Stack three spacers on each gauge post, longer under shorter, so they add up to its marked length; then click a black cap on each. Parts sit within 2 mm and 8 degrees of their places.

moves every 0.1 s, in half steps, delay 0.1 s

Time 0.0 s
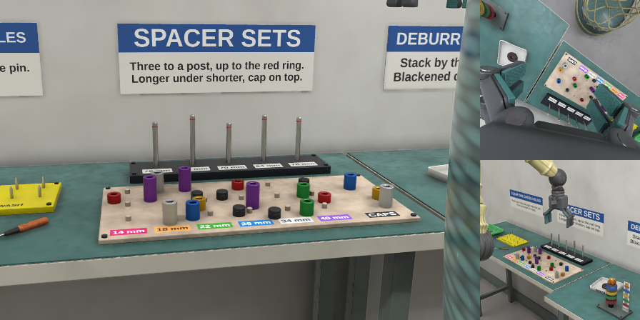C516 R572496457500600501412500452112e565364363

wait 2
R497506497498500500500
R493514496497500497500e502502515
R489522495493500494500e509502523
R486530490491502494500e511504532
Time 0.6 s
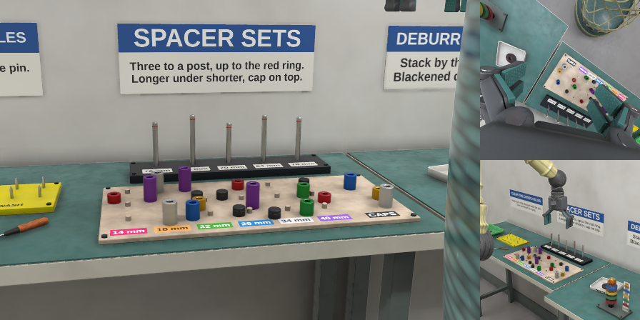C516 R571498456501600499412500452112e565364364

R481538487489502493500e511506540
R477542486488500491500e512508550
R473548485486500488500e514510557
R469552484486502488500e519514565
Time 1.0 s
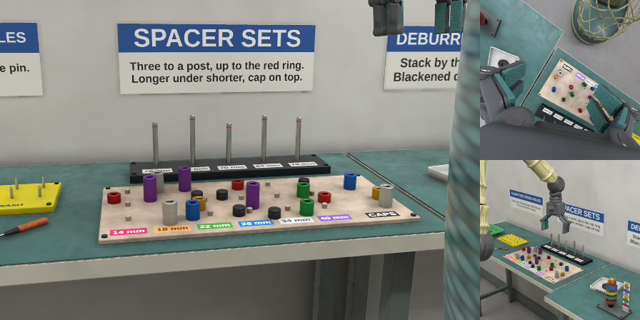C516 R566507454508599490412502453112e567366372

R468554482488502489500e522516567
R464556481488500489500e525520574
R459554482491500487500e526524579
R454554484495500488500e528528579
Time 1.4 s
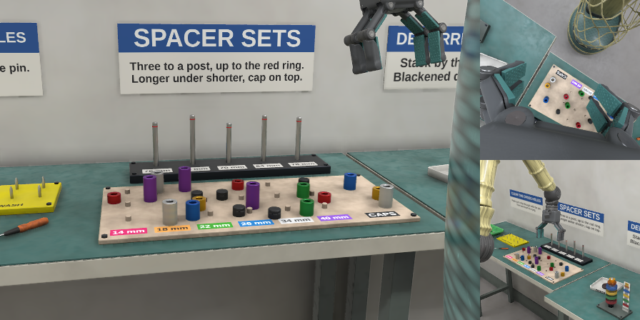C516 R559519450517597481412506453112e571369387

R451552483498500491500e531532582
R448550485500502494500e533536583
R445546490503502495500e535540583
R442542494505502497500e538542580
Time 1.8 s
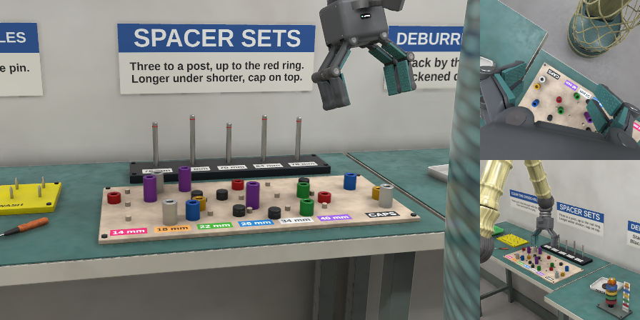C516 R547530447524595480412512454112e577376405

R437534495508504502500e539544576
R435528498509506504500e540546572
R436524500511508507500e540548570
R435520504512510509500e539548566
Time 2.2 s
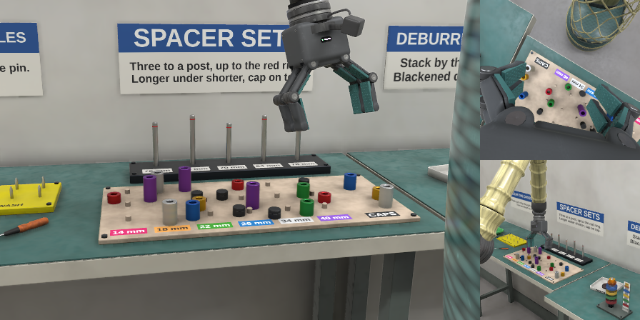C516 R533538447523596485411515457112e584386422

R436514507512512511500e539546559
R440508510511512513500e538546553
R443502513511512515500e538544547
R449498514511514515500e535540540
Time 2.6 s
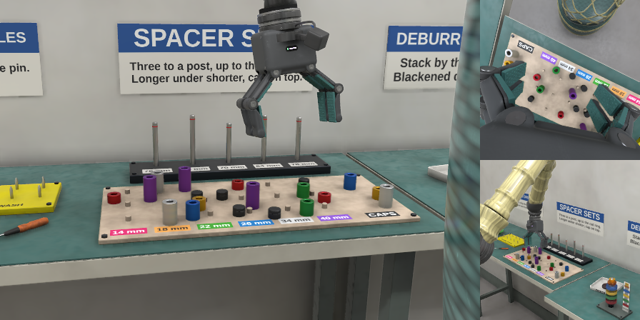C516 R519540449514599492406511466112e592397435

R455496514509514513500e531536534
R462494513507512512500e526532529
R468496513507510512500e523526524
R475496510506508510500e518520519
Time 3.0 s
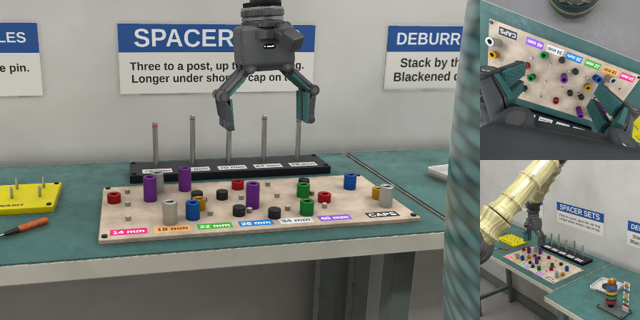C516 R510539452505600497403504476112e598405443

R482496506504506507500e513516514
R489496503503504505500e509510506
hold
hold
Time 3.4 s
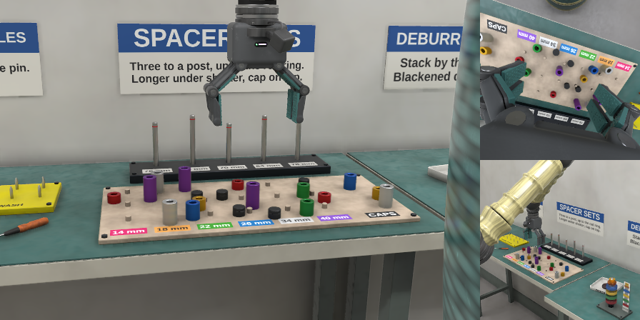C516 R507539453500600500402500480112e601409446

R500500500
hold
R500500500500500500460
R500508502500500500460
R499520504500500500460
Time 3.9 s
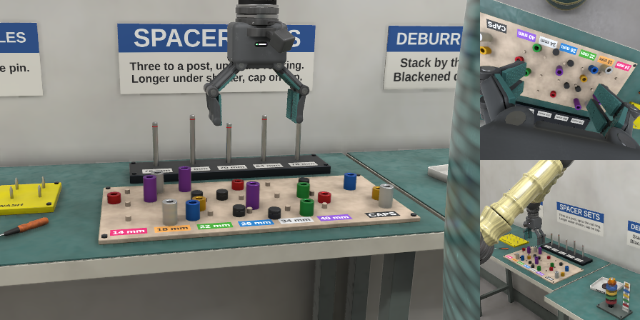C516 R506539453500600500402500480108e601409446

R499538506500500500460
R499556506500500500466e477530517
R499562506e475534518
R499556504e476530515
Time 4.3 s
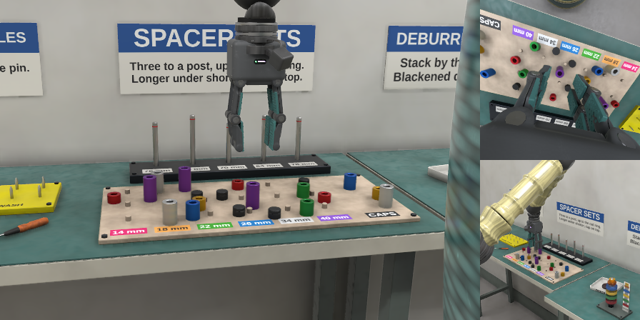C516 R506547455500600500402500480033e598413448

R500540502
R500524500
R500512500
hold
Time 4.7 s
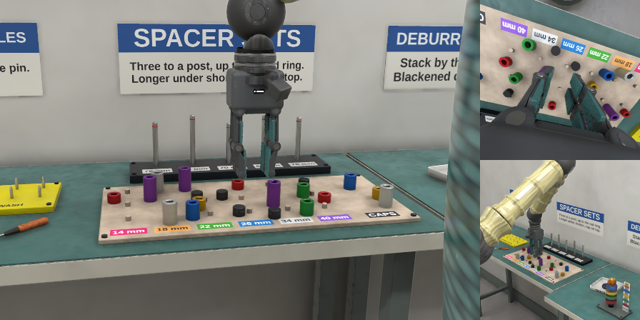C516 R506556455500600500402500480033e594418450

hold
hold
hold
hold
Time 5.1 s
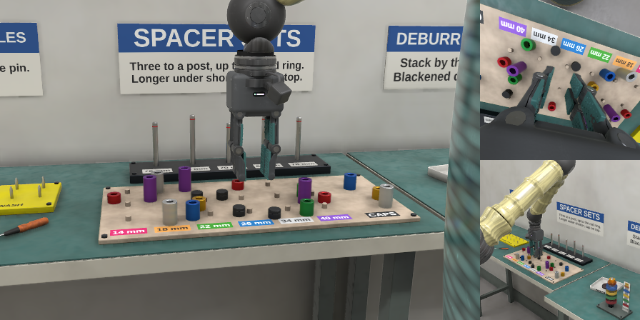C516 R506557455500600500402500480033e593418450

R503492495
R513482491
R533478498
R558482508e558486500
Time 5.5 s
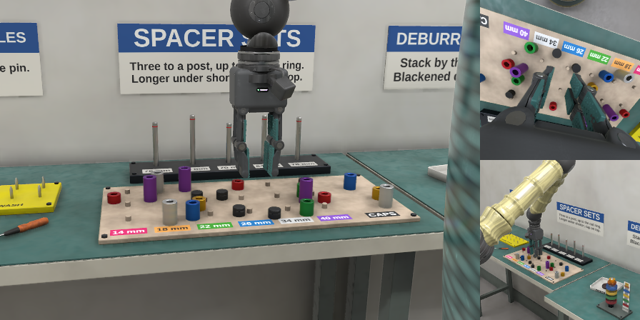C516 R508554454500600500402500480033e595416449

R571494520e569496505
R569506528e563504505
R557514527e548510508
R542514523e533510506
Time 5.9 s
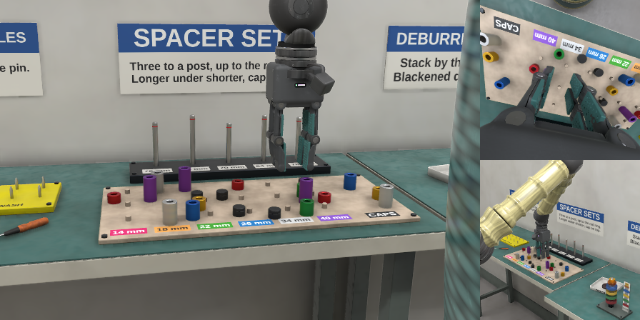C516 R523554459499600500402499480033e608414450

R525514515e516508504
R513510507e503506503
R504506501e500502502
hold
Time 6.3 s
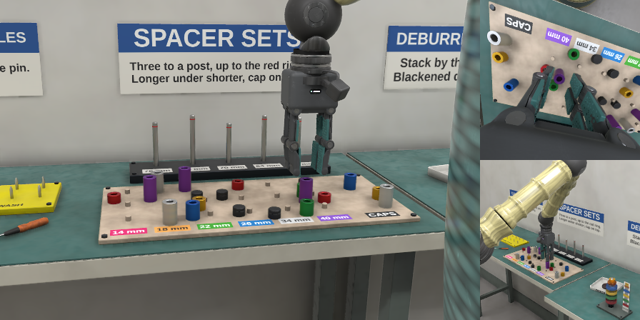C516 R528557462499600500402499480033e614416451

R500500500
hold
R500500500
hold
R500502498
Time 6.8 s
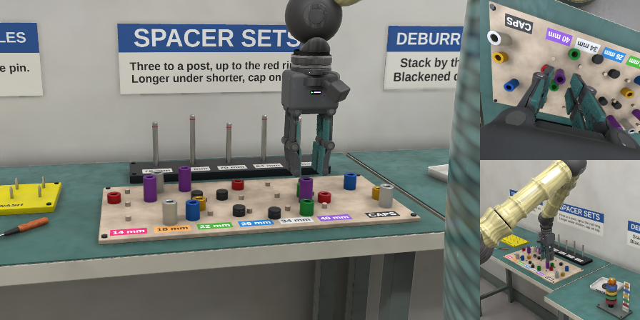C516 R528557462500600500402500480033e614416451

R500514498
R500526498
R500528498
R500522500
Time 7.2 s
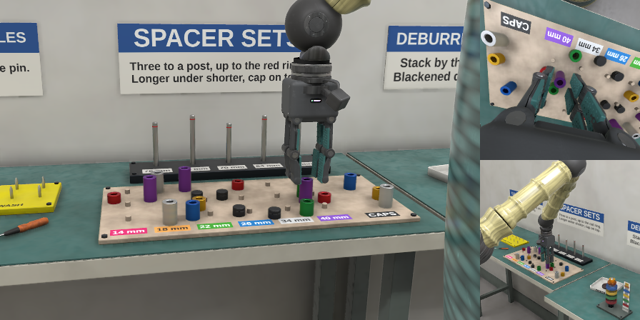C516 R528561462500600500402500480033e612418452

R500510500
hold
hold
R500500500500500500467
hold
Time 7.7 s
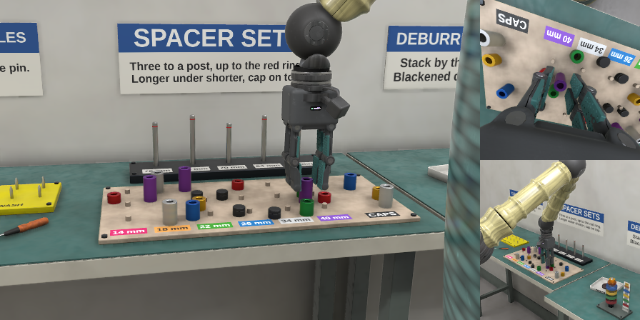C516 R528563462500600500402500480033e610419452

hold
hold
hold
hold
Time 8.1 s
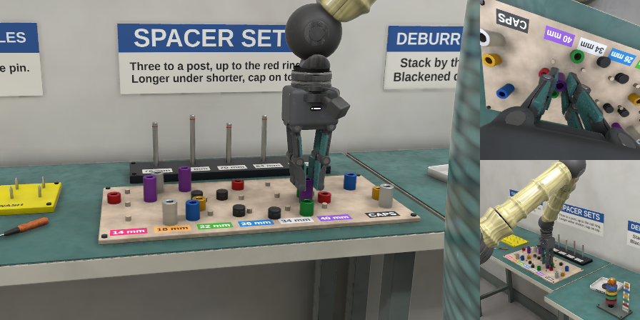C516 R528563462500600500402500480018e610419453

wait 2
R498486500e509496498
R496468501e516490494
R482448516e515486491
R465436534e506488493
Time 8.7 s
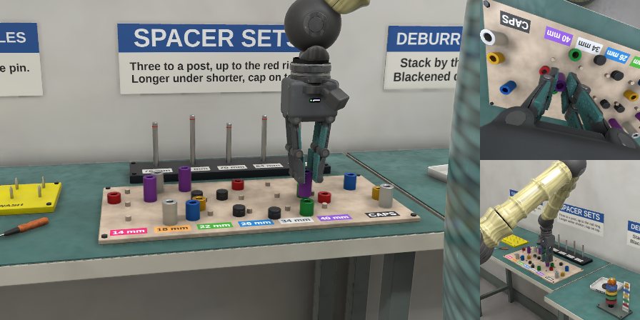C516 R528560462500600500402500480018e612418452

R446438550e490498500
R435446560e474508504
R430454565e466514506
R430458567e459516508
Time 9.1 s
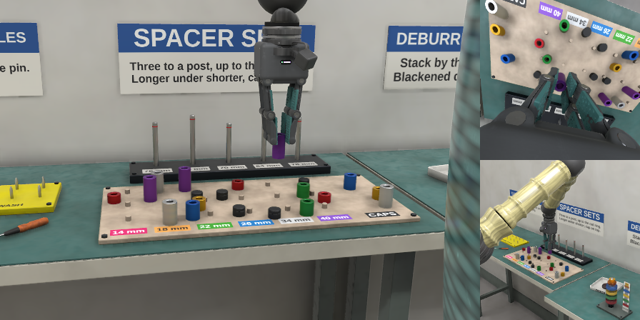C516 R515545474500600499402500480018e610417452

R427462568e451518508
R427466568e447522507
R425470568e442528508
R425470570e438530507
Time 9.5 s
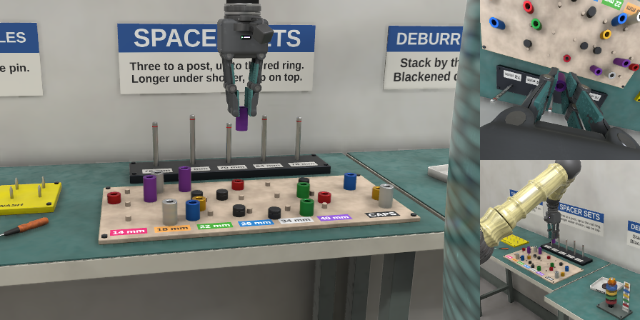C516 R500537490500600499402500480018e600422453

R427474568e435532504
R430478565e435534502
R441484555e442534502
R454490542
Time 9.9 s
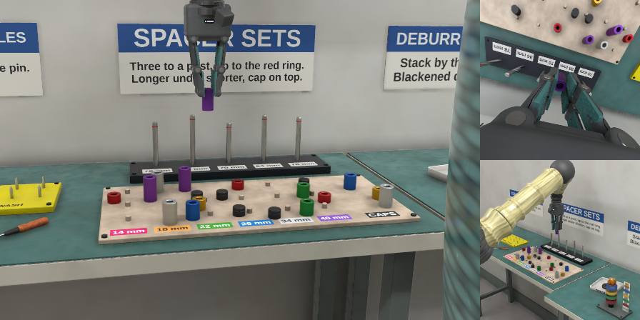C516 R484531504500600499402500481018e585429455

R468494527
R483498516
R492502508
hold
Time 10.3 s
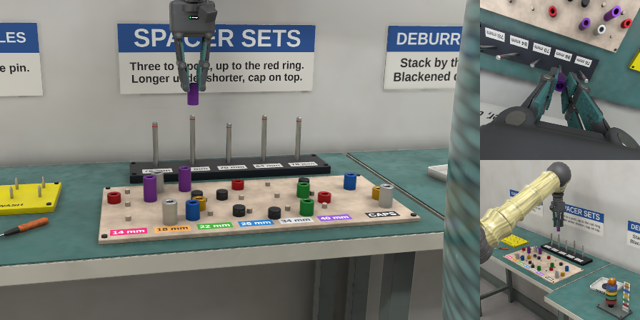C516 R478530510500600500402500481018e577434455

hold
hold
R500510500
R500524502
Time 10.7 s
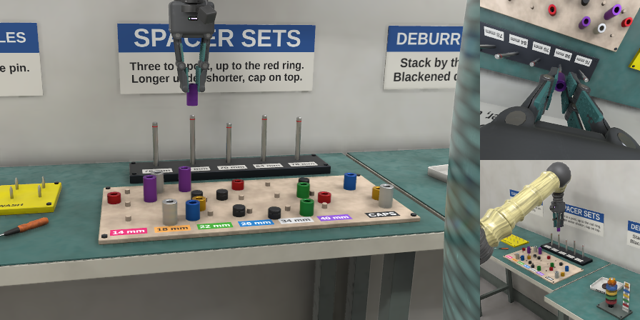C516 R478531510500600500402500481018e577435455

R500532502
R500534502
R500546500e498528510
R500564498e495538513
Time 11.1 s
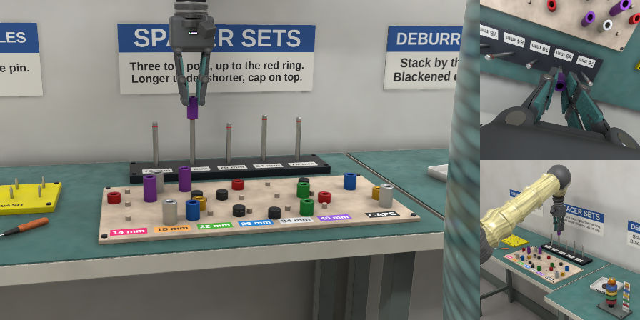C516 R478538511500600500402500481018e575438456

R500576498e491540512
R500574500
R500560498
R500548498
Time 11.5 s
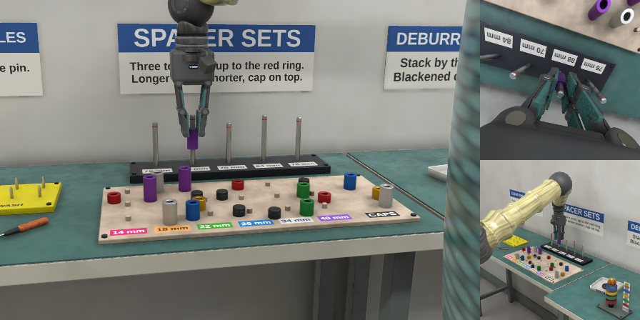C516 R478554511500600500402500481018e574446458

R500532500
R500518500
R500508498
hold
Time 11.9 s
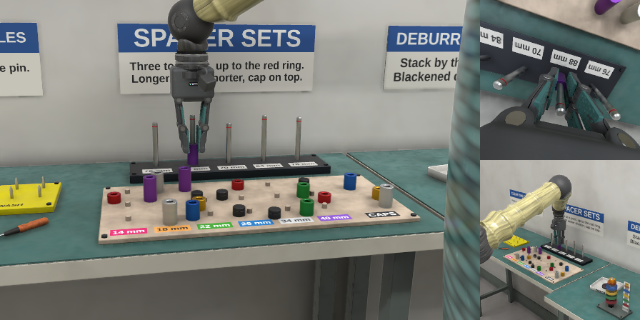C516 R478560511500600500402500481018e572450459

hold
hold
R500502500500500500514
hold
hold
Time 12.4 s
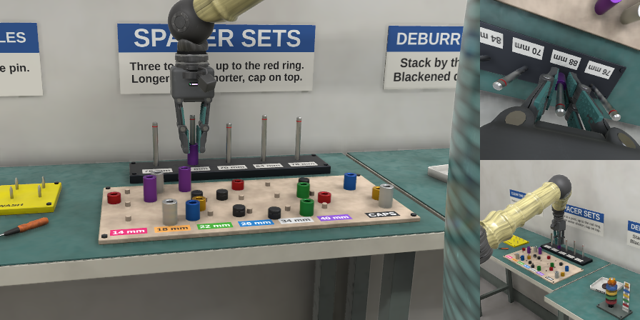C516 R478561511500600500402500481021e572450459

hold
R502494492
R505492481
R508484461e517472498
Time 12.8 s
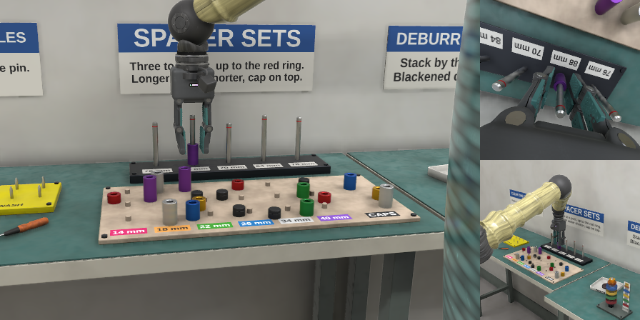C516 R478561510500600500402500481032e572450459

R510476436e524456494
R506470419e519446488
R499472407e508446484
R486480402e493452480
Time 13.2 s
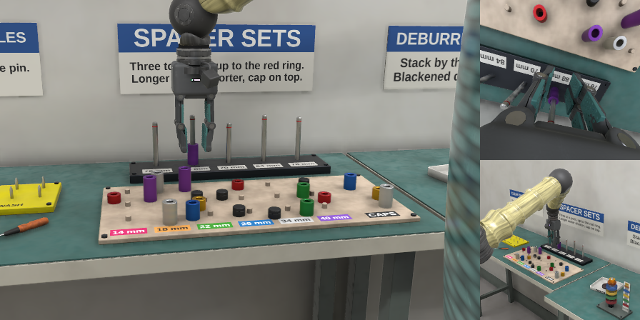C516 R480556498500600501402500480032e576440457

R473488402e477466478
R459496409e463478476
R453504416e454488478
R452508428498500500500
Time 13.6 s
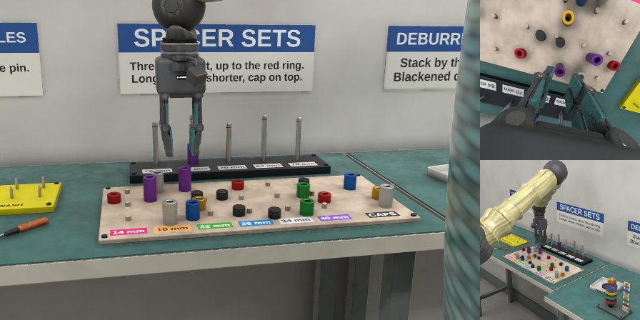C516 R474554477500600501402500480032e572432452

R458510444
R470512464
R483510479
R492508490
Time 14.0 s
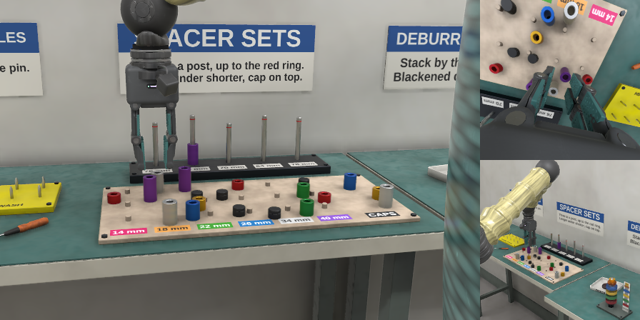C516 R465556464500600500402500481032e562431448

hold
hold
R498500500
hold
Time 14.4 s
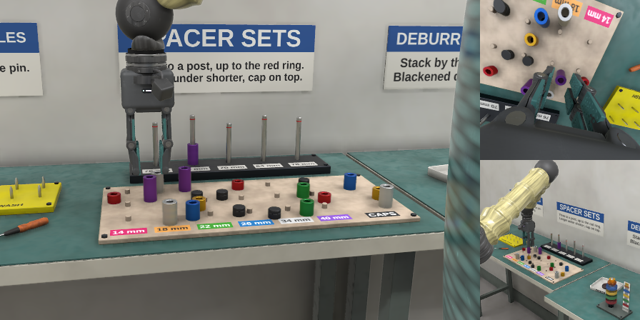C516 R464557463500600500402500481032e561431447

hold
hold
R500512500
R500526500e494520507
R498530500e494522507
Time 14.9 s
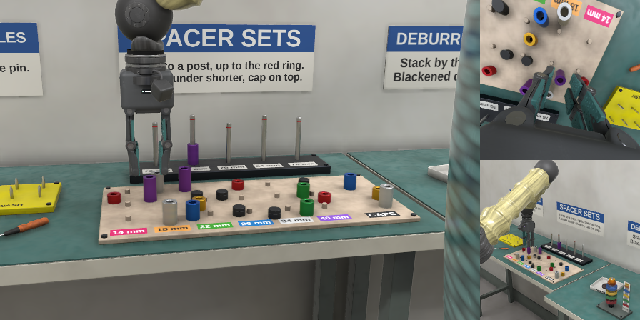C516 R464558463500600500402500481032e560432448

R500524500
R500512498
hold
hold
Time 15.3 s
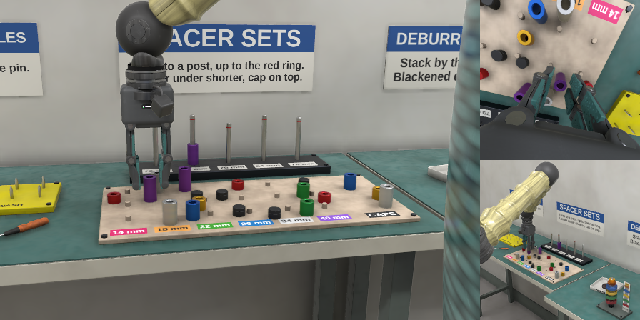C516 R464563463500600500402500480032e559436448

R500500500500500500469
hold
hold
hold
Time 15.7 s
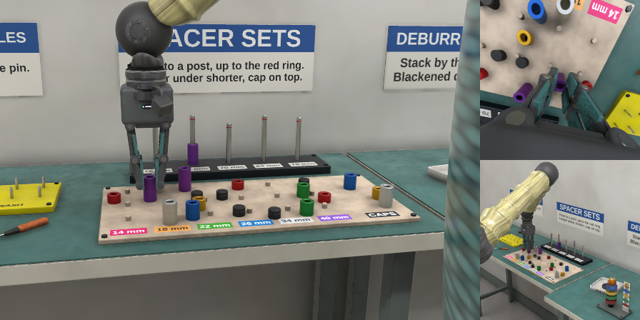C516 R464563463500600500402500480018e559436448

hold
hold
R500486500
R501468504
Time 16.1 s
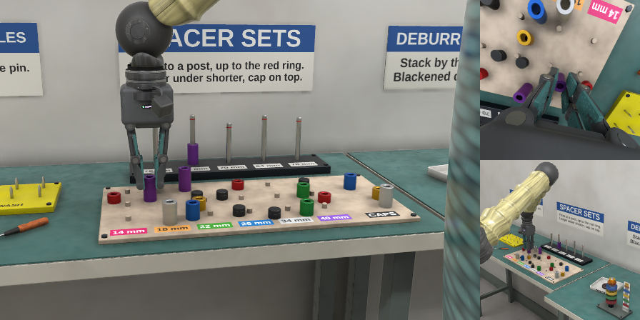C516 R464563463500600500402500480018e559436448

R500446523
R497434545e526486504
R496432565e526496511
R496436580e520502509
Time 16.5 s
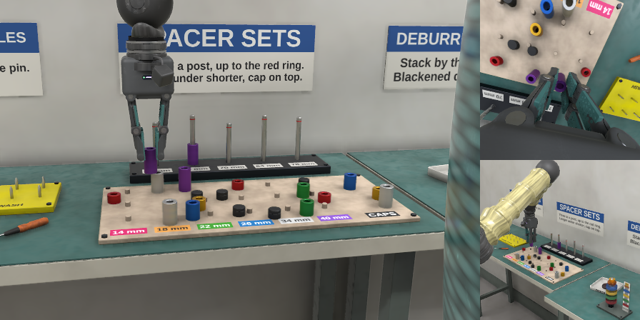C516 R464551470500600500402500480018e563432448

R495442587e510508509
R494452589e502516509
R491462593e494524509
R490472590e486532507
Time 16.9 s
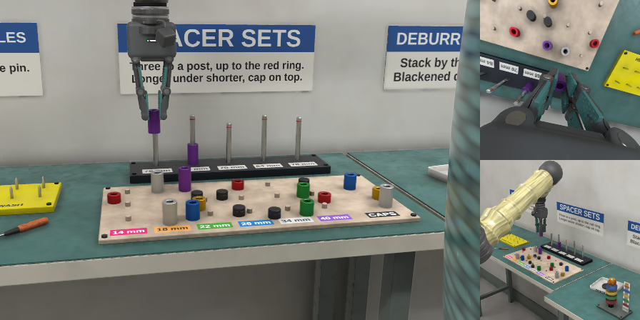C516 R463538489500600499402500480018e566434451

R491482578e482534506
R491492560
R492498539
R495502521
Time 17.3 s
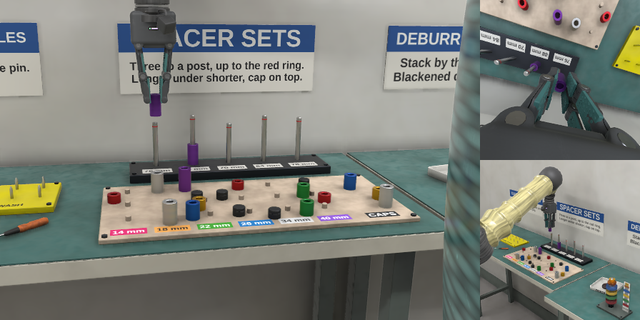C516 R461535505500600499402500481018e562441452

R498502510
R499500506
hold
hold
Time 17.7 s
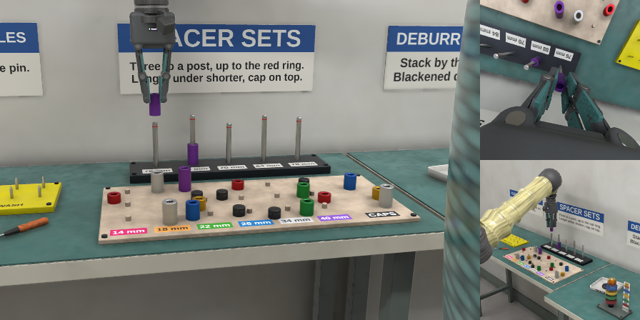C516 R460535507500600500402500480018e560443452

hold
R500510498
R500522498
R499536498
R499546498
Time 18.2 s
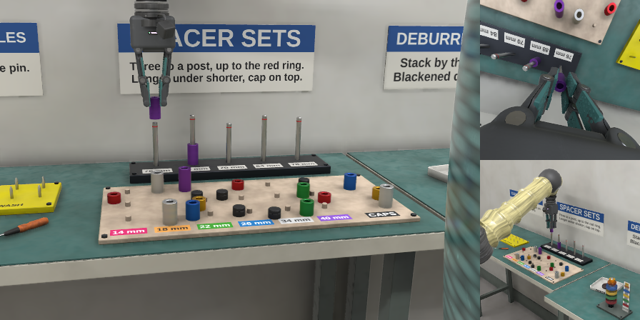C516 R460538507500600500402500481018e560444452

R500564498e495538511
R500576500
R500572500
R500556498
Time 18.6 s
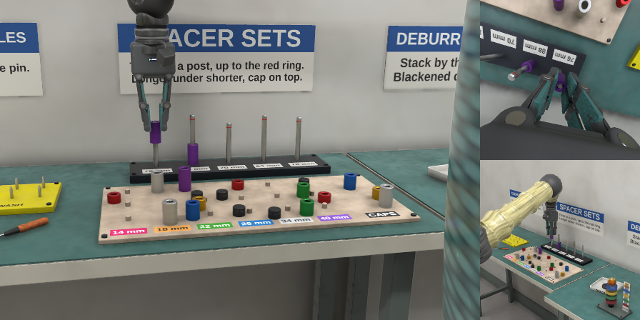C516 R460549507500600500402500481018e558452454

R500536498
R500520498
hold
R500502498
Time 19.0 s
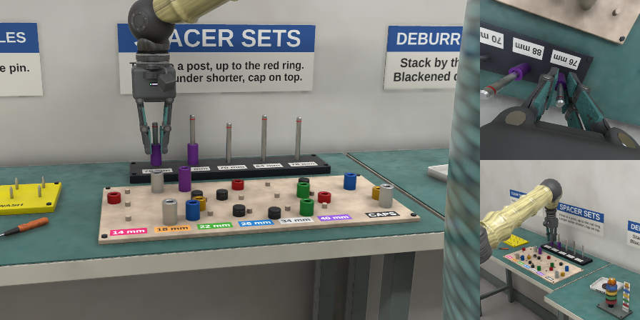C516 R460560507500600500402500481018e557456454

hold
hold
R500500500500500500514
hold
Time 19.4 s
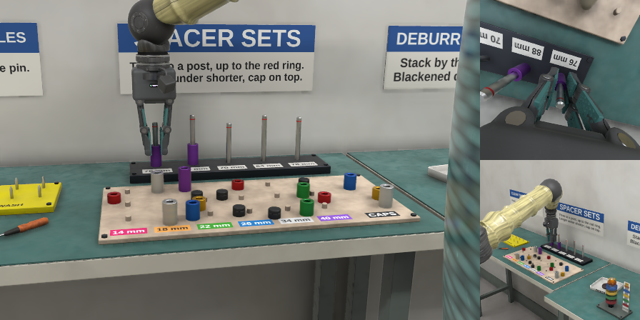C516 R460561507500600500402500481018e557456454

hold
hold
R502496492
R502492482
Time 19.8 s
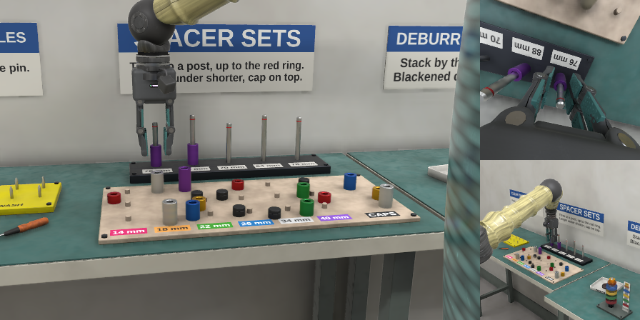C516 R460561507500600500402500481032e557456454

R506486467e518476502
R514480446
R523476432
R530474421
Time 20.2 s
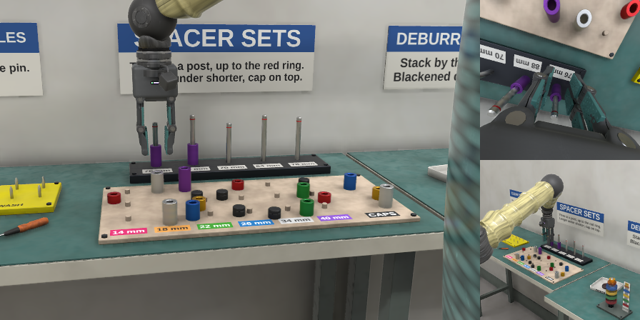C516 R463558498500600501402500480032e560450454

R536478420e538440495
R545486429e542450498
R548498442
R543508459
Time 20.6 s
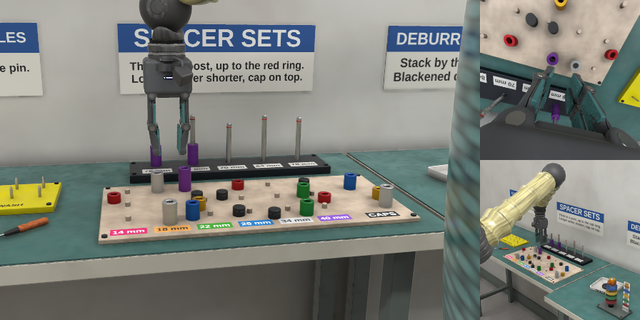C516 R470554483499600501402500480032e568436453

R531510475
R517510488
R508508494
R503506497
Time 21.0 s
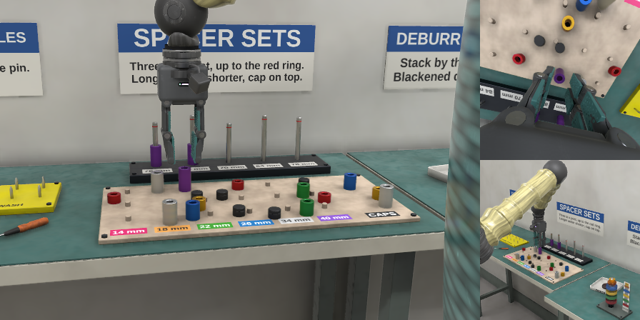C516 R477556476500600500402500480032e573432452

hold
hold
hold
R500512500
R500526500e496520507
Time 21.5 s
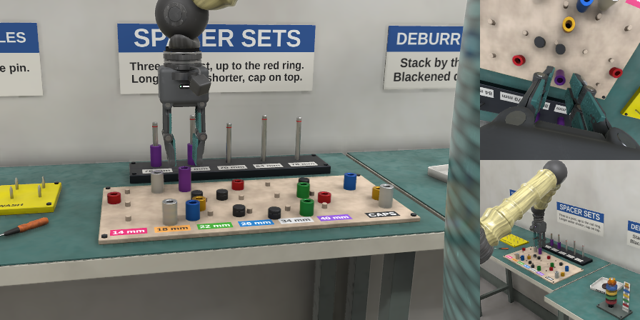C516 R477557476500600500402500480032e573432453

R500528500
R500522500
hold
R500502498
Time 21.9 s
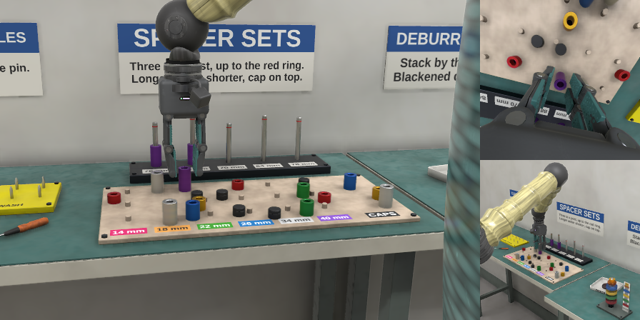C516 R477562476500600500402500481032e572436454

R500500500500500500468
hold
hold
hold
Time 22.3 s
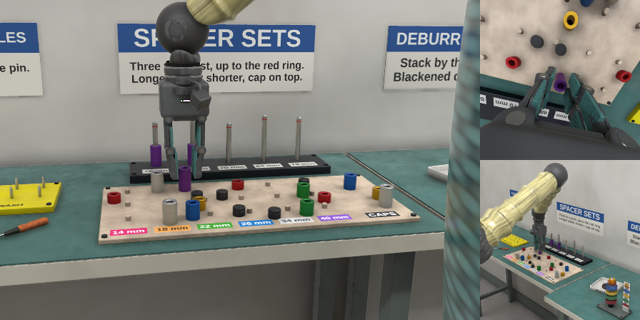C516 R477563476500600500402500481019e571436454

hold
hold
R500486500
R503470503
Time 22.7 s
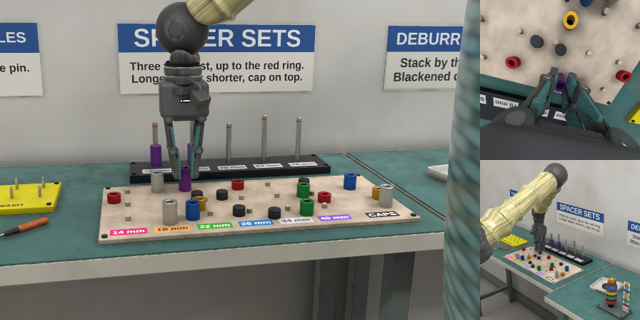C516 R477563476500600500402500481018e571436454

R520454517
R538446536e550478506
R553442552e565480510
R562448559e568482509
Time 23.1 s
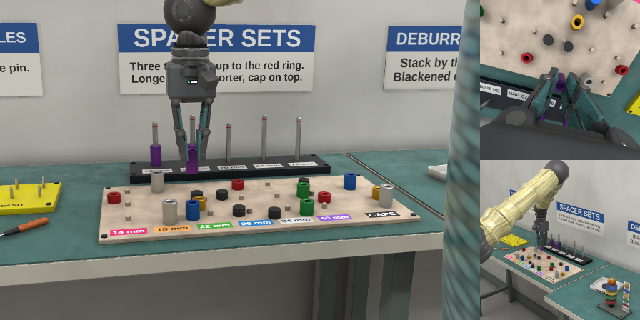C516 R481554480500600500402500481018e578431454

R564452564e566484508
R564454564e562488507
R565458568e558492506
R563460569e554496505
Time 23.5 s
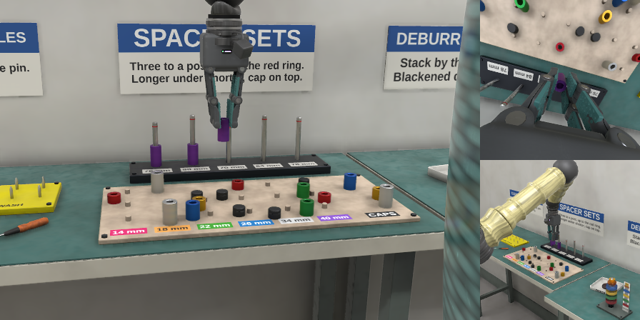C516 R495543494500600500402500480018e593427456

R559464568e550500506
R555468568e542504506
R543478558e528506505
R531486549e515510506
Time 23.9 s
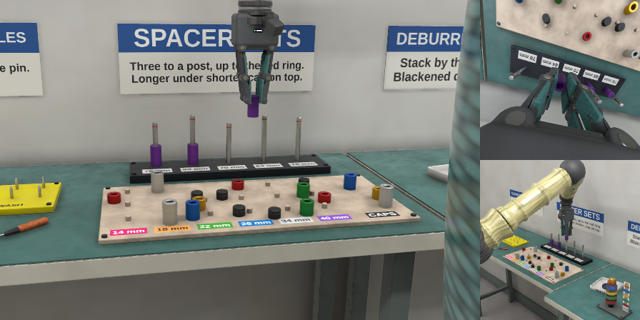C516 R509535509500600500402500481018e604428457

R514494534
R505500520
R500502508
R499498504
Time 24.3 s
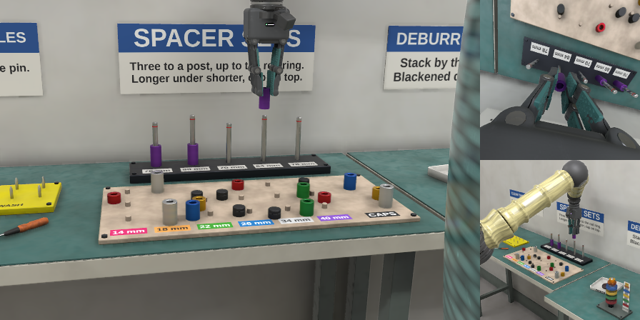C516 R514533517500600500402500481018e606430458

R500498500
hold
hold
hold
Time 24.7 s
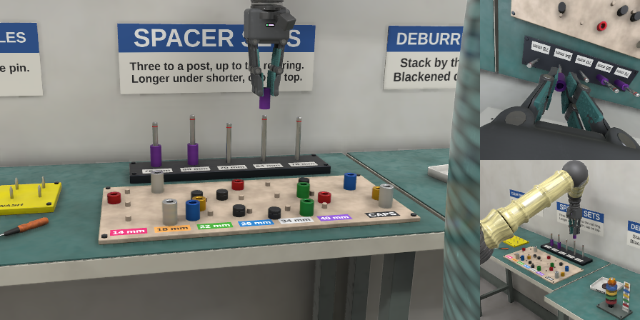C516 R514533518500600500402500481018e606430458

hold
hold
R498498500
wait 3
R500508498
R502518499
R502528499
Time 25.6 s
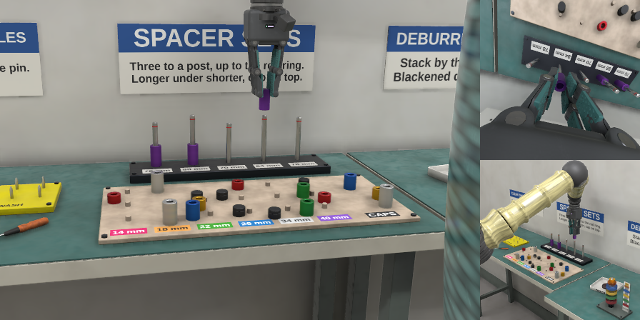C516 R514535518500600500402500481018e606430458

R500534500
R500550500e493526511
R500566498e490536514
R500570498e488536514
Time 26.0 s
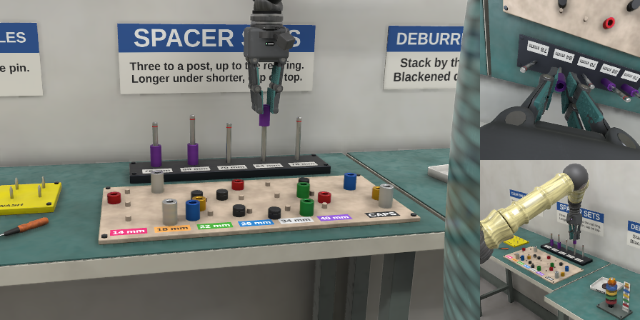C516 R514542518500600500402500481018e605434460

R500566498e489534512
R499552498
R499540498
R500526498
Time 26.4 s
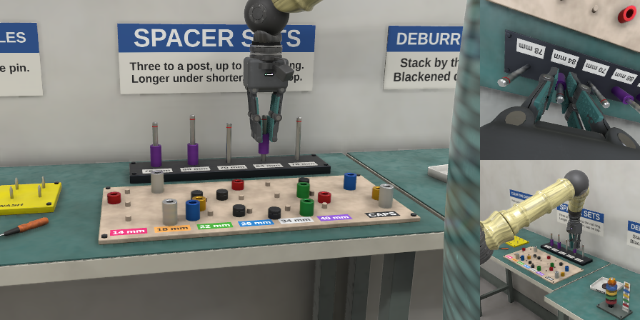C516 R514558518500600500402500481018e602441462

R500516498
R500506498
hold
hold
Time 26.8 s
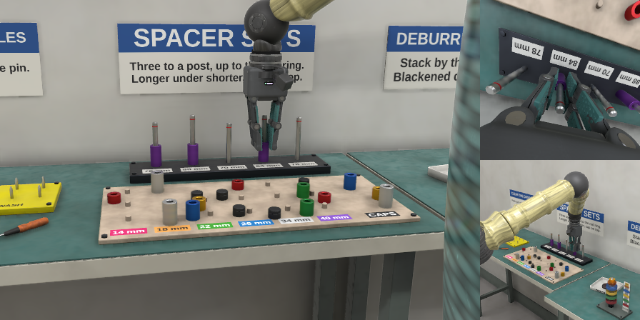C516 R514561518500600500402500480018e601443463

R500500498500500500514
hold
hold
hold
R501494494
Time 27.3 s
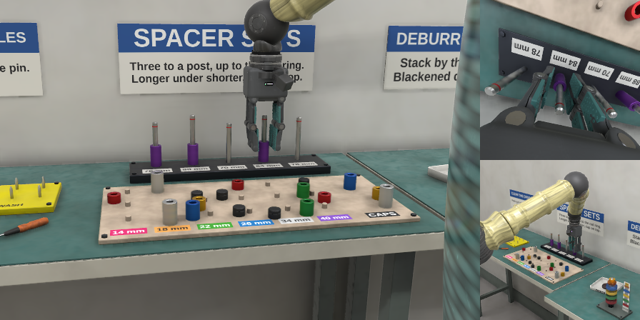C516 R514561518500600500402500480032e601443463

R504490483
R510484459e520474493
R517476434e532458487
R526472420e539448483
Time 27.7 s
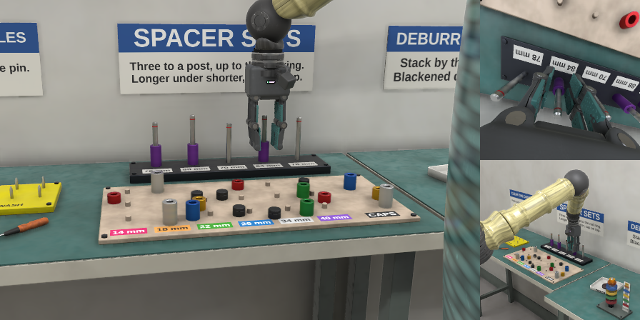C516 R515560515500600500402500481032e603440462

R538474413e546448481
R551482412e551450478
R560490416e555456479
R568494420e557462479
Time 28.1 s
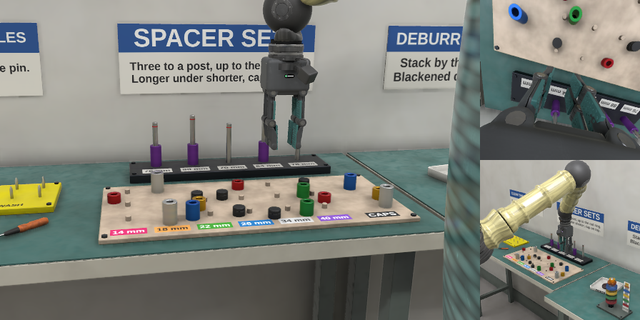C516 R523554495500600501402500480032e613428457

R571498423e559464478
R574500426e559470478
R576504428e559474478
R577508433e557476477
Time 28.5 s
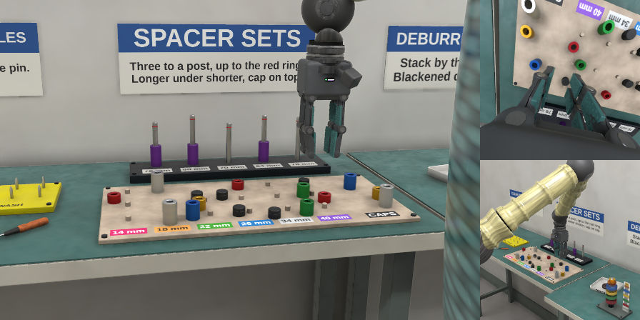C516 R538554477499600501402499480032e626419452

R576510435e555482479
R568510443e548486481
R554510456e537492485
R538510470e523496491
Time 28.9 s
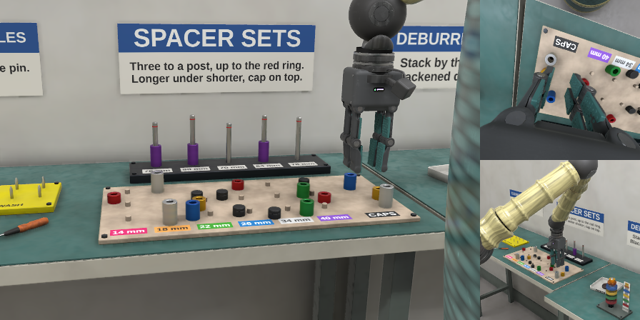C516 R554556463499600500402499480032e638415447

R523508483e511500497
R513506491e504502499
R505504495e500502500
R500500498e498498500
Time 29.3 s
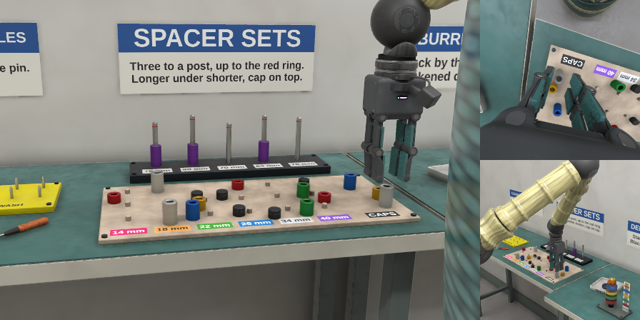C516 R560558458499600500402499480032e642414446

Re498500501
hold
hold
hold
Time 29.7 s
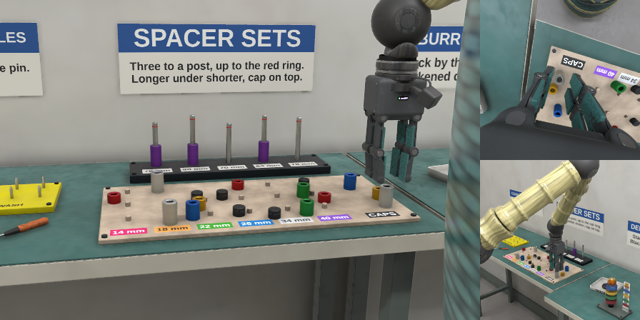C516 R561558458500600500402500480032e642414446

R500514498
R500526498
R500528500e487514511
R500522500e491514510
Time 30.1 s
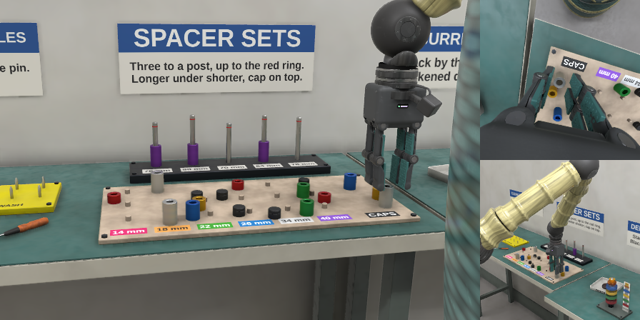C516 R561562458500600500402500480032e640415447

R502512499e495508505
Re498502501
hold
R498498500500500500468
hold
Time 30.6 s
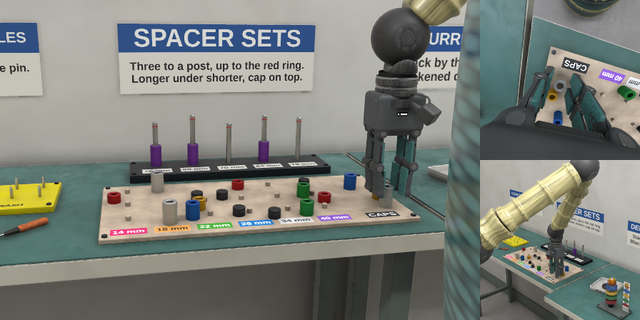C516 R561564458500600500402500480032e639417448

hold
hold
hold
hold
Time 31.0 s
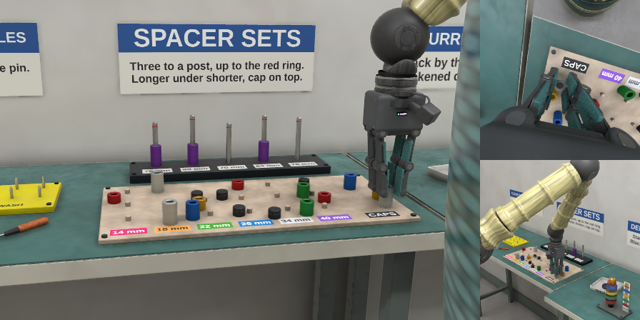C516 R561564458500600500402500480018e639417448

R500486500
R497472505
R487460526e515492491
R475452551e514500495
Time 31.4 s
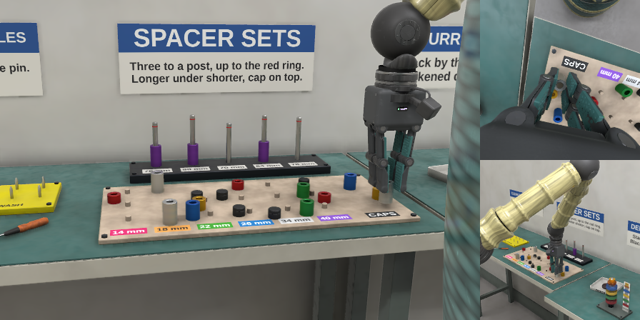C516 R561561459499600500402499480018e640415447

R464454571e500506502
R459458580e490508508
R458460586e481512512
R458464586e474512514
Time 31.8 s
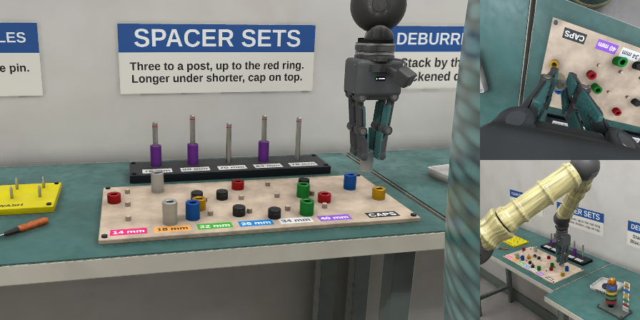C516 R554551473500600499402500480018e641416447

R458468586e469516517
R457468588e467516516
R457470588e463518517
R455470588e458520518
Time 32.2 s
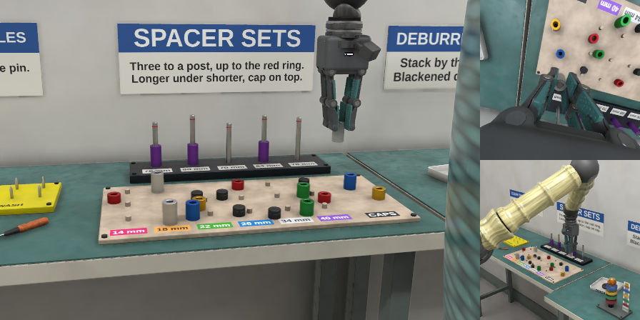C516 R545544493500600499402500480018e635420451

R458472586e456522518
R461476581e454522517
R466482570e459520514
R474488553e466518512
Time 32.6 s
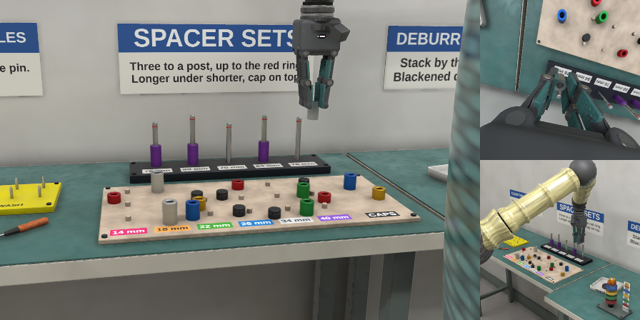C516 R536537512500600499402500480018e625425455

R482494532e477514509
R489498518
R496500509
R499500504
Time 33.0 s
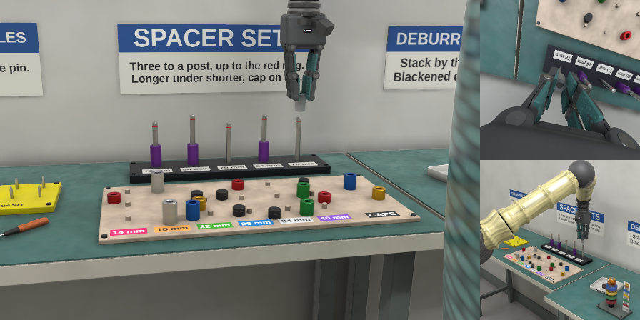C516 R532536521500600500402500480018e619428457

hold
hold
hold
R500510498
R500524498
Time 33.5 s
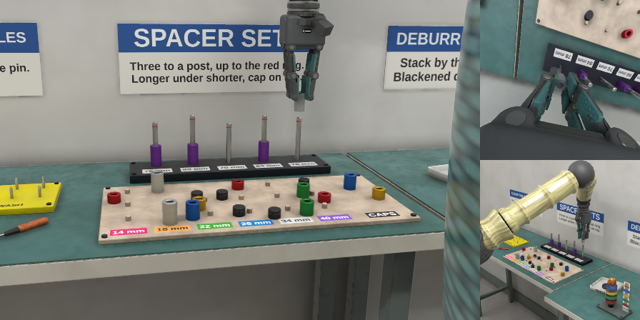C516 R532536521500600500402500480018e619428457

R500538500
R498546500
R499564498e490534514
R499578498e487542517
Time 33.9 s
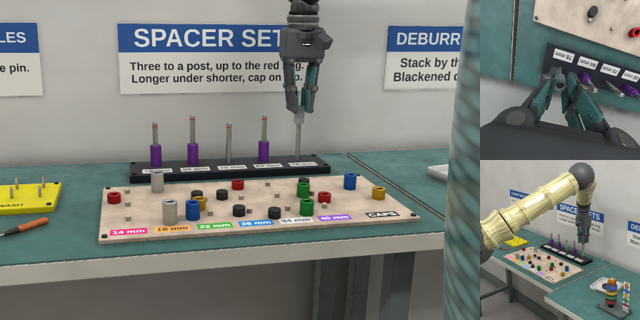C516 R532544521500600500402500480018e617431459

R500572498e488538516
R500554498
R500536498
R499522498
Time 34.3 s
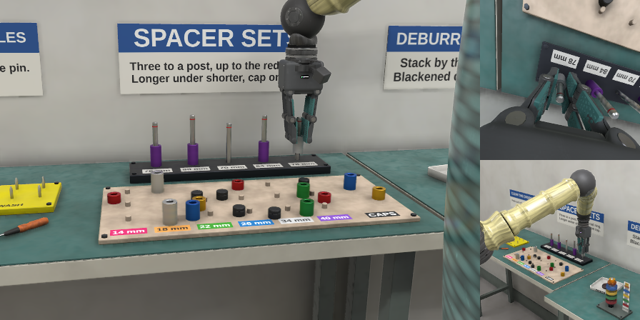C516 R532559521500600500402500480018e615439462

hold
R500502498
hold
hold
R500500500
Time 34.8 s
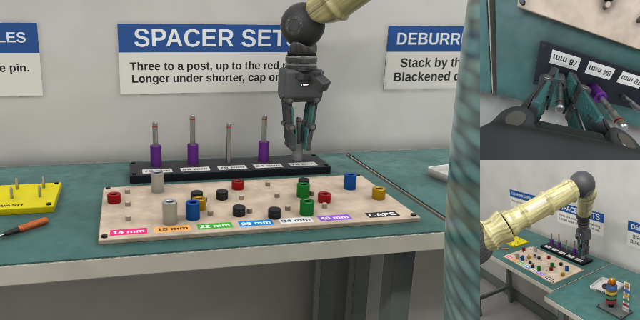C516 R532562521500600500402500480018e614441462

hold
hold
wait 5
R500500500500500500514
hold
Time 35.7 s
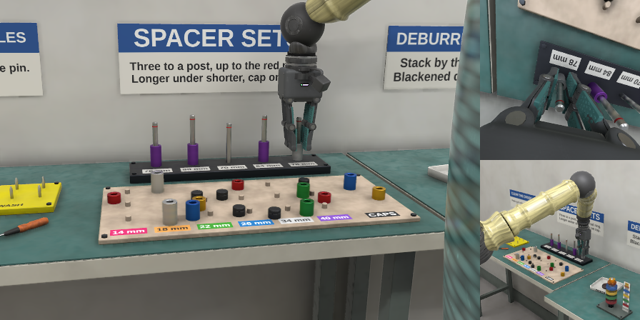C516 R532562521500600500402500480018e614441462

hold
hold
R499496496
R502494484
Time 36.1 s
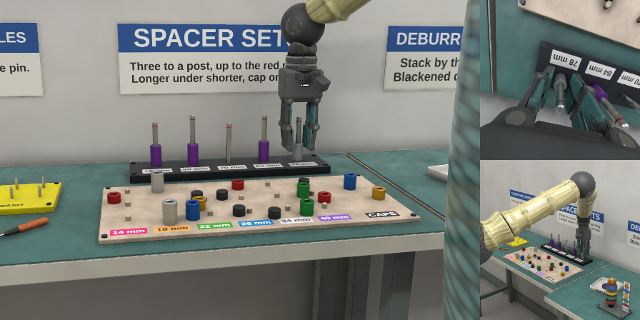C516 R532562521500600500402500480032e614441462

R504490468
R504480441
R497472423e517454482
R474472415e496458483
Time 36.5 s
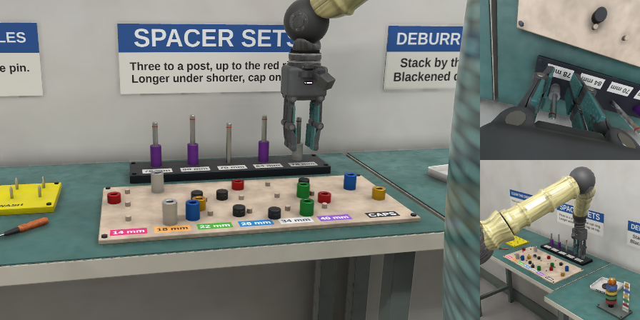C516 R532559512500600500402500480032e616436460

R449478417e467466485
R425486428e445476488
R413492437e432488493
R408496446e425496494
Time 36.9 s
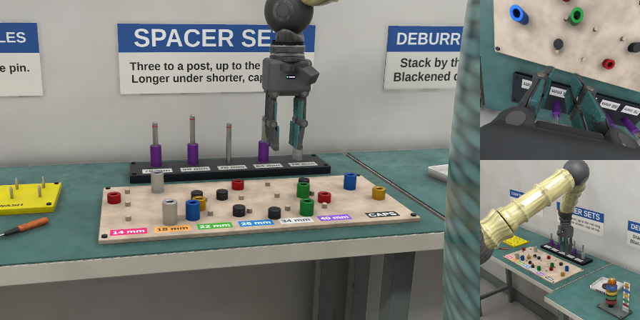C516 R520555495500600500402500480032e610427457

R407500452e421502493
R404502457e419506492
R401502459e418510492
R401504461e418514490
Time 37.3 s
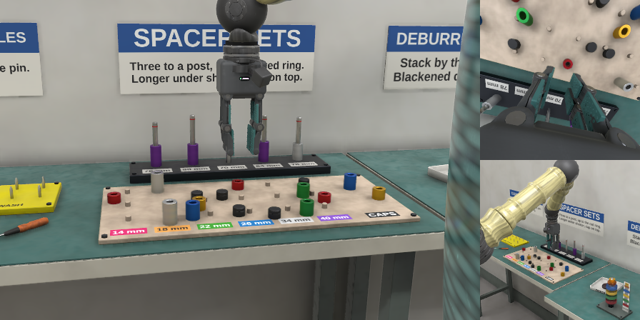C516 R499555485500600500402500481032e593427455

R402504465e419518488
R405508466e421522486
R411508469e427522486
R426508475e439522487
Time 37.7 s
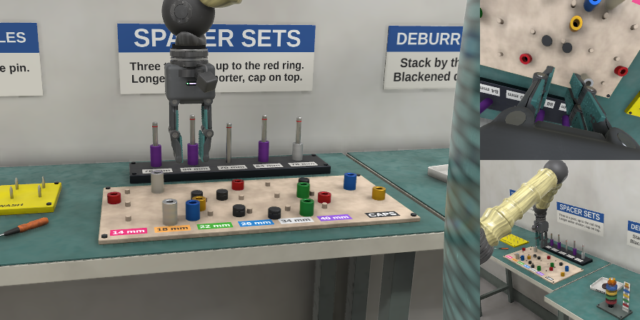C516 R477556477500600500402500480032e574431452

R441508481e453518488
R464508489e469514492
R481506495e484510498
R491502496
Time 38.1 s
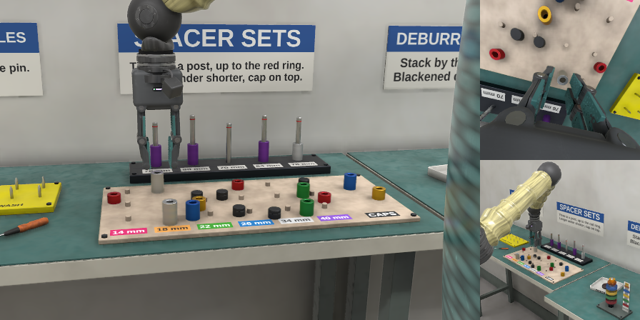C516 R466558474500600500402500481032e563435450

hold
hold
R500500500
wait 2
R500512500
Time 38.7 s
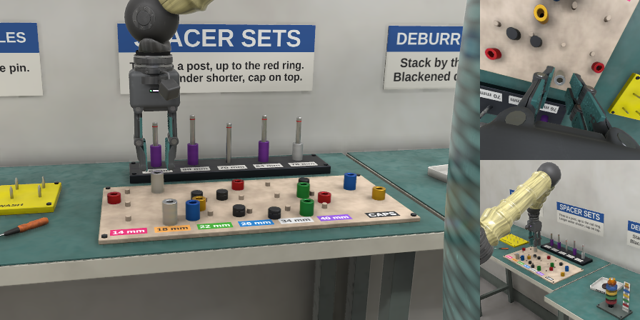C516 R465558474500600500402500480032e562436450

R500526500
R500530500
R500522500
R500512498
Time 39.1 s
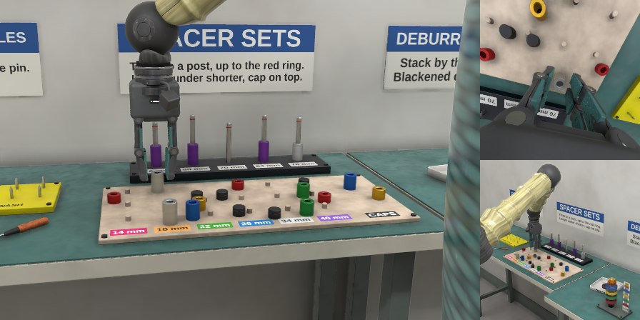C516 R465563474500600500402500480032e561438450

hold
hold
R500498500500500500468
hold
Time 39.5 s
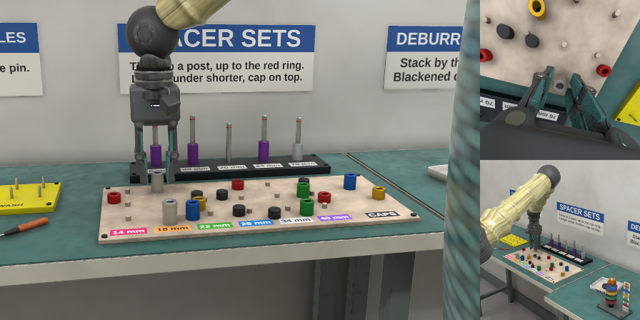C516 R465564474500600500402500480032e560439450

hold
hold
hold
hold
R500488500
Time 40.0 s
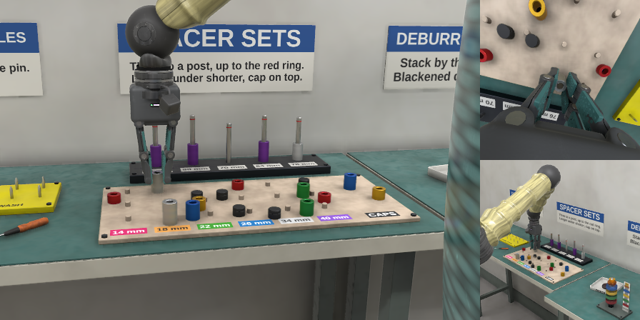C516 R465564474500600500402500480018e561439450

R501472502
R505450520e522480501
R513436540e533482506
R520432559e537484509
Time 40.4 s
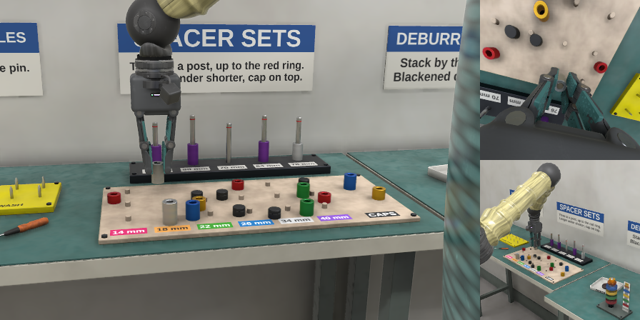C516 R465560475500600500402500480018e563436450

R524434568e533486508
R525438574e531490508
R524440576e529498509
R526446577e524502510
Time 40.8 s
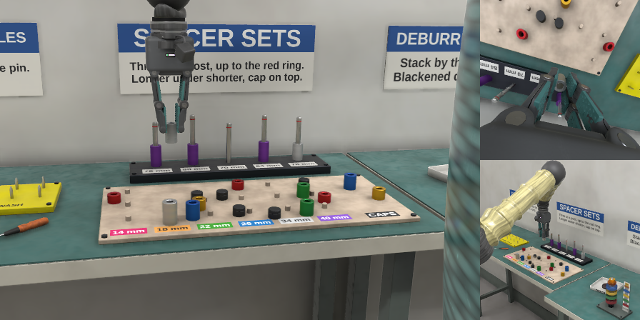C516 R471544490500600500402500480018e571433452

R525454572e518504509
R521466563
R516480550
R509496531
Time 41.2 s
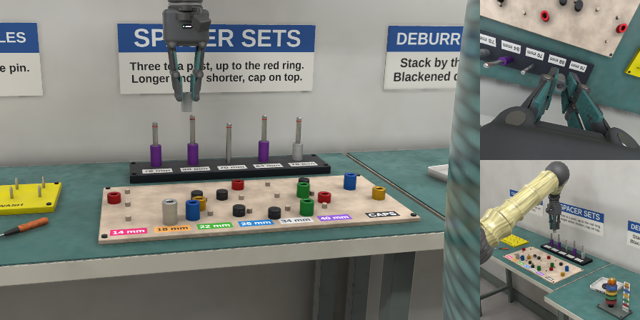C516 R476533506500600500402500480018e575434454

R504506516
R501506504
R500502502
hold
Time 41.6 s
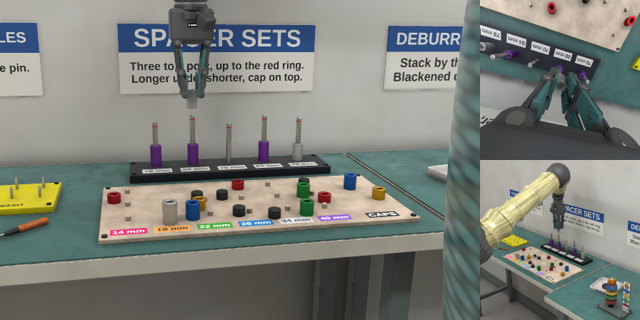C516 R478534511500600500402500480018e575435455

R500500500
hold
hold
R500508500
R500518500
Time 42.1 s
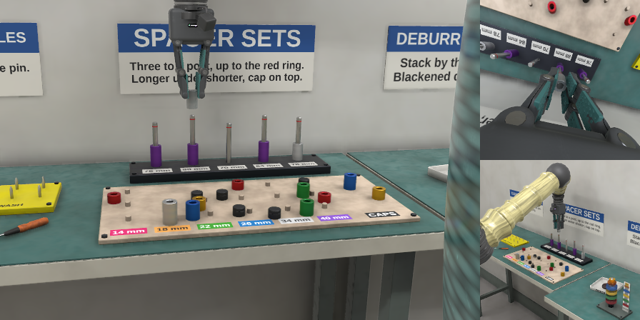C516 R478534511500600500402500481018e575436455

R500528498
R500532498
R500542498e498526510
R500550500
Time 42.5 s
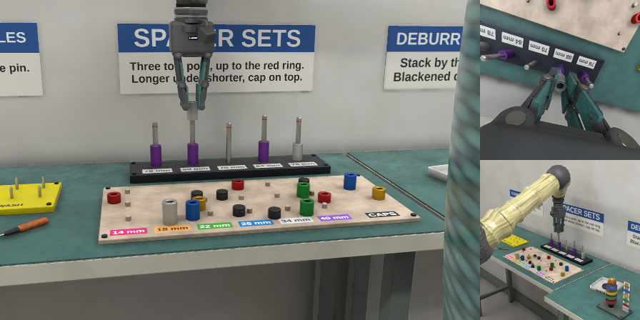C516 R478540511500600500402500480018e574438455

R500550500
R500538500
R500526498
R498514500
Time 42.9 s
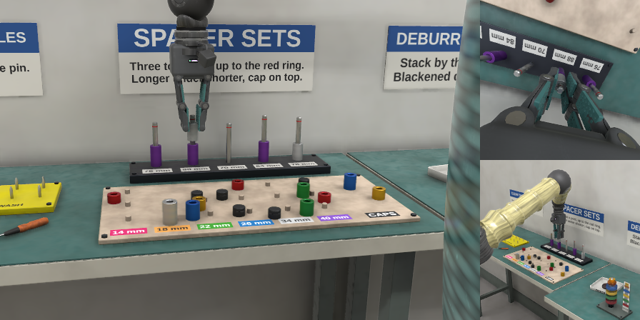C516 R478550511500600500402500480018e573444457

R500506500
hold
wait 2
R500500500500500500514
hold
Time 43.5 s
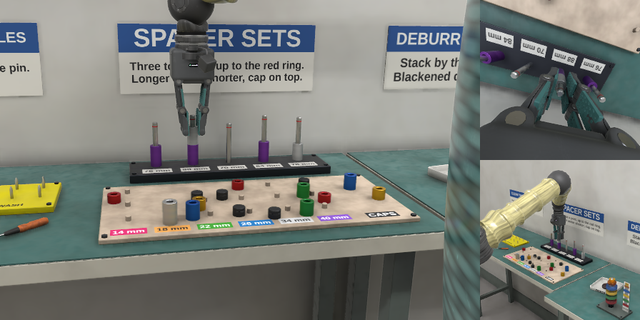C516 R478552511500600500402500480018e573445457

hold
hold
R500496492
R503492480
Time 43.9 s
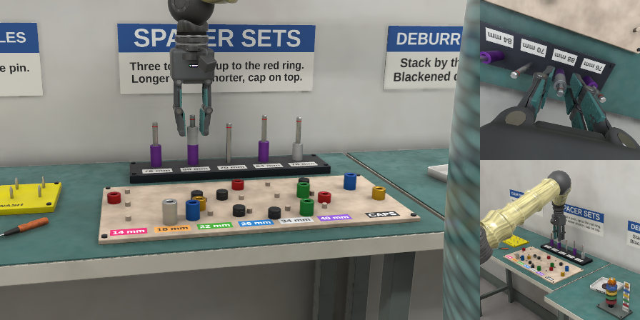C516 R478552511500600500402500480032e573445457

R505488464500506500500
R506488444500518500500e513462491
R504492433500528498500e510458486
R501496430500532498500
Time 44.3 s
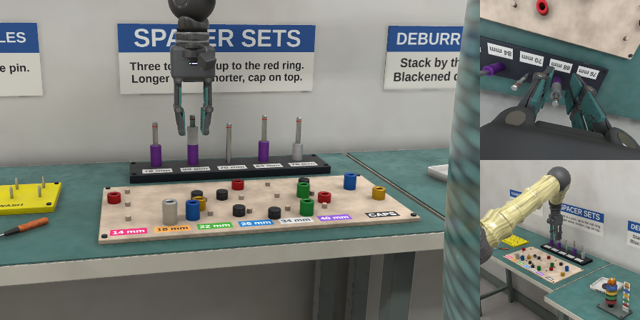C516 R479550503500600500401500487032e575439456

R499498430498534500500
R499500430498536500500
R499502430500536500500
R495504429500534500500e482464475
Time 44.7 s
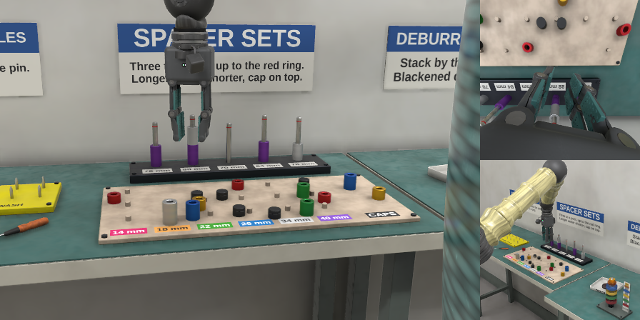C516 R479550488500600500401500513032e573429451

R495506429498534500500e481470477
R497506431498534500500e476468471
R497508431500536498500e471468468
R495508431500536498500e468468465
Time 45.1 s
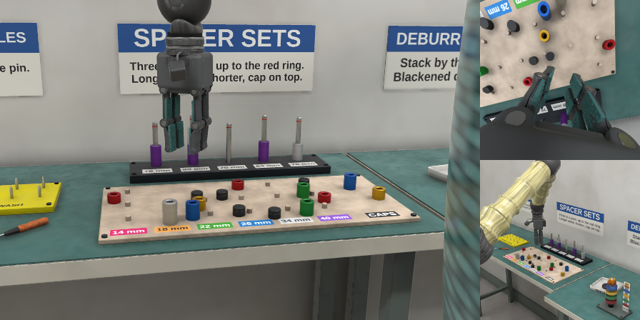C516 R478551472500600500408500539032e568420445

R493510430498534500500
R495510431500534500500
R495512431500534500500
R492512432500534500500e461476459
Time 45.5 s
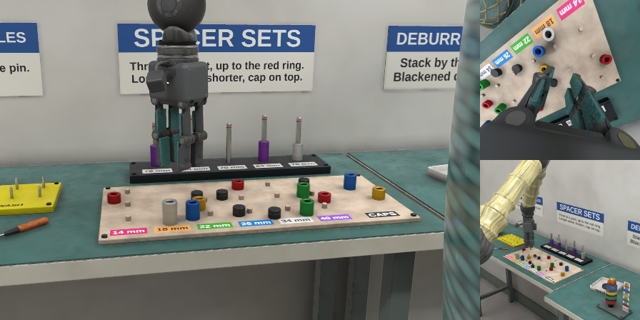C516 R477554457500600500422500562032e560413436

R493514436500534500500e462480462
R494514441498532500500
R495512453498524500500
R497510470500514500500
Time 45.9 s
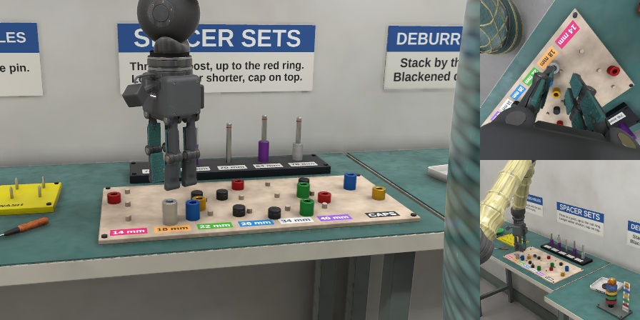C516 R475556444500600500438500578032e551408427

R500506485500508500500
R501504494
hold
R498500500500500500500
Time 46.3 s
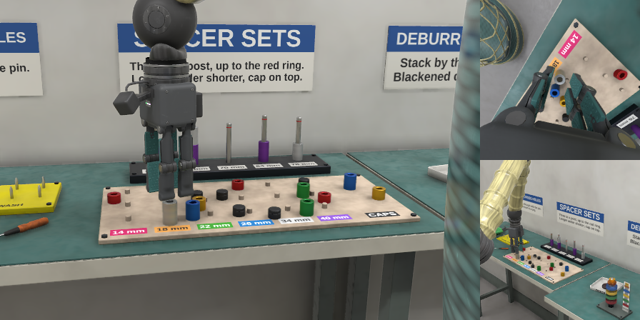C516 R475558438500600500447500585032e548407423

hold
R500500498
hold
R500506500
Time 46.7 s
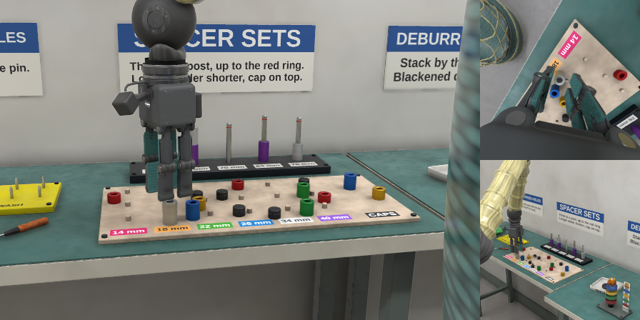C516 R475558438500600500447500585032e547407423

R500520498
R500528498
R500524500
R500514500
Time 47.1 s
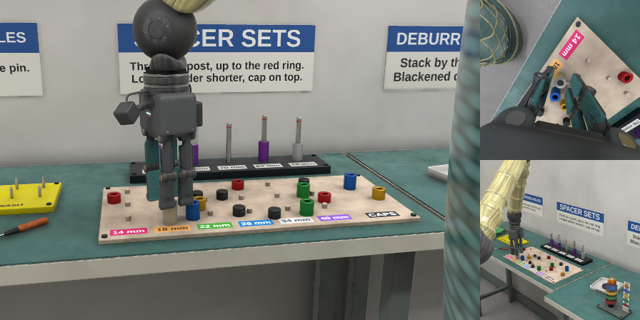C516 R475562438500600500447500585032e545410423

R500506498
hold
R500500500500500500468
hold
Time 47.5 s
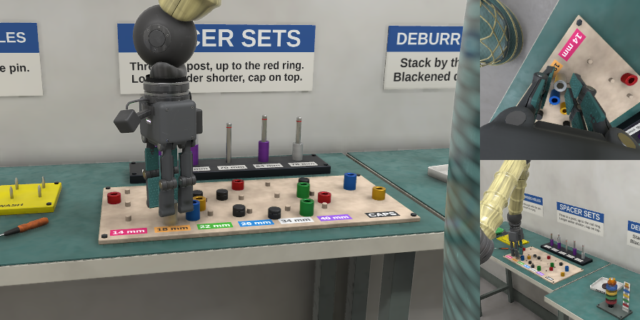C516 R475564438500600500447500585032e544411424

hold
hold
hold
hold
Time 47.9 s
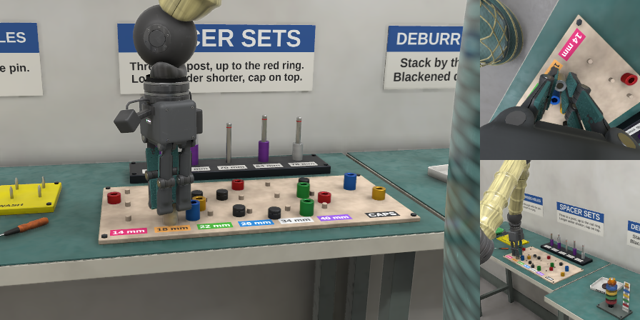C516 R475564438500600500447500585018e544411424

R500486500e510494502
R501470504500498500500e522486503
R507454522500488500500e540482514
R512446542500476500500e557486529
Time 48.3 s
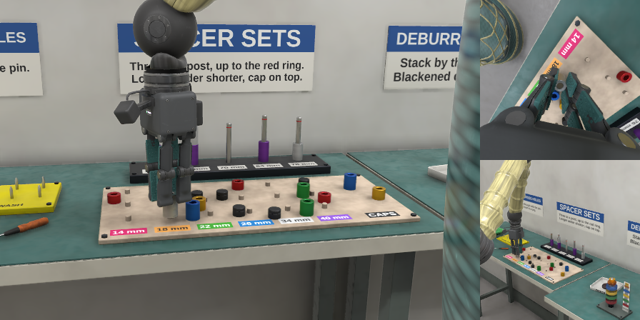C516 R475561438500600500446500584018e546409424

R515450562500468500500
R519460573500466500500
R520468577498466500500
R520472577500464500500e562524551
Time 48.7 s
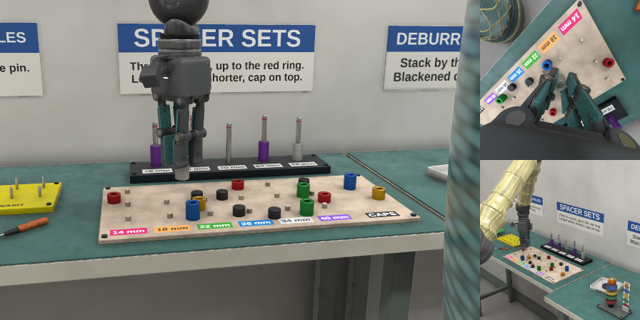C516 R479550453500600500427500568018e560408432

R521476580500464500500
R521478580500464500500
R521480580500466500500
R521482580502464500500
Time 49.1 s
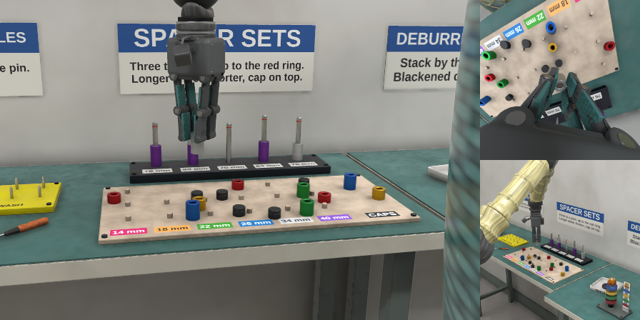C516 R484544470500600500411500545018e573413442

R521484580502464500500e545534536
R521484582500464500500
R523486582500464500500
R521486582500466502500
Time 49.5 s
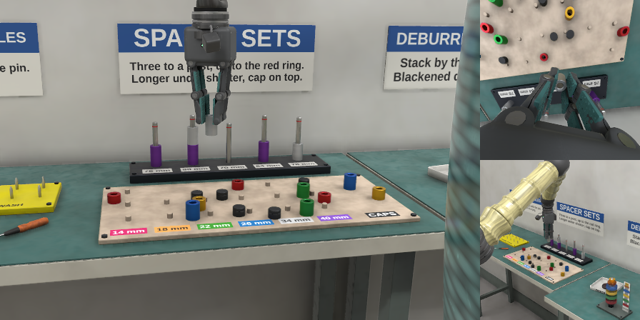C516 R489541489500600500402500519018e582421450

R521488580500466500500
R521490580502464500500e523538524
R517494570502468500500
R516496560500476500500
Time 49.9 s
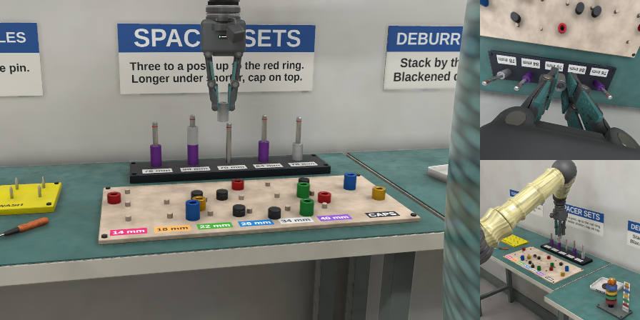C516 R494538506500600500400500493018e588429455

R509498537500484500500
R503502519502490500500
R502502509502494500500
R501500504
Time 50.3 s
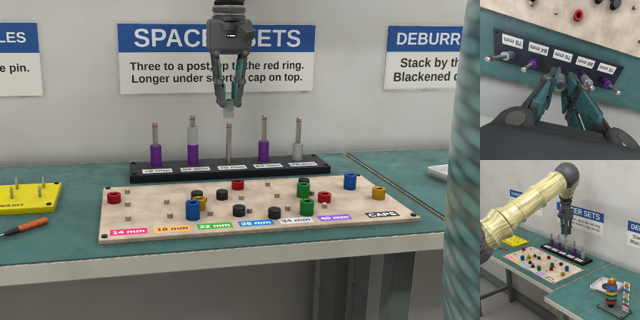C516 R496538514500600500402500481018e590434458

hold
hold
hold
R500510498
R500522498
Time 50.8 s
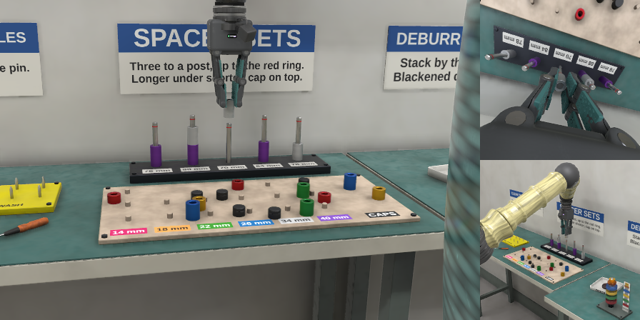C516 R496538514500600500402500481017e590434458

R500534500
R498542500e496526509
R499560498e493536513
R500572498e489538512
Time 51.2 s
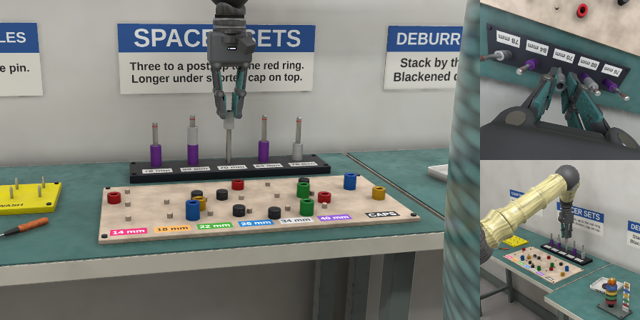C516 R496545514500600500402500481017e589438459

R500566500e489534510
R500552500e490528508
R500532498e493518504
R500518498e500510502
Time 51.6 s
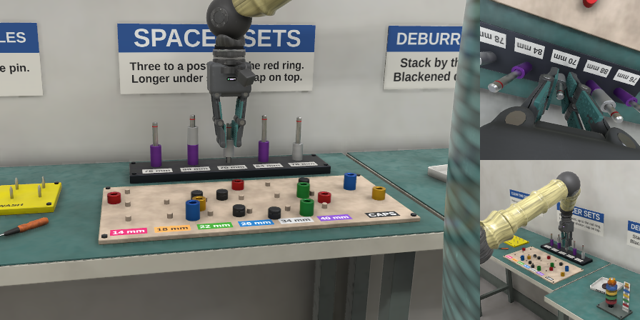C516 R496560514500600500402500481018e586445461

R499508498
hold
hold
R500500500
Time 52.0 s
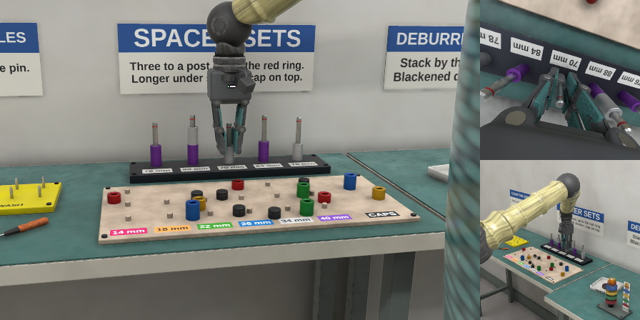C516 R496562514500600500402500481018e586446461

hold
hold
hold
R500500500500500500514
hold
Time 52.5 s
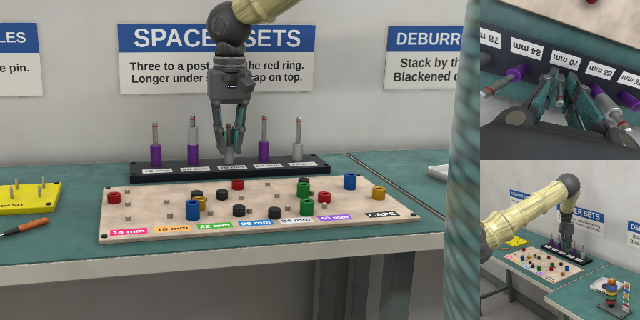C516 R496562514500600500402500481017e586446462

hold
hold
R500498494
R502496484
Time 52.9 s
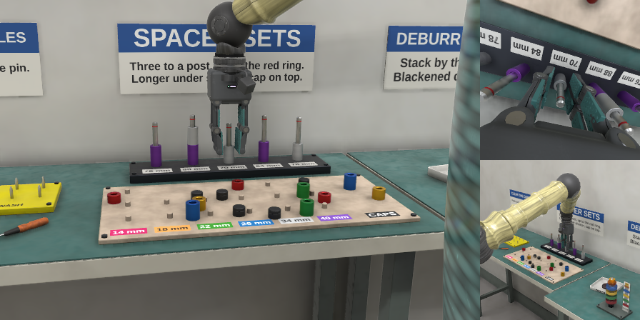C516 R496562514500600500402500481032e586446462

R506490467
R510480443500504500500
R509474422500506500500e520446485
R504474410500508500500e515448483
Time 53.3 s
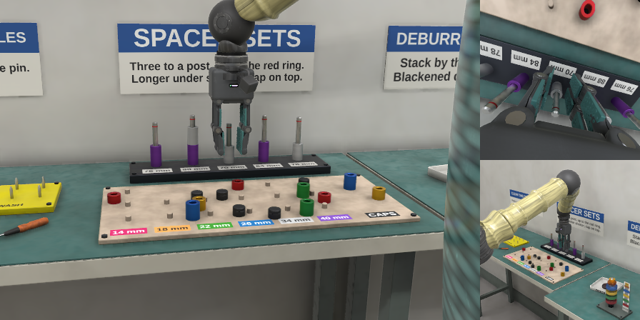C516 R497560507500600500402500482032e588441460

R498480402499508498500e501448478
R489488402499508498500e487454476
R483494403498508500500e479458476
R477498401500508500500e471464476
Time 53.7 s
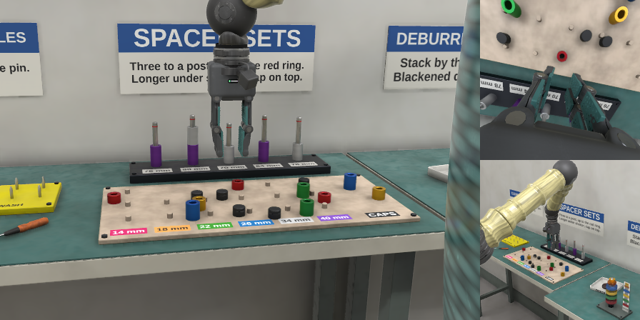C516 R497556486500600500401500488032e589429455

R473500402500510500500
R469504401498510500500
R468506405498508500500
R469510410498508500500e451482473
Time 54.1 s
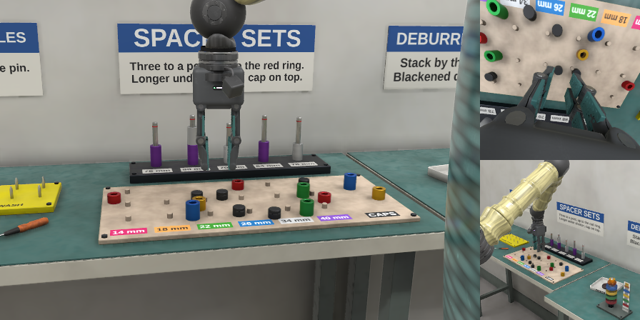C516 R491556465500600501400500495032e580421449

R472512421500506500500e456488477
R477512436500506500500
R481510452
R489508470498502500500
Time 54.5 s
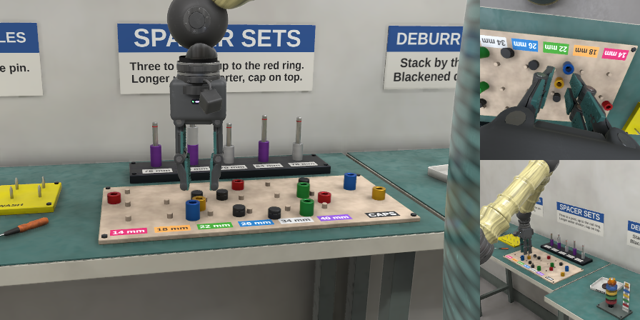C516 R485559447500600501400500500032e569417443

R495508486
R497504495
hold
R499500498
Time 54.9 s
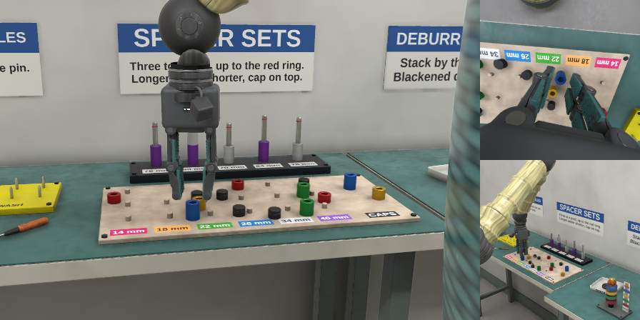C516 R483560443500600500400500501032e566417442

hold
hold
hold
R500512500
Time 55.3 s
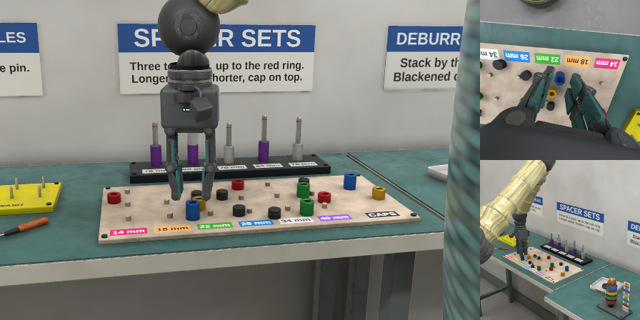C516 R483560443500600500400500501032e566417442

R500526500
R500530500e488518505
R500524500e492514506
R500512498e495506503
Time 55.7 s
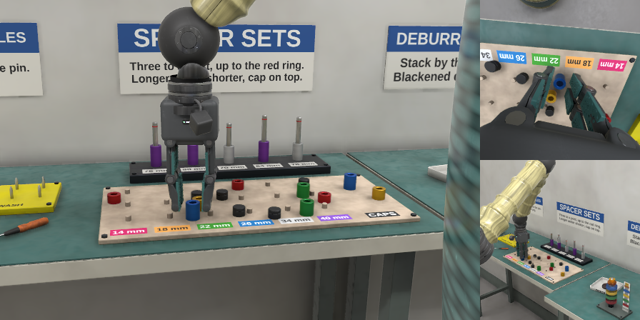C516 R483566443500600500400500501032e564420442

R500504498e498500500
R500500500e500498498
R500498500500502500469e502498500
hold
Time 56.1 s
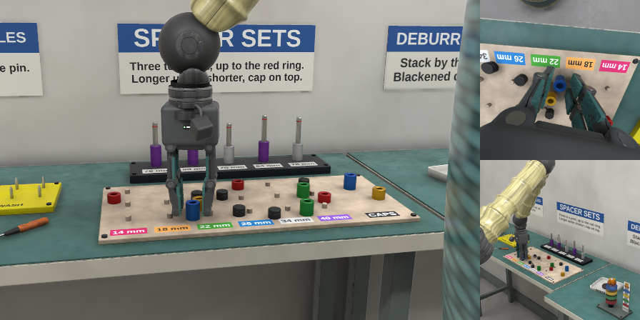C516 R483567443500600500400500501032e563421442

R500500500
hold
hold
hold
hold
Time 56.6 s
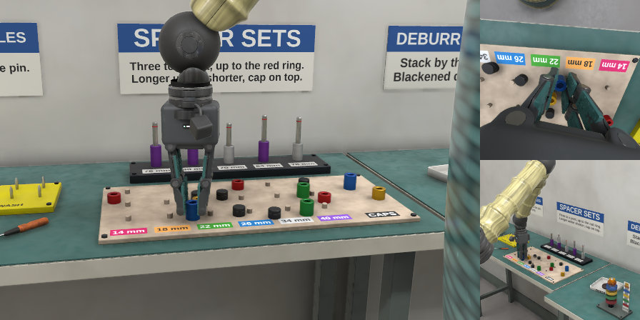C516 R483566443500600500400500502018e563421443

hold
R500502500
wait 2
R502488500
R502474507
R512462528500498500500
R522456553500494500500e557492519
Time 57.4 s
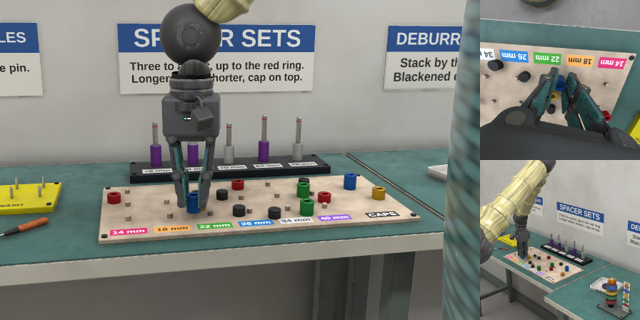C516 R483563444500600500400500501018e565419442

R529456575500494500500e570500526
R534460585500494500500e570504526
R535462589500492500500e566506525
R535464591500492500500e560508523
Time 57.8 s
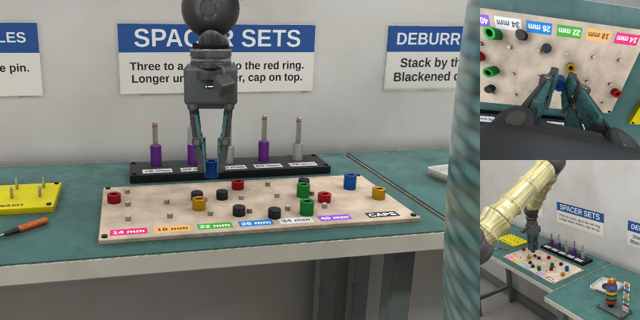C516 R489555458500600500400500497018e579419447

R537468592500492500500e557512520
R537472590502492500500e551514519
R537470592502494500500e548514516
R537470592500494500500e542514515
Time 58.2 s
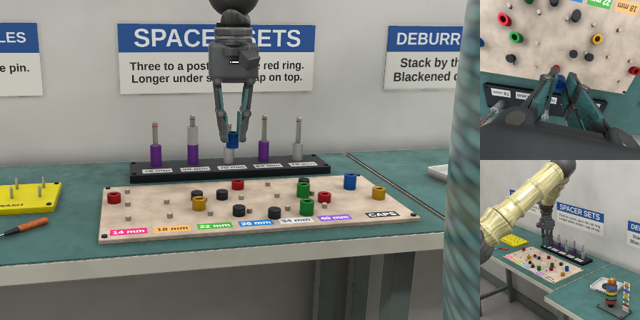C516 R499546481500600500400500490018e592421452

R537474590500492498500e537520516
R535474591502492499500e533520515
R533476589502494500500e528520513
R533478583500494500500e524520512
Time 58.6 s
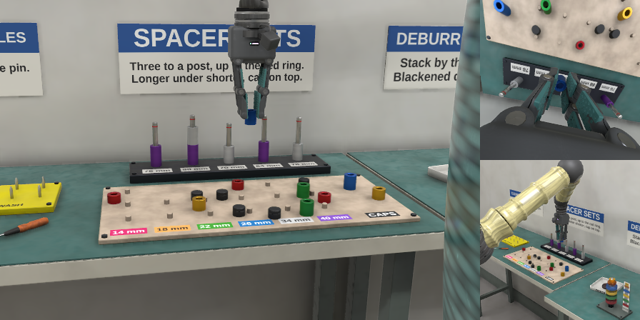C516 R507540502500600500401500485018e601426456

R528484571500494500500e516520510
R521490555502496500500e511514507
R514494534502498499500e505510505
R508496518e501506502
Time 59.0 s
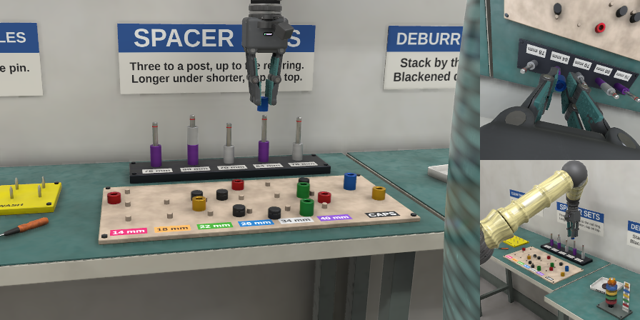C516 R513537516500600500402500481018e605430458

R502500509500498500500e500504502
R501502504
hold
hold
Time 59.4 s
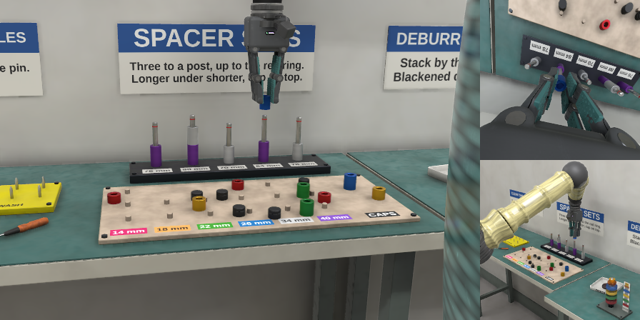C516 R514537518500600500402500480018e605431459

R499498498
hold
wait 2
R500508498
R500518498
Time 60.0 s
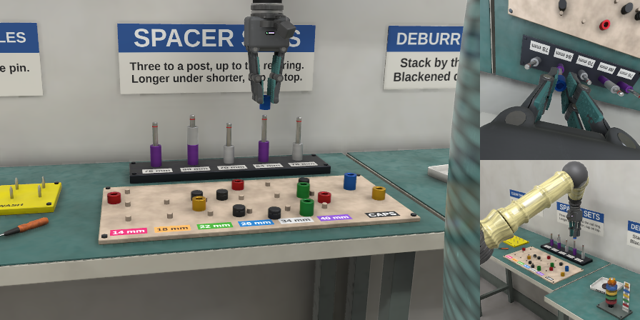C516 R514537518500600500402500480018e605431458

R498526500
R498530500
R500540498
R500548498502500500500e496524509
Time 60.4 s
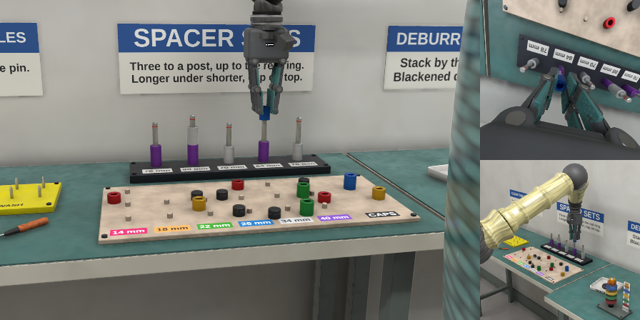C516 R514544518500600499402500480018e604433459

R500546500e496526509
R500538500e494520507
R500524500e495512505
R500512498e497508503
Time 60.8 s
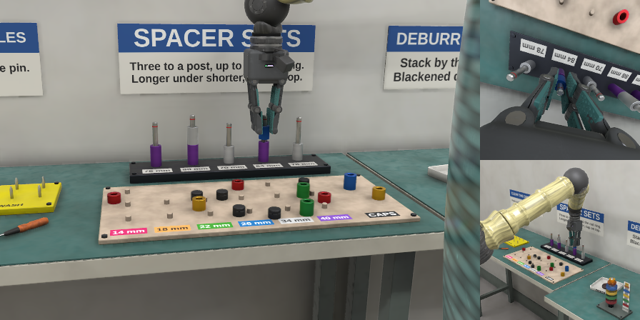C516 R514553518500600500402500480018e602438461

R500506498
hold
hold
R500500500500500500500
hold
hold
hold
R500500500500500500514
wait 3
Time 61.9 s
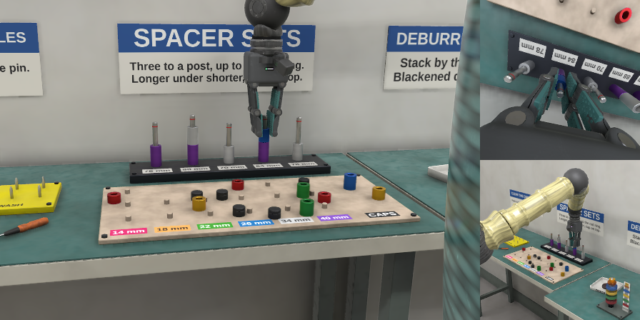C516 R514554518500600500402500480018e602439461

hold
hold
hold
hold
R500498494
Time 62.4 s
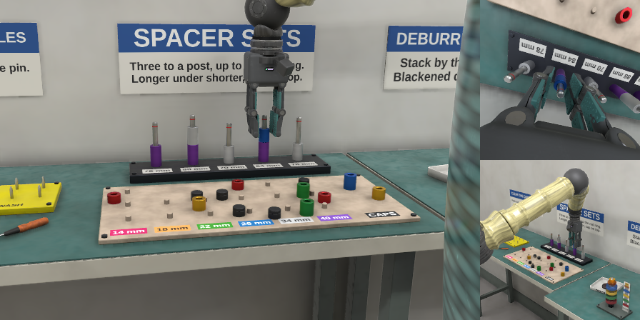C516 R514554518500600500402500481032e602439461

R503494480
R510488461
R518478436e530460487
R529474419e542452482
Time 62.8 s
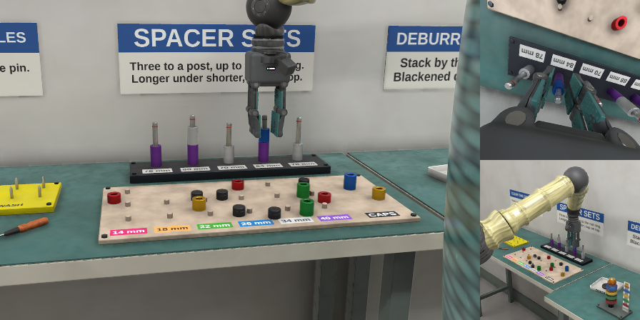C516 R515553514500600500402500481032e604436460

R545482412e551450478
R562494417e559456480
R576508426e566468484
R585520439e567480486
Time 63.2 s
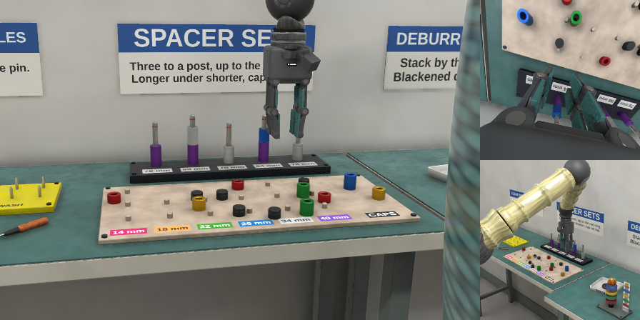C516 R524550495499600501402500480032e615425456

R589530450e565490487
R582532461e558498492
R567532470e547502495
R551528478e532506498
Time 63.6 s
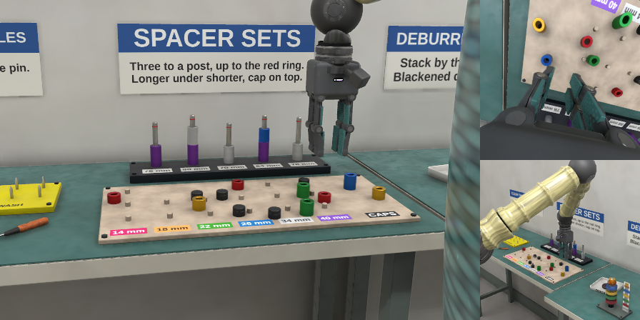C516 R543555484499600501402499480032e629422453

R530520489499500498500
R514512495
R505506497
R502502499
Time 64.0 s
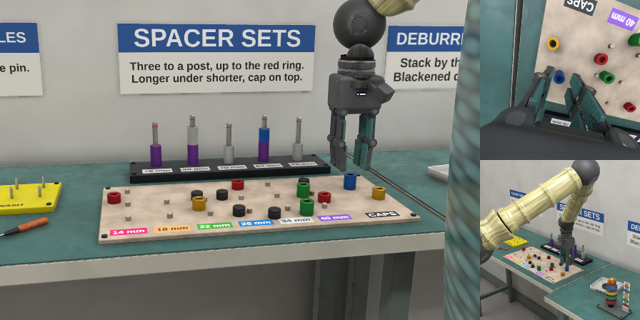C516 R550560481500600500402500480032e634422452

hold
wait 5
R498498500
hold
hold
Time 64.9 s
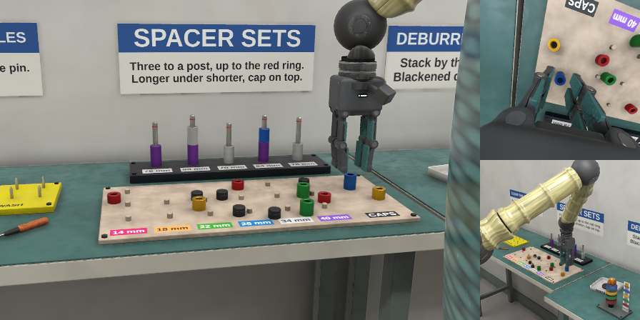C516 R551561481500600500402500480032e634422452

R500512498
R500526500
R500530500
R500524500
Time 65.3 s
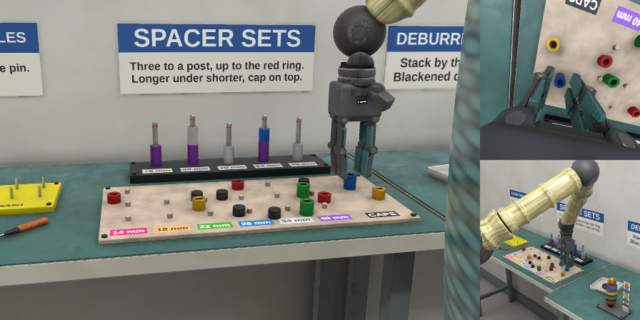C516 R551563481500600500402500480032e632424453

hold
hold
R499498498500500500468
hold
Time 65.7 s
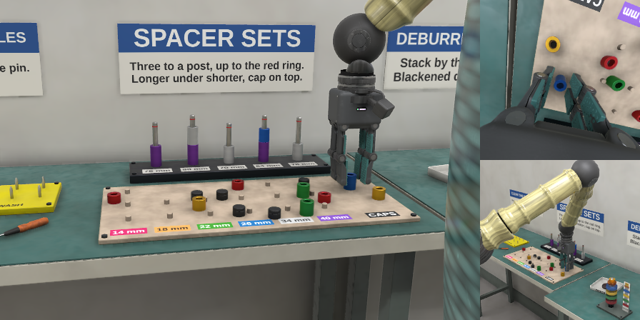C516 R551567481500600500402500480032e631425454

R500500500
hold
hold
hold
R498486500e511498497
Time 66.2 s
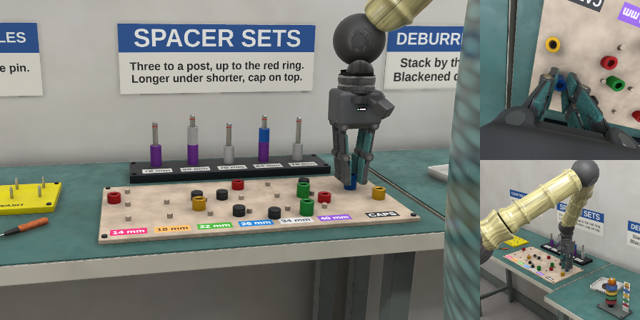C516 R551567481500600500402500480018e631425454

R497470503e517490492
R488452522e513488491
R475438543e505490495
R465436563500500500500e494496499
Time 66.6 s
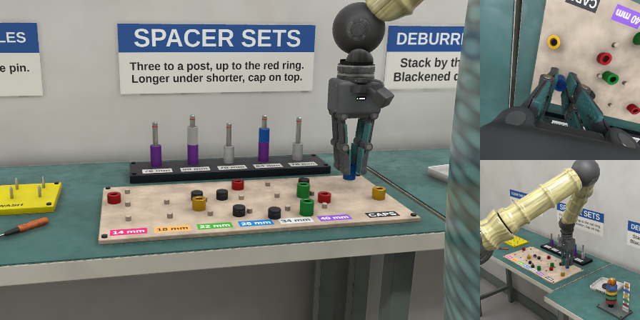C516 R550560483500600500402500481018e633423453

R461442575e483500504
R458448578e473506508
R457450580e467510510
R459458580e464514512
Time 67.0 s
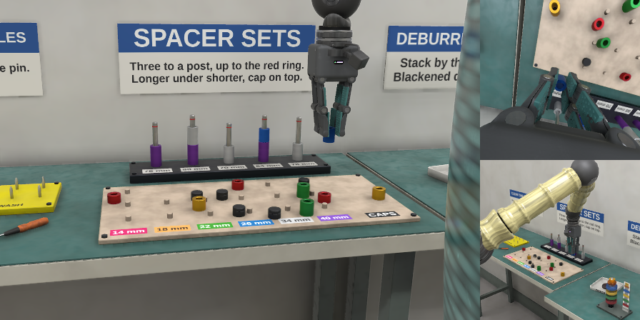C516 R542547498500600499402500480018e630423454

R461462581e462516513
R468474570e464518514
R476486556e468518511
R485496535
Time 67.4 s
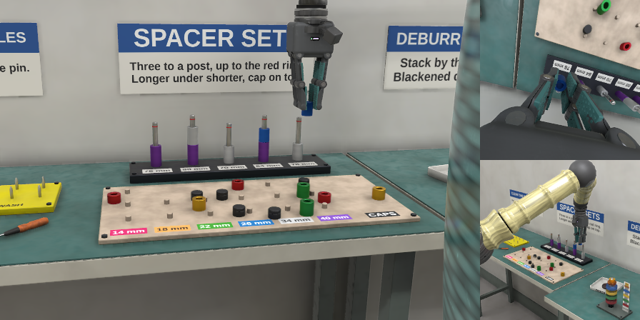C516 R534539516500600499402500481018e622427457

R493500521
R498500510
hold
hold
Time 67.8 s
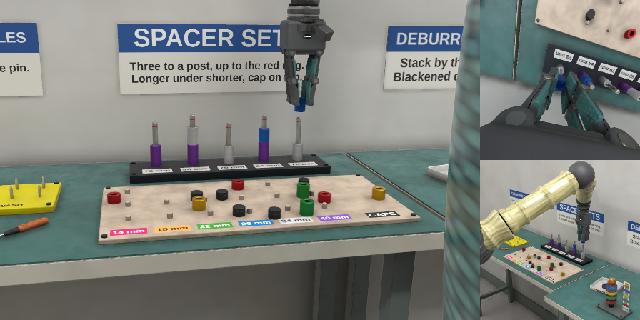C516 R532539521500600500402500481018e619430458

hold
R498508500
R498518500
R499526498
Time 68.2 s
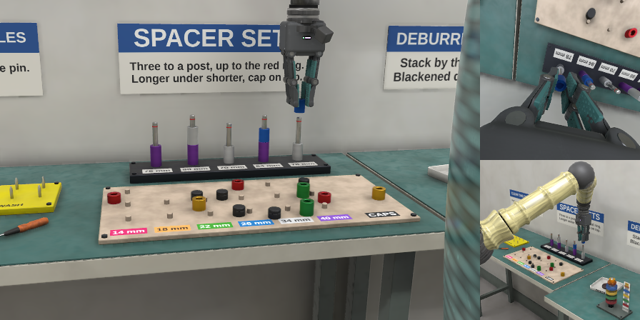C516 R532540521500600500402500481018e618430458

R500528498
R500538498
R500548500e495526511
R500548500e495528511
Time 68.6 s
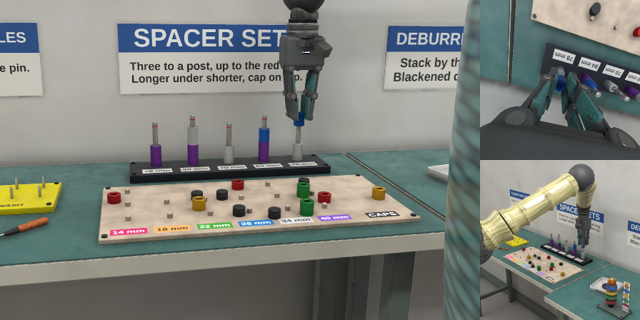C516 R532546521500600500402500481018e617433459

R500536498e494520509
R499522498
R499512498
R500506498
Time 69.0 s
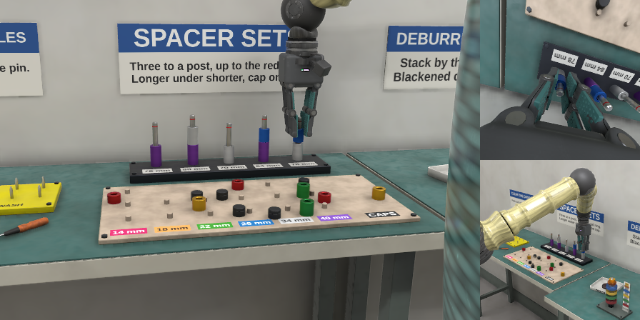C516 R532555521500600500402500481018e615437461

hold
R500500500
hold
R499500498500500500514
hold
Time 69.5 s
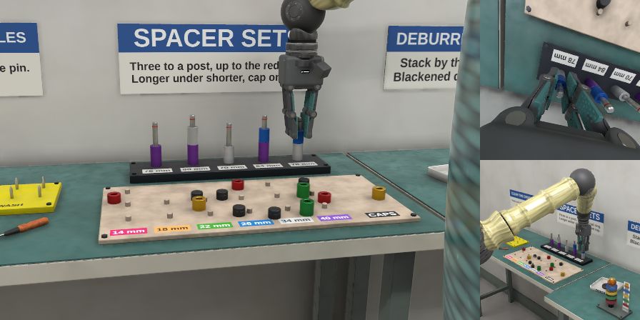C516 R532555521500600500402500481017e615438461

R500500500
hold
R500498498
R501494486
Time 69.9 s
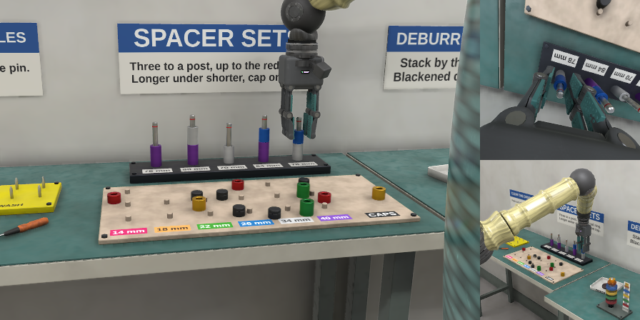C516 R532556521500600500402500481032e615438461

R506488468
R510480443500496500500e528468486
R512474420500490500500e538460481
R511478408500478500500e534460480
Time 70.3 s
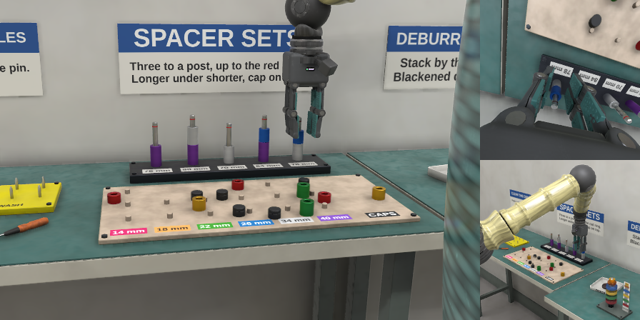C516 R533553512500600500402500478032e619433459

R504488402498468500500e529468483
R496500402498464500500e516478487
R489512402500464500500e504486493
R483524405498464500500e490494498
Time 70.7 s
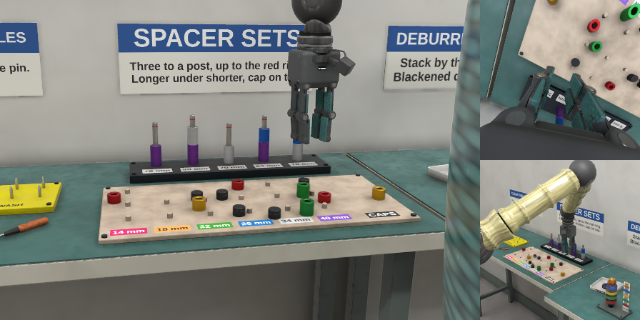C516 R534551491500600500410500456032e624426455

R479532410498464500500e479500503
R481534427498468500500e476506504
R485532445500476500500e478508505
R490524465500484500500
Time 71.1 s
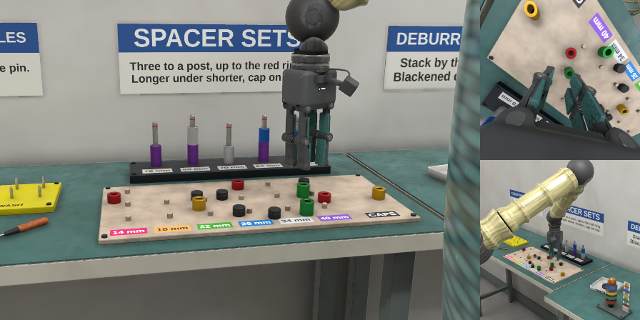C516 R529558473500600500424500435032e621425455

R495516480498490501500
R498508493
R499504498
hold
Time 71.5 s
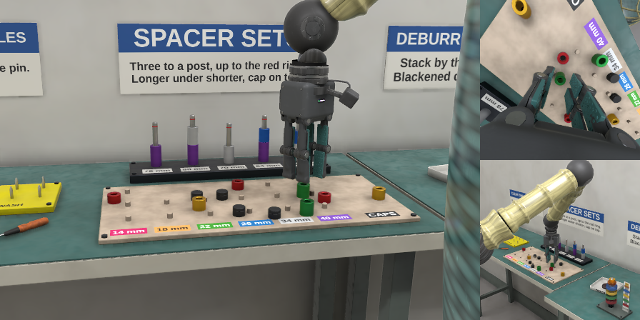C516 R528562469500600500428500430032e619427456

hold
hold
hold
R500512500
R498524500
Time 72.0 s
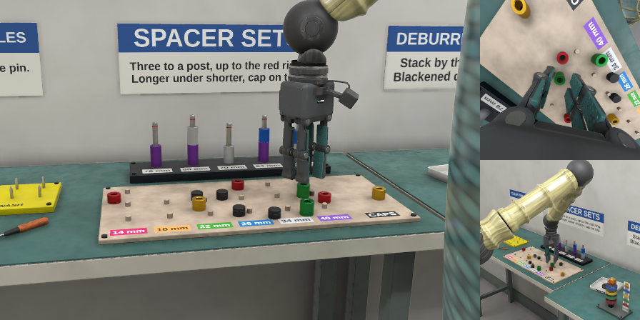C516 R528562469500600500428499430032e618427456

R498526500
R500520500
R500510498
hold
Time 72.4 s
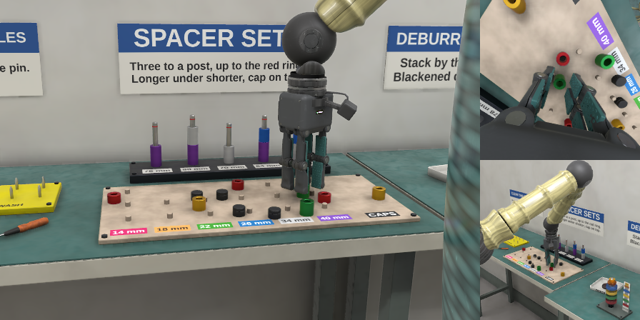C516 R528566469500600500428499430032e616429457

hold
R500500500500500498469
hold
hold
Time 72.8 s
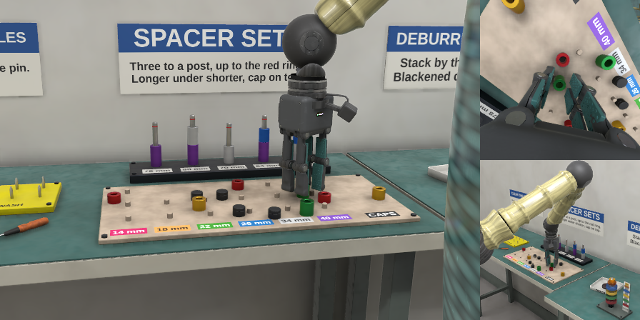C516 R528567469500600500428500430030e615429457

hold
hold
hold
R498486500
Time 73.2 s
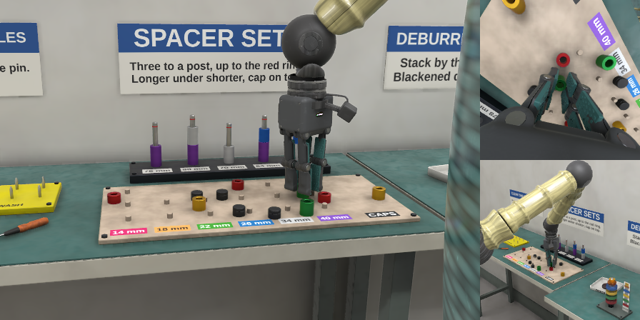C516 R528567469500600500428500431018e615429457

R497470503e516490496
R483456520500508500500e512486495
R467450539500516500500e495488495
R453450556500522500500e480492497
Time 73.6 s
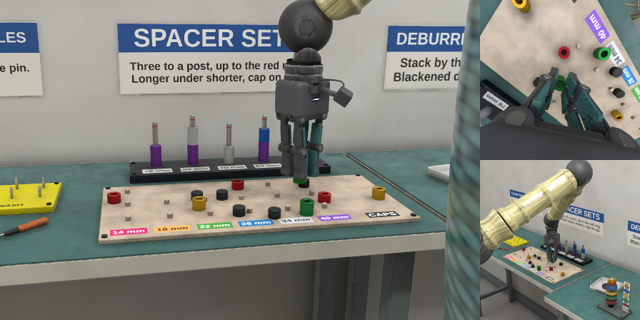C516 R526560472500600500425500434017e616427457

R445452564500526500500e467498500
R443456570500528500500e459502500
R443462572502528500500e454506501
R442464574502528500500e450510502
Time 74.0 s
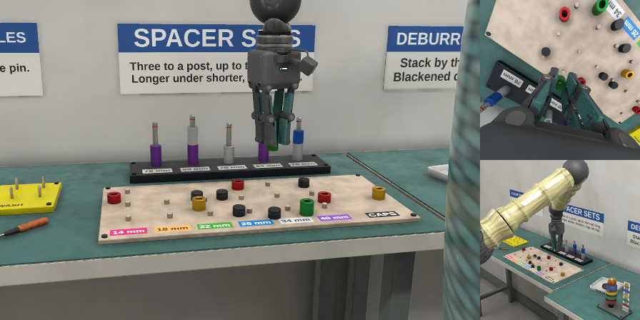C516 R514550487500600499414500450017e610426456

R442466576502528500500e448512503
R445472573502526500500e446516503
R449478570502526500500e448520503
R458484562502522500500e454522503
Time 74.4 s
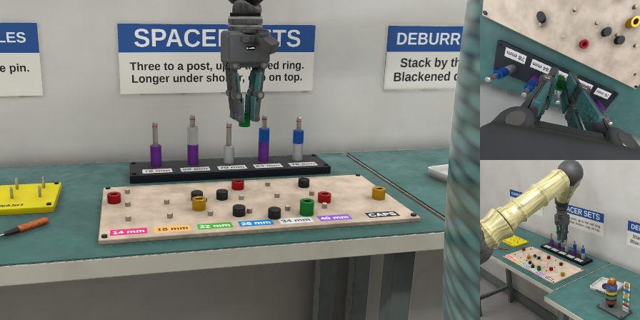C516 R502543504500600499405500469017e598430457

R469492548502516500500e462520503
R482496532502510500500e477516502
R491500518502506500500
R498502510
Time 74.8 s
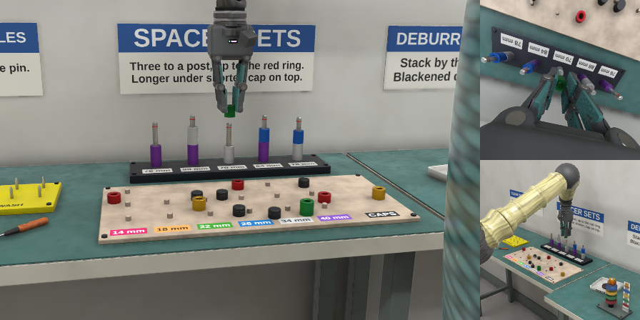C516 R496541513500600500402500480017e590434458

R499500504
hold
hold
hold
R500510498
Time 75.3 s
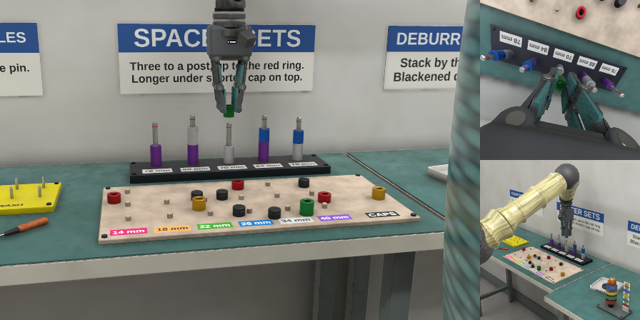C516 R496541514500600500402500480017e589435458

R500522498
R500534500
R500540500
R500546498
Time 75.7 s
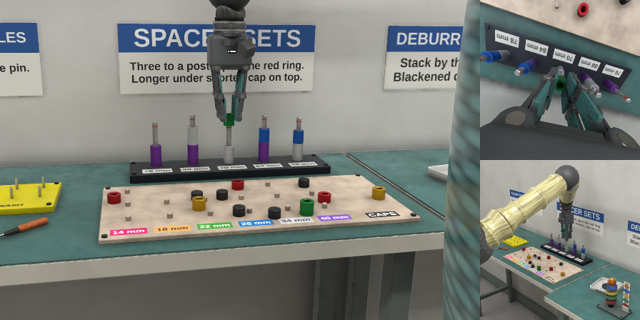C516 R496547514500600500402500480017e588437459

R500544498e494526509
R500534498
R500522500
hold
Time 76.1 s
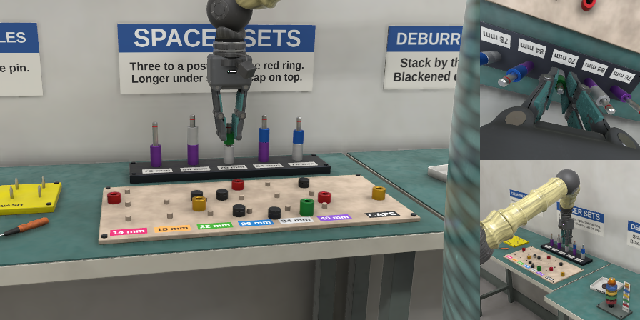C516 R496555514500600500402500480017e587442460

hold
hold
hold
R500500498500500500514
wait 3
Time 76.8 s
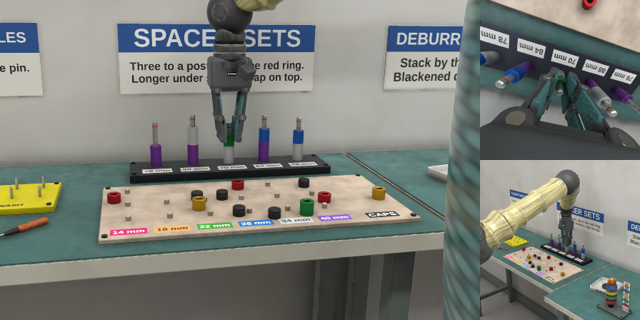C516 R496556514500600500402500480017e587442460

hold
hold
hold
hold
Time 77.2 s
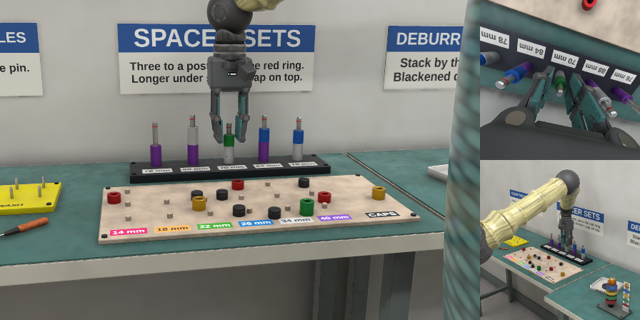C516 R496556514500600500402500480032e587442460

R500496494
R502492482
R509486463
R517482440e525460490
R524482421e534452488
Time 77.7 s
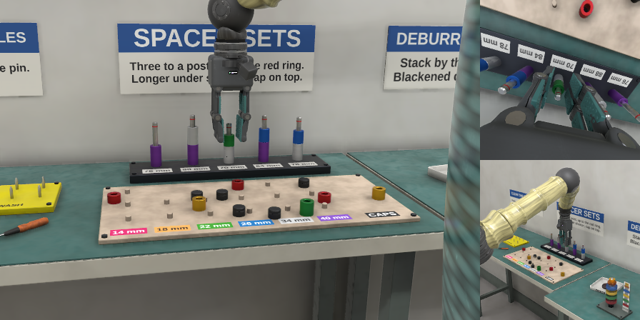C516 R497555510500600500402500480032e588439459

R533486411e535448484
R537492408e533448482
R542498407e532454481
R543504410e529458483
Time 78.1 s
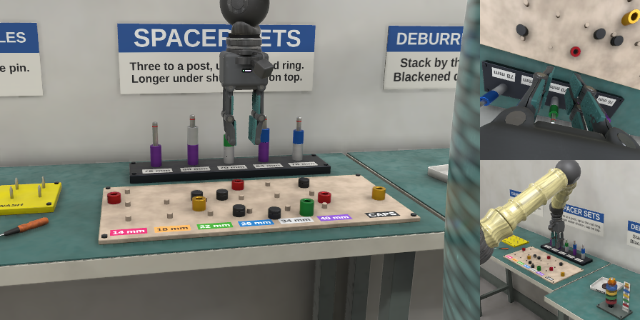C516 R503552491500600501402500480032e596427456

R547510413e525464484
R547512413e523466483
R549516413e517468484
R548518417e512472484
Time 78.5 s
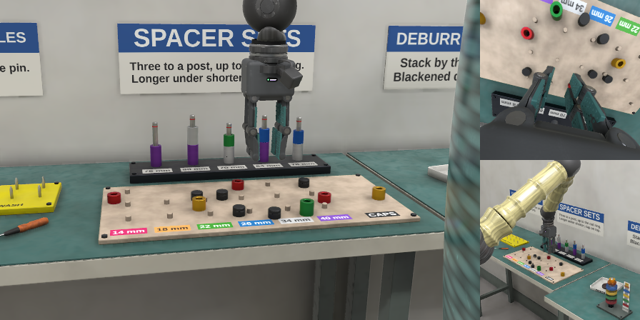C516 R512554474499600501402499480032e601418451

R547520421e506474485
R541520434e501480486
R534520447e497486489
R522516462e495492495
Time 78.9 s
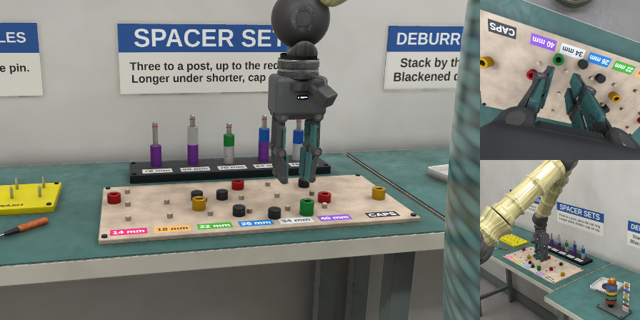C516 R523558455499600500402499480032e603412448

R514512479e494498499
R507508489e496500501
R503504495e498502501
Re500502500
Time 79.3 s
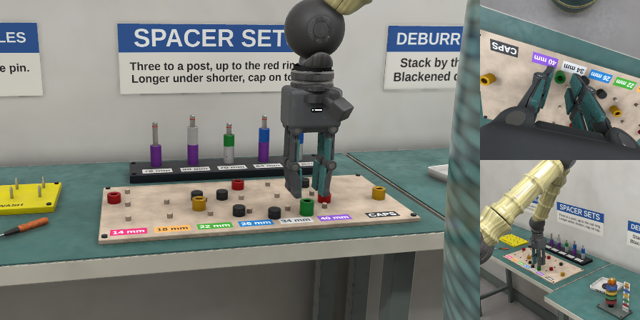C516 R527561449499600500402499480032e601410447

hold
hold
hold
R500512498
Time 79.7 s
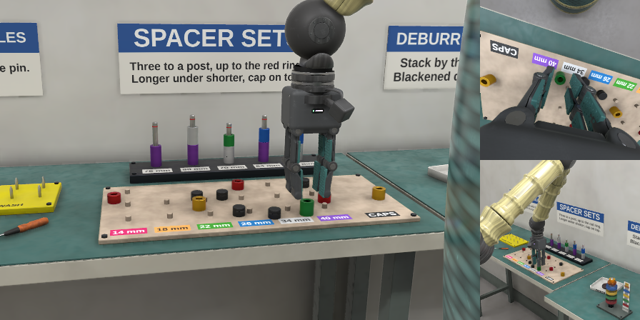C516 R527562449500600500402500480032e602411447

R500524498
R498526500e483514508
R498520500e488512507
R500510500e493506502
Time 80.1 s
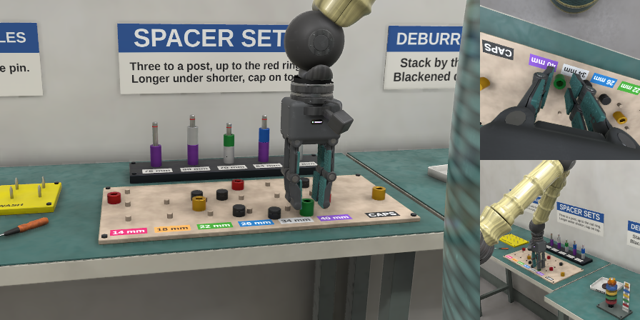C516 R527566448500600500402500480032e599413448

Re498500500
hold
R500500500500500500469
hold
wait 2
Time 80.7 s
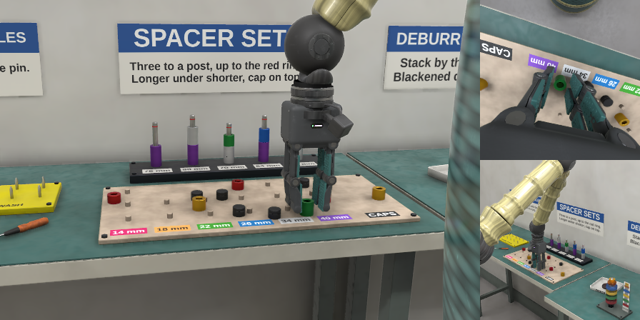C516 R527567448500600500402500480032e598413448

hold
hold
hold
hold
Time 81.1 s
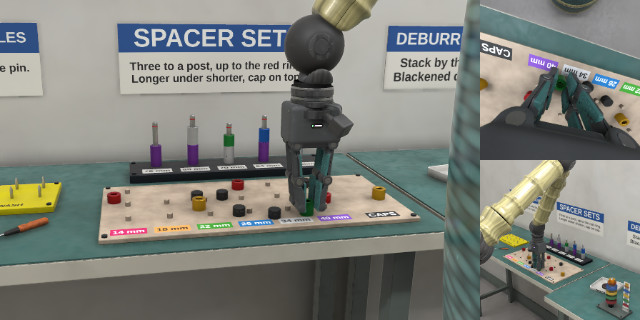C516 R527567449500600500402500480018e598413448

R498484500
R493468504e516488494
R474460522e515496500
R450458543e505508505
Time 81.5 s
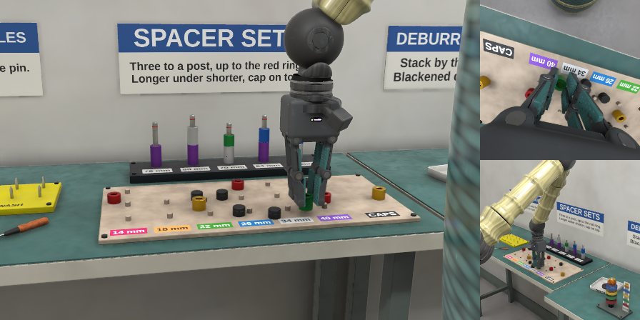C516 R527565449499600500402499480018e600412447

R430460559e491518510
R422464565e478526513
R419468568e470526513
R419470568e462528511
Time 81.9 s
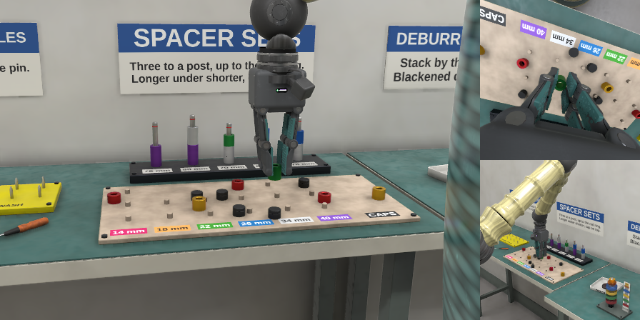C516 R513555461500600499402500480018e598415449

R419472568e458530510
R421472569e454532509
R419474568e449534508
R419476568e443536506
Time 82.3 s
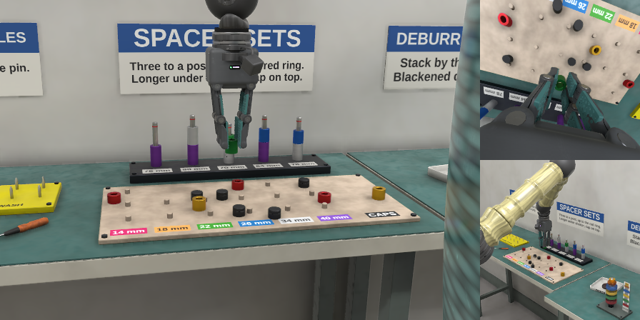C516 R495548477500600499402500480018e590422452

R419478568e441540504
R417478568e435544502
R419480568e432548499
R424480565e431548497
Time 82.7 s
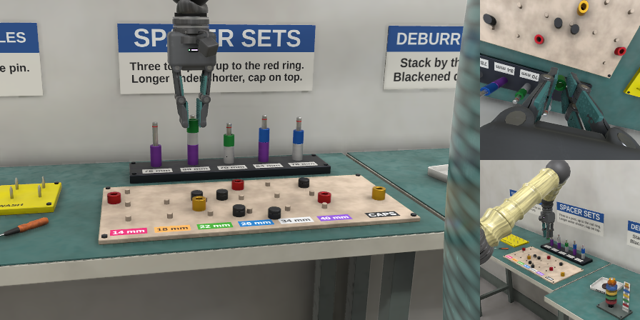C516 R477543492500600499402500480018e576432453

R434486556e437546495
R446490544
R466498529
R481500518
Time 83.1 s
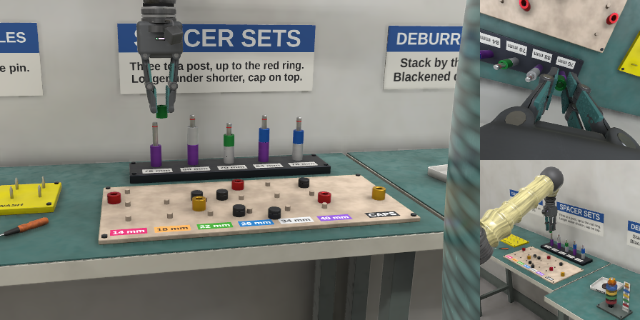C516 R463539505500600499402500480018e562442452

R492502508
R497500503
hold
hold
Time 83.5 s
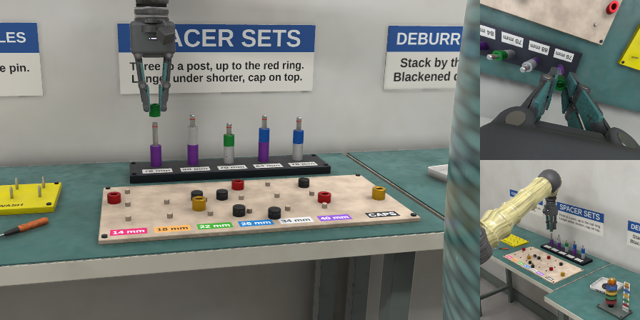C516 R460539507500600500402500480018e559444452

R500510498
R500524498
R500536500
R500540500
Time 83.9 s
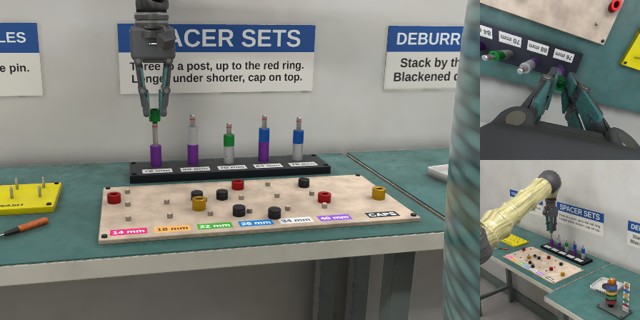C516 R460543507500600500402500480018e559445452

R500544498
R499544498e496528507
R500534498
R500522500
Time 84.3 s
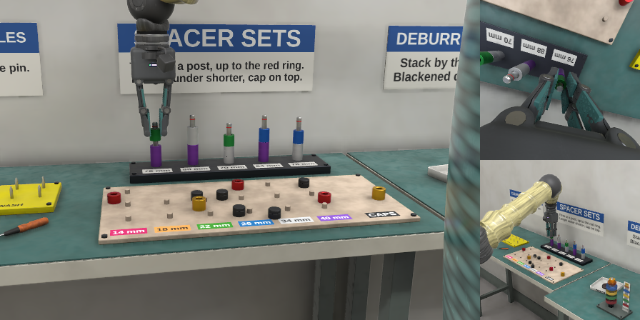C516 R460551507500600500402500480018e558451453

hold
R500502498
hold
hold
R500500500
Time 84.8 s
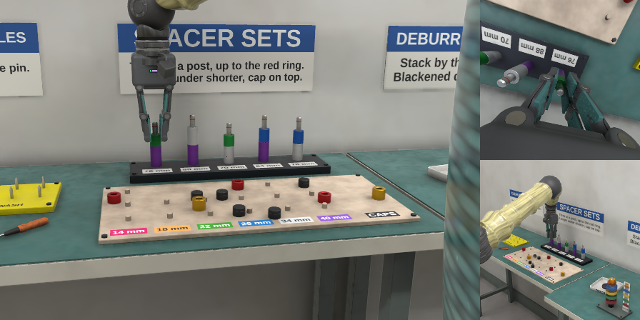C516 R460554507500600500402500480018e557452453

hold
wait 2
R500500500500500500514
hold
hold
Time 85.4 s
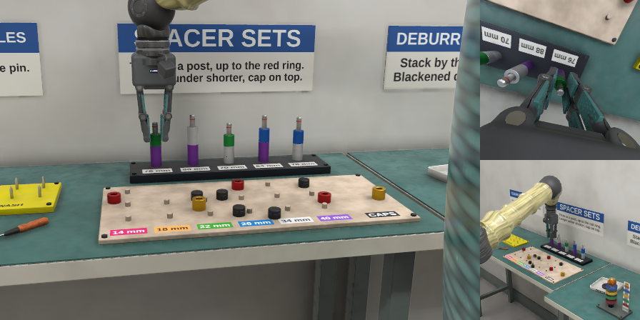C516 R460554507500600500402500480029e557452453

hold
R500498494
R502496484
R508490469
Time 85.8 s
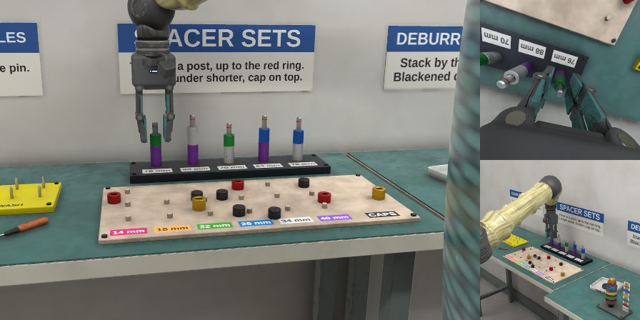C516 R460554507500600500402500480032e558452453

R516482444
R523482425e530442495
R530486415e534442494
R535496410e533444492
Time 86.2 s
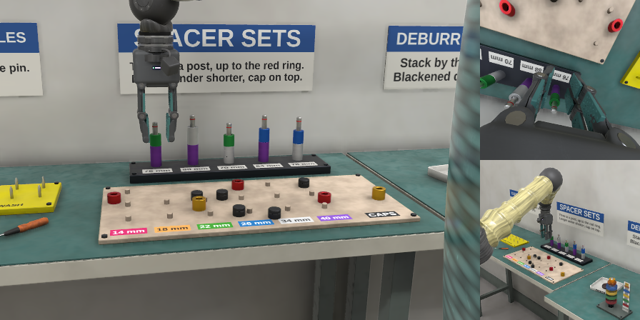C516 R463551496500600501402500480032e562442452

R539504411e529450491
R543510412e525456490
R544518414e521460489
R545524419e515468489
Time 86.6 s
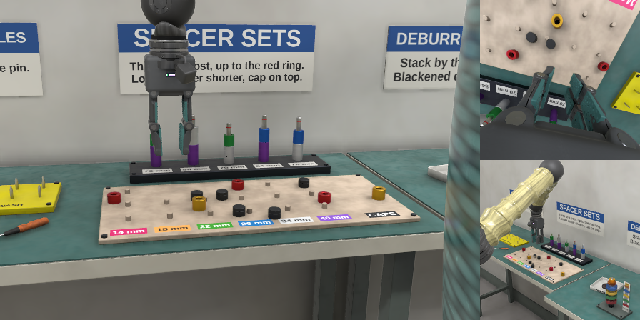C516 R471552476499600501402500480032e569430450

R544528422e511474490
R542530432e506482493
R534526449e501486494
R524524463e497494495
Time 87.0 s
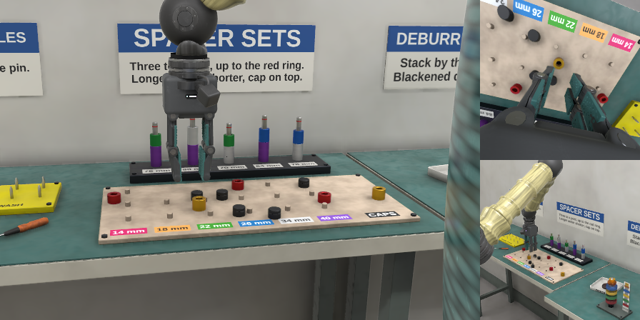C516 R481558459499600501402500480032e571423447

R514518477e496500499
R507510489e498504501
R503504497
R500502498
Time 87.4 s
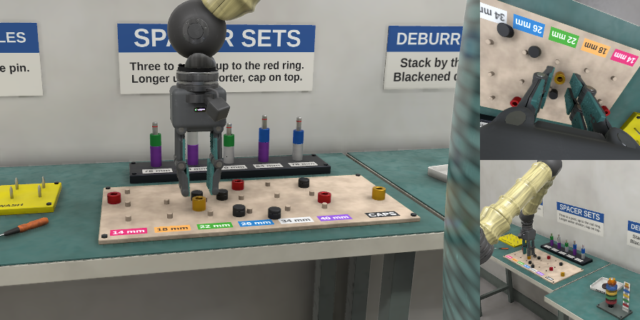C516 R485562453500600500402500480032e571422447

hold
hold
R500500500
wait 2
R500510500
R500520500
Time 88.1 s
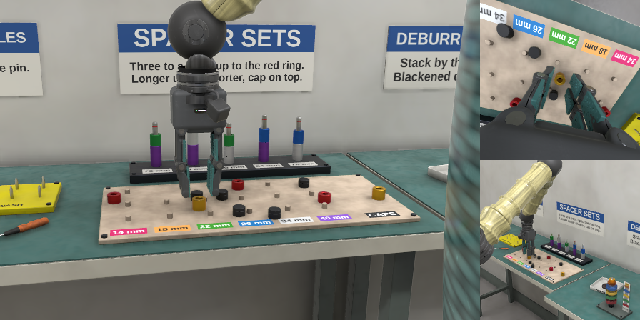C516 R485563453500600500402500480032e571423447

R500524500
R500518498
R500508498
R500502500
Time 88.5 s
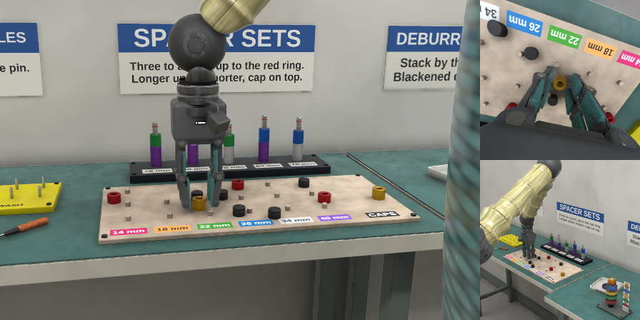C516 R485567453500600500402500480032e569425447

R500500500500502500468
hold
hold
hold
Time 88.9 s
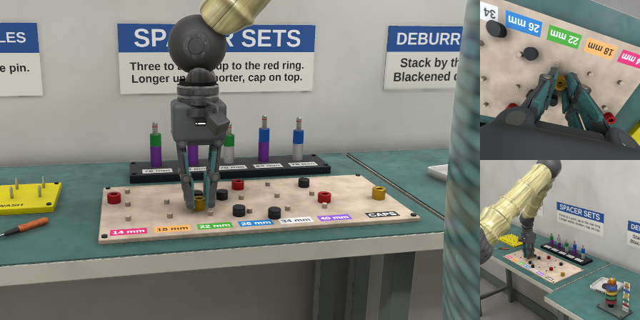C516 R485567453500600500402500481019e568425447

hold
hold
R500486500
R503470505e516488500
R514456528e537486507
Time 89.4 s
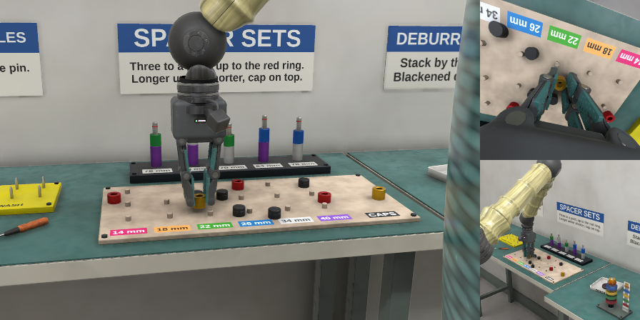C516 R485565453500600500402500481018e569424447

R526450554e555486512
R536450571e564492516
R542454581e566496517
R542458587e562500516
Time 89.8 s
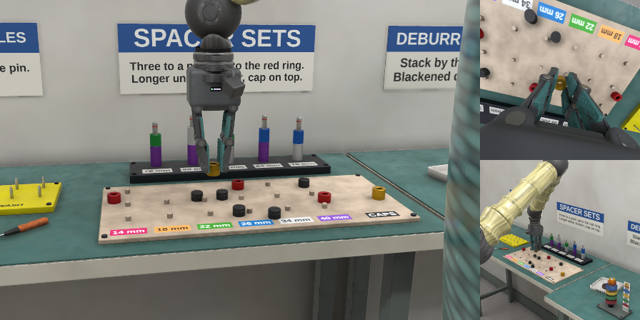C516 R490556463500600500402499481018e580421449

R544462587e558504515
R544464589e554506514
R542466589e548510514
R541466591e542512513
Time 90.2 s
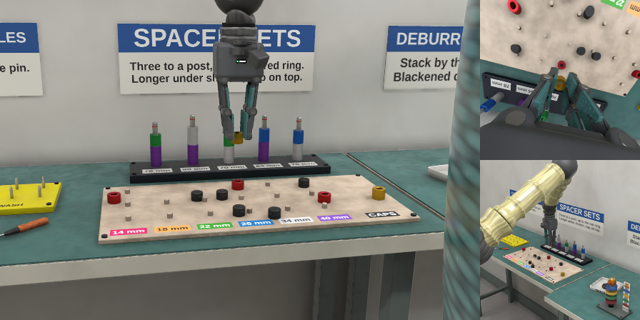C516 R500547483499600499402499481018e594422453

R541468591e536514511
R539472590e530516512
R534478585e522518512
R525484572e512518509
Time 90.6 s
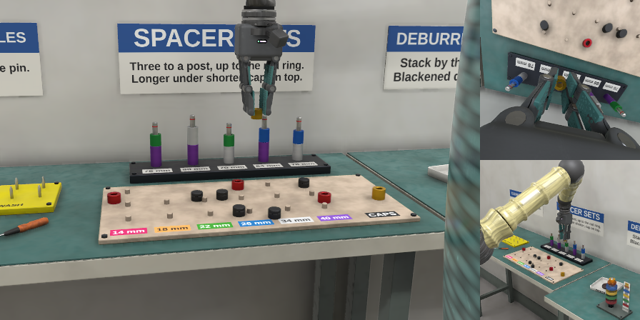C516 R510540505500600499402499481018e603426456

R518488560e506516508
R511494540e500512506
R502500523
R500502510
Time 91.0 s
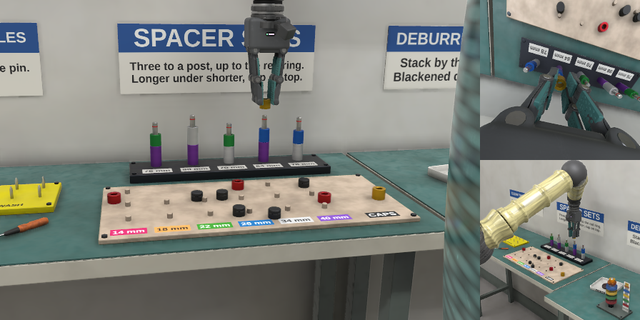C516 R514538517500600499402500481018e605430458

hold
hold
hold
hold
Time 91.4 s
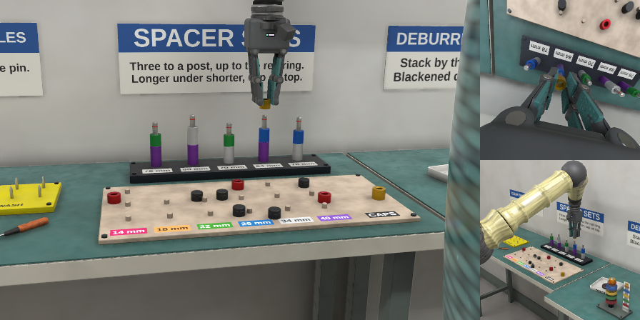C516 R514538518500600500402500481018e604430458

R498508500
R500516500
R500524500
R500528498
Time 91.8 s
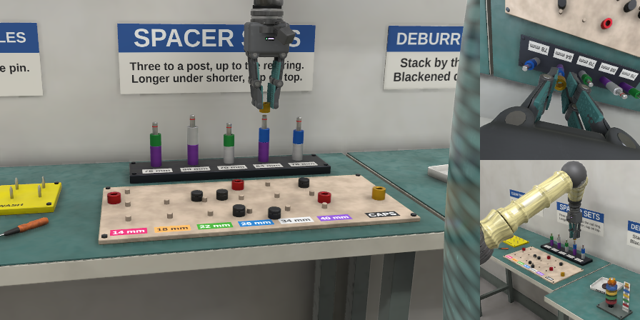C516 R514540518500600500402500481018e604431458

R499530498
R498530500
R500522500e500516506
R500512500
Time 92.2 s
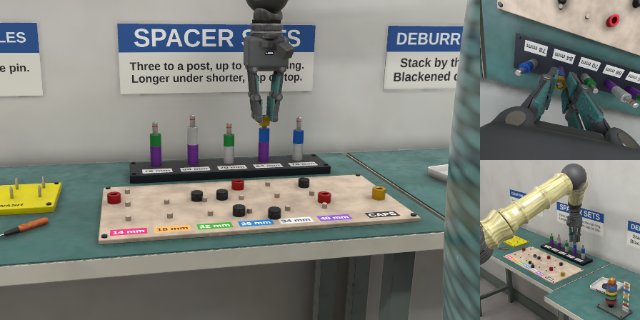C516 R514547518500600500402500481018e602434459

R500504498
hold
hold
R500500500
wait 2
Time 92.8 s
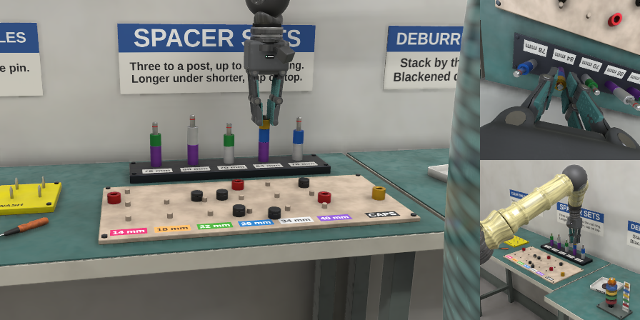C516 R514548518500600500402500481018e602435460

R498500500500498500513
hold
hold
hold
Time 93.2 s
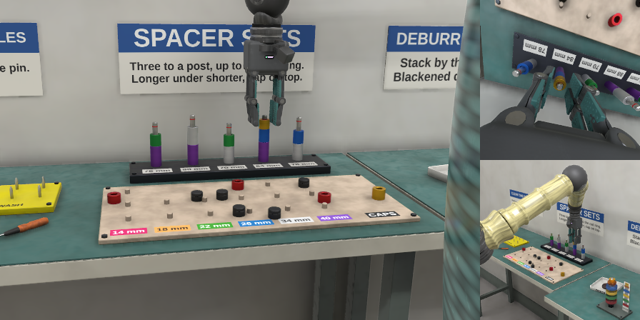C516 R514548518500600500402500480031e602435460

R502496492
R505492481
R510484461
R515476440
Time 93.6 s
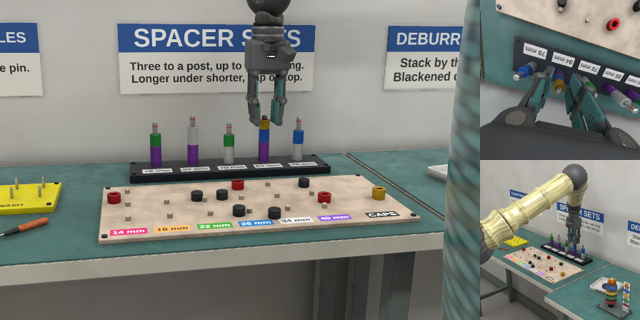C516 R514548516500600500402500480031e603434459

R526478422e538452481
R540486415e550456480
R553498419e554462481
R564510425e556468481
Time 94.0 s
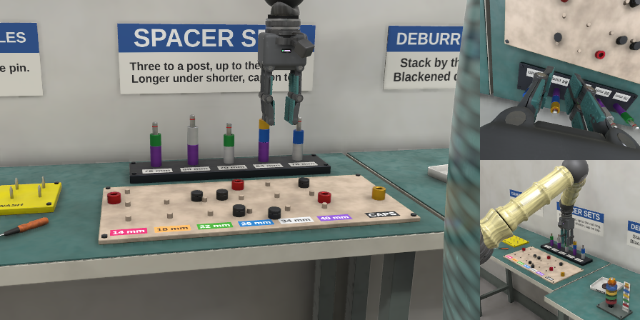C516 R521544498499600501402499480031e611424455

R571520429e556474483
R574526436e555484487
R577532441e552488488
R578536445499502498500e550492488
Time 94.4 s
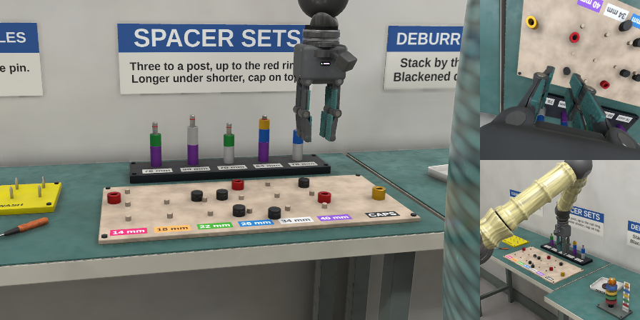C516 R537549483499600500402499480031e624418451

R577538449e546496489
R571536454e543498492
R562534460e534500494
R551532470e526502496
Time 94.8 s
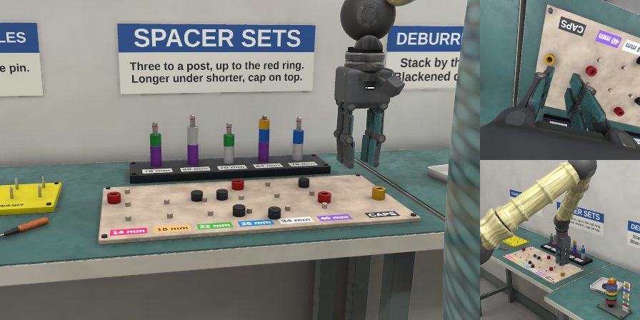C516 R553557472500600500402500481031e634416449

R536526478e517504498
R520516486e506502500
R508508494e502502500
R502504499
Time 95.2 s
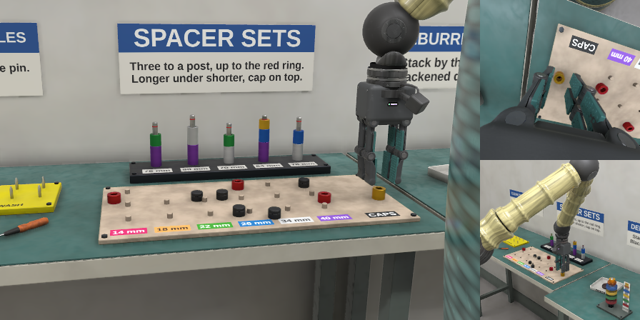C516 R560562468500600500402500481031e638417448

R502502499
hold
hold
hold
R498512500
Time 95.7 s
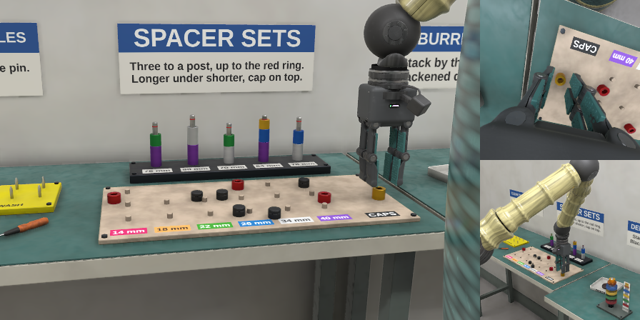C516 R561563468500600500402500481031e639417448

R498526500
R500528500
R500520500502500500500
R500510500
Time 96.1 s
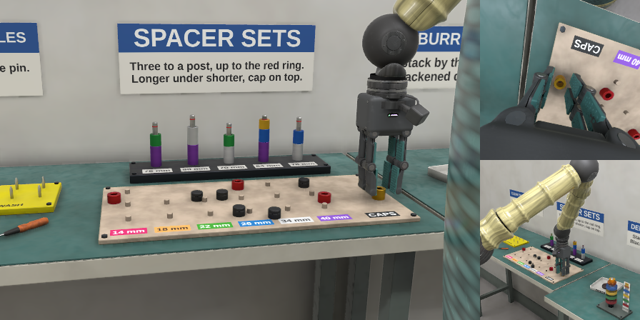C516 R560567468500600499402500481031e636419450

hold
hold
R500500500500500500469
hold
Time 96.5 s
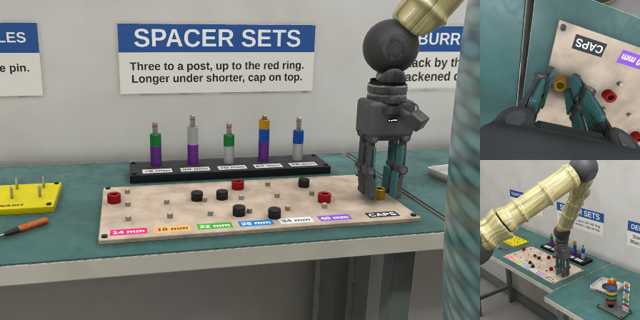C516 R560569468500600500402500481031e635419450

hold
hold
hold
hold
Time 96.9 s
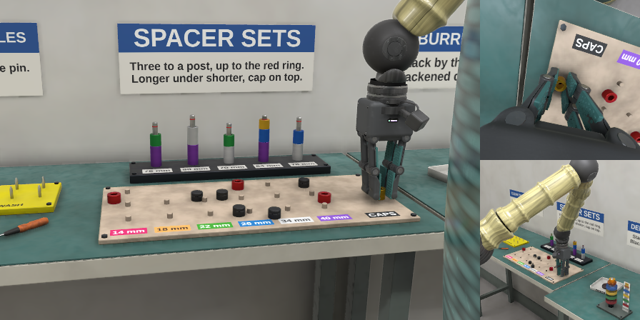C516 R560569468500600500402500481018e635419450

R498484500e513498497
R495468505
R483454525
R469446550e507496496
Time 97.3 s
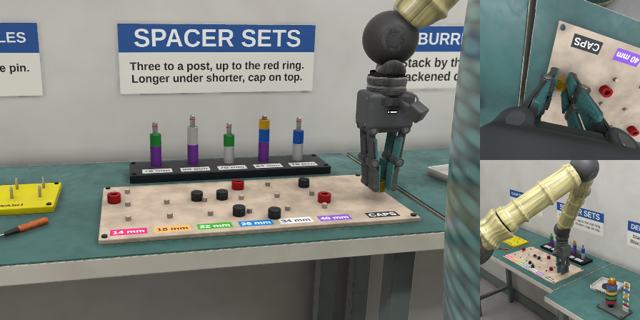C516 R560565468500600500402500481018e637418449

R458446570e499506504
R453452579e485510509
R450454584e474512512
R447458586e467514515
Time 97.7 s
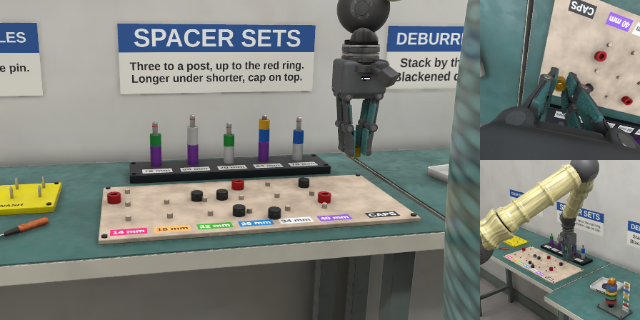C516 R551553485500600500402500481018e636419450

R448462584e463516515
R450464584e459518516
R451468587e456522518
R454474583
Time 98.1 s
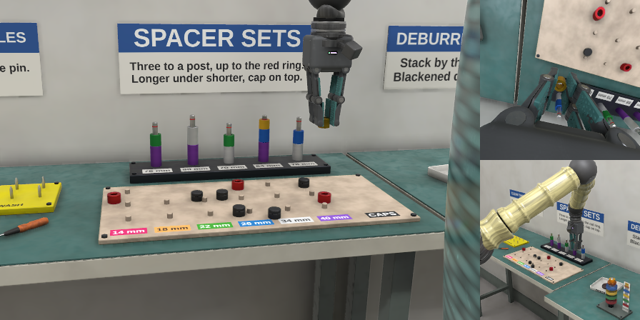C516 R540544504500600500402500481018e628422453

R461482573
R471488559
R482494539
R490498522
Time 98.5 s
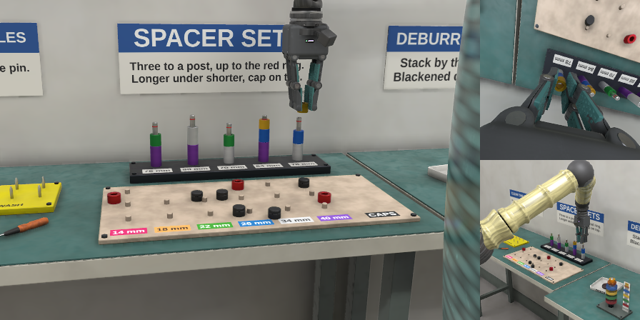C516 R532540519500600500402500481018e619427457

R498502510
hold
R500500500
hold
hold
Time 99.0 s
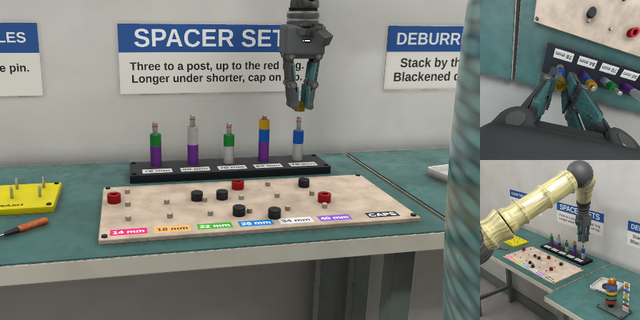C516 R532541521500600500402500481018e616429457

R500508498e505512505
R500516498e502516507
R500524500e499514506
R498526500e494512507
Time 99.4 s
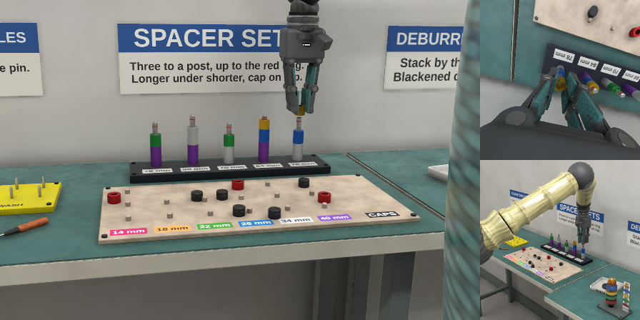C516 R532543521500600500402500481018e617430458

R499530498e494514507
R500532498e492514506
R500522500
R500512500
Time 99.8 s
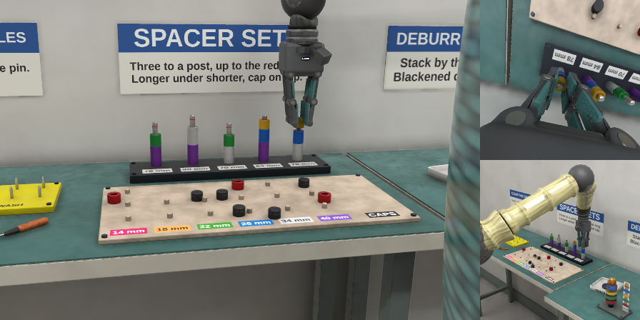C516 R532550521500600500402500481018e616433459

hold
hold
hold
R498500500500500500514
hold
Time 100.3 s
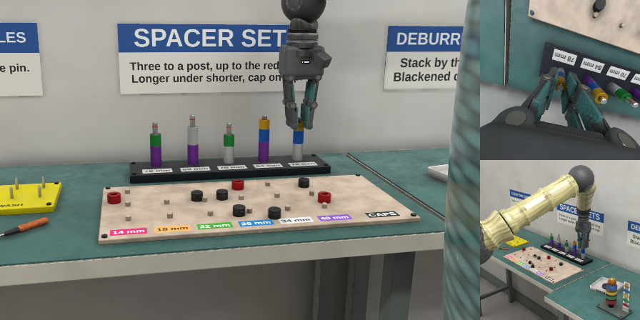C516 R532551521500600500402500481018e615434460

hold
hold
R502496490
R506492477
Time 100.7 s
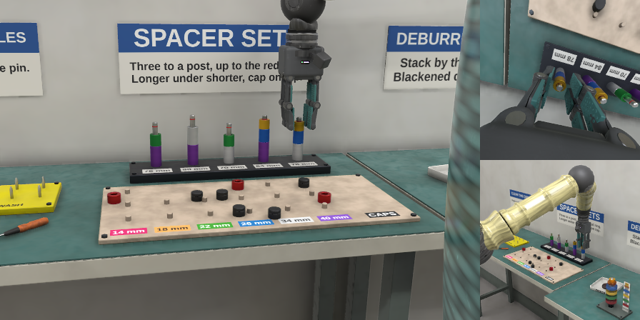C516 R532551521500600500402500481032e615434460

R508490452
R509490424500504500500e525462482
R512498404500508500500e526460480
R512508394498508500500e516460479
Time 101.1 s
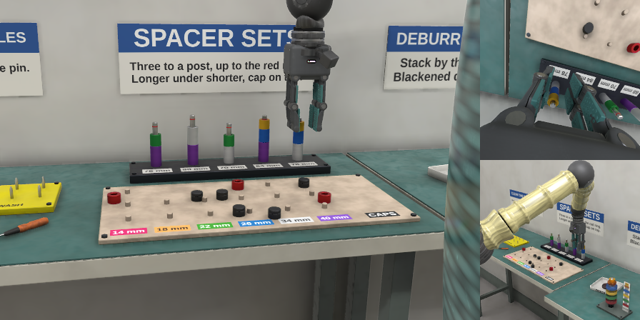C516 R533549508500600501401500483032e619428457

R509518391498508500500e505462481
R507526390498510500500e494466482
R506530394500510500500e485470484
R505534398500508500500e477474486
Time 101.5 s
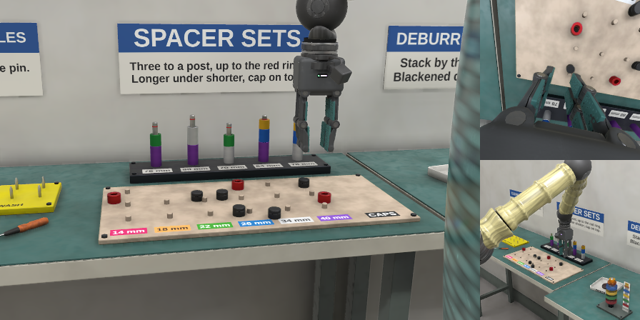C516 R535554485500600501401500490032e620419453

R504534408498508500500e470480488
R504530425498506500500e469486490
R503524447498504500500e474492496
R501518469e482498499
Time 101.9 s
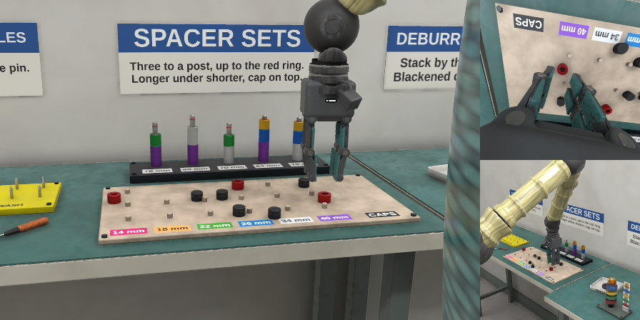C516 R536561466500600500400500495032e614414449

R500512484498502500500e489502501
Re498504501
R499500498500500500500
hold
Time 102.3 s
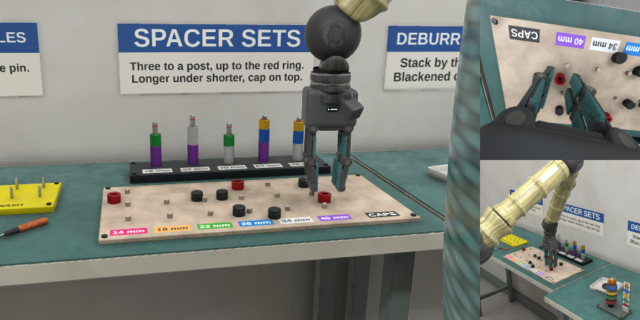C516 R536564463500600500400500496032e611414449

R500500500
hold
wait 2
R500508500
R500518500
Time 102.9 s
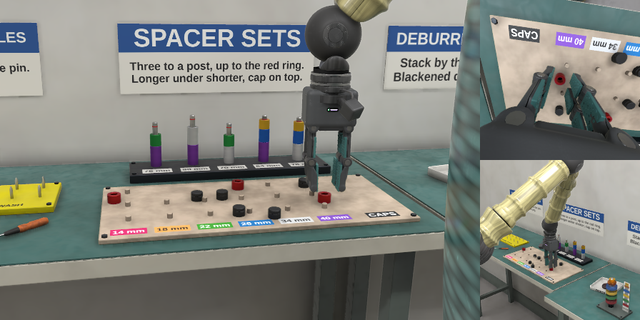C516 R536564463500600500400500496032e611414449

R500520500
R500514500
R500508498e499506504
Re501504502
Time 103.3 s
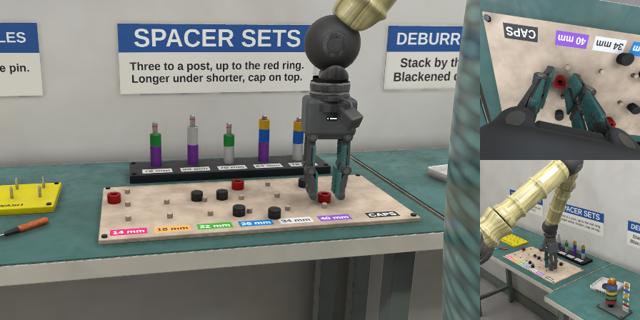C516 R536567463500600500400500496032e608416450

R498500500
R498498500500500500468
hold
hold
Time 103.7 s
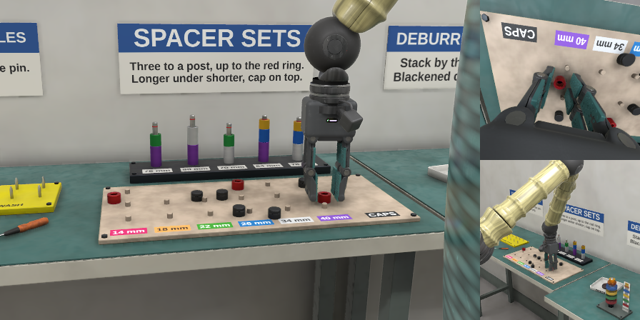C516 R536568463500600500400500496031e609416451

hold
R500500500
hold
hold
R500484502
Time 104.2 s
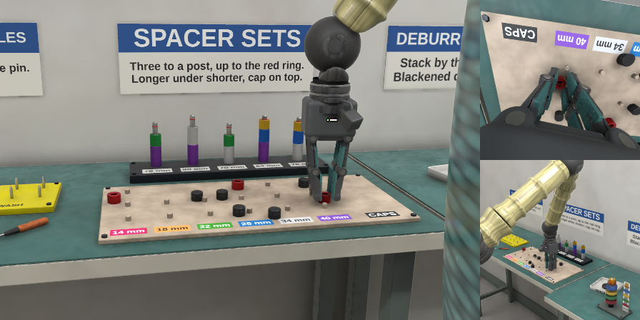C516 R536568463500600500400500496018e609416451

R494468507
R477456527500498500500e517496498
R456452551500496500500e511508505
R444454568500494500500e497518512
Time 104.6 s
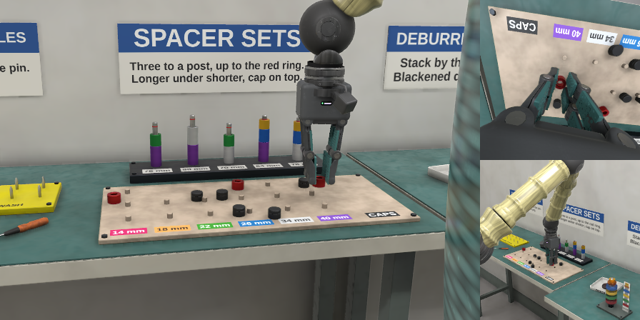C516 R533560467500600500400500495018e611414450

R437458577500492500500e484522513
R433460578500492500500e476526515
R432464580502492500500e467530515
R432468582502492500500e461530515
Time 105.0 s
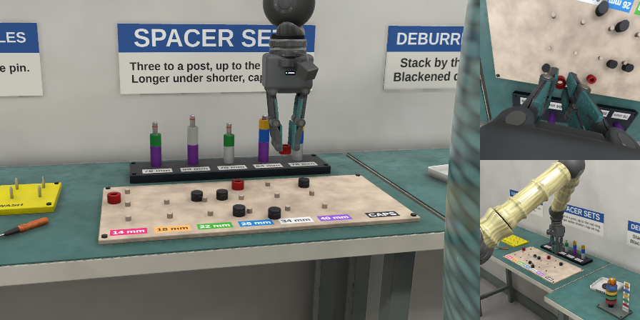C516 R519551485500600499401500489018e609419453

R432470582501494502500e455534515
R434472582501494502500e451534513
R437474577502492500500e448538512
R444480566502494500500e452536511
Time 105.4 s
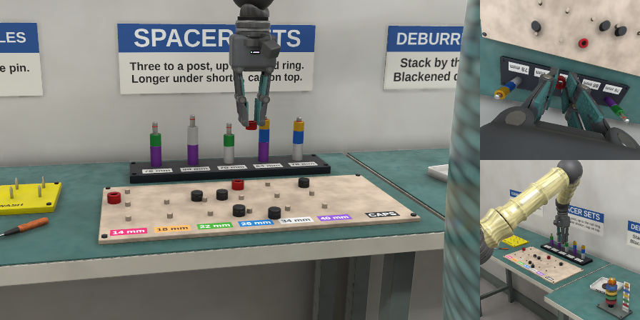C516 R505544503500600499401500484018e599427456

R455488555502496500500
R470494536502496500500
R483498518
R494500509
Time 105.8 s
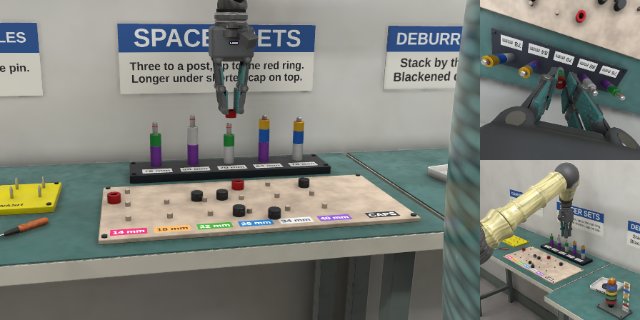C516 R497542513500600499402500481018e590434458

R497500503
hold
hold
hold
R500510500
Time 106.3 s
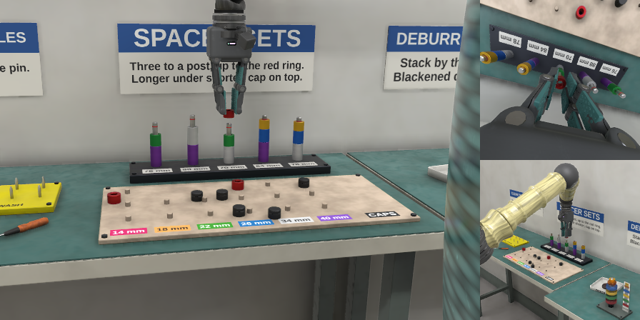C516 R496542514500600500402500481018e588435458

R500522500
R500534500
R500536498
R499530498e498520508
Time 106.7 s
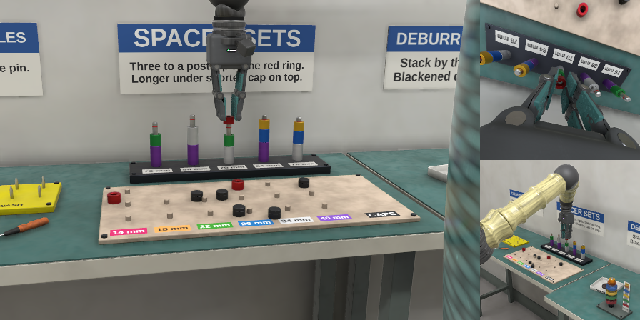C516 R496546514500600500402500481018e587437458

R498520500
R500510498
hold
hold
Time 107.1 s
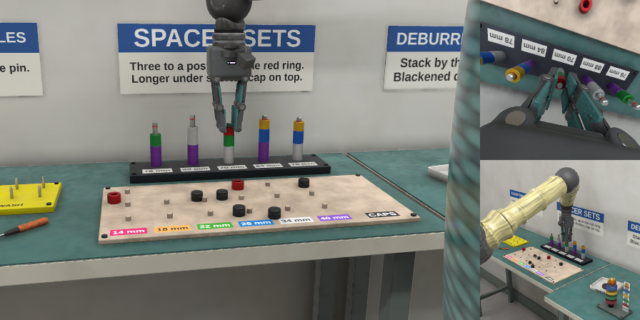C516 R496551514500600500402500481018e587439459

hold
R500502500500500500514
hold
hold
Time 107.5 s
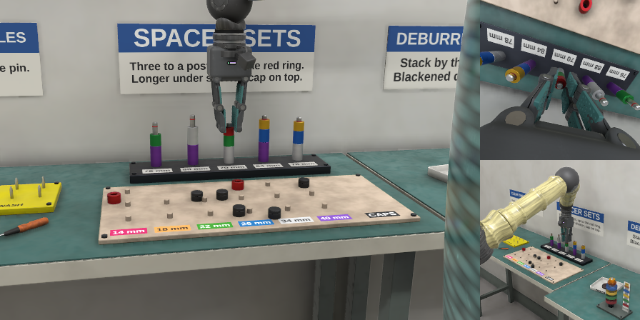C516 R496551514500600500402500481019e587439459

hold
R500496494
R502496482
R507498465
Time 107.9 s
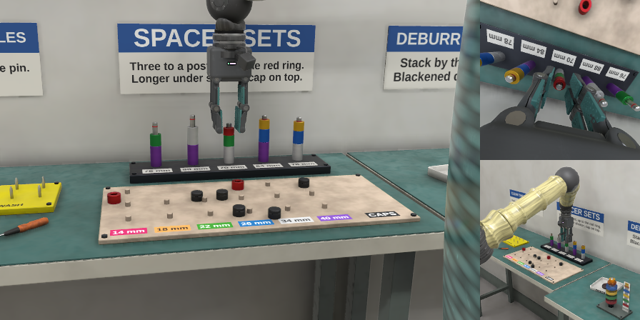C516 R496551513500600500402500481032e587439459

R509502440
R511510422e515468489
R511520414e513474491
R511528416e504478491
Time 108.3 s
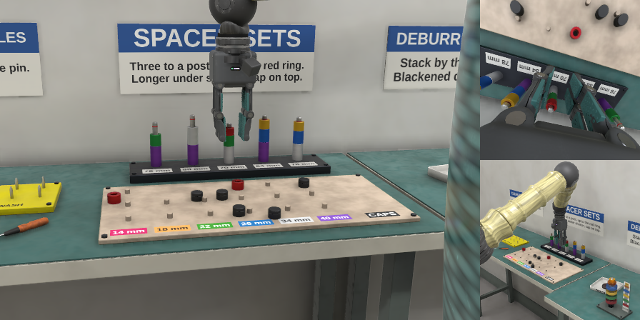C516 R498552502500600501402500481032e590433457

R510534420e498482491
R507532430e493490494
R507528446
R505524464
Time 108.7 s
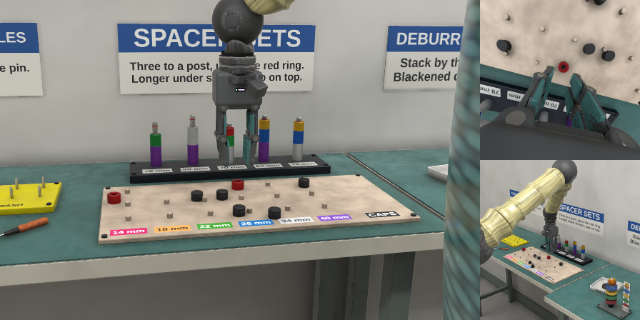C516 R500560483500600501402500481032e590429455

R501516482
R500510492
R501504496
R500502498
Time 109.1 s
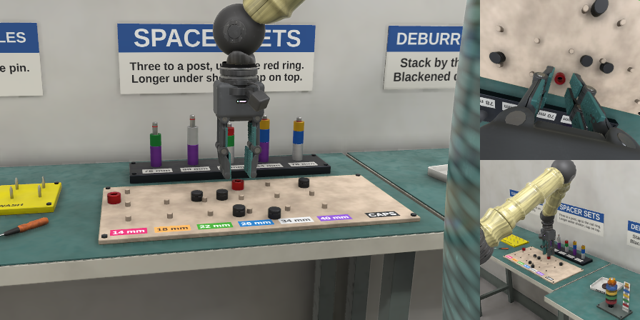C516 R500563479500600500402500481032e588428455

hold
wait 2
R500510500
R500520500
R500524500
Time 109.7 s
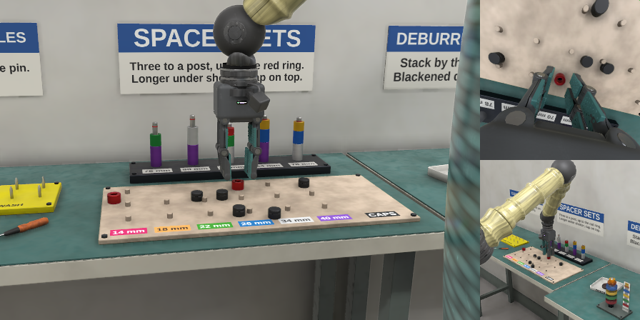C516 R500564479500600500402500481032e587429455

R500518500
R500510500
hold
hold
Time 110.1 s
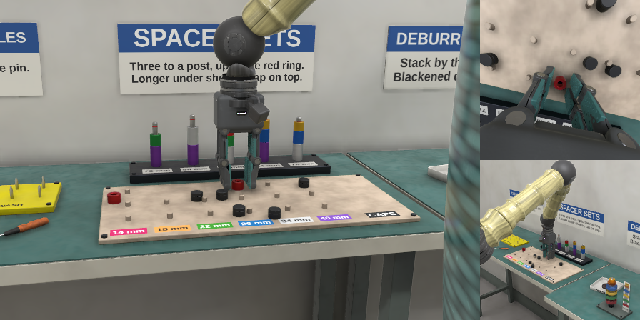C516 R500568479500600500402500481032e586431456

R498498500500500500468
hold
R500500498
hold
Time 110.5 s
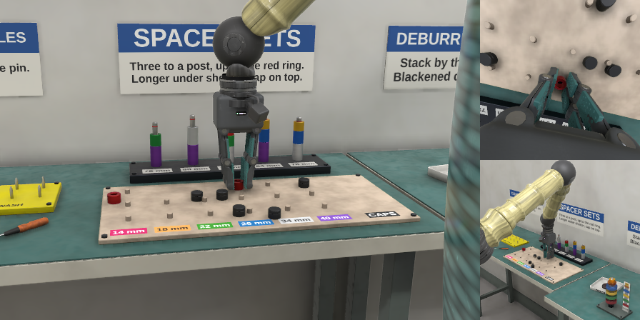C516 R500568479500600500402500481019e586431456

hold
hold
hold
R500488500
R497472503e513490499
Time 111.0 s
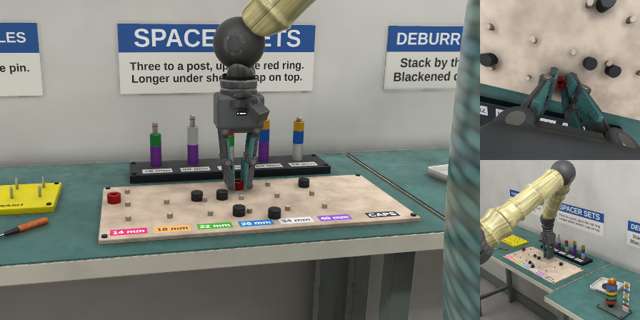C516 R500568479500600500402500481018e586431456

R486448515e513488497
R476434529e508484494
R463428542e497490495
R456428553e488498497
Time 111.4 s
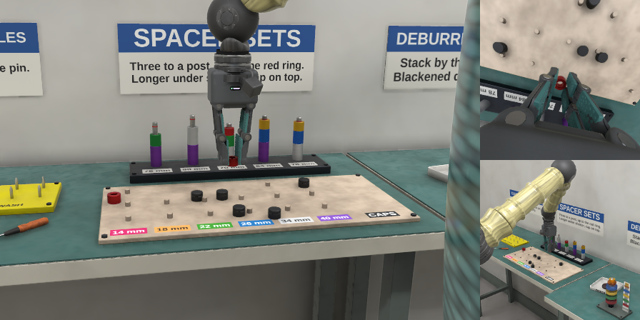C516 R498558482500600500402500481018e588428455

R452434560e480506497
R451440564e473512499
R451448564e467518500
R453458563e461522500
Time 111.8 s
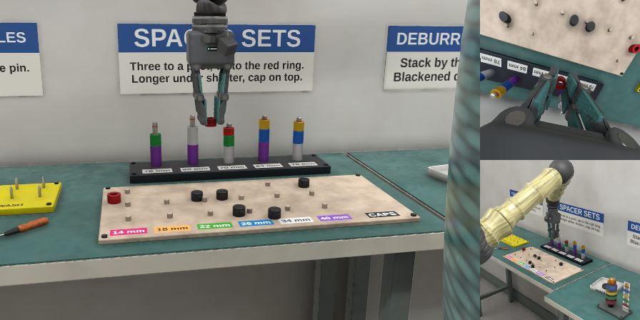C516 R486542497500600500402500481018e584429454

R461474556e463526501
R470488546e468526502
R482500532
R491506518
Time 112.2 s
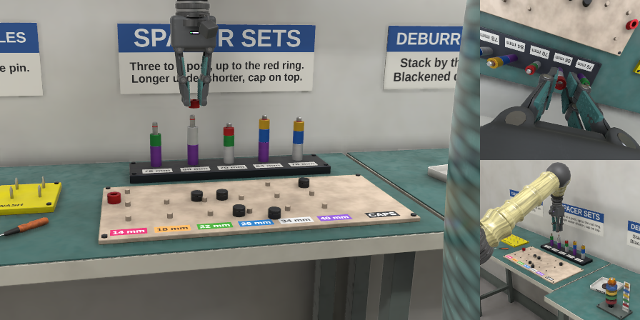C516 R479537508500600500402500481018e576435455

R498506508
hold
hold
R500500500
hold
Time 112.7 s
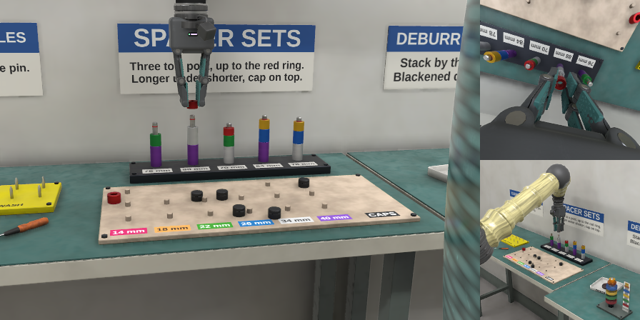C516 R478538511500600500402500481018e574437455

hold
R500510498
R500522498
R500534500
R498536500
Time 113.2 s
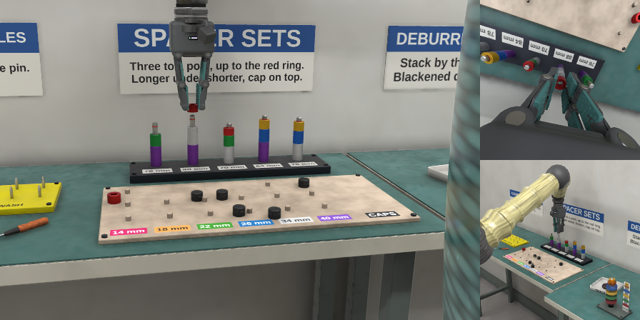C516 R478540511500600500402500481018e574438455

R500530500
R500518500
R500508500
hold
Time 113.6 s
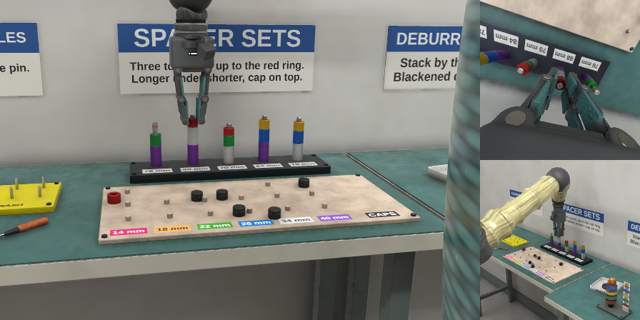C516 R478547511500600500402500481018e573441456

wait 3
R502502500
hold
hold
R500502500500500500513
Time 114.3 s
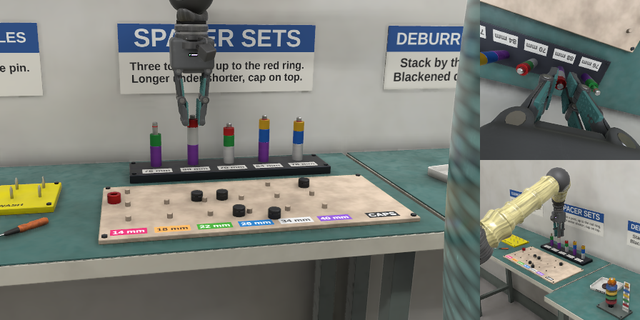C516 R478547511500600500402500481018e573441456

hold
hold
hold
R500496498
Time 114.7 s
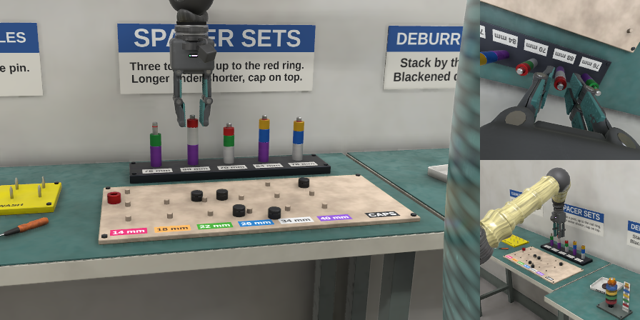C516 R478547511500600500402500481032e573441456

R502488492e508496502
R502476482
R502458466
R501444449500498500500
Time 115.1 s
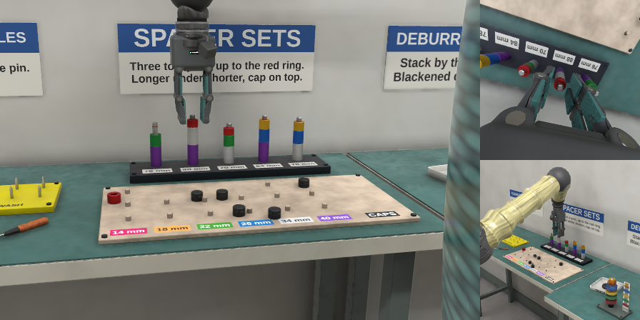C516 R479545509500600500402500481032e574439456

R488452431500492500500
R475474419498484500500e498468485
R463506418498476500500e482492491
R454528420498468500500e467506492
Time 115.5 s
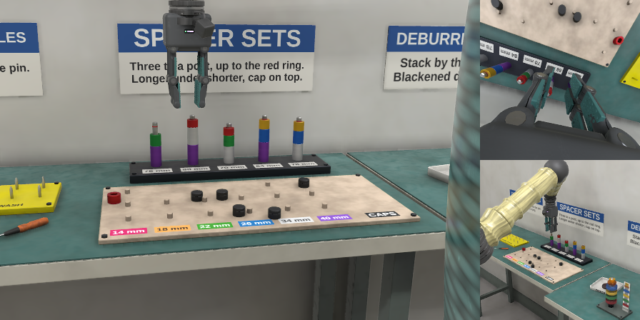C516 R477536497499600501403500477032e576429452

R449542423500466500500e458518494
R446548429500466500500e454526495
R449556433498466500500e451534496
R448558435498466500500e451540496
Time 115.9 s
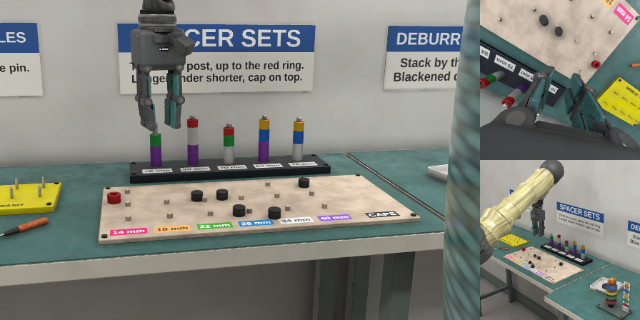C516 R465544478500600500413500451032e567432450

R451558440500468502500
R454556447500470502500
R463548458500474500500
R471538468500480500500
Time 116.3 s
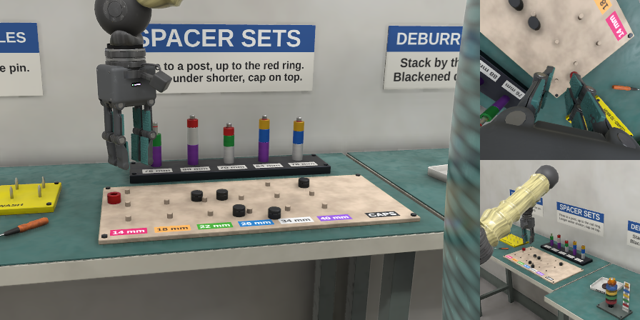C516 R454557466500600500427500431032e556441449

R483526479500488502500
R493514488500492502500
R497506495
R499504498
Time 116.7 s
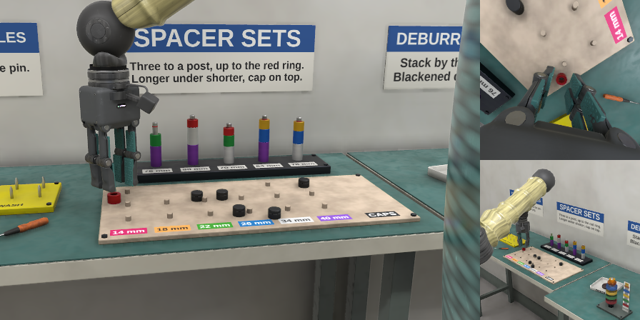C516 R450563461500600500436500423032e551445448

hold
hold
hold
R498510500e499512504
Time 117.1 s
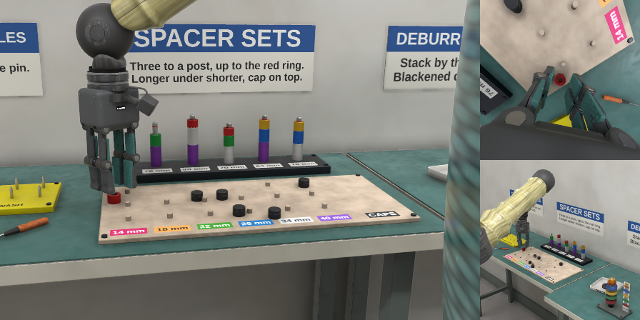C516 R449564460500600500436500423032e551445448

R498522500e497516503
R498524500e496514501
R498516500e496510501
R500508498e498506501
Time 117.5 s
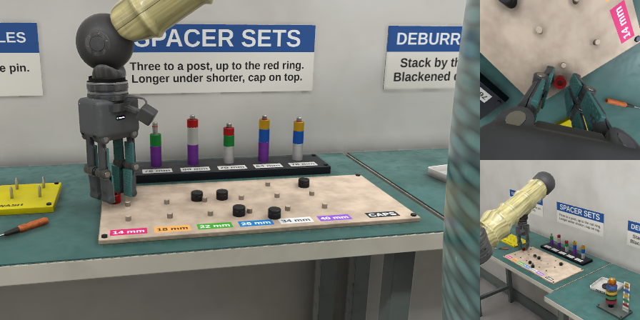C516 R449568460500600499436500423032e550448448

hold
hold
R500500500500500500469
hold
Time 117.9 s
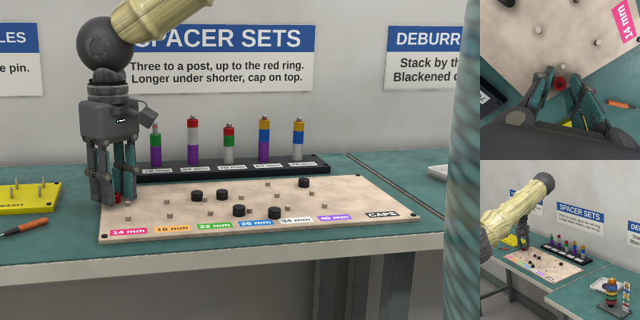C516 R449569460500600500436500423032e550449449

hold
hold
hold
hold
R500484500
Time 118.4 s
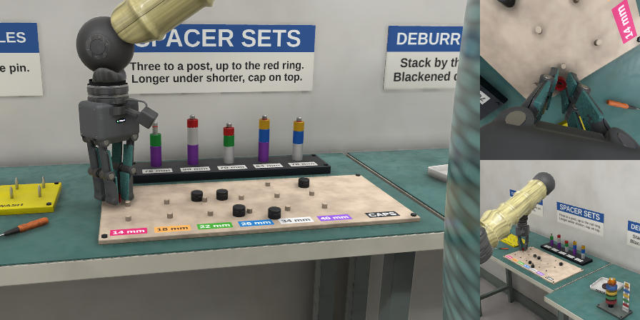C516 R449569460500600500436500423018e550449449

R500466506502502500500
R507448531502514500500
R513438557500526500500e527476507
R518438577498534500500e531484510
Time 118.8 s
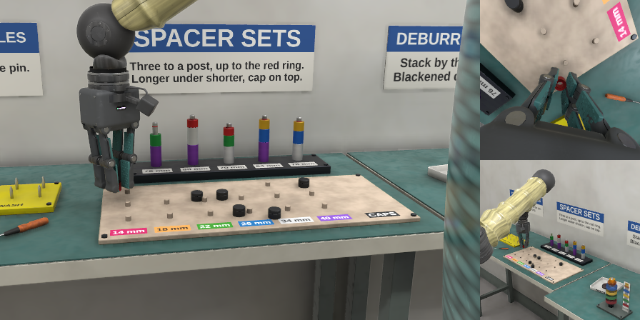C516 R450562463500600501432500426018e552444448

R519444587498536500500e525488508
R519446589500536500500e521490507
R520450592502538499500e515494506
R522456592502538499500e511500505
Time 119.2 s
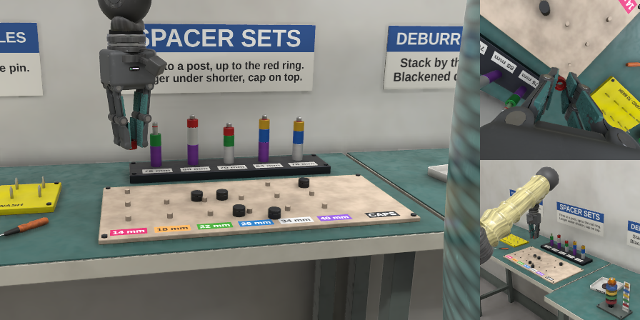C516 R453550479500600499417499444018e558441450

R521464590500536500500e507506506
R517474581500530500500e501512504
R514484566502524499500e497514503
R508496541502516499500
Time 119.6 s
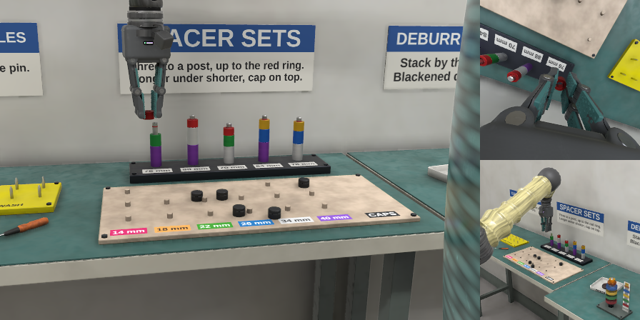C516 R458541499500600499405499469018e560443451

R503504519502510500500
R502506507
R501504502500502500500
hold
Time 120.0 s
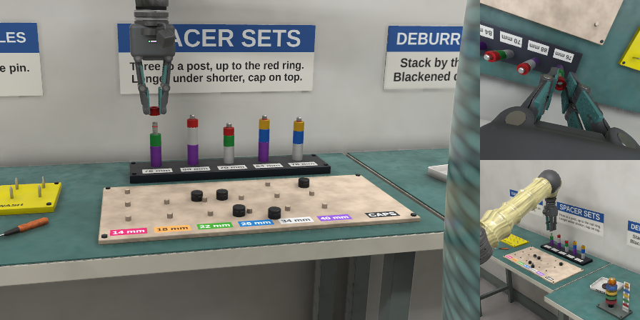C516 R460541507500600500402500480018e559445452

hold
hold
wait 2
R500510500
R500524498
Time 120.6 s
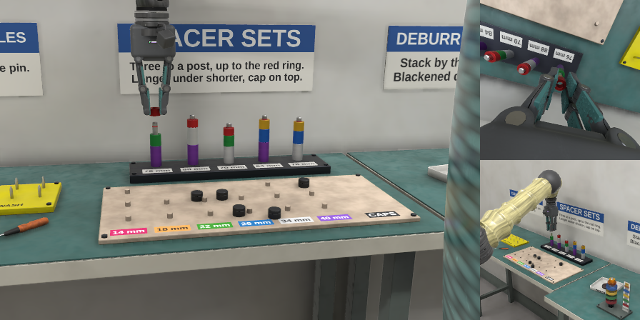C516 R460541507500600500402500481018e559445452

R500534498
R500534500
R500528500
R500520500
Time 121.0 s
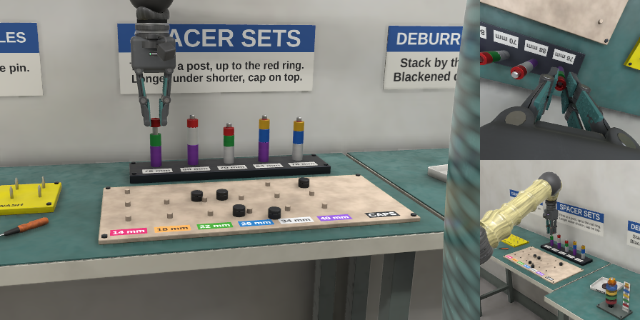C516 R460546507500600500402500480018e558448452

hold
R500502498
hold
hold
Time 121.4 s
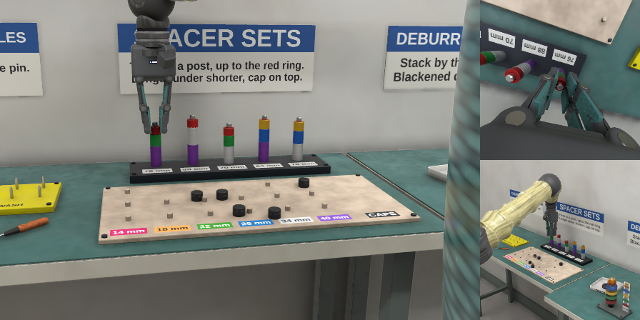C516 R460550507500600500402500480018e557450453

R500500500500500500514
hold
hold
hold
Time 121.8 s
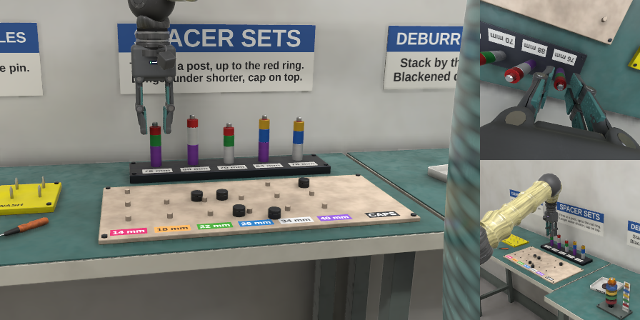C516 R460550507500600500402500480032e557450453

R501498496
R503494486
R507490473
R513484448e523458498
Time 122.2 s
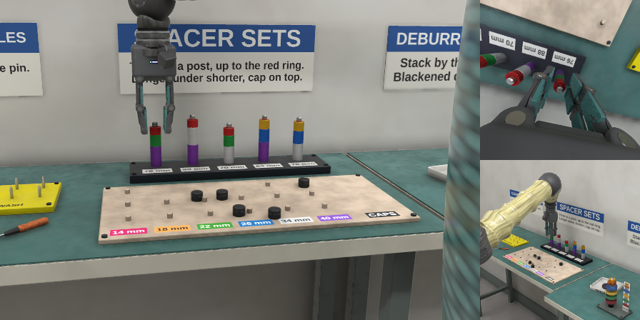C516 R461550505500600500402500481032e558448453

R520482427e534446496
R532490413e538442495
R541504409e537444493
R547520411e533454494
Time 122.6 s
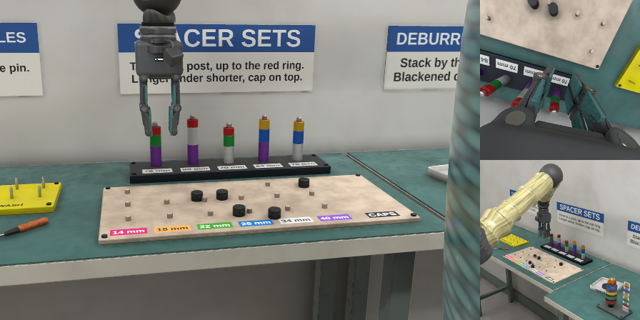C516 R466548489500600500402500480032e565437451

R550532418e528466495
R550540426e521476497
R549546436e515484498
R541542451e508492500
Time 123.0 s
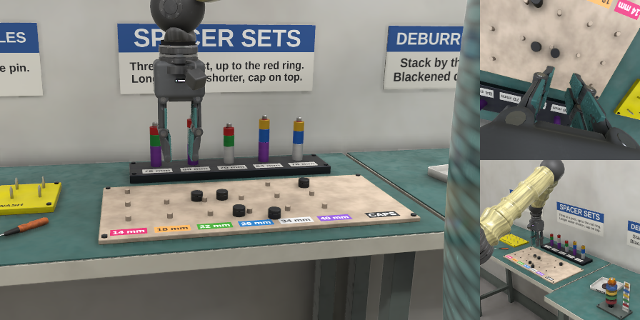C516 R477555471499600500402499480032e571428450

R532538463e504500501
R518528478e500504502
R509518490e498506501
R505508495e500504502
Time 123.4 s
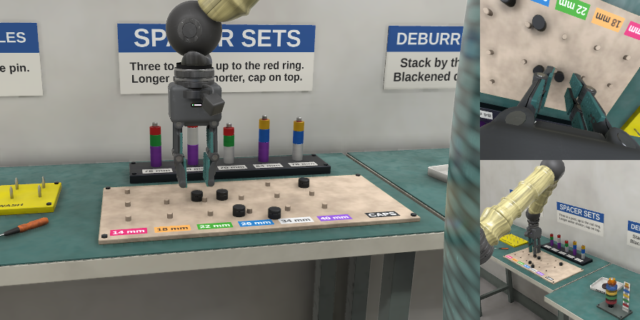C516 R483563464499600500402499480032e572427450

Re500502502
R500500500
hold
hold
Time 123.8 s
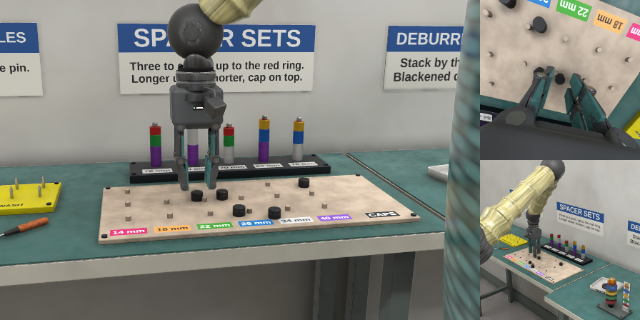C516 R483564464500600500402500480032e572427450

hold
R500508500
R500516500
R500518500
R500514500
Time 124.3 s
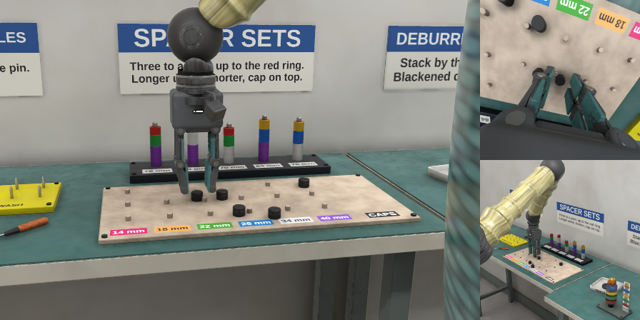C516 R483566464500600500402500480032e571429450

hold
hold
R499500498500500500469
hold
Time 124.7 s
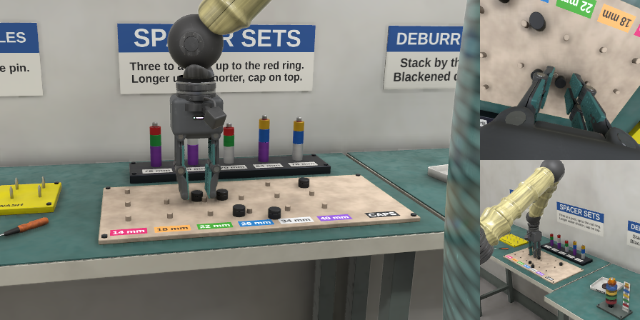C516 R483567464500600500402500480032e570430450

R500500500
hold
hold
hold
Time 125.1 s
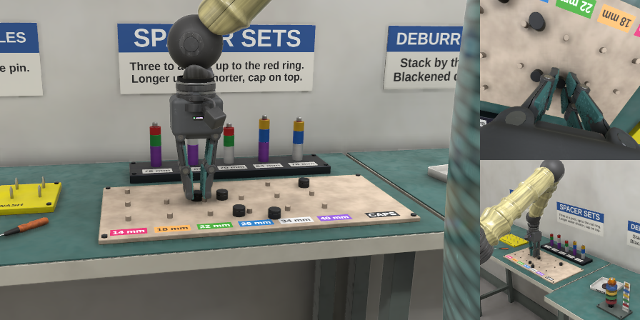C516 R483568464500600500402500480016e570430450

R500484500e506494500
R497466505e513486497
R483450525e513490499
R469440548e508498502
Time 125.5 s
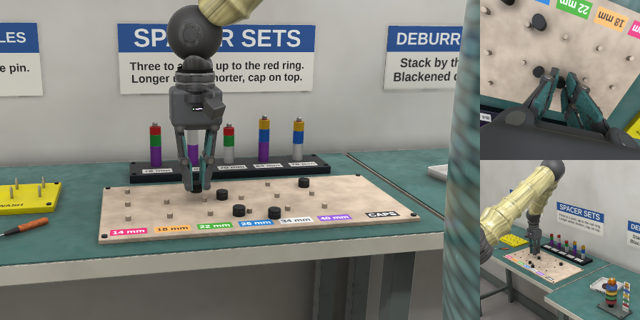C516 R482563465500600500402500480016e572428450

R460440568e499508504
R453446579e490520506
R452450583e480526505
R450454582e472528503
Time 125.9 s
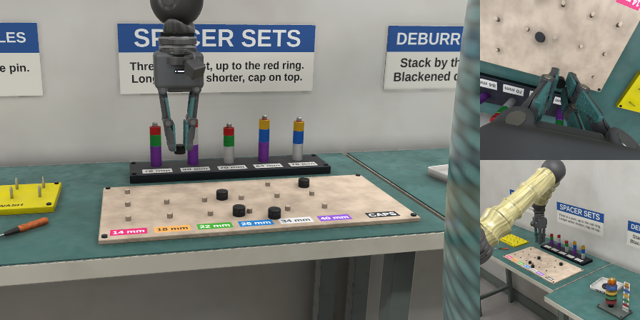C516 R475551478500600499402500480016e572430451

R452460585e465534501
R454466583e463540501
R464476571e465540501
R471486559e469536500
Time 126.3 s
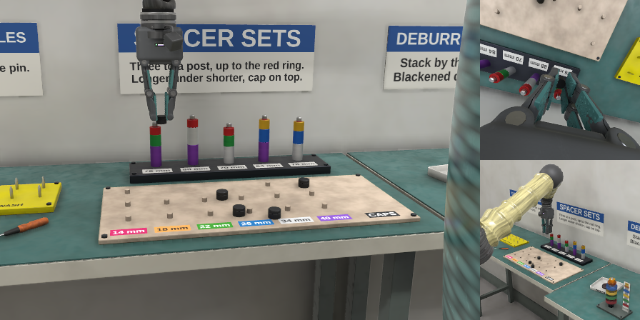C516 R464541499500600499402500480016e565438452

R482494539
R490502522
R497502512
R499500504
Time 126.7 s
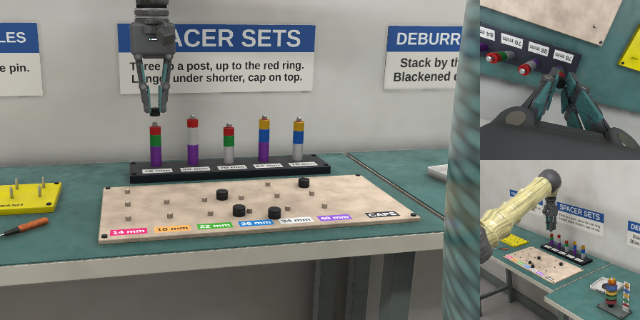C516 R460540507500600500402500480016e559444452

hold
hold
R500508500
R500518500
R500522498
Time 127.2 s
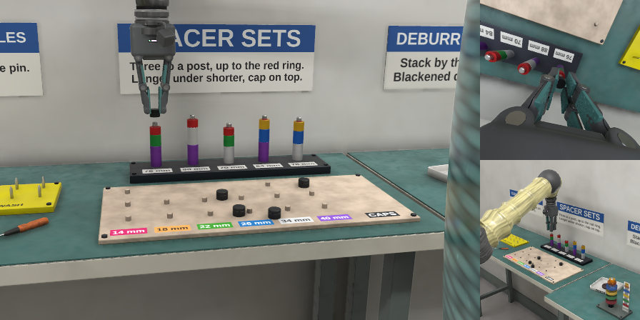C516 R460541507500600500402500480016e559445452

R500518498
R500516498
R500518500
R500518500
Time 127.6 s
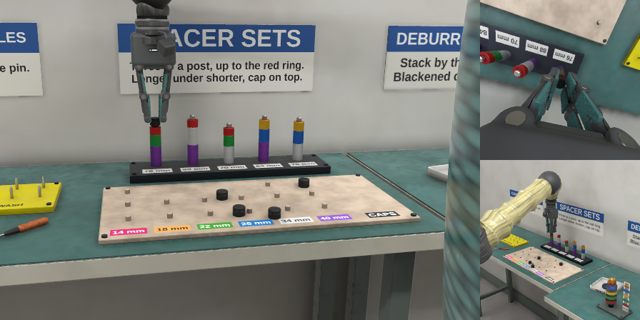C516 R460545507500600500402500480016e558447452

R500520500
R500522500
R500526500
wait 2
R500528500
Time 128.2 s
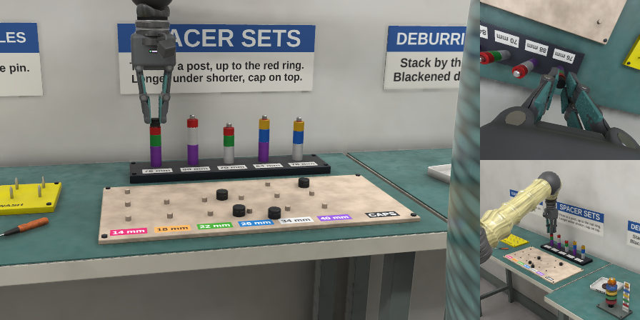C516 R460545507499600500402499481016e558447452

R500532500
hold
R500534498
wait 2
R500538500
R500542500
R500544498
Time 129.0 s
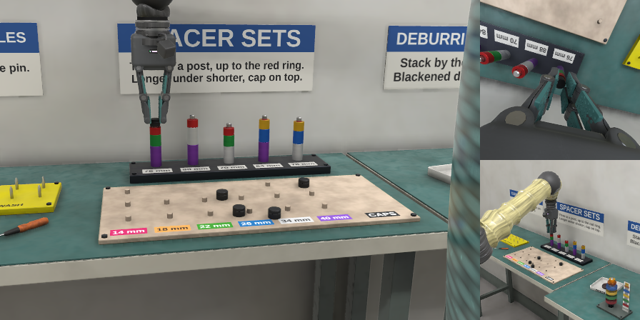C516 R460545507499600500402499481016e558447452

R500542498
hold
hold
R500548498
R500552498
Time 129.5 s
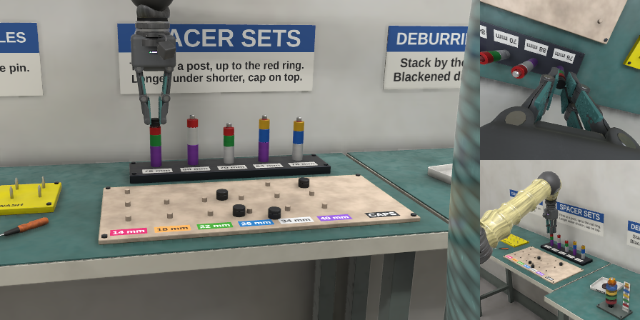C516 R460546507499600501402499481016e558447452

R500552500e498530508
R500554500
R500556500
R500558500
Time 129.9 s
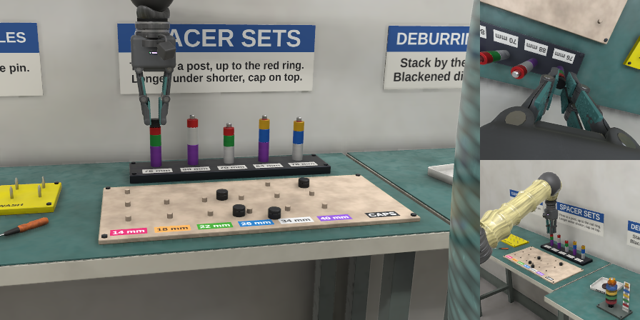C516 R460546507499600501402499481016e558448453

hold
hold
R500542500
R500528500
R500518500
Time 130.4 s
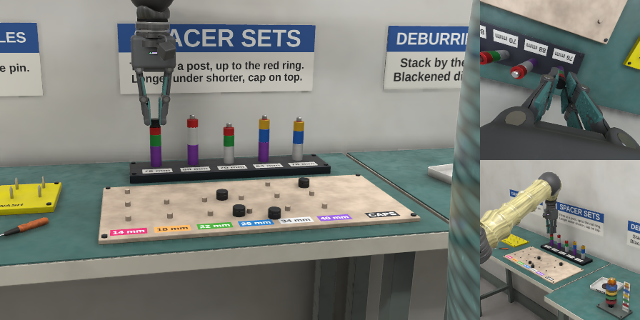C516 R460546507499600501402499481016e558448453

R500510500
R500504500
R500500500
R500498500
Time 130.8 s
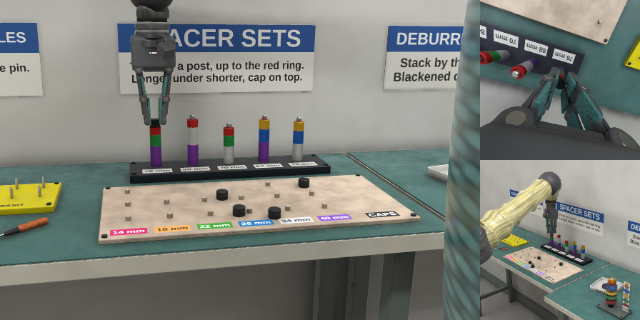C516 R460546507500600500402500480016e558447452

R500496500
hold
hold
R500498500500500500500
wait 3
R500498500500500500516
hold
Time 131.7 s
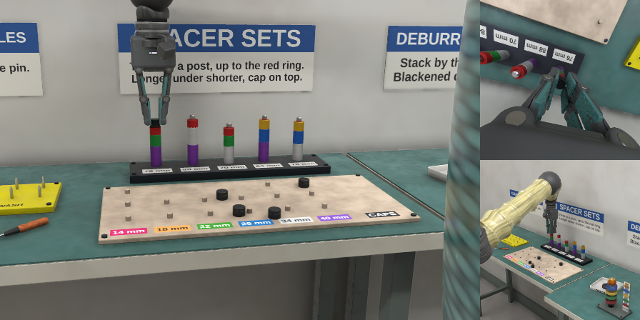C516 R460546507500600500402500480016e558447452

hold
hold
R501498494
R503484486
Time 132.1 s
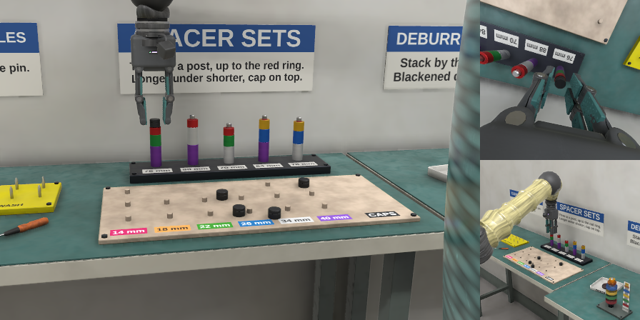C516 R460546507500600500402500480032e558447452

R514474470
R533478444
R552492426e554438499
R564512419e558446500
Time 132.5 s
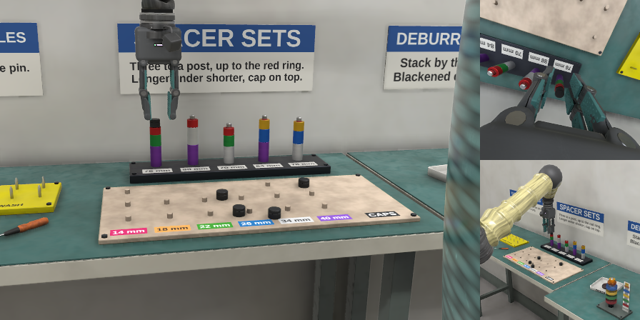C516 R465542498499600501402500480032e563439451

R568532420499500498500e551458501
R567546422e543468501
R566552426e537476501
R565554430e529480499
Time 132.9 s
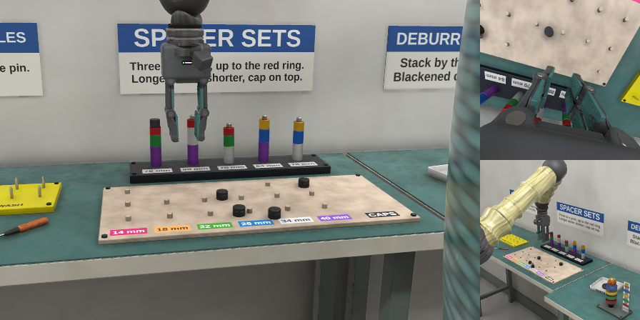C516 R479549481500600501402500480032e574428451

R561552439e521486499
R548546448e513492499
R536540462e506498501
R522528477e501502502
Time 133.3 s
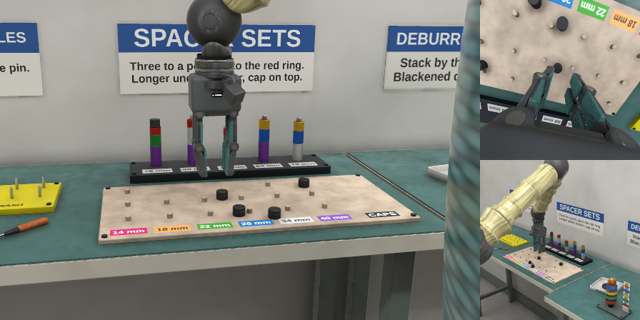C516 R491560468500600500402500480032e579424451

R511516490
R503508495
R500502498500500500500
hold
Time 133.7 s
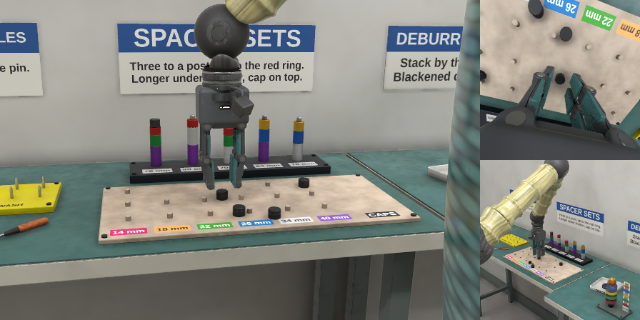C516 R494564466500600500402500480032e579425451

hold
R500508500
R500516500
R500518500
R500514500
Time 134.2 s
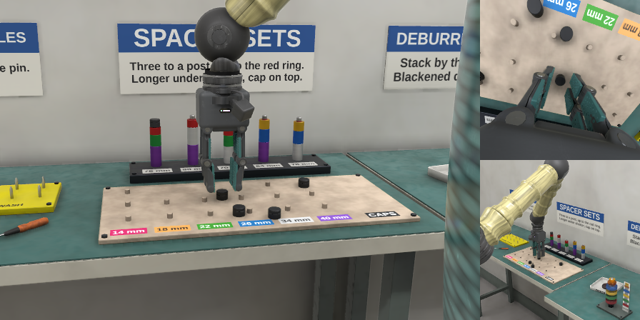C516 R494565466500600500402500480032e579425451

hold
hold
R500500500500500500468
hold
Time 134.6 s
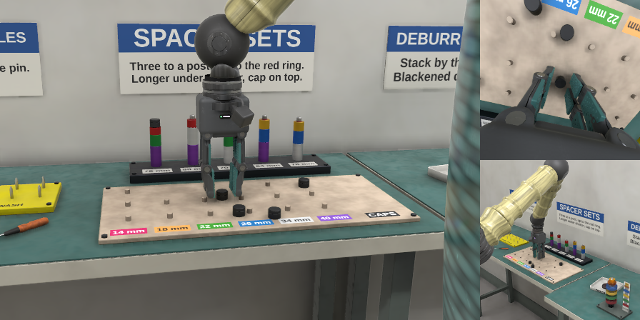C516 R494567466500600500402500480032e578426451

hold
hold
hold
hold
R498484500
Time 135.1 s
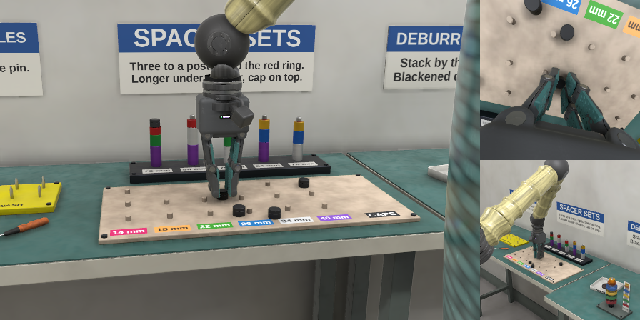C516 R494567466500600500402500480016e578427451

R497468503e513486497
R489448526e521488499
R481436551e522496503
R474434572e517504506
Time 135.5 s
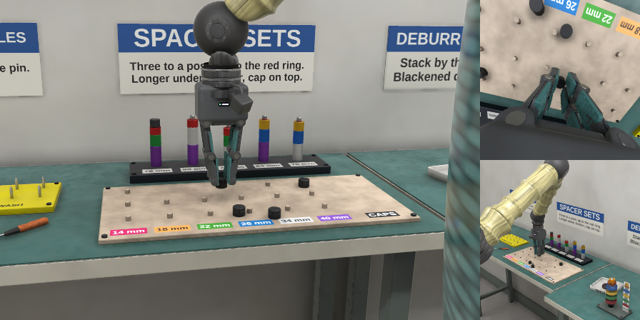C516 R493561468500600500402500480016e580424451

R469438581e506510508
R466444586e496516507
R465448588e488520507
R467454589e482524506
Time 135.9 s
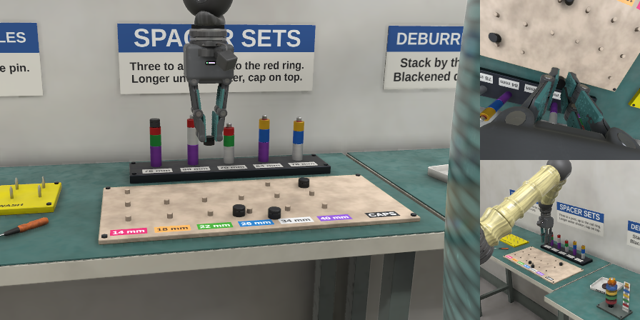C516 R486547486500600499402500480016e582426453

R468460585e476528506
R473472574e476528504
R481482561e478526505
R487492542
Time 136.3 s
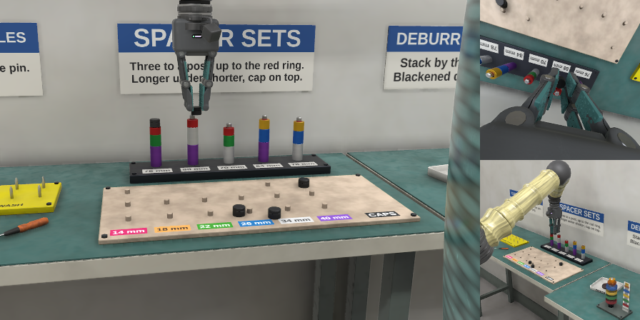C516 R480538504500600499402500481016e577433454

R492498525
R496502509
R499500504
hold
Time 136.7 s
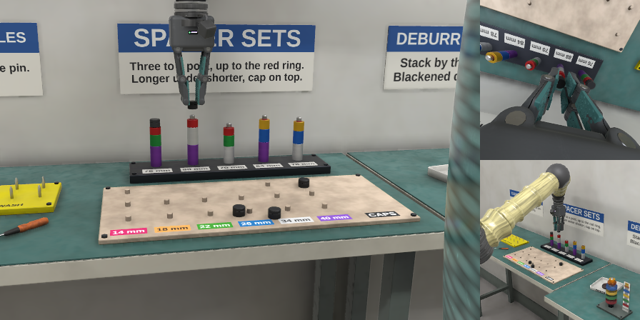C516 R478537511500600500402500481016e574436455

hold
hold
R499508498
R500516498
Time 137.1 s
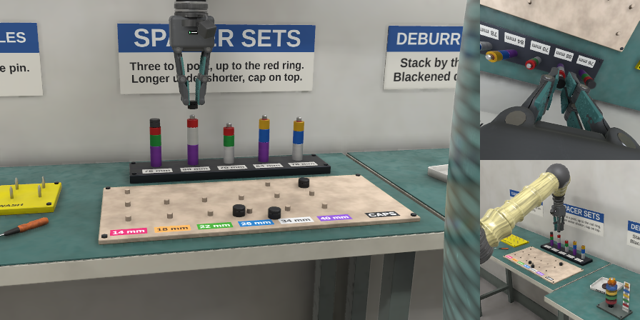C516 R478537511500600500402500481016e574436455

R500520500
R500518500
R500518500
R500518500
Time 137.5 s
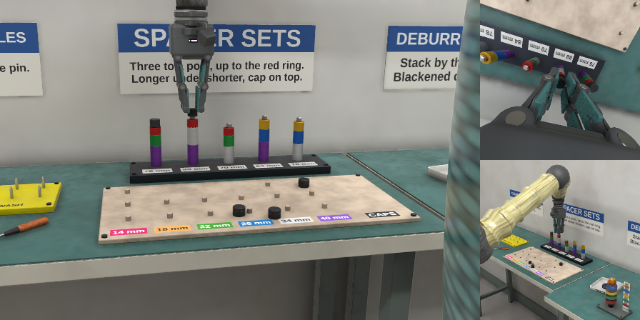C516 R478541511500600500402500481016e574438455

R500520500
R500522500
R500526500
R502530500
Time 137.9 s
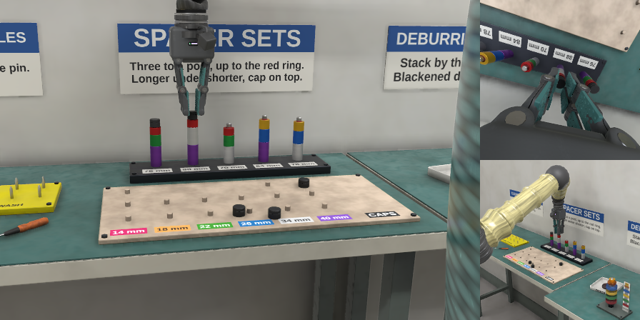C516 R478542511500600501402500481016e573439455

R502534500
hold
R502536500
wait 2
R500540500
R500542500
R502544500
R502546500
hold
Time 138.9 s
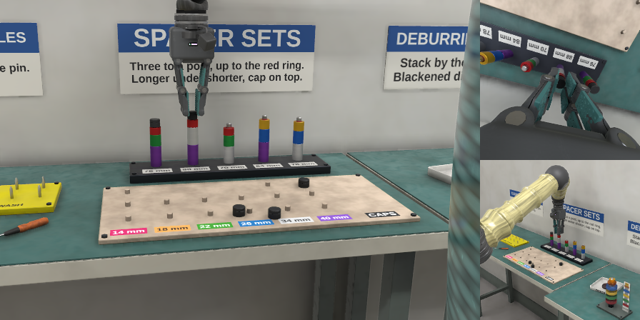C516 R478542511500600501402500481016e573439455

hold
hold
R502546500e500526508
R502550500
R502554500
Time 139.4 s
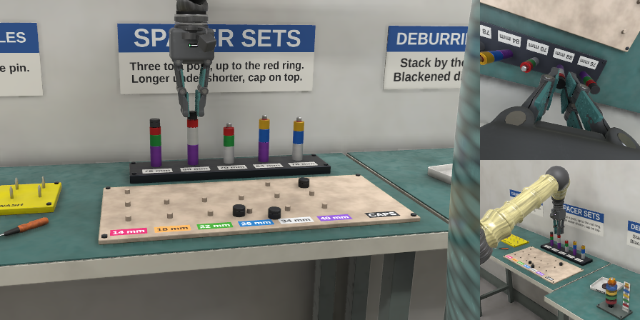C516 R478543511500600501402500481016e573440456

R500554500
R500556500
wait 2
R502542500
R502528500
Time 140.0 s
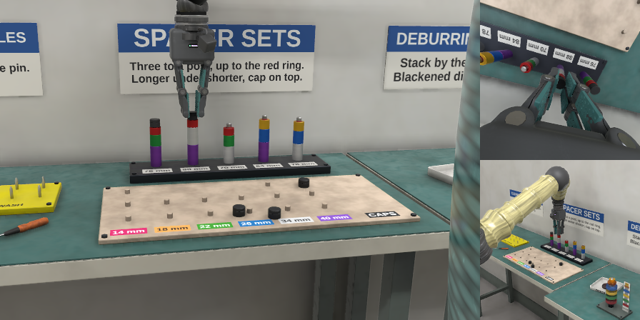C516 R478543511500600501402500481015e573440456

R502518500
R500510500
R500504500
R500500500
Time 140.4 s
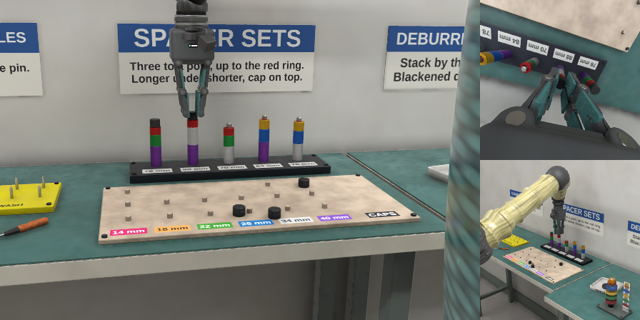C516 R478543511500600500402500481015e573439455

R500498500
R500496500
hold
hold
R500498500500500500500
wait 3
R500498500500500500516
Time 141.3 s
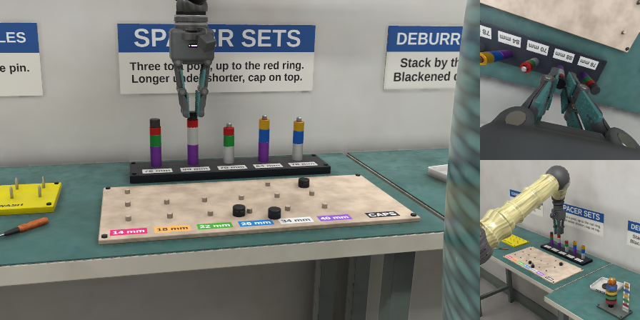C516 R478543511500600500402500481015e573439455

hold
hold
R500502498
R502500492
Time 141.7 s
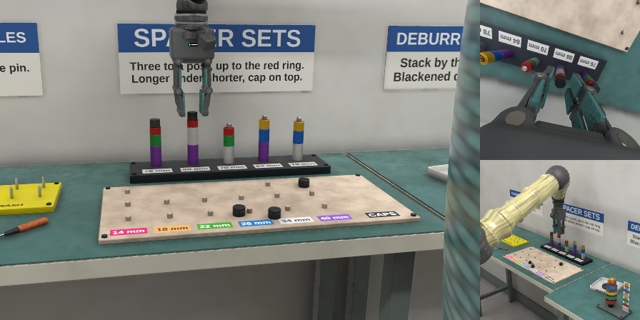C516 R478542511500600500402500481032e573439455

R505494481
R510490461
R519494435
R526502412e533454490
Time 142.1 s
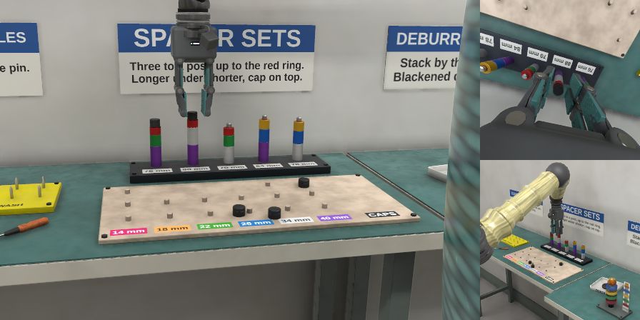C516 R480541505500600500402500481032e575435454

R531514401e533458490
R536526400e526460486
R535532402e516464485
R535534402e510470486
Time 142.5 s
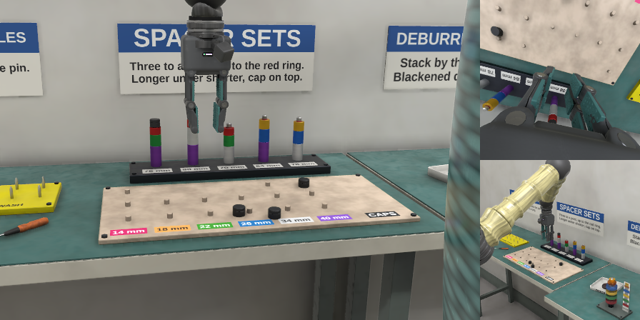C516 R487546483500600501402500481032e582425451

R537538404e503474486
R538542406e498476485
R535542410e489478485
R534544416e483484485
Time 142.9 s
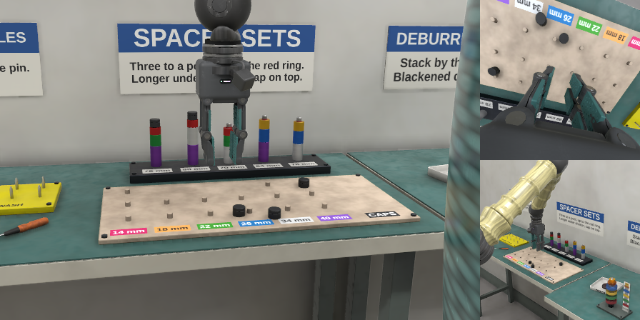C516 R495554462499600501402500481032e583418448

R527538433e481490487
R521530450e482496489
R512520470e489500495
R506512483e492502500
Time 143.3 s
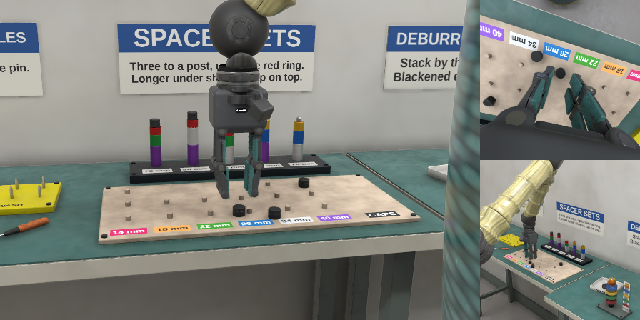C516 R500562449500600500402500481032e578414444

R502508492e496502501
Re498504501
hold
hold
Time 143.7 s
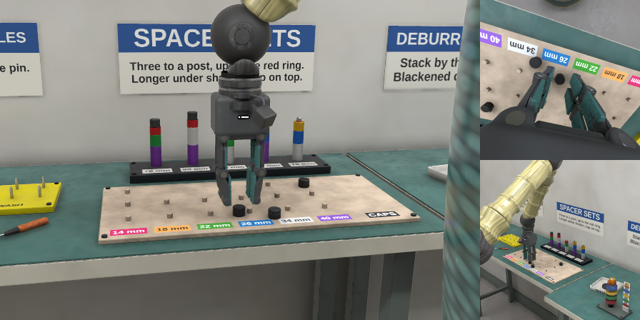C516 R500564447500600500402500481032e577415444

hold
R500508500
R500518498
R500518498
R500514500
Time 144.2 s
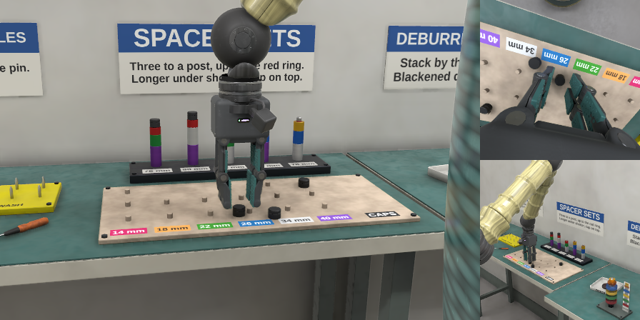C516 R501566447500600500402500481032e576416444

hold
hold
R500500500500500500469
hold
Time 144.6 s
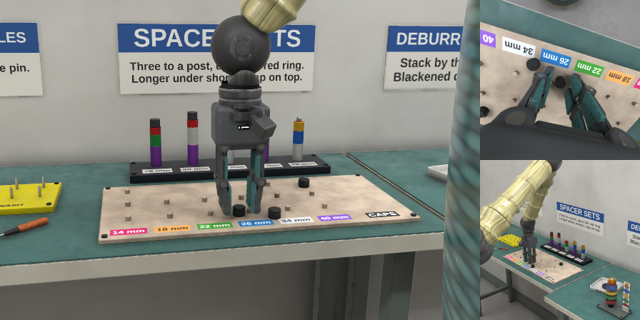C516 R501567447500600500402500481032e575417445

hold
hold
hold
hold
R500486500
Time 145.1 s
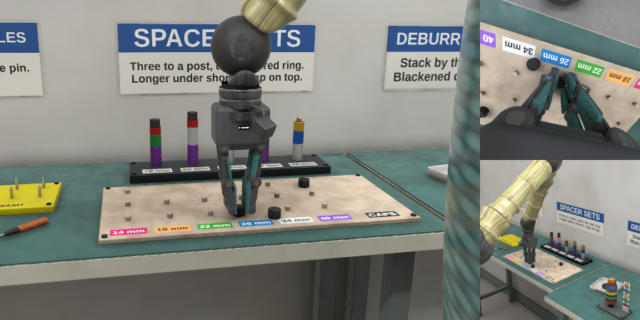C516 R501568447500600500402500481016e575417445

R499472504
R498460526e532494506
R495456554e544502515
R495458577e545510519
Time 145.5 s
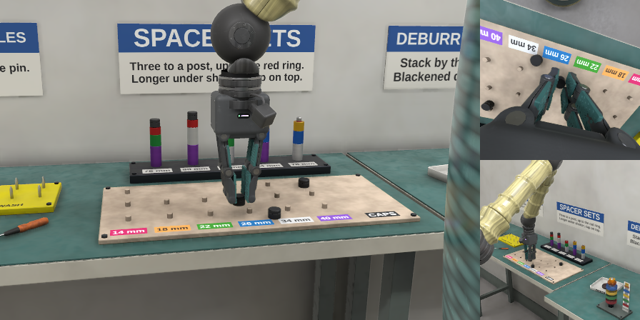C516 R500562450500600500402500481016e579415445

R495462587e538516520
R491464593e532520520
R491466595e524522518
R493470595e516522517
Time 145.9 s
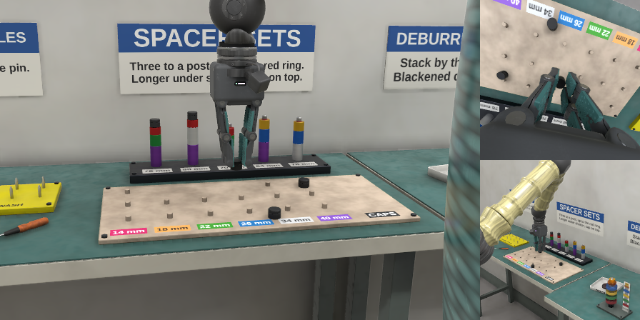C516 R499553468500600500402500480016e588418449

R493472595e512526517
R491472595e506528516
R491474595e500528515
R491476593e494530515
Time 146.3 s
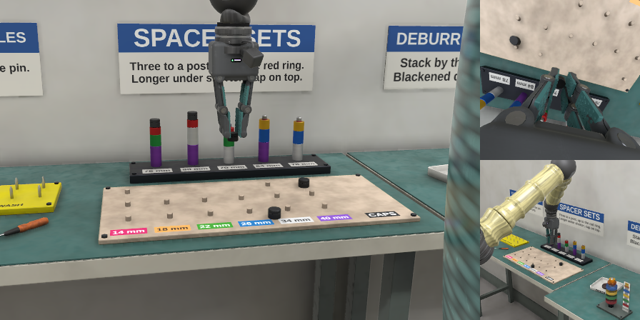C516 R498547489500600499402500481016e591424453

R493480587e493530513
R494486573
R494490556
R495494536
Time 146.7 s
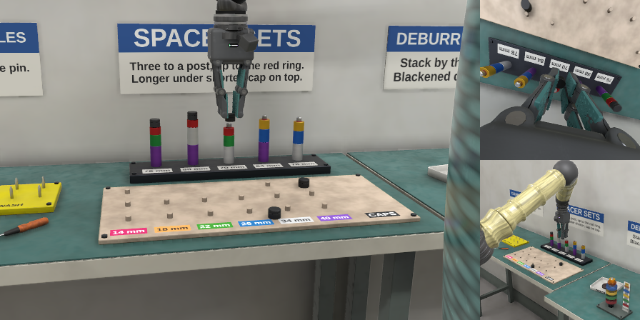C516 R496542509500600499402500481016e589431456

R497498520
R498502508
hold
R500500500
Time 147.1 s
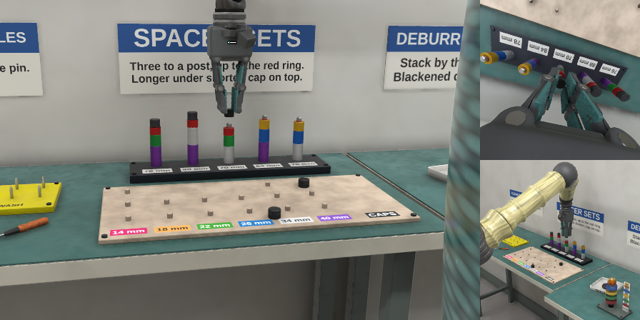C516 R496541514500600500402500481016e588433457

hold
hold
hold
R500508500
R500516500
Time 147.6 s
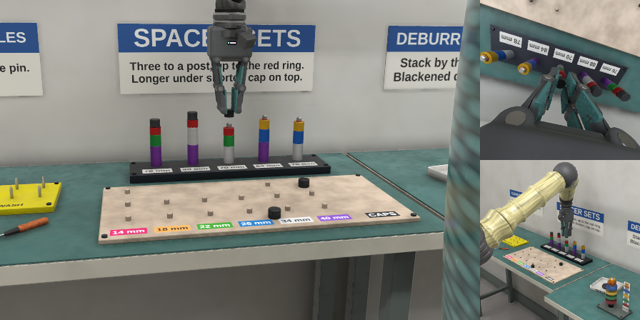C516 R496542514500600500402500481016e588433457

R500520498
R500518498
R500516500
R500518500
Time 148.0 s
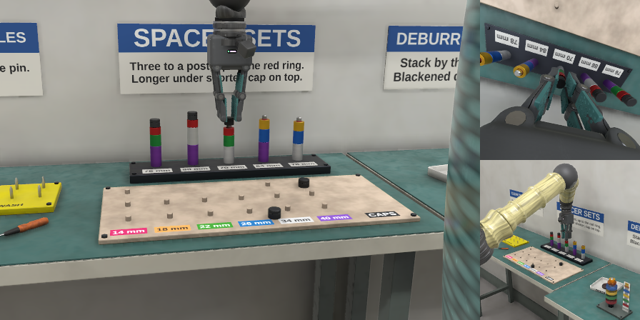C516 R496546514500600500402500481016e587435457

R500518500e502514507
R500522498
R500526500
R500530500
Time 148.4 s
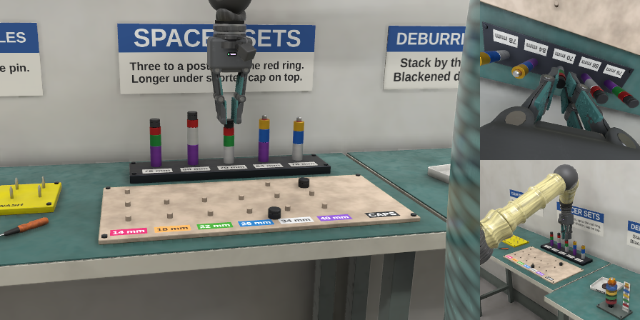C516 R496547514500600501402500481016e587436458

R500532500
R500534498
hold
hold
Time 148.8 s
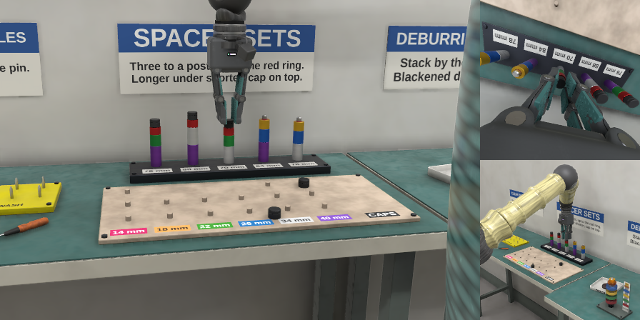C516 R496547514500600501402500481016e587437458

R500540498
R502544499
R502544499
R500542500
R500538498
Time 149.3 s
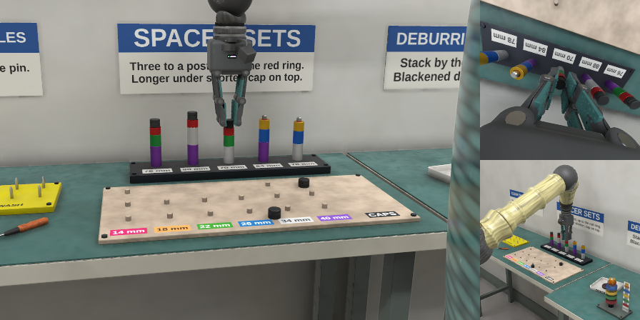C516 R496548514499600501402500481017e587437458

hold
hold
R502540499
R502544499
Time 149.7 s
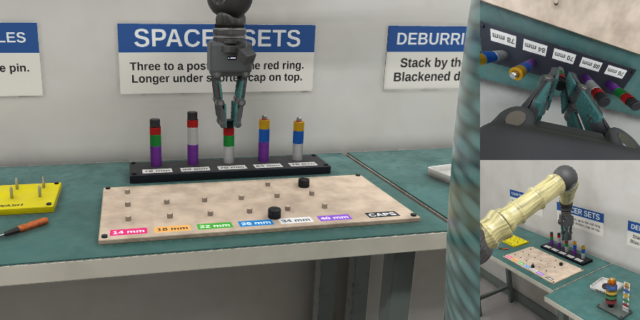C516 R496549514500600501402500481016e586437458

R502548499
R500550500
R500550500
R502550499
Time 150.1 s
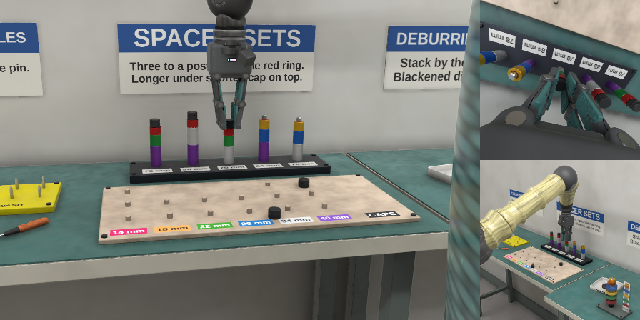C516 R496549514500600501402500481016e586438458

hold
hold
R502536500
R502524500
R500516498
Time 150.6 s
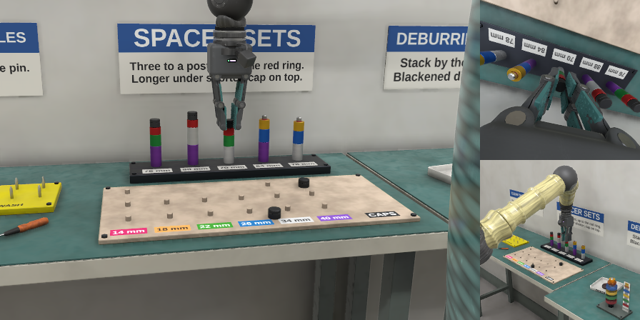C516 R496550514500600501402500481016e586438458

R500510498
R500506500
R500502500
R500500500
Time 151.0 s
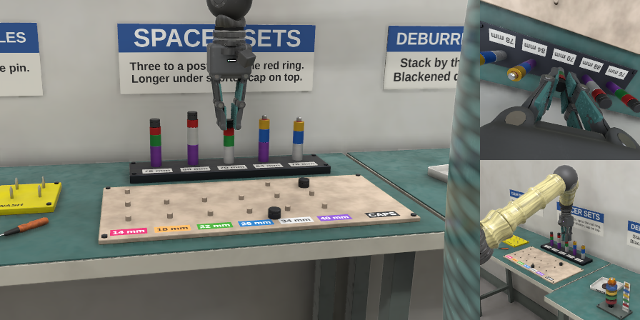C516 R496550514500600500402500481016e586437458

hold
R500498498
hold
R500500500
hold
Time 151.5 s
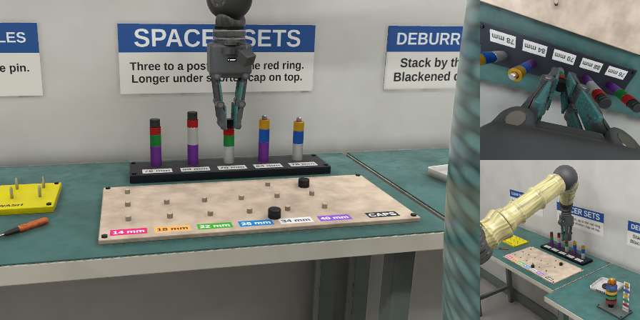C516 R496549514500600500402500481016e586437458

R500500500500500500510
hold
hold
hold
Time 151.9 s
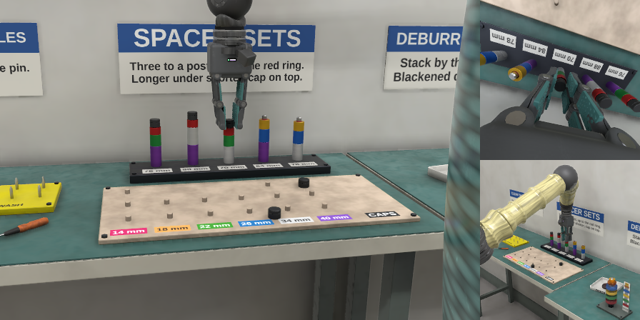C516 R496549514500600500402500481026e586437458

hold
R500492500e508502502
R500484500
R500478500
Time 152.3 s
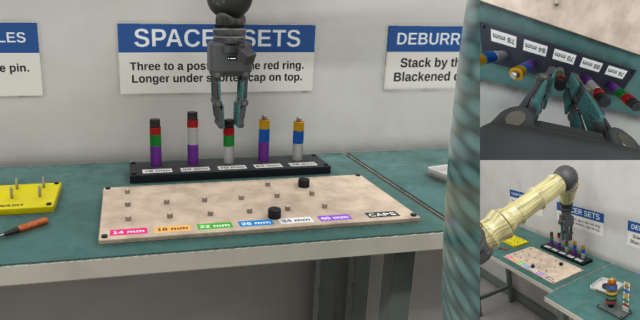C516 R496548514500600500402500481026e587437458

R499476498
R499486498
hold
R500500500500500500475
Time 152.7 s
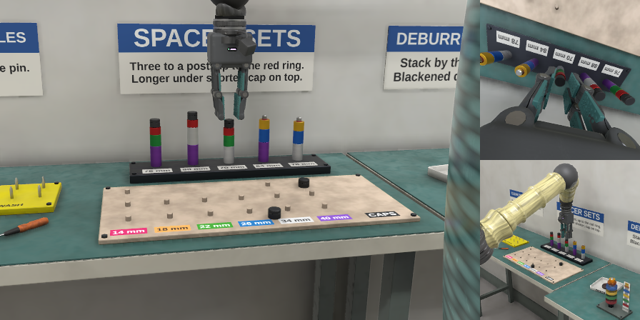C516 R496545514500600500402500481026e587435458

hold
hold
hold
hold
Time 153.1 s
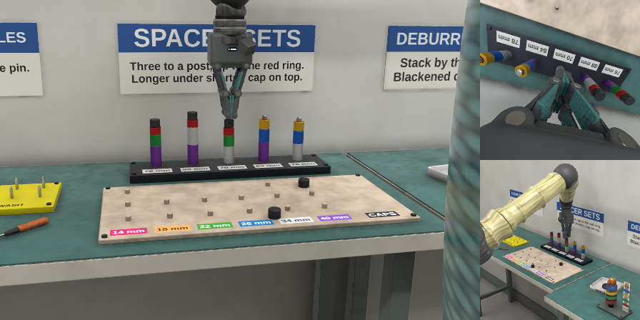C516 R496544514500600500402500481000e587435458

hold
R498506500
R498514500
R500520500
R500520500
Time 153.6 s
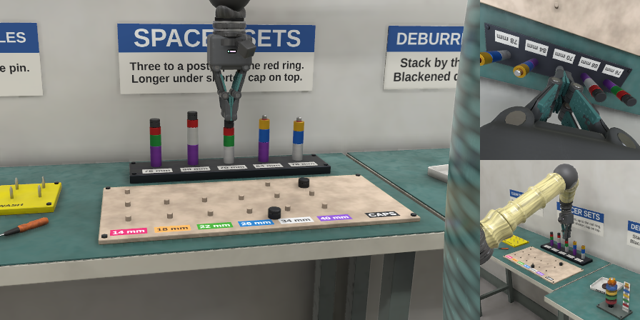C516 R496546514500600500402500481000e587436458

R502526499
R502532499
R502536499
R502538499
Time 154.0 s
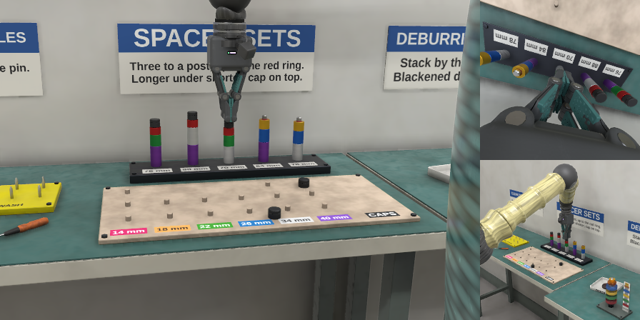C516 R496546514499600501402500481000e587436458

R502540500
hold
hold
R502544499
R502548499
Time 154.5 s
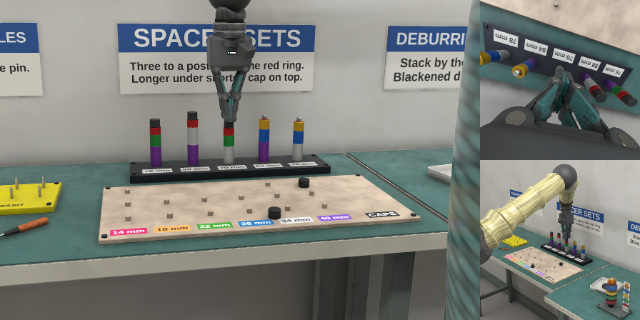C516 R496546514500600501402500481000e586436458

R502552499
R502554500
hold
R502554500
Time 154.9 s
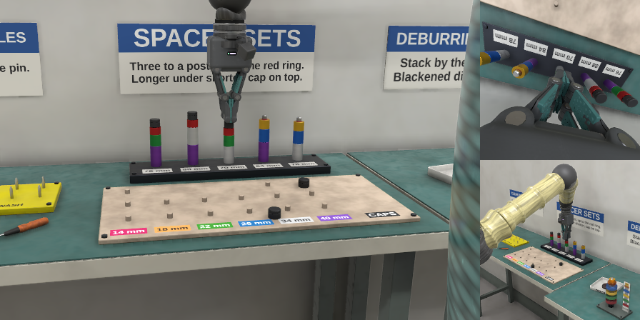C516 R496546514500600501402500481000e586436458

hold
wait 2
R502522500498500500526e505510505
R502496499e510498502
R505490489498500500500
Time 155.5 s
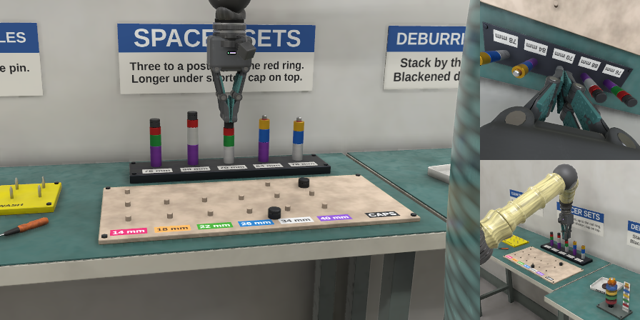C516 R496546514500600501402500481014e587436458

R509490473
R513494448
R519506426500502500500
R524514413500508500500e522458485
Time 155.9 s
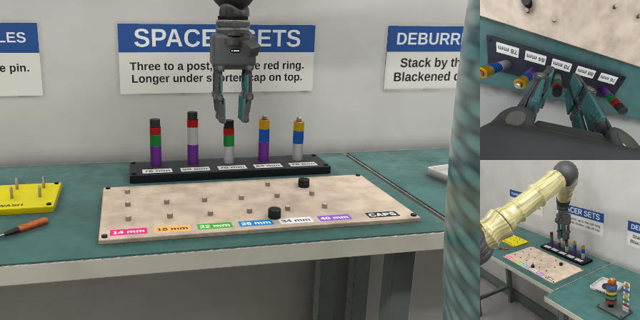C516 R498545506500600500402500481032e590432456

R525518407500512498500e518460484
R526520405499514498500e511462482
R523522407498514500500e503462480
R523524407498514500500e499464479
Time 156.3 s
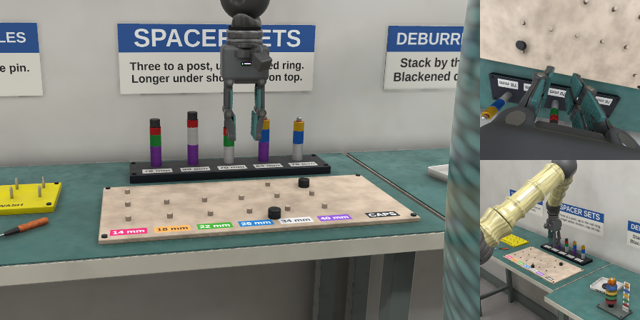C516 R503549485500600500401500490032e593422453

R525526407498514500500e491466477
R525528407500514500500e485468476
R525528409500514500500e477468476
R524528413498514500500e471472474
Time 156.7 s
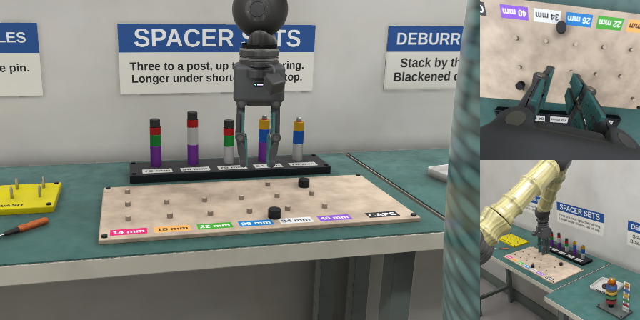C516 R509555465499600501400499501032e591414447

R522530419499512498500e465476475
R519526433500510498500e468482480
R515520448500508500500e471486482
R508516467498506500500
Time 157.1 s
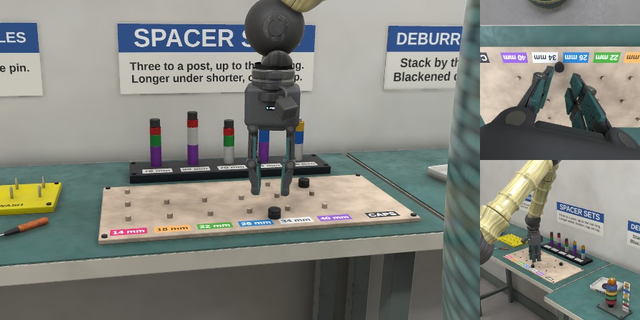C516 R513561449500600501400500509032e584408441

R504512484
R502506492
R501502496
R500500498
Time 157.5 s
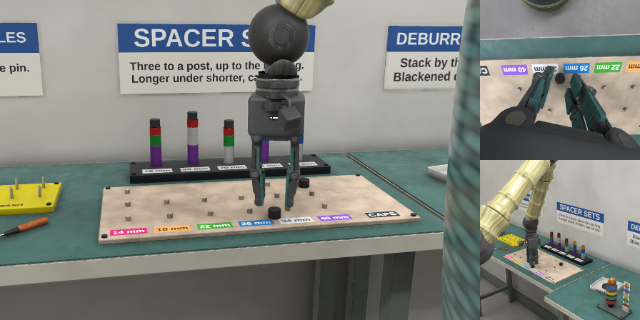C516 R514563445500600500401500511032e581407440

hold
hold
R500510500
R500520498
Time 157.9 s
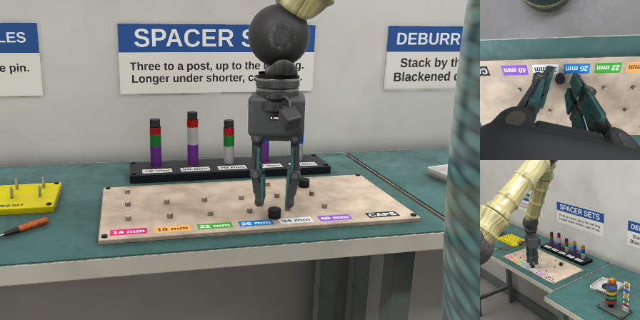C516 R514564445500600500401500511032e581407440

R500520498
R498516500
R500508500
hold
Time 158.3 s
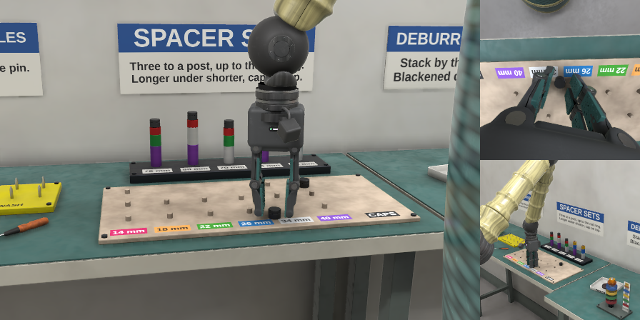C516 R514568445500600500401500511032e577409440

hold
R500500500500502500468
hold
hold
hold
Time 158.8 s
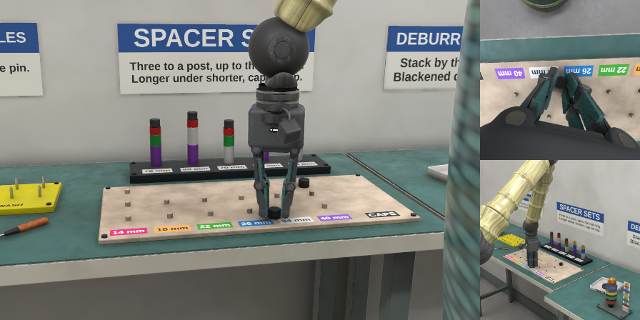C516 R514568445500600500401500512016e577409440

hold
hold
R500486500
R499470506500498500500
R499458531500496500500e549494510
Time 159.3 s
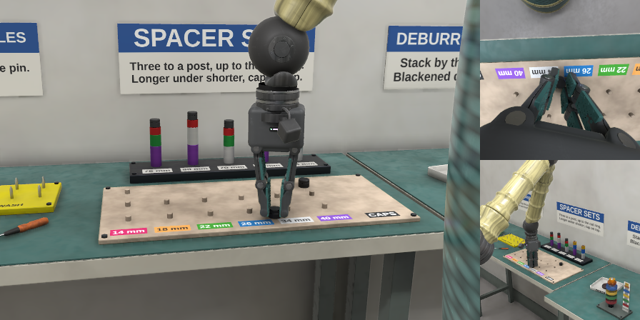C516 R514567445500600500401500512016e578408440

R499452562500492500500e568506523
R499454586500490500500e571514528
R499458595500488500500e563522528
R496460598500486500500e553526528
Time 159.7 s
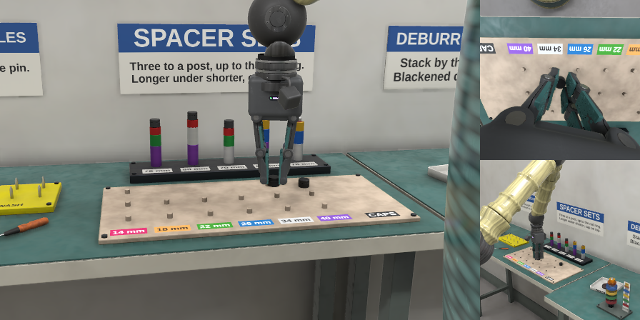C516 R514557457500600500400500507016e591409444

R497462600500488500500e543526525
R497466600502488500500e533528523
R499468603502488500500
R497468600502488500500
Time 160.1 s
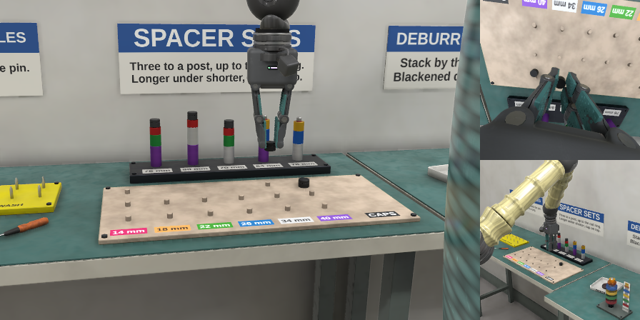C516 R514548479500600500400500497016e601415450

R497468600502488500500
R498472598500488500500e509536521
R497476594500488500500e505540522
R498482582502490500500
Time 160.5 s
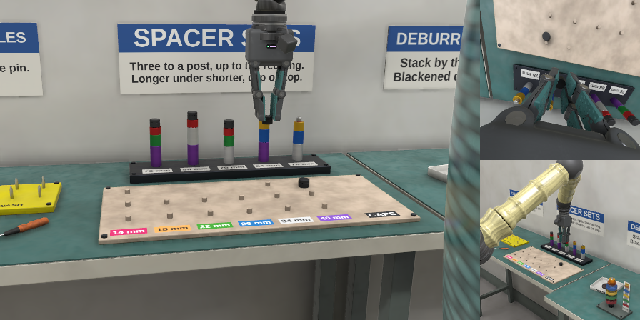C516 R514541502500600499401500488016e604422454

R497486563502492500500
R498492541502494500500
R499498522
R500502510
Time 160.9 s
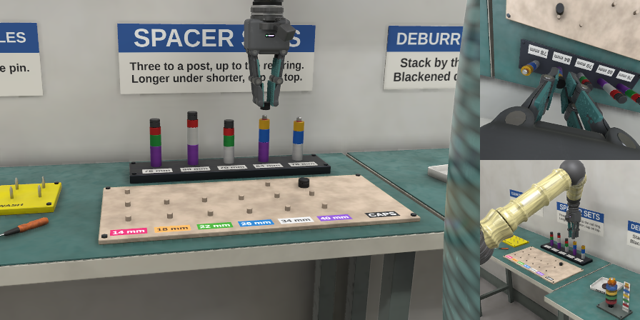C516 R514538516500600499402500481016e603428457

R499502504
hold
hold
hold
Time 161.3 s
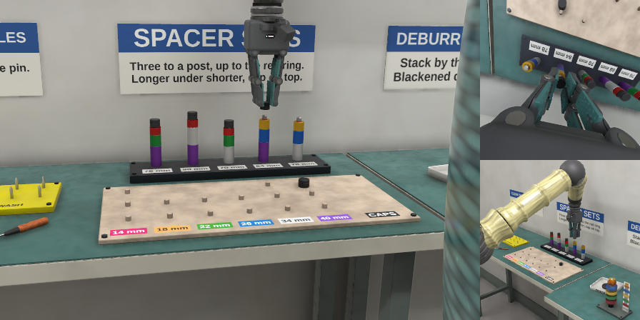C516 R514539518500600500402500481016e602429457

R500498500
hold
hold
R498498500
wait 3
R500508498
R500516498
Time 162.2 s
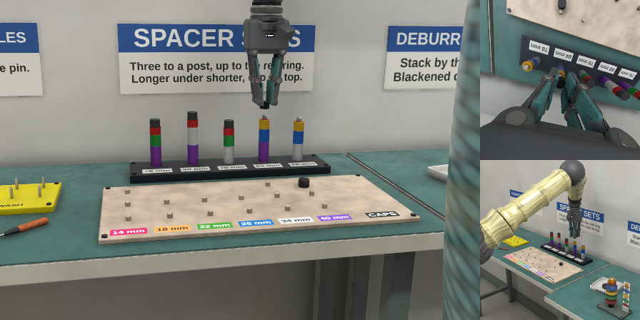C516 R514538518500600500402500481016e602429457

R500520500
R500518500
R500512498
R500508498
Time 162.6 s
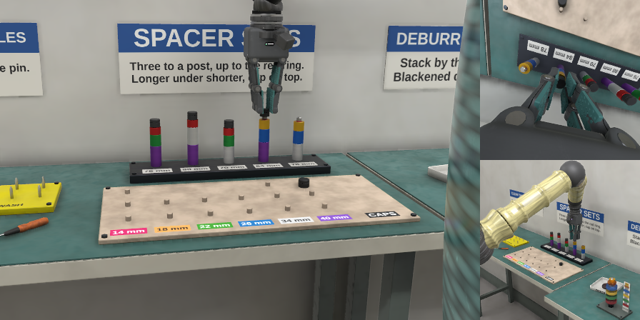C516 R514542518500600500402500481016e601430458

Re505508503
hold
hold
hold
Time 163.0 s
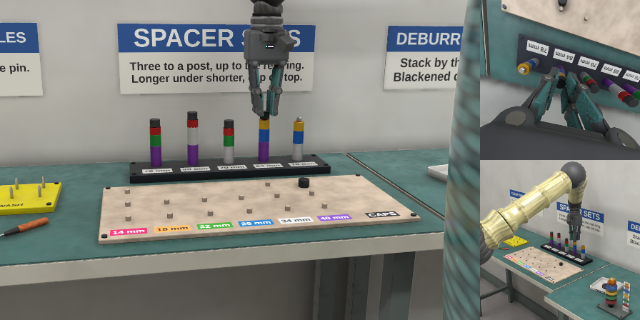C516 R514543518500600500402500481016e602432458

R498500500500500500510
hold
hold
R500498498
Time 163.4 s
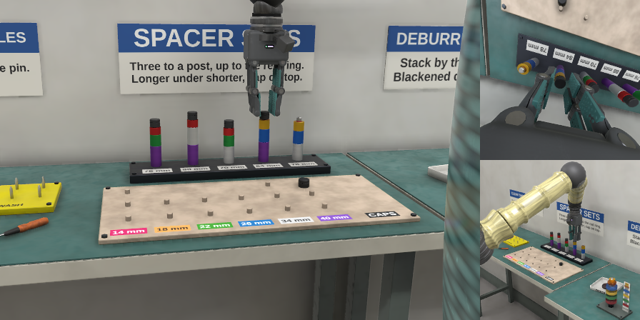C516 R514543518500600500402500481026e602432458

R500496498
R500492500
R500490500
R500488500
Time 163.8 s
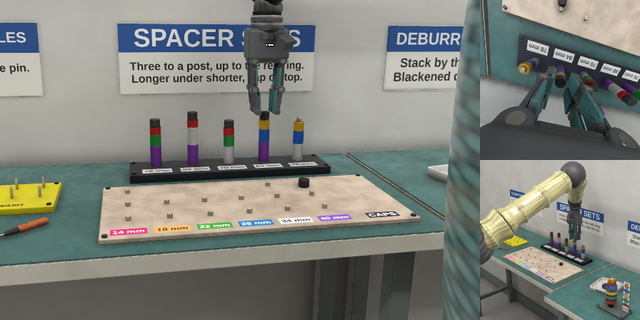C516 R514542518500600500402500481026e602431458

R500490498
R498494500
hold
hold
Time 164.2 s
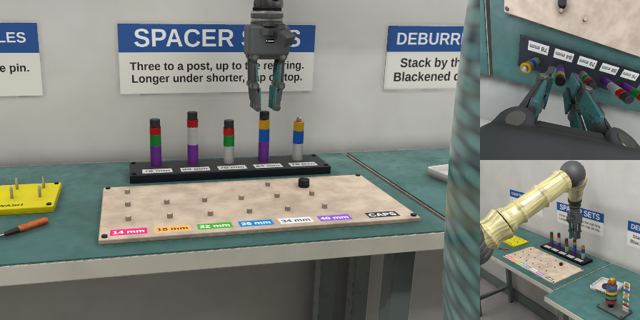C516 R514541518500600500402500481026e602430458

R500498498500500500474
R500498498
hold
hold
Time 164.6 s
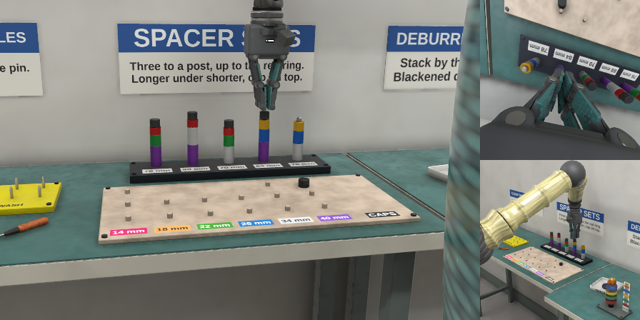C516 R514541518500600500402500481000e602430458

hold
hold
R500506500
R500514500
R500520500
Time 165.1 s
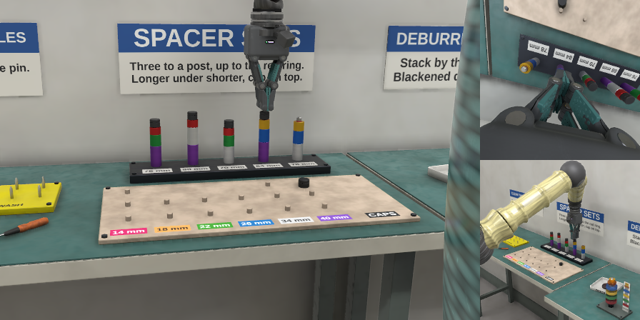C516 R514542518500600500402500481000e602431458

R500518498
R500524498
R500530498
R500534498
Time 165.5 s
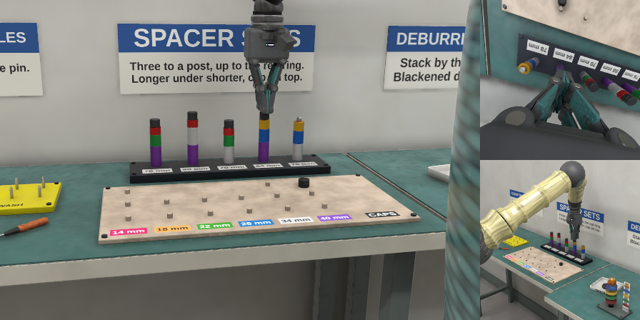C516 R514542518500600501402500481000e602431458

R500536498
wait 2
R500542498
R500548498
R500552498
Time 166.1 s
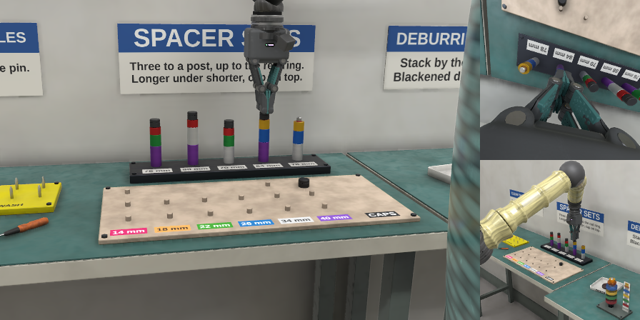C516 R514542518500600501402500481000e601431458

R500554500
R500554500
R500554500
hold
hold
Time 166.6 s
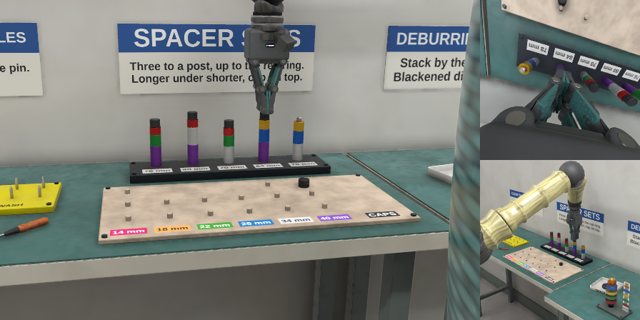C516 R514543518500600501402500481000e601431458

hold
R500522500498498500526e505510505
R500494498e511496499
R504484484e512486495
R508484467e517478492
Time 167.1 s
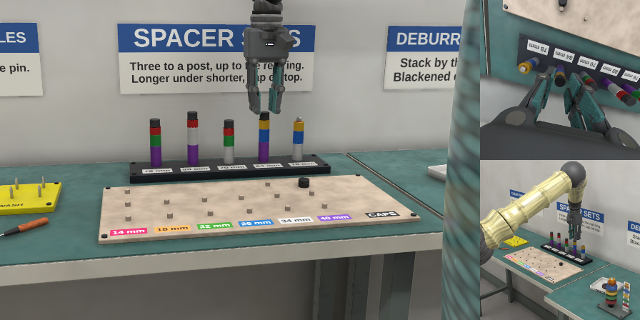C516 R514542518500600500402500480027e602431458

R517490440500498500500e528466488
R528510420500496500500e534464486
R536532416500494500500e536472488
R540550415500492500500e531486493
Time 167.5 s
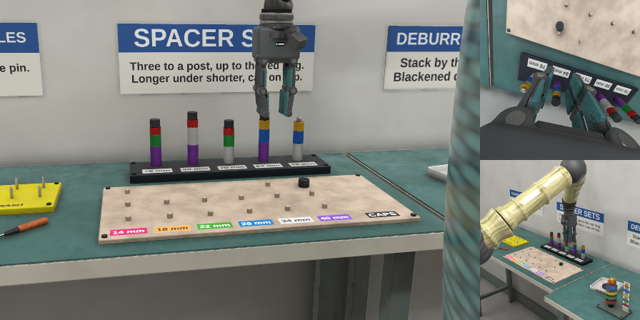C516 R519542504500600501402500478032e608424455

R542562424498492500500e523496498
R540566432498492500500e514504501
R532562446e507508504
R524550461500496500500e500510506
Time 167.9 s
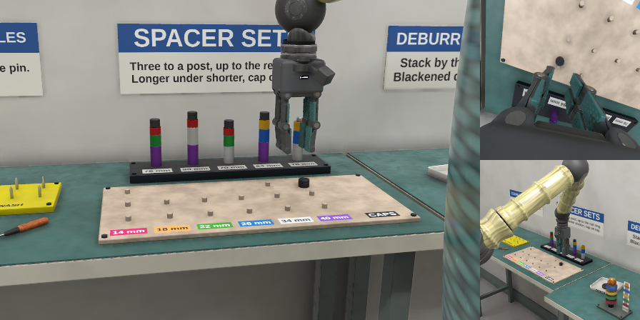C516 R527556487500600500404500472032e613422454

R515536475
R507522487498498500500
R503512495
hold
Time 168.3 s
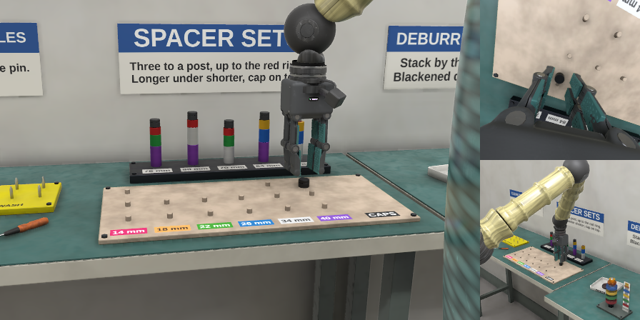C516 R530563483500600500404500471032e613424455

hold
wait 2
R500502498
hold
R498502500
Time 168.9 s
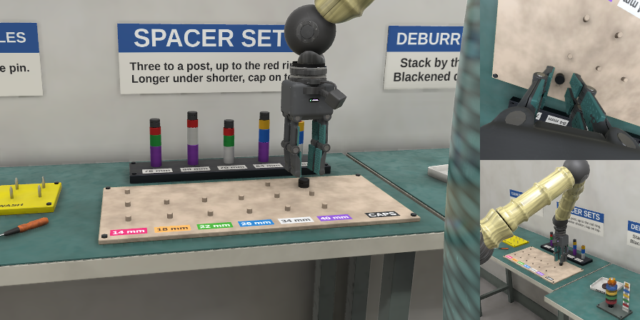C516 R530563483500600500404500471032e613424455

hold
hold
hold
R500510498
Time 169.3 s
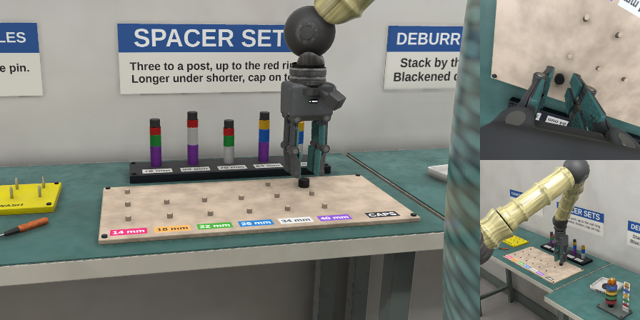C516 R530564483500600499404500471032e613425455

R500518500
R500520500
R500516500
hold
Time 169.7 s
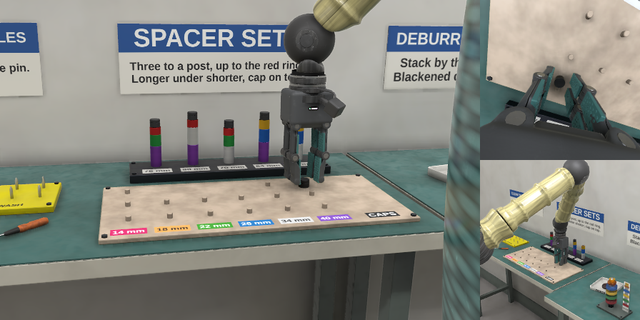C516 R530567483500600499404500471032e611426456

hold
R500500500502500500468
hold
hold
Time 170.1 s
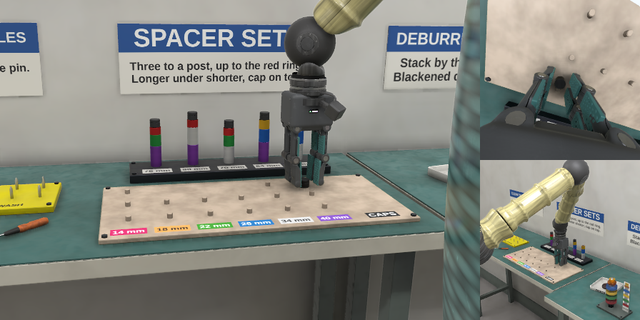C516 R530568483500600500404500471022e611426456

hold
hold
hold
R498488500
R500472502e516492496
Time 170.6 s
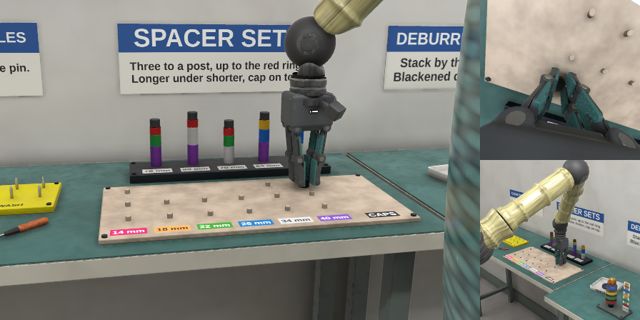C516 R530568483500600500404500471016e610426456

R501454519e526488494
R503440538500502500500e529486493
R504436557498506500500e528492495
R503438571498506500500e523498498
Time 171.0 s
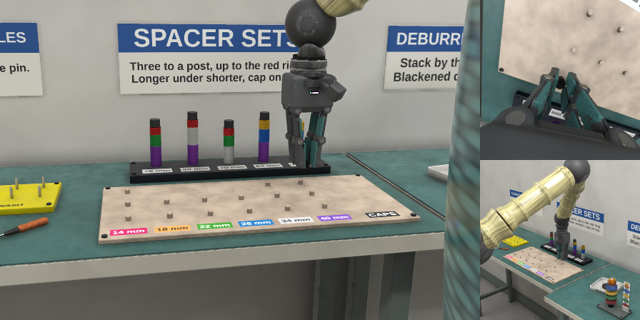C516 R531559487500600500404500471016e615423455

R503442579500506500500e515502500
R504448581502506500500e508506502
R503456579502506500500e501510504
R499464576500506498500e494512507
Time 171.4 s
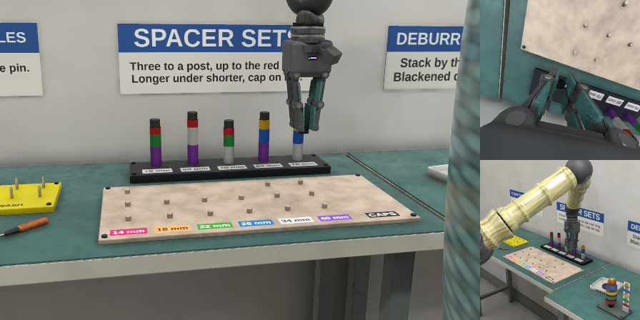C516 R532546504500600499403500476016e619424455

R498476564500506498500
R497486553502504500500
R498496534
R498498518
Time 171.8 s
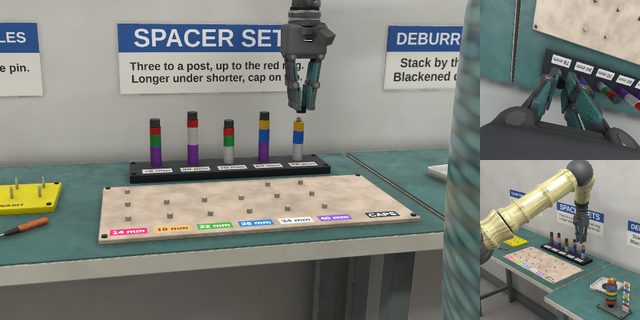C516 R532540518500600499402500480016e617427456

R498500508
R497500503
hold
hold
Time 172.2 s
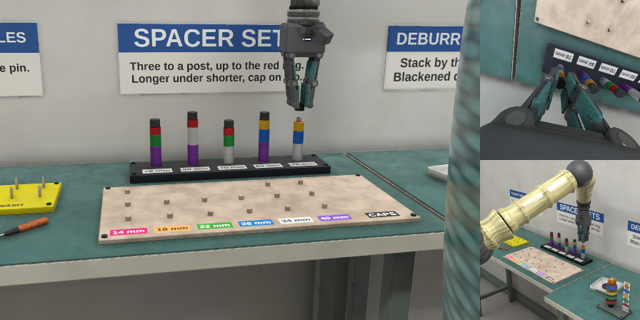C516 R532540521500600500402500480016e616428457

R500500498
R500500498500502500500
hold
hold
R500508500
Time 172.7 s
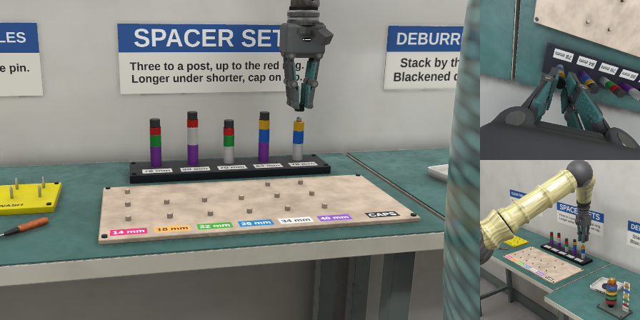C516 R532540521500600500402500481016e616428457

R500516500
R500520500
R499518498
R499512498
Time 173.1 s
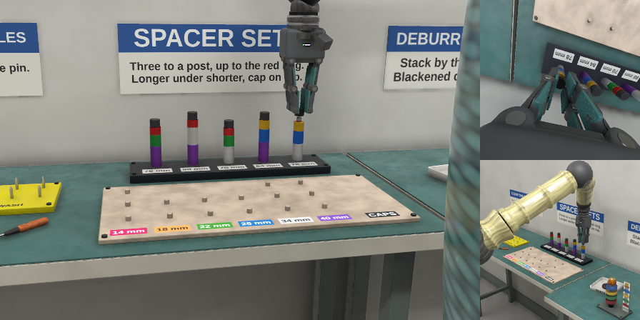C516 R532543521500600500402500481016e615429458

R500506500e503508503
hold
hold
hold
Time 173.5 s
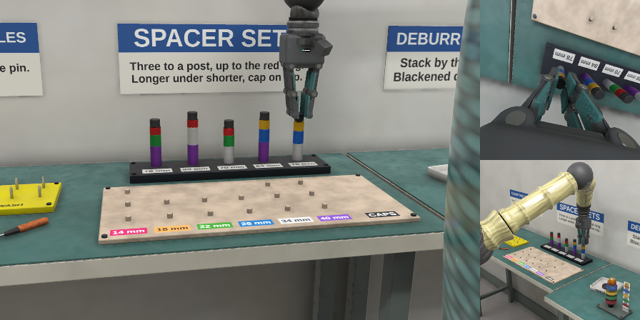C516 R532545521500600500402500481016e616431458

hold
hold
R500500498500500500510
hold
hold
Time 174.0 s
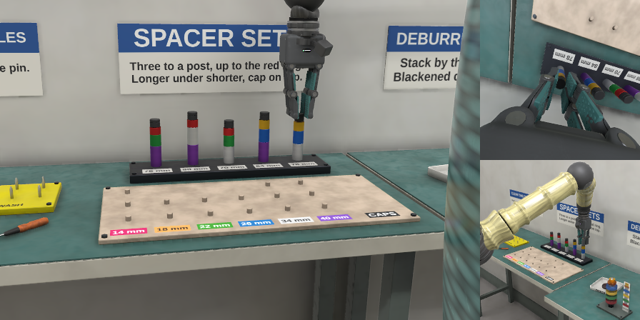C516 R532545521500600500402500481024e616431458

R498498500
R498496500
R498492500
R500490500
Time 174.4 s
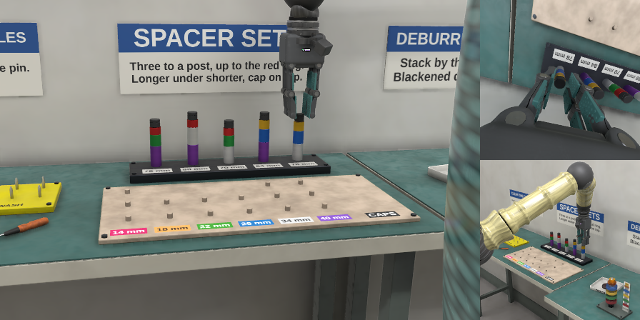C516 R532545521500600500402500481026e616431458

R500488498
R500490498
R498494500
hold
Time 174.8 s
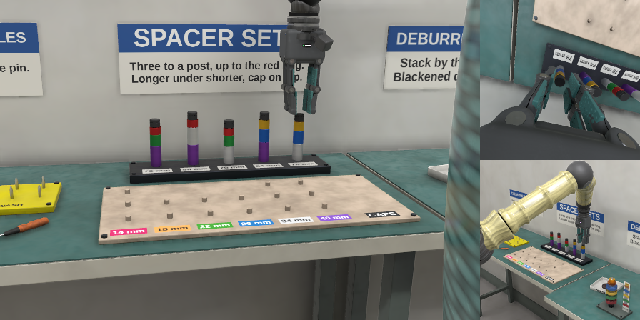C516 R532543521500600500402500481026e616429458

hold
R500498500500500500474
R500498498
hold
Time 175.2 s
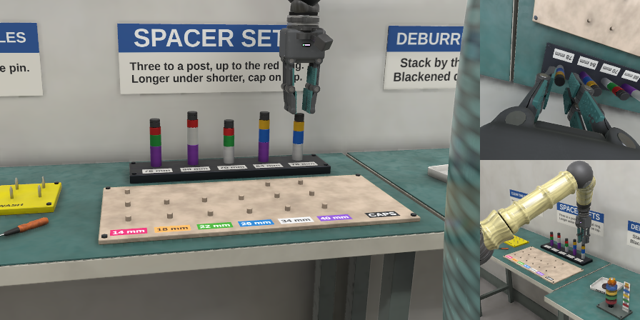C516 R532543521500600500402500481026e616429458

hold
hold
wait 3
R500508500
R500516500
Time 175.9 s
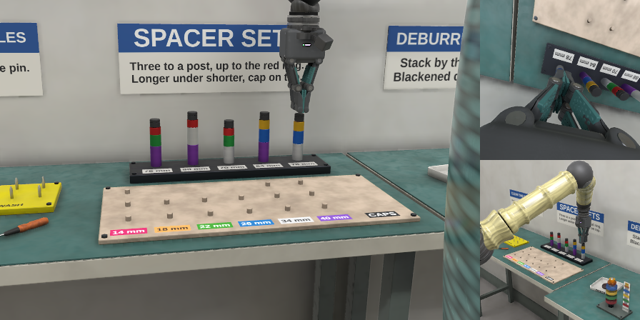C516 R532543521500600500402500481000e616429458

R498518500
R498520500
R500526498
R500532498
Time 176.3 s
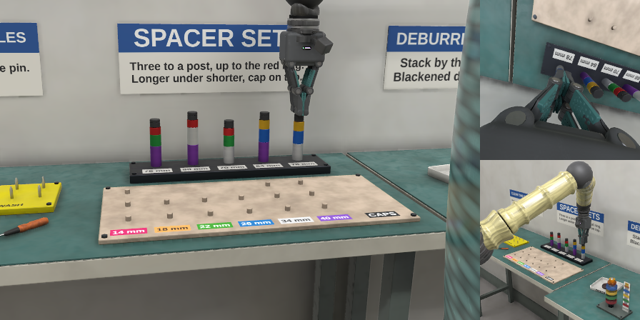C516 R532544521500600500402500481000e615430458

R500536498
R500538498
R500540500
hold
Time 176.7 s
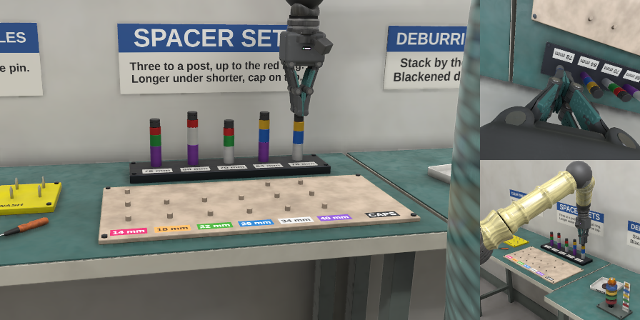C516 R532544521500600501402500481000e615430458

hold
R500544498e500522510
R500548498
R500550498
R500550500
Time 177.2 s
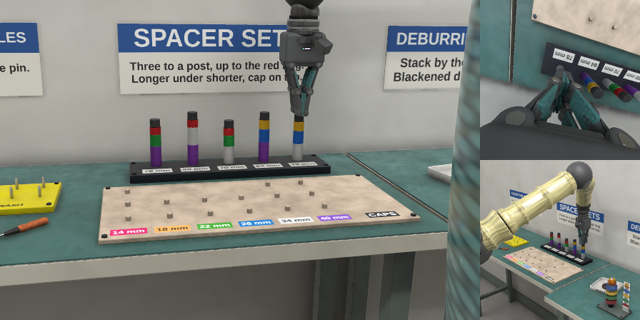C516 R532544521500600501402500481000e615431458

R500552500
hold
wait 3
R500522500498500500526
R500494500
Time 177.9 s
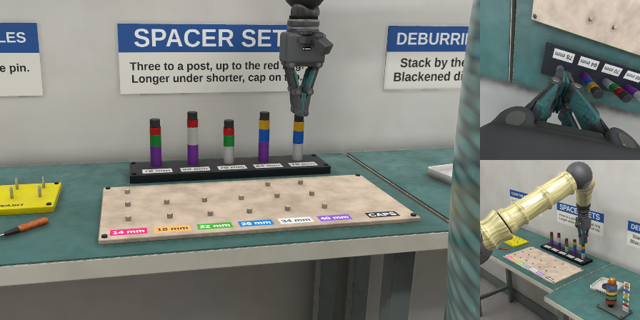C516 R532544521500600501402500481000e615431458

R500480498e509490496
R504470493e514486493
R516456479e528472486
R530448464500500500540e543460478
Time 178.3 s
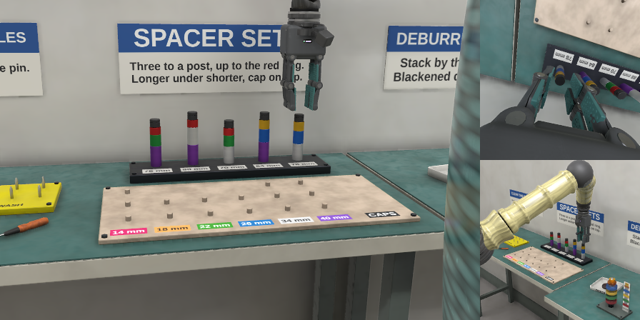C516 R532540520500600500402500481032e617428457

R544448449500498500540e557454471
R550454440498498500540e564456469
R552464439498500500540e564458467
R550474440499500498538e559468470
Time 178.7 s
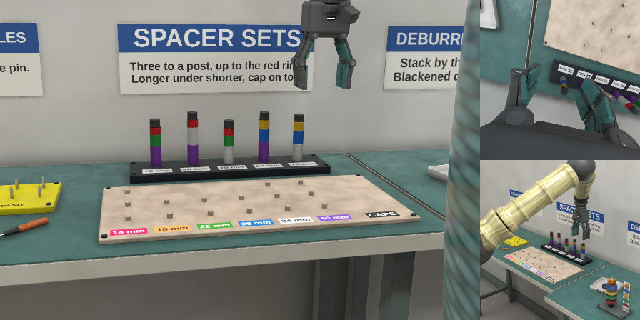C516 R542529509499600500402499480082e629418451

R542482449e550478475
R533490461e540484481
R521496474
R512498484
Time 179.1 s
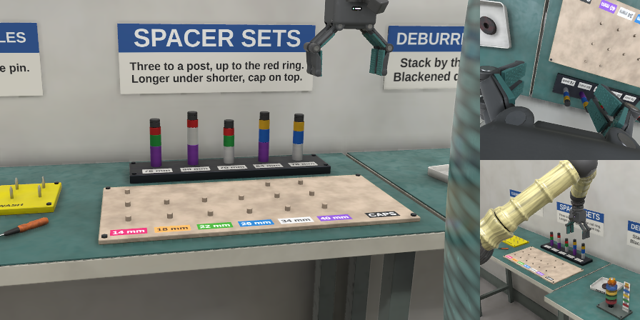C516 R550526499500600500402500480112e640413445

R506500493500500500500
hold
R500500498
hold
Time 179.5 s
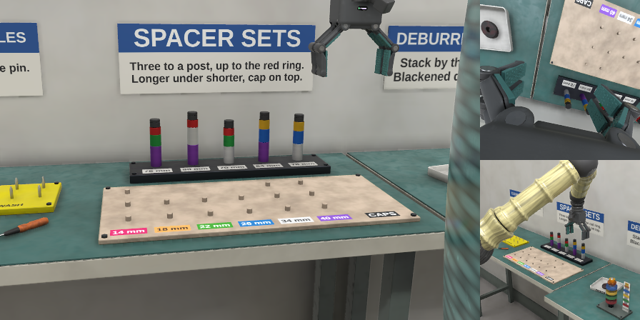C516 R552526497500600500402500480112e643412444

hold
hold
hold
hold
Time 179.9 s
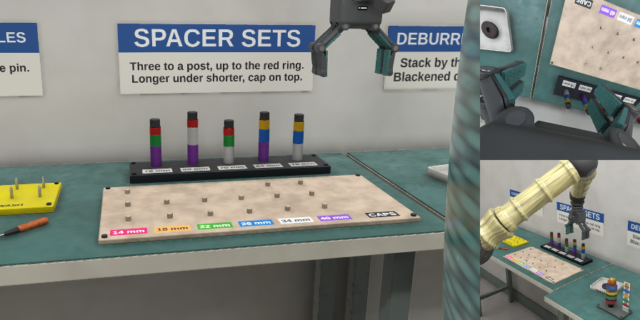C516 R552526497500600500402500480112e643412444

hold
hold
hold
hold
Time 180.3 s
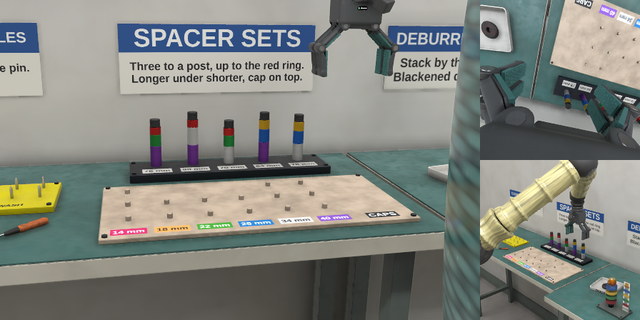C516 R552526497500600500402500480112e643412444

done
